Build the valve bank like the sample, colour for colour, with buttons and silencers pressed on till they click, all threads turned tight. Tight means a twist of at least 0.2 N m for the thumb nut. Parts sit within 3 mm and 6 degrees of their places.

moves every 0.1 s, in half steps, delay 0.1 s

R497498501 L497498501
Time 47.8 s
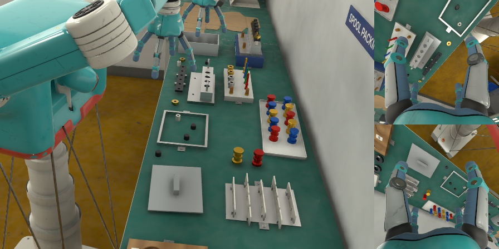C532 R495604488501600500524500597126t500427623i572500623m500572623r428500623e471563419 L522615589499600501476500403126t500573623i573500623m500427623r427500623e468574636

R497492501e507510500 L497492501
R497478501e517516503 L497476501e505494503
R498460499e520512505 L500458500e510486504
R500450500e518502509 L499450502e511480502
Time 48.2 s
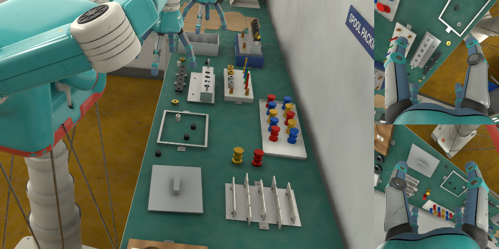C532 R495599487501600500524500597126t500427623i572500623m500572623r428500623e473565420 L522611589499600500476500403126t500573623i573500623m500427623r427500623e469572636

R499448502e514494511 L498446499e512478500
R497452501e511490509 L498452499e512480500
R498460499e509492508 L499460502501500498500e511482502
R500476500e510500506 L499476502e508488503
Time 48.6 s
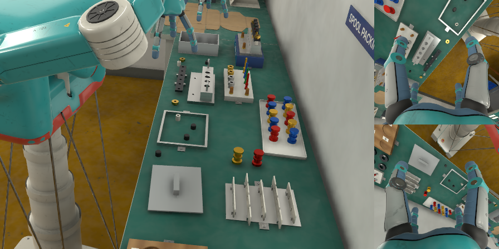C532 R495590488501600500524500597126t500427623i572500623m500572623r428500623e475563422 L522602589499600500476500403126t500573623i573500623m500427623r427500623e471569636

R500492500e509508505 Le506500501
hold
hold
hold
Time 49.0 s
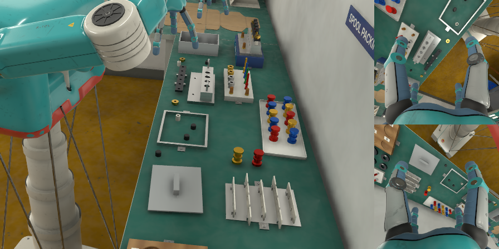C532 R495589487500600500524500597126t500427623i572500623m500572623r428500623e477564422 L522600589500600500476500403126t500573623i573500623m500427623r427500623e472568637

hold
R495498490 L508506503500504500500t500492500i491500500m500509500r509500500
R492502474e492490471 L521520508500508500500t500488500i488500500m500512500r512500500
R488508450e481482443 L539538513500514500500t500489500i489500500m500511500r511500500
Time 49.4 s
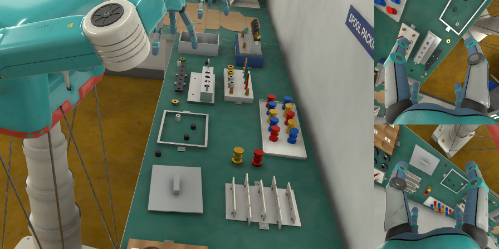C532 R494589486500600500524500597126t500427623i572500623m500572623r428500623e477564422 L524602589500600500474500403122t500568624i568500624m500432624r432500624e472568637

R483510428e468474422 L557554519500520500500t500491499i490500499m500510499r510500499
R479512412e455470406 L567568520500526500500t500494500i489500500m500511500r511500500
R477514404e442468400 L575574523500528500500t500495500i489500500m500511500r511500500
R477516401e441488405 L577576524500528500500t500495500i488500500m500512500r512500500
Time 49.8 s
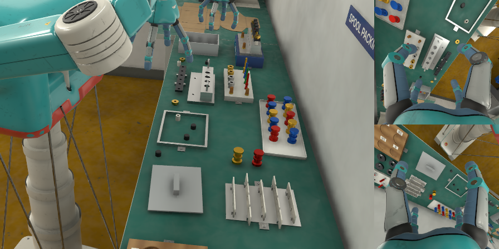C532 R491593467501600500524500597126t500427623i572500623m500572623r428500623e467558400 L538617594499600500457500410095t500556623i552500623m500448623r448500623e479576634

R477516401 L576574526499528497500t500493500i488500500m500512500r512500500
R477516401 L574574525499528497500t500492500i488500500m500512500r512500500
R477516401 L575574523501528498500t500492500i488500500m500512500r512500500
R475516400 L575578523501528498500t500492500i488500500m500512500r512500500
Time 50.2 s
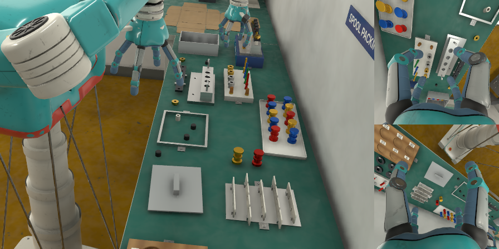C532 R487596449501600501524499597126t500427623i572500623m500572623r428500623e458560386 L553632598499600500442499419076t500549623i541500623m500459623r459500623e486583630

R474514402 L571578523501526498500t500492500i488500500m500512500r512500500
R473514403 L560578521499522497500t500488500i488500500m500512500r512500500
R470516404e415510447 L549574516499518497500t500488500i489500500m500511500r511500500
R466516404 L530558509501512498500t500488500i494500500m500506500r506500500
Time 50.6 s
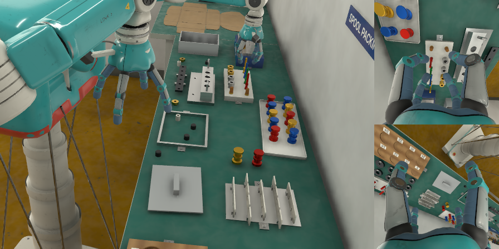C532 R481601425501600500524499597126t500427623i572500623m500572623r428500623e437565369 L568651603499600500427499432047t500535623i525500624m500475624r475500624e497595619

R461514408 L512536503501506498500t500487500i495500500m500505500r505500500
R454512422 L502514501t500496499i493500498m500507498r507500498
R450514441 L499502502t500484493i475500487m500525487r525500487
R451526461499500502500 Lt500497499i496500498m500504498r504500498
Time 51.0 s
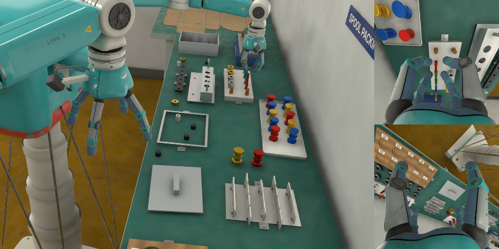C532 R474604409501600500524499597126t500427623i572500623m500572623r428500623e422566362 L570656604500600500425500434030t500525623i519500623m500481623r481500623e498597616

R459536472 Lt500486494i484500491m500516491r516500491
R474536484 Lt500504504i513500506m500488506r487500506
R489528495 Lt500503503
R497514501 Lt500506504m500488505
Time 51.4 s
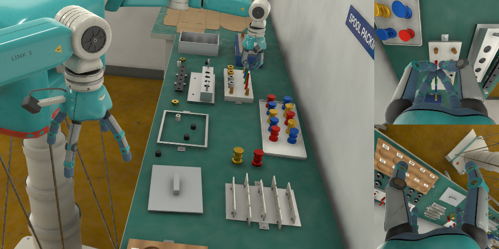C532 R466612404500600500524500597126t500427623i572500623m500572623r428500623e408567360 L570657604500600500425500434020t500519622i515500621m500485621r485500621e498597616

Li506500502r494500502
hold
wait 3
R497496501 L497494501
hold
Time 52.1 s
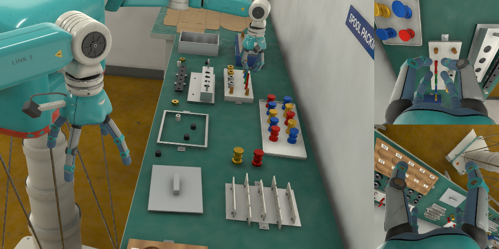C532 R467612404500600500524500597126t500427623i572500623m500572623r428500623e408567360 L570657604500600500425500434027t500521623i521500623m500480623r479500623e498597616

R497496501
hold
hold
L499506502
L499518502
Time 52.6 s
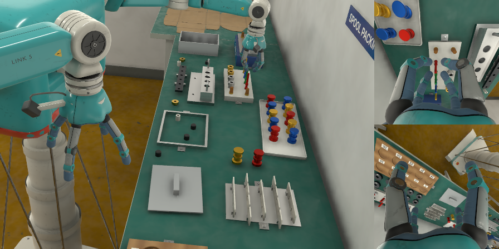C532 R466612404500600500524500597126t500427623i572500623m500572623r428500623e408567360 L570656604500600500425500434027t500521623i521500623m500480623r479500623e498597617

L500538500
L503554499
L503562499
L503562502
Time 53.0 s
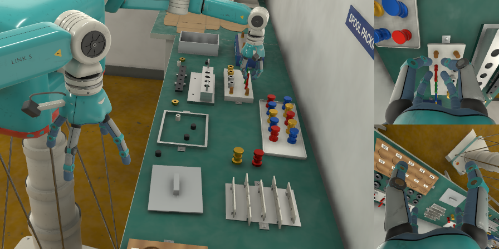C532 R466612404500600500524500597126t500427623i572500623m500572623r428500623e408567360 L570666604500600500425500434027t500521623i521500623m500480623r479500623e499601615

L501554503
L499544502
L500532500
L498522499
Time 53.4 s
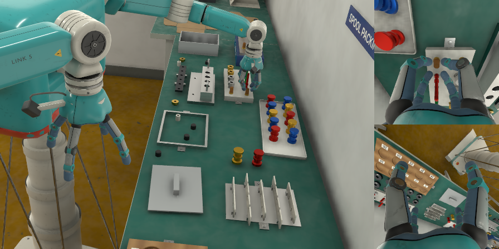C532 R466612404500600500524500597126t500427623i572500623m500572623r428500623e408567360 L570678604500600500425500434027t500521623i521500623m500480623r479500623e500607611

L498510499
hold
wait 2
L500494500
L500492500t500495500i496500500m500504500r504500500
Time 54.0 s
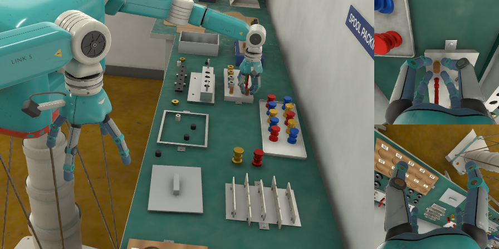C532 R466612404500600500524500597126t500427623i572500623m500572623r428500623e408567360 L570680604500600500425500434027t500521623i521500623m500480623r479500623e500608610

Li495500500m500505500r505500500
L498496499t500495500i495500500r505500500
Lt500495500i495500500m500505500r505500500
Lt500495500i495500500m500505500r505500500
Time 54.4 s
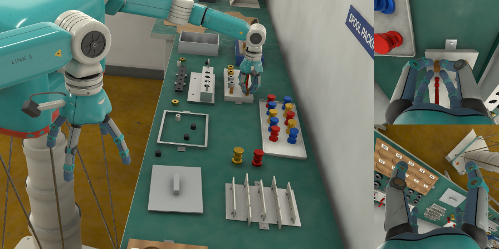C532 R466612404500600500524500597126t500427623i572500623m500572623r428500623e408567360 L570679604500600500425500434018t500515623i516500623m500484623r484500623e500608610

Lt500495500i495500500m500505500r505500500
Lt500494500i494500500m500505500r506500500
Lt500499500i494500500m500501500r506500500
Lt500495497i493500496m500507496r507500496
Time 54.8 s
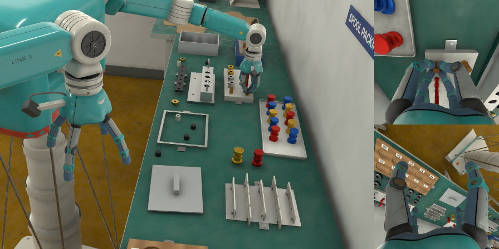C532 R466612404500600500524500597126t500427623i572500623m500572623r428500623e408567360 L570679604500600500425500434010t500511624i512500624m500487624r488500624e500608610

Lt500487491i482500488m500519488r518500488
Lt500479486i472500478m500528479r528500478
Lt500479485i471500477m500530477r530500476
L498494499
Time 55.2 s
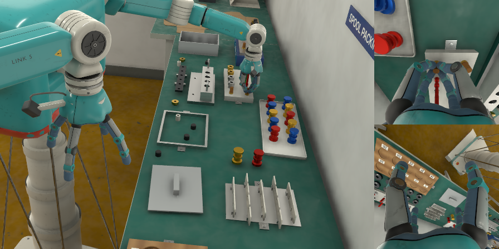C532 R466612404500600500524500597126t500427623i572500623m500572623r428500623e408567360 L570679604500600500425500434007t500509623i510500623m500489623r490500623e500608610

L500484500t500480486r529500477
L500472500
L497456501
L494440501
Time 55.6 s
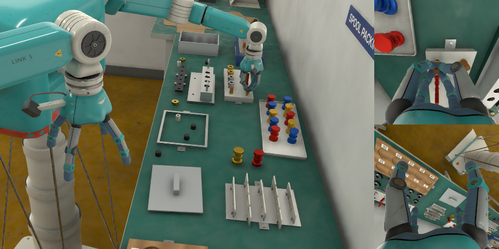C532 R466612404500600500524500597126t500427623i572500623m500572623r428500623e408567360 L570677604500600500425500434006t500509622i509500622m500489623r490500623e500607611

L485420509
L472410518
L451420533
L430442544
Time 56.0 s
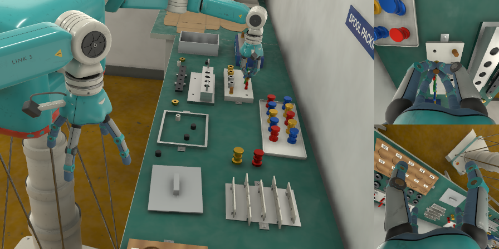C532 R467612404500600500524500597126t500427623i572500623m500572623r428500623e408567360 L567659606500600500425500434006t500509622i509500622m500489623r490500623e494596622

L418468553
L414488555
L411500556
L410506557
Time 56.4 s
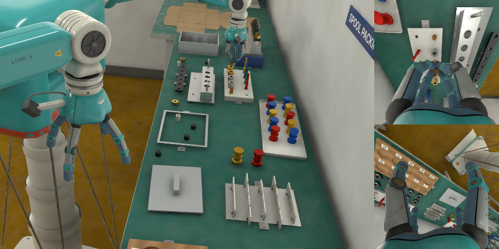C532 R466612404500600500524500597126t500427623i572500623m500572623r428500623e408567360 L549654618500600500425500433006t500509622i509500622m500489623r490500623e477588637

L412512559
L416518556
L421534552
L429550546
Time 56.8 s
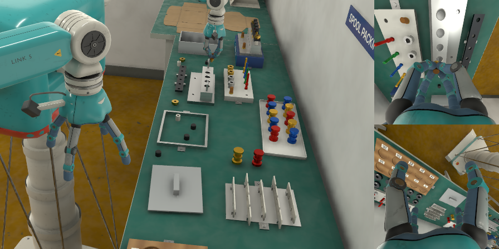C532 R466612404500600500524500597126t500427623i572500623m500572623r428500623e408567360 L531657630500600500425500433006t500509622i509500622m500489623r490500623e463577643

L448566534
L469570521
L485556509t500481487i472499479r530499477
L495536504
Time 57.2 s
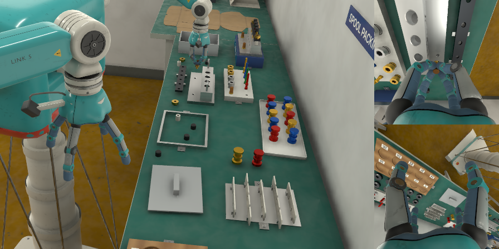C532 R466612404500600500524500597126t500427623i572500623m500572623r428500623e408567360 L522670636500600500426500433006t500509622i509500622m500489623r490500623e460578644

hold
L500502500i472499478m499530477r530499476
Li472499479m499530477r530499476
L500498500i472499479m499530477r530499476
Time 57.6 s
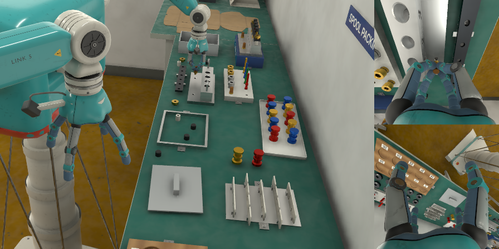C532 R466612404500600500524500597126t500427623i572500623m500572623r428500623e408567360 L521675636500600500426500433006t500509622i509500622m500489623r490500623e461580644

L498500499i472499479m499530477r530499476
L498508499506500499500i472499479m499530477r530499476
L500516500509500496500i472499479m499530477r530499476
L500518500509500496500i472499479m499530477r530499476
L499516502i472498479m499530477r530499476
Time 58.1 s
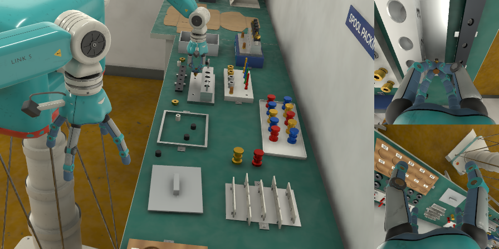C532 R466612404500600500524500597126t500427623i572500623m500572623r428500623e408567360 L521677636502600504425504433006t500509622i509500622m500489623r490500623e461582644

L497516501i472498479m499530477r530498476
L499516502501500498500i472498479m499530477r530498476
L500518500i472498479m499530477r530498476
L498518499i472498479m499530477r530498476
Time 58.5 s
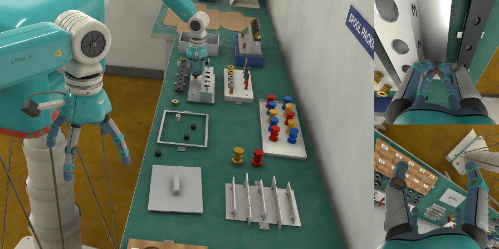C532 R466612403500600500524500597126t500427623i572500623m500572623r428500623e408567360 L521681637503600506426506434006t500509622i509500622m500489622r490500623e462584644

L498524499i472498479m499530478r530498477
L500530500i472498479m499530478r530498477
L500530500t500480486i472500478r529500478
hold
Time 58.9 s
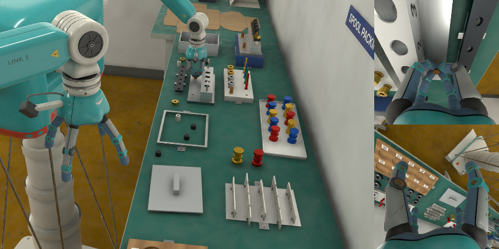C532 R466612403501600500524500597126t500427623i572500623m500572623r428500623e408567360 L521682636504600507426507433006t500509622i509500622m500489622r490500623e462585644

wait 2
L499522502
L499514502
L499508502
L499502502
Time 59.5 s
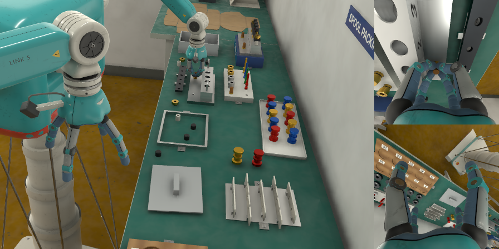C532 R466612403500600500524500597126t500427623i572500623m500572623r428500623e408567360 L521682636503600506426507433006t500508622i509500622m500489622r490500623e462585644

L500500500
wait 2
L499498502t500485491i478500486m500524485r523500485
L499496502t500489494i483500490m500518489r518500489
L500494500t500491495i487500492m500515492r514500492
L498492499t500493496i489500494m500512494r511500494
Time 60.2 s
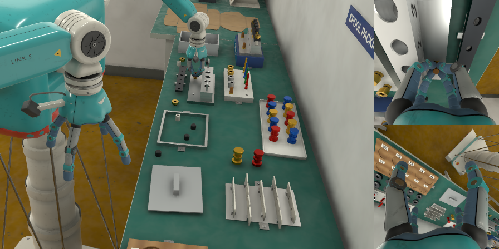C532 R466612404500600500524500597126t500427623i572500623m500572623r428500623e408567360 L521681636502600506426506434008t500509623i510500623m500488623r489500623e462584644

L498492499t500494497i491500495m500510495r509500495
Lt500495498i493500496m500508496r508500496
Lt500496498i494500497m500507497r507500497
Li494500497m500507497r506500497
Lt500497499i496500498m500505498r504500498
Lt500499499i499500499m500502499r502500499
Lt500501500i501500500m500499500r499500500
Lt500502500i502500500m500498500r498500500
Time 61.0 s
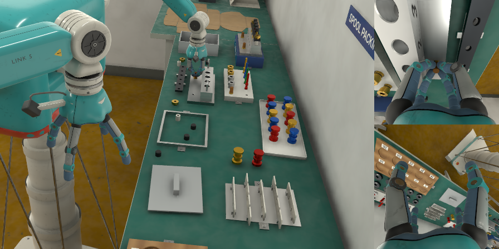C532 R466612404500600500524500597126t500427623i572500623m500572623r428500623e408567360 L521681636503600506425506434010t500510623i511500623m500487624r488500624e462584644

Lt500503500i503500500m500497500r497500500
Lt500504500i504500500m500496500r496500500
Lt500507500i506500500m500493499r495500500
Li507500500m500493499
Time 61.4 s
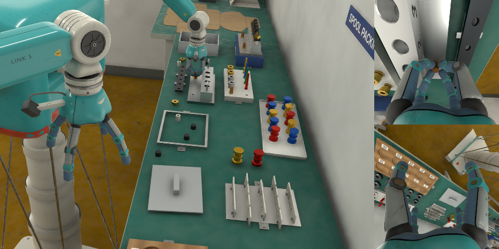C532 R466612404500600500524500597126t500427623i572500623m500572623r428500623e408567360 L521680636503600506426506434016t500514623i514500623m500485623r485500624e462584644

L502498501i507500501m500492500
Lt500501500i507500501
L504496500m500493502
L504486500i506500502m500493502
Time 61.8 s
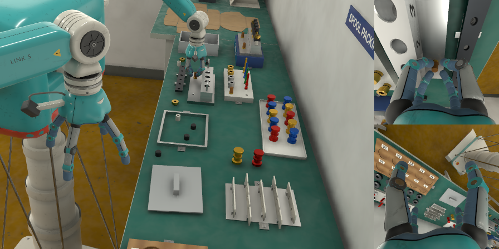C532 R466612404500600500524500597126t500427623i572500623m500572623r428500623e408567360 L520680637502600506426506434023t500519623i517500622m500482622r482500624e462584644

L506472499t500502500i508500502m500491502r498500500
L508452495i508500501m500492501
L509438489i503500500m500501500
L527436472499500502500i498500500m500504500
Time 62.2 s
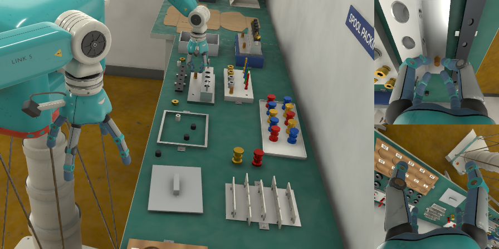C532 R466612404500600500524500597126t500427623i572500623m500572623r428500623e408567360 L522673636503600506426506434033t500520623i524500624m500474624r480500624e461580644

L547446454496500502500m500505500
L565466441i497500500
L572482434496500502500
L574494430496500502500
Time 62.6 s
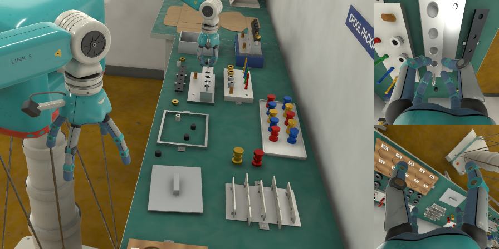C532 R466612404500600500524500597126t500427623i572500623m500572623r428500623e408567360 L533664625502600504425504433029t500521623i521500624m500478624r480500624e465582643

L575500431497500501500e568552462
L573510432497500501500e572546453
L569518434497500501500
L552530450497500501500
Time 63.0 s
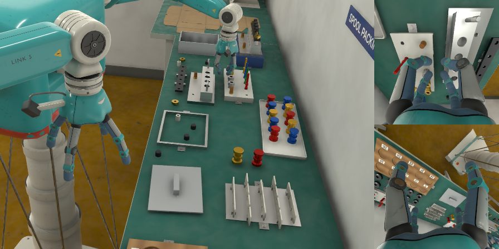C532 R466612404500600500524500597126t500427623i572500623m500572623r428500623e408567360 L549665610500600501425501433029t500521623i521500623m500479623r480500624e480594635

L533540469
L515542488498500499500
L504540498
L499534502
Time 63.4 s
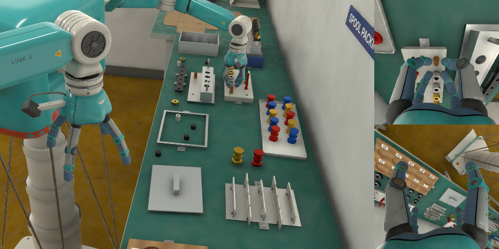C532 R466612404500600500524500597126t500427623i572500623m500572623r428500623e408567360 L555675605499600500425500433029t500521623i521500623m500479623r480500624e488603627

L498526499
L497512501
hold
L499498502
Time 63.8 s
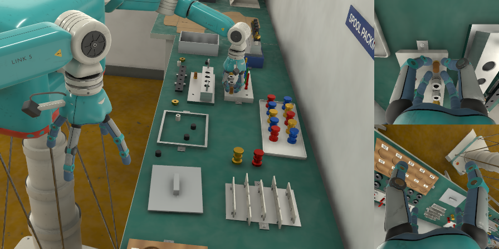C532 R466612404500600500524500597126t500427623i572500623m500572623r428500623e408567360 L555679605500600500425500433029t500521623i521500623m500479623r480500624e489605626

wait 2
L500498500
Lt500495500i495500500m500505500r505500500
L500498500t500494500i494500500m500506500r506500500
L500498500t500494500i494500500m500506500r506500500
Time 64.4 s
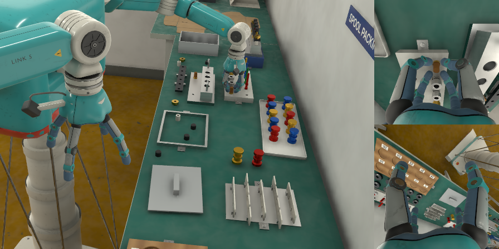C532 R466612404500600500524500597126t500427623i572500623m500572623r428500623e408567360 L555679605500600500425500434024t500518623i519500624m500481624r482500624e489605626

Lt500494499i494500499m500506499r507500499
Lt500494499i494500499m500506499r507500499
Lt500495500i494500500m500506500r506500500
Li495500500m500505500
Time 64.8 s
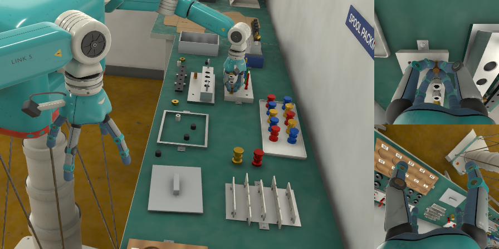C532 R466612404500600500524500597126t500427623i572500623m500572623r428500623e408567360 L555679605500600500425500434010t500511623i512500624m500487624r489500624e489605626

Lt500496497i493500496m500507496r508500495
Lt500488491i481500487m500518487r520500486
Lt500481486i472500478m500528478r529500477
L500496500t500480486i471500477m500528478r529500477
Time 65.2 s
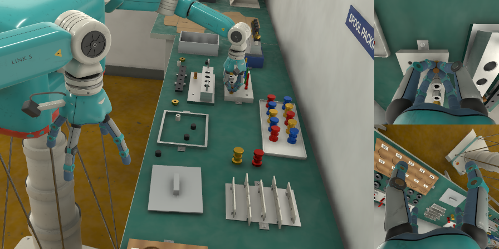C532 R466612404500600500524500597126t500427623i572500623m500572623r428500623e408567360 L555679605500600500425500434007t500510622i511500623m500489622r490500623e489605626

L498486499t500482488
L497472501
L493454500r528500479
L482442498
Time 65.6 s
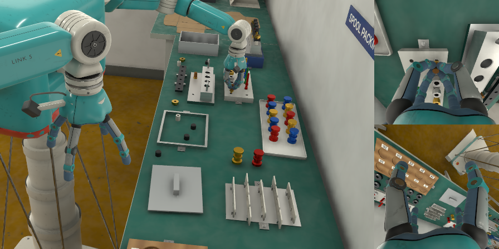C532 R466612404500600500524500597126t500427623i572500623m500572623r428500623e408567360 L555676605500600500425500434006t500509621i511500622m500489622r491500622e488604626

L453440497
L423446495
L403460494
L397474492
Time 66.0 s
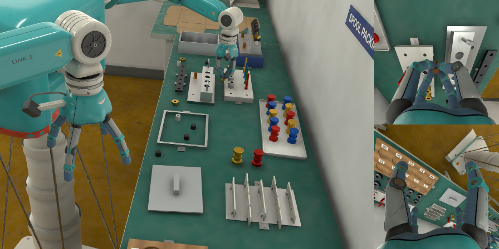C532 R466612404500600500524500597126t500427623i572500623m500572623r428500623e408567360 L544664604500600500425500433006t500509621i511500622m500489622r491500622e482595634

L398498491
L405520491
L429544494
L455560496
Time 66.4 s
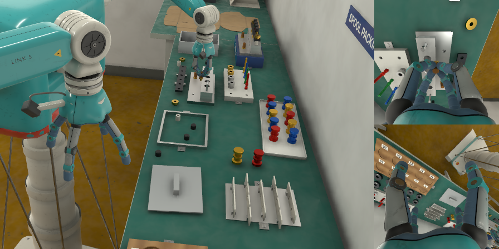C532 R466612404500600500524500597126t500427623i572500623m500572623r428500623e408567360 L522667602500600500426500433006t500509621i511500622m500489622r491500622e468585642

L479554499
L496536500
L499516502
hold
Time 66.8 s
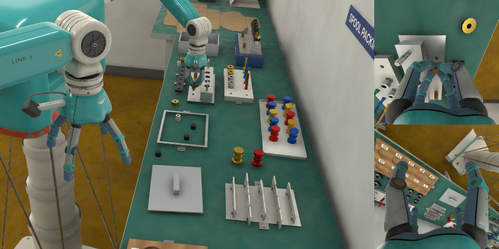C532 R466612404500600500524500597126t500427623i572500623m500572623r428500623e408567360 L519676602500600500425500433006t500509621i511500622m500489622r491500622e468588642

L500498500
hold
L500498500
L498504499500500496500
L498512499500500493500
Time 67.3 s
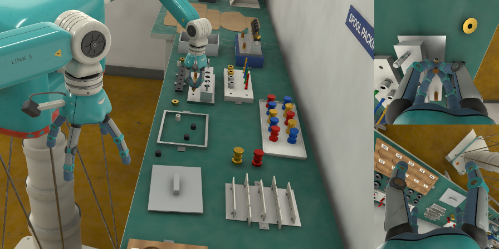C532 R466612404500600500524500597126t500427623i572500623m500572623r428500623e408567360 L519676602500600500425500433006t500509621i511500622m500489622r491500622e468589642

L497514501
L500514500499500497500
L500514500
L500514500
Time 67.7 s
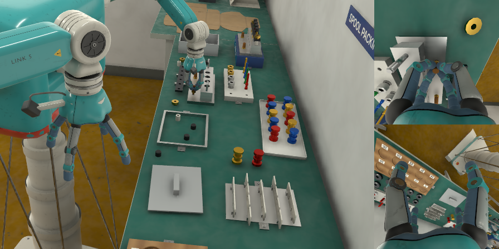C532 R466612404500600500524500597126t500427623i572500623m500572623r428500623e408567360 L519680602503600500425502433006t500509621i511500622m500489622r491500622e468590642

L500516500
L500518500
L500524500
L500530500
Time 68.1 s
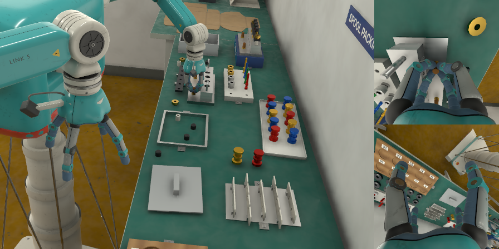C532 R466612403500600500524500597126t500427623i572500623m500572623r428500623e408567360 L519682602504600500426503433006t500509621i511500622m500489622r491500622e468592642

hold
L500528500
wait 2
L500522500
L500514500
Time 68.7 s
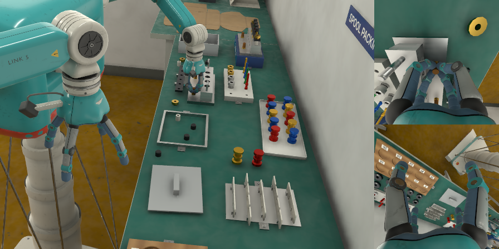C532 R466612403500600500524500597126t500427623i572500623m500572623r428500623e408567360 L519682602505600500426504433006t500509621i511500622m500489622r491500622e468592642

L500506500
R503496502 L500502500
L500500500
hold
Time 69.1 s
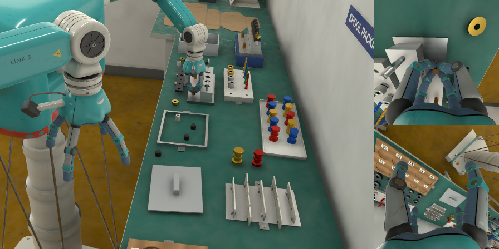C532 R466612404500600500524500597126t500427623i572500623m500572623r428500623e408567360 L519682602504600500426503433006t500509621i511500622m500489622r491500622e468592642

hold
L500498500t500487492i478500486m500521486r522500485
L500494500t500490495i483500491m500516491r517500490
L500492500t500493497i487500493m500513494r513500493
L500490500t500495497i489500494m500510495r510500494
Lt500496498i491500496m500508496r508500496
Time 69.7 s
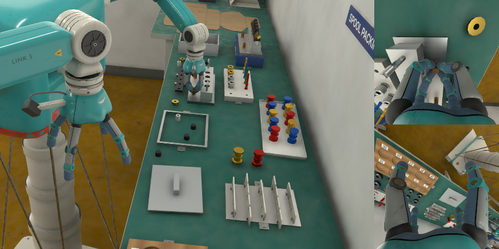C532 R467612404500600500524500597126t500427623i572500623m500572623r428500623e408567360 L519681602503600499426502433008t500510622i512500623m500488623r490500623e468591642

Lt500497498i493500496m500507496r507500496
Li494500497m500505497r506500497
Lt500498499m500505498r505500498
Lt500498499i496500498m500503498r504500498
Lt500499499i499500499m500501499r501500499
Lt500501500i501500500m500499500r500500499
Lt500502500i502500500m500498500r498500500
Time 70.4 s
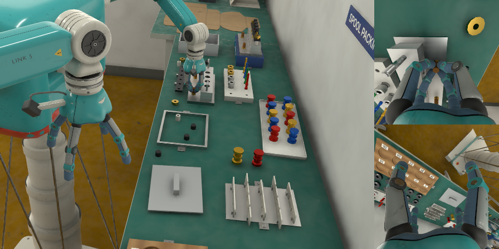C532 R466612404500600500524500597126t500427623i572500623m500572623r428500623e408567360 L519681602504600500425502433010t500511623i513500623m500487623r489500623e468591642

Lt500503500i503500500m500497500r497500500
Lt500504500i505500500m500495500r496500500
Lt500505500i506500500m500493500r494500500
Li507500500m500492501
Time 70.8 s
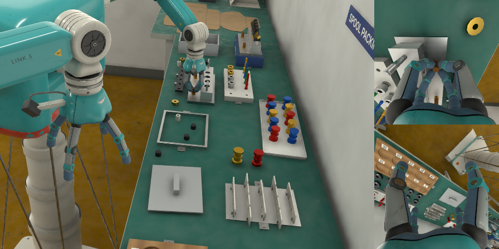C532 R466612404500600500524500597126t500427623i572500623m500572623r428500623e408567360 L519680602504600499425502433015t500514623i514500623m500486622r486500623e468591642

Li507500501m500492501
Lt500501500
L504498500i506500502m500493502
L504488500i506500502m500493503
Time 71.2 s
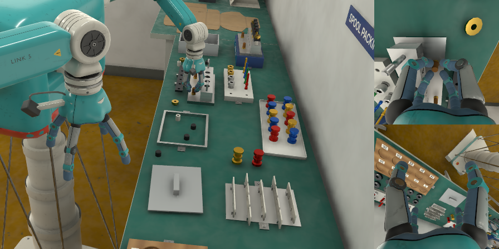C532 R466612404500600500524500597126t500427623i572500623m500572623r428500623e408567360 L519680602504600499425502433022t500518623i517500622m500483622r482500623e468591642

L504476500i506500502m500492503
L504460500
L498448499i499500500m500501500
L496436500i497500499m500504499
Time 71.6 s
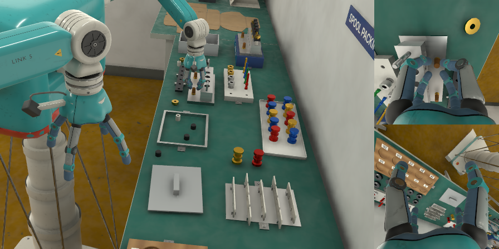C532 R467612404500600500524500597126t500427623i572500623m500572623r428500623e408567360 L519676602504600499426503433029t500518623i523500624m500476624r482500623e467588642

L497434501i496500499m500505499
L497448501
L500466500
L497484501
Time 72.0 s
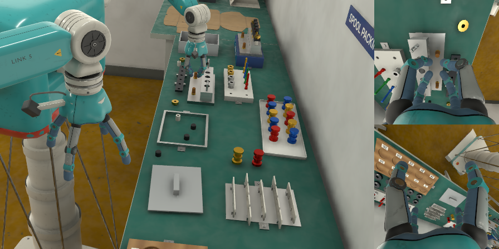C532 R466612404500600500524500597126t500427623i572500623m500572623r428500623e408567360 L519663602504600499426503433025t500518623i519500623m500480623r482500623e465580643

hold
hold
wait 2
L500498500
B500500504
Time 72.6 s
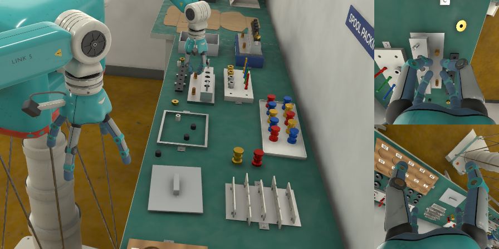C532 R466612404500600500524500597126t500427623i572500623m500572623r428500623e408567360 L519662602504600499426502433024t500518623i519500623m500481623r482500623e464579643

B499500511
B497500522
B496500531
R496496502 L493496503 B496501538
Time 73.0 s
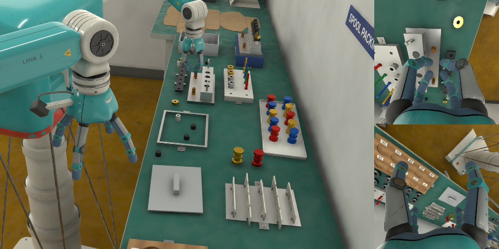C532 R470612406500600500520500598126t500427623i572500623m500572623r428500623e412567360 L515662605504600500428502431024t500518623i519500623m500481623r482500623e460579644

B495502545
L502500501 B494503553
R500498500 B493504561
B493505567
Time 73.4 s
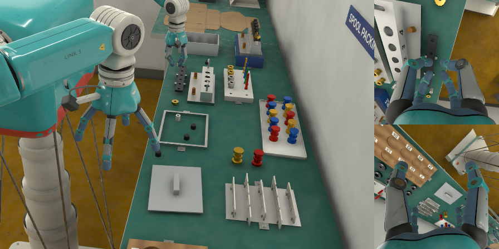C532 R481612415500600500506500600126t500427623i572500623m500572623r428500623e432567361 L496662619504600500439502421024t500518623i519500623m500481623r482500623e434579650

R501498501 L499498501 B492506575
B492507582
B491509587
B491511590
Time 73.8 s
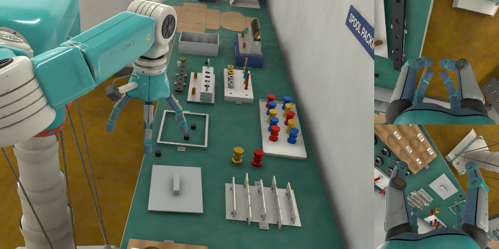C532 R494612430500600500486500599126t500427623i572500623m500572623r428500623e457567368 L468661633504600501456502410024t500518623i519500623m500481623r481500623e402579651

R501498502 B490512595
L498498501 B491514599
B492516601
L498498501 B493518603
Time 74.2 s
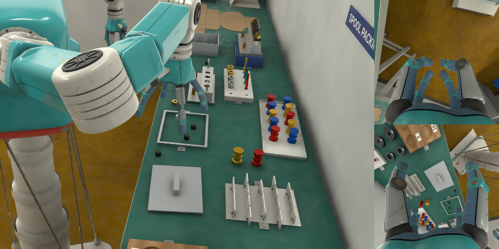C532 R505612450500600500464500593126t500427623i572500623m500572623r428500623e483567381 L433661642503600502478502403024t500518623i519500623m500481623r481500623e364579644

B493519601
B494521599
B495523595
B496524589
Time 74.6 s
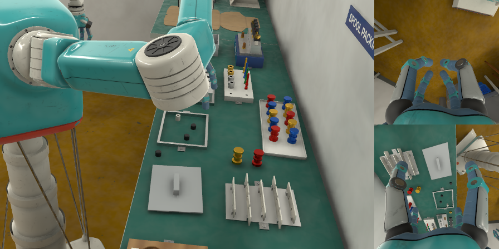C532 R512612474500600500442500582126t500427623i572500623m500572623r428500623e507567402 L396661643503600502502502400024t500518623i519500623m500481623r481500623e329578628

B496526581
B496528572
L502498500 B496529563
B496531559
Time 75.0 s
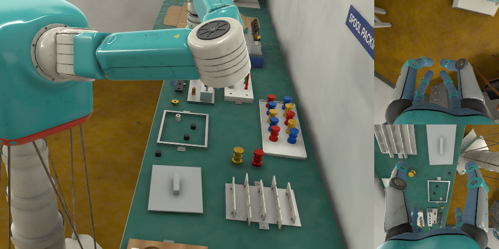C532 R514612492500600500429500571126t500427623i572500623m500572623r428500623e521567418 L371661639503600503519502402024t500518623i519500623m500481623r481500623e310578615

R498498500 B496532551
L502498500 B497533541
B498534533
R500498500 L502498502 B498535520
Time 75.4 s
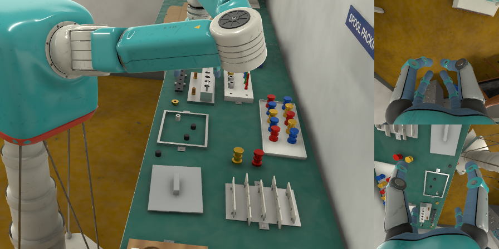C532 R514612508500600500420500560126t500427623i572500623m500572623r428500623e532567438 L351662633502600503533502406024t500518623i519500623m500481623r481500623e293579598

B498536507
R499498494 L500496498 B499537501
B500537493
L500498500 B502537480
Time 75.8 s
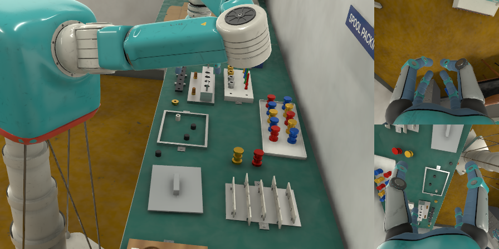C532 R514612510500600500419500558126t500427623i572500623m500572623r428500623e533567440 L350662632502600503534502406024t500518623i519500623m500481623r481500623e291579596

R500498498 L502498500 B503537466
B505537451
R501498496 B506536443
L500498500 B507535432
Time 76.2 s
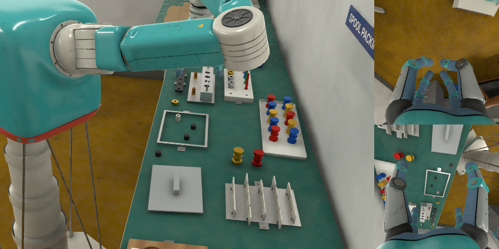C532 R516612505500600500422500563126t500427623i572500623m500572623r428500623e531567434 L359662638502600503529502404024t500518623i519500623m500481623r481500623e299579605

R500498498 L504498500500502500500 B509533419
R502498496 B510532413
B511530405
B512528397
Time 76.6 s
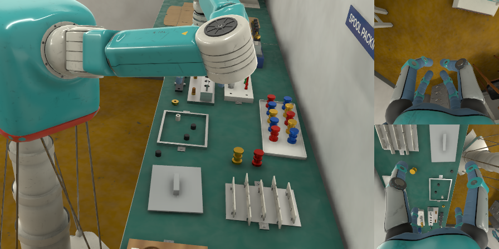C532 R518612492500600500432500573126t500427623i572500623m500572623r428500623e524567422 L382662645502600503514502401024t500518623i519500623m500481623r481500623e313580619

B513525395
R500498498500502500500 L502498500 B514523391
L502498500 B516521388
R500498500 B517519386
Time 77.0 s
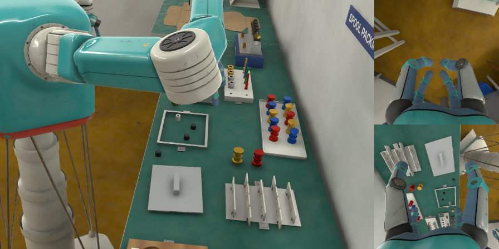C532 R515612470500600500450500587126t500427623i572500623m500572623r428500623e507567401 L417662650503600502492502400024t500518623i519500623m500481623r481500623e344580639

B517516385
B518514385
B518511390
L500498500 B518509395
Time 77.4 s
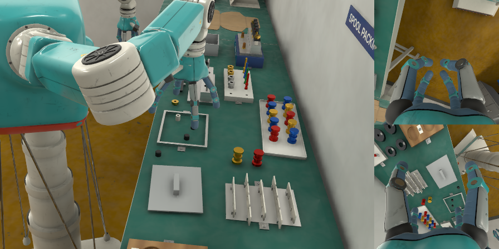C532 R508612447500600500474500597126t500427623i572500623m500572623r428500623e482567382 L458662646503600501467502406024t500518623i519500623m500481623r481500623e385580654

B519507400
B519504408
L500498500 B518503412
B517502419
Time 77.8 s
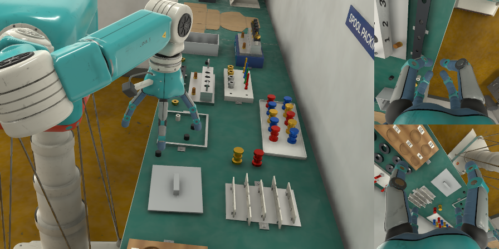C532 R496612428500600500498500600126t500427623i572500623m500572623r428500623e455567371 L496662633504600500445502416024t500518623i519500623m500481623r481500623e426580658

L497498500 B515499430
B513498438
B512496447
R500498500 L499498502 B510495459
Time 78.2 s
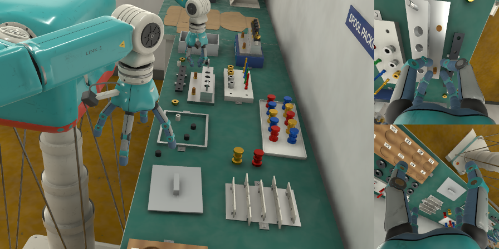C532 R483612414500600500519500598126t500427623i572500623m500572623r428500623e428567367 L525662615504600500429502429024t500518623i519500623m500481623r481500623e468580653

R503498500500498500500 L499498502 B507494470
B505493479
R499496502 L496496502 B504492488
L496496502
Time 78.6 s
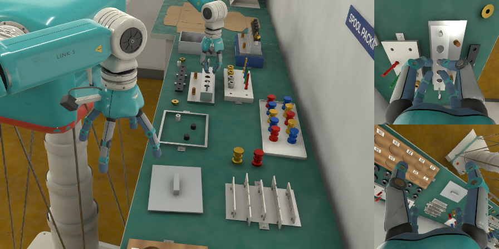C532 R479612410500600500525500597126t500427623i572500623m500572623r428500623e421567367 L534662607504600500424502435024t500518623i519500623m500481623r481500623e479580650

hold
R496496502
hold
hold
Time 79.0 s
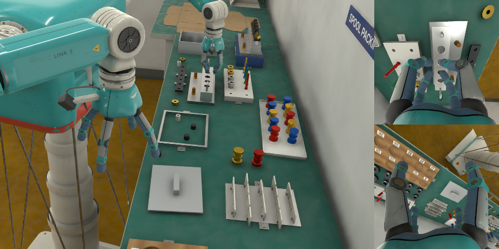C532 R479612410500600500525500597126t500427623i572500623m500572623r428500623e420567367 L534661607504600499424502435024t500518623i519500623m500481623r481500623e480579649

hold
hold
hold
hold
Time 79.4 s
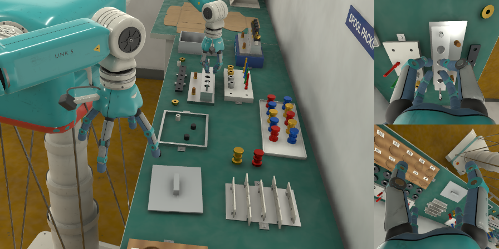C532 R479612410500600500525500597126t500427623i572500623m500572623r428500623e421567367 L534662607504600499424502435024t500518623i519500623m500481623r481500623e480579649

hold
L504496509t500509500i508500500m500492500r491500500 B500500500
L512494523
L521492546
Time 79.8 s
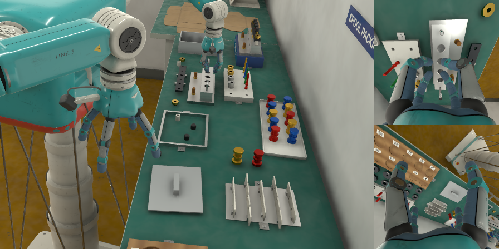C532 R479612410500600500525500597126t500427623i572500623m500572623r428500623e420567367 L535661609504600499424502435031t500522623i522500623m500478623r478500623e479579650

L532490566i504500500
L541490579501498503500
L546488586
L547486589501500503500
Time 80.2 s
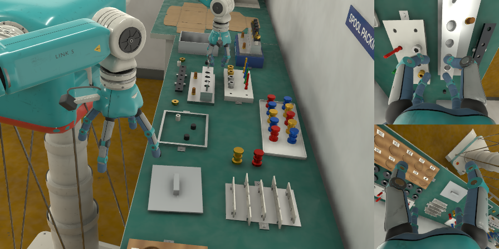C532 R479612410500600500525500597126t500427623i572500623m500572623r428500623e421567367 L542660623502600500425501434041t500527623i527500623m500473623r473500623e478578650

L546488591
L546492591
L546496591502498501500
L540508580
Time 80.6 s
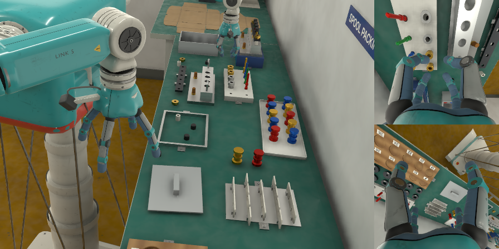C532 R479612410500600500525500597126t500427623i572500623m500572623r428500623e421567367 L552658643501600499425500434041t500527623i527500623m500473623r473500623e481582649

L533518565
L520524540500500500500
L507522519
L501512505
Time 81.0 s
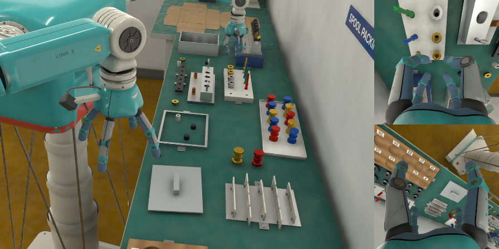C532 R479612410500600500525500597126t500427623i572500623m500572623r428500623e421567367 L558663654500600499425500434041t500527623i527500623m500473623r473500623e488591646

hold
hold
hold
L499512502
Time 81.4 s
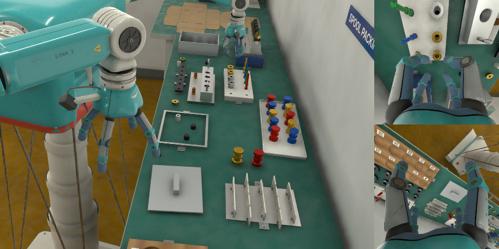C532 R479612410500600500525500597126t500427623i572500623m500572623r428500623e421567367 L558664654500600500425500434041t500527623i527500623m500473623r473500623e488591646

L499528502
L499548502
L497560501
L496552502
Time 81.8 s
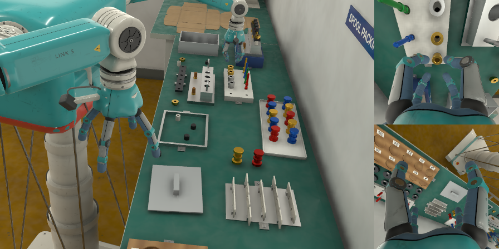C532 R479612410500600500525500597126t500427623i572500623m500572623r428500623e421567367 L558672655500600500425500434041t500527623i527500623m500473623r473500623e489595645

L499536502
L500516500
hold
hold
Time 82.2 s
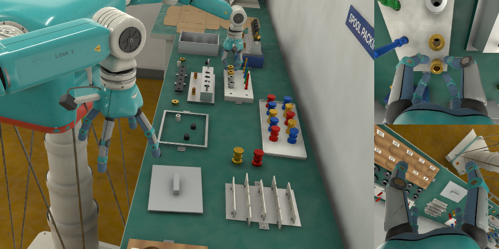C532 R479612410500600500525500597126t500427623i572500623m500572623r428500623e421567367 L558679655500600500425500434041t500527623i527500623m500473623r473500623e491600644

hold
L498498499t500497500i496500500m500505500r505500500
Lt500496500i495500500m500506500
L497498501r506500500
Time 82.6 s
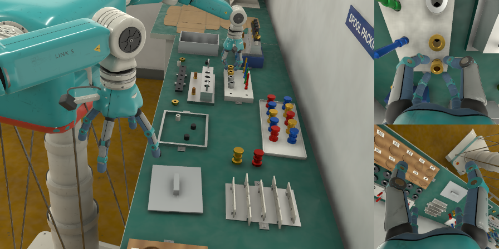C532 R479612410500600500525500597126t500427623i572500623m500572623r428500623e421567367 L558679655500600500425500434036t500525623i525500623m500476624r475500623e491600644

L496496502t500496501i495500500m500506500r506500500
Lt500496501i495500500m500506500r506500500
Lt500496500i495500500m500506500r506500500
Lt500494500i495500500m500506500r506500500
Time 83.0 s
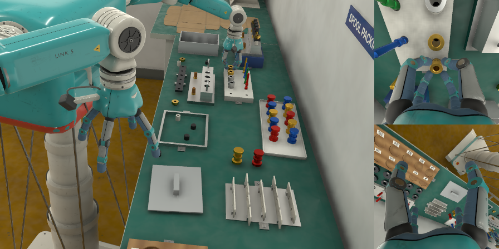C532 R479612410500600500525500597126t500427623i572500623m500572623r428500623e421567367 L558679655500600500425500434025t500520623i520500623m500482624r482500624e490599644

Lt500494500i497500500m500501500r504500500
Lt500497498i495500498m500507497r506500497
Lt500491494i485500492m500517490r516500491
Lt500484491i476500486m500526484r525500485
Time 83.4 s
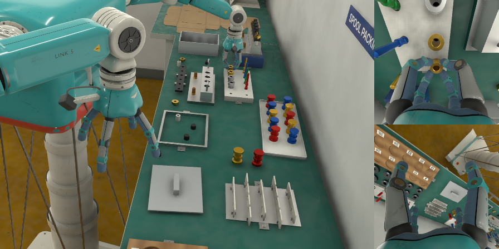C532 R479612410500600500525500597126t500427623i572500623m500572623r428500623e421567367 L558678655500600500425500434022t500518624i519500624m500483624r483500624e490599644

Lt500482490i474500484m500527483r526500484
L498496499m500525485
L498486499r524500485
L498476499
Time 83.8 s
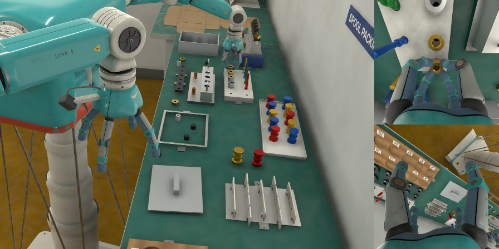C532 R479612410500600500525500597126t500427623i572500623m500572623r428500623e421567367 L558678655500600500425500434020t500518623i518500623m500485623r485500623e490599644

L500462500
L497454498
L484442488
L469436474
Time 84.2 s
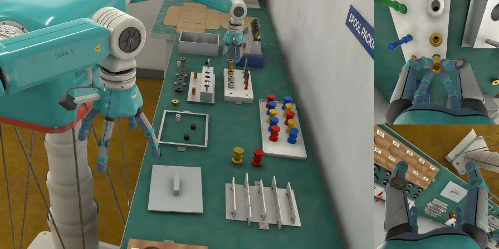C532 R479612410500600500525500597126t500427623i572500623m500572623r428500623e421567367 L557669654500600500425500434020t500518623i518500623m500485623r485500623e488593646

L449444457
L434456444
L426470437501500503500
L427482435
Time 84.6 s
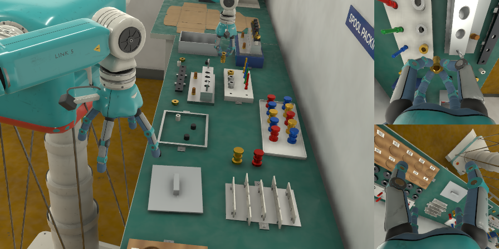C532 R479612410500600500525500597126t500427623i572500623m500572623r428500623e421567367 L546660645501600500425501434020t500518623i518500623m500485623r485500623e480582650

L436500443
L449514457
L470522477
L487522490m501524486
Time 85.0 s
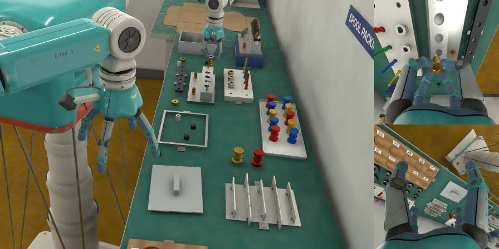C532 R479612410500600500525500597126t500427623i572500623m500572623r428500623e421567367 L534662634500600500425500434020t500518623i518500623m500485623r485500623e473571650

L497514498
hold
hold
hold
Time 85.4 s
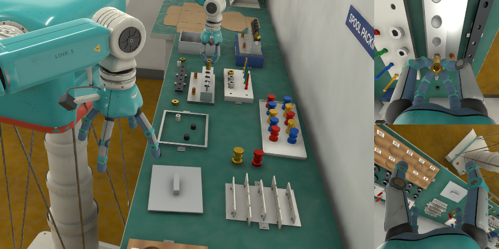C532 R479612410500600500525500597126t500427623i572500623m500572623r428500623e421567367 L533664633500600500425500434020t500518623i518500623m500485623r485500623e473573650

L501506503496500500500m501524485
L500514504493500500500m501524485
L500518504495500501500m501524486
L499516502497500501500m501524486
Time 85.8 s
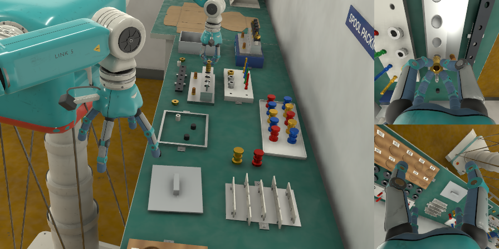C532 R479612410500600500525500597126t500427623i572500623m500572623r428500623e420567367 L533667634499600497425497434020t500518623i518500623m500485623r485500623e474574651

L499520502m502524486
L499526502m502524486r524501485
L500528500i474501484m502524486r524501485
L498526499i474501484m502524486r524501485
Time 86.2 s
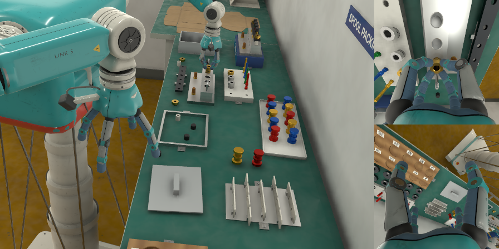C532 R479612410500600500525500597126t500427623i572500623m500572623r428500623e420567367 L533672634499600496425497434020t500518623i518500623m500485623r485500623e475577651

L498514499i474501484m502524486r524501485
Li474501484m502524486r524501485
Li474501484m502524486r524501485
Li474501484m502524486r524501485
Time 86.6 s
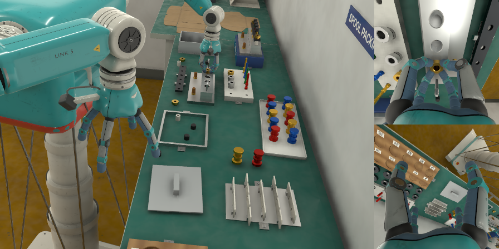C532 R479612410500600500525500597126t500427623i572500623m500572623r428500623e420567367 L533675634499600496425497434020t500518623i518500623m500485623r485500623e475580651

Li474501484m502524486r524501485
Li474501484m502524486r524501485
Li474501484m502524486r524501485
L501496498i474501484m502524486r524501486
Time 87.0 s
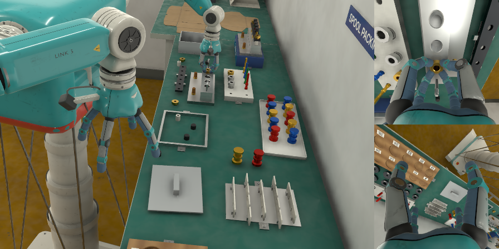C532 R479612410500600500525500597126t500427623i572500623m500572623r428500623e420567367 L533675634499600496425497434020t500518623i518500623m500485623r485500623e475580651

Li474501484m502524486r524501486
Li474501484m502524486r524501485
Li474501484m502524486r524501485
Li474501484m502524486r524501485
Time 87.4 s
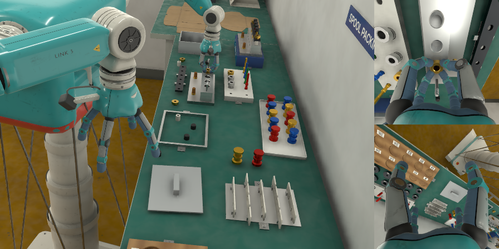C532 R479612410500600500525500597126t500427623i572500623m500572623r428500623e420567367 L533674634499600496425497434020t500518623i518500623m500485623r485500623e475580651

L501498498t500491496i486501493m501513494r513501494
Lt500499500i499500500m500501500r501500500
Lt500502500i501500500m500499500r499500500
Lt500503500i503500500m500498500r498500500
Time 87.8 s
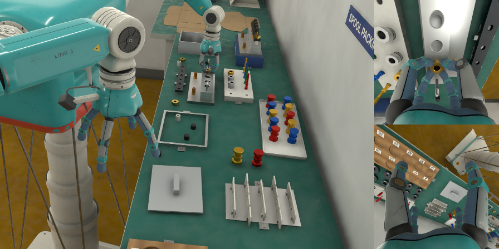C532 R479612410500600500525500597126t500427623i572500623m500572623r428500623e420567367 L533674634499600496425497434022t500519623i519500623m500483624r483500624e475580651

Lt500503499i504500499m500497499r497500499
Lt500506500i506500500m500492499r493500499
Lt500504500i504500500r492500499
Lr494500499
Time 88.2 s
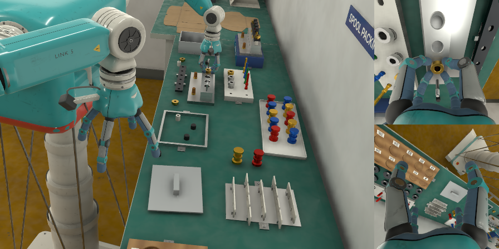C532 R479612410500600500525500597126t500427623i572500623m500572623r428500623e420567367 L534675634499600496425497434032t500524623i523500623m500479623r478500623e476580651

Li501500500r498500500
hold
L499492502
L497480501
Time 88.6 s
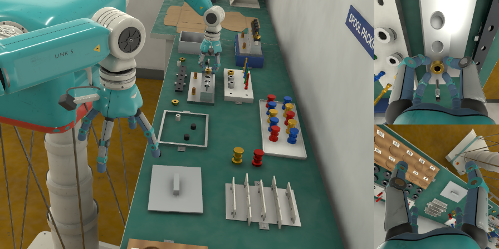C532 R479612410500600500525500597126t500427623i572500623m500572623r428500623e420567367 L534674634499600496425497434037t500525623i525500623m500475623r474500623e476580651

L500460500t500502500i503500500m500498500r498500500
L504440500
L518436497
L537450492503500499500
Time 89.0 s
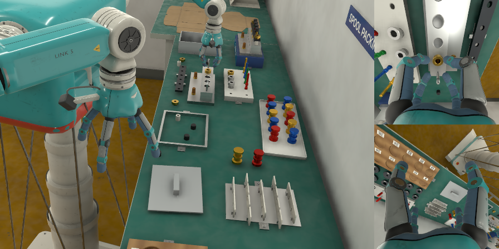C532 R479612410500600500525500597126t500427623i572500623m500572623r428500623e420567367 L535665634499600496425497434040t500527623i527500623m500473623r473500623e474575651

L559480487
L579510485503498499500e554570488
L583534487503498499500e565576478
L573548488505500499500
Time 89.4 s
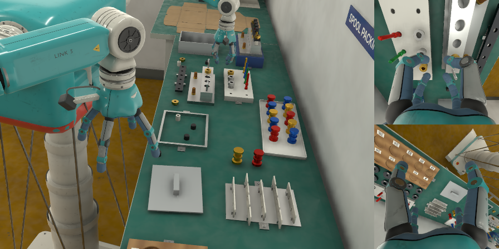C532 R479612410500600500525500597126t500427623i572500623m500572623r428500623e420567367 L548663631500600498426498433041t500527623i527500623m500473623r473500623e480582649

L547554491
L521550496
L504540500
L497532501
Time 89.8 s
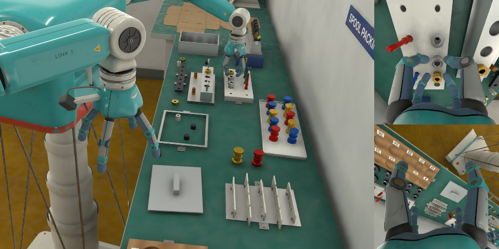C532 R479612410500600500525500597126t500427623i572500623m500572623r428500623e420567367 L557675629500600500425500433041t500527623i528500623m500473623r473500623e490595644

L497520501
hold
hold
hold
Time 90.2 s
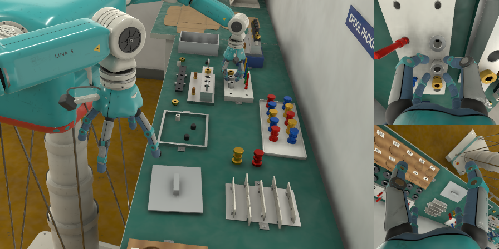C532 R479612410500600500525500597126t500427623i572500623m500572623r428500623e420567367 L557678629500600500425500433041t500527623i528500623m500473623r473500623e491598644

hold
hold
L499498502
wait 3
L497498501
Lt500496500i496500500m500503500r503500500
Lt500495500m500504500r504500500
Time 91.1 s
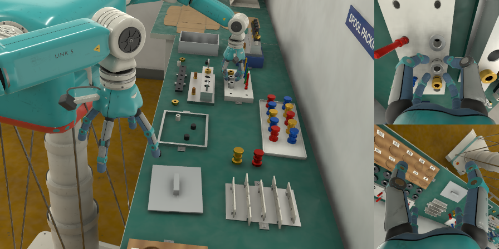C532 R479612410500600500525500597126t500427623i572500623m500572623r428500623e420567367 L557679630500600500425500433041t500527623i527500623m500473623r473500623e491598644

L498498499t500495500i496500500
Lt500495500i495500500m500504500r504500500
Lt500495500m500504500r504500500
Lt500495500i495500500m500504500r504500500
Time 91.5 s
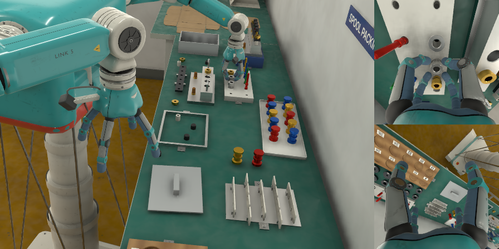C532 R479612410500600500525500597126t500427623i572500623m500572623r428500623e420567367 L557679630500600500425500433031t500521623i523500623m500476623r476500623e491598644

Lt500495500i495500500m500504500r504500500
Lt500495500i495500500m500504500r504500500
Lt500501500i495500500m500499500r504500500
Lt500501499i499500500r502500500
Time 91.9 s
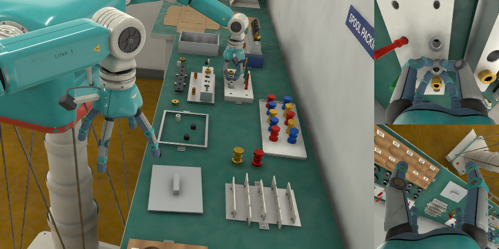C532 R479612410500600500525500597126t500427623i572500623m500572623r428500623e420567367 L557679630500600500425500433023t500516624i518500623m500480623r481500623e491598644

Lt500492496i490500495m500510496r509500496
Lt500485493i481500489m500520490r518500490
L500496500t500481490i474500484m500526486r525500485
L500486500i476500485r525500485
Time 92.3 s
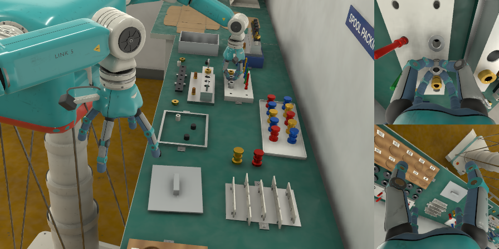C532 R479612410500600500525500597126t500427623i572500623m500572623r428500623e420567367 L557679630500600500425500433021t500515622i516500623m500481623r482500623e491598644

L497474501i477500486m500525486
L497462501
L494454499
L474446493
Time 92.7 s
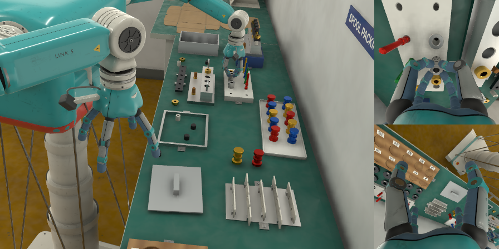C532 R479612410500600500525500597126t500427623i572500623m500572623r428500623e420567367 L557674630500600500425500433020t500514622i515500622m500481622r482500622e490595645

L449442488
L424450482
L413462478
L419480479
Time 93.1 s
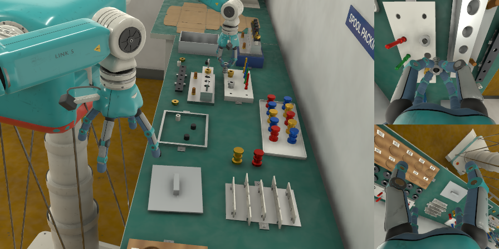C532 R479612410500600500525500597126t500427623i572500623m500572623r428500623e420567367 L547664627500600501425501433020t500514622i515500622m500481622r482500622e482584649

L435498484
L460512490
L481518496
L494512499
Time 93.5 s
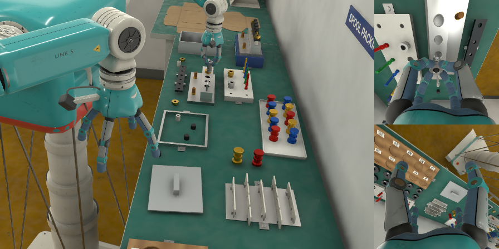C532 R479612410500600500525500597126t500427623i572500623m500572623r428500623e421567367 L533663624501600500426501433020t500514622i515500622m500481622r482500622e475574650

Li478499487m499526485r525499485
L500498500
hold
hold
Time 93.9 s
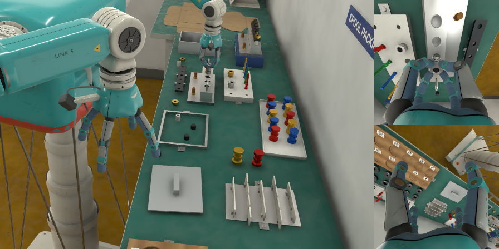C532 R479612410500600500525500597126t500427623i572500623m500572623r428500623e420567367 L533665623500600500426500433020t500514622i515500622m500481622r482500622e475575650

hold
L498504499503500499500
L499512497507500500500
L498516496
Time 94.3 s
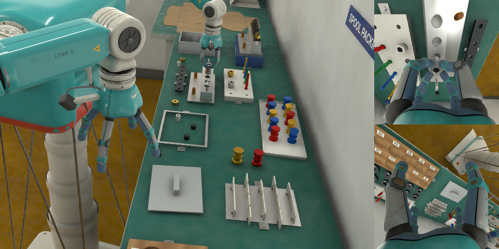C532 R479612410500600500525500597126t500427623i572500623m500572623r428500623e420567367 L533666623500600502426501433020t500514622i515500622m500481622r482500622e476576650

L499516497i478499487m499526485r524499485
L499520502i478499487m499526485r524499485
L499526502i478499487m499526485r524499485
L500528500i478499487m499526485r524499485
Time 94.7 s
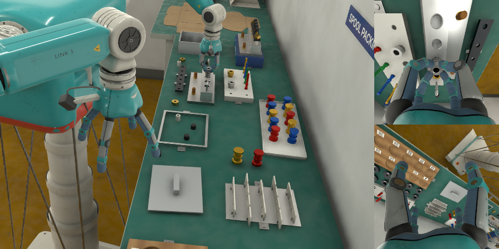C532 R479612410500600500525500597126t500427623i572500623m500572623r428500623e420567367 L533670623500600503426502433020t500514622i515500622m500481622r482500622e477580650

L500524500i478499487m498526485r524499485
L499514502i479499488m498526485r524499486
L499502502i479498488m498526485r524498486
Li479498487m498526485r524498485
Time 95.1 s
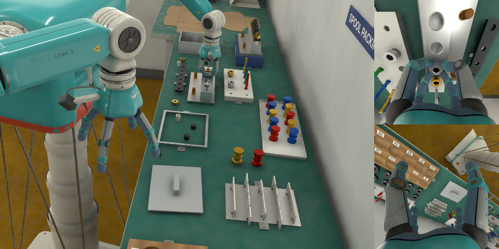C532 R479612410500600500525500597126t500427623i572500623m500572623r428500623e420567367 L533675623500600503426502433020t500514622i515500622m500481622r482500622e478582651

Li478498487m498526485r524498485
Lt500487493i483499491m499520489r519499490
Lt500495498i494500497m499507497r507500497
Lt500501500i501500500m500499500r499500500
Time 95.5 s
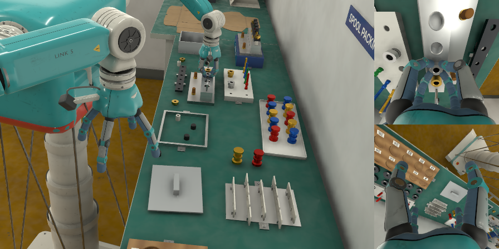C532 R479612410500600500525500597126t500427623i572500623m500572623r428500623e420567367 L533675623500600503425502433020t500514622i515500622m500481622r482500622e478582651

Lt500502500i502500500m500498500r498500500
Lt500503500i503500500m500497500r497500500
Lt500504500i504500500m500496500r496500500
Lt500508500i507500500m500494500r494500500
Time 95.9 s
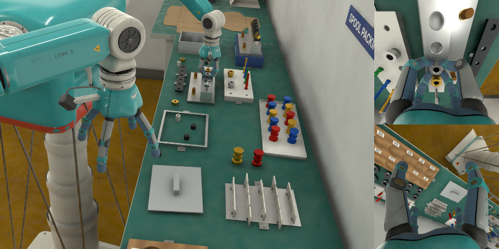C532 R479612410500600500525500597126t500427623i572500623m500572623r428500623e420567367 L533675623500600503426502433025t500517623i518500623m500479623r480500623e478582651

Lm500497500r496500500
hold
hold
hold
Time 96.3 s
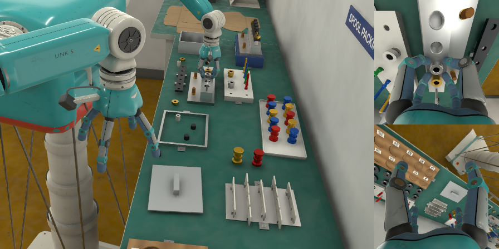C532 R479612410500600500525500597126t500427623i572500623m500572623r428500623e420567367 L533675623500600503426502433037t500525623i524500623m500474623r475500623e478582651

L498486499
L500472500t500502500i502500500m500498500r498500500
L508456507
L518450516
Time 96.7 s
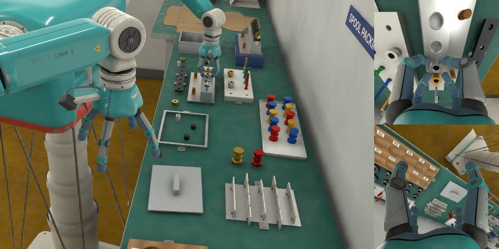C532 R479612410500600500525500597126t500427623i572500623m500572623r428500623e420567367 L533671623500600503425502433039t500526623i526500623m500474623r474500623e477579650

L543460533498500499500
L565476551497500501500
L579492562497500501500
L581506563496500500500
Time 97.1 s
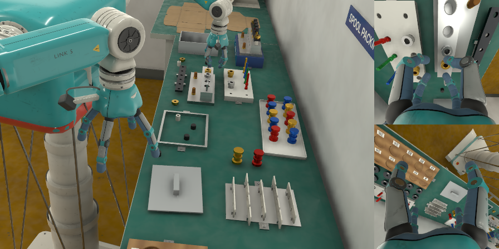C532 R479612410500600500525500597126t500427623i572500623m500572623r428500623e420567367 L541664630500600502426502433041t500527623i527500623m500473623r473500623e479580650

L569524553
L552536541498500499500
L529544525
L511544509
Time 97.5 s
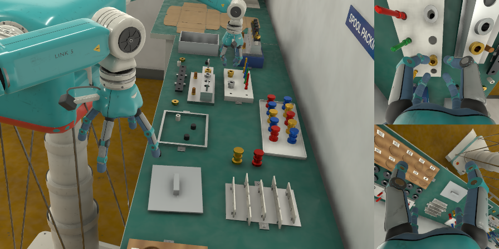C532 R479612410500600500525500597126t500427623i572500623m500572623r428500623e420567367 L557671642500600499425499433041t500527623i527500623m500473623r473500623e489594645

L501538503
L499528502
L499514502
hold
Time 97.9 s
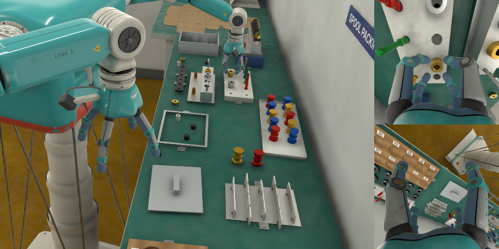C532 R479612410500600500525500597126t500427623i572500623m500572623r428500623e420567367 L558678642500600500425500433041t500527623i527500623m500473623r473500623e490598644

L498498499
hold
hold
hold
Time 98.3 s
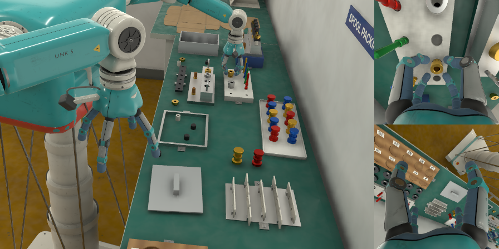C532 R479612410500600500525500597126t500427623i572500623m500572623r428500623e420567367 L557679642500600500425500433041t500527623i527500623m500473623r473500623e490598644

Lt500496500i497500500m500503500r504500500
Li496500500m500504500
L497498501t500496500r504500500
Lt500496500i496500500m500504500r504500500
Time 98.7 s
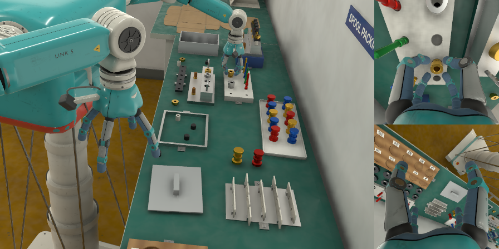C532 R479612410500600500525500597126t500427623i572500623m500572623r428500623e420567367 L557679642500600500425500433036t500524623i525500623m500474623r475500623e490598645

Lt500496500i496500500m500504500r504500500
Lt500496500i496500500m500504500r504500500
Lt500496500i496500500m500504500r505500500
Lt500496500i496500500m500504500r505500500
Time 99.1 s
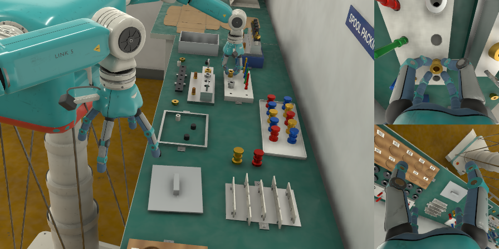C532 R479612410500600500525500597126t500427623i572500623m500572623r428500623e420567367 L557679642500600500425500433027t500520623i521500623m500479623r480500623e489598645

Lt500496500i496500500m500504500r505500500
Lt500497499i496500498m500504498r504500498
Lt500491495i486500493m500514493r514500493
Lt500485491i477500487m500523487r523500486
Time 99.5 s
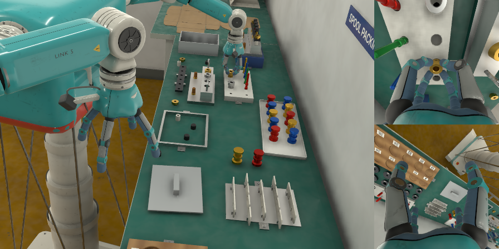C532 R479612410500600500525500597126t500427623i572500623m500572623r428500623e420567367 L557679642500600500425500433023t500517624i519500623m500481623r482500624e489598645

L500496500t500483490i476500485m500525485r524500485
L500484500
L498472499t500485491
L498460499r522500487
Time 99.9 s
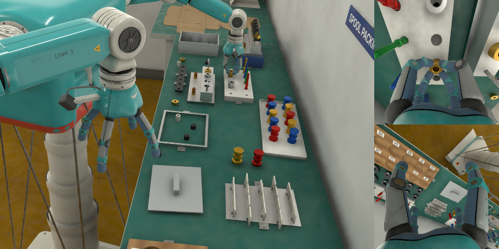C532 R479612410500600500525500597126t500427623i572500623m500572623r428500623e420567367 L557678642500600500425500433020t500515622i517500622m500482622r484500622e489598645

L493452496
L478446478
L460446457
L445454441
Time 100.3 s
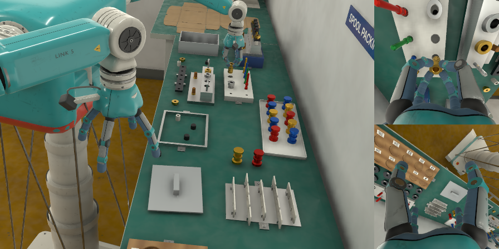C532 R479612410500600500525500597126t500427623i572500623m500572623r428500623e421567367 L555667639500600500425500433020t500515622i517500622m500482622r484500622e485589648

L436462429
L432472424
L432482424
L436498431
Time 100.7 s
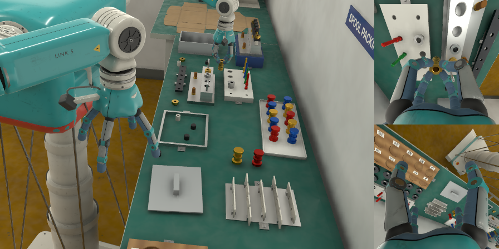C532 R479612410500600500525500597126t500427623i572500623m500572623r428500623e421567367 L543661626501600500426501433020t500515622i517500622m500482622r484500622e479580650

L450510444
L470520465
L488522486
L495514497
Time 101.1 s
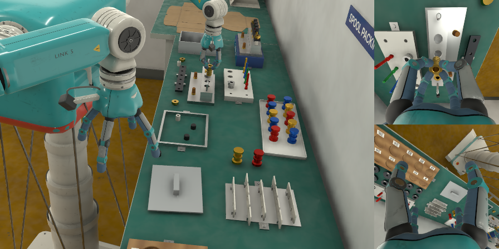C532 R479612410500600500525500597126t500427623i572500623m500572623r428500623e421567367 L533662614501600500426500433020t500515622i517500622m500482622r484500622e477577650

hold
hold
hold
L500504500501500498500t500486492i476499485m501525485r522499487
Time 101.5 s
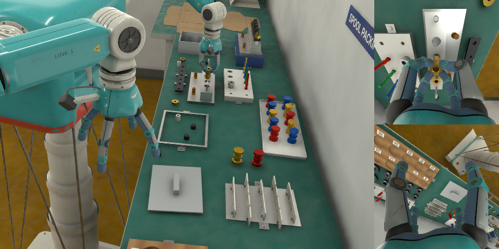C532 R479612410500600500525500597126t500427623i572500623m500572623r428500623e420567367 L532665614500600500426500433020t500515622i517500622m500482622r484500622e478579650

L498512499500500496500
L498514499
L497514501i476499485m501525485r522499487
L499520502i476499485m501525485r522499487
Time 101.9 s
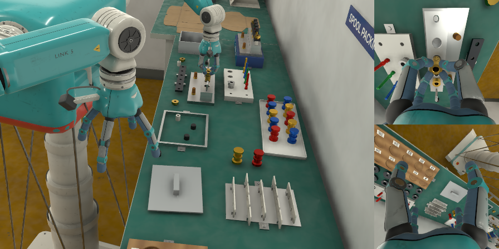C532 R479612410500600500525500597126t500427623i572500623m500572623r428500623e420567367 L532668613502600500426501433020t500515622i517500622m500482622r484500622e478580650

L500528500i476499485m501525485r522499487
L500528500i476499485m501525485r522499487
L499524502i476499485m501525485r522498487
L500512500i476498485m501525485r522498487
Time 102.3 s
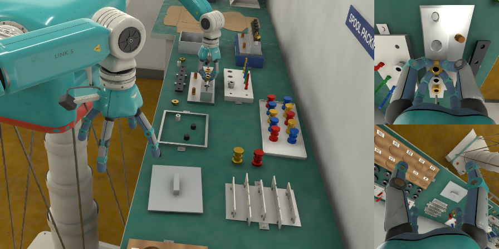C532 R479612410500600500525500597126t500427623i572500623m500572623r428500623e420567367 L532673613502600500425501433020t500515622i517500622m500482622r484500622e479584650

L500502500i476498485m501525485r522498487
Li476498485m502525485r522498487
Li476498485m502525485r522498487
Lt500489495i481499490m501519490r517499491
Lt500496498i493499497m500507497r506499497
Lt500501500i501500500m500499500r499500500
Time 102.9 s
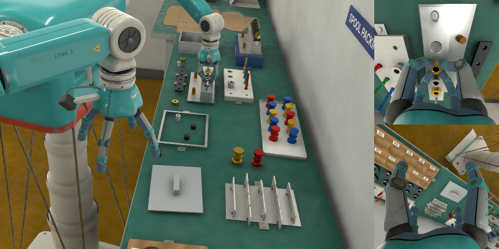C532 R479612410500600500525500597126t500427623i572500623m500572623r428500623e420567367 L532675613502600500426501433020t500515622i517500622m500482622r484500622e479585650

Lt500502500i502500500m500498500r498500500
Lt500503500i503500500m500497500r497500500
Lt500504500i504500500m500496500r497500500
Lt500506500i505500500m500495500r494500500
Lm500497500
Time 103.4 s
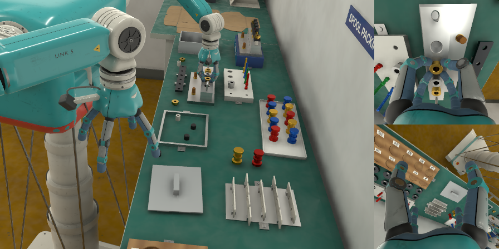C532 R479612410500600500525500597126t500427623i572500623m500572623r428500623e420567367 L532675614502600500426502433029t500520623i521500623m500478623r480500623e479585650

hold
hold
Lt500501500
L498484499m500499500
L500470500t500503501i503500501m500497501r497500501
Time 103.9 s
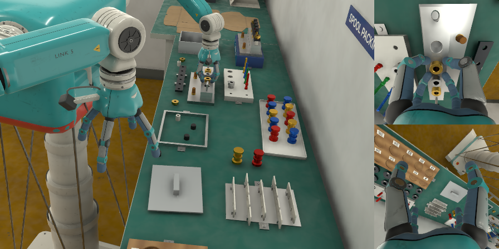C532 R479612410500600500525500597126t500427623i572500623m500572623r428500623e420567367 L532674613502600500426501433036t500525623i525500623m500476623r475500623e479584650

L514458504
L532456505i502500500m500498500
L564470510501500503500t500501500r499500500
L590490514e546546481
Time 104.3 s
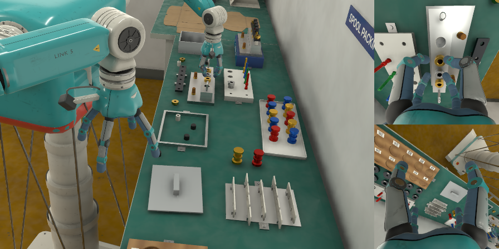C532 R479612410500600500525500597126t500427623i572500623m500572623r428500623e420567367 L535667614502600500426502433040t500527623i527500623m500473623r473500623e479582650

L592512514e556554473
L579526512499500502500
L547538507
L519544504
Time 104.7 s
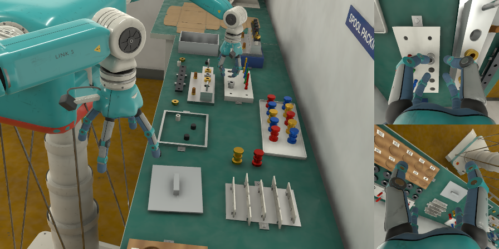C532 R479612410500600500525500597126t500427623i572500623m500572623r428500623e420567367 L555670617499600499426499433041t500527623i527500623m500473623r473500623e491595644

L503540502501500498500
L499530502
L499516502
hold
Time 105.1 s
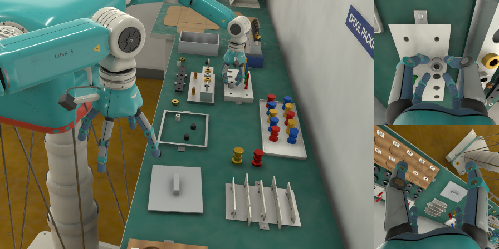C532 R479612410500600500525500597126t500427623i572500623m500572623r428500623e420567367 L556678617500600500425500433041t500527623i527500623m500473623r473500623e492599643

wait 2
L498496499
Lt500495500i496500500m500504500r504500500
Lr505500500
Lt500495500i496500500m500504500r505500500
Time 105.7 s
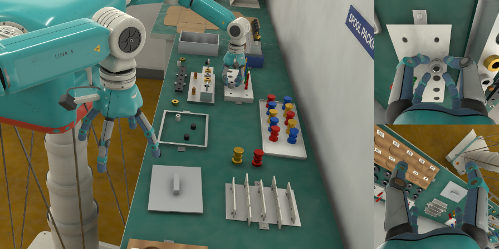C532 R479612410500600500525500597126t500427623i572500623m500572623r428500623e421567367 L556678617500600500425500433037t500525623i526500623m500474623r474500623e493599643

Lt500495500i495500500m500505500r505500500
Lt500495500r505500500
Lt500495500i495500500m500505500r505500500
Lt500495500i495500500m500505500r506500500
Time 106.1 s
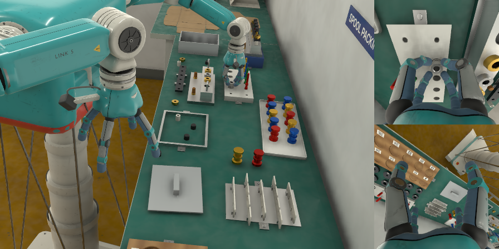C532 R479612410500600500525500597126t500427623i572500623m500572623r428500623e421567367 L556678617500600500425500433026t500519623i521500623m500479623r480500623e493599642

Lt500495500i495500500m500505500r506500500
Lt500498499i499500499m500501499r502500499
Lt500492496i490500495m500511495r512500494
Lt500485492i480500489m500521489r521500488
Lt500482489i475500485m500526484r526500483
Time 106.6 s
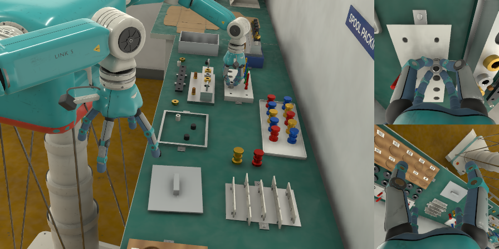C532 R479612410500600500525500597126t500427623i572500623m500572623r428500623e421567367 L556678617500600500425500433022t500517624i518500623m500481623r482500624e493599643

L498496499r525500484
L498486499r524500485
L498472499r523500486
L498458499t500484491
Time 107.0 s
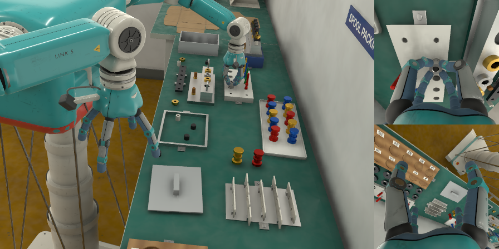C532 R479612410500600500525500597126t500427623i572500623m500572623r428500623e421567367 L556678617500600500425500433020t500515622i517500622m500482623r484500622e492599643

L492448498
L470442484
L445442471
L424452459
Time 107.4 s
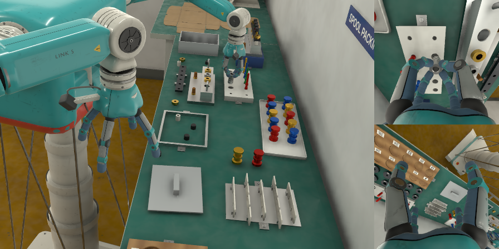C532 R479612410500600500525500597126t500427623i572500623m500572623r428500623e421567367 L552666615500600500425500433020t500515622i517500622m500482623r484500622e488590646

L414464453
L419484456
L433502464
L460516478
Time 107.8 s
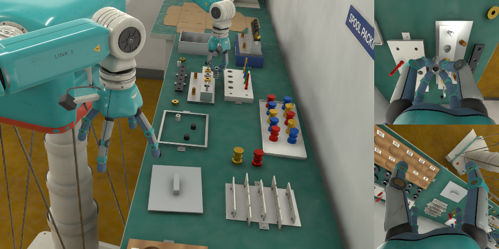C532 R479612410500600500525500597126t500427623i572500623m500572623r428500623e421567367 L535661605501600500426500433020t500515622i517500622m500482623r484500622e482582649

L482520491
L497514498
hold
hold
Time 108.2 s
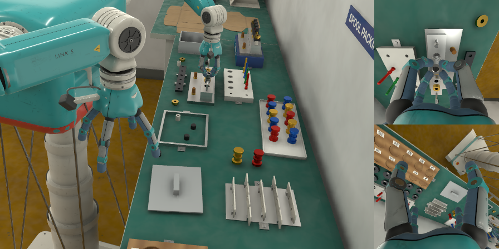C532 R479612410500600500525500597126t500427623i572500623m500572623r428500623e421567367 L532664603500600500426500433020t500515622i517500622m500482623r484500622e482583649

hold
L496504500499500497500i475499485m501526485r523499487
L496512500500502496500i475499485m501526485r523499487
L496514500500502496500i475499485m501526485r523499487
L497514501i475499485m501526484r523499486
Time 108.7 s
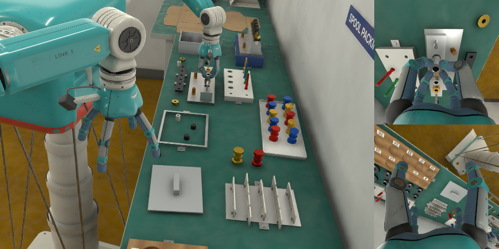C532 R479612410500600500525500597126t500427623i572500623m500572623r428500623e420567367 L531666603502600500425501434020t500515622i517500622m500482623r484500623e481584649

L499520502i475499485m501526484r523499486
L500528500i475499485m501526484r523499486
L500528500i475499485m501526484r523499486
L499524502i475499485m502526484r523499486
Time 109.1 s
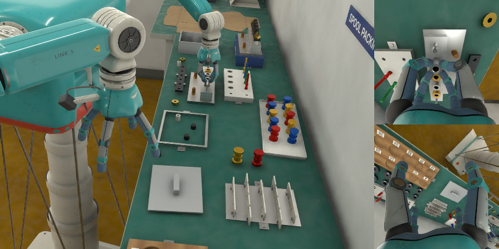C532 R479612410500600500525500597126t500427623i572500623m500572623r428500623e420567367 L531672603503600500425502434020t500515622i517500622m500482623r484500623e482587649

L499512502i475499485m502526484r523498486
L498502499i475498485m502526484r523498486
Li475498485m502526484r523498487
Li475498485m502525485r523498487
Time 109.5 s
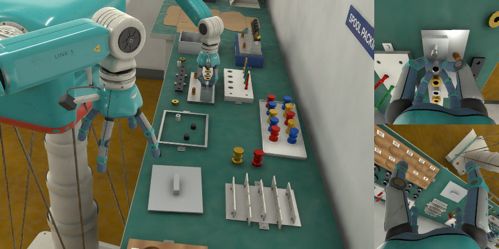C532 R479612410500600500525500597126t500427623i572500623m500572623r428500623e420567367 L531674603503600500425502434020t500515622i517500622m500482623r484500623e482589649

Lt500488493i481499489m501520489r518499490
Lt500496498i493500497m501507497r506500497
Lt500501500i501500500m500499500r499500500
Lt500502500i502500500m500498500r498500500
Lt500503500i503500500m500497500r497500500
Lt500504500i504500500m500497500r496500500
Lt500507500i506500500m500494500r493500500
Li504500500m500497500
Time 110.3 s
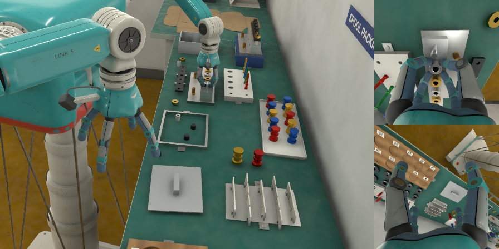C532 R479612410500600500525500597126t500427623i572500623m500572623r428500623e421567367 L531675603503600500425502434027t500519623i521500623m500478623r481500623e482589649

Lm500498500r496500500
hold
L499496502
L499484502
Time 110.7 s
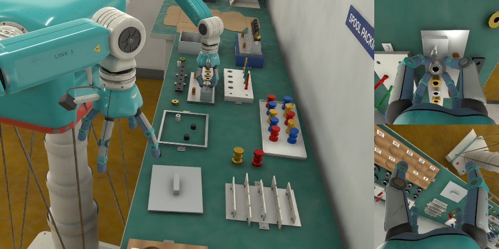C532 R479612410500600500525500597126t500427623i572500623m500572623r428500623e421567367 L531675603503600500425502434036t500525623i525500623m500475623r475500623e482589649

L502470501t500497500i497500500m500504500r504500500
L512456507t500496500i496500500m500505500
L524446514t500496500i496500500m500505500r505500500
L549448532t500496500i496500500m500504500r505500500
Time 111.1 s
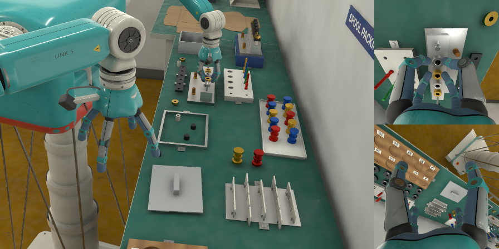C532 R479612410500600500525500597126t500427623i572500623m500572623r428500623e421567367 L533668604503600500425502434030t500522623i522500623m500478623r478500623e482585649

L573454546t500498499i496500498m500505498r504500498
L585464553501500503500t500491496i486500494m500515494r514500494
L588472555t500498499i496500498m500504498r504500498
L590478556t500491496i488500494m500512494r513500494
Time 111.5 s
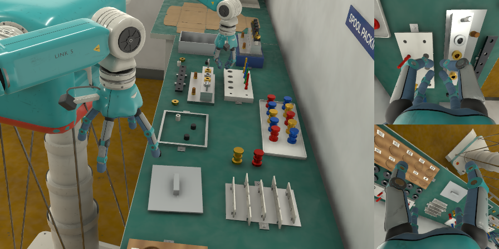C532 R479612410500600500525500597126t500427623i572500623m500572623r428500623e420567367 L548659614501600500425501434015t500516621i514500620m500488620r487500620e485585648

L590482556500500500500t500503503i505500504m500493504r494500504
L585492553501498503500t500498500i496500500m500504499r504500499
L573506546t500506503i508500504m500491504r491500504
L549524532
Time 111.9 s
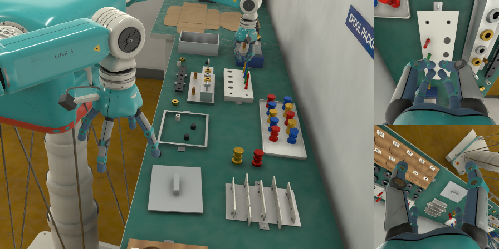C532 R479612410500600500525500597126t500427623i572500623m500572623r428500623e420567367 L569658626499600500425499434013t500515621i512500621m500489621r488500620e498594639

L524536519
L507542509
L501542503i501500501
L500536500
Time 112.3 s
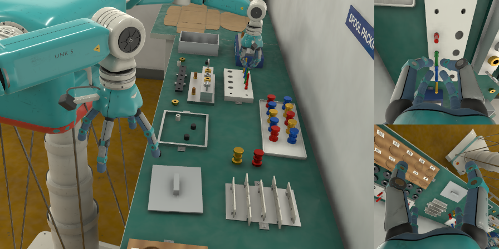C532 R479612410500600500525500597126t500427623i572500623m500572623r428500623e420567367 L572665629500600500425500433023t500518623i518500622m500482623r482500623e501598636

L498528499
L497514501
hold
L500498500
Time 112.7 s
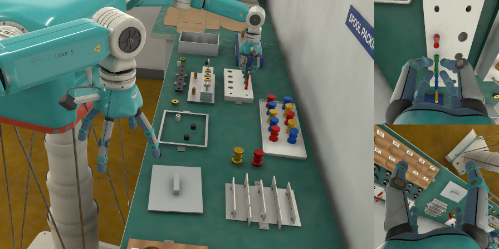C532 R479612410500600500525500597126t500427623i572500623m500572623r428500623e420567367 L572671629500600500425500433023t500519623i518500623m500482623r482500623e501601636

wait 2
L500498500
L499500502t500496500i496500500m500504500r503500500
Lt500495500i495500500r504500500
Li495500500m500505500
Lt500495500i495500500m500505500r504500500
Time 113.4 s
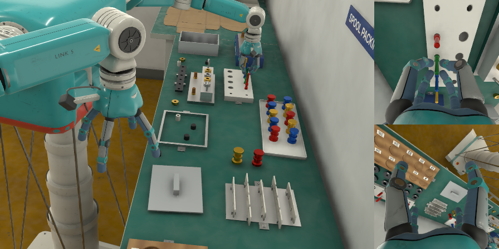C532 R479612410500600500525500597126t500427623i572500623m500572623r428500623e421567367 L572671629500600500425500433017t500515623i515500623m500485623r484500623e501602635

Lt500495500i495500500m500505500r504500500
Lt500495500m500505500r504500500
Lt500497500i497500500r505500500
Lt500492496i488500493m500512494r511500494
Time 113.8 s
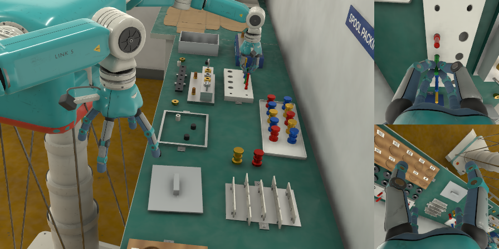C532 R479612410500600500525500597126t500427623i572500623m500572623r428500623e421567367 L572671629500600500425500433007t500510623i510500624m500490623r488500623e501602635

Lt500484490i476500484m500523484r522500485
Lt500487491i480500486m500520486r518500488
L500496500t500490493i484500490m500516489r514500491
L498486499m500516490
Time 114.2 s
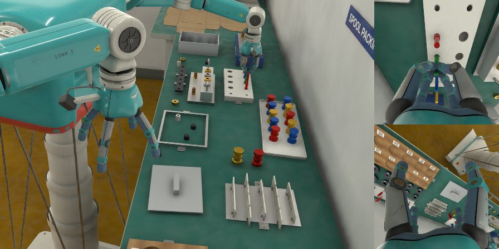C532 R479612410500600500525500597126t500427623i572500623m500572623r428500623e420567367 L572671629500600500425500433002t500507622i507500622m500492622r492500622e501602635

L498474499t500490494i484500490m500517489r515500491
L497458501t500487492i481500487m500520486r518500488
L492450502t500486491i480500486m500521485r519500487
L467442504
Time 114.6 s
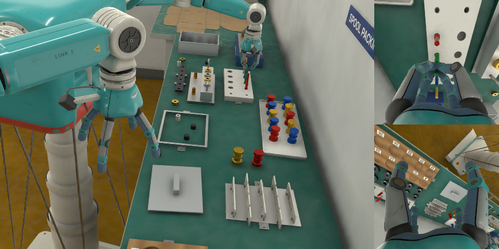C532 R479612410500600500525500597126t500427623i572500623m500572623r428500623e420567367 L572665629500600500425500433002t500507622i507500622m500492622r491500622e500598637

L438440507
L414446511
L402456511t500486491i479500485m500523484r521500486
L398466511t500484489i476500482m500525481r523500483
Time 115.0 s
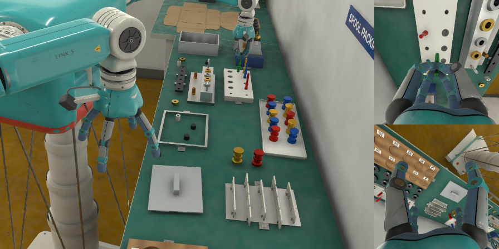C532 R479612410500600500525500597126t500427623i572500623m500572623r428500623e421567367 L561655630500600500425501433002t500507622i507500622m500492622r491500621e490589645

L398474511499502502500t500482487i474500479m500528478r526500480
L408488510
L425502508
L453516504t500482487i473500479m500529476r527500479
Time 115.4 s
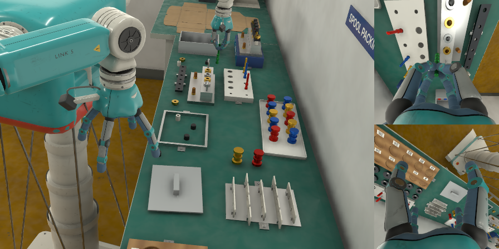C532 R479612410500600500525500597126t500427623i572500623m500572623r428500623e421567367 L540650633500600500425500434002t500507621i507500621m500492622r491500621e474570650

L480522502
L495514501t500481486i472500478m499530475r528500478
L499504502
hold
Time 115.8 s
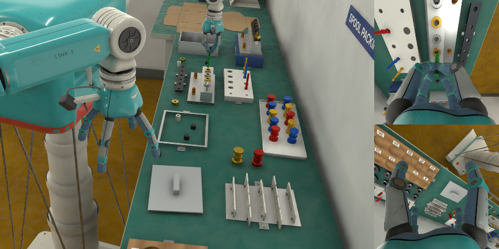C532 R479612410500600500525500597126t500427623i572500623m500572623r428500623e421567367 L533654633500600500425500434001t500507621i506500622m500492622r491500621e471566649

hold
L500506500504500498500t500482487i473500479m499529476
L499514497508500495500
L499516497506500494500
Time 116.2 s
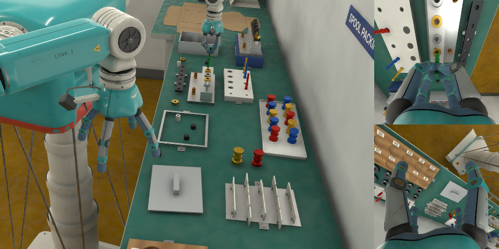C532 R479612410500600500525500597126t500427623i572500623m500572623r428500623e420567367 L533655633501600503425503434001t500507621i506500622m500492622r492500621e471567650

L501514498i474500479m499529476r527500479
L500518500
L498526499
L498532499
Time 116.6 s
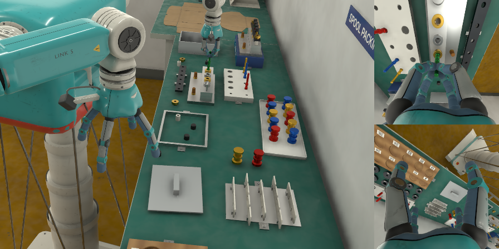C532 R479612410500600500525500597126t500427623i572500623m500572623r428500623e420567367 L534660633503600503425504434001t500507621i506500622m500492622r491500621e472569650

L499534502
L499532502
L500524500m499529476
L498512499m499529476
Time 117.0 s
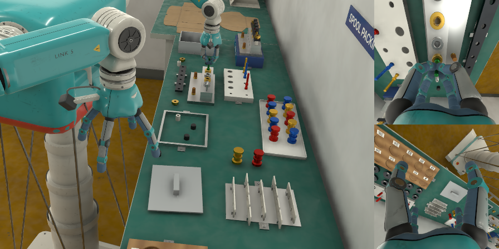C532 R479612410500600500525500597126t500427623i572500623m500572623r428500623e420567367 L533667633503600504425504434001t500507621i506500622m500492622r491500621e473573651

Lm499529476
Lm499529476
L500498500m498529476
Lt500486491i480500486m499523483r521500485
Lt500495497i492500496m499509495r508500496
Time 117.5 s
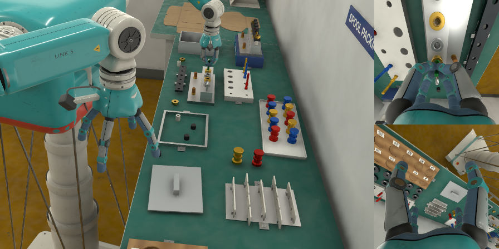C532 R479612410500600500525500597126t500427623i572500623m500572623r428500623e420567367 L533668633503600504425505434001t500507621i506500622m500492622r491500621e474575651

Lt500501500i501500500m500499500r499500500
Lt500502500i502500500m500498500r498500500
Lt500503500i503500500m500497500r497500500
Lt500503500i503500500m500497500r497500500
Lr497500500
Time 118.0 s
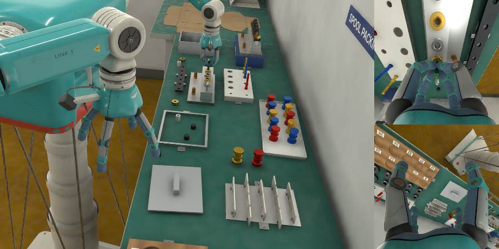C532 R479612410500600500525500597126t500427623i572500623m500572623r428500623e420567367 L534668633503600504425505434009t500511622i510500622m500488622r488500622e474575651

Lt500503500i504500500m500497500
Lt500503500i504500500m500497500r498500500
Lt500503501i504500500r498500501
L497496501t500503501i503500501r498500501
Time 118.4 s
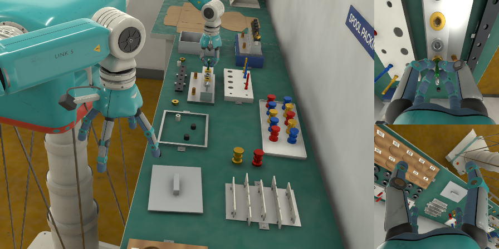C532 R479612410500600500525500597126t500427623i572500623m500572623r428500623e421567367 L534668633503600504425505434015t500514622i514500622m500485622r486500622e474575651

L499486502
L500472500m500499501
L501454498
L504444498t500502500i502500500m500497500r497500500
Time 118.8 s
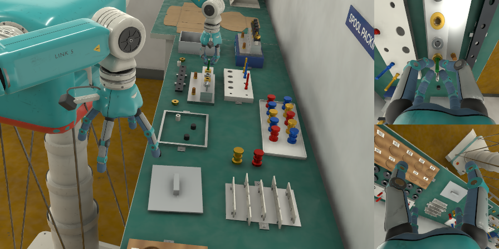C532 R479612410500600500525500597126t500427623i572500623m500572623r428500623e421567367 L534663633503600504425505434019t500516623i516500623m500484623r484500623e473571650

L525446489m500498500
L548458478499500502500i502500500
L573474467e549562497
L591488461497498501500e569578486
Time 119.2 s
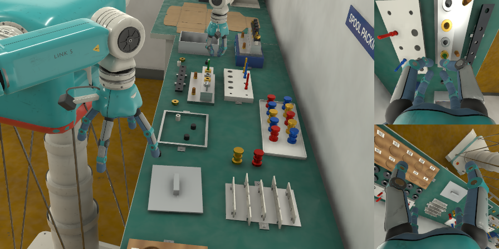C532 R479612410500600500525500597126t500427623i572500623m500572623r428500623e420567367 L543654629502600503425504434022t500518623i518500623m500482623r482500623e477576650

L597498458496498502500e583580471
L595506459
L589516460497500501500
L579526466
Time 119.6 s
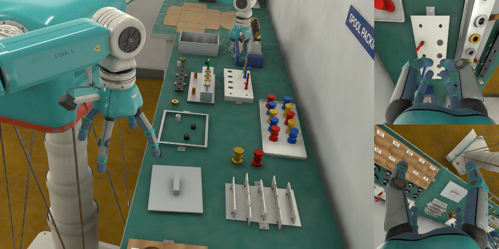C532 R479612410500600500525500597126t500427623i572500623m500572623r428500623e420567367 L564656620500600501426501433022t500518623i518500623m500482623r482500623e495592641

L553536478
L525544489500500500500
L507546497
L500542500
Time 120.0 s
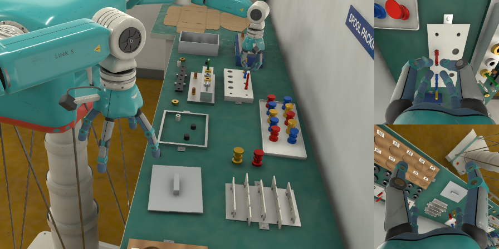C532 R479612410500600500525500597126t500427623i572500623m500572623r428500623e420567367 L571664616499600500425500433022t500518623i518500623m500482623r482500623e502598635

L499534502
L497526501
L497514501
hold
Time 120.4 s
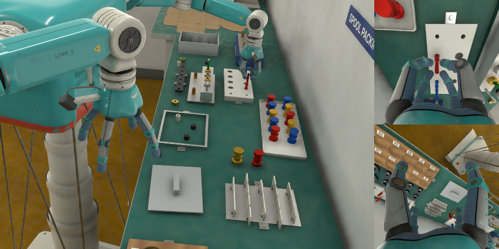C532 R479612410500600500525500597126t500427623i572500623m500572623r428500623e420567367 L571671616500600500425500433022t500518623i518500623m500482623r482500623e502602634

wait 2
Lt500496500i495500500m500505500r504500500
hold
Lt500496500i495500500m500505500r504500500
Lt500496500i494500500m500506500r504500500
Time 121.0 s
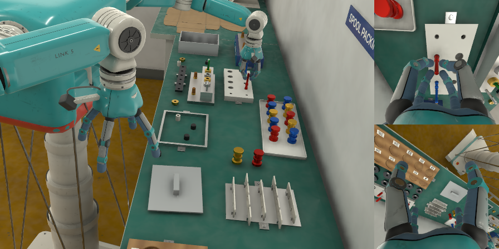C532 R479612410500600500525500597126t500427623i572500623m500572623r428500623e420567367 L571671616500600500425500433017t500515623i515500623m500485623r484500623e502602634

Lt500496500i495500500m500505500r504500500
Lt500496500r504500500
Lt500498500m500501499
Lt500492496i487500493m500513493r512500494
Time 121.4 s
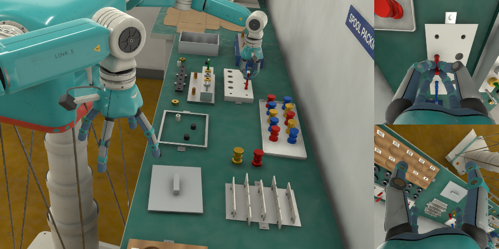C532 R479612410500600500525500597126t500427623i572500623m500572623r428500623e420567367 L571671616500600500425500433007t500510623i510500624m500490624r488500623e502602634

Lt500485491i476500484m500524484r522500486
Lt500487492i480500486m500521487r518500488
L500492500t500487491i480500486m500520487r519500487
L499480502t500487492i482500488m500518488r518500488
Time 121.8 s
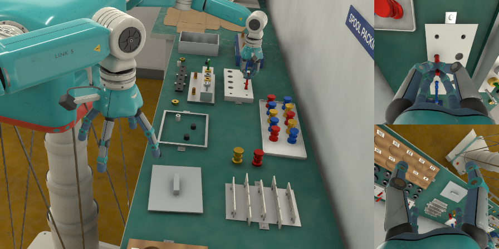C532 R479612410500600500525500597126t500427623i572500623m500572623r428500623e420567367 L571671616500600500425500433002t500509622i506500622m500493622r491500622e502602634

L497466501
L496454500i481500487m500519487r519500487
L480446502
L453440509t500486491m500520487
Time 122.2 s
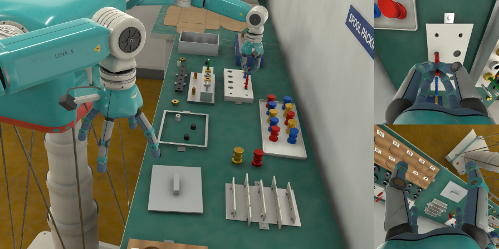C532 R479612410500600500525500597126t500427623i572500623m500572623r428500623e420567367 L571664616500600500425500433002t500509622i506500622m500493622r491500622e500597637

L426444514i480500486m500520486r520500486
L408452517
L400462519t500484489i478501484m500522484r522501484
L397468520t500483488i476501482m499524482r524501482
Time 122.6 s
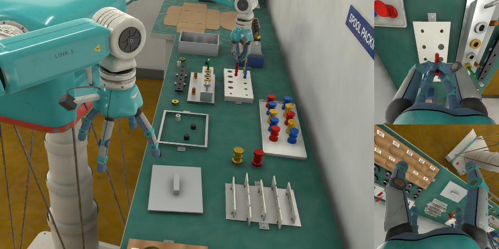C532 R479612410500600500525500597126t500427623i572500623m500572623r428500623e420567367 L557654619500600500426501433002t500509622i506500622m500493622r491500622e490588645

L404480517i476501481
L415496514t500482487i475501480m499525480r525501480
L437510511t500481487i474501480m499526480r526501480
L468520506t500481486i473501479m499527479r527501479
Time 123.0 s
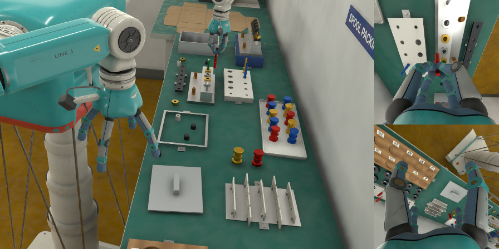C532 R479612410500600500525500597126t500427623i572500623m500572623r428500623e421567367 L537650623501600500426501433001t500508622i506500622m500493622r491500622e474570650

L489520503t500480485i472501477m499528477r528501477
Li473501477m499527478r528501477
Li473501477m499527478r528501477
Li472501477m499528477r528501477
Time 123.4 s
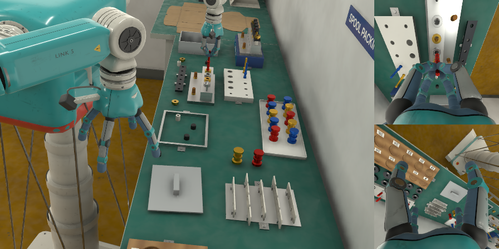C532 R479612410500600500525500597126t500427623i572500623m500572623r428500623e421567367 L533654624500600500426500433001t500508622i506500622m500494622r491500621e472568650

Lt500479485i472501477m499528477r529501477
L502502501i472501477m499528477r529501476
L504510498502500501500
L504514498
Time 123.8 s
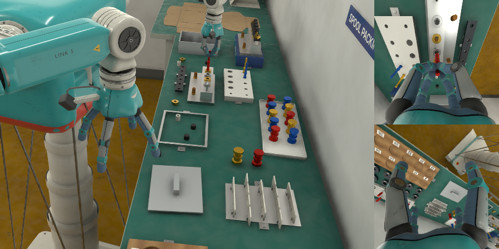C532 R479612410500600500525500597126t500427623i572500623m500572623r428500623e420567367 L533654624500600500426500433001t500508622i506500622m500494622r491500621e473570650

L503514499i472501477m499528477r529501476
L499516502i472501477m499528477r528501476
L500522500i473501478m499528478r528501477
L500528500i473501478m499528478r528501477
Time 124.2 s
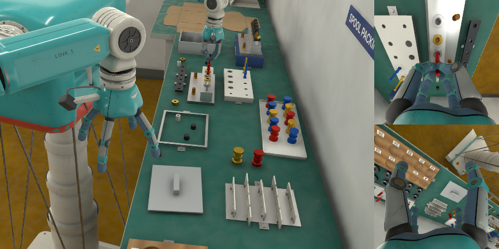C532 R479612410500600500525500597126t500427623i572500623m500572623r428500623e420567367 L534658623500600501426500433001t500508622i506500622m500494622r491500621e474572650

L500534500i473502478m499528478r528501477
L498534499i473502478m499528478r528502477
L499528502i473502478m499527478r528502477
L499518502t499480485i473502478m498527478r528502477
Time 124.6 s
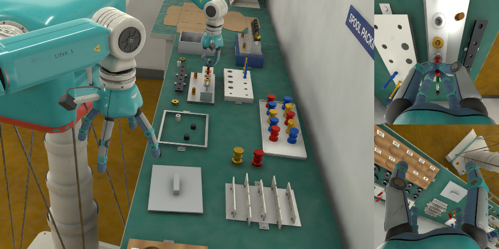C532 R479612410500600500525500597126t500427623i572500623m500572623r428500623e420567367 L534665623499600501426500433001t500508622i506500622m500494622r491500621e476577650

Li473502478m498527478r528502477
Li473502478m498527478r528502477
Li473502478m498527478r528502477
Li473502478m498528478r528502477
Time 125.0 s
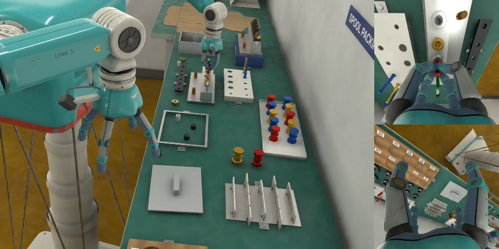C532 R479612410500600500525500597126t500427623i572500623m500572623r428500623e420567367 L533668624500600501426500433001t500508622i506500622m500494622r491500621e476578651

Lt500489493i485501490m499515490r516501490
L498498499t500499500i499500500m500501500r501500500
Lt500501500i501500500m500499500r499500500
Lt500502500i502500500m500498500r498500500
Lt500503499i503500499m500497499r497500499
Lt500503499i503500499m500497499r497500499
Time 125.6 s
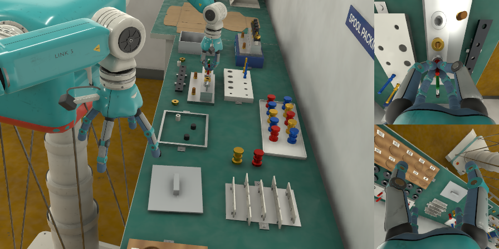C532 R479612410500600500525500597126t500427623i572500623m500572623r428500623e420567367 L533668623500600501426500433007t500511622i509500623m500491623r489500622e476578651

hold
Lt500502501i505500501m500495501r498500501
L500490500t500502501i505500501r498500501
L500478500t500502501i504500501m500496501r498500501
L500462500
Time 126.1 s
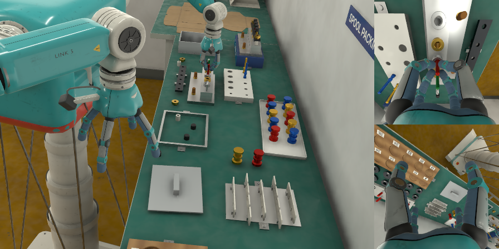C532 R479612410500600500525500597126t500427623i572500623m500572623r428500623e420567367 L533667623500600501426500433015t500515622i514500622m500486622r485500622e476577651

L501448503r499500501
L515444509t500503501i503500501m500497501r497500501
L540452519m500497500
L568468531t500502500
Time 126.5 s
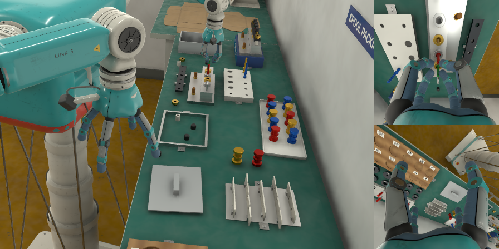C532 R479612410500600500525500597126t500427623i572500623m500572623r428500623e420567367 L536656625500600501426500433020t500517623i516500623m500484623r483500623e475574650

L586484540m500499500
L597494544i501500500
L599500545
L594510545499500497500
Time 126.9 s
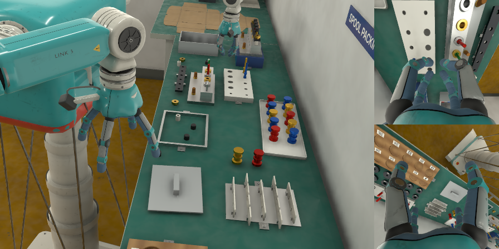C532 R479612410500600500525500597126t500427623i572500623m500572623r428500623e420567367 L555654633499600500426500433023t500518623i518500624m500482623r482500623e487587646

L590520545
L570532535
L540542519
L515546509
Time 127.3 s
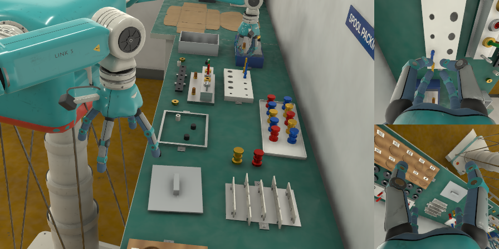C532 R479612410500600500525500597126t500427623i572500623m500572623r428500623e420567367 L570658640500600499425499433023t500518623i518500623m500482623r482500623e498596639

L504544505
L501540503
L499534502500500500500
L498522499
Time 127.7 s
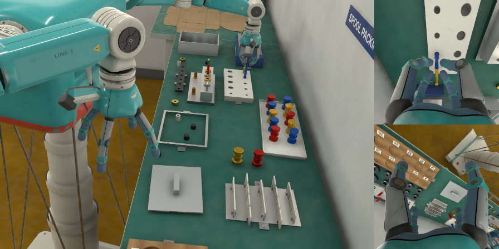C532 R479612410500600500525500597126t500427623i572500623m500572623r428500623e420567367 L573669641500600500425500433023t500518623i518500623m500482623r482500623e502602635

hold
hold
L499498502
hold
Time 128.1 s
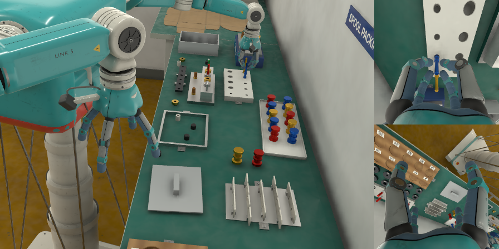C532 R479612410500600500525500597126t500427623i572500623m500572623r428500623e420567367 L572671641500600500425500433023t500518623i518500623m500482623r482500623e502603634

hold
Lt500496500i494500500m500505500r505500500
hold
Lt500496501i494500500m500505500r506500500
Lt500496501i494500500m500506500r506500500
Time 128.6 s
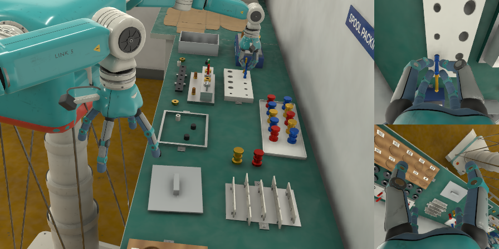C532 R479612410500600500525500597126t500427623i572500623m500572623r428500623e420567367 L573671642500600500425500433016t500515623i514500624m500485623r485500624e502603634

Lt500495500m500505500r505500500
Lt500495498i493500497m500506497r506500497
Lt500486492i480500487m500519488r520500488
Lt500497498i494500497m500505498r505500497
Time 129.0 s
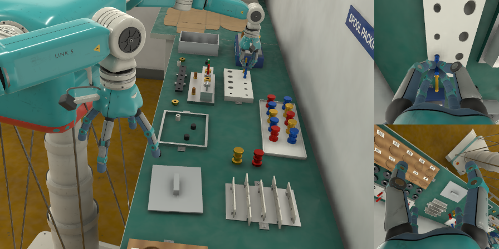C532 R479612410500600500525500597126t500427623i572500623m500572623r428500623e420567367 L573671641500600500425500433005t500510623i509500623m500491622r491500623e502603634

Lt500492496i488500494m500510495r512500494
Lt500485491i479500486m500520487r521500486
Lt500480487i472500478m500526480r528500479
Lt500482488i474500480m500524482r526500480
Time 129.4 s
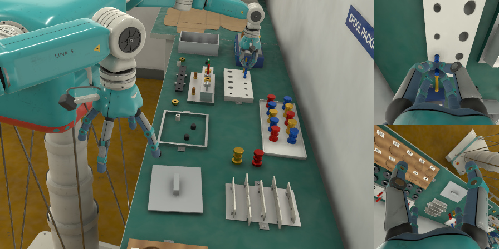C532 R479612410500600500525500597126t500427623i572500623m500572623r428500623e420567367 L573671641500600500425500433002t500509622i507500622m500493622r492500622e502603634

L498490499t500483489i476500482m500522484r525500482
L498480499t500484490i478500485m500520486r523500484
L498466499
L497456501t500485490i479500486m500519487r522500485
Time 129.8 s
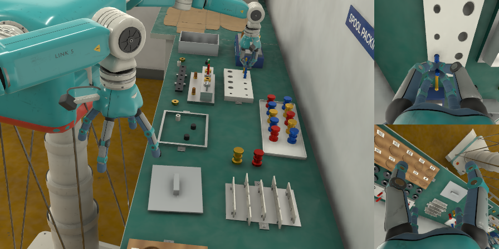C532 R479612410500600500525500597126t500427623i572500623m500572623r428500623e420567367 L572670641500600500425500433002t500509622i507500622m500493621r492500622e501602635

L486450492t500485491m500519488
L463446476i480501486m500518488r521501486
L441448462
L424454452t500486491i480501487m500518488
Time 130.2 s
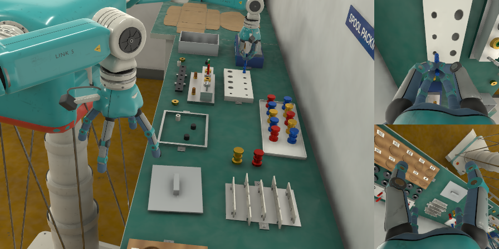C532 R479612410500600500525500597126t500427623i572500623m500572623r428500623e420567367 L569660639500600500425500433002t500509622i507500622m500493622r492500622e497596639

L417464443i481501488m500517489r520501487
L415470440t500487492i482501488m500516490r519501488
L413476438i482501488r519501488
L412480440i482501488r519501488
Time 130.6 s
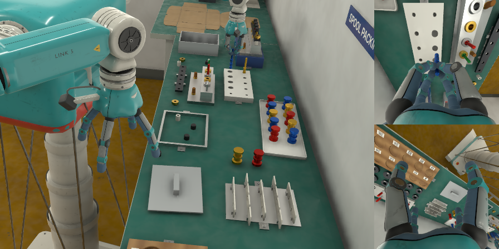C532 R479612410500600500525500597126t500427623i572500623m500572623r428500623e421567367 L551652626500600500426501433002t500509623i507500622m500493622r492500622e481580649

L417488443
L428502452i483501489m499515490r519501488
L449514465i483501489r518501488
L474520482i483501489r518501488
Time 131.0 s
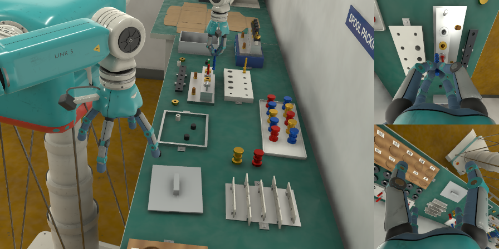C532 R479612410500600500525500597126t500427623i572500623m500572623r428500623e421567367 L536650616501600500426500433002t500509623i507500622m500493622r492500622e475572650

L490518494i483501489r518501488
Li483501489r519501488
Li482501489m499515491r519501488
Li482501489m499515491r519501488
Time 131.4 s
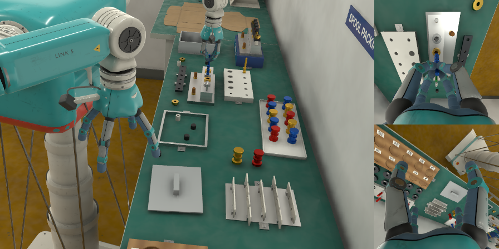C532 R479612410500600500525500597126t500427623i572500623m500572623r428500623e420567367 L532654614500600500426500433002t500509622i507500622m500493622r492500622e475572650

Li483502489m499515491r519502488
L502502501i483502489m499515491r518502489
L503510499501500503500i483502489m499515491r518502489
L503516499500500504500t500488493i483502490m499515491r518502489
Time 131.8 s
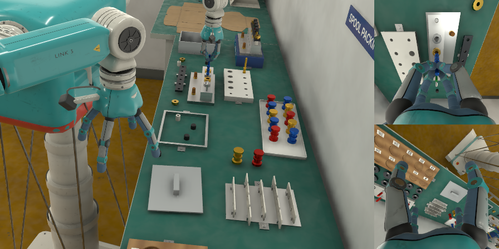C532 R479612410500600500525500597126t500427623i572500623m500572623r428500623e420567367 L532654614500600500426500433002t500509622i507500623m500493622r492500622e475573650

L502514501i483502490m499515491r518502489
L502516501i484502490m499514491r518502489
L500522500i484502490m499514492r517502490
L497528501i484502490m499513492r517502490
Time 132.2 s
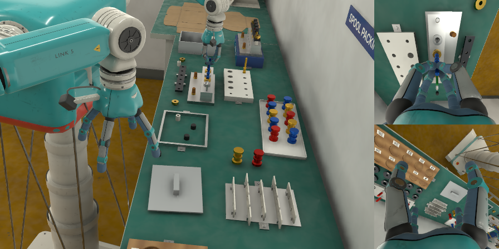C532 R479612410500600500525500597126t500427623i572500623m500572623r428500623e420567367 L533658613498600499426498433003t500509623i507500623m500493622r492500623e477578650

L497534501t500489493i485502490m499513492r517502490
L500532500i485502491m499513492r516502490
L500528500i485502491m499513492r516502490
L499518502i485502491m499513493r517502490
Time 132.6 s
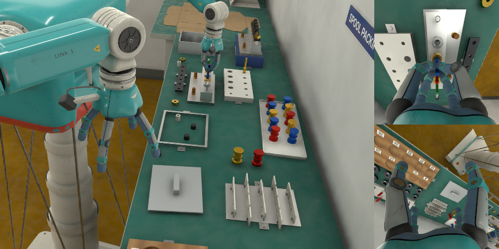C532 R479612410500600500525500597126t500427623i572500623m500572623r428500623e420567367 L533665613498600499426498433003t500509622i507500623m500493622r491500623e478581650

L499508502t500488493i484502490m499514492r518502489
Li483502489m499515491r519502488
L498498499i483502490m498515491r518502489
Li484502490m498514491r518502489
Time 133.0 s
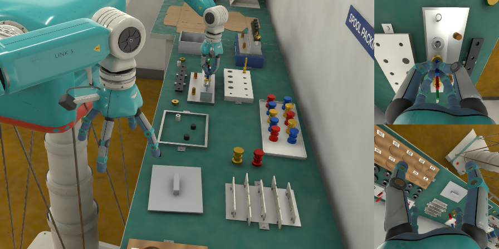C532 R479612410500600500525500597126t500427623i572500623m500572623r428500623e420567367 L533668614498600499426498433003t500509622i507500623m500493622r492500623e479583650

Lt500494497i491501496m499507496r510501495
Lt500499500i499500500m500500501r501500500
Lt500501500i501500500m500498500r499500500
Lt500503499i502500499m500497499r497500499
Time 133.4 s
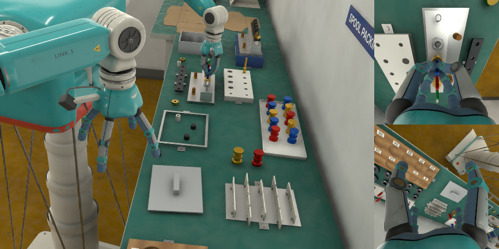C532 R479612410500600500525500597126t500427623i572500623m500572623r428500623e420567367 L533668614498600499426498433004t500510623i508500623m500492623r491500623e479583650

Lt500504499i503500499m500497499r496500499
Lt500505500i507500500m500494500r494500500
hold
hold
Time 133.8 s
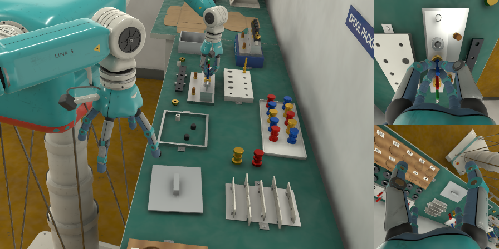C532 R479612410500600500525500597126t500427623i572500623m500572623r428500623e420567367 L533668614498600499426498433012t500514622i512500623m500488622r487500622e479583650

L500492500
L500480500m500498501
L500464500
L497452501
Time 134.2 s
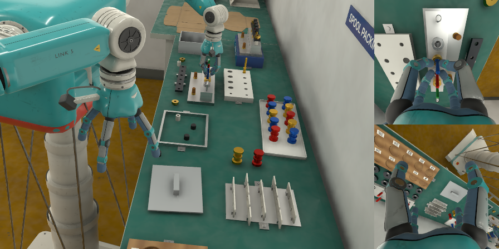C532 R479612410500600500525500597126t500427623i572500623m500572623r428500623e420567367 L533665614498600499426498433018t500516623i516500623m500484623r484500623e478581650

L497450501
L498458499
L500472500
hold
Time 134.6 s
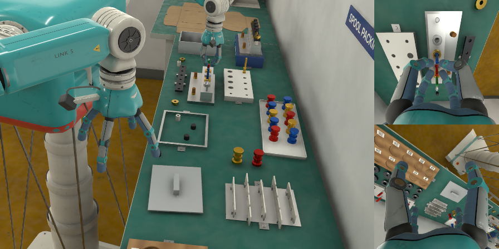C532 R479612410500600500525500597126t500427623i572500623m500572623r428500623e420567367 L533656613498600499426498433019t500516623i516500623m500484623r484500623e476575650

hold
hold
hold
B500500499
B499500490
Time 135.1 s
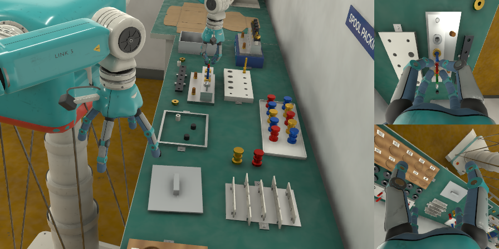C532 R479612410500600500525500597126t500427623i572500623m500572623r428500623e420567367 L533656614498600499426498433019t500516623i516500623m500484623r484500623e476575650

B498500473
R496498500 L498496499 B497500455
L499496497502502501500 B496499444
B496498439
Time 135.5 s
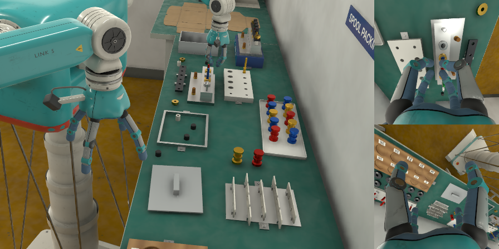C532 R471612407500600500531500595126t500427623i572500623m500572623r428500623e410567368 L539655607498600499421498438019t500516623i516500623m500484623r484500623e485575647

L503498499500500500500 B497497442
B497496454
L499498502 B498494473
hold
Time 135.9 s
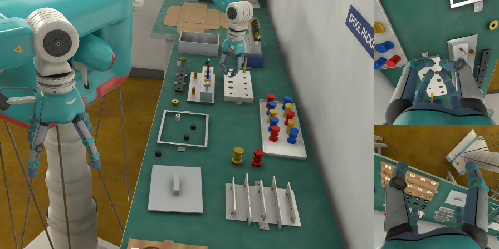C532 R453612402500600500546500589126t500427623i572500623m500572623r428500623e386567374 L551655589498600500412498452019t500516623i516500623m500484623r484500623e505576636

R502496501 L497498503
R499496502
hold
hold
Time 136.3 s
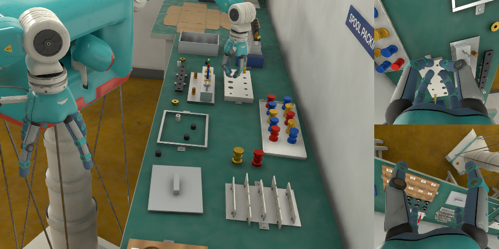C532 R452612402500600500547500588126t500427623i572500623m500572623r428500623e385567374 L552655588498600500412498453019t500516623i516500623m500484623r484500623e505575636

hold
L500498500
hold
hold
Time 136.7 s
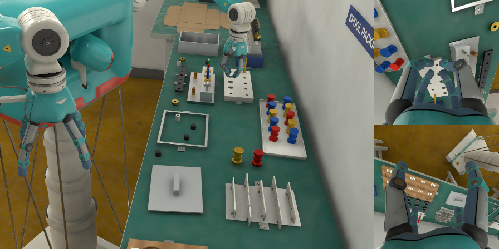C532 R452612403500600500547500588126t500427623i572500623m500572623r428500623e385567374 L551656588498600500412498453019t500516623i516500623m500484623r484500623e505575637

hold
L503496511t500502500i502500500m500498500r498500500 B500500500
L508496528500498500500
L514492555500494500500
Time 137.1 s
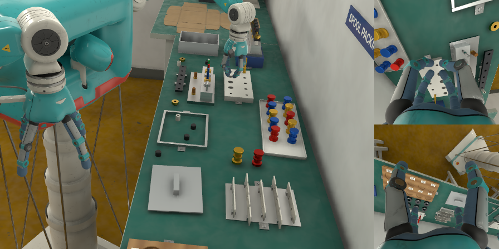C532 R452612403500600500547500588126t500427623i572500623m500572623r428500623e384567375 L552656589498600500412498453019t500516623i517500623m500483623r483500623e504575637

L525490575500492500500
L532490590501490498500
L533490601501490498500
L531488606501488498500
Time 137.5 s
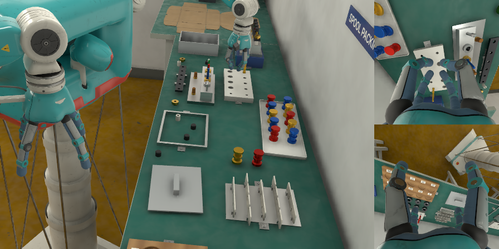C532 R451612403500600500547500588126t500427623i572500623m500572623r428500623e384567375 L557654603498600500415499448022t500518623i518500623m500482623r482500623e501569637

L532488604501488498500
L533488601500490500500
R500498500 L535488601500490500500
L533492603501490498500
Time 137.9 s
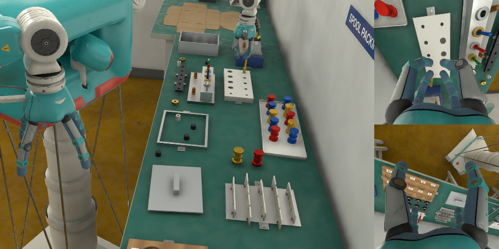C532 R452612403500600500547500588126t500427623i572500623m500572623r428500623e384567374 L565652628499600500420499440023t500518623i518500623m500482623r482500623e500568638

L533498603501490498500
L531508594501490498500
L526518577501492498500
L515524551501494498500
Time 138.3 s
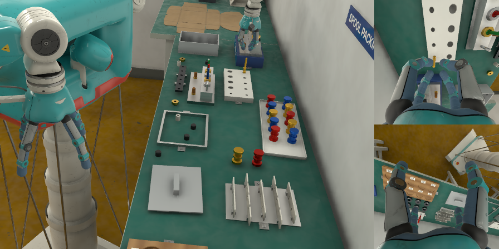C532 R452612403500600500547500588126t500427623i572500623m500572623r428500623e385567374 L571652647500600500424499435023t500518623i518500623m500482623r482500623e503575638

L505524523
L502514507
hold
hold
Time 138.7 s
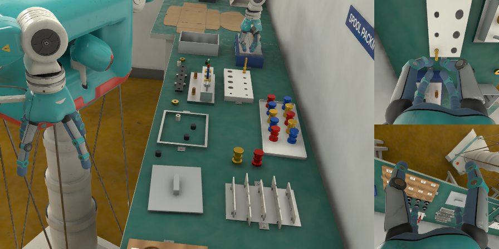C532 R452612403500600500547500588126t500427623i572500623m500572623r428500623e385567374 L573657654500600500425500433023t500518623i518500623m500482623r482500623e505582637

hold
L498506499
L499518502
L499532504
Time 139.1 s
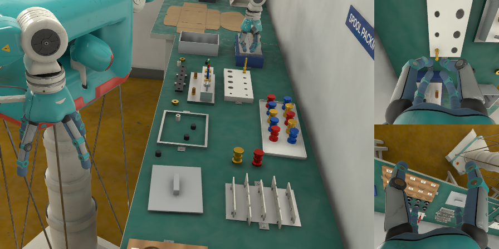C532 R452612403500600500547500588126t500427623i572500623m500572623r428500623e385567374 L573659654500600500425500433023t500518623i518500623m500482623r482500623e506583637

L501540504
L499542502
L499538502
L499530502
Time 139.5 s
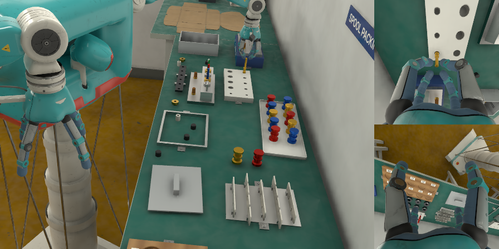C532 R452612403500600500547500588126t500427623i572500623m500572623r428500623e385567374 L573667654500600500425500433023t500518623i518500623m500482623r482500623e507589637

L500522500
hold
hold
L498498499
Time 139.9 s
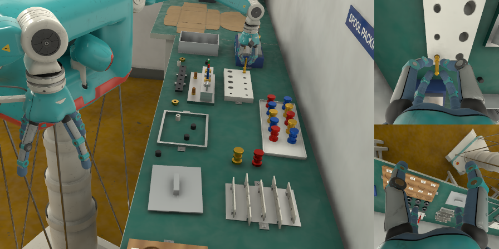C532 R452612403500600500547500588126t500427623i572500623m500572623r428500623e385567374 L573671654500600500425500433023t500518623i518500623m500482623r482500623e508591636

hold
Lt500496500i495500500m500505500r504500500
Lt500495500i494500500r505500500
Lt500495500m500506500r505500500
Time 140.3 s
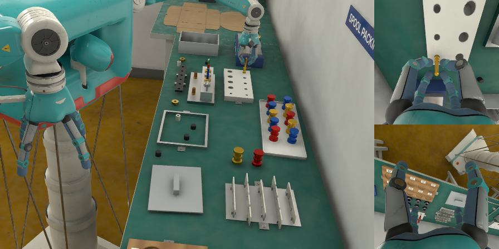C532 R452612403500600500547500588126t500427623i572500623m500572623r428500623e385567374 L573671654500600500425500433021t500517623i518500623m500482623r482500623e508591637

Lt500495500i494500500m500506500r505500500
Lt500495500i495500500m500505500r505500500
Lt500496498i492500497m500507497r507500497
L500498500t500487492i479500487m500521487r521500487
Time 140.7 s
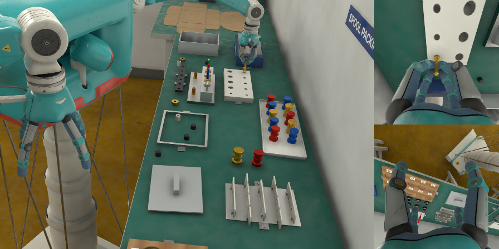C532 R452612403500600500547500588126t500427623i572500623m500572623r428500623e385567374 L573671654500600500425500433008t500511623i511500624m500489624r488500624e508591637

Lt500486491i478500485m500522485r521500486
L500496500t500485491i478500485m500522485r522500486
L500486500t500482488i474500480m500526481r526500481
L500472500t500481487i474500479m500526479r527500479
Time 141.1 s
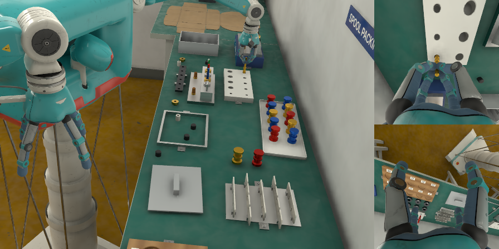C532 R452612403500600500547500588126t500427623i572500623m500572623r428500623e385567374 L573671654500600500425500433002t500508622i507500622m500492622r491500622e507590637

L498460499
L495450494i474500480m500526480
L480442477
L462438454
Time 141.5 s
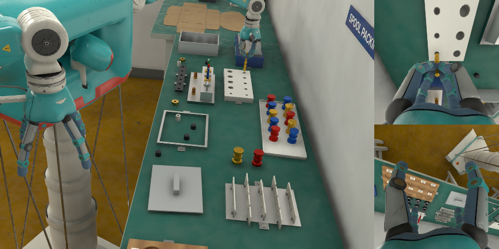C532 R452612403500600500547500588126t500427623i572500623m500572623r428500623e385567374 L573663653500600500426500433002t500508622i507500622m500493622r491500622e505582638

L447442437
L437452426499500502500
L433460420
L433464420
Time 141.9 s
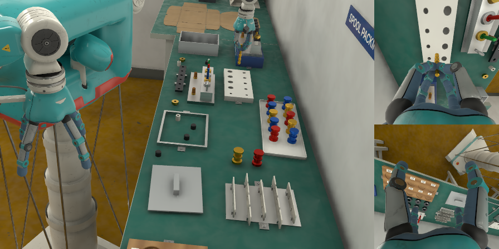C532 R452612403500600500547500588126t500427623i572500623m500572623r428500623e385567374 L563652642500600501426501433002t500508622i507500622m500493622r491500622e498565638

L433466420
L431466419e465436476
L432468418
L433472420
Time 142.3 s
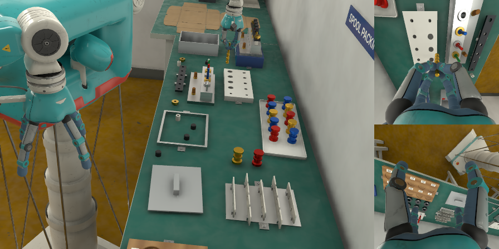C532 R452612403500600500547500588126t500427623i572500623m500572623r428500623e385567374 L549645625500600501426501433001t500508622i507500622m500493622r491500622e491548632

L434488423
L439506426
L455532444
L473552466
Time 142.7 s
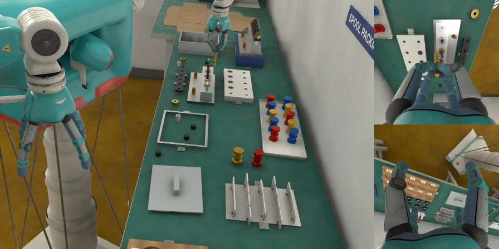C532 R452612403500600500547500588126t500427623i572500623m500572623r428500623e385567374 L534643606500600500426500433001t500508622i507500622m500493622r491500622e487539626

L486550485
L495536494
L500516500i475501481m499526481r528501479
hold
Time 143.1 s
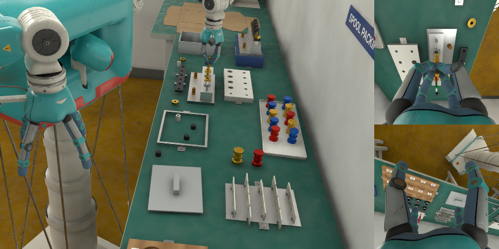C532 R452612403500600500547500588126t500427623i572500623m500572623r428500623e385567374 L532653603500600500426500433002t500508622i507500622m500493622r491500622e492544628

L499498502
Li475501481m499526480r527501479
Li476501482m499525481r527501480
L499506502502500501500t500482488i476501482m499525481r526501480
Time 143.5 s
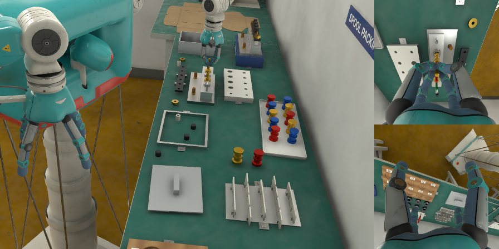C532 R452612403500600500547500588126t500427623i572500623m500572623r428500623e385567374 L532653603500600500426500433002t500508622i507500622m500493622r492500622e492544628

L501516504504500499500i476501482m499525481r526501480
L503518505i476501482m499525481r526501480
L501516503502500501500i476501483m499524482r526501480
L500518500i477502483m499524482r526501480
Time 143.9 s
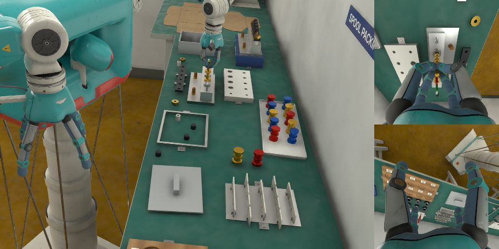C532 R452612403500600500547500588126t500427623i572500623m500572623r428500623e385567374 L532656604500600502426501433002t500508622i507500622m500493622r491500622e494546629

L498524499i477502483m498524482r526501480
L500530500t499483488i477502483m498524482r526502481
L499534502i477502483m498524482r525502481
L499532502i477502483m498524482r525502481
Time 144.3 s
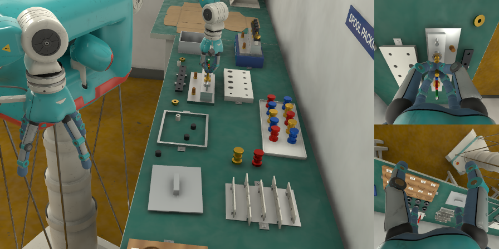C532 R452612403500600500547500588126t500427623i572500623m500572623r428500623e385567374 L532662604500600502426501433002t500508622i507500622m500493622r492500622e496552632

L500526500i477502483m498524482r525502481
L500514500i477502483m498524482r526502480
Li477502483m498524482r526502480
Lt499483488i477502483m498524482r526502480
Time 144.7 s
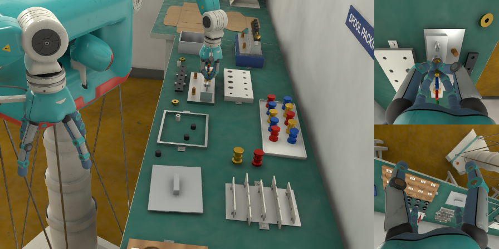C532 R452612403500600500547500588126t500427623i572500623m500572623r428500623e385567374 L532668604500600502426501433002t500508622i507500622m500493622r492500622e498559635

Lt499483488i477502483m498524482r526502480
Lt500487492i482502488m498519487r520502486
Lt500495497i493501496m499507496r508501496
Lt500501500i501500500m500499500r499500500
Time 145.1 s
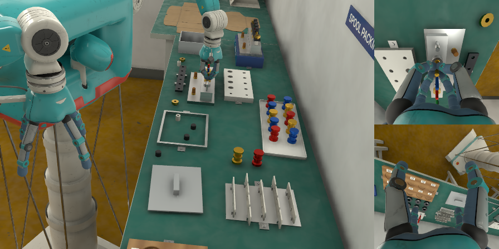C532 R452612403500600500547500588126t500427623i572500623m500572623r428500623e385567374 L532668604500600502426501433002t500508622i507500622m500493622r491500622e498559635

Lt500502500i502500500m500498500r498500500
Lt500503500i503500500m500497500r497500500
Lt500504500i504500500m500497500r496500500
Li503500500
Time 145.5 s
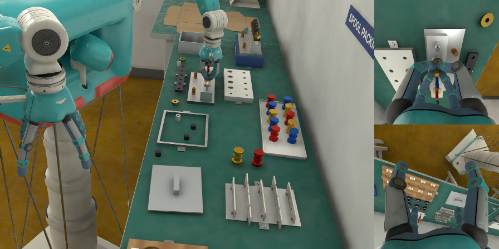C532 R452612403500600500547500588126t500427623i572500623m500572623r428500623e385567374 L532668604500600502426501433007t500511622i510500623m500490623r489500622e498559635

Li504500500m500496500
Lt500502500i504500500m500496500r498500500
Lt500502501
L498496499t500502501i502500501r498500501
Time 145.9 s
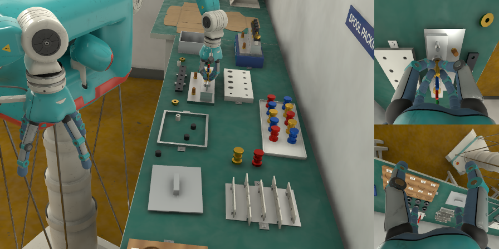C532 R452612403500600500547500588126t500427623i572500623m500572623r428500623e385567374 L532668604500600502426501433015t500514622i514500622m500486623r485500622e498559635

L498486499
L498472499
L497458501
L498448499
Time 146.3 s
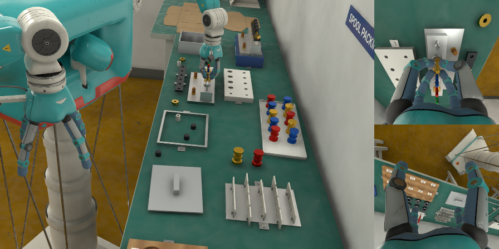C532 R452612403500600500547500588126t500427623i572500623m500572623r428500623e385567374 L532664604500600502426501433018t500516623i516500623m500484623r484500623e496553632

L500452500
L499464502
L499480502
hold
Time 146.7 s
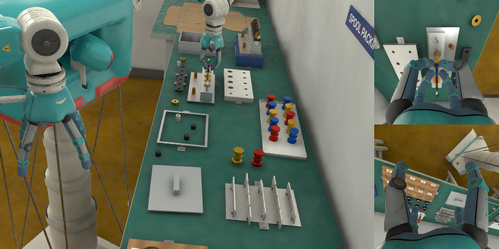C532 R452612403500600500547500588126t500427623i572500623m500572623r428500623e385567374 L532655604500600502426501433018t500516623i516500623m500484623r484500623e493546629

L498498499
hold
B499500501
B493500510
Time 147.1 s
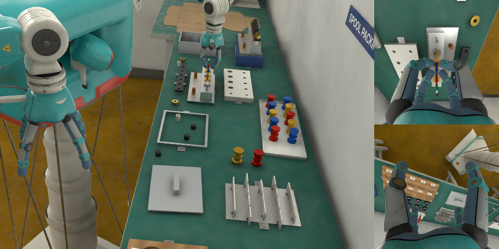C532 R452612403500600500547500588126t500427623i572500623m500572623r428500623e385567374 L532655604500600502426501433018t500516623i516500623m500484623r484500623e493546629

B481500527
R494496504 L494496504e502494494 B469499545
L489494507 B461500556
L494496504 B458501561
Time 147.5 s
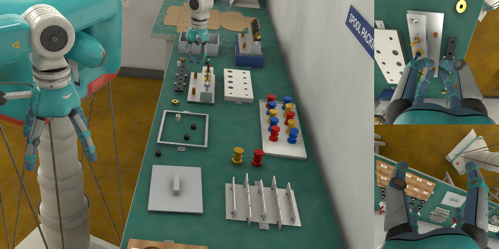C532 R452612409500600500539500592126t500427623i572500623m500572623r428500623e387567375 L515655616499600502432501427018t500516623i516500623m500484623r484500623e479545635

B460502563
R504498502 B469502558
B481503544
hold
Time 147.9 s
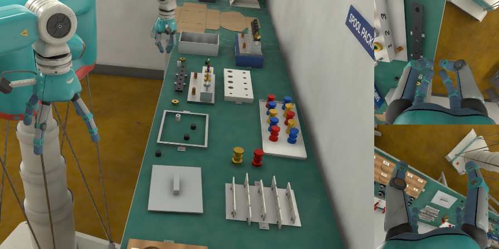C532 R452612421501600500526500597126t500427623i572500623m500572623r428500623e394567378 L485655635500600502442501418018t500516623i516500623m500484623r484500623e443545650

R505500499 L508500498
R500500496 L505498496
hold
hold
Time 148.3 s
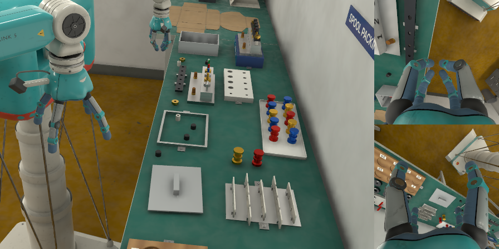C532 R454612422500600500524500597126t500427623i572500623m500572623r428500623e396567379 L484655636499600502444501417018t500516623i516500623m500484623r484500623e440545651

hold
hold
hold
hold
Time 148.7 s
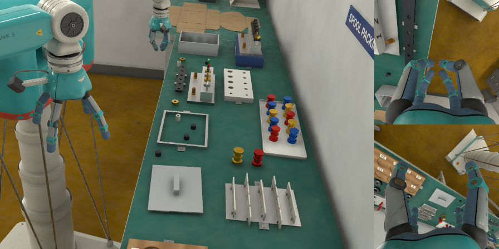C532 R454612422500600500524500597126t500427623i572500623m500572623r428500623e396567379 L484655636499600502444501417018t500516623i516500623m500484623r484500623e440545651

L504500509500502500500t500504500i503500500m500496500r497500500 B500500500
L514504520500504500500t500507500i506500500m500493500r494500500
L527510540498508499500t500506500i506500500
L537516558498512499500
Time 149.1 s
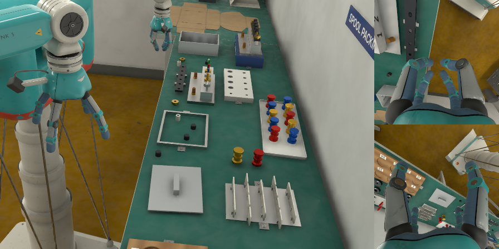C532 R454612422500600500524500597126t500427623i572500623m500572623r428500623e396567379 L487656641499600502441501419029t500521623i520500623m500479623r480500623e441548653

L545522572498516499500
L550524580498518499500
L551528581500518500500
L551532578500516500500
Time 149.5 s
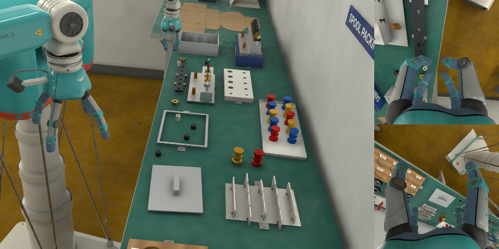C532 R454612422500600500524500597126t500427623i572500623m500572623r428500623e396567379 L495661655500600500433500426031t500522623i522500623m500478623r478500623e442556658

L545538568499514497500
L535542554499512497500
L520536533501508498500
L508526514
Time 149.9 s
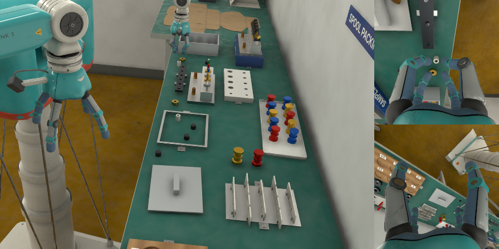C532 R454612422500600500524500597126t500427623i572500623m500572623r428500623e396567379 L504670668500600499426500433031t500522623i522500623m500477623r478500623e444573663

L501512503
hold
hold
hold
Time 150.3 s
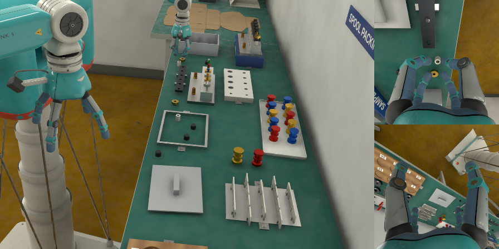C532 R454612422500600500524500597126t500427623i572500623m500572623r428500623e396567379 L504673669500600500426500433031t500522623i522500623m500477623r478500623e444578664

L499510506
L497524512
L497538512
L498544511
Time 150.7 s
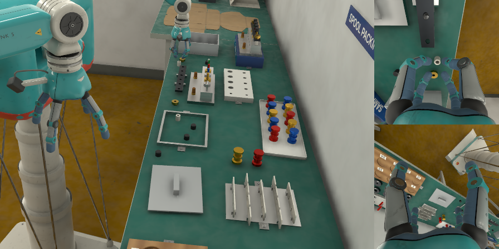C532 R454612422500600500524500597126t500427623i572500623m500572623r428500623e396567379 L504677670500600500426500433032t500522623i522500623m500477623r478500623e445580664

L499540506
L499530502
L500514500
hold
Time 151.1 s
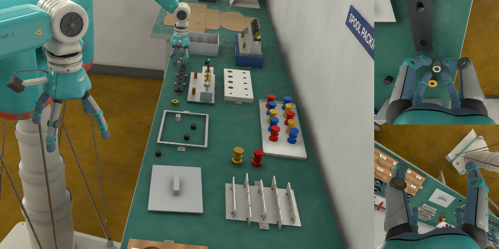C532 R454612422500600500524500597126t500427623i572500623m500572623r428500623e396567379 L504685671500600500426500433032t500522623i522500623m500477623r478500623e445587665

L500498500
hold
hold
hold
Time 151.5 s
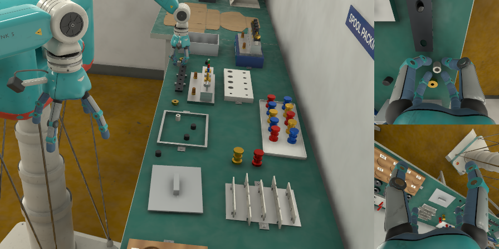C532 R454612422500600500524500597126t500427623i572500623m500572623r428500623e396567379 L504685671500600500426500433032t500522623i522500623m500477623r478500623e445588665

L498498499
L497498498t500496500i495500500m500503500r505500500
Lt500495500i494500500m500504500r506500500
Lt500495500
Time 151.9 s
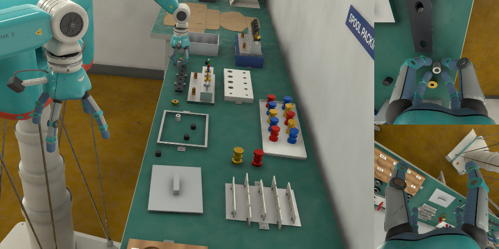C532 R454612422500600500524500597126t500427623i572500623m500572623r428500623e396567379 L504685671500600500426500433029t500521623i520500624m500478623r480500624e445588665

Lt500495500i494500499m500504500r506500499
Lt500495500i494500499m500504500r506500499
Lt500495500i495500500m500504500r505500500
Lt500495500i495500500m500504500r505500500
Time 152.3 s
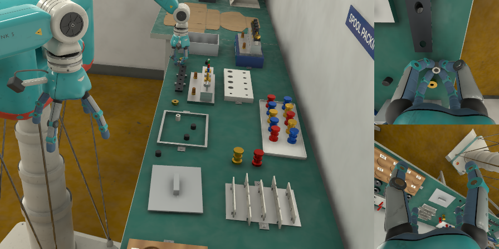C532 R454612422500600500524500597126t500427623i572500623m500572623r428500623e396567379 L503685671500600500426500433018t500514623i514500623m500483623r486500623e445588665

Lt500495500i501500500m500505500r499500500
Lt500500499i501500499m500505500r499500499
Lt500497498i493500497m500504498r507500497
Lt500492495i486500494m500511494r515500493
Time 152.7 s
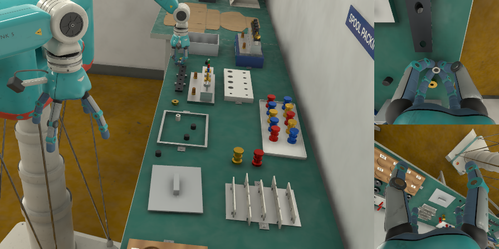C532 R454612422500600500524500597126t500427623i572500623m500572623r428500623e396567379 L503685671500600500426500433013t500512623i514500623m500486624r486500623e445588665

Lt500486492i480500489m500517489r520500489
L500496500t500486492i479500488m500518489r521500488
L500486500
L501472498
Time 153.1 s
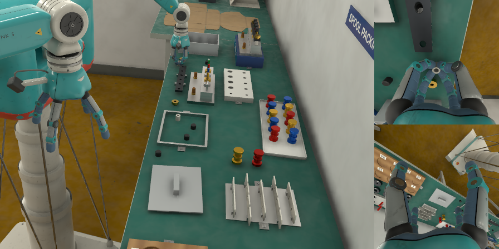C532 R454612422500600500524500597126t500427623i572500623m500572623r428500623e396567379 L504684671500600500426500433010t500511623i512500623m500487622r488500623e445587665

L513452487
L528434473
L546430460
L556434450
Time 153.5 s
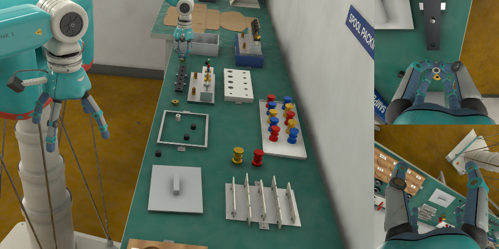C532 R454612422500600500524500597126t500427623i572500623m500572623r428500623e396567379 L508674667500600500426500433010t500511623i512500623m500487622r488500623e446583664

L563438443
L564442441
L567446440
L567454440
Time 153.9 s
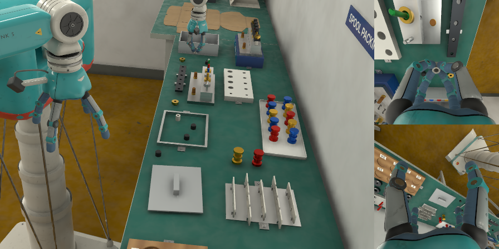C532 R454612422500600500524500597126t500427623i572500623m500572623r428500623e396567379 L524660653500600500426500433010t500511623i512500623m500487622r488500623e454587662

L558470447
L545486457
L527504475
L512516488
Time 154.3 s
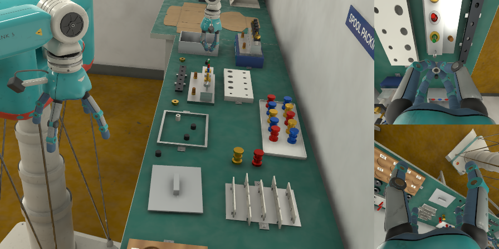C532 R454612422500600500524500597126t500427623i572500623m500572623r428500623e396567379 L534657644500600500426500433010t500511623i512500623m500487622r488500623e463593657

hold
L499504502
L499498502
hold
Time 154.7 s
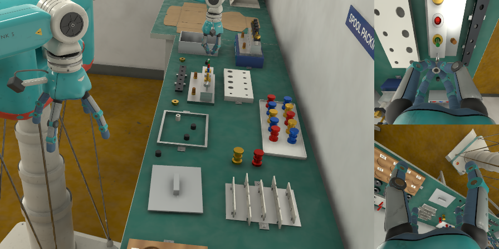C532 R454612422500600500524500597126t500427623i572500623m500572623r428500623e396567379 L534659644500600500426500433010t500511623i512500623m500487622r488500623e464594656

hold
L497506501t500487493i479501488r520501488
L494516501i479501487r520501488
L494520501502500501500i479501487r520501488
L497518501i479501487r520501488
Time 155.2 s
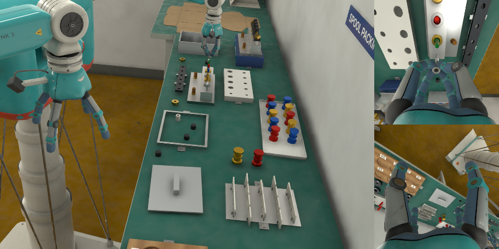C532 R454612422500600500524500597126t500427623i572500623m500572623r428500623e396567379 L534662644500600500426500433010t500511623i512500623m500487622r488500623e463595656

L498518499i479501487r520501488
L498522499i479501487m500517490r520501488
L499530502i479501487r521501488
L499534502i479501487r521501488
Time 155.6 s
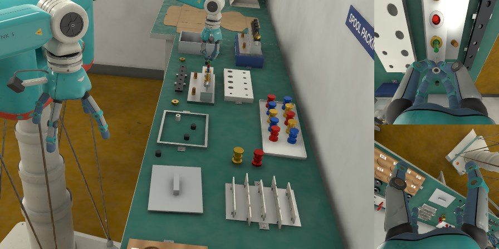C532 R454612422500600500524500597126t500427623i572500623m500572623r428500623e396567379 L534667644500600501426500433010t500511623i512500623m500487622r488500623e464597656

L500532500i479502487r521502488
L500526500i479502487r521502487
L497514501i479502487r521502487
Li479502487r521502487
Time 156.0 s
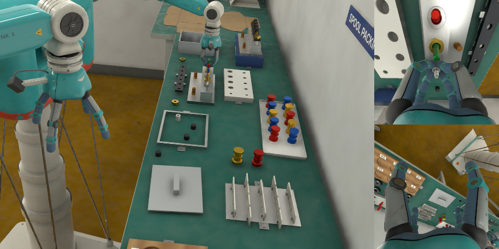C532 R454612422500600500524500597126t500427623i572500623m500572623r428500623e396567379 L534674644500600501426500433010t500511623i512500623m500487622r488500623e464601655

Li479502487r521502487
Lt500488493i479502487r521502487
Lt500491495i484501491m500513493r516501491
Lt500497498i494501497m500505498r506501497
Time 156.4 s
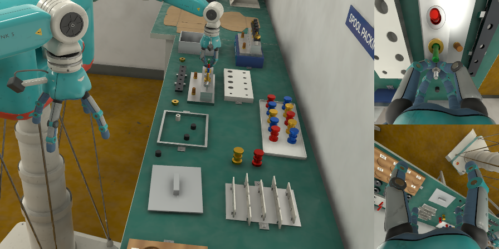C532 R454612422500600500524500597126t500427623i572500623m500572623r428500623e396567379 L534674644500600501426500433010t500511623i512500623m500487622r488500623e464601655

Lt500501500i501500500m500499500r499500500
Lt500502500i502500500m500498500r498500500
L500500500t500503500i503500500m500497500r497500500
Lt500504500i504500500m500496500r496500500
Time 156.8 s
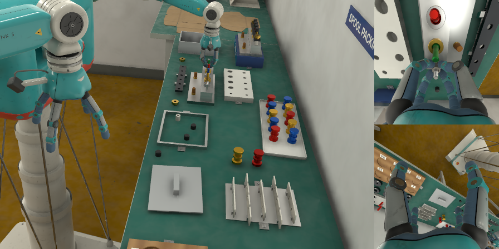C532 R454612422500600500524500597126t500427623i572500623m500572623r428500623e396567379 L534674644500600501426500433015t500513623i514500623m500485623r486500624e464601655

Lt500507500i507500500m500493500r494500500
Li505500500m500496500
Lm500498500
hold
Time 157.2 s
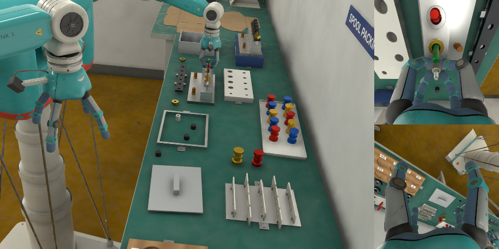C532 R454612422500600500524500597126t500427623i572500623m500572623r428500623e396567379 L534674644500600501426500433026t500520623i519500623m500480623r481500623e464601655

L500494500
L498484499
L497470501
L497454501
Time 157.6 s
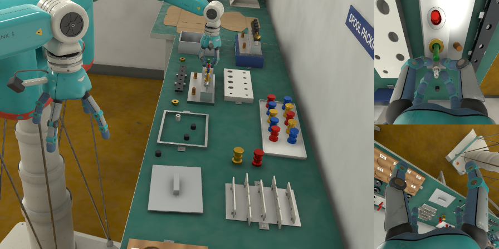C532 R454612422500600500524500597126t500427623i572500623m500572623r428500623e396567379 L534672644500600501426500433027t500520623i520500623m500480623r480500624e464601655

L498440499t500502500i502500499m500498500r498500499
L495436485
L488438469i502500500r498500500
L478456440
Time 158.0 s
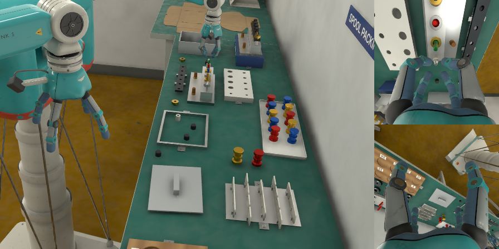C532 R454612422500600500524500597126t500427623i572500623m500572623r428500623e396567379 L533660642500600501426501433030t500522623i521500623m500478623r479500623e463595656

L471474414
L466492402
L467504400
L467510397
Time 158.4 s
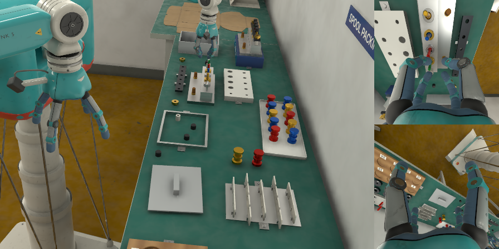C532 R454612422500600500524500597126t500427623i572500623m500572623r428500623e396567379 L526656621500600501426501433031t500522623i522500623m500478623r478500623e464593656

L468512396
L467512397
L468512399
L466512399497500501500
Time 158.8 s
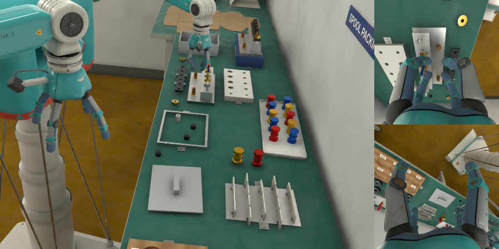C532 R454612422500600500524500597126t500427623i572500623m500572623r428500623e396567379 L520659599500600501426501433031t500522623i522500623m500478623r478500623e470600651

L467510397
L467512397
L468512399
L468516399
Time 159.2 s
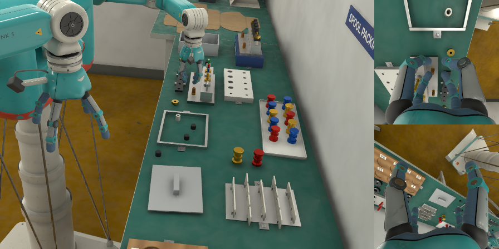C532 R454612422500600500524500597126t500427623i572500623m500572623r428500623e396567379 L513662576500600500425500433031t500522623i522500623m500478623r478500623e479608641

L468524403
L472536415
L478544433
L487542459498500499500
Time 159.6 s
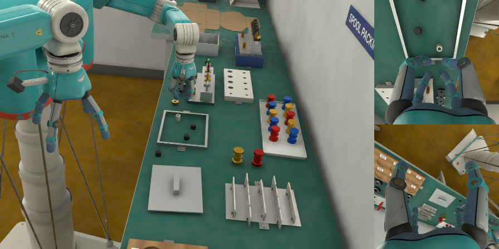C532 R454612422500600500524500597126t500427623i572500623m500572623r428500623e396567379 L507670558500600501425500433031t500522623i522500623m500478623r478500623e485617627

L495530485
L497516498
hold
hold
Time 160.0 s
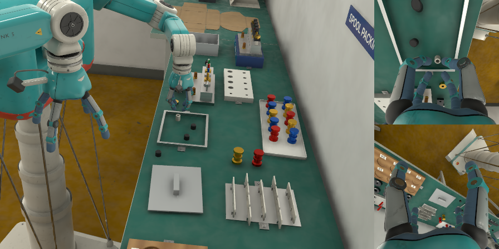C532 R454612422500600500524500597126t500427623i572500623m500572623r428500623e396567379 L506674556500600500425500433031t500522623i522500623m500478623r478500623e485620626

hold
L499508506
L498522508
L498534508
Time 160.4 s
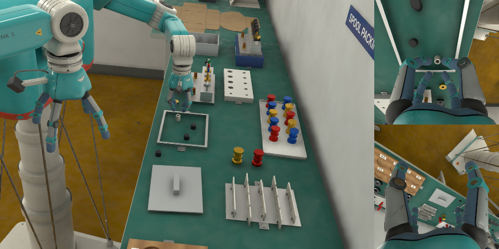C532 R454612422500600500524500597126t500427623i572500623m500572623r428500623e396567379 L506676557500600500425500433031t500522623i522500623m500478623r478500623e485620626

L497538505
L498534503
L499526502
L500514500
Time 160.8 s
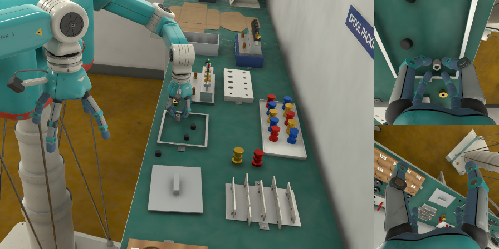C532 R454612422500600500524500597126t500427623i572500623m500572623r428500623e396567379 L506684558500600500425500433031t500522623i522500623m500478623r478500623e483624626

hold
hold
hold
L496498500
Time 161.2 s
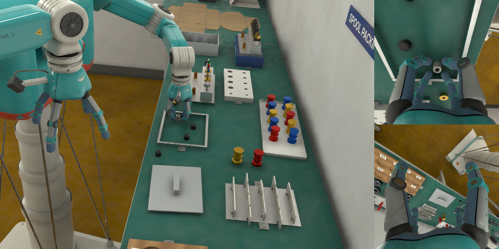C532 R454612422500600500524500597126t500427623i572500623m500572623r428500623e396567379 L506685557500600500425500433031t500522623i522500623m500478623r478500623e483624626

Lt500496500i496500500m500503500r504500500
L497498498t500495500i495500500m500504500r505500500
Li495500500m500504500r505500500
Lt500495500i495500500m500504500r506500500
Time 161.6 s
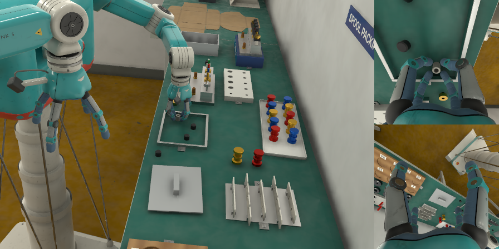C532 R454612422500600500524500597126t500427623i572500623m500572623r428500623e396567379 L506685557500600500425500434024t500518623i518500623m500481623r482500623e482624626

Lt500495500i495500500m500504500r505500500
Lt500495500i495500500m500504500r506500500
Lt500495500i494500500m500505500r506500500
Lt500495500i494500500m500505500r506500500
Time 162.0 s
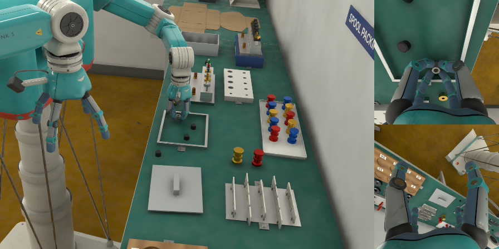C532 R454612422500600500524500597126t500427623i572500623m500572623r428500623e396567379 L506685557500600500425500433014t500512623i514500624m500485623r487500624e483624626

Lt500499499i497500498m500502499r503500498
L499498502t500495497i490500494m500509495r511500494
Lt500490493i483500489m500516490r518500489
Lt500487492i480500487m500519488r521500487
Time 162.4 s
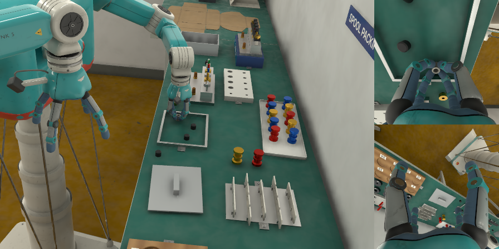C532 R454612422500600500524500597126t500427623i572500623m500572623r428500623e396567379 L506685557500600500425500433011t500511623i512500623m500486623r488500623e482624626

L498494499i481500488m500518489
L500484500t500489494
L502470504i481500489
L510452518
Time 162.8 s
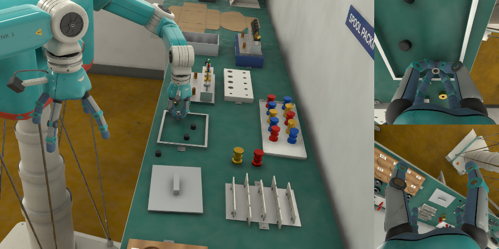C532 R454612422500600500524500597126t500427623i572500623m500572623r428500623e396567379 L506683557500600500425500433010t500510622i512500623m500486622r489500623e483624626

L523436535
L537432555
L545438568
L553442575
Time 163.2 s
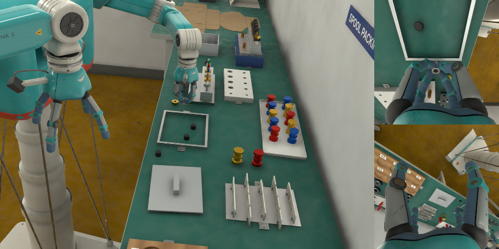C532 R454612422500600500524500597126t500427623i572500623m500572623r428500623e396567379 L513669568500600500425500433010t500510622i512500623m500486622r489500623e482613634

L553446577
L555452578
L553458577
L547472569
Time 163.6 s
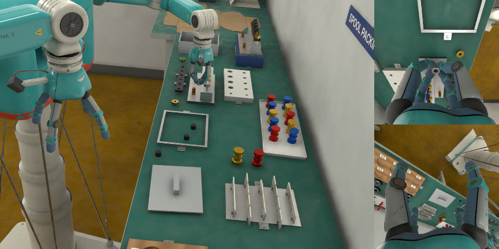C532 R454612422500600500524500597126t500427623i572500623m500572623r428500623e396567379 L525659585500600499425500433010t500510622i512500623m500486622r489500623e480604642

L538488556
L523508535
L509518515
L502514504
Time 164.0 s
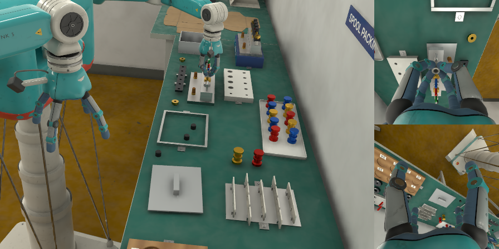C532 R454612422500600500524500597126t500427623i572500623m500572623r428500623e396567379 L531660593500600500425499433010t500510622i512500623m500486622r489500623e478602643

hold
L497498501
hold
hold
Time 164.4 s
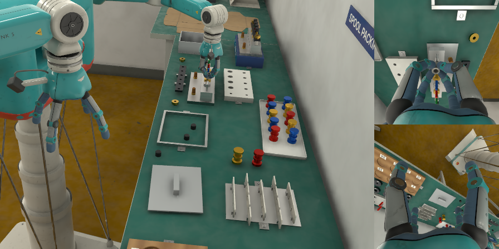C532 R454612422500600500524500597126t500427623i572500623m500572623r428500623e396567379 L531661593500600500425500433010t500510622i512500623m500486622r489500623e478603643

hold
L498504499503500502500
L498510496505500503500
L498512496
L498512499
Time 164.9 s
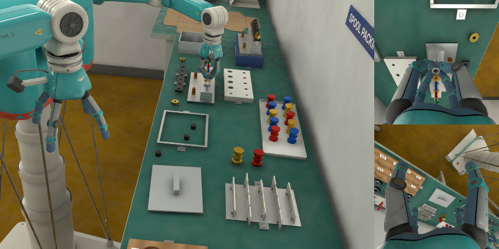C532 R454612422500600500524500597126t500427623i572500623m500572623r428500623e396567379 L531662593499600502425500433010t500510622i512500623m500486622r489500623e479604642

L499518502
L499524502
L497530501
L498532499e496524495
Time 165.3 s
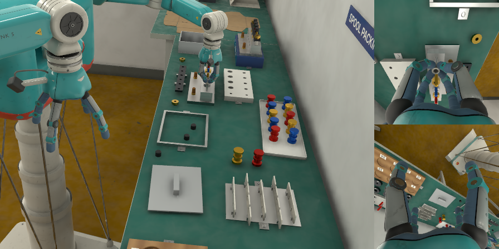C532 R454612422500600500524500597126t500427623i572500623m500572623r428500623e396567379 L531667593498600502425500433010t500510622i512500623m500486622r489500623e479606642

L500528500
L500522500
L499510502
L497502501
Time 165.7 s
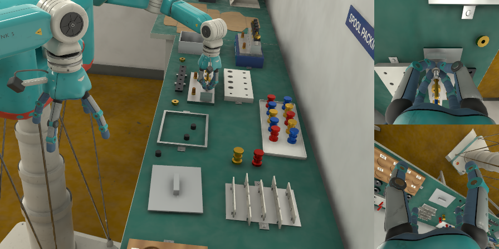C532 R454612422500600500524500597126t500427623i572500623m500572623r428500623e396567379 L531673593498600502425500433010t500510622i512500623m500486622r489500623e479610641

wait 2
Lt500495497i490499495m500510495r511499494
Lt500501500i499500500m500501500r501500500
Lt500502500i501500500m500499500r499500500
Lt500502500i502500500m500497500r497500500
Lt500503500i503500500m500496500r497500500
Lt500506500i506500500m500494500r493500500
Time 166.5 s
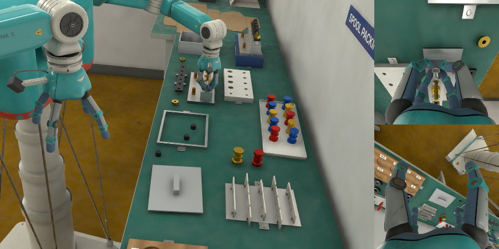C532 R454612422500600500524500597126t500427623i572500623m500572623r428500623e396567379 L531674593499600502425500433016t500513622i514500623m500484623r486500624e478610641

Lt500506501
Lm500498501
hold
Lt500502500m500501500
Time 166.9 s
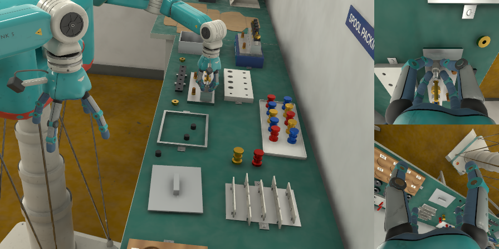C532 R454612422500600500524500597126t500427623i572500623m500572623r428500623e396567379 L530674593498600502425500433026t500519623i520500623m500479623r480500624e478610641

L500490500
L500476500t500501500
L500460500
L497444501
L493436507t500508500i509500500m500492500r492500499
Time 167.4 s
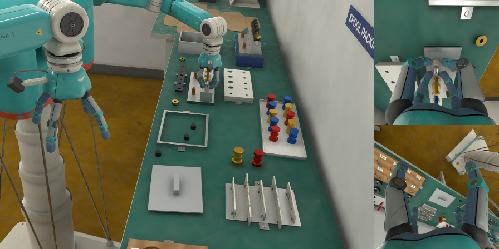C532 R454612422500600500524500597126t500427623i572500623m500572623r428500623e396567379 L531670593498600502425500433027t500520623i520500623m500480623r480500624e479608641

L486436519t500516500i517500500m500483500r484500499
L474450543t500516500i517500500m500483500r484500500
L458470568
L445494586498500499500
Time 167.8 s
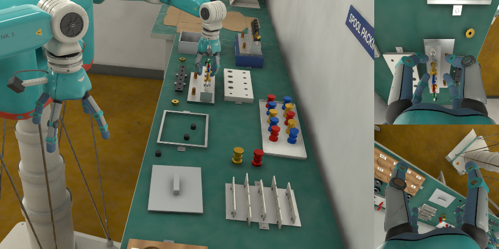C532 R454612422500600500524500597126t500427623i572500623m500572623r428500623e396567379 L528657597499600502425500433052t500534623i532500623m500468623r468500623e476601646

L442510591i502500500
L444522592498502499500
L446532589
L451542580
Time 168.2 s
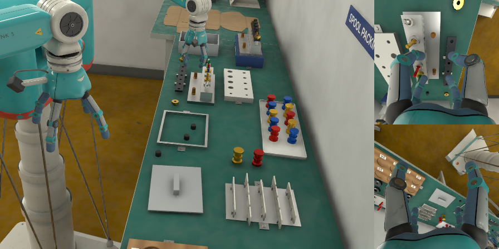C532 R454612422500600500524500597126t500427623i572500623m500572623r428500623e396567379 L516659616500600501425500434062t500538623i538500623m500462623r463500623e460590659

L460556565
L474558543498500499500
L487546520
L496526507
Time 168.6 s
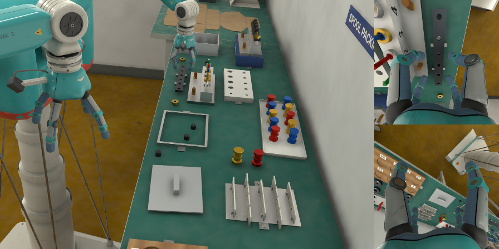C532 R454612422500600500524500597126t500427623i572500623m500572623r428500623e396567379 L508671630500600500425500434062t500538623i538500623m500462623r463500623e451586663

hold
L500500500
hold
hold
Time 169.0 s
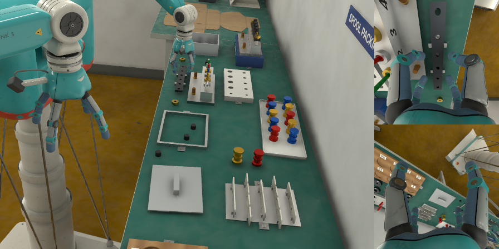C532 R454612422500600500524500597126t500427623i572500623m500572623r428500623e396567379 L507674631500600500425500434062t500538623i538500623m500462623r463500623e451587663

L498508503
L498520508
L496532510500498500500
L498538508
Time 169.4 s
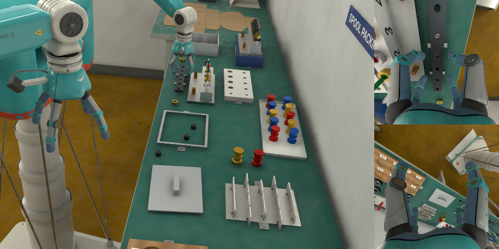C532 R454612422500600500524500597126t500427623i572500623m500572623r428500623e396567379 L507678632500600500425500433062t500538623i538500623m500462623r463500623e451589663

L499534506
L498526503
L499514502
hold
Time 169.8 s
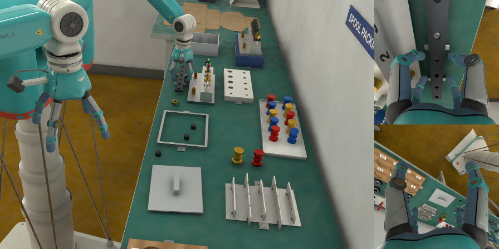C532 R454612422500600500524500597126t500427623i572500623m500572623r428500623e396567379 L507684633500600500426500433062t500538623i538500623m500462623r463500623e451593663

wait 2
Lt500495500i495500500m500505500r505500500
hold
Lt500495500i495500500m500505500r505500500
Lt500495500i494500500m500505500r506500500
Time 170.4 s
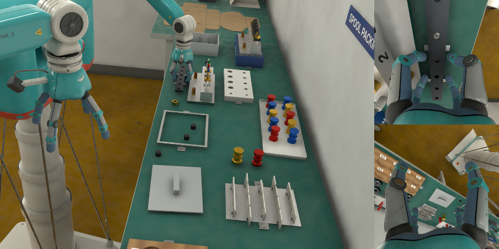C532 R454612422500600500524500597126t500427623i572500623m500572623r428500623e396567379 L507685633500600500426500433053t500533623i533500623m500466623r467500623e451594663

Lt500495500i494500500m500505500r506500500
Lt500495500i494500500m500505500r506500500
L498498499t500495500i494500500m500505500r506500500
Lt500495500i494500500m500505500r506500500
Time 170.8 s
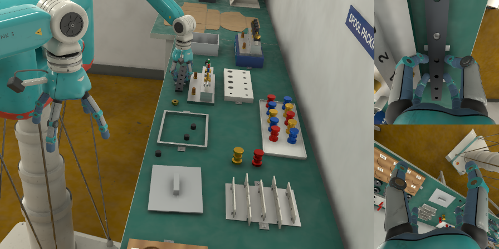C532 R454612422500600500524500597126t500427623i572500623m500572623r428500623e396567379 L507685633500600500426500433044t500528623i528500624m500471623r472500624e451594663

Lt500498499i497500499m500502499r503500499
Lt500491496i485500494m500514495r514500494
Lt500482492i474500487m500525488r526500487
Lt500477488i468500481m500532483r532500481
L500490500t500478489i469500482m500530484r531500482
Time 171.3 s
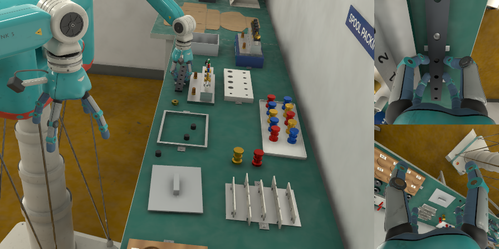C532 R454612422500600500524500597126t500427623i572500623m500572623r428500623e396567379 L507685633500600500426500433038t500525623i525500623m500474622r476500623e451594663

L500478500i470500483r530500483
L501460498t500480490
L505440496
L518422490
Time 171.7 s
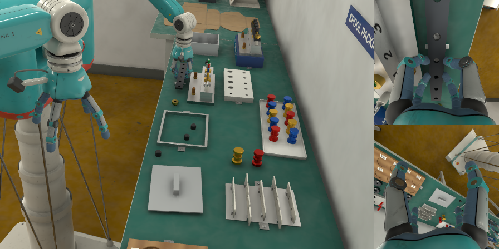C532 R454612422500600500524500597126t500427623i572500623m500572623r428500623e396567379 L507681632500600500426500433037t500525622i525500622m500474622r476500622e451591663

L533412480
L551412470
L561418465
L569432460
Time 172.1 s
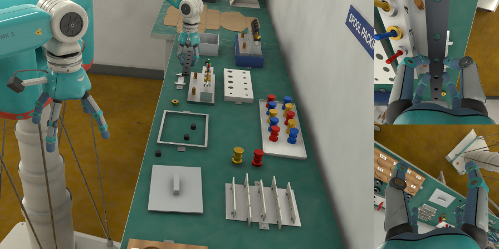C532 R454612422500600500524500597126t500427623i572500623m500572623r428500623e396567379 L516662628500600500426500433037t500525622i525500622m500475622r476500622e456587661

L572446460
L562472463
L547504473
L528526484
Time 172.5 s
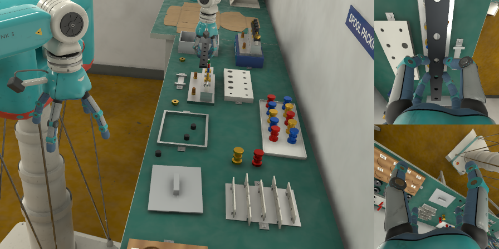C532 R454612422500600500524500597126t500427623i572500623m500572623r428500623e396567379 L529653620500600500426500433037t500525622i525500622m500475622r476500622e465593655

L510530495
L500520500
L497508501
hold
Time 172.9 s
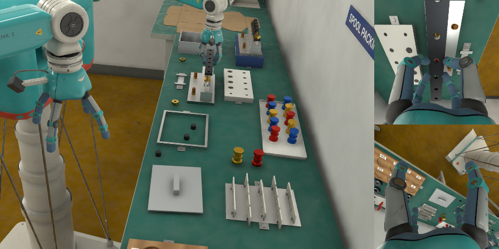C532 R454612422500600500524500597126t500427623i572500623m500572623r428500623e396567379 L533659618500600500426500433037t500525622i525500622m500475622r476500622e469597652

L500498500
hold
L498500499
L497506501
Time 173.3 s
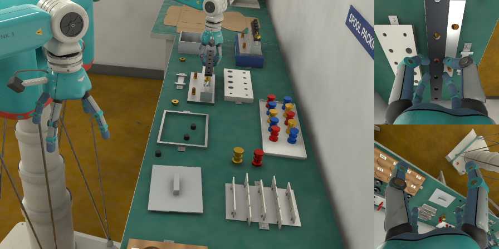C532 R454612422500600500524500597126t500427623i572500623m500572623r428500623e396567379 L533659618500600500426500433037t500525622i525500622m500475622r476500622e469598652

L497512501
L499512502500498500500
L499510502
L497510501
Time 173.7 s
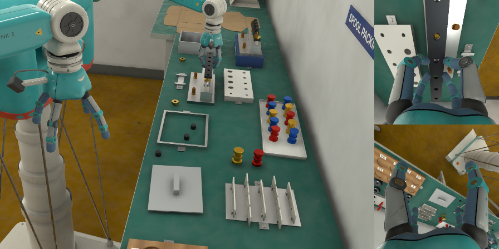C532 R454612422500600500524500597126t500427623i572500623m500572623r428500623e396567379 L533662618500600500426500433037t500525622i525500622m500475622r476500622e469599652

L498512499
L500514500
L500516500
L497518501
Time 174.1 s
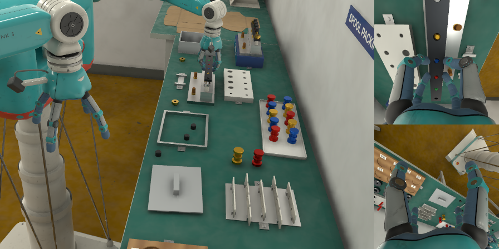C532 R454612422500600500524500597126t500427623i572500623m500572623r428500623e396567379 L533666618500600500426500433037t500525622i525500622m500475622r476500622e469601652

L497520501
L499520502
L500514500
hold
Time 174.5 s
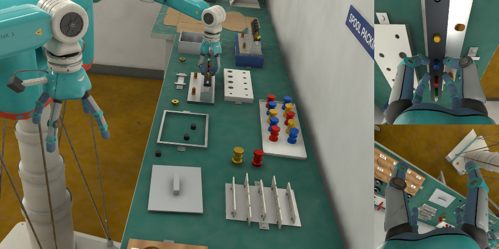C532 R454612422500600500524500597126t500427623i572500623m500572623r428500623e396567379 L532670618500600500426500433037t500525622i525500622m500475622r476500622e469603651

hold
hold
L497498501t500483493i475500488m500524489r525500488
Lt500493498i490500497m500510497r510500497
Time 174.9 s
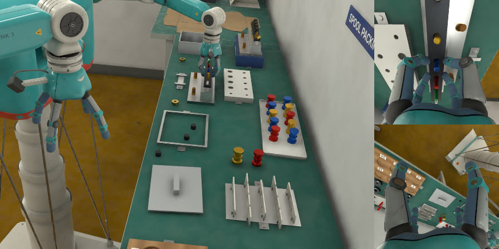C532 R454612422500600500524500597126t500427623i572500623m500572623r428500623e396567379 L533671618500600500426500433037t500525622i525500622m500474622r476500622e469603651

Lt500501500i501500500m500499500r499500500
Lt500502500i502500500m500498500r498500500
Lt500503500i502500500m500498500r497500500
Lt500503500i503500500m500497500r497500500
Lt500507500i507500500m500493500r492500500
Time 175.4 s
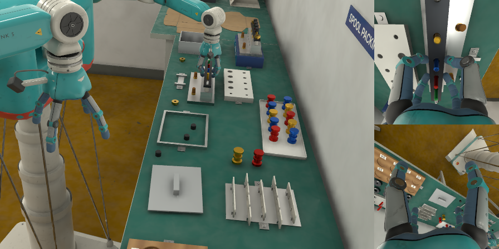C532 R454612422500600500524500597126t500427623i572500623m500572623r428500623e396567379 L532671618500600500426500433044t500529623i529500623m500471623r472500623e469603651

Lt500507500i508500500m500493500r491500500
L500498500t500504500i505500500m500496500r494500500
Li502500500r498500500
L500496500
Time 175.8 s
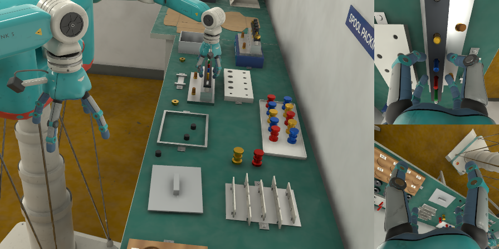C532 R454612422500600500524500597126t500427623i572500623m500572623r428500623e396567379 L532671618500600500426500433056t500535623i535500623m500465623r465500623e469603651

L500484500
L498470499
L497454501
L496442502t500497500i497500500m500503500r503500500
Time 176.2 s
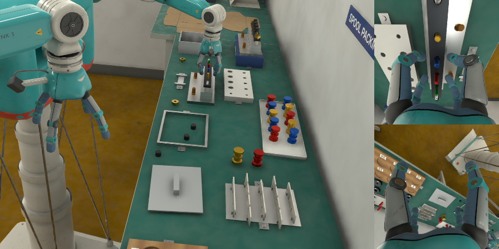C532 R454612422500600500524500597126t500427623i572500623m500572623r428500623e396567379 L532666618500600500426500433056t500535623i535500623m500465623r465500623e469601652

L495442511500486500500t500495500i495500500m500504500r505500500
L491452523500466500500i495500500m500504500r505500500
L482470545500436500500t500495500i495500500m500504500r505500500
L472486565499408502500i496500500m500504500r504500500
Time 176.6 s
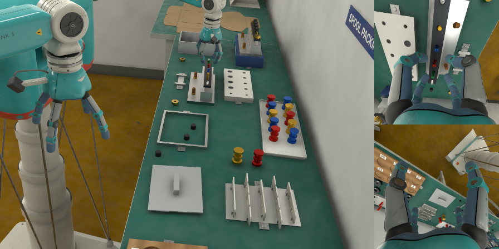C532 R454612422500600500524500597126t500427623i572500623m500572623r428500623e396567379 L531656623500600500445500416047t500529623i530500623m500469623r470500623e465594655

L467500576497390501500t500496499i493500498m500506499r507500498
L467510581498384499500t500499500i498500500m500501500r502500500
L469514582500382500500t500494498i491500497m500508497r509500497
L469516582500382500500t500501501i502500501m500500501r498500501
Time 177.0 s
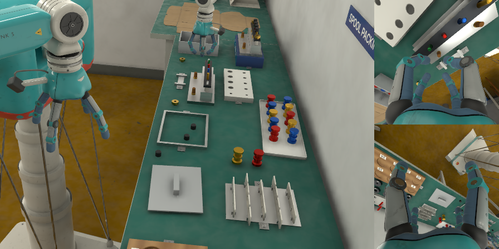C532 R454612422500600500524500597126t500427623i572500623m500572623r428500623e396567379 L524658640500600500525500403038t500526622i525500622m500474622r475500622e456588661

L467518581500382500500
L466518582500380500500
L469518582500380500500
L469518582498382499500
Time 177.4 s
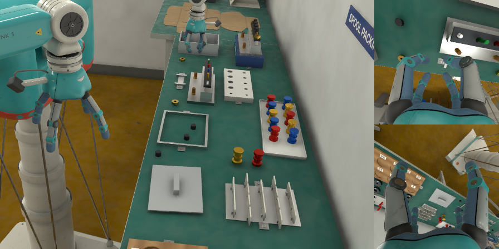C532 R454612422500600500524500597126t500427623i572500623m500572623r428500623e396567379 L518662656500600500586500449040t500527623i527500623m500473623r473500623e451583663

L467520581498382499500
L467524581500382500500
L470532576500390500500
L475540567500404500500
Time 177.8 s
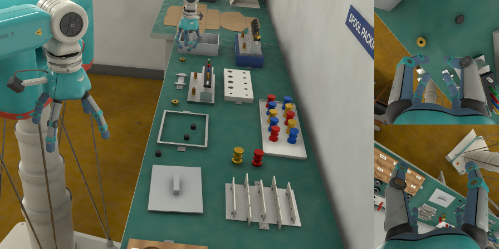C532 R454612422500600500524500597126t500427623i572500623m500572623r428500623e396567379 L511667673500600500595500532040t500527623i527500623m500473623r473500623e447580664

L483540543500436500500
L492532521500470500500
L497516505
L500504500500498500500
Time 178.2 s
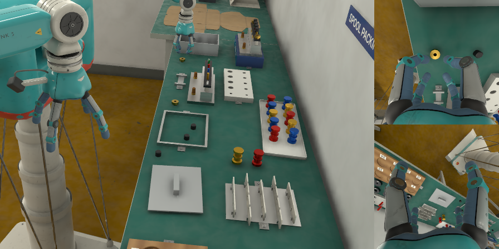C532 R454612422500600500524500597126t500427623i572500623m500572623r428500623e396567379 L508675681500600500575500566040t500527623i527500623m500473623r473500623e447586664

hold
hold
L497508505
L495520511500502500500
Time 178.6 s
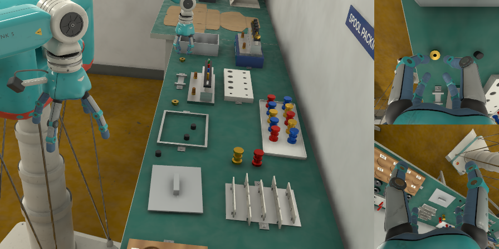C532 R454612422500600500524500597126t500427623i572500623m500572623r428500623e396567379 L508676681500600500575500567040t500527623i527500623m500473623r473500623e447586664

L494532513
L496538510
L499534506
L499526502
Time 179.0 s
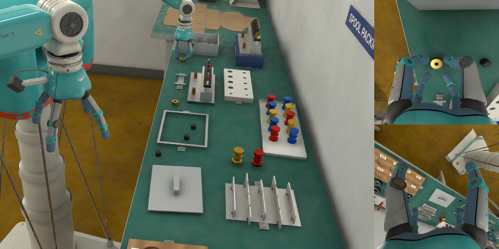C532 R454612422500600500524500597126t500427623i572500623m500572623r428500623e396567379 L507684683500600500575500566040t500527623i527500623m500473623r473500623e448593664

L499514502
hold
L498498499
hold
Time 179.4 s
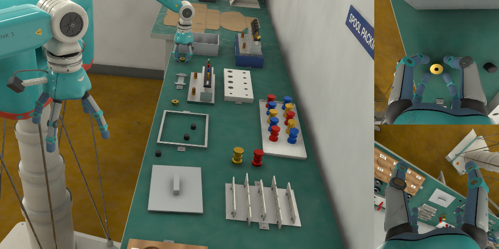C532 R454612422500600500524500597126t500427623i572500623m500572623r428500623e396567379 L507686684500600500575500566040t500527623i527500623m500473623r473500623e448594664

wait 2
Lt500495500i496500500m500505500r504500500
Lt500494500i495500500r505500500
Lt500494500i495500500m500506500r505500500
Lt500494500i495500500m500506500r505500500
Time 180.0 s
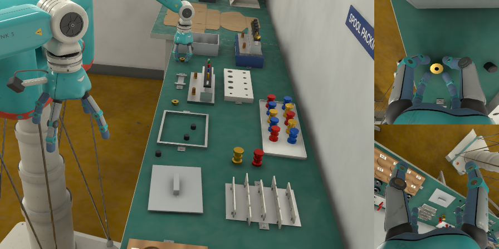C532 R454612422500600500524500597126t500427623i572500623m500572623r428500623e396567379 L507686683500600500575500566032t500523623i524500623m500477623r476500623e448594664

Li495500500m500505500r505500500
Lt500498499i498500499m500502499r502500499
L498496499t500491496i487500495m500513494r513500495
L498484499t500486493i481500490m500520489r519500490
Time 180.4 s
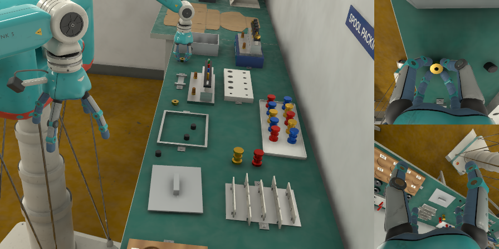C532 R454612422500600500524500597126t500427623i572500623m500572623r428500623e396567379 L507686683500600500575500566024t500518623i520500623m500481623r480500623e448594664

L502468497500496500500t500482490i476500486m500526485r524500486
L514448478500474500500t500481489i476500485m500526484r524500485
L526434457500448500500t500483490i477500486m500524485r523500486
L539432440500426500500t500483491i478500488m500523487r521500488
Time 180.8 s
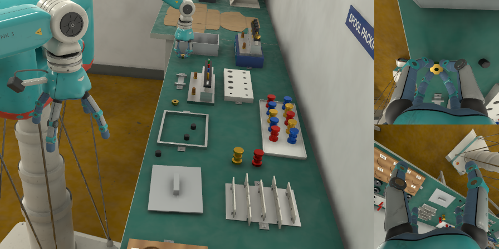C532 R454612422500600500524500597126t500427623i572500623m500572623r428500623e396567379 L508680681500600500570500572019t500516622i516500621m500484622r484500622e448590664

L549438427498410499500t500484491i479500488
L554444420498400499500
L556448417500396500500i480500488m500522487r520500488
L557452415499396502500t500485492i480500489m500522488r520500489
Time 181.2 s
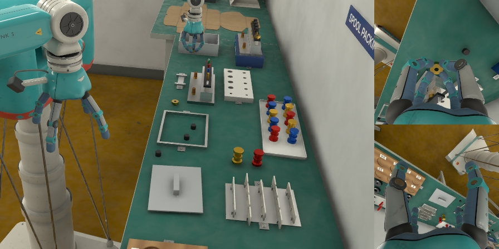C532 R454612422500600500524500597126t500427623i572500623m500572623r428500623e396567379 L520666665500600500506500600019t500516622i516500622m500483622r484500622e453585662

L556456417497396501500
L550470425498404499500
L540488438498420499500
L526506462498448499500
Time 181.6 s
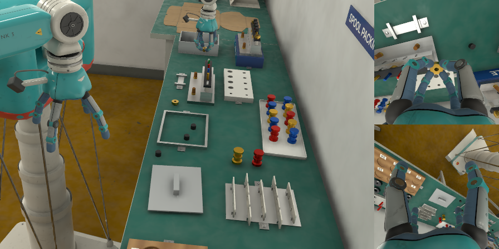C532 R454612422500600500524500597126t500427623i572500623m500572623r428500623e396567379 L530659649500600500445500583019t500516622i516500622m500483622r484500622e460589659

L512518484500476500500t500486493i481500490m500521489r519500490
L501514494500492500500
hold
Lt500487493i482500490m500519489r518500490
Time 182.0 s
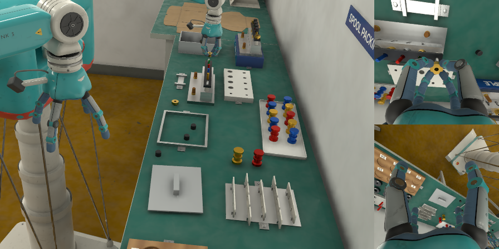C532 R454612422500600500524500597126t500427623i572500623m500572623r428500623e396567379 L534661644500600500426500567019t500516622i517500622m500483623r484500622e464593656

Li483500491m500518490r516500491
L499498502t500488494i485500492m500517491r515500492
L499504502t500489494
L500510504502500501500m500516491
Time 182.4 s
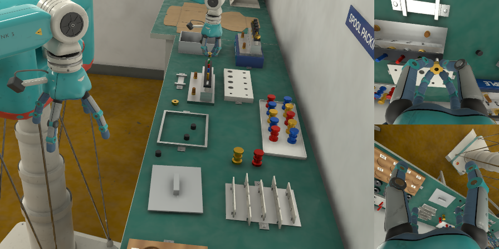C532 R454612422500600500524500597126t500427623i572500623m500572623r428500623e396567379 L534661644500600500426500567020t500516623i517500622m500483622r483500622e464592656

L501512503
L500508500
L498506499t500487493i483500490m500518490r517500491
L497508501t500486493i482500490m500519490r518500490
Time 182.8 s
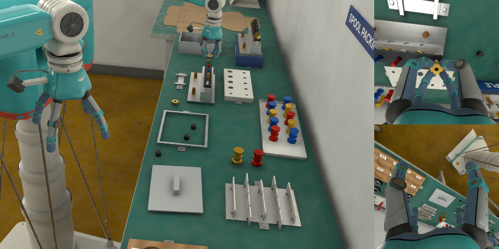C532 R454612422500600500524500597126t500427623i572500623m500572623r428500623e396567379 L534664644499600501426499567020t500517622i517500622m500483622r483500622e464594656

L499508502
L499506502i481500490m500520489r519500490
Lr518500490
hold
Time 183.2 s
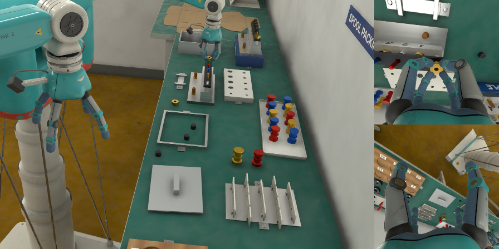C532 R454612422500600500524500597126t500427623i572500623m500572623r428500623e396567379 L534666644499600501426499567019t500516622i517500622m500483622r484500622e465595656

L499498502t500487493i482500490m500519490
Lr517500491
L499498502500508500500t500488494i483500491m500518491
L499498502500546500500m500517491r516500492
L499498502500590500500i484500491r515500492
L499498502500612500500
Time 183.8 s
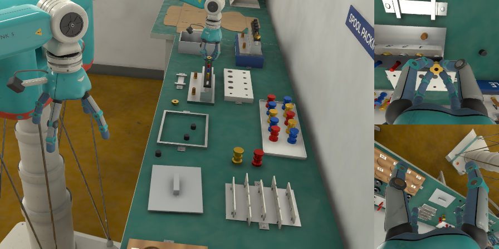C532 R454612422500600500524500597126t500427623i572500623m500572623r428500623e396567379 L534666644499600501436499577020t500516622i517500622m500483622r484500622e465595656

L499498502502616501500t500489494
L499498502502616501500i484500492m500517492
L499498502500616500500
L499498502500616500500
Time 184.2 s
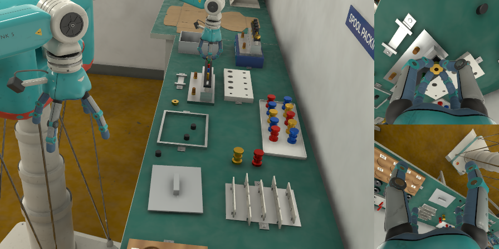C532 R454612422500600500524500597126t500427623i572500623m500572623r428500623e396567379 L534666644499600501514499599020t500516622i517500622m500483622r483500622e465595656

L499498502500616500500
L499498502502616501500
L499498502502616501500
L499498502500616500500
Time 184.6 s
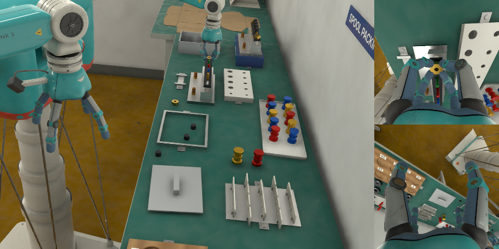C532 R454612422500600500524500597126t500427623i572500623m500572623r428500623e396567379 L534666644499600501589500546020t500516622i517500622m500483623r483500622e465595656

L499500502500616500500
L499498502502616501500
L499498502502616501500
L499500502500616500500
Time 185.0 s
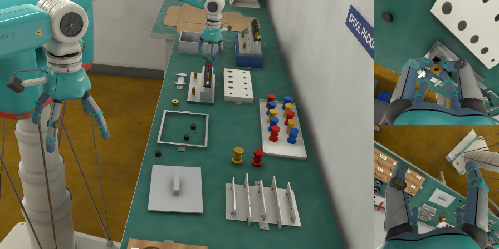C532 R454612422500600500524500597126t500427623i572500623m500572623r428500623e396567379 L534666644499600501593501463020t500516622i516500622m500483623r483500622e465595656

L499498502500616500500
L499498502500616500500
L499500502502618501500
L499498502502616501500
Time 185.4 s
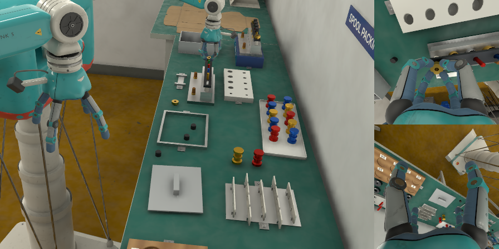C532 R454612422500600500524500597126t500427623i572500623m500572623r428500623e396567379 L534666644499600500544501410020t500517622i516500622m500483623r483500622e465595656

L499498502500616500500
L499500502499616502500
L499498502500616500500
L499498502502616501500
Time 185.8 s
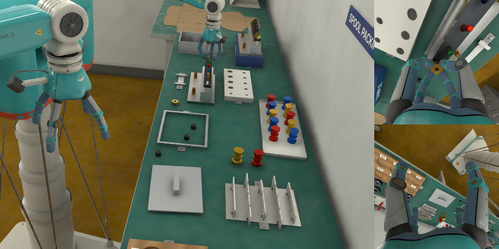C532 R454612422500600500524500597126t500427623i572500623m500572623r428500623e396567379 L534666644499600500461500408020t500517622i517500622m500484623r483500622e465595656

L499500502502618501500
L499500502500616500500
L499500502499608502500t500492496i488500494m500512494r511500494
L499498502500570500500t500497499i496500498m500504498r504500498
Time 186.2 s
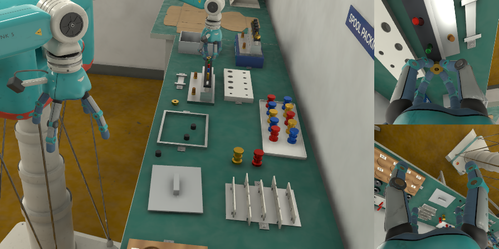C532 R454612422500600500524500597126t500427623i572500623m500572623r428500623e396567379 L534666644500600500402500478020t500517622i517500622m500483623r483500622e465595656

Lt500501500i501500500m500499500r499500500
L499498502500504500500t500502500i502500500m500498500r498500500
Lt500503500i502500500m500498500r497500500
L500498500r498500500
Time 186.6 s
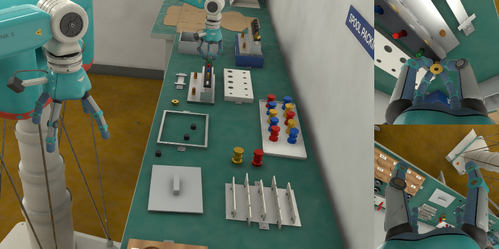C532 R454612422500600500524500597126t500427623i572500623m500572623r428500623e396567379 L534666644499600500400499499024t500519623i519500622m500481623r482500622e465595656

Lr499500500
hold
hold
L500490500500452500500
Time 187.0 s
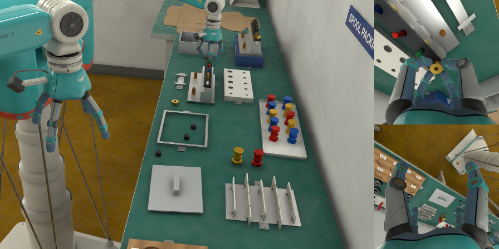C532 R454612422500600500524500597126t500427623i572500623m500572623r428500623e396567379 L534666644499600500400499499027t500521623i520500622m500480623r480500622e465595656

L498482499500402500500
L498484499500382500500m500498500
L498492499500380500500t500501500i501500500r499500501
L500496500499380497500r498500501
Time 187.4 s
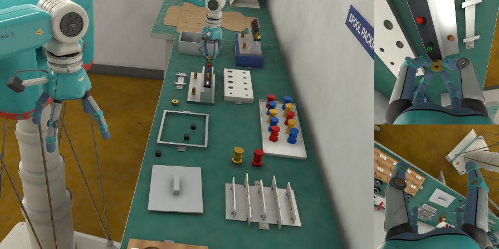C532 R454612422500600500524500597126t500427623i572500623m500572623r428500623e396567379 L534664644499600501416499446027t500521623i520500622m500480623r480500622e465594656

L500498500499380497500i502500501
L499498502500380500500t500501500m500499500
L497498501500380500500
L498498499498380499500
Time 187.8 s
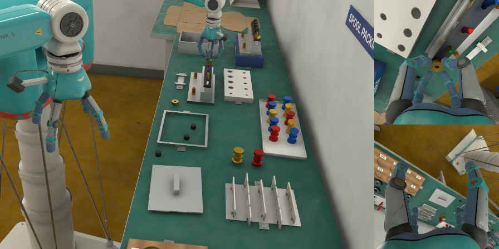C532 R454612422500600500524500597126t500427623i572500623m500572623r428500623e396567379 L534664644499600500488500401030t500522623i522500623m500478623r479500623e464594656

L500498500498380499500
L499496502500380500500
L497496501500380500500
L498498499500380500500
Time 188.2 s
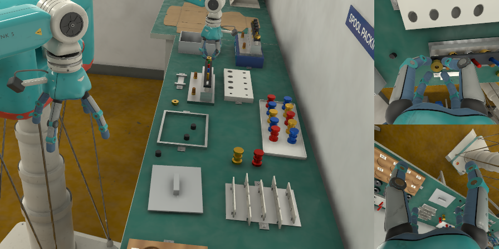C532 R454612422500600500524500597126t500427623i572500623m500572623r428500623e396567379 L534664644499600500577501436031t500522623i522500623m500478623r479500623e464594656

L500498500498380499500
L500498500500380500500
L497498501500380500500
L498498499500380500500
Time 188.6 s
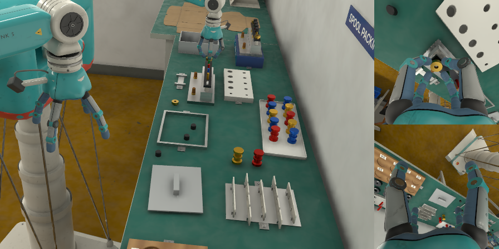C532 R454612422500600500524500597126t500427623i572500623m500572623r428500623e396567379 L534664644499600500598501518031t500522623i522500623m500478623r479500623e464594656

L500496500498380499500
L500498500498380499500
L497498501500380500500
L497498501500380500500
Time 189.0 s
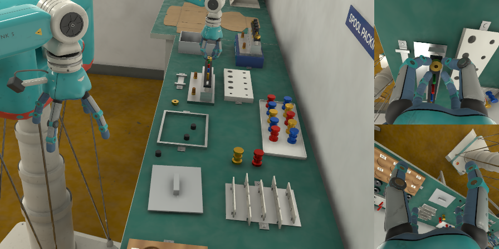C532 R454612422500600500524500597126t500427623i572500623m500572623r428500623e396567379 L534664644500600500558500581031t500522623i522500623m500478623r479500623e464594656

L497498501500380500500e506492499
L500500500498380499500
L500502500498380499500
L498504499498380499500
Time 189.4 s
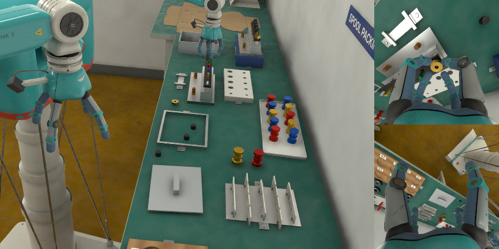C532 R454612422500600500524500597126t500427623i572500623m500572623r428500623e396567379 L534664644500600500474500597031t500522623i522500623m500478623r479500623e464593656

L500506500497388501500t500497500i496500500m500504500r503500500
L500504500499428502500t500496500i495500500m500505500r504500500
L498500499500472500500t500496500i495500500
Lt500496500i495500500m500505500r504500500
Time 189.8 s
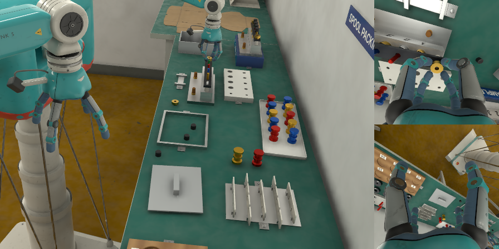C532 R454612422500600500524500597126t500427623i572500623m500572623r428500623e396567379 L534666644500600500415500552025t500520623i519500623m500481623r481500623e465594656

Lt500501500i497500500m500505500r499500500
Lt500498499i496500498m500503499r503500499
L499498502t500493497i489500495m500510495r511500495
L499498502t500487494i482500490m500517490r518500491
Li483500491m500516491
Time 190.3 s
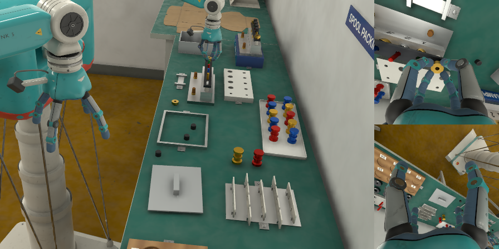C532 R454612422500600500524500597126t500427623i572500623m500572623r428500623e396567379 L534666644500600500415500552021t500518623i517500623m500484623r482500623e464594656

hold
Li483500491
hold
Lm500516491r517500491
L499496502500508500500t500488494i482500490m500517491
L499496502500550500500
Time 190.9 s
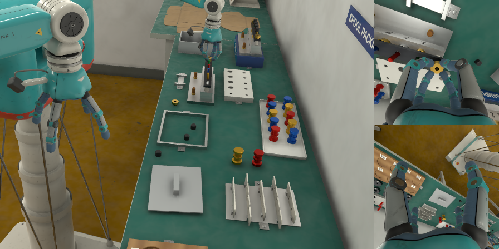C532 R454612422500600500524500597126t500427623i572500623m500572623r428500623e396567379 L534666644500600500415500552020t500518623i516500623m500484623r483500622e464594656

L499496502500594500500
L499496502501614498500
L499496502503618499500
L499496502503620499500
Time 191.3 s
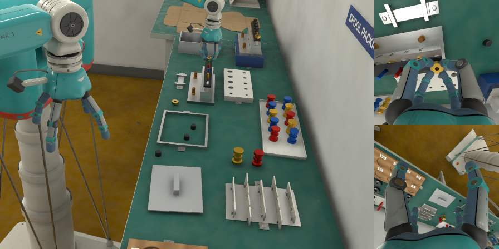C532 R454612422500600500524500597126t500427623i572500623m500572623r428500623e396567379 L534666644500600499455501590020t500518623i516500623m500484623r483500622e464594656

L500496500501620498500
L500496500501620498500
L502496501501620498500
L502496501502620501500
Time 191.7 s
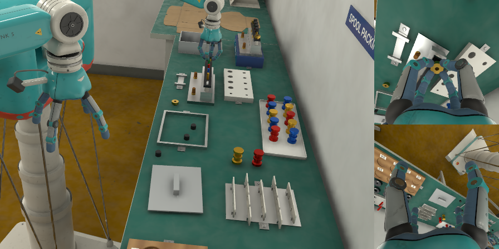C532 R454612422500600500524500597126t500427623i572500623m500572623r428500623e396567379 L534666644500600500540500591020t500517622i516500623m500484623r483500622e464594656

L502496501503620499500
L502496501501622498500
L500496500501622498500
L501496498500620500500
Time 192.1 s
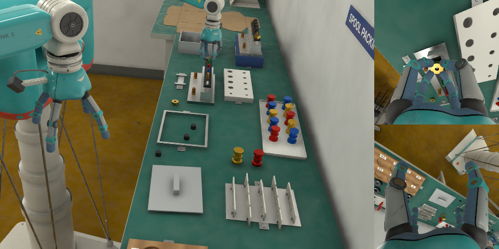C532 R454612422500600500524500597126t500427623i572500623m500572623r428500623e396567379 L534666644500600500596500527020t500517622i516500623m500484623r483500622e464594656

L501496498500620500500
L501496498500620500500
L501496498501620498500
L501496498501620498500
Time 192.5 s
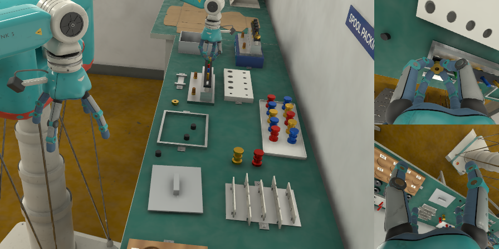C532 R454612422500600500524500597126t500427623i572500623m500572623r428500623e396567379 L534666644500600500575500434020t500517622i516500623m500484623r483500622e464594656

L501496498500620500500
L499496497500620500500
L499496497500620500500
L499496497501620498500
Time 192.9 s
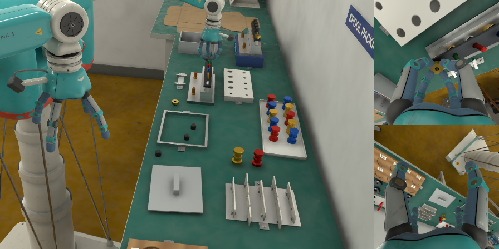C532 R454612422500600500524500597126t500427623i572500623m500572623r428500623e396567379 L534666644500600500508500400020t500517622i516500623m500484623r483500622e464594656

L498496499501620498500i483501491r516501492
L498496499500620500500
L498498499502622501500
L498496499502622501500
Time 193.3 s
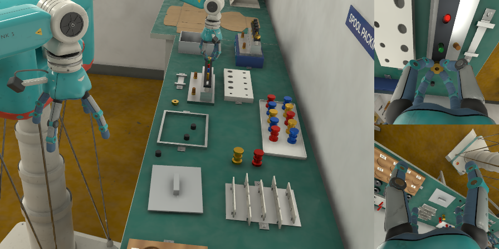C532 R454612422500600500524500597126t500427623i572500623m500572623r428500623e396567379 L534666644500600500429500430020t500517622i516500623m500484623r483500622e464594656

L498496499500612500500t500491496i487501493m500513493r513501494
L498496499500570500500t500497499i495500498m500505498r504500498
L497496501501528498500t500501500i501500500m500499500r499500500
Lt500502500i502500500m500498500r498500500
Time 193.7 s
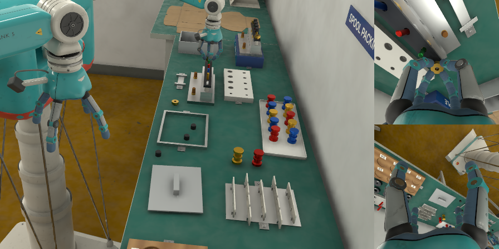C532 R454612422500600500524500597126t500427623i572500623m500572623r428500623e396567379 L534666644500600500400500498021t500518623i517500623m500483623r482500623e464595656

Lt500503500i503500500m500497500r497500500
hold
Lt500501500r499500500
hold
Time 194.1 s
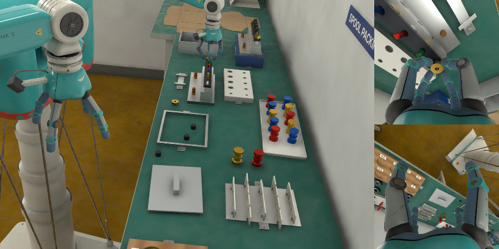C532 R454612422500600500524500597126t500427623i572500623m500572623r428500623e396567379 L534666644500600500400500499027t500521623i519500623m500480623r479500623e464594656

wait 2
Lt500501500i503500500m500499500r499500500
hold
Li503500500m500499500
hold
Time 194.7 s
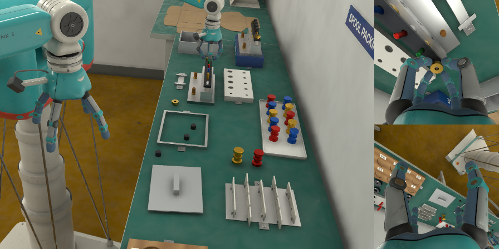C532 R454612422500600500524500597126t500427623i572500623m500572623r428500623e396567379 L534666644500600500400500499029t500522623i521500623m500479623r478500623e464594656

L500494500500474500500i502500500
L500488500499426502500
L500486500497392501500i501500500
L498492499498382499500t500501500i501500500m500498500r499500500
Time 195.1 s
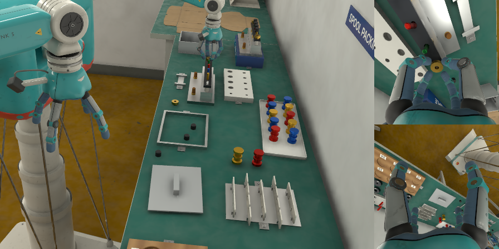C532 R454612422500600500524500597126t500427623i572500623m500572623r428500623e396567379 L534665644500600500411500455029t500522623i523500623m500479623r478500623e464594656

L497496501500380500500m500497500
L499498502500380500500t500501500r498500500
L500498500498380499500t500501500
L498498499498380499500
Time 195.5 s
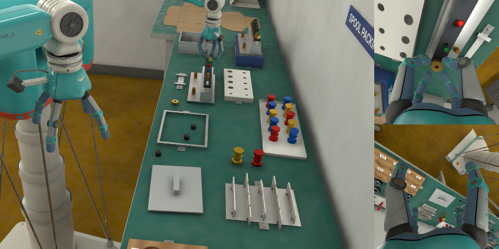C532 R454612422500600500524500597126t500427623i572500623m500572623r428500623e396567379 L534665644500600500467500406033t500523623i523500623m500477623r477500623e464594656

L497496501497380501500
L499496502499380502500
L500498500500380500500
L498498499500380500500
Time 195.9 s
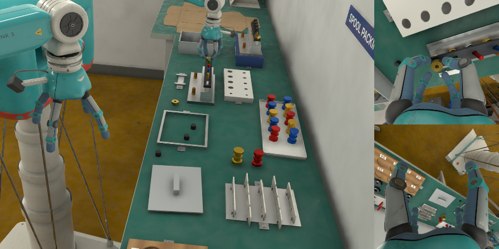C532 R454612422500600500524500597126t500427623i572500623m500572623r428500623e396567379 L534664644500600500552500414034t500524623i524500623m500476623r476500623e464594656

L497498501498380499500
L499498502498380499500
L500498500498380499500
L498496499500380500500
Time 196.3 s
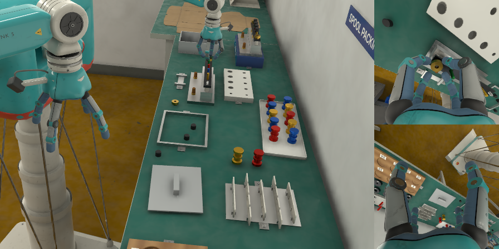C532 R454612422500600500524500597126t500427623i572500623m500572623r428500623e396567379 L534665644500600500600500496034t500524623i524500623m500476623r476500623e464594656

L498496499499380502500
L499498502497380501500
L500498500498380499500
L497498501500380500500
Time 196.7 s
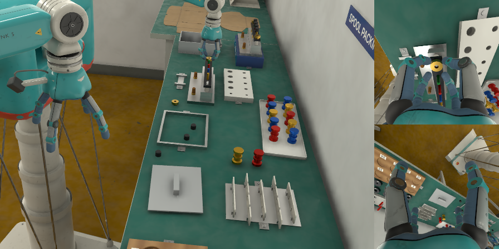C532 R454612422500600500524500597126t500427623i572500623m500572623r428500623e396567379 L534665644500600500574500567034t500524623i524500623m500476623r476500623e464594656

L498496499500380500500
L499498502498380499500
L500500500498380499500
L497502501497380501500
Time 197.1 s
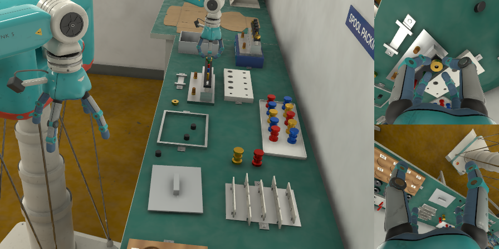C532 R454612422500600500524500597126t500427623i572500623m500572623r428500623e396567379 L534665644500600500485500599034t500524623i524500623m500476623r476500623e464594656

L498504499497380501500e507496497
L500504500498380499500
L500502500500406500500t500495500i496500500m500505500r504500500
L497502501499454502500
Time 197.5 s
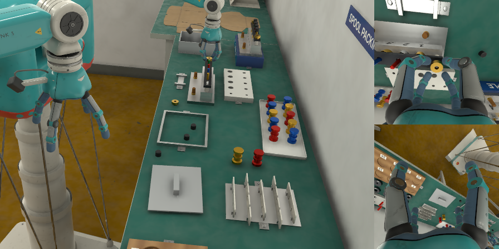C532 R454612422500600500524500597126t500427623i572500623m500572623r428500623e396566378 L534666644500600500418500557032t500523623i523500623m500477623r477500623e464593656

L499500502500488500500t500495500i496500500m500505500r504500500
Lt500495500i495500500m500505500r505500500
Lt500495500m500505500
Lt500501500i495500500m500501500r505500500
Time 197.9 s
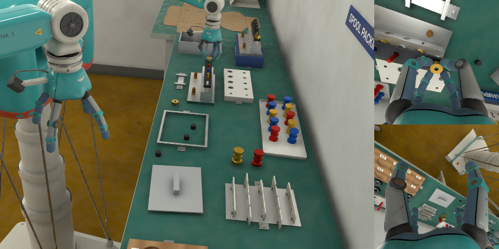C532 R454612422500600500524500597126t500427623i572500623m500572623r428500623e396566378 L534666644500600500415500552023t500518623i519500623m500481624r481500623e464594656

Lt500498499i498500499m500503498r502500499
Lt500493497i491500496m500511495r509500496
Lt500487494i484500491m500518491r515500492
Lt500485492i480500489m500521489r519500489
Lr518500490
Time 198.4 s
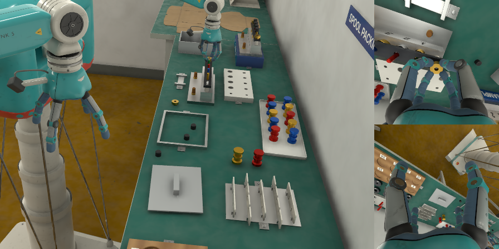C532 R454612422500600500524500597126t500427623i572500623m500572623r428500623e396566378 L534666644500600500415500552020t500516623i517500623m500483623r483500622e464594656

Lt500486493
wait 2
L498496499500548500500
L498496499500598500500t500487494i482500491m500519490
L498496499500618500500
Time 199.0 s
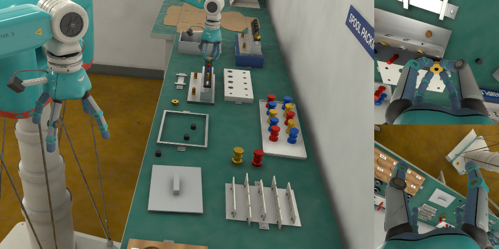C532 R454612422500600500524500597126t500427623i572500623m500572623r428500623e396566378 L534666644500600500422500563020t500516623i517500622m500483623r483500622e464594656

L498496499503620499500i483500491r517500491
L498496499503620499500
L498496499500620500500
L498496499500620500500
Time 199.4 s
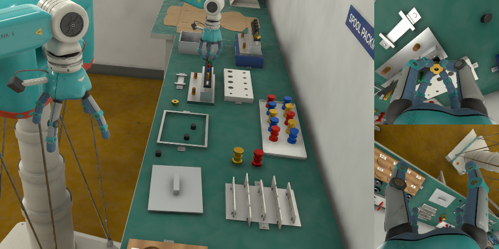C532 R454612422500600500524500597126t500427623i572500623m500572623r428500623e396566378 L534666644500600500509500600020t500516623i517500623m500483623r483500622e464594656

L498496499501620498500
L498496499503620499500
L498496499503620499500
L497496501500620500500
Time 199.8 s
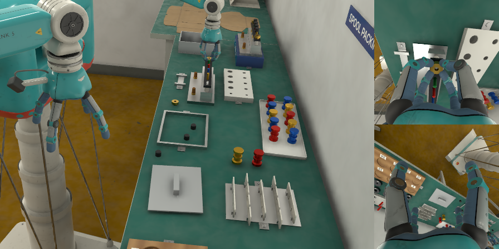C532 R454612422500600500524500597126t500427623i572500623m500572623r428500623e396566378 L534666644500600500583500556020t500516623i517500623m500483623r483500622e464594656

L497496501500620500500t500487493m500518491r516500492
L497498501502620501500
L497496501503620499500
L497496501501620498500
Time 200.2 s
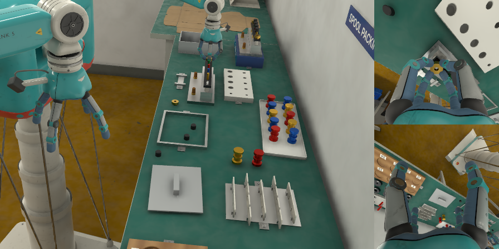C532 R454612422500600500524500597126t500427623i572500623m500572623r428500623e396566378 L534667644500600500599500483020t500516623i517500623m500483623r483500622e464594656

L497496501500620500500
L497496501502620501500
L497496501503622499500
L497496501501620498500
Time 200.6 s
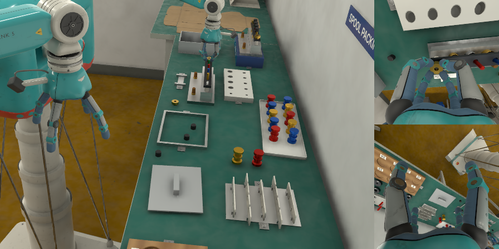C532 R454612422500600500524500597126t500427623i572500623m500572623r428500623e396566378 L534667644500600500550500413020t500516623i517500623m500483623r483500622e464594656

L497496501500620500500
L499496502502620501500
L499496502502620501500
L499496502501620498500
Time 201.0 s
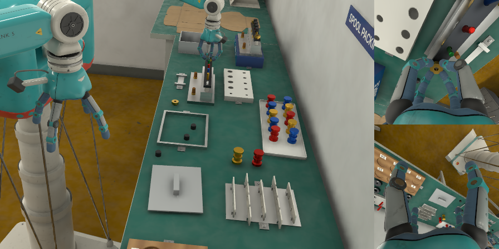C532 R454612422500600500524500597126t500427623i572500623m500572623r428500623e396566378 L534667644500600500464500407020t500516623i517500623m500483623r483500622e464594656

L499498502501620498500
L499496502500620500500
L500496500502612501500t500490495i487501494m500514493r512501494
L500496500500572500500t500497498i495500498m500505498r504500498
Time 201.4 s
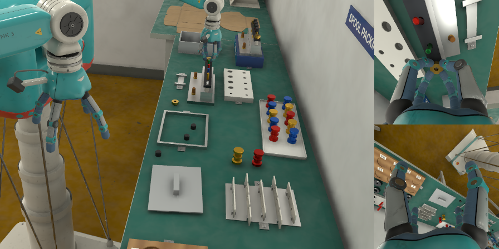C532 R454612422500600500524500597126t500427623i572500623m500572623r428500623e396566378 L534667644500600500403500478020t500516623i517500623m500483623r483500622e464594656

L498496499501528498500t500501500i501500500m500499500r499500500
Lt500502500i502500500m500498500r498500500
L498496499500500500500t500503500i503500500m500497500r497500500
Lt500503500i503500500m500497500r497500500
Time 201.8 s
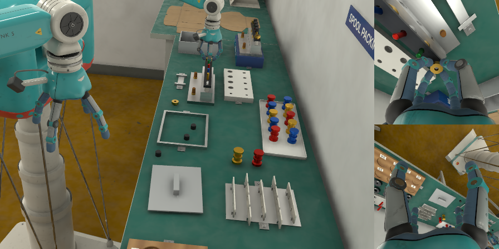C532 R454612422500600500524500597126t500427623i572500623m500572623r428500623e396566378 L534667644500600500400501499024t500518623i519500623m500481624r481500623e464594656

hold
Li502500500r499500500
hold
Lr501500500
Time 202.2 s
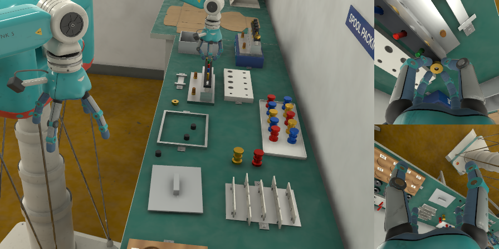C532 R454612422500600500524500597126t500427623i572500623m500572623r428500623e396566378 L534666644500600500400500499030t500521623i521500623m500478624r479500623e464594656

Li502500500
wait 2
L499492502500452500500
L499486502500402500500i503500501
L500488500498382499500t500501500i501500501
L498494499498380499500r499500500
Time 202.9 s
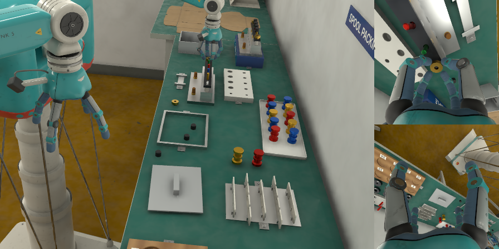C532 R454612422500600500524500597126t500427623i572500623m500572623r428500623e396566378 L534665644500600500410500456030t500521623i522500623m500478624r480500623e464593656

L497498501497380501500i499500500
L499498502499380502500
L500498500500380500500
L500496500500380500500
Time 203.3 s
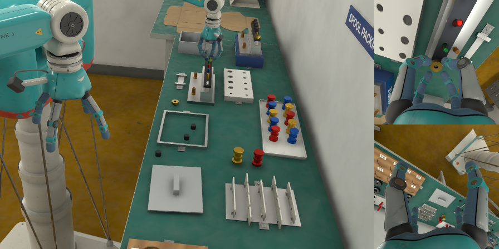C532 R454612422500600500524500597126t500427623i572500623m500572623r428500623e396566378 L534665644500600500467500406031t500522623i522500623m500478624r479500623e464594656

L499496502498380499500r499500501
L499498502498380499500
L498498499498380499500r499500500
L498498499498380499500
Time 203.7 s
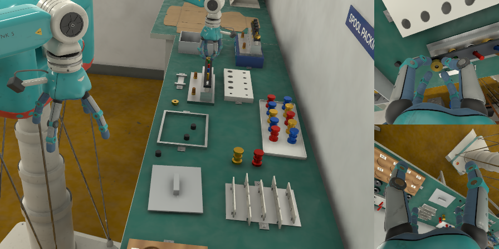C532 R454612422500600500524500597126t500427623i572500623m500572623r428500623e396566378 L534665644500600500561500420031t500522623i522500623m500478624r478500624e464594656

L500498500500380500500
L499498502499380502500
L500496500497380501500
L498496499498380499500
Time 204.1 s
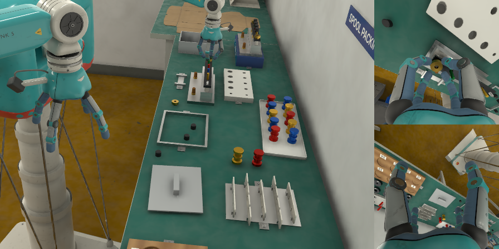C532 R454612422500600500524500597126t500427623i572500623m500572623r428500623e396566378 L534665644500600500600500496031t500522623i522500623m500478624r478500623e464594656

L497498501500380500500
L499498502500380500500
L500498500498380499500
L500496500498380499500
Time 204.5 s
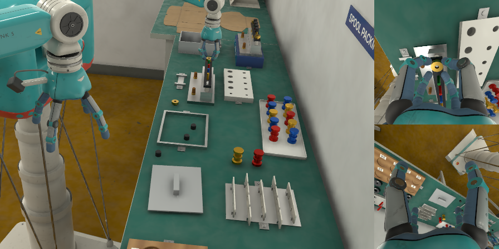C532 R454612422500600500524500597126t500427623i572500623m500572623r428500623e396566378 L534665644500600500567500575031t500522623i522500623m500478624r478500623e464594656

L498496499497380501500
L500498500497380501500
L500502500499380502500
L500504500500380500500
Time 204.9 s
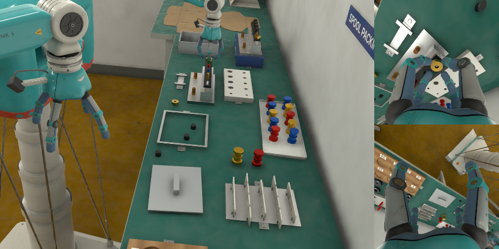C532 R454612422500600500524500597126t500427623i572500623m500572623r428500623e396566378 L534665644500600500496501600031t500522623i522500623m500478624r478500623e464594656

L498504499500380500500
L497504501498388499500t500495500i496500500m500505500r504500500
L497502501498428499500i495500500m500506500r505500500
L500500500t500494500i495500500m500506500
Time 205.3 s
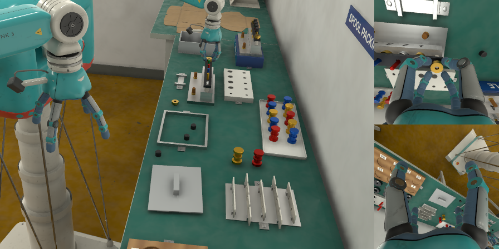C532 R454612422500600500524500597126t500427623i572500623m500572623r428500623e396566378 L534666644500600500418500557027t500520623i521500623m500480624r479500623e464594656

L500498500500496500500i495500500r505500500
Lt500498499i499500499m500503499r501500500
Lt500493496i491500496m500510495r508500496
Lt500488494i484500492m500518491r515500492
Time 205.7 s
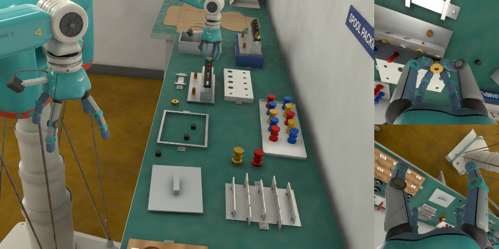C532 R454612422500600500524500597126t500427623i572500623m500572623r428500623e396566378 L534666644500600500415500552022t500518624i518500623m500482624r482500623e464595656

Lt500485492i480500489m500522488r520500489
Lr518500490
hold
hold
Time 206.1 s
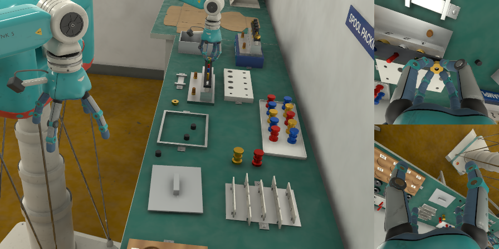C532 R454612422500600500524500597126t500427623i572500623m500572623r428500623e396566378 L534667644500600500415500552020t500517623i517500623m500484623r483500622e464595656

L498498499500548500500i482500490m500520489
L498498499502598501500
L500498500502618501500
L500498500500620500500
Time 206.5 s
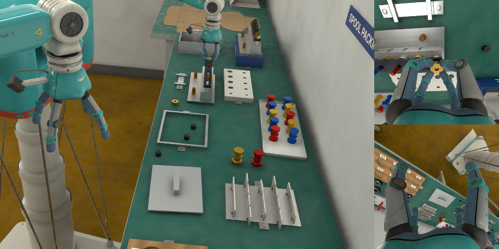C532 R454612422500600500524500597126t500427623i572500623m500572623r428500623e396566378 L534667644500600500456500590020t500517623i517500623m500484623r483500622e464595656

L500496500501620498500t500487494i483500491m500519490r517500492
L500496500501620498500
L500498500503620499500
L500498500502620501500
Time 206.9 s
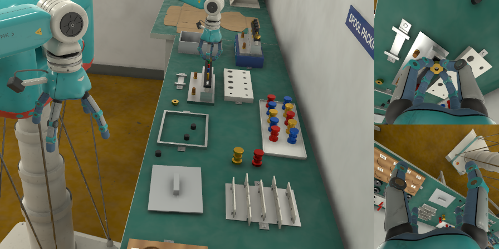C532 R454612422500600500524500597126t500427623i572500623m500572623r428500623e396566378 L534667644500600500541500591020t500517623i517500623m500484623r483500623e464595656

L500498500500620500500
L500498500500620500500
L500498500501620498500
L500498500501622498500
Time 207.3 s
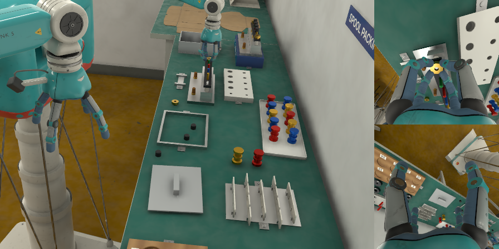C532 R454612422500600500524500597126t500427623i572500623m500572623r428500623e396566378 L534667644500600500593500537020t500517623i517500623m500484623r483500623e464595656

L500498500501620498500
L500498500503620499500
L500498500503620499500
L500498500500620500500
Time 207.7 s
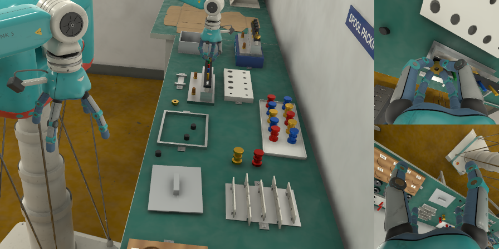C532 R454612422500600500524500597126t500427623i572500623m500572623r428500623e396566378 L534667644500600500582500442020t500517623i517500623m500483623r483500623e464595656

L500498500500620500500
L500498500501620498500
L498498499503620499500t500491495i488501494m500514493r511501494
L498498499502622501500t500489494i486501493m500516492r513501493
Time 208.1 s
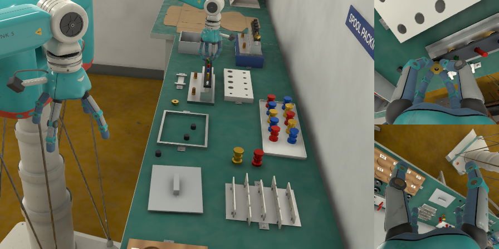C532 R454612422500600500524500597126t500427623i572500623m500572623r428500623e396566378 L534667644500600500519500402020t500517623i517500623m500484623r483500623e464595656

L500498500502620501500t500491495i488501494m500514493r511501494
L500498500500620500500t500491496
L498498499500620500500
L498498499500620500500
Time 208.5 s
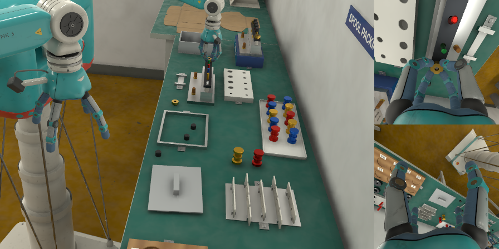C532 R454612422500600500524500597126t500427623i572500623m500572623r428500623e396566378 L534667644500600500428500431020t500517623i517500623m500483623r483500622e464595656

L498498499501620498500
L498498499501612498500t500492497i490500496m500511495r510500496
L498496499502572501500t500497499i497500499m500504499r503500499
L500496500502528501500t500501500i501500500m500499500r499500500
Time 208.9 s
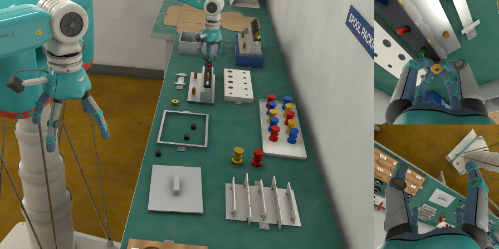C532 R454612422500600500524500597126t500427623i572500623m500572623r428500623e396566378 L534667644501600500400501494021t500517623i517500623m500483624r483500623e464595656

Lt500502500i502500500m500498500r498500500
Lt500503500i503500500m500497500r497500500
Li503500500
Lm500498500
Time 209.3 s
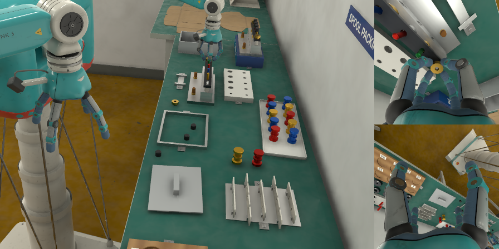C532 R454612422500600500524500597126t500427623i572500623m500572623r428500623e396566378 L534667644500600500400500499026t500520624i519500623m500480624r480500623e464595656

Lr500500499
hold
Li502500500
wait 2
L497492501498454499500i502500500
L497490501498406499500
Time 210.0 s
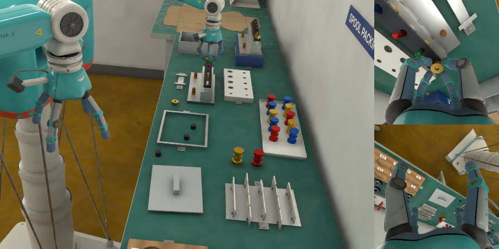C532 R454612422500600500524500597126t500427623i572500623m500572623r428500623e396566378 L534667644500600500400500499029t500521624i521500623m500479624r480500622e464595656

L498492499497386501500i501500500m500498499
L500494500497384501500t500501499r499500501
L500496500500384500500
L499496502500384500500t500501500r499500501
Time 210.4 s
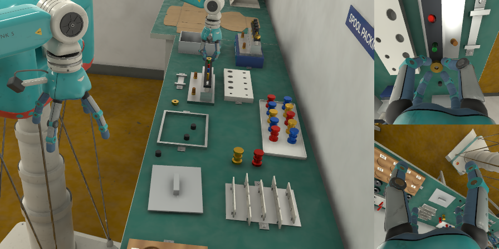C532 R454612422500600500524500597126t500427623i572500623m500572623r428500623e396566378 L534666644500600500436500424030t500521623i522500623m500478623r479500622e464594656

L498498499498386499500
L497498501498384499500
L499498502497384501500m500501500
L500496500497384501500
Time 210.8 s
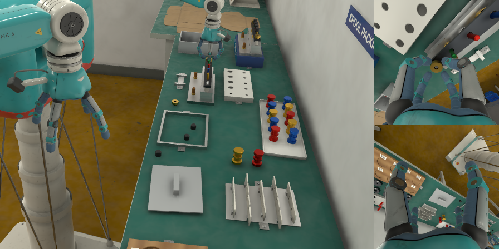C532 R454612422500600500524500597126t500427623i572500623m500572623r428500623e396566378 L534666644500600500515500401032t500522623i522500623m500477623r478500623e464594656

L498498499500384500500
L498498499500384500500
L499498502500386500500
L500498500498386499500e506494499
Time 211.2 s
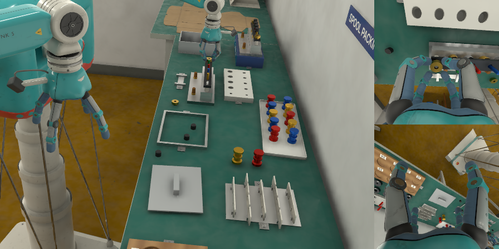C532 R454612422500600500524500597126t500427623i572500623m500572623r428500623e396566378 L534666644500600500584500446031t500522623i522500623m500478623r478500623e464594656

L500498500498384499500
L497496501497384501500
L497496501499384502500r499500500
L499498502500384500500
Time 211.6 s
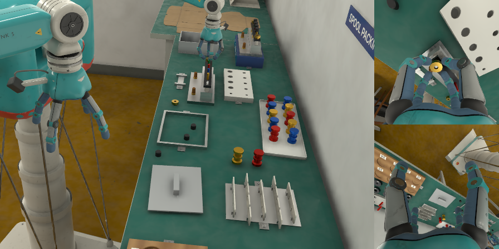C532 R454612422500600500524500597126t500427623i572500623m500572623r428500623e396566379 L534666644500600499596500527031t500522623i522500623m500478623r478500623e464593656

L500498500500384500500
L498498499498384499500
L498500499498384499500
L499502502497384501500
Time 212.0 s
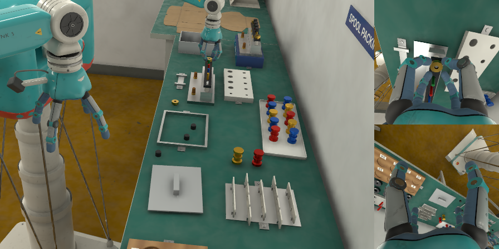C532 R454612422500600500524500597126t500427623i572500623m500572623r428500623e396566379 L534666644501600500543500590031t500522623i522500623m500478623r478500623e464593656

L499504502499384502500
L500506500499392502500t500495500i497500500m500503500r504500500
L499504497500432500500i496500500m500504500r505500500
Lt500494500
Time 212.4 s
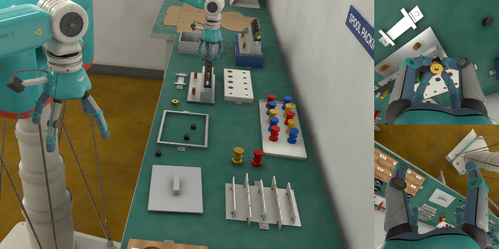C532 R454612422500600500524500597126t500427623i572500623m500572623r428500623e396566379 L534667644500600500466500594027t500520623i521500623m500480623r479500623e465594656

L497498501500496500500t500499499i496500500m500504500r505500500
Lt500500499i496500500m500502500r503500500
Lt500497499i499500500r502500499
Lt500485493i484500491m500517491r518500490
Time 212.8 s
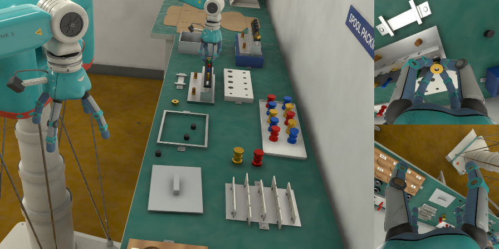C532 R454612422500600500524500597126t500427623i572500623m500572623r428500623e396566379 L534667644500600500462500592024t500519623i518500623m500482623r482500624e465594656

Lt500475486i470500479m500531479r532500478
Lt500470479i463500469m500538468r539500468
Li464500471
Lr537500469
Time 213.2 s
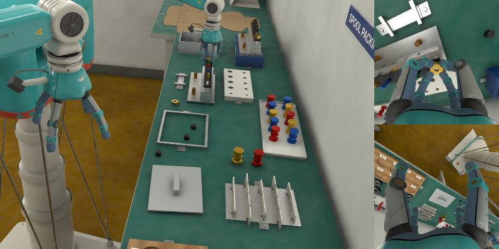C532 R454612422500600500524500597126t500427623i572500623m500572623r428500623e396566379 L534667644500600500462500593019t500516623i516500622m500484622r484500622e465594656

Lt500476485i470500479m500531477r531500477
Lt500479487i474500483m500528481r528500481
L500496500500508500500t500479488
L500496500500548500500
L498496499500594500500
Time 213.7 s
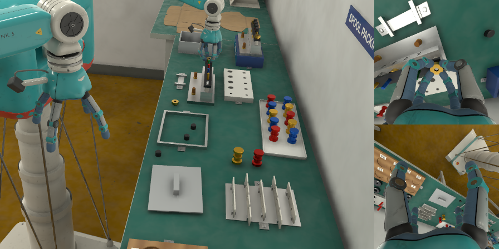C532 R454612422500600500524500597126t500427623i572500623m500572623r428500623e396566379 L534667644500600500464500593019t500516623i516500622m500484622r484500622e465594656

L498498499501616498500
L500498500501620498500
L500496500500620500500
L500496500502620501500
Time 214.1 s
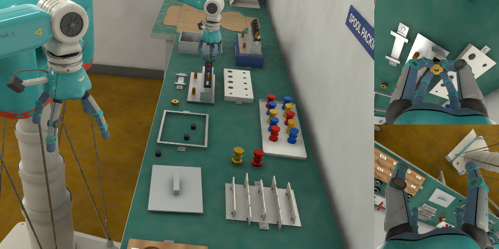C532 R454612422500600500524500597126t500427623i572500623m500572623r428500623e396566379 L534667644500600500539500592019t500516623i516500622m500484622r484500622e465594656

L500498500501622498500
L498498499501622498500
L500496500500620500500t500476485i470500479m500531477r531500477
L500498500502620501500t500479487i473500483m500528481r528500481
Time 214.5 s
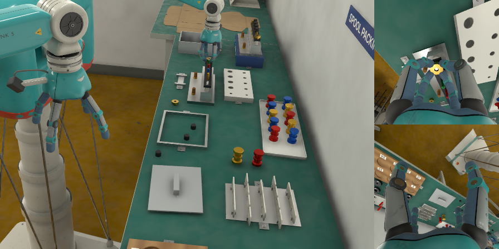C532 R454612422500600500524500597126t500427623i572500623m500572623r428500623e396566379 L534668644500600500596500528019t500516623i516500622m500484622r484500622e464594656

L500498500503622499500
L498496499501622498500t500478486i472500481m500530479r530500479
L500498500500620500500
L500498500500620500500t500479487i473500482m500528481r528500481
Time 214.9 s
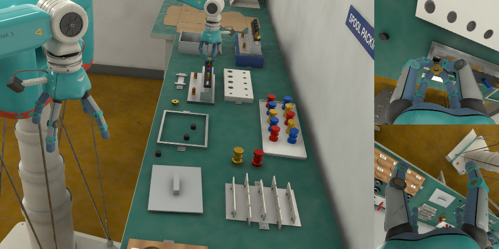C532 R454612422500600500524500597126t500427623i572500623m500572623r428500623e396566379 L534668644500600500576500435019t500516623i516500622m500484622r484500622e465595656

L500496500501622498500
L500498500501622498500t500477485i470500479m500532477r531500477
L500498500503622499500t500478486i472500481m500530479r530500479
L500498500503622499500t500475484i469500477m500533475r533500475
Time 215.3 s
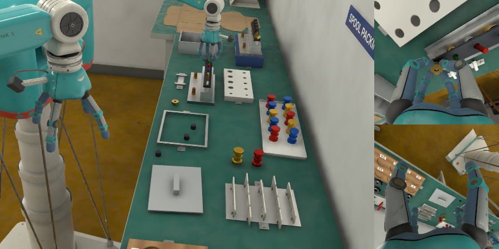C532 R454612422500600500524500597126t500427623i572500623m500572623r428500623e396566379 L534668644500600500498500400019t500516623i516500622m500484622r484500622e464595656

L500498500502622501500t500473481i466500473m500536471r536500471
L500498500500614500500t500472480i465500471m500537469r537500469
L500498500500574500500
hold
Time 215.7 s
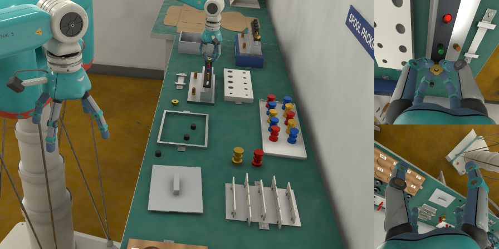C532 R454612422500600500524500597126t500427623i572500623m500572623r428500623e396566379 L534668644500600500430500428018t500516623i516500622m500484622r484500622e465595656

hold
hold
Lt500485491i480500488m500522487r522500487
Lt500501500i499500500m500501500r501500500
Lt500501500i501500500m500499500r499500500
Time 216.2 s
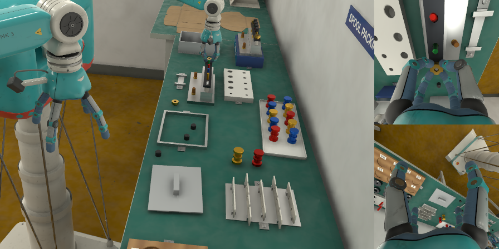C532 R454612422500600500524500597126t500427623i572500623m500572623r428500623e396566379 L534668644500600500423500436019t500516623i516500622m500484622r484500622e465595656

Lt500502500i502500500m500498500r498500500
Lt500503499i503500499m500497499r498500499
Lt500505500i505500500m500495500r496500500
Lt500505500i506500501m500495500r495500500
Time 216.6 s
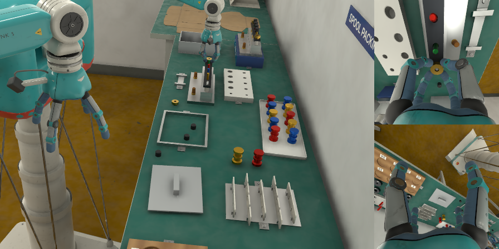C532 R454612422500600500524500597126t500427623i572500623m500572623r428500623e396566379 L534668644500600500422500437026t500520623i519500622m500480622r480500623e465595655

Li504500501
L497490501i502500501r498500500
L497476501
L496458495500492500500t500503500i504500500m500496500r497500500
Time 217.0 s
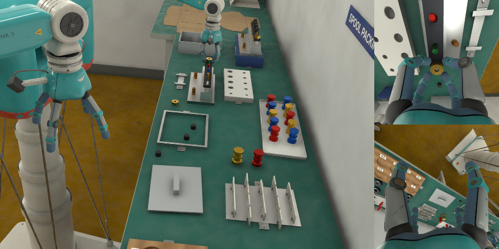C532 R454612422500600500524500597126t500427623i572500623m500572623r428500623e396566379 L534667644500600500422500438034t500524623i524500623m500476623r476500623e464594656

L491446485500476500500i503500500
L480450467500450500500
L471466447500422500500
L467484435498404499500
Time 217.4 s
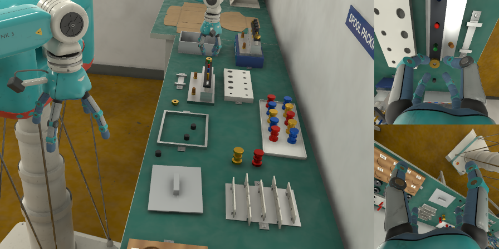C532 R454612422500600500524500597126t500427623i572500623m500572623r428500623e396566379 L532658640500600500435500424040t500527623i526500623m500473623r474500623e463589657

L465498431498396499500
L463506430497392501500
L463510430499392502500
L463514430500392500500
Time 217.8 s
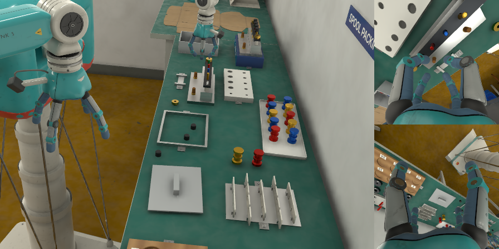C532 R454612422500600500524500597126t500427623i572500623m500572623r428500623e396566379 L525657626500600500503500400041t500527623i527500623m500472623r473500623e461587658

L465514431498392499500
L463514430498392499500
L464514433497394501500e515516491
L465514431497394501500
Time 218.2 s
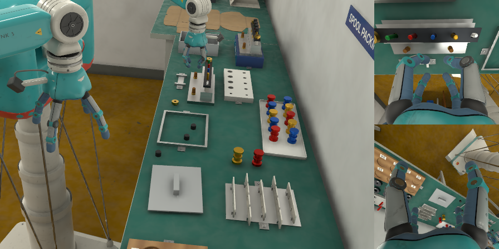C532 R454612422500600500524500597126t500427623i572500623m500572623r428500623e396566379 L517660611500600500573500431041t500527623i527500623m500472623r473500623e463591657

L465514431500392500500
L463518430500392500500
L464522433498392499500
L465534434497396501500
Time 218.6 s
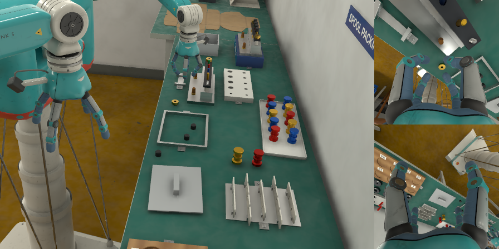C532 R454612422500600500524500597126t500427623i572500623m500572623r428500623e396567379 L510664596500600500600500502041t500527623i527500623m500472623r473500623e467597654

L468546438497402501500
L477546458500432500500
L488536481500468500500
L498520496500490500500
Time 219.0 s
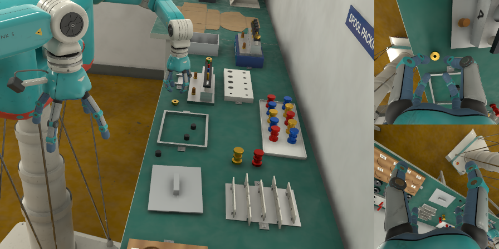C532 R454612422500600500524500597126t500427623i572500623m500572623r428500623e396567379 L503673584500600500578500563041t500527623i527500623m500472623r473500623e471608648

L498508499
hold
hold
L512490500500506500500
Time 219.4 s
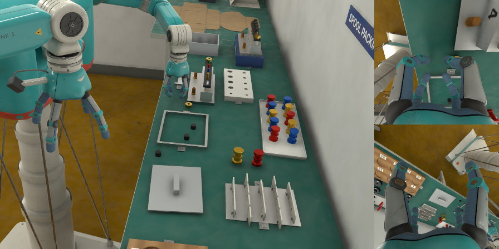C532 R454612422500600500524500597126t500427623i572500623m500572623r428500623e396567379 L503676583500600500575500566041t500527623i527500623m500472623r473500623e471611647

L524482499500516500500
L542476493500526500500
L553474490500534500500
L544484494500528500500
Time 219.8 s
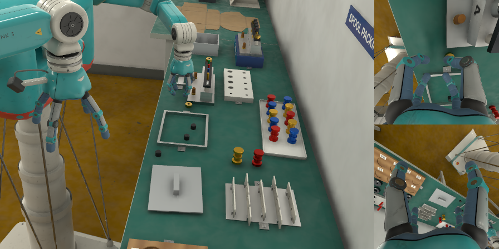C532 R454612422500600500524500597126t500427623i572500623m500572623r428500623e396567379 L508673582500600500582500558041t500527623i527500623m500472623r473500623e474609646

L524498496500518500500
L510502499
hold
hold
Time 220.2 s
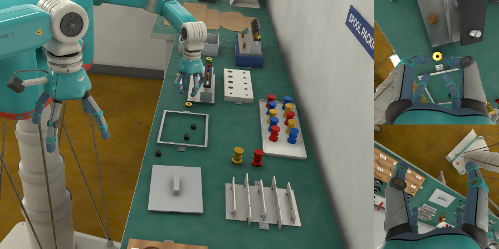C532 R454612422500600500524500597126t500427623i572500623m500572623r428500623e396567379 L515672581500600500589500545041t500527623i527500623m500472623r473500623e477609643

hold
L496506500
L492518498
L494528499
L496534500
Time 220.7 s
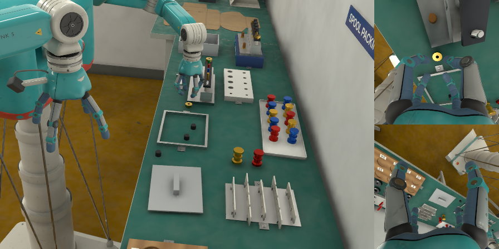C532 R454612422500600500524500597126t500427623i572500623m500572623r428500623e396567379 L514674581500600500589500545041t500527623i527500623m500472623r473500623e477610642

L497538501
L498536499
L500530500
L500522500
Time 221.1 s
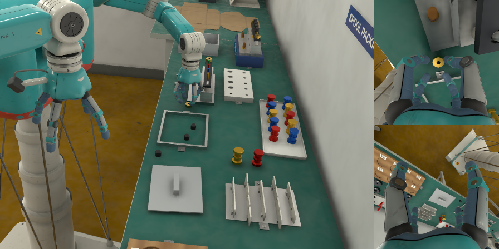C532 R454612422500600500524500597126t500427623i572500623m500572623r428500623e396567379 L514682581500600500589500545041t500527623i527500623m500472623r473500623e476614641

L499512502
hold
hold
hold
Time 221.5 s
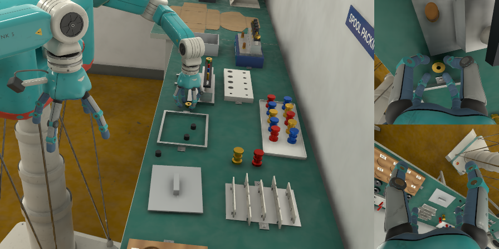C532 R454612422500600500524500597126t500427623i572500623m500572623r428500623e396567379 L514686581500600500589500545041t500527623i527500623m500472623r473500623e476616641

hold
L501498498t500497500i497500500m500503500r504500500
Lt500496500i496500500m500504500
Lt500496500i496500500r505500500
Lt500496500i496500500m500504500r505500500
Lt500496500i496500500m500504500r505500500
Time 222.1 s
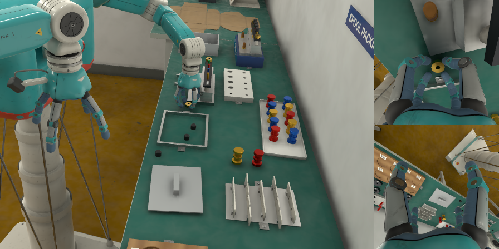C532 R454612422500600500524500597126t500427623i572500623m500572623r428500623e396567379 L514686581500600500589500545034t500523623i523500623m500476623r477500623e476616640

Lt500496500i496500500r505500500
Lt500496500i496500500m500504500r505500500
Lt500495500i496500500m500504500r505500500
Lt500497500i495500500r505500500
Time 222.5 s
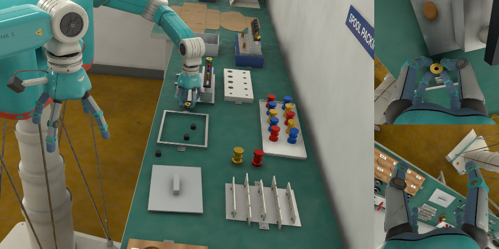C532 R454612422500600500524500597126t500427623i572500623m500572623r428500623e396567379 L514686581500600500589500545024t500518623i519500623m500480623r483500623e476616640

Lt500501500i501500500m500504501r500500499
Lm500502500r500500499
Lt500486494i482500491m500516492r519500490
Lt500475485i466500477m500531478r534500477
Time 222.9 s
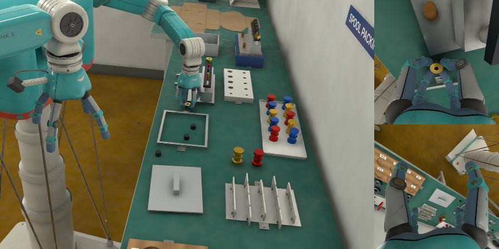C532 R454612422500600500524500597126t500427623i572500623m500572623r428500623e396567379 L514686581500600500589500545021t500518623i519500623m500483623r484500623e476616641

Lt500468477i458500464m500539465r541500463
L498494499m500538466r540500464
L498486499i460500465m500537467
L499472502t500471478
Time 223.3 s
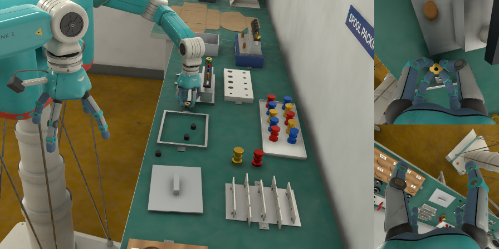C532 R454612422500600500524500597126t500427623i572500623m500572623r428500623e396567379 L514685580500600500589500545018t500516622i517500622m500484622r485500622e476616640

L501448503500494500500m500537468
L506428506500484500500
L517416515500458500500
L529414522500430500500e504458512
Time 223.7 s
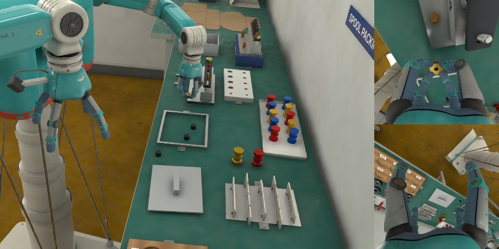C532 R454612422500600500524500597126t500427623i572500623m500572623r428500623e396567379 L515674581500600500585500553018t500516622i517500622m500484622r485500622e476612642

L539428529498408499500e505464508
L546446533498398499500
L543462533499396502500
L539474531499402502500
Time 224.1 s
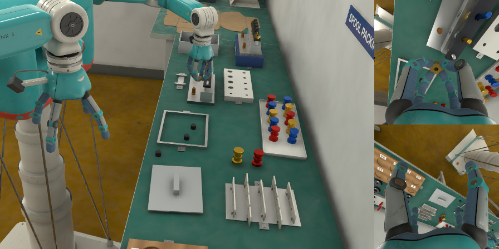C532 R454612422500600500524500597126t500427623i572500623m500572623r428500623e396567379 L524660588500600500533500595018t500516622i517500622m500484622r485500622e477604644

L534488525500422500500
L523500519500442500500
L513510510500466500500
L506516506501484498500
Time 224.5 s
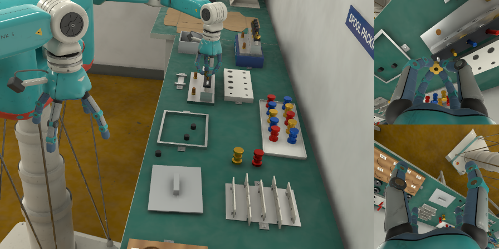C532 R454612422500600500524500597126t500427623i572500623m500572623r428500623e396567379 L531659593499600500479500598018t500516622i517500622m500484622r485500622e478605643

L501512503501494498500
hold
L498498499
hold
L500498500
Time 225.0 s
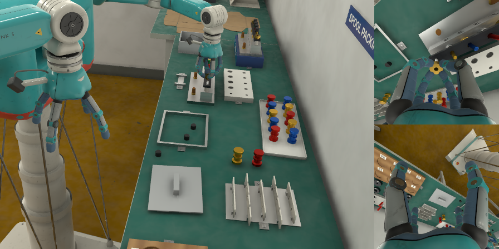C532 R454612422500600500524500597126t500427623i572500623m500572623r428500623e396567379 L531661593500600500476500597018t500516622i517500622m500484622r485500622e478605643

L501504498501500503500
L503510499502500504500
L503510499502500504500
L500508500
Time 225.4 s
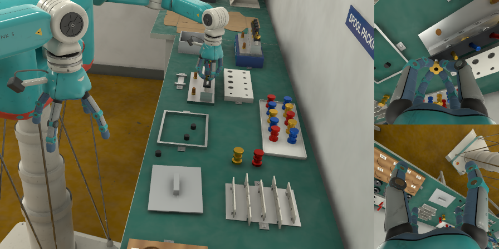C532 R454612422500600500524500597126t500427623i572500623m500572623r428500623e396567379 L532663593498600502476498597018t500516622i517500622m500484622r485500622e479607641

L498508499
L498508499i460499465m500537469r540499464
L500508500i460499465r540499464
L500506500i460499465r540499464
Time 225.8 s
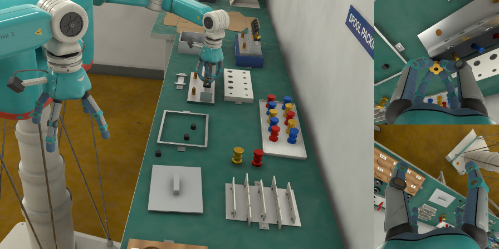C532 R454612422500600500524500597126t500427623i572500623m500572623r428500623e396567379 L531666593497600502476498597018t500516622i517500622m500484622r486500622e479608641

Li460499465r539499464
Li460498465r539499464
Li460498465r539498464
Li460498465r539498464
L500500500498508499500t500472480i462498469m500534474r537498468
L501500498497546501500t500477485i467498476m500529481r533498475
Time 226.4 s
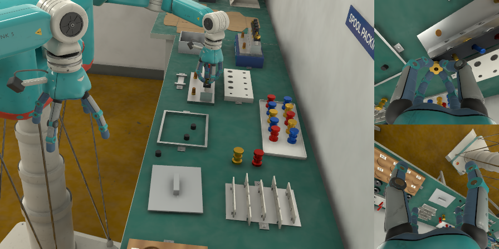C532 R454612422500600500524500597126t500427623i572500623m500572623r428500623e396567379 L531666593498600502476498597018t500516622i517500622m500484622r486500622e479608641

L501498498499590502500t500480488i470498481m500525485r529498480
L501500498499612502500t500482490i473497484m500522488r527497483
L500500500497616501500t500483491i475497485m500520489r524497485
L500500500497616501500t500485492i476497486m500518490r523497487
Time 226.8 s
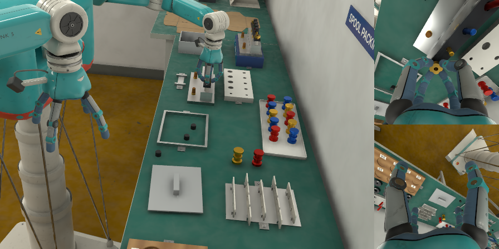C532 R454612422500600500524500597126t500427623i572500623m500572623r428500623e396567379 L531666593497600501539500592019t500516622i518500623m500484622r485500622e479606641

L500500500499618502500i478497487m500517491r522497487
L500500500499618502500t500486493i478497488m500516492r521497488
L500500500497616501500t500487493i479497488r520497488
L500500500497616501500i479497489m500515493r520497489
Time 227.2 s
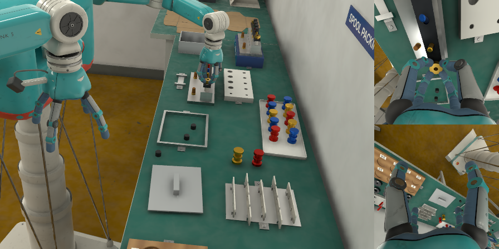C532 R454612422500600500524500597126t500427623i572500623m500572623r428500623e396567379 L531666592497600501595502532019t500516623i518500623m500483623r485500623e480604641

L502500501497616501500t500487494i480497489m500516492r520497489
L502500501499618502500t500488494i480496489r520497489
L502500501499618502500i480496489r520496489
L502500501497616501500i481496490r520496489
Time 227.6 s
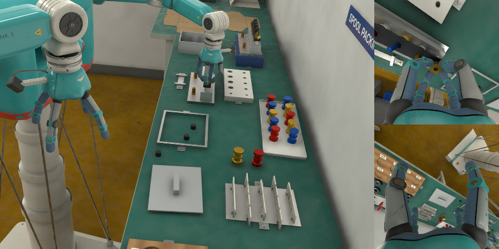C532 R454612422500600500524500597126t500427623i572500623m500572623r428500623e396567379 L531666592497600501591503459020t500516623i518500623m500483623r485500623e480603641

L502500501497616501500i481496490r520496489
L502500501497616501500i481496490r520496489
L503500499497618501500i481496490r520496489
L503502499497618501500i481496490r520496489
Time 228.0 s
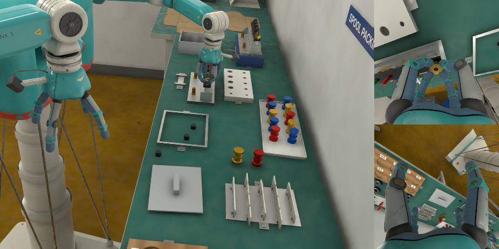C532 R454612422500600500524500597126t500427623i572500623m500572623r428500623e396567379 L531666593497600501530502405020t500516623i517500623m500483623r484500623e480601641

L503500499497616501500t500489495i481496490r520496489
L503500499497616501500i481496490r520496488
L503502499497618501500i481496490r520496488
L503500499497618501500i482496490r520496488
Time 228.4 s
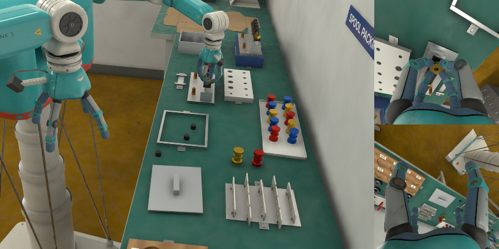C532 R454612422500600500524500597126t500427623i572500623m500572623r428500623e396567379 L531666593497600501449500414020t500516623i517500623m500483623r484500623e480600642

L503500499497618501500t500488494i482496491r520496489
L502502497499616502500i482496491r520496489
L502500497499616502500i482496491r520496489
L501500498497618501500i482496491r520496489
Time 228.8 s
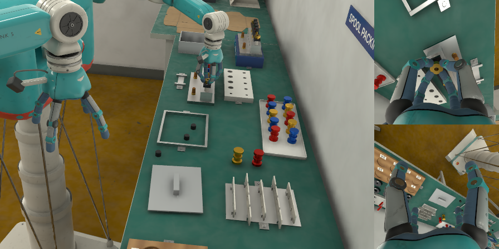C532 R454612422500600500524500597126t500427623i572500623m500572623r428500623e396567379 L531666593497600501402498482020t500517623i517500623m500484622r484500623e481599641

L501502498497610501500t500491495i486497493m500512494r516498492
L501500498498570499500t500497499i495499498m500504499r505499498
L501500498500528500500t500501500i501500500m500499500r499500500
Lt500502500i502500500m500498500r498500500
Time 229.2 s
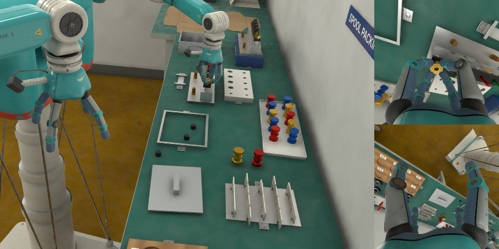C532 R454612422500600500524500597126t500427623i572500623m500572623r428500623e396567379 L531666593498600501414497551020t500518623i518500623m500484622r484500623e481598642

Lt500503500i503500500m500497500r497500500
Lt500503500m500496500r497500500
L498498499m500498500
Lm500499500r497500500
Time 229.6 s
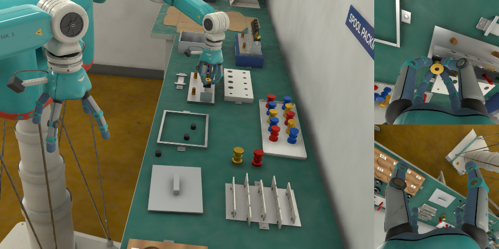C532 R454612422500600500524500597126t500427623i572500623m500572623r428500623e396567379 L532667593498600502415497553027t500521624i521500623m500481623r481500623e481599641

Lm500499500
hold
Li501500500m500498500
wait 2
L499488502500450500500
L499480502501402498500
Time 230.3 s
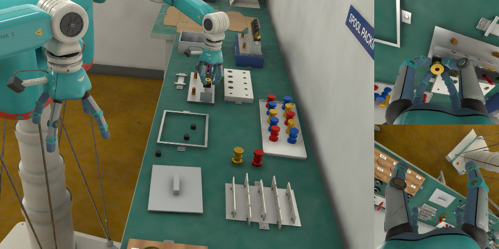C532 R454612422500600500524500597126t500427623i572500623m500572623r428500623e396567379 L531667593498600502415497553031t500522624i522500623m500478623r478500623e481599641

L497484501501382498500
L497494501501382498500
L498498499501382498500
L498498499501380498500
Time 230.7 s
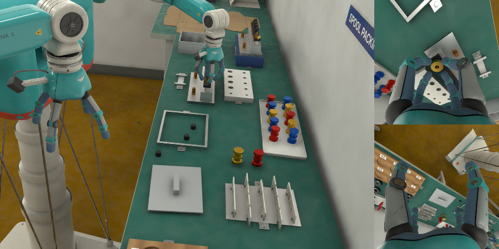C532 R454612422500600500524500597126t500427623i572500623m500572623r428500623e396567379 L531664593498600501403498478031t500522624i522500623m500478623r478500623e480598642

L497498501501380498500
L499498502501380498500
L500496500501382498500
L500496500501380498500
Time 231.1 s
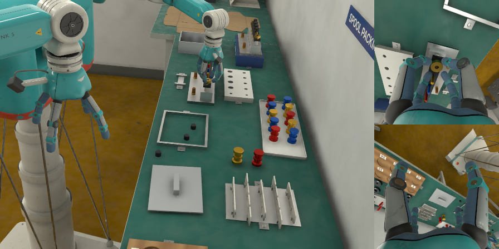C532 R454612422500600500524500597126t500427623i572500623m500572623r428500623e396567379 L531664593498600501455500411031t500522624i522500623m500478623r478500623e480600642

L498498499501380498500
L497498501501380498500
L497498501500382500500
L497498501498382499500
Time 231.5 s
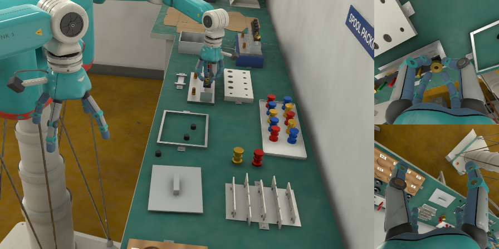C532 R454612422500600500524500597126t500427623i572500623m500572623r428500623e396567379 L531664593499600501549501413031t500522624i522500623m500478623r478500623e480601642

L500496500499380497500
L499496502501380498500e500500500
L497498501500380500500
L499498502500380500500
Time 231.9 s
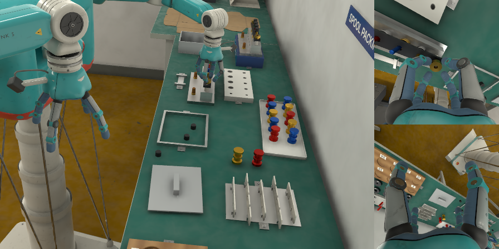C532 R454612422500600500524500597126t500427623i572500623m500572623r428500623e396567379 L531664593499600500596501472031t500522624i522500623m500478623r478500623e479602642

L499498502500380500500
L500496500500380500500
L498496499498380499500
L498498499498380499500
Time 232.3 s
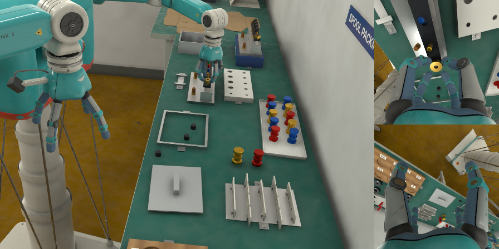C532 R454612422500600500524500597126t500427623i572500623m500572623r428500623e396567379 L531664593499600500576501565031t500522624i522500623m500478623r478500623e479604643

L497502501500382500500
L497504501500382500500
L500504500498380499500
L498504499497388501500t500495500i496500500m500503501r504500500
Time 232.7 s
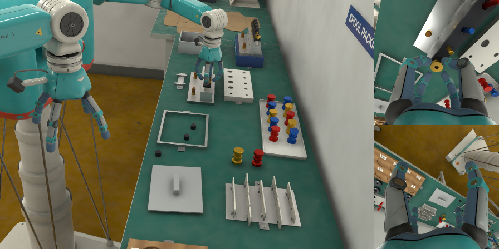C532 R454612422500600500524500597126t500427623i572500623m500572623r428500623e396567379 L531665593500600500500500600031t500522624i522500623m500478623r478500623e478606642

L499502502499430502500t500494500i495500500m500504501r505500500
L499500502500474500500t500494499i495500500m500504500r505500500
Lt500499499i495500500m500506500r505500500
Li499500500m500506500r501500500
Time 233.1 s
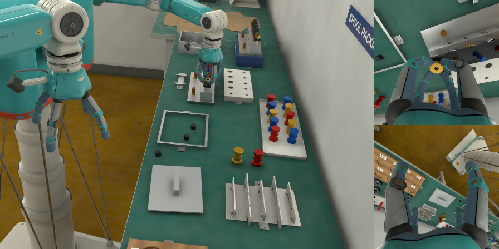C532 R454612422500600500524500597126t500427623i572500623m500572623r428500623e396567379 L531666593500600500458500591024t500518624i519500623m500481624r482500623e478607642

L498498499500500500500t500498499i499500499m500501499r502500499
Lt500492497i491500496m500507496r509500496
Lt500487495i484500492m500514492r516500492
Lt500485492i479500489m500519489r521500488
Lt500486493
Li481500490r520500489
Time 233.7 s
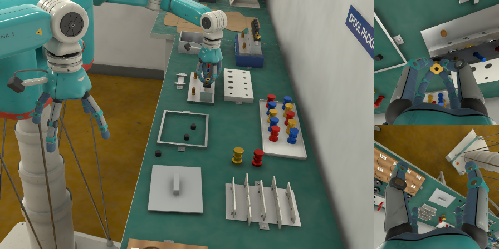C532 R454612422500600500524500597126t500427623i572500623m500572623r428500623e396567379 L531666593500600500458500591020t500517623i517500623m500483623r483500623e478607642

hold
hold
L498498499500548500500
L498498499501598498500m500518491r519500490
L498496499501620498500
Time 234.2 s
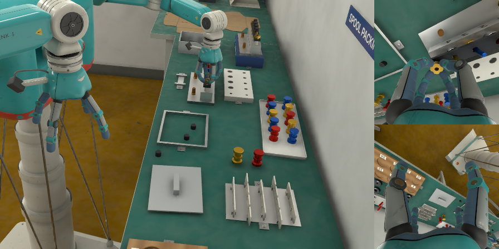C532 R454612422500600500524500597126t500427623i572500623m500572623r428500623e396567379 L531666593500600500491500600020t500517623i517500623m500484622r483500623e478607642

L498496499500620500500
L498498499500620500500i482501490m500517491
L498498499501620498500
L498498499501620498500
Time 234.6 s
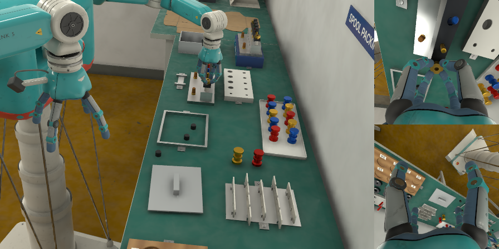C532 R454612422500600500524500597126t500427623i572500623m500572623r428500623e396567379 L531666593500600499563501578020t500517623i517500623m500484623r484500623e478605643

L498498499501620498500
L498498499501620498500
L498498499501620498500t500487494i482501491r518501491
L500498500500620500500
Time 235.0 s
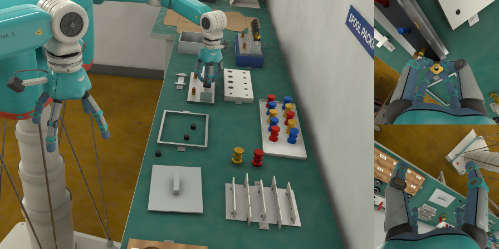C532 R454612422500600500524500597126t500427623i572500623m500572623r428500623e396567379 L531666593500600500600500501020t500517623i517500623m500484623r484500623e478603643

L500498500500620500500
L498498499501620498500
L498498499501620498500
L500498500501620498500
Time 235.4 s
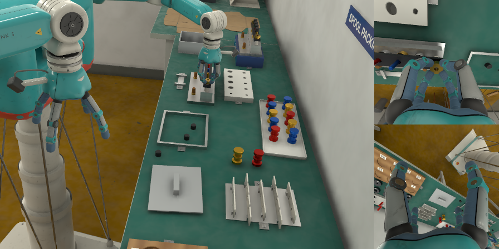C532 R454612422500600500524500597126t500427623i572500623m500572623r428500623e396567379 L531666593500600499565499424020t500517623i517500623m500483623r484500623e479602643

L501498498501620498500
L499498497501620498500
L498498499501620498500
L498498499500622500500
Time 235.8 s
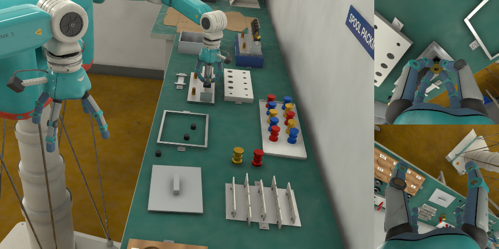C532 R454612422500600500524500597126t500427623i572500623m500572623r428500623e396567379 L531666593500600499472500404020t500516623i517500623m500483623r484500623e479600643

L499498497502622501500
L499498497501620498500
L498498499501620498500
L498498499501620498500
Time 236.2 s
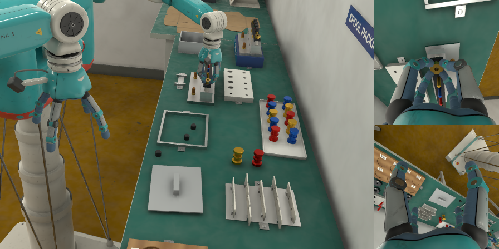C532 R454612422500600500524500597126t500427623i572500623m500572623r428500623e396567379 L531666593500600500408500461020t500516623i517500623m500483623r483500623e479599643

L499498497500620500500
L499498497500620500500
L498498499501612498500t500490495i487501494m500513494r514501493
L498498499501572498500t500497498i495500498m500505498r505500498
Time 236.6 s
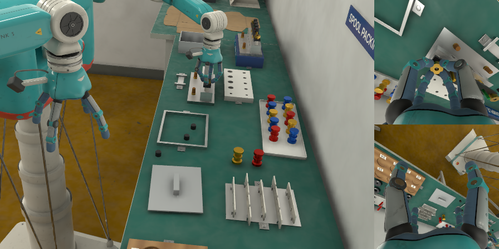C532 R454612422500600500524500597126t500427623i572500623m500572623r428500623e396567379 L531666593500600500410500544020t500517623i517500623m500483623r483500623e480598643

L499496497500528500500t500501500i501500500m500499500r499500500
Lt500502500i502500500m500498500r498500500
Lt500503500i503500500m500497500r497500500
Lt500503500i504500500m500496500r497500500
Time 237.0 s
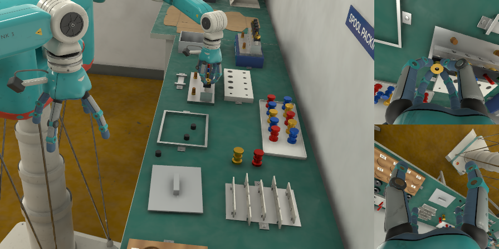C532 R454612422500600500524500597126t500427623i572500623m500572623r428500623e396567379 L531666593500600499417500555024t500519624i518500623m500481623r481500624e480598643

Li503500500m500497500
L499498502m500499500
Lm500499500
hold
Li501500500
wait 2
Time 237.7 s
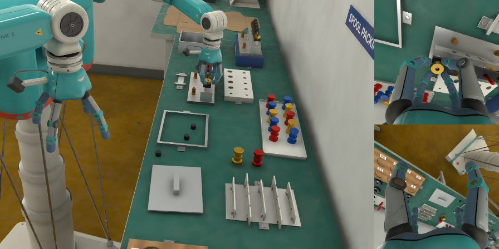C532 R454612422500600500524500597126t500427623i572500623m500572623r428500623e396567379 L531666592500600499416500555030t500522624i522500623m500478623r478500624e480598643

L499490502500452500500
L499486502500402500500
L498488499499382502500
L498496499499380502500
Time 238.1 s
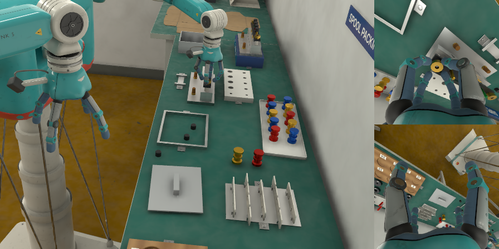C532 R454612422500600500524500597126t500427623i572500623m500572623r428500623e396567379 L531665593500600500401500513030t500522624i522500623m500478623r478500624e480598643

L497498501500380500500
L499498502500380500500e499498502
L499498502498380499500
L500496500498380499500
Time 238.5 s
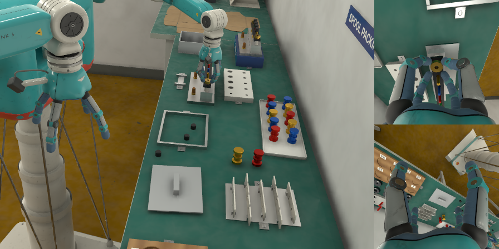C532 R454612422500600500524500597126t500427623i572500623m500572623r428500623e396567379 L531665593500600500427500432030t500522624i522500623m500478623r478500624e480598643

L498496499497380501500
L497498501499380502500
L497498501499380502500
L500498500500380500500
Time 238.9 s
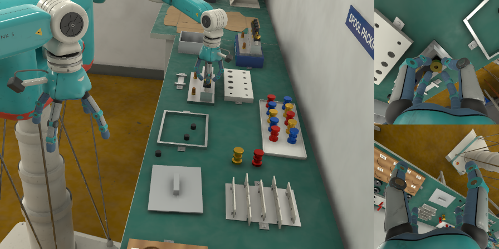C532 R454612422500600500524500597126t500427623i572500623m500572623r428500623e396567379 L531665593500600500506500400030t500522624i522500623m500478623r478500624e479599643

L499498502500380500500
L499498502500380500500
L497496501497382501500
L498496499497380501500
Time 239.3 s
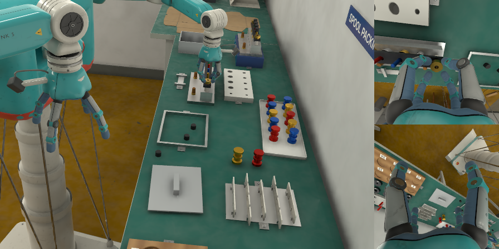C532 R454612422500600500524500597126t500427623i572500623m500572623r428500623e396567379 L531665593500600500581500441030t500522624i522500623m500478623r478500624e479600643

L498498499500380500500
L500498500500380500500
L499498502499380502500
L499498502499380502500
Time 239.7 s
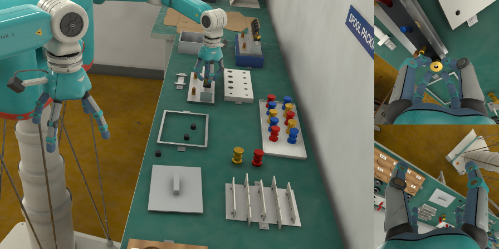C532 R454612422500600500524500597126t500427623i572500623m500572623r428500623e396567379 L531665593500600499594500535030t500522624i522500623m500478623r478500624e479602643

L498496499500380500500
L498498499500382500500
L497500501497382501500
L499502502497380501500
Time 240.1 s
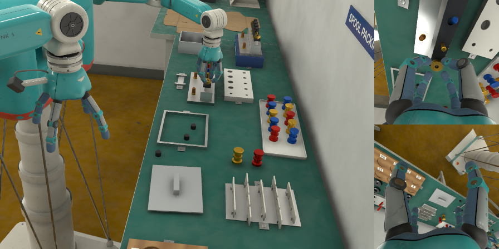C532 R454612422500600500524500597126t500427623i572500623m500572623r428500623e396567379 L531665593500600500544500590030t500522624i522500623m500478623r478500624e478604643

L499504502500380500500
L500506500500388500500t500495500i496500500m500504500r505500500
L498504499499428502500t500494500i495500500m500505500r506500500
Lt500494499i495500500r506500499
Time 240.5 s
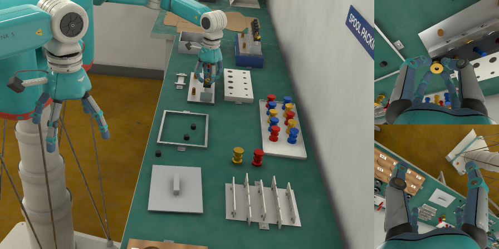C532 R454612422500600500524500597126t500427623i572500623m500572623r428500623e396567379 L531666593500600500464500593027t500519624i521500623m500479623r480500624e478606643

L500498500500496500500t500499499i495500500m500505500r502500499
Li495500500m500501500
Lt500493497i493500497m500507497r509500496
Lt500488495i487500493m500513493r516500493
Lt500488495i486500492m500514493r517500492
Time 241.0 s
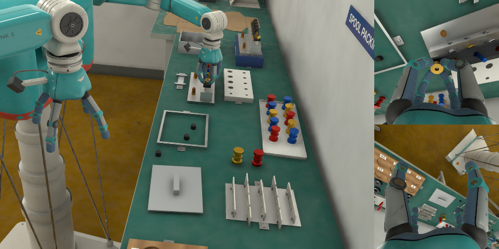C532 R454612422500600500524500597126t500427623i572500623m500572623r428500623e396567379 L531666593500600500459500591022t500518623i517500624m500483623r482500623e478607642

hold
Lr515500493
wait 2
L498496499500548500500
L498496499501598498500
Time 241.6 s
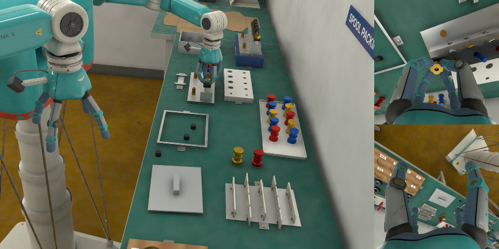C532 R454612422500600500524500597126t500427623i572500623m500572623r428500623e396567379 L531666593500600500463500593020t500517623i517500623m500483623r483500623e478607642

L500496500501618498500i488501494m500512494r514501494
L497496501500620500500
L498496499500620500500
L498498499501620498500
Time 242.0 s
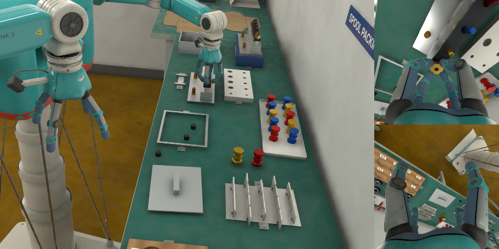C532 R454612422500600500524500597126t500427623i572500623m500572623r428500623e396567379 L531666593500600500535501594020t500517623i517500623m500483623r483500623e478605643

L498496499501620498500
L498496499501620498500
L498498499500620500500i487501493m500513494r515501493
L497496501501620498500t500490496i487501494m500512495r513501494
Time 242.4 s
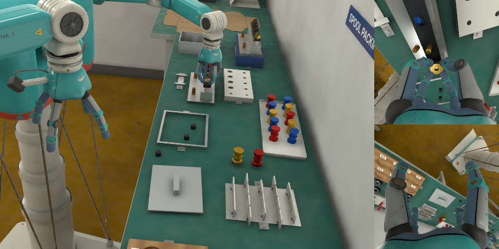C532 R454612422500600500524500597126t500427623i572500623m500572623r428500623e396567379 L531666593500600499598500522020t500517623i517500623m500483623r483500623e479603643

L497496501501620498500t500489495i486501493m500513494r514501493
L498498499503622499500t500490496i487501494m500512495r513501494
L498498499503620499500i487501494r513501494
L497496501500620500500t500490495i487501494m500512494r513501494
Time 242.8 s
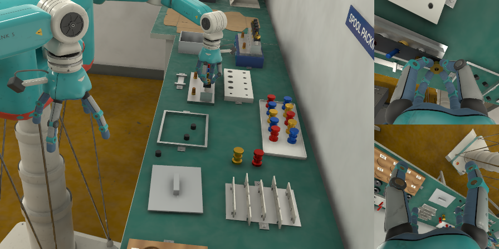C532 R454612422500600500524500597126t500427623i572500623m500572623r428500623e396567379 L531666593500600500585500447020t500517623i517500623m500483623r483500623e479602643

L497498501500620500500
L497498501501620498500i486501493m500513493r514501493
L497496501501620498500i487501493m500512494r513501493
L497498501501620498500i487501494r513501494
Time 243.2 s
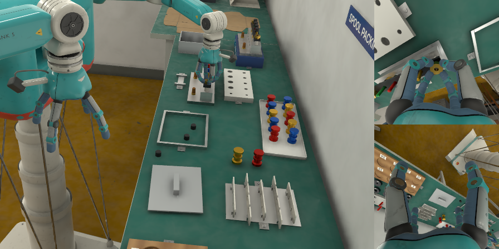C532 R454612422500600500524500597126t500427623i572500623m500572623r428500623e396567379 L531666593500600499514499401020t500517623i517500623m500483623r483500623e479600643

L500498500500620500500i487501493r513501494
L498496499500620500500i487501493r513501494
L498496499501620498500i487501494r513501494e503488499
L498496499501620498500i487501494r513501494
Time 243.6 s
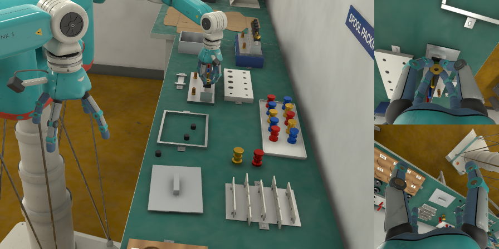C532 R454612422500600500524500597126t500427623i572500623m500572623r428500623e396567379 L531667593500600499433499426020t500516623i517500623m500483623r483500623e479599643

L498496499501622498500i487501494r513501494
L498498499501622498500i487501494r513501494
L498498499501620498500i486501493m500514493r514501493
L498496499500612500500t500492496i490501495m500510495r511501495
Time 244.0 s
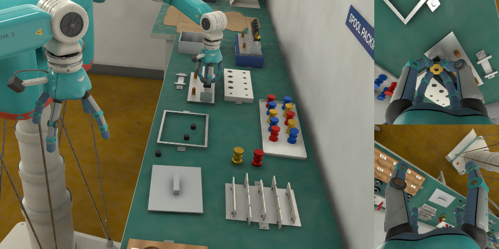C532 R454612422500600500524500597126t500427623i572500623m500572623r428500623e396567379 L531667593500600500401500516020t500516623i517500623m500483623r483500623e480597643

L498496499500572500500t500497499i497500499m500504499r504500499
Lt500501500i501500500m500499500r499500500
Lt500502500i502500500m500498500r498500500
L500496500500500500500t500503500i503500500m500497500r497500500
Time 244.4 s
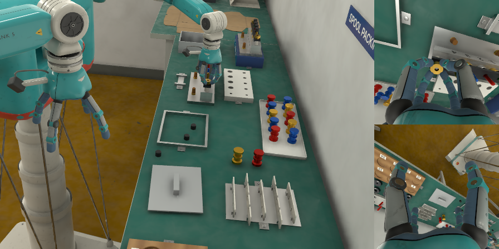C532 R454612422500600500524500597126t500427623i572500623m500572623r428500623e396567379 L531666593500600499417500556023t500518624i518500623m500481623r481500624e480597643

Lt500503500i504500500m500496500r497500500
Li503500500m500498500
L497498501t500502500
Lr499500499
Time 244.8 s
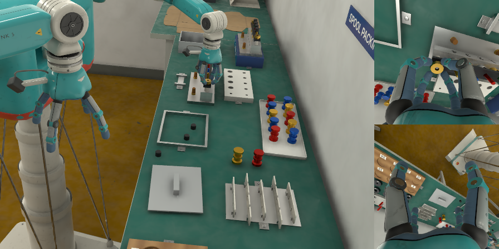C532 R454612422500600500524500597126t500427623i572500623m500572623r428500623e396567379 L531666593500600499417500556029t500521624i521500623m500478623r478500624e480597643

hold
hold
hold
L499492502500452500500
L499486502500402500500m500499500
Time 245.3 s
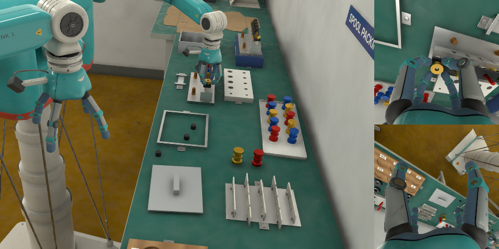C532 R454612422500600500524500597126t500427623i572500623m500572623r428500623e396567379 L531666593500600499415500553030t500522624i522500623m500478623r478500623e480597643

L499488502499382502500
L497494501499380502500
L498498499500380500500
L500498500500380500500
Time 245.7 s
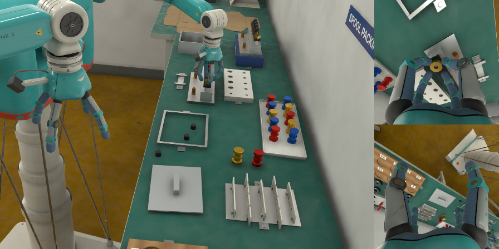C532 R454612422500600500524500597126t500427623i572500623m500572623r428500623e396567379 L531665593500600500408500460031t500522624i522500623m500477623r478500623e480598643

L500496500498380499500
L498496499498380499500
L497498501499380502500
L497498501499380502500
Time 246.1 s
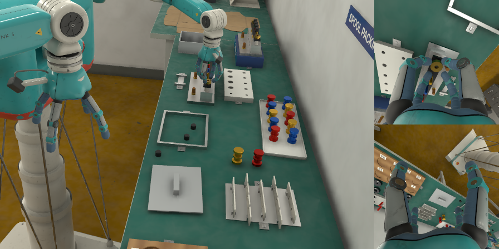C532 R454612422500600500524500597126t500427623i572500623m500572623r428500623e396567379 L531665593500600500473500404031t500522624i522500623m500477623r478500623e479599643

L500498500498380499500
L500498500498380499500e500498500
L499498502499380502500
L499496502499380502500
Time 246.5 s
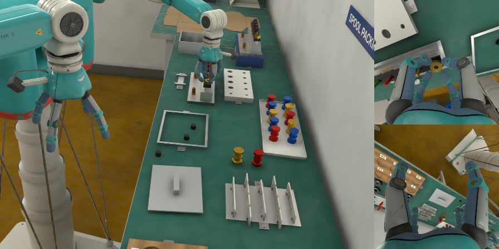C532 R454612422500600500524500597126t500427623i572500623m500572623r428500623e396567379 L531665593500600499557500418031t500522624i522500623m500477623r478500623e479599643

L498496499500380500500
L498498499500380500500
L497498501499380502500
L499498502497380501500
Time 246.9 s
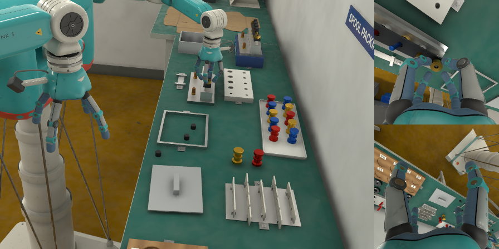C532 R454612422500600500524500597126t500427623i572500623m500572623r428500623e396567379 L531665593500600500598500480031t500522624i522500623m500477623r478500623e479600643

L500496500500380500500
L498498499500380500500
L498498499500380500500
L499498502499382502500
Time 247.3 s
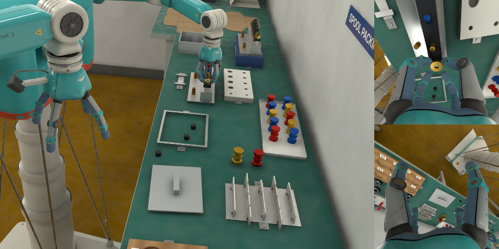C532 R454612422500600500524500597126t500427623i572500623m500572623r428500623e396567379 L531665593500600500577500563031t500522624i522500623m500477623r478500623e479602643

L499498502497380501500
L500502500498380499500
L498506499500380500500
L500504500499388502500t500495499i496500500m500504500r504500500
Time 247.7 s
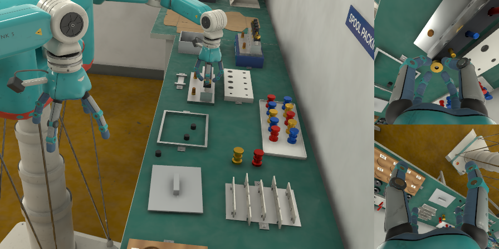C532 R454612422500600500524500597126t500427623i572500623m500572623r428500623e396567379 L531666593500600500501500600031t500522624i522500623m500477623r478500623e478604643

L499502502499428502500t500494499m500505500r505500500
Lt500494500i495500500m500505500
L498500499t500501500i495500500m500505500r505500500
L498498499t500501500i500500499m500501500r505500500
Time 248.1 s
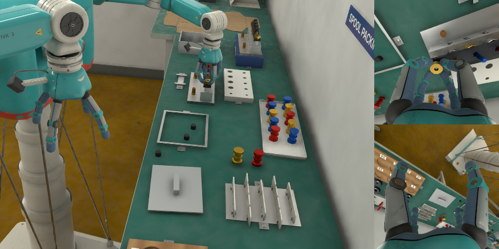C532 R454612422500600500524500597126t500427623i572500623m500572623r428500623e396567379 L531666593500600500459500591023t500518624i519500623m500481624r481500623e478606643

Lt500494497i493500497m500507497r507500497
Lt500488495i486500493m500514493r514500493
Lm500515492r514500492
Lm500514493
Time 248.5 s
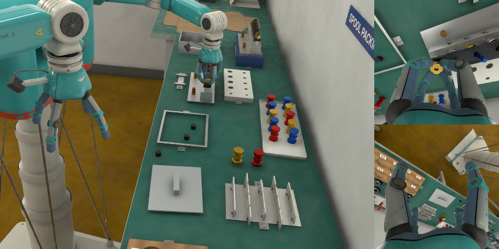C532 R454612422500600500524500597126t500427623i572500623m500572623r428500623e396567379 L531667593500600500460500591021t500517623i517500623m500483623r483500623e478606643

hold
hold
L498498499501548498500t500491496r513500494
L498498499501598498500
L498498499500618500500
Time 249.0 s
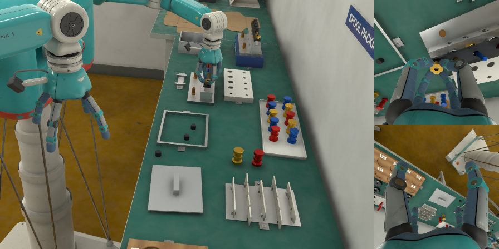C532 R454612422500600500524500597126t500427623i572500623m500572623r428500623e396567379 L531667593500600500472500596020t500517623i517500623m500483623r483500623e478606642

L498498499500620500500
L498498499501620498500t500490495i486500493m500514493r514500493
L498498499501620498500t500488494i484500492m500516492r515500492
L498498499500620500500t500487494i482500491m500517491r517500491
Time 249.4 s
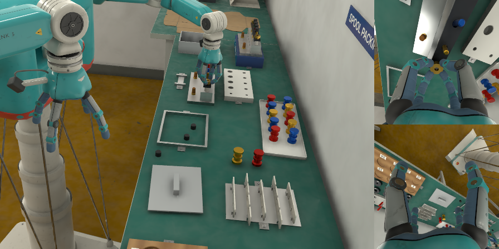C532 R454612422500600500524500597126t500427623i572500623m500572623r428500623e396567379 L531667593500600500555500583020t500517623i517500623m500483623r483500623e478604643

L498498499500620500500
L497498501501620498500
L497498501501620498500
L498498499501620498500
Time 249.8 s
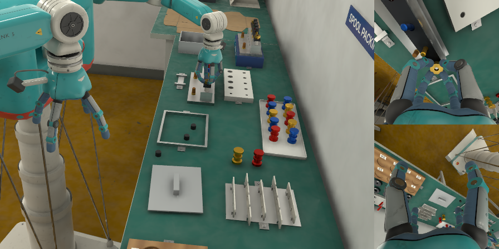C532 R454612422500600500524500597126t500427623i572500623m500572623r428500623e396567379 L531667593500600500600500500020t500517623i517500623m500483622r483500623e479602643

L498498499500620500500t500489494i485499492m500514493r514499493
L497498501500622500500t500488494i483499491m500516492r515499492
L498498499501620498500i482499491m500517492r516499492
L498498499501620498500i482499491r516499492
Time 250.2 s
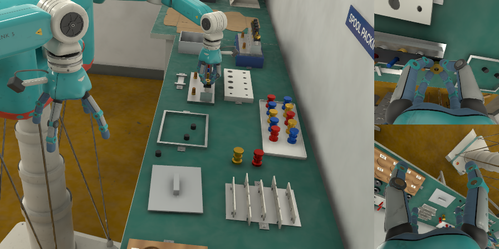C532 R454612422500600500524500597126t500427623i572500623m500572623r428500623e396567379 L531667593500600499563500423020t500517623i517500623m500483623r483500623e479600643

L497498501500620500500i482499491r516499492
L497498501500620500500
L498498499501620498500
L498498499501622498500
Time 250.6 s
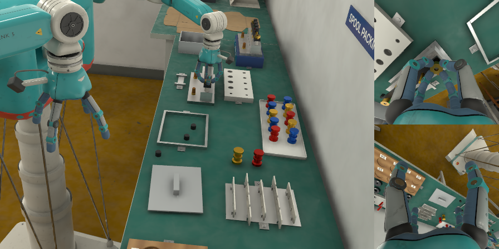C532 R454612422500600500524500597126t500427623i572500623m500572623r428500623e396567379 L531667593500600499492499400020t500516623i517500623m500483623r483500622e479600643

L497498501501620498500
L498498499501620498500t500488493i482499490m499517491r516499492
L498498499503620499500
L500498500502620501500
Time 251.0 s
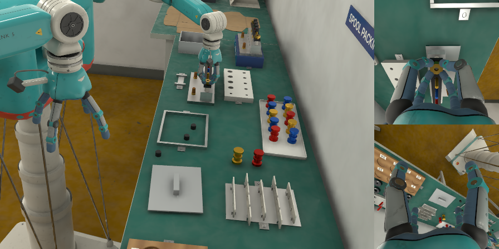C532 R454612422500600500524500597126t500427623i572500623m500572623r428500623e396567379 L531667593500600499418500443020t500516623i517500623m500483623r483500623e479598643

L500498500500620500500t500490495i485499492m499515493r513499494
L498498499500620500500t500491496i488499494m499512494r511499495
L497498501501612498500t500493497i491499496m499509496r508499497
L498498499500572500500t500498499i497500499m500503499r503500499
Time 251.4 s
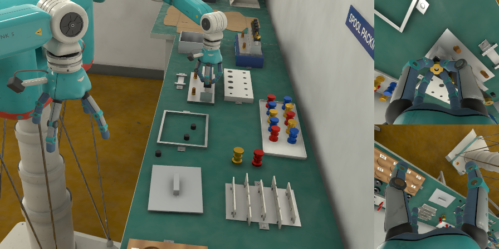C532 R454612422500600500524500597126t500427623i572500623m500572623r428500623e396567379 L531667593500600500404500527020t500517622i517500622m500483623r483500623e480598643

L498496499500528500500t500501500i501500500m500499500r499500500
Lt500502500i502500500m500498500r498500500
Lt500503500i503500500m500497500r498500500
hold
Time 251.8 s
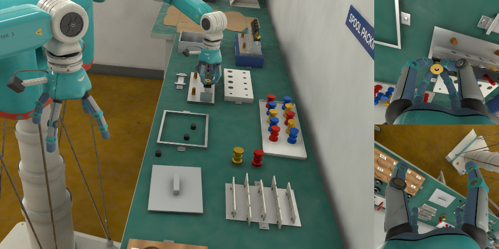C532 R454612422500600500524500597126t500427623i572500623m500572623r428500623e396567379 L531667593500600500417500556024t500518623i518500623m500481623r481500623e480597643

hold
hold
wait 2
L499494502500454500500
L499490502500408500500e498492503
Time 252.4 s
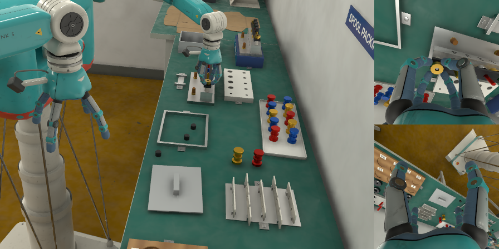C532 R454612422500600500524500597126t500427623i572500623m500572623r428500623e396567379 L531667593500600500415500553028t500521623i520500623m500479623r479500623e480597643

L499490502500388500500i501500500m500499500r499500500
L500494500497386501500t500501500
L499498502497386501500r498500500
L499498502499386502500i501500500
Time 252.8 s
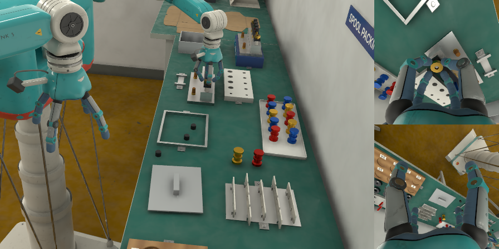C532 R454612422500600500524500597126t500427623i572500623m500572623r428500623e396567379 L531665593500600499401500485029t500521623i521500623m500478623r479500623e480597643

L498498499500386500500
L498498499500386500500
L497496501499386502500
L499496502499386502500
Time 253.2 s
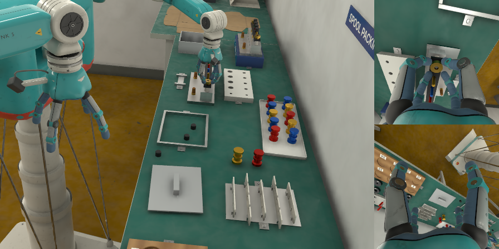C532 R454612422500600500524500597126t500427623i572500623m500572623r428500623e396567379 L531666593500600500454500411030t500522623i522500623m500478623r478500623e480598643

L500498500500386500500
L498498499500386500500
L497498501498386499500
L499498502498386499500
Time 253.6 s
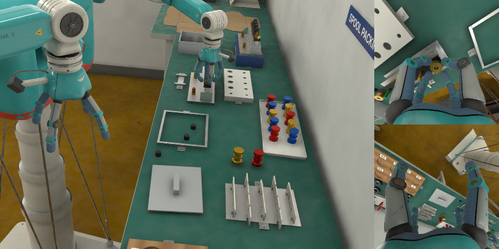C532 R454612422500600500524500597126t500427623i572500623m500572623r428500623e396567379 L531666593500600500525500403030t500522623i522500623m500478623r478500623e479599643

L499498502499386502500t500501500
L500498500499386502500
L500498500500386500500
L497496501500386500500
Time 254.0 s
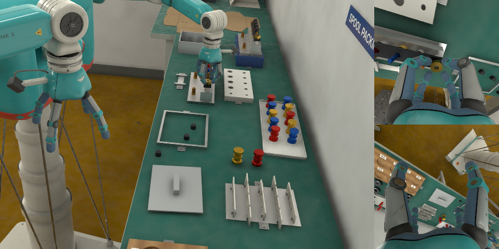C532 R454612422500600500524500597126t500427623i572500623m500572623r428500623e396567379 L531666593500600499589500454031t500522623i522500623m500478623r478500623e479601643

L497498501499386502500
L497504501499386502500
L500506500498386499500e501504498
L500506500498394499500t500496500i497500500m500504500r504500500
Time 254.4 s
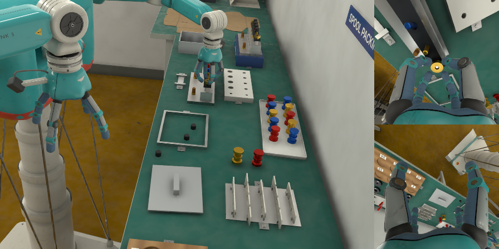C532 R454612422500600500524500597126t500427623i572500623m500572623r428500623e396567379 L531666593499600500594501535031t500523623i521500623m500478623r478500623e479602643

L500502500500432500500i496500500m500505500r505500500
L497500501500474500500t500496500i496500500m500505500r505500500
Lt500495500i496500500m500506500r506500500
L499498502500500500500t500499500i499500500m500502499r502500499
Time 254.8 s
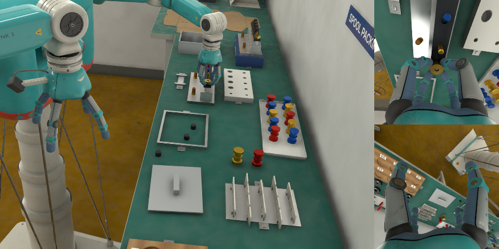C532 R454612422500600500524500597126t500427623i572500623m500572623r428500623e396567379 L531667593500600499564500576024t500519623i519500623m500482624r481500624e479603643

Lt500488494i483500491m500518490r518500490
Lt500478486i469500479m500532477r532500477
Lt500472479i462500468m500539466r539500466
Lt500473480i463500469m500538468r538500468
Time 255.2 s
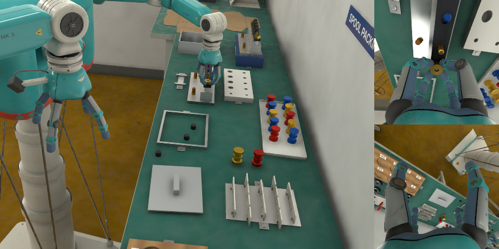C532 R454612422500600500524500597126t500427623i572500623m500572623r428500623e396567379 L531668593500600499565500576019t500517622i517500622m500484622r484500622e479603643

Li464500470m500537469r537500469
Lt500473481m500535470r536500470
L498494503
hold
L498494503500508500500
L498494503500544500500
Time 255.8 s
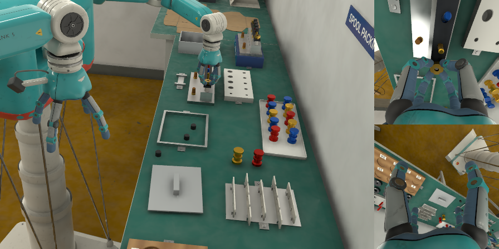C532 R454612422500600500524500597126t500427623i572500623m500572623r428500623e396567379 L531668592500600499565500576019t500517622i517500622m500485622r485500622e479603643

L498494503501584498500
L498494503501606498500
L501494503501612498500
L501494503501612498500
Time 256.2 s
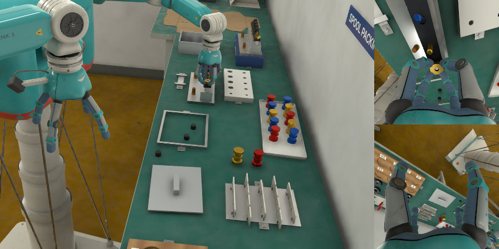C532 R454612422500600500524500597126t500427623i572500623m500572623r428500623e396567379 L531668592500600499594500535019t500517622i517500622m500485622r485500622e479602643

L501494503501612498500
L502494501501612498500i463501470m501534472r535501472
L503496502500614500500t500471480i463501469r534501472
L502494501498612499500
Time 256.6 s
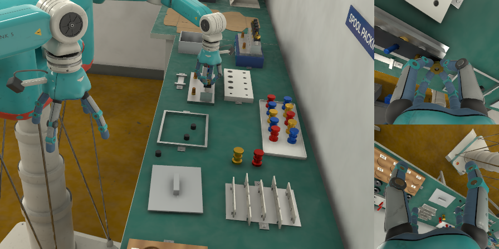C532 R454612422500600500524500597126t500427623i572500623m500572623r428500623e396567379 L530668593500600500590500457019t500518622i517500622m500486622r485500622e479601643

L503494499498612499500
L503494499500612500500
L501494498501612498500t500472480i463501469m501534473r534501472
L502494497499612497500i463501469m501534473r534501472
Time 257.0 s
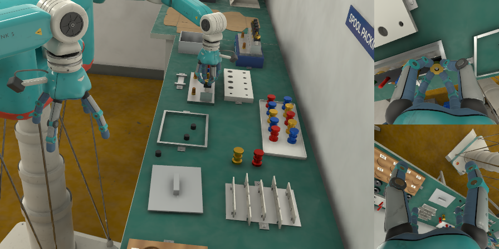C532 R454612422500600500524500597126t500427623i572500623m500572623r428500623e396567379 L531668593499600500521500402019t500518622i517500622m500486622r485500622e479600643

L502494497498612499500i462501468m501534472r534501472
L502494497500612500500i462501468m501534471r533502473
L500496496500614500500i461502467m501534471r533502473
L500494496498612499500i461502467m502534471r533502473
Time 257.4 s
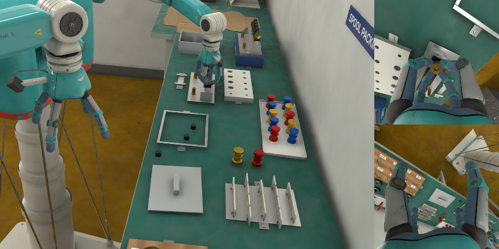C532 R454612422500600500524500597126t500427623i572500623m500572623r428500623e396567379 L531668593500600501444500417018t500517622i518500622m500486622r486500622e480599643

L499494494498612499500i461502468m502534471r533502473
L499494494500612500500i462502468m502534471r533502473
L497494493500612500500i462502468m502534471r533502473
L498494496500612500500t501473481i462502468m502535470r534502472
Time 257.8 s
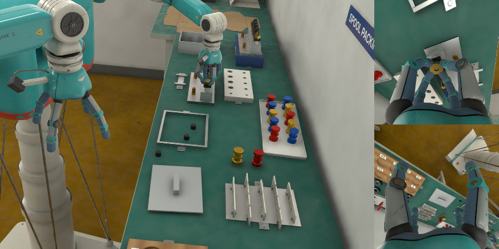C532 R454612422500600500524500597126t500427623i572500623m500572623r428500623e396567379 L531668593500600500403500474018t500517621i517500622m500485622r485500622e480598643

L497494498500606500500i463502469m502536470r535502472
L501496498498570499500t501476483i463502468m502538468r535502470
L501494498497528501500i463502469m502538468r536502470
Li463501469m502538468r536502470
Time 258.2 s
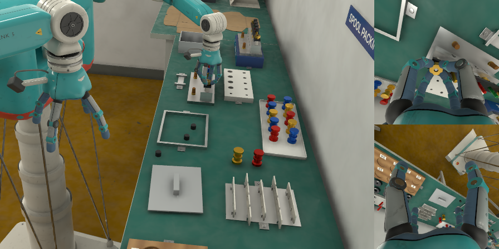C532 R454612422500600500524500597126t500427623i572500623m500572623r428500623e396567379 L531668593500600500409500541018t500515621i516500622m500483623r485500622e480597643

Li463501469m502538468r536501470
Lt500481488i470501478m502531478r529501479
Lt500493497i488501495m501512495r511501495
Lt500501500i501500500m500499500r499500500
L498496499t500502500i502500500m500498500r499500500
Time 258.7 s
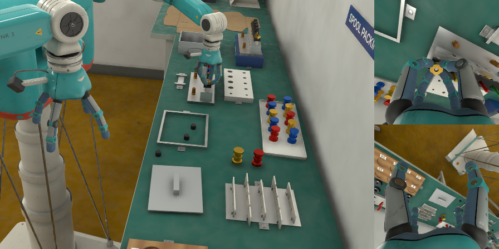C532 R454612422500600500524500597126t500427623i572500623m500572623r428500623e396567379 L531667593500600499409500542021t500517622i517500622m500483623r483500623e480597643

Lt500502499i503500499m500497499r498500499
Lt500502499i503500499m500497499r498500499
Li503500500m500497500
hold
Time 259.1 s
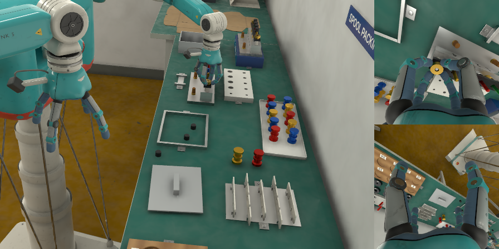C532 R454612422500600500524500597126t500427623i572500623m500572623r428500623e396567379 L531667593500600499409500543026t500520621i520500621m500480622r480500623e480597643

L497496501t500499500
L499488502t500501501i501500501m500498500r497500500
L499476502t500503501i502500501m500498500
L497458501t500504501i502500501
L497448501t500503501r498500500
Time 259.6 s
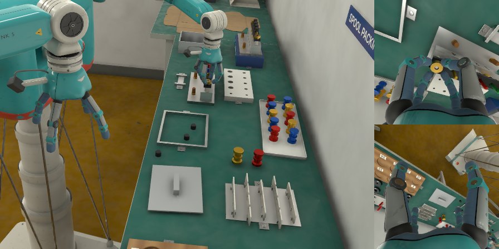C532 R454612422500600500524500597126t500427623i572500623m500572623r428500623e396567379 L531665593500600499410500543030t500521622i522500622m500477623r478500623e480596643

L497454501
L498468499t500501501r499500501
L500482500i501500500
hold
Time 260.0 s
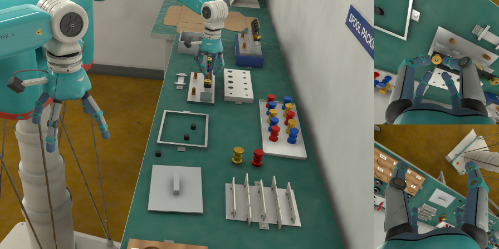C532 R454612422500600500524500597126t500427623i572500623m500572623r428500623e396567379 L531657593500600499410500543034t500524623i523500623m500476623r476500623e479592644

hold
hold
B504500497
B517500489
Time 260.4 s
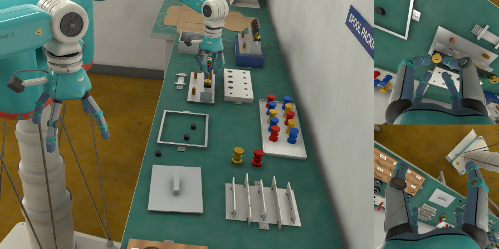C532 R454612422500600500524500597126t500427623i572500623m500572623r428500623e396567378 L531656593500600499410500543034t500524623i524500623m500476623r476500624e480592644

B530499478
B535499473
L505500496 B530500476
B516500487
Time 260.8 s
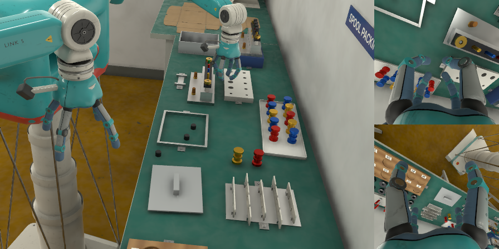C532 R461613415500600500530500595126t500427623i572500623m500572623r428500623e399567376 L548656581499600499412500548034t500524623i524500623m500476623r476500624e495592637

L488492505
hold
hold
hold
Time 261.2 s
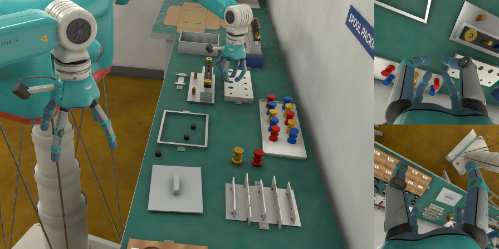C532 R460612415500600500531500595126t500427623i572500623m500572623r428500623e399567375 L550656579500600499413500549034t500524623i524500623m500476623r476500624e502592634

hold
hold
hold
hold
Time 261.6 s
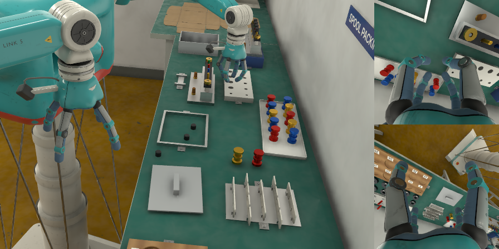C532 R461612415500600500531500595126t500427623i572500623m500572623r428500623e400567375 L549656580500600499413500549034t500524623i524500623m500476623r476500624e502592634

hold
L498488508500498500500r501500499 B500500500
L493480521500492500500t500499500i499500500r501500500
L491482552500482500500
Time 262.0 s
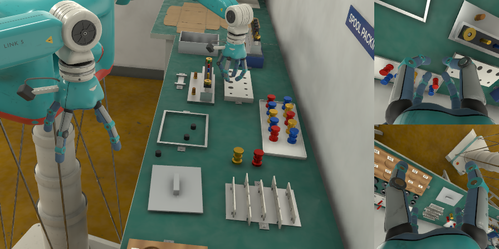C532 R461612415500600500531500595126t500427623i572500623m500572623r428500623e400567375 L549654581500600499412500548034t500524623i524500623m500476623r476500623e501592634

L488490579500472500500
L485496598500466500500
L483502606500462500500
L483506611500460500500
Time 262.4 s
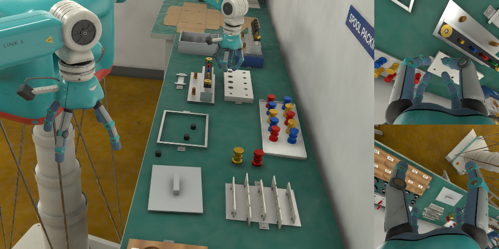C532 R461612415500600500531500595126t500427623i572500623m500572623r428500623e400567375 L547653598500600499404500528033t500523623i523500623m500476623r477500623e493587643

L483506611500460500500
L484506609500462500500
L484508609500462500500
L486508610500460500500
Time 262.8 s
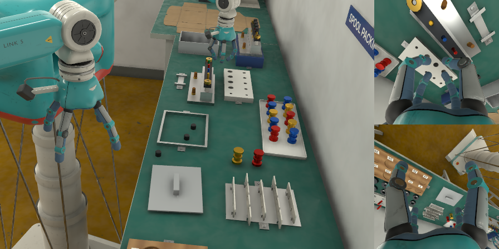C532 R461612415500600500531500595126t500427623i572500623m500572623r428500623e400567375 L543656625500600499400500495033t500523623i523500623m500476623r477500623e479578652

L486508610500460500500
L484506609500462500500
L484506609500462500500
L486508610500462500500
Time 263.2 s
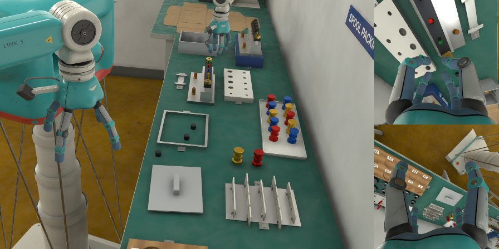C532 R461612415500600500531500595126t500427623i572500623m500572623r428500623e400567375 L540657645500600499405500470033t500523623i523500623m500476623r477500623e474575654

L486512610502460501500
L485520607500462500500
L484532600500464500500
L487550581500472500500
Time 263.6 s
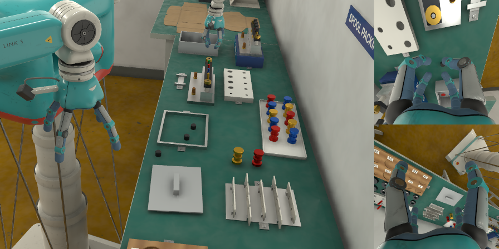C532 R461612415500600500531500595126t500427623i572500623m500572623r428500623e400567375 L537662671500600499419499441033t500523623i523500623m500476623r477500623e473577655

L493562557500480500500
L497554532503488499500
L499536511
L500516500500500500500
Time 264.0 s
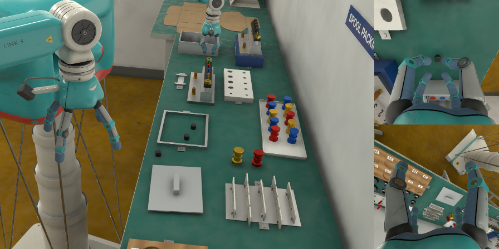C532 R461612415500600500531500595126t500427623i572500623m500572623r428500623e400567375 L536674679500600500425500434033t500523623i523500623m500476623r477500623e476586654

L498504499
hold
hold
hold
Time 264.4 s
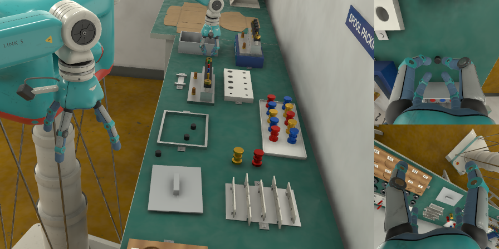C532 R461612415500600500531500595126t500427623i572500623m500572623r428500623e400567375 L535675679500600500425500434033t500523623i523500623m500476623r477500623e476587654

hold
L499510506
L497524510
L497538510
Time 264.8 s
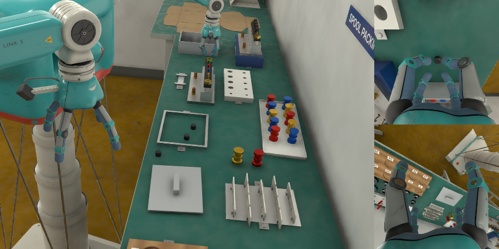C532 R461612415500600500531500595126t500427623i572500623m500572623r428500623e400567375 L535677680500600500425500434033t500523623i523500623m500476623r477500623e477589654

L498542508
L499538506
L499530502
L500516500
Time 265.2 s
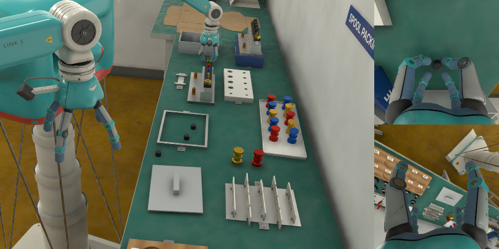C532 R461612415500600500531500595126t500427623i572500623m500572623r428500623e400567375 L535685681500600499425499434033t500523623i523500623m500476623r477500623e478594653

hold
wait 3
Lt500496500i496500500m500504500r505500500
Lt500495500r506500500
Lt500495500i496500500m500504500r506500500
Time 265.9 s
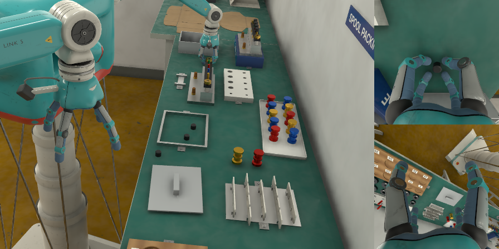C532 R461612415500600500531500595126t500427623i572500623m500572623r428500623e400567375 L535686681500600500425500434030t500521623i522500623m500478623r478500624e479596653

Lt500495500i495500500m500505500r506500499
Lt500495500r506500499
Lt500495500i495500500m500505500r506500500
Lt500495500i495500500m500505500r505500500
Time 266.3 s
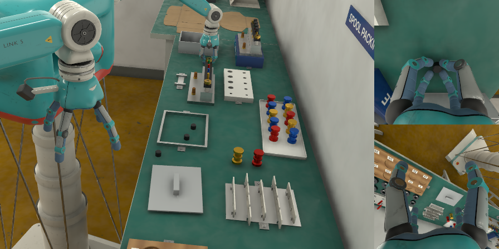C532 R461612415500600500531500595126t500427623i572500623m500572623r428500623e400567375 L535686681500600500425500434020t500516623i517500623m500482623r485500623e479596653

Lt500495500i495500500m500505500r505500500
Lt500499499i498500499m500501499r502500499
Lt500491495i487500493m500513493r514500492
Lt500483489i476500484m500524485r525500483
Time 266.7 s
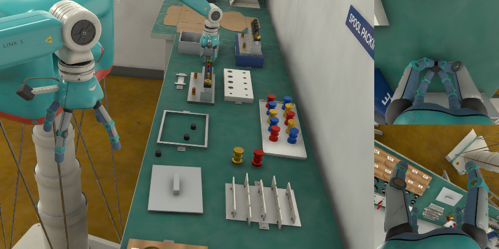C532 R461612415500600500531500595126t500427623i572500623m500572623r428500623e400567375 L535686681500600500425500434015t500513624i515500624m500485623r487500624e479596653

Lt500478485i469500477m500530478r531500476
L497496501i470500479m500529480r530500478
L497486501t500480486i471500479r529500478
L499470497m500528480
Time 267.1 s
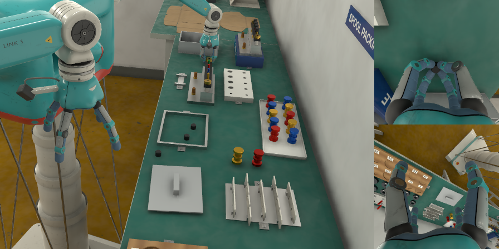C532 R461612415500600500531500595126t500427623i572500623m500572623r428500623e400567375 L535685681500600500425500434011t500511622i514500622m500486622r489500623e478595653

L499448484
L497432467
L495426445
L495428427
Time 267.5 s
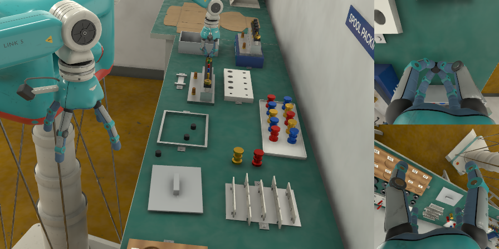C532 R461612415500600500531500595126t500427623i572500623m500572623r428500623e400567375 L535673674500600500425500434011t500511622i514500622m500486622r489500623e474583655

L496434417500500500500
L494440411
L493446409
L493448409
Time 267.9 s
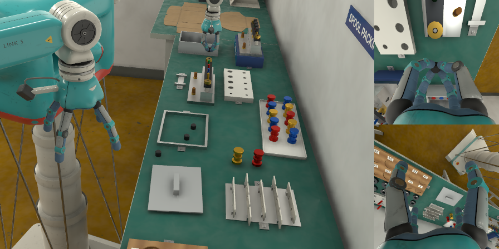C532 R461612415500600500531500595126t500427623i572500623m500572623r428500623e400567375 L534661658500600500425500434011t500511622i514500622m500486622r489500623e471573655

L496454408
L495462410
L495484423
L496506442
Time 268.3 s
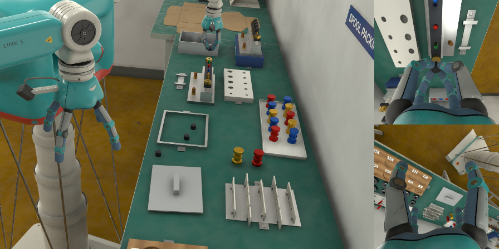C532 R461612415500600500531500595126t500427623i572500623m500572623r428500623e400567375 L533653639500600500425500434011t500511622i514500622m500486622r489500623e469568654

L499522468
L499524488
L498514499
hold
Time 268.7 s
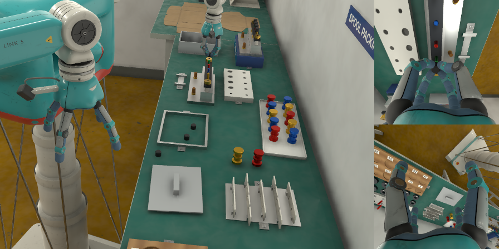C532 R461612415500600500531500595126t500427623i572500623m500572623r428500623e400567375 L533657633500600500425500434011t500511622i514500622m500486622r489500623e471571654

hold
L499508502
L500516504502500501500
L500516504
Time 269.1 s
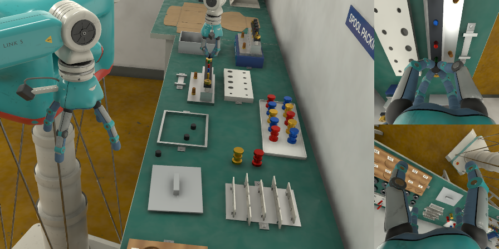C532 R461612415500600500531500595126t500427623i572500623m500572623r428500623e400567375 L533659633500600500425500434011t500511622i514500622m500486622r489500623e471572654

L498514504
L499514502
L499514502
L500516500
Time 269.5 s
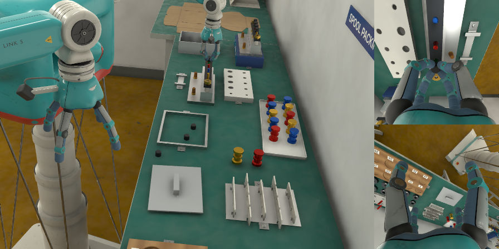C532 R461612415500600500531500595126t500427623i572500623m500572623r428500623e400567375 L533662634500600500425500434011t500511622i514500622m500486622r489500623e472574654

L498518499e508506497
L497526501499500502500
L497530501
L496530503
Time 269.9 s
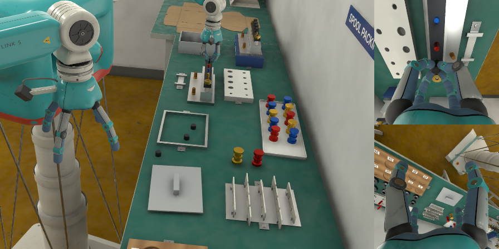C532 R460612414500600500531500595126t500427623i572500623m500572623r428500623e400567375 L534663633500600501425501434011t500511622i513500622m500487622r489500622e473574654

hold
hold
hold
L496520503
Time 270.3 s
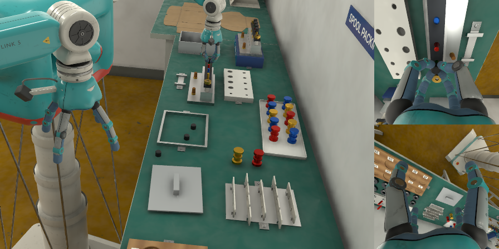C532 R460612414500600500531500595126t500427623i572500623m500572623r428500623e400567375 L534664633501600501425501434011t500511622i513500622m500487622r489500622e474575654

L496514503
L497506501
L496500500
hold
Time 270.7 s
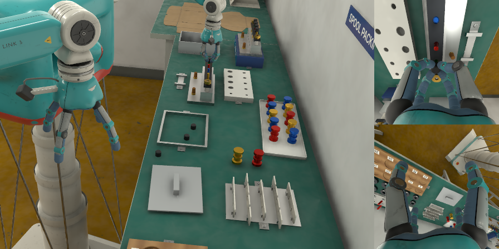C532 R461612415500600500531500595126t500427623i572500623m500572623r428500623e400567375 L533663634499600500425500434011t500511622i514500622m500487622r489500622e473574654

hold
hold
Lt500489495i484500492m500516492r516500491
Lt500499500i499500500m500501500r501500500
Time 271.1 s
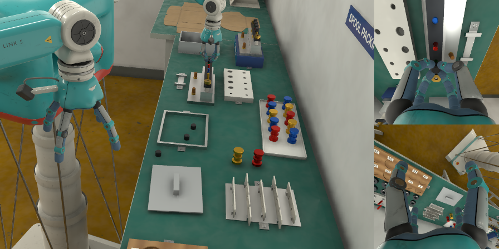C532 R461612415500600500531500595126t500427623i572500623m500572623r428500623e400567375 L533663634499600500425500434011t500511622i514500622m500487622r489500622e473574654

Lt500501500i501500500m500499500r499500500
Lt500502499i502500499m500498499r498500499
Lt500503499i503500499m500497499r497500499
Lt500506500i505500500m500495500r493500500
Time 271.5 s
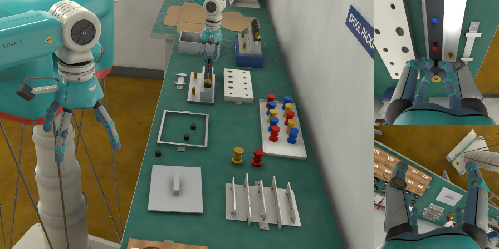C532 R461612415500600500531500595126t500427623i572500623m500572623r428500623e400567375 L533663634499600500425500434016t500514622i516500622m500484622r486500622e473574654

L500498500t500507501i506500501m500494501r492500501
Lt500505501i503500501m500497501r494500501
hold
hold
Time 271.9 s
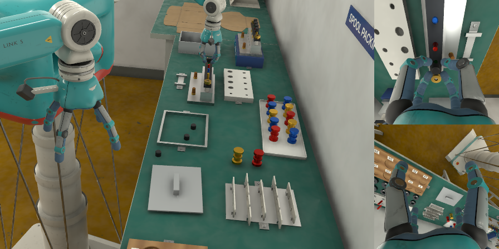C532 R461612415500600500531500595126t500427623i572500623m500572623r428500623e400567375 L533664634499600500425500434028t500520623i521500623m500479623r479500623e473574654

L500490500
L500478500m500499500
L497464496t500502500i502500500m500497500r498500500
L494454490
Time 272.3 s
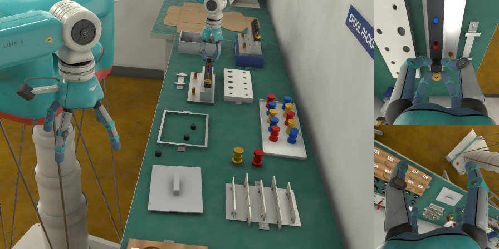C532 R461612415500600500531500595126t500427623i572500623m500572623r428500623e400567375 L533661633499600500425500434028t500521623i521500623m500479623r479500623e473573654

L492456467t500502500i502500500
L489472435
L487492412
L485506400
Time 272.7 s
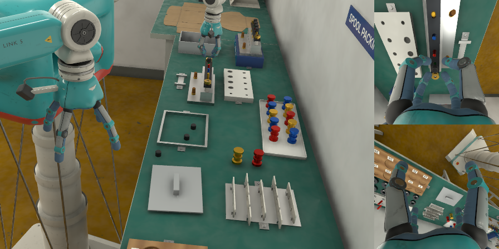C532 R461612415500600500531500595126t500427623i572500623m500572623r428500623e400567375 L532654624499600500425500434033t500523623i523500623m500477623r477500623e472570654

L483514394
L483516394
L483518394
L483520394e560550468
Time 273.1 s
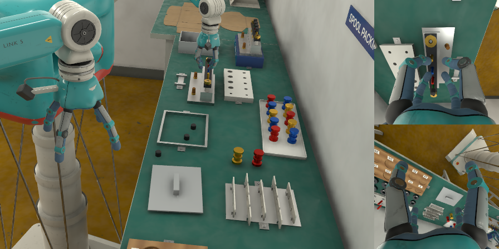C532 R461612415500600500531500595126t500427623i572500623m500572623r428500623e400567375 L528658598499600500425500434033t500523623i523500623m500476623r477500623e483582650

L483518394
L483518394
L482520396
L485518395
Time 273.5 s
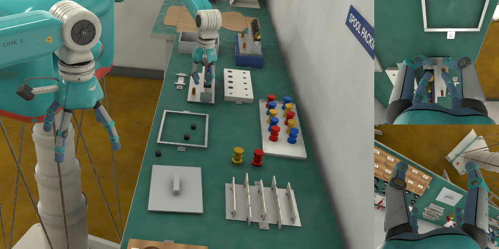C532 R461612415500600500531500595126t500427623i572500623m500572623r428500623e400566375 L525662578499600500425500434033t500523623i523500623m500476623r477500623e493590643

L485520395499498497500
L483524394
L484530401
L486538414
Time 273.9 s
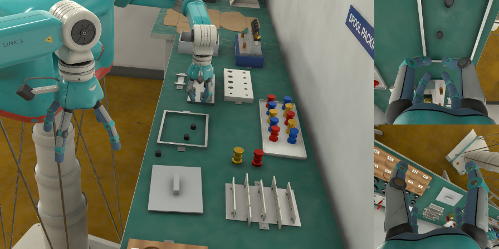C532 R461612415500600500531500595126t500427623i572500623m500572623r428500623e400566375 L521668553500600501425501433033t500523623i523500623m500476623r477500623e507605624

L489540438
L493534469
L497522492
L498508499
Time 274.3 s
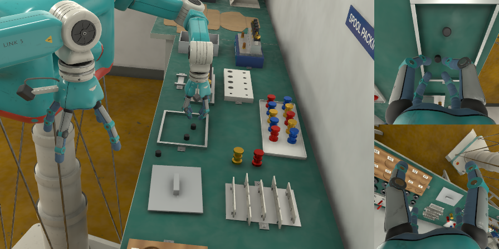C532 R461612415500600500531500595126t500427623i572500623m500572623r428500623e400566375 L520675544500600501425501433033t500523623i523500623m500476623r477500623e509612616

hold
hold
hold
L497508505
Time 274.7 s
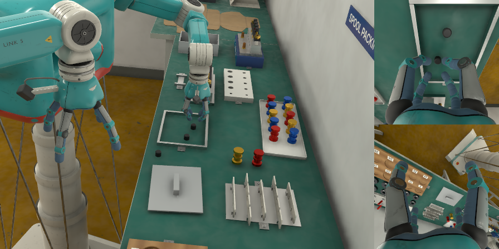C532 R461612415500600500531500595126t500427623i572500623m500572623r428500623e400566375 L520676544500600500425501433033t500523623i523500623m500476623r477500623e509612615

L497520510
L497532510
L497536505
L496534503
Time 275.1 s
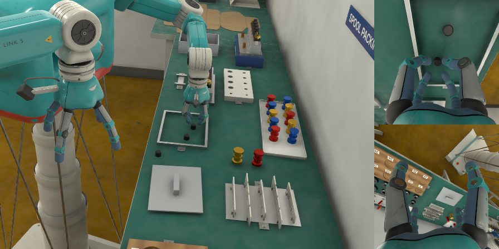C532 R461612415500600500531500595126t500427623i572500623m500572623r428500623e400566375 L519681546500600500425500433033t500523623i523500623m500476623r477500623e508614616

L499526502
L500514500
hold
hold
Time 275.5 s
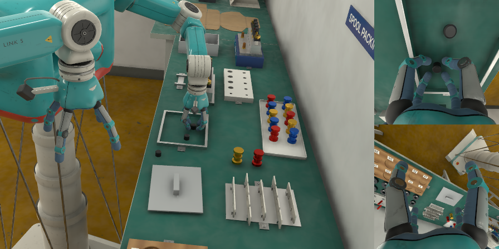C532 R461612415500600500531500595126t500427623i572500623m500572623r428500623e400566375 L519686546500600500425500433033t500523623i523500623m500476623r477500623e507617616

hold
Lt500495500i495500500m500504500r505500500
hold
Lt500495500i495500500m500504500r505500500
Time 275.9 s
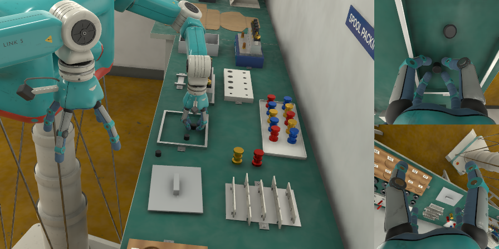C532 R461612415500600500531500595126t500427623i572500623m500572623r428500623e400566375 L519686546500600500425501433029t500521623i521500623m500478623r479500623e507617616

Lt500495500i495500500m500504500r505500500
Lt500495500i495500500m500504500r505500500
Lt500495500i495500500m500504500r505500500
Lt500495500i495500500m500505500r505500500
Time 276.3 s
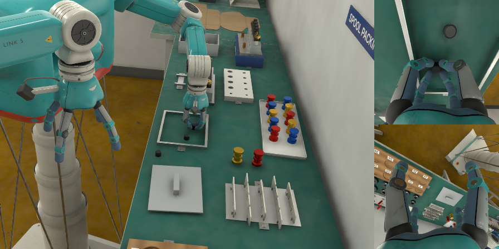C532 R461612415500600500531500595126t500427623i572500623m500572623r428500623e400566375 L519686546500600500425501433018t500514623i515500623m500483623r485500623e507617616

Lt500495500i495500500m500505500r506500500
Lt500499500i498500499m500501500r502500499
L499498502t500492495i487500492m500512493r514500492
Lt500484489i476500483m500523485r524500483
Lt500478485i469500477m500530479r531500477
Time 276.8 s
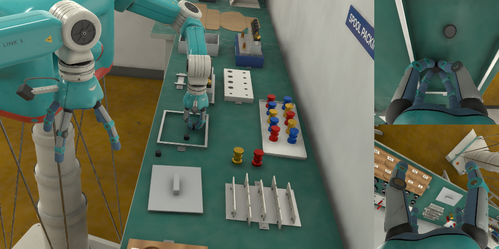C532 R461612415500600500531500595126t500427623i572500623m500572623r428500623e400566375 L519686546500600500425501433014t500512624i513500623m500485623r486500624e507617616

L498490499t500479486i470500478m500528480
L498478499
L501458512i471500479
L505436530
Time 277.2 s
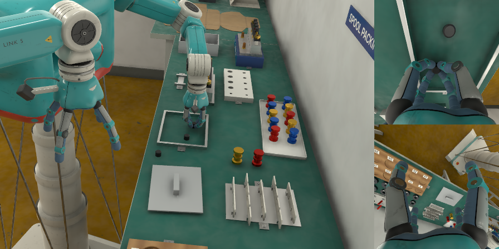C532 R461612415500600500531500595126t500427623i572500623m500572623r428500623e400566375 L519683546500600500425501434011t500511622i512500622m500486622r488500623e507615617

L508428554
L510434575
L514444591
L516454599
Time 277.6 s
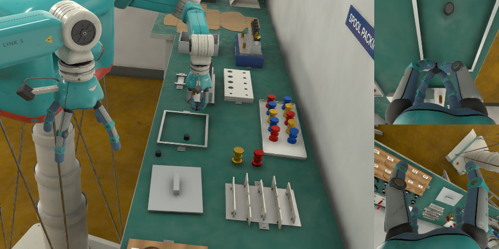C532 R461612415500600500531500595126t500427623i572500623m500572623r428500623e400566375 L521671556501600500425501433011t500511622i512500622m500486622r488500623e505606627

L516460603
L516462603
L516464603
L516464603
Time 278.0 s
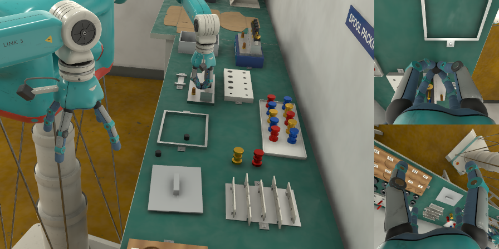C532 R461612415500600500531500595126t500427623i572500623m500572623r428500623e400566375 L525662578500600500425500433011t500511622i512500622m500486622r488500623e494592642

L516464603
L519464602502502501500
L519468602
L518472604500500500500
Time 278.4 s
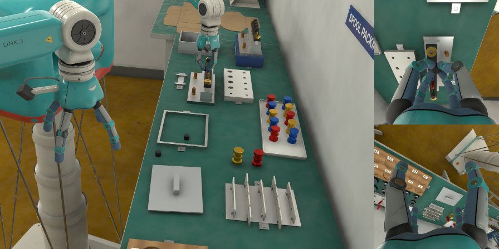C532 R461612415500600500531500595126t500427623i572500623m500572623r428500623e400566375 L529655600500600500425500434011t500511622i512500622m500486622r488500623e481579651

L515488596
L513510579
L509526552
L505530525
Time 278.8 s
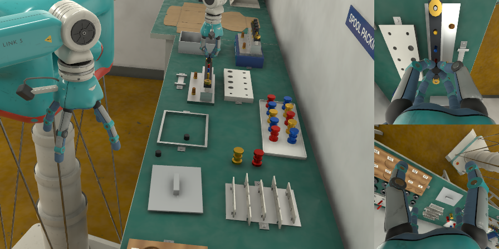C532 R461612415500600500531500595126t500427623i572500623m500572623r428500623e400566375 L533654622500600500425500433011t500511622i512500622m500486622r488500623e474572654

L501524507
hold
hold
hold
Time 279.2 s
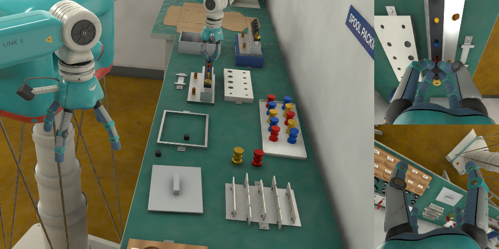C532 R461612415500600500531500595126t500427623i572500623m500572623r428500623e400566375 L533658624500600500425500434011t500511622i512500622m500486622r488500623e474573654

hold
L498504499499500502500
L499512497498500504500
L498514499
L498512499
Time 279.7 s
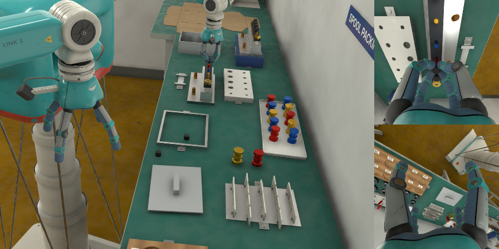C532 R461612415500600500531500595126t500427623i572500623m500572623r428500623e400566375 L533660623498600499425498434011t500511622i512500622m500486622r488500623e475575654

L498512499
L499514502
L499516502
L500518500
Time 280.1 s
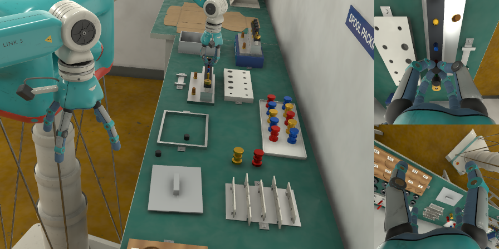C532 R461612415500600500531500595126t500427623i572500623m500572623r428500623e400566375 L533663623498600499425499434011t500511622i512500622m500486622r488500623e476577653

L497524501
L497528501
hold
hold
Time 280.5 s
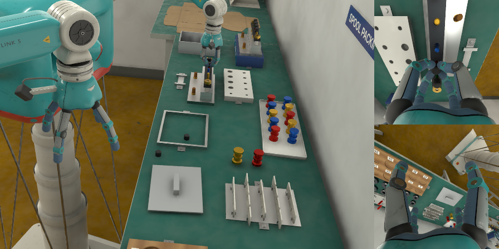C532 R460612414501600500531500595126t500427623i572500623m500572623r428500623e400566375 L533664623500600500425499433011t500511622i512500622m500486622r488500622e476577653

L496526503
hold
L496518503
L496512503
L497506501
L497500501
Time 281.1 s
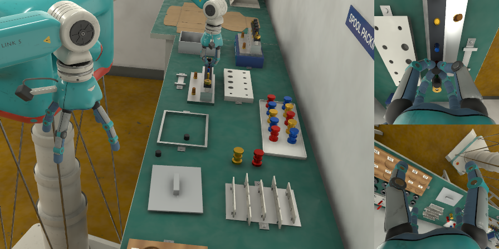C532 R461612415500600500531500595126t500427623i572500623m500572623r428500623e400566375 L533663623499600500425499434011t500511622i512500622m500486621r488500622e476577653

L497500501
L497500501
hold
hold
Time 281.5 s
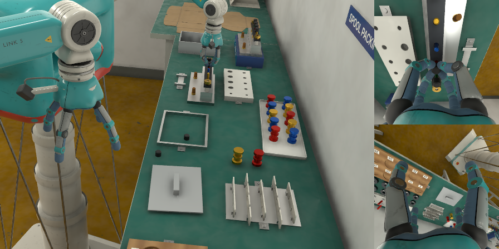C532 R461612415500600500531500595126t500427623i572500623m500572623r428500623e400566375 L533663623498600500425499434011t500511622i512500622m500486622r488500622e476577654

Lt500485490i477500485m500522486r523500485
Lt500495497i491500496m500508496r509500496
Lt500501500i501500500m500499500r499500500
Lt500502500i502500500m500498500r498500500
Lt500503500i503500500m500497500r497500500
Lt500504500i504500500m500496500r497500500
Lt500507500i506500500m500493501r494500500
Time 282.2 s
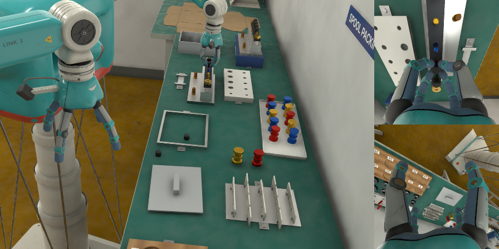C532 R461612415500600500531500595126t500427623i572500623m500572623r428500623e400566375 L533663623498600500425498434017t500514623i515500623m500484622r485500623e476577654

Lm500496501
Lm500498501
hold
L500496500
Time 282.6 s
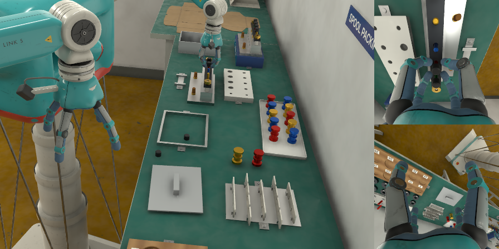C532 R461612415500600500531500595126t500427623i572500623m500572623r428500623e400566375 L533664623498600499425498434029t500521623i520500623m500479623r479500623e476577654

L500486500
L498472499t500502500i502500500m500498500r498500500
L498458495
L496452487
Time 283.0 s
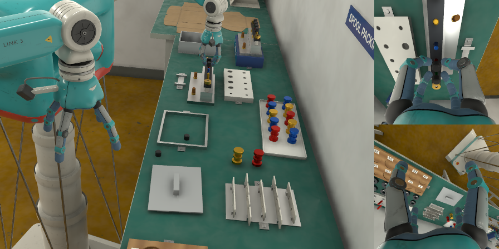C532 R461612415500600500531500595126t500427623i572500623m500572623r428500623e400566375 L533659623499600499425498434031t500522623i522500623m500478623r478500623e475574654

L490462459
L485478429
L480496408
L479506401e540532485
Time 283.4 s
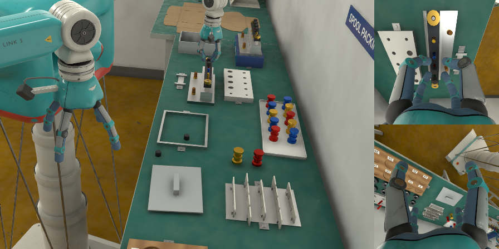C532 R461612415500600500531500595126t500427623i572500623m500572623r428500623e400566375 L531654612498600500425499434032t500523623i523500623m500477623r477500623e476574653

L478514399
L480516399
L478518399
L478516399
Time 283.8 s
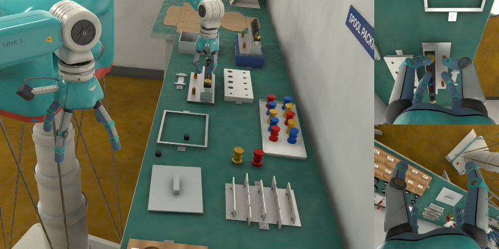C532 R461612415500600500531500595126t500427623i572500623m500572623r428500623e400566375 L526657590498600500425499434032t500523623i523500623m500477623r477500623e485582649

L478516399501500498500
L481516398
L481516398
L480516399498500499500
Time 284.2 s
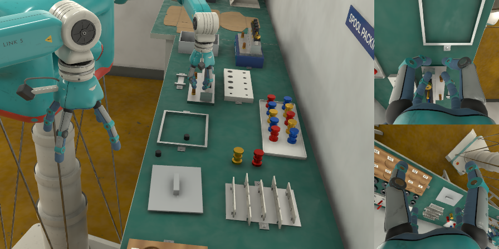C532 R461612415500600500531500595126t500427623i572500623m500572623r428500623e400566375 L522661568499600500425500434032t500523623i523500623m500477623r477500623e498595638

L478516399
L478516399e545540413
L480520399e541536409
L480524404
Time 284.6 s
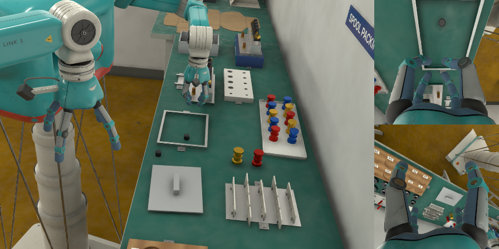C532 R461612415500600500531500595126t500427623i572500623m500572623r428500623e400566375 L518665546499600500425500434032t500523623i523500623m500477623r477500623e508605621

L482532414
L485538429
L491536457
L496528482
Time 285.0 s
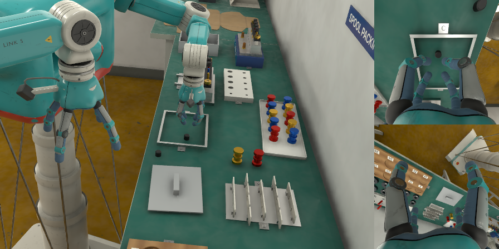C532 R461612415500600500531500595126t500427623i572500623m500572623r428500623e400566375 L514672529499600500425500434032t500523623i523500623m500477623r477500623e513613603

L497514496
L497504501
hold
hold
L497508505
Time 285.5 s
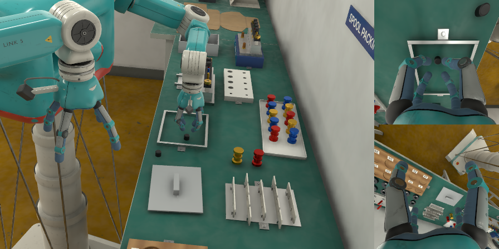C532 R461612415500600500531500595126t500427623i572500623m500572623r428500623e400566375 L514676528500600500425500434032t500523623i523500623m500477623r477500623e513615601

L497520510501498498500
L497532510
L496536507
L496534503
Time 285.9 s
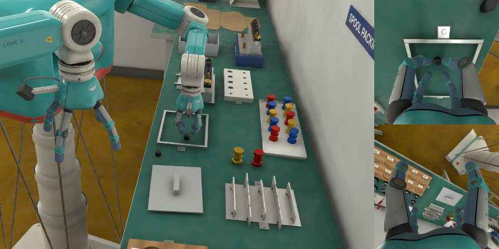C532 R461612415500600500531500595126t500427623i572500623m500572623r428500623e400566375 L514680529500600500426501433032t500523623i523500623m500477623r477500623e512617601

L499526502
L499514502
hold
hold
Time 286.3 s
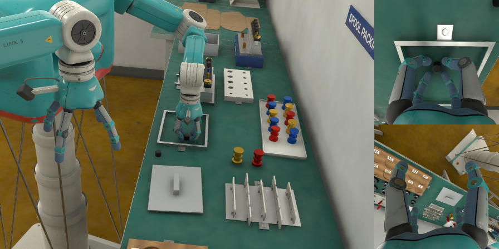C532 R461612415500600500531500595126t500427623i572500623m500572623r428500623e400566375 L514686530500600500426501433032t500523623i523500623m500477623r477500623e511620602

hold
L499496497
Lt500497500i497500500m500504500r504500500
Li496500500m500505500
Lt500496500m500505500r505500500
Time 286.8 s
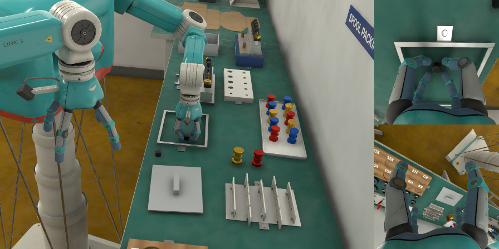C532 R461612415500600500531500595126t500427623i572500623m500572623r428500623e400566375 L514686529500600500426501433030t500521623i522500623m500478623r479500623e511620601

Lt500496500i496500500m500505500r505500500
Lt500496501i496500500m500505500r505500500
Lt500496500i496500500m500505500r505500500
Lt500496500i496500500m500506500r505500500
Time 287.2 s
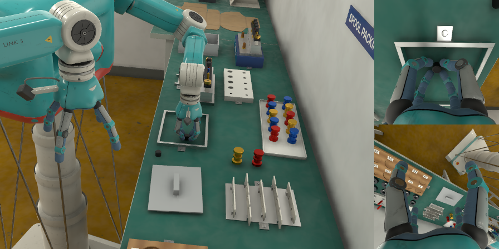C532 R461612415500600500531500595126t500427623i572500623m500572623r428500623e400566375 L514686529500600500426501433019t500517623i517500623m500484623r484500623e511620601

Lt500495500i495500500m500506500r505500500
Lt500501500i495500500m500501500r501500500
Lt500496498i493500497m500509496r508500496
Lt500487492i482500489m500521487r520500488
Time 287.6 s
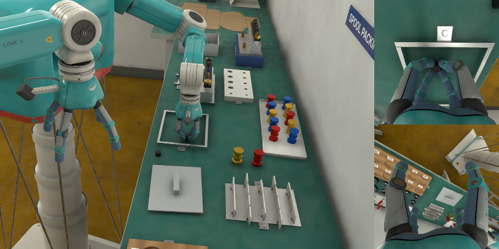C532 R461612415500600500531500595126t500427623i572500623m500572623r428500623e400566375 L514686529500600500426501433016t500515624i515500624m500486624r486500624e511620601

Lt500484490i478500485m500524484r523500484
L498494499t500485491i479500486r522500485
L498482499t500486492i480500487m500522486r522500486
L500468504r521500487
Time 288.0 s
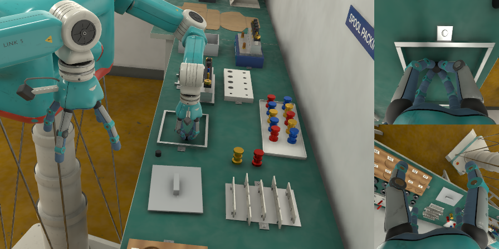C532 R461612415500600500531500595126t500427623i572500623m500572623r428500623e400566375 L514686529500600500426501433012t500513622i513500622m500488623r488500622e511620601

L506450528
L511436553
L514438577
L518448595
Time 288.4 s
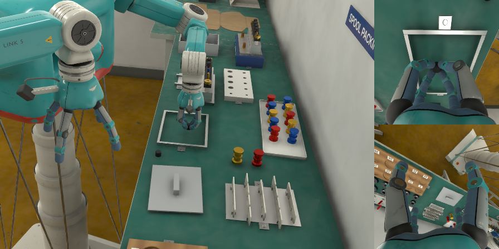C532 R461612415500600500531500595126t500427623i572500623m500572623r428500623e400566375 L515676535500600500426500433012t500513622i513500622m500488623r488500622e512614607

L521458603
L522462606
L521466608
L522466606
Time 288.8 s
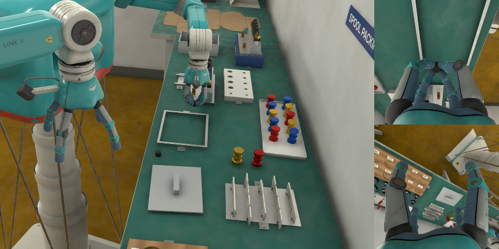C532 R461612415500600500531500595126t500427623i572500623m500572623r428500623e400566375 L520666559500600500426500433012t500513622i513500622m500488623r488500622e503600632

L522466606
L522464606
L522464606
L522466604
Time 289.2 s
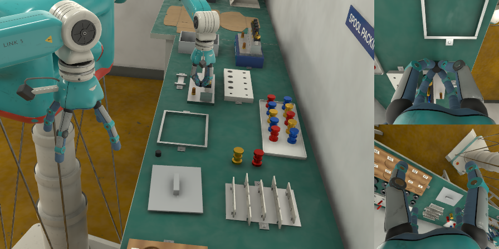C532 R461612415500600500531500595126t500427623i572500623m500572623r428500623e400566375 L525660579500600500426500433012t500513622i513500622m500488623r488500622e493590643

L522470606
L522474604
L520488596
L518502582
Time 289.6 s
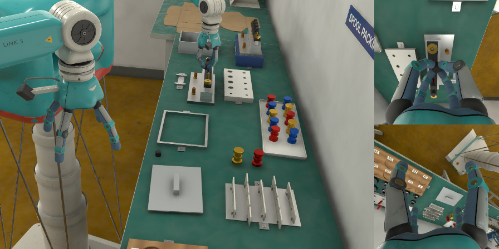C532 R461612415500600500531500595126t500427623i572500623m500572623r428500623e400566375 L529654602500600500426500433012t500513622i513500622m500488623r488500622e481578651

L512516551
L504524522
L500516504
L500504500501502498500
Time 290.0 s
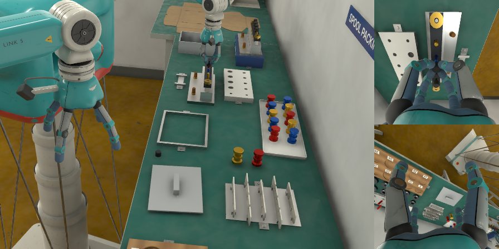C532 R461612415500600500531500595126t500427623i572500623m500572623r428500623e400566375 L532657614500600500426500433012t500513622i513500622m500488623r488500622e477575653

hold
L497498501500500500500
hold
L500498500
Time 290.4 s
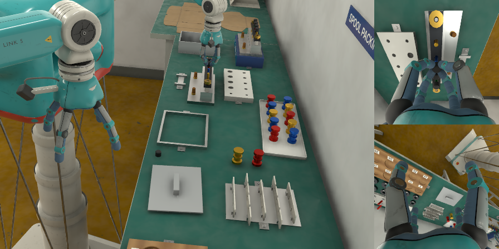C532 R461612415500600500531500595126t500427623i572500623m500572623r428500623e400566375 L532658614500600500425500433012t500513622i513500622m500488623r488500622e477576653

L500504500
L500510500501500498500
L500514500
L500514500
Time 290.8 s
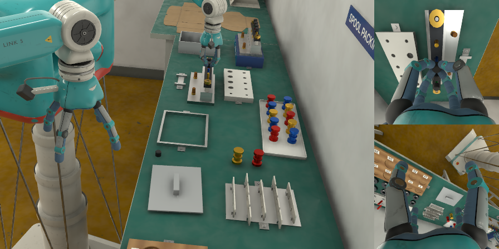C532 R461612415500600500531500595126t500427623i572500623m500572623r428500623e400566375 L532660614501600500425501433012t500513622i513500622m500488623r488500622e477577653

L499514502
L499514502
L499516502
L498518499
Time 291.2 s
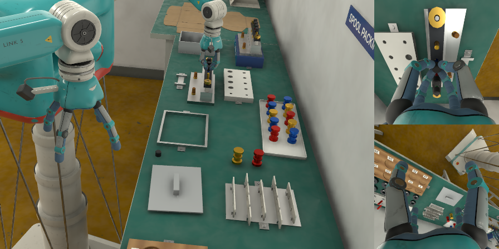C532 R461612415500600500531500595126t500427623i572500623m500572623r428500623e400566375 L533663614501600500425501433012t500513622i513500622m500488623r488500622e478578653

L497524501t500484491i477501485m499525483r523501485
L496528503t500482489i475501482m499527480r526501482
L496528503t500480487i472500480m500529478r529500479
hold
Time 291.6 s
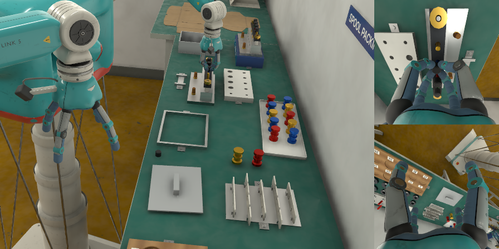C532 R461612414500600500531500595126t500427623i572500623m500572623r428500623e400566375 L533664614502600501426502433011t500513622i513500621m500488622r488500622e479579652

hold
L496524503
L495518502
L495510502
L496504503
L497498501
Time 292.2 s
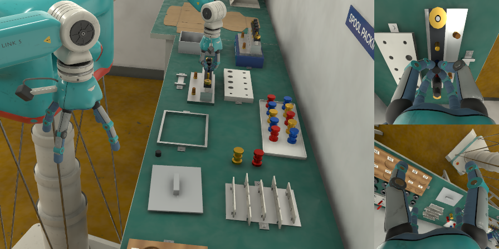C532 R461612415500600500531500595126t500427623i572500623m500572623r428500623e400566375 L533663614502600501426502433011t500513622i513500621m500488622r488500622e478579652

L497498501
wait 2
Lt500490495i485500492m500516491r516500491
Lt500499500i499500500m500501500r501500500
Lt500501500i501500500m500499500r499500500
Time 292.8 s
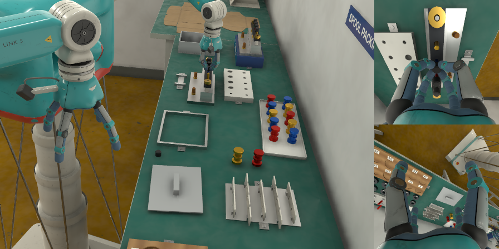C532 R461612415500600500531500595126t500427623i572500623m500572623r428500623e400566375 L532663614501600501425501433013t500514622i514500622m500487623r487500623e478579653

Lt500502500i502500500m500498500r498500500
Lt500503499i503500499m500497499r497500499
Lt500505500i505500500m500493500r494500500
Lt500506500i506500500m500493500r493500500
Lt500503501i504500501r495500501
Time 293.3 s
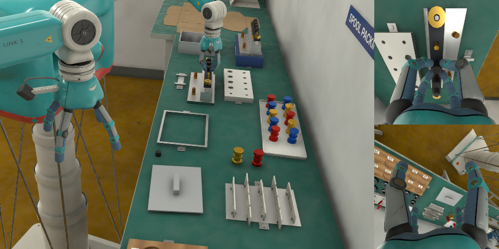C532 R461612415500600500531500595126t500427623i572500623m500572623r428500623e400566375 L532663614501600501425501433022t500518622i518500622m500482623r483500622e478579653

hold
Lt500500501
L500490500
L498476499
L497462496t500503500i502500500m500498500r498500500
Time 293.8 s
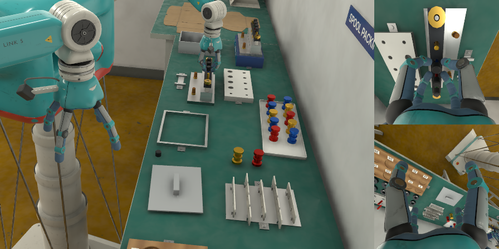C532 R461612415500600500531500595126t500427623i572500623m500572623r428500623e400566375 L532663614501600500425501433029t500521623i521500623m500479623r479500623e478579653

L495452488
L486456466t500502500r498500500
L475470435
L467488413
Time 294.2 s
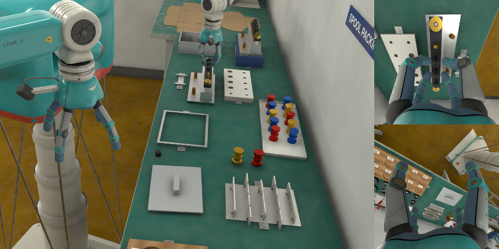C532 R461612415500600500531500595126t500427623i572500623m500572623r428500623e400566375 L530654609501600500426501433033t500523623i523500623m500477623r477500623e478576652

L463502402e541532481
L463510397e553542471
L463512397
L461514396
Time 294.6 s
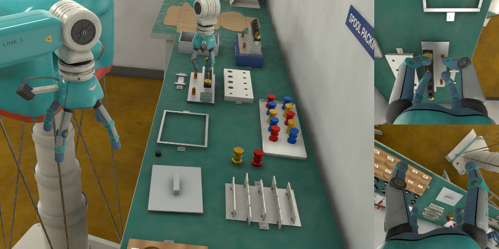C532 R461612415500600500531500595126t500427623i572500623m500572623r428500623e400565375 L524654590501600501425501433033t500523623i523500623m500477623r477500623e485581649

L461512396
L461512396
L463514397
L463514397
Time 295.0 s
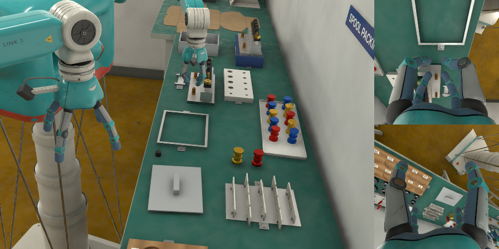C532 R461612415500600500531500595126t500427623i572500623m500572623r428500623e400566375 L515658565501600501425501434033t500523623i523500623m500477623r477500623e502597633

L461512396499500502500
L461512396e549542402
L463512397
L463512397
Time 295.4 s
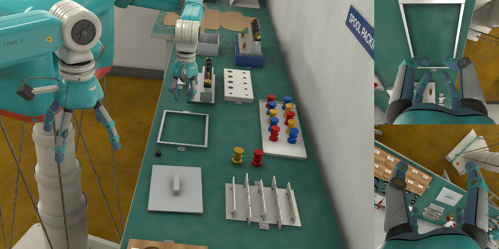C532 R461612415500600500531500595126t500427623i572500623m500572623r428500623e400566375 L508661545500600501425501434033t500523623i523500623m500477623r477500623e510605618

L461512396
L461516396
L463518397497500501500
L464524405
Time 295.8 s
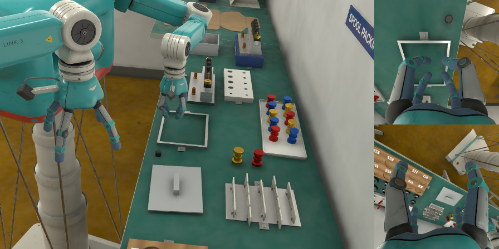C532 R461612415500600500531500595126t500427623i572500623m500572623r428500623e400566375 L500664523500600501425501434033t500523623i523500623m500477623r477500623e515612594

L467532415
L477536436
L488534467
L496524491
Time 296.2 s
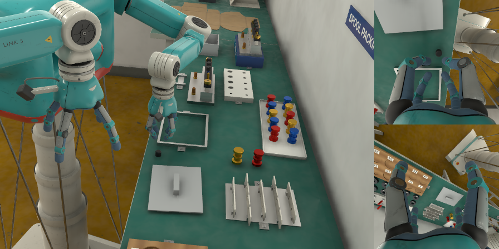C532 R461612415500600500531500595126t500427623i572500623m500572623r428500623e400566375 L494671505500600500425500434033t500523623i523500623m500477623r477500623e514618575

hold
hold
hold
L496510503
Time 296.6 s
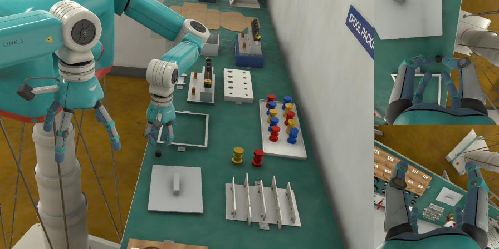C532 R461612415500600500531500595126t500427623i572500623m500572623r428500623e400566375 L493674504500600500425500434033t500523623i523500623m500477623r477500623e513619574

L495524506
L495536509
L496540507500498500500
L497538505
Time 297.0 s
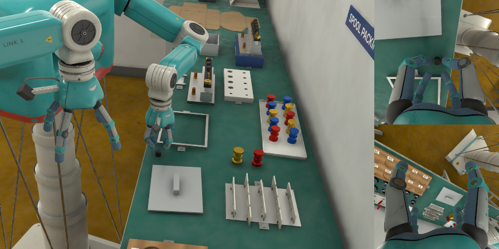C532 R461612415500600500531500595126t500427623i572500623m500572623r428500623e400566375 L492680505500600500425500434033t500523623i523500623m500477623r477500623e511623575

L499528502
L498514499
hold
hold
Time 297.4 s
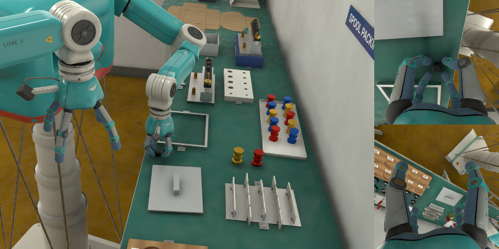C532 R461612415500600500531500595126t500427623i572500623m500572623r428500623e400566375 L492686505500600500426500433033t500523623i523500623m500477623r477500623e510625575

L499498502
Lt500495500i497500500m500503500r504500500
Lt500494500i496500500m500504500r505500500
Lt500494500i496500500m500504500r505500500
Lt500494500i496500500m500504500r505500500
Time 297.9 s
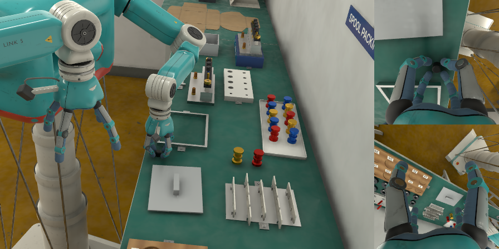C532 R461612415500600500531500595126t500427623i572500623m500572623r428500623e400566375 L492686505500600500426500433026t500519623i521500623m500479623r480500623e510625576

Lt500494500i496500500m500504500r505500500
Lt500494500i496500500m500504500r505500500
Lt500494500i495500500m500505500r506500500
Li495500500m500502500r506500500
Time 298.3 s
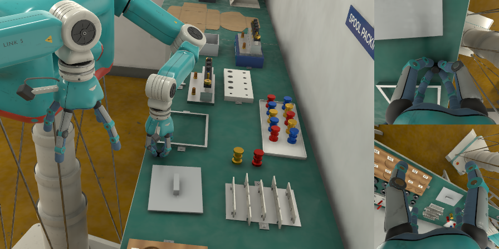C532 R461612415500600500531500595126t500427623i572500623m500572623r428500623e400566375 L492686505500600500426500433015t500512624i516500623m500483623r486500624e510625576

Lt500500499i495500500m500500499r501500499
Lt500494497i495500498m500507497r507500497
Lt500485492i483500490m500519490r519500489
Lt500479487i474500482m500528483r529500481
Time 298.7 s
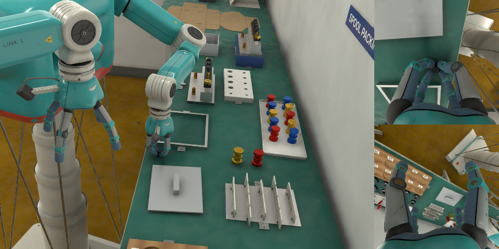C532 R461612415500600500531500595126t500427623i572500623m500572623r428500623e400566375 L492686505500600500426500433014t500511624i514500624m500483623r487500624e510625576

L498496499t500483490i479500486m500524486r524500485
L498484499
L501468503t500485491m500525486
L508448520
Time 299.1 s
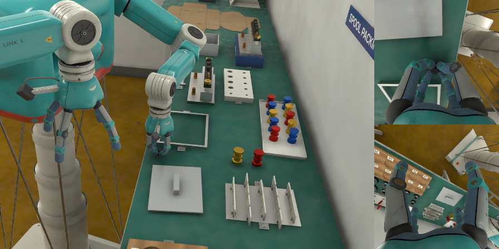C532 R461612415500600500531500595126t500427623i572500623m500572623r428500623e400566375 L492684505500600500426500433012t500509623i512500622m500483623r488500623e510624575

L515434541
L524438567e517470567
L532450586
L535462597t500483490i477499485m500528483r525499483
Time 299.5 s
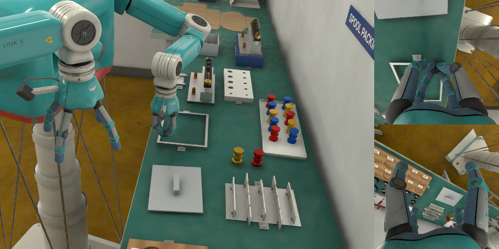C532 R461612415500600500531500595126t500427623i572500623m500572623r428500623e400566375 L498671518500600500426500433012t500509623i512500622m500483623r488500623e514617589

L537468598t500485491i480499487m500525485r523499485
L539472599i480499487r523499485
L539474599i480499487r523499485
L538474601i480499487r523499485
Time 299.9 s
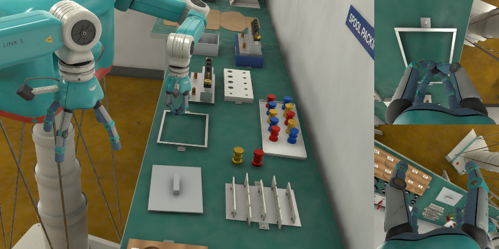C532 R461612415500600500531500595126t500427623i572500623m500572623r428500623e400566375 L505665537500600500426500433012t500508623i512500622m500483623r488500623e513610606

L538474601i480499487r523499485
L539472599501502498500i480498487r523498485
L537474598i480498487r523498485
L539474599i480498487r523498485
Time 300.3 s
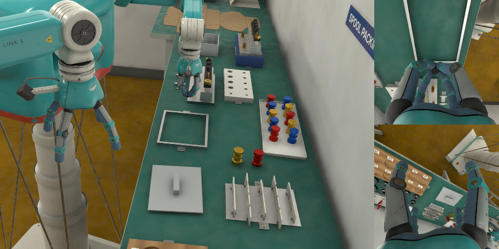C532 R461612415500600500531500595126t500427623i572500623m500572623r428500623e400566375 L513660558500600500425500434012t500508623i512500622m500483623r488500623e505600628

L539474599i480498487r523498485
L539472599i480498487r523498485
L539474599502500501500t500486491i480498487r523498485
L539478599i480498487r523498485
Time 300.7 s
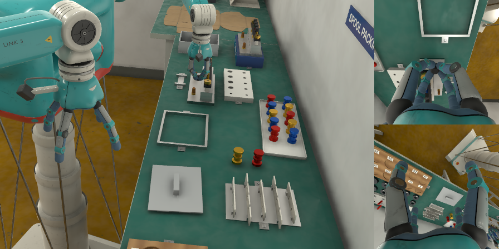C532 R461612415500600500531500595126t500427623i572500623m500572623r428500623e400566375 L522655579500600500425500433012t500508623i512500622m500483623r488500623e493588643

L539482599i480497487r523498485
L534496590i480497487r523497485
L529510574i480497487r523497485
L517522545i480497487m499526485r523497485
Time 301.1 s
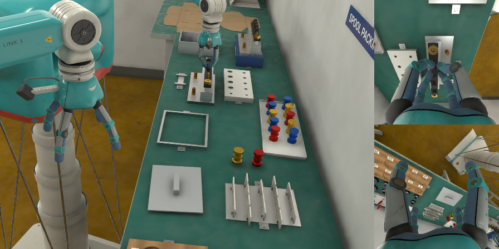C532 R461612415500600500531500595126t500427623i572500623m500572623r428500623e400566375 L531654601500600500425500433012t500509623i512500622m500483623r488500623e482578651

L508524520i480497487r523497485
L500516504i480497487r523497485
Lt500486492i480497487r523497485
Li480497487r523497485
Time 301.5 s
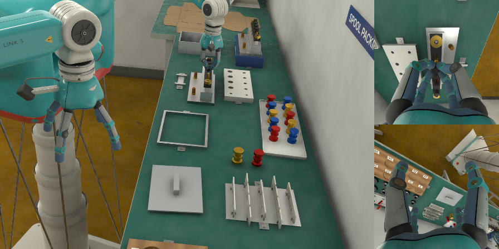C532 R461612415500600500531500595126t500427623i572500623m500572623r428500623e400566375 L532658604500600500425500433012t500509623i512500622m500483623r488500623e482580651

Li480496488r523497485
Li480496487r523496485
L498504495503500499500i480496487m499526484r523496485
L497510492504500500500i480496487m499526484r523496484
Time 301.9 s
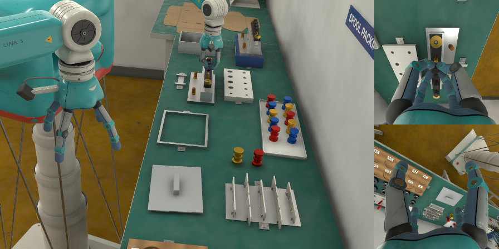C532 R461612415500600500531500595126t500427623i572500623m500572623r428500623e400566375 L532658604500600501425500433012t500509623i513500622m500484623r488500623e482580651

L497512494504500500500i480496487m499526484r523496485
L496512498i480496487m499526484r523496485
L497514501i480496487m499526484r523496485
L499514502i480496487m499526484r523496485
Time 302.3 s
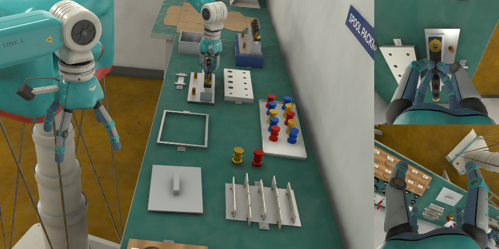C532 R461612415500600500531500595126t500427623i572500623m500572623r428500623e400566375 L531661602500600503425502433012t500509623i513500622m500484623r488500623e483582650

L500516500t500486492i480496487m499526484r523496485
L500518500i480496487m499526484r523496485
L497522501t500484490i477496485m499529481r526496482
L496528503t500482489i475496483m499531479r528496480
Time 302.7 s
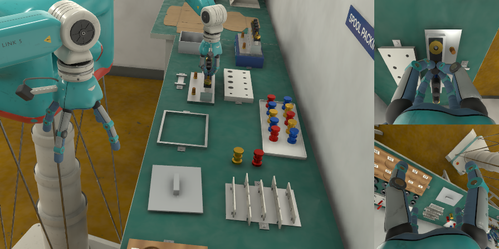C532 R461612414500600500531500595126t500427623i572500623m500572623r428500623e400566375 L531663602501600503425503433012t500509623i512500622m500484623r488500623e484583650

L497526501t500479485i472500480r530500477
hold
hold
Lr529500478
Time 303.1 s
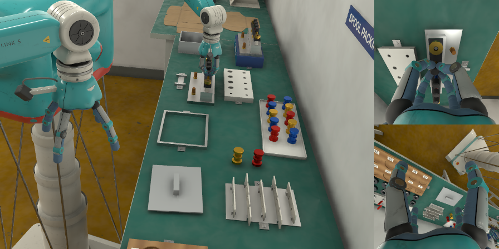C532 R460612414500600500531500595126t500427623i572500623m500572623r428500623e400566375 L531664602501600503425503434011t500507622i512500621m500483623r489500622e484584650

L498516504
L496510503
L497504501
L497498501
L497496501
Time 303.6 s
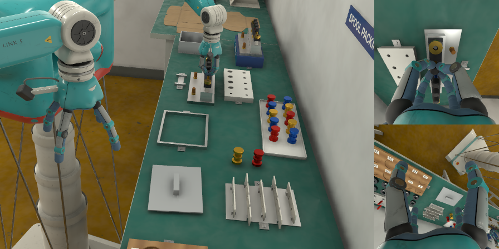C532 R461612415500600500531500595126t500427623i572500623m500572623r428500623e400566375 L531663602500600503425502433011t500507622i512500622m500483623r489500622e484583650

hold
Lt500485491i479500487m500525486r522500486
Lt500486491i480500488
Lt500489493i485500491m500519490r517500490
Lt500496498i494500497m500507497r506500497
Lt500500499i501500500m500499500r500500499
Lt500502500i502500500m500498500r499500500
Lt500503499i503500499m500497499r498500499
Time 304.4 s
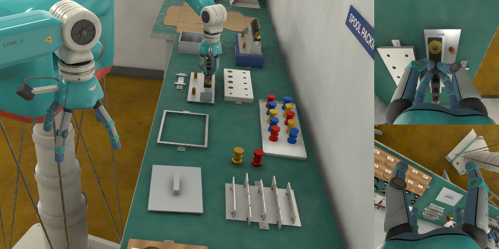C532 R461612415500600500531500595126t500427623i572500623m500572623r428500623e400566375 L531663602500600503425502433016t500510623i515500622m500481623r487500623e484583650

Lt500503500i503500500m500497500r497500500
Lt500510500i508500500m500493500r492500500
Li506500501m500496500
Li503500501m500499500r495500500
Li501500501m500503500
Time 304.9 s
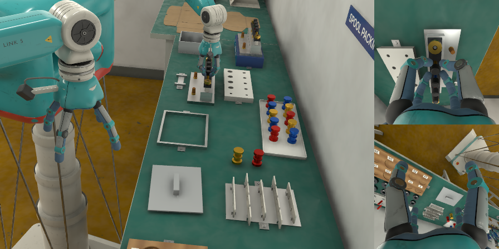C532 R461612415500600500531500595126t500427623i572500623m500572623r428500623e400566375 L531663602500600503425502433029t500518623i520500622m500476623r481500623e484583650

L500496500
L500486500t500501501
L498470499t500505501i505500500m500496500r495500500
L494448495t500508500i508500500m500492500r492500500
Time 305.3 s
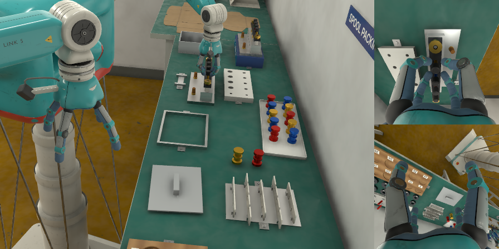C532 R461612415500600500531500595126t500427623i572500623m500572623r428500623e400566375 L531661602500600503425502433029t500521623i521500623m500478623r479500623e484583650

L488430485t500507500m500493500
L481418467498500499500
L473414452
L467414442497500501500e506472492
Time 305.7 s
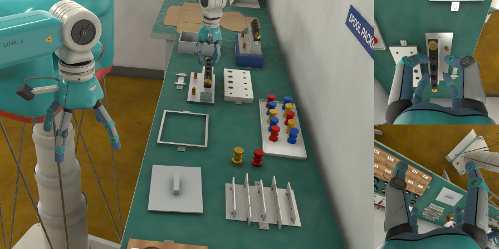C532 R461612415500600500531500595126t500427623i572500623m500572623r428500623e400566375 L528644596501600502425502433044t500529623i529500623m500471623r471500623e482576650

L465420441497500501500e513480489
L469438448497500501500
L473460457
L484486474
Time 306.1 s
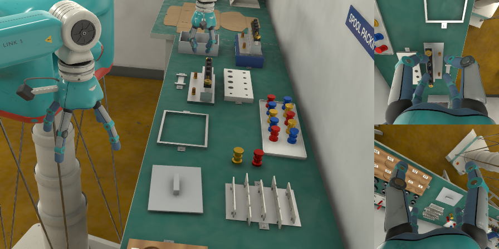C532 R461612415500600500531500595126t500427623i572500623m500572623r428500623e400566375 L522632585500600501425501433044t500529623i529500623m500471623r471500623e484573648

L493504487
L496508495
hold
hold
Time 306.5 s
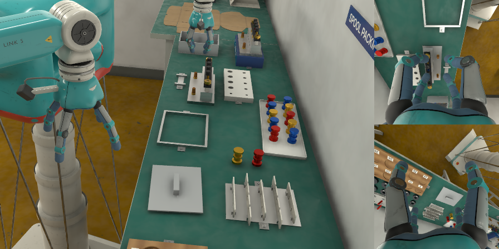C532 R461612415500600500531500595126t500427623i572500623m500572623r428500623e400566375 L520632583500600500425500433044t500529623i529500623m500471623r471500623e486574647

hold
hold
hold
hold
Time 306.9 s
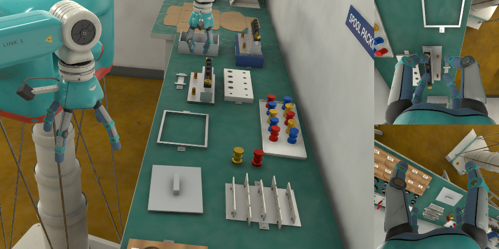C532 R461612415500600500531500595126t500427623i572500623m500572623r428500623e400566375 L520632583500600500425500433044t500529623i529500623m500471623r471500623e486574647

hold
hold
hold
hold
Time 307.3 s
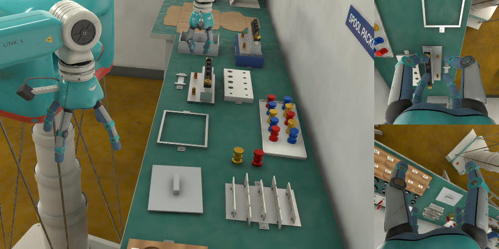C532 R461612415500600500531500595126t500427623i572500623m500572623r428500623e400566375 L520632583500600500425500433044t500529623i529500623m500471623r471500623e486574647

done
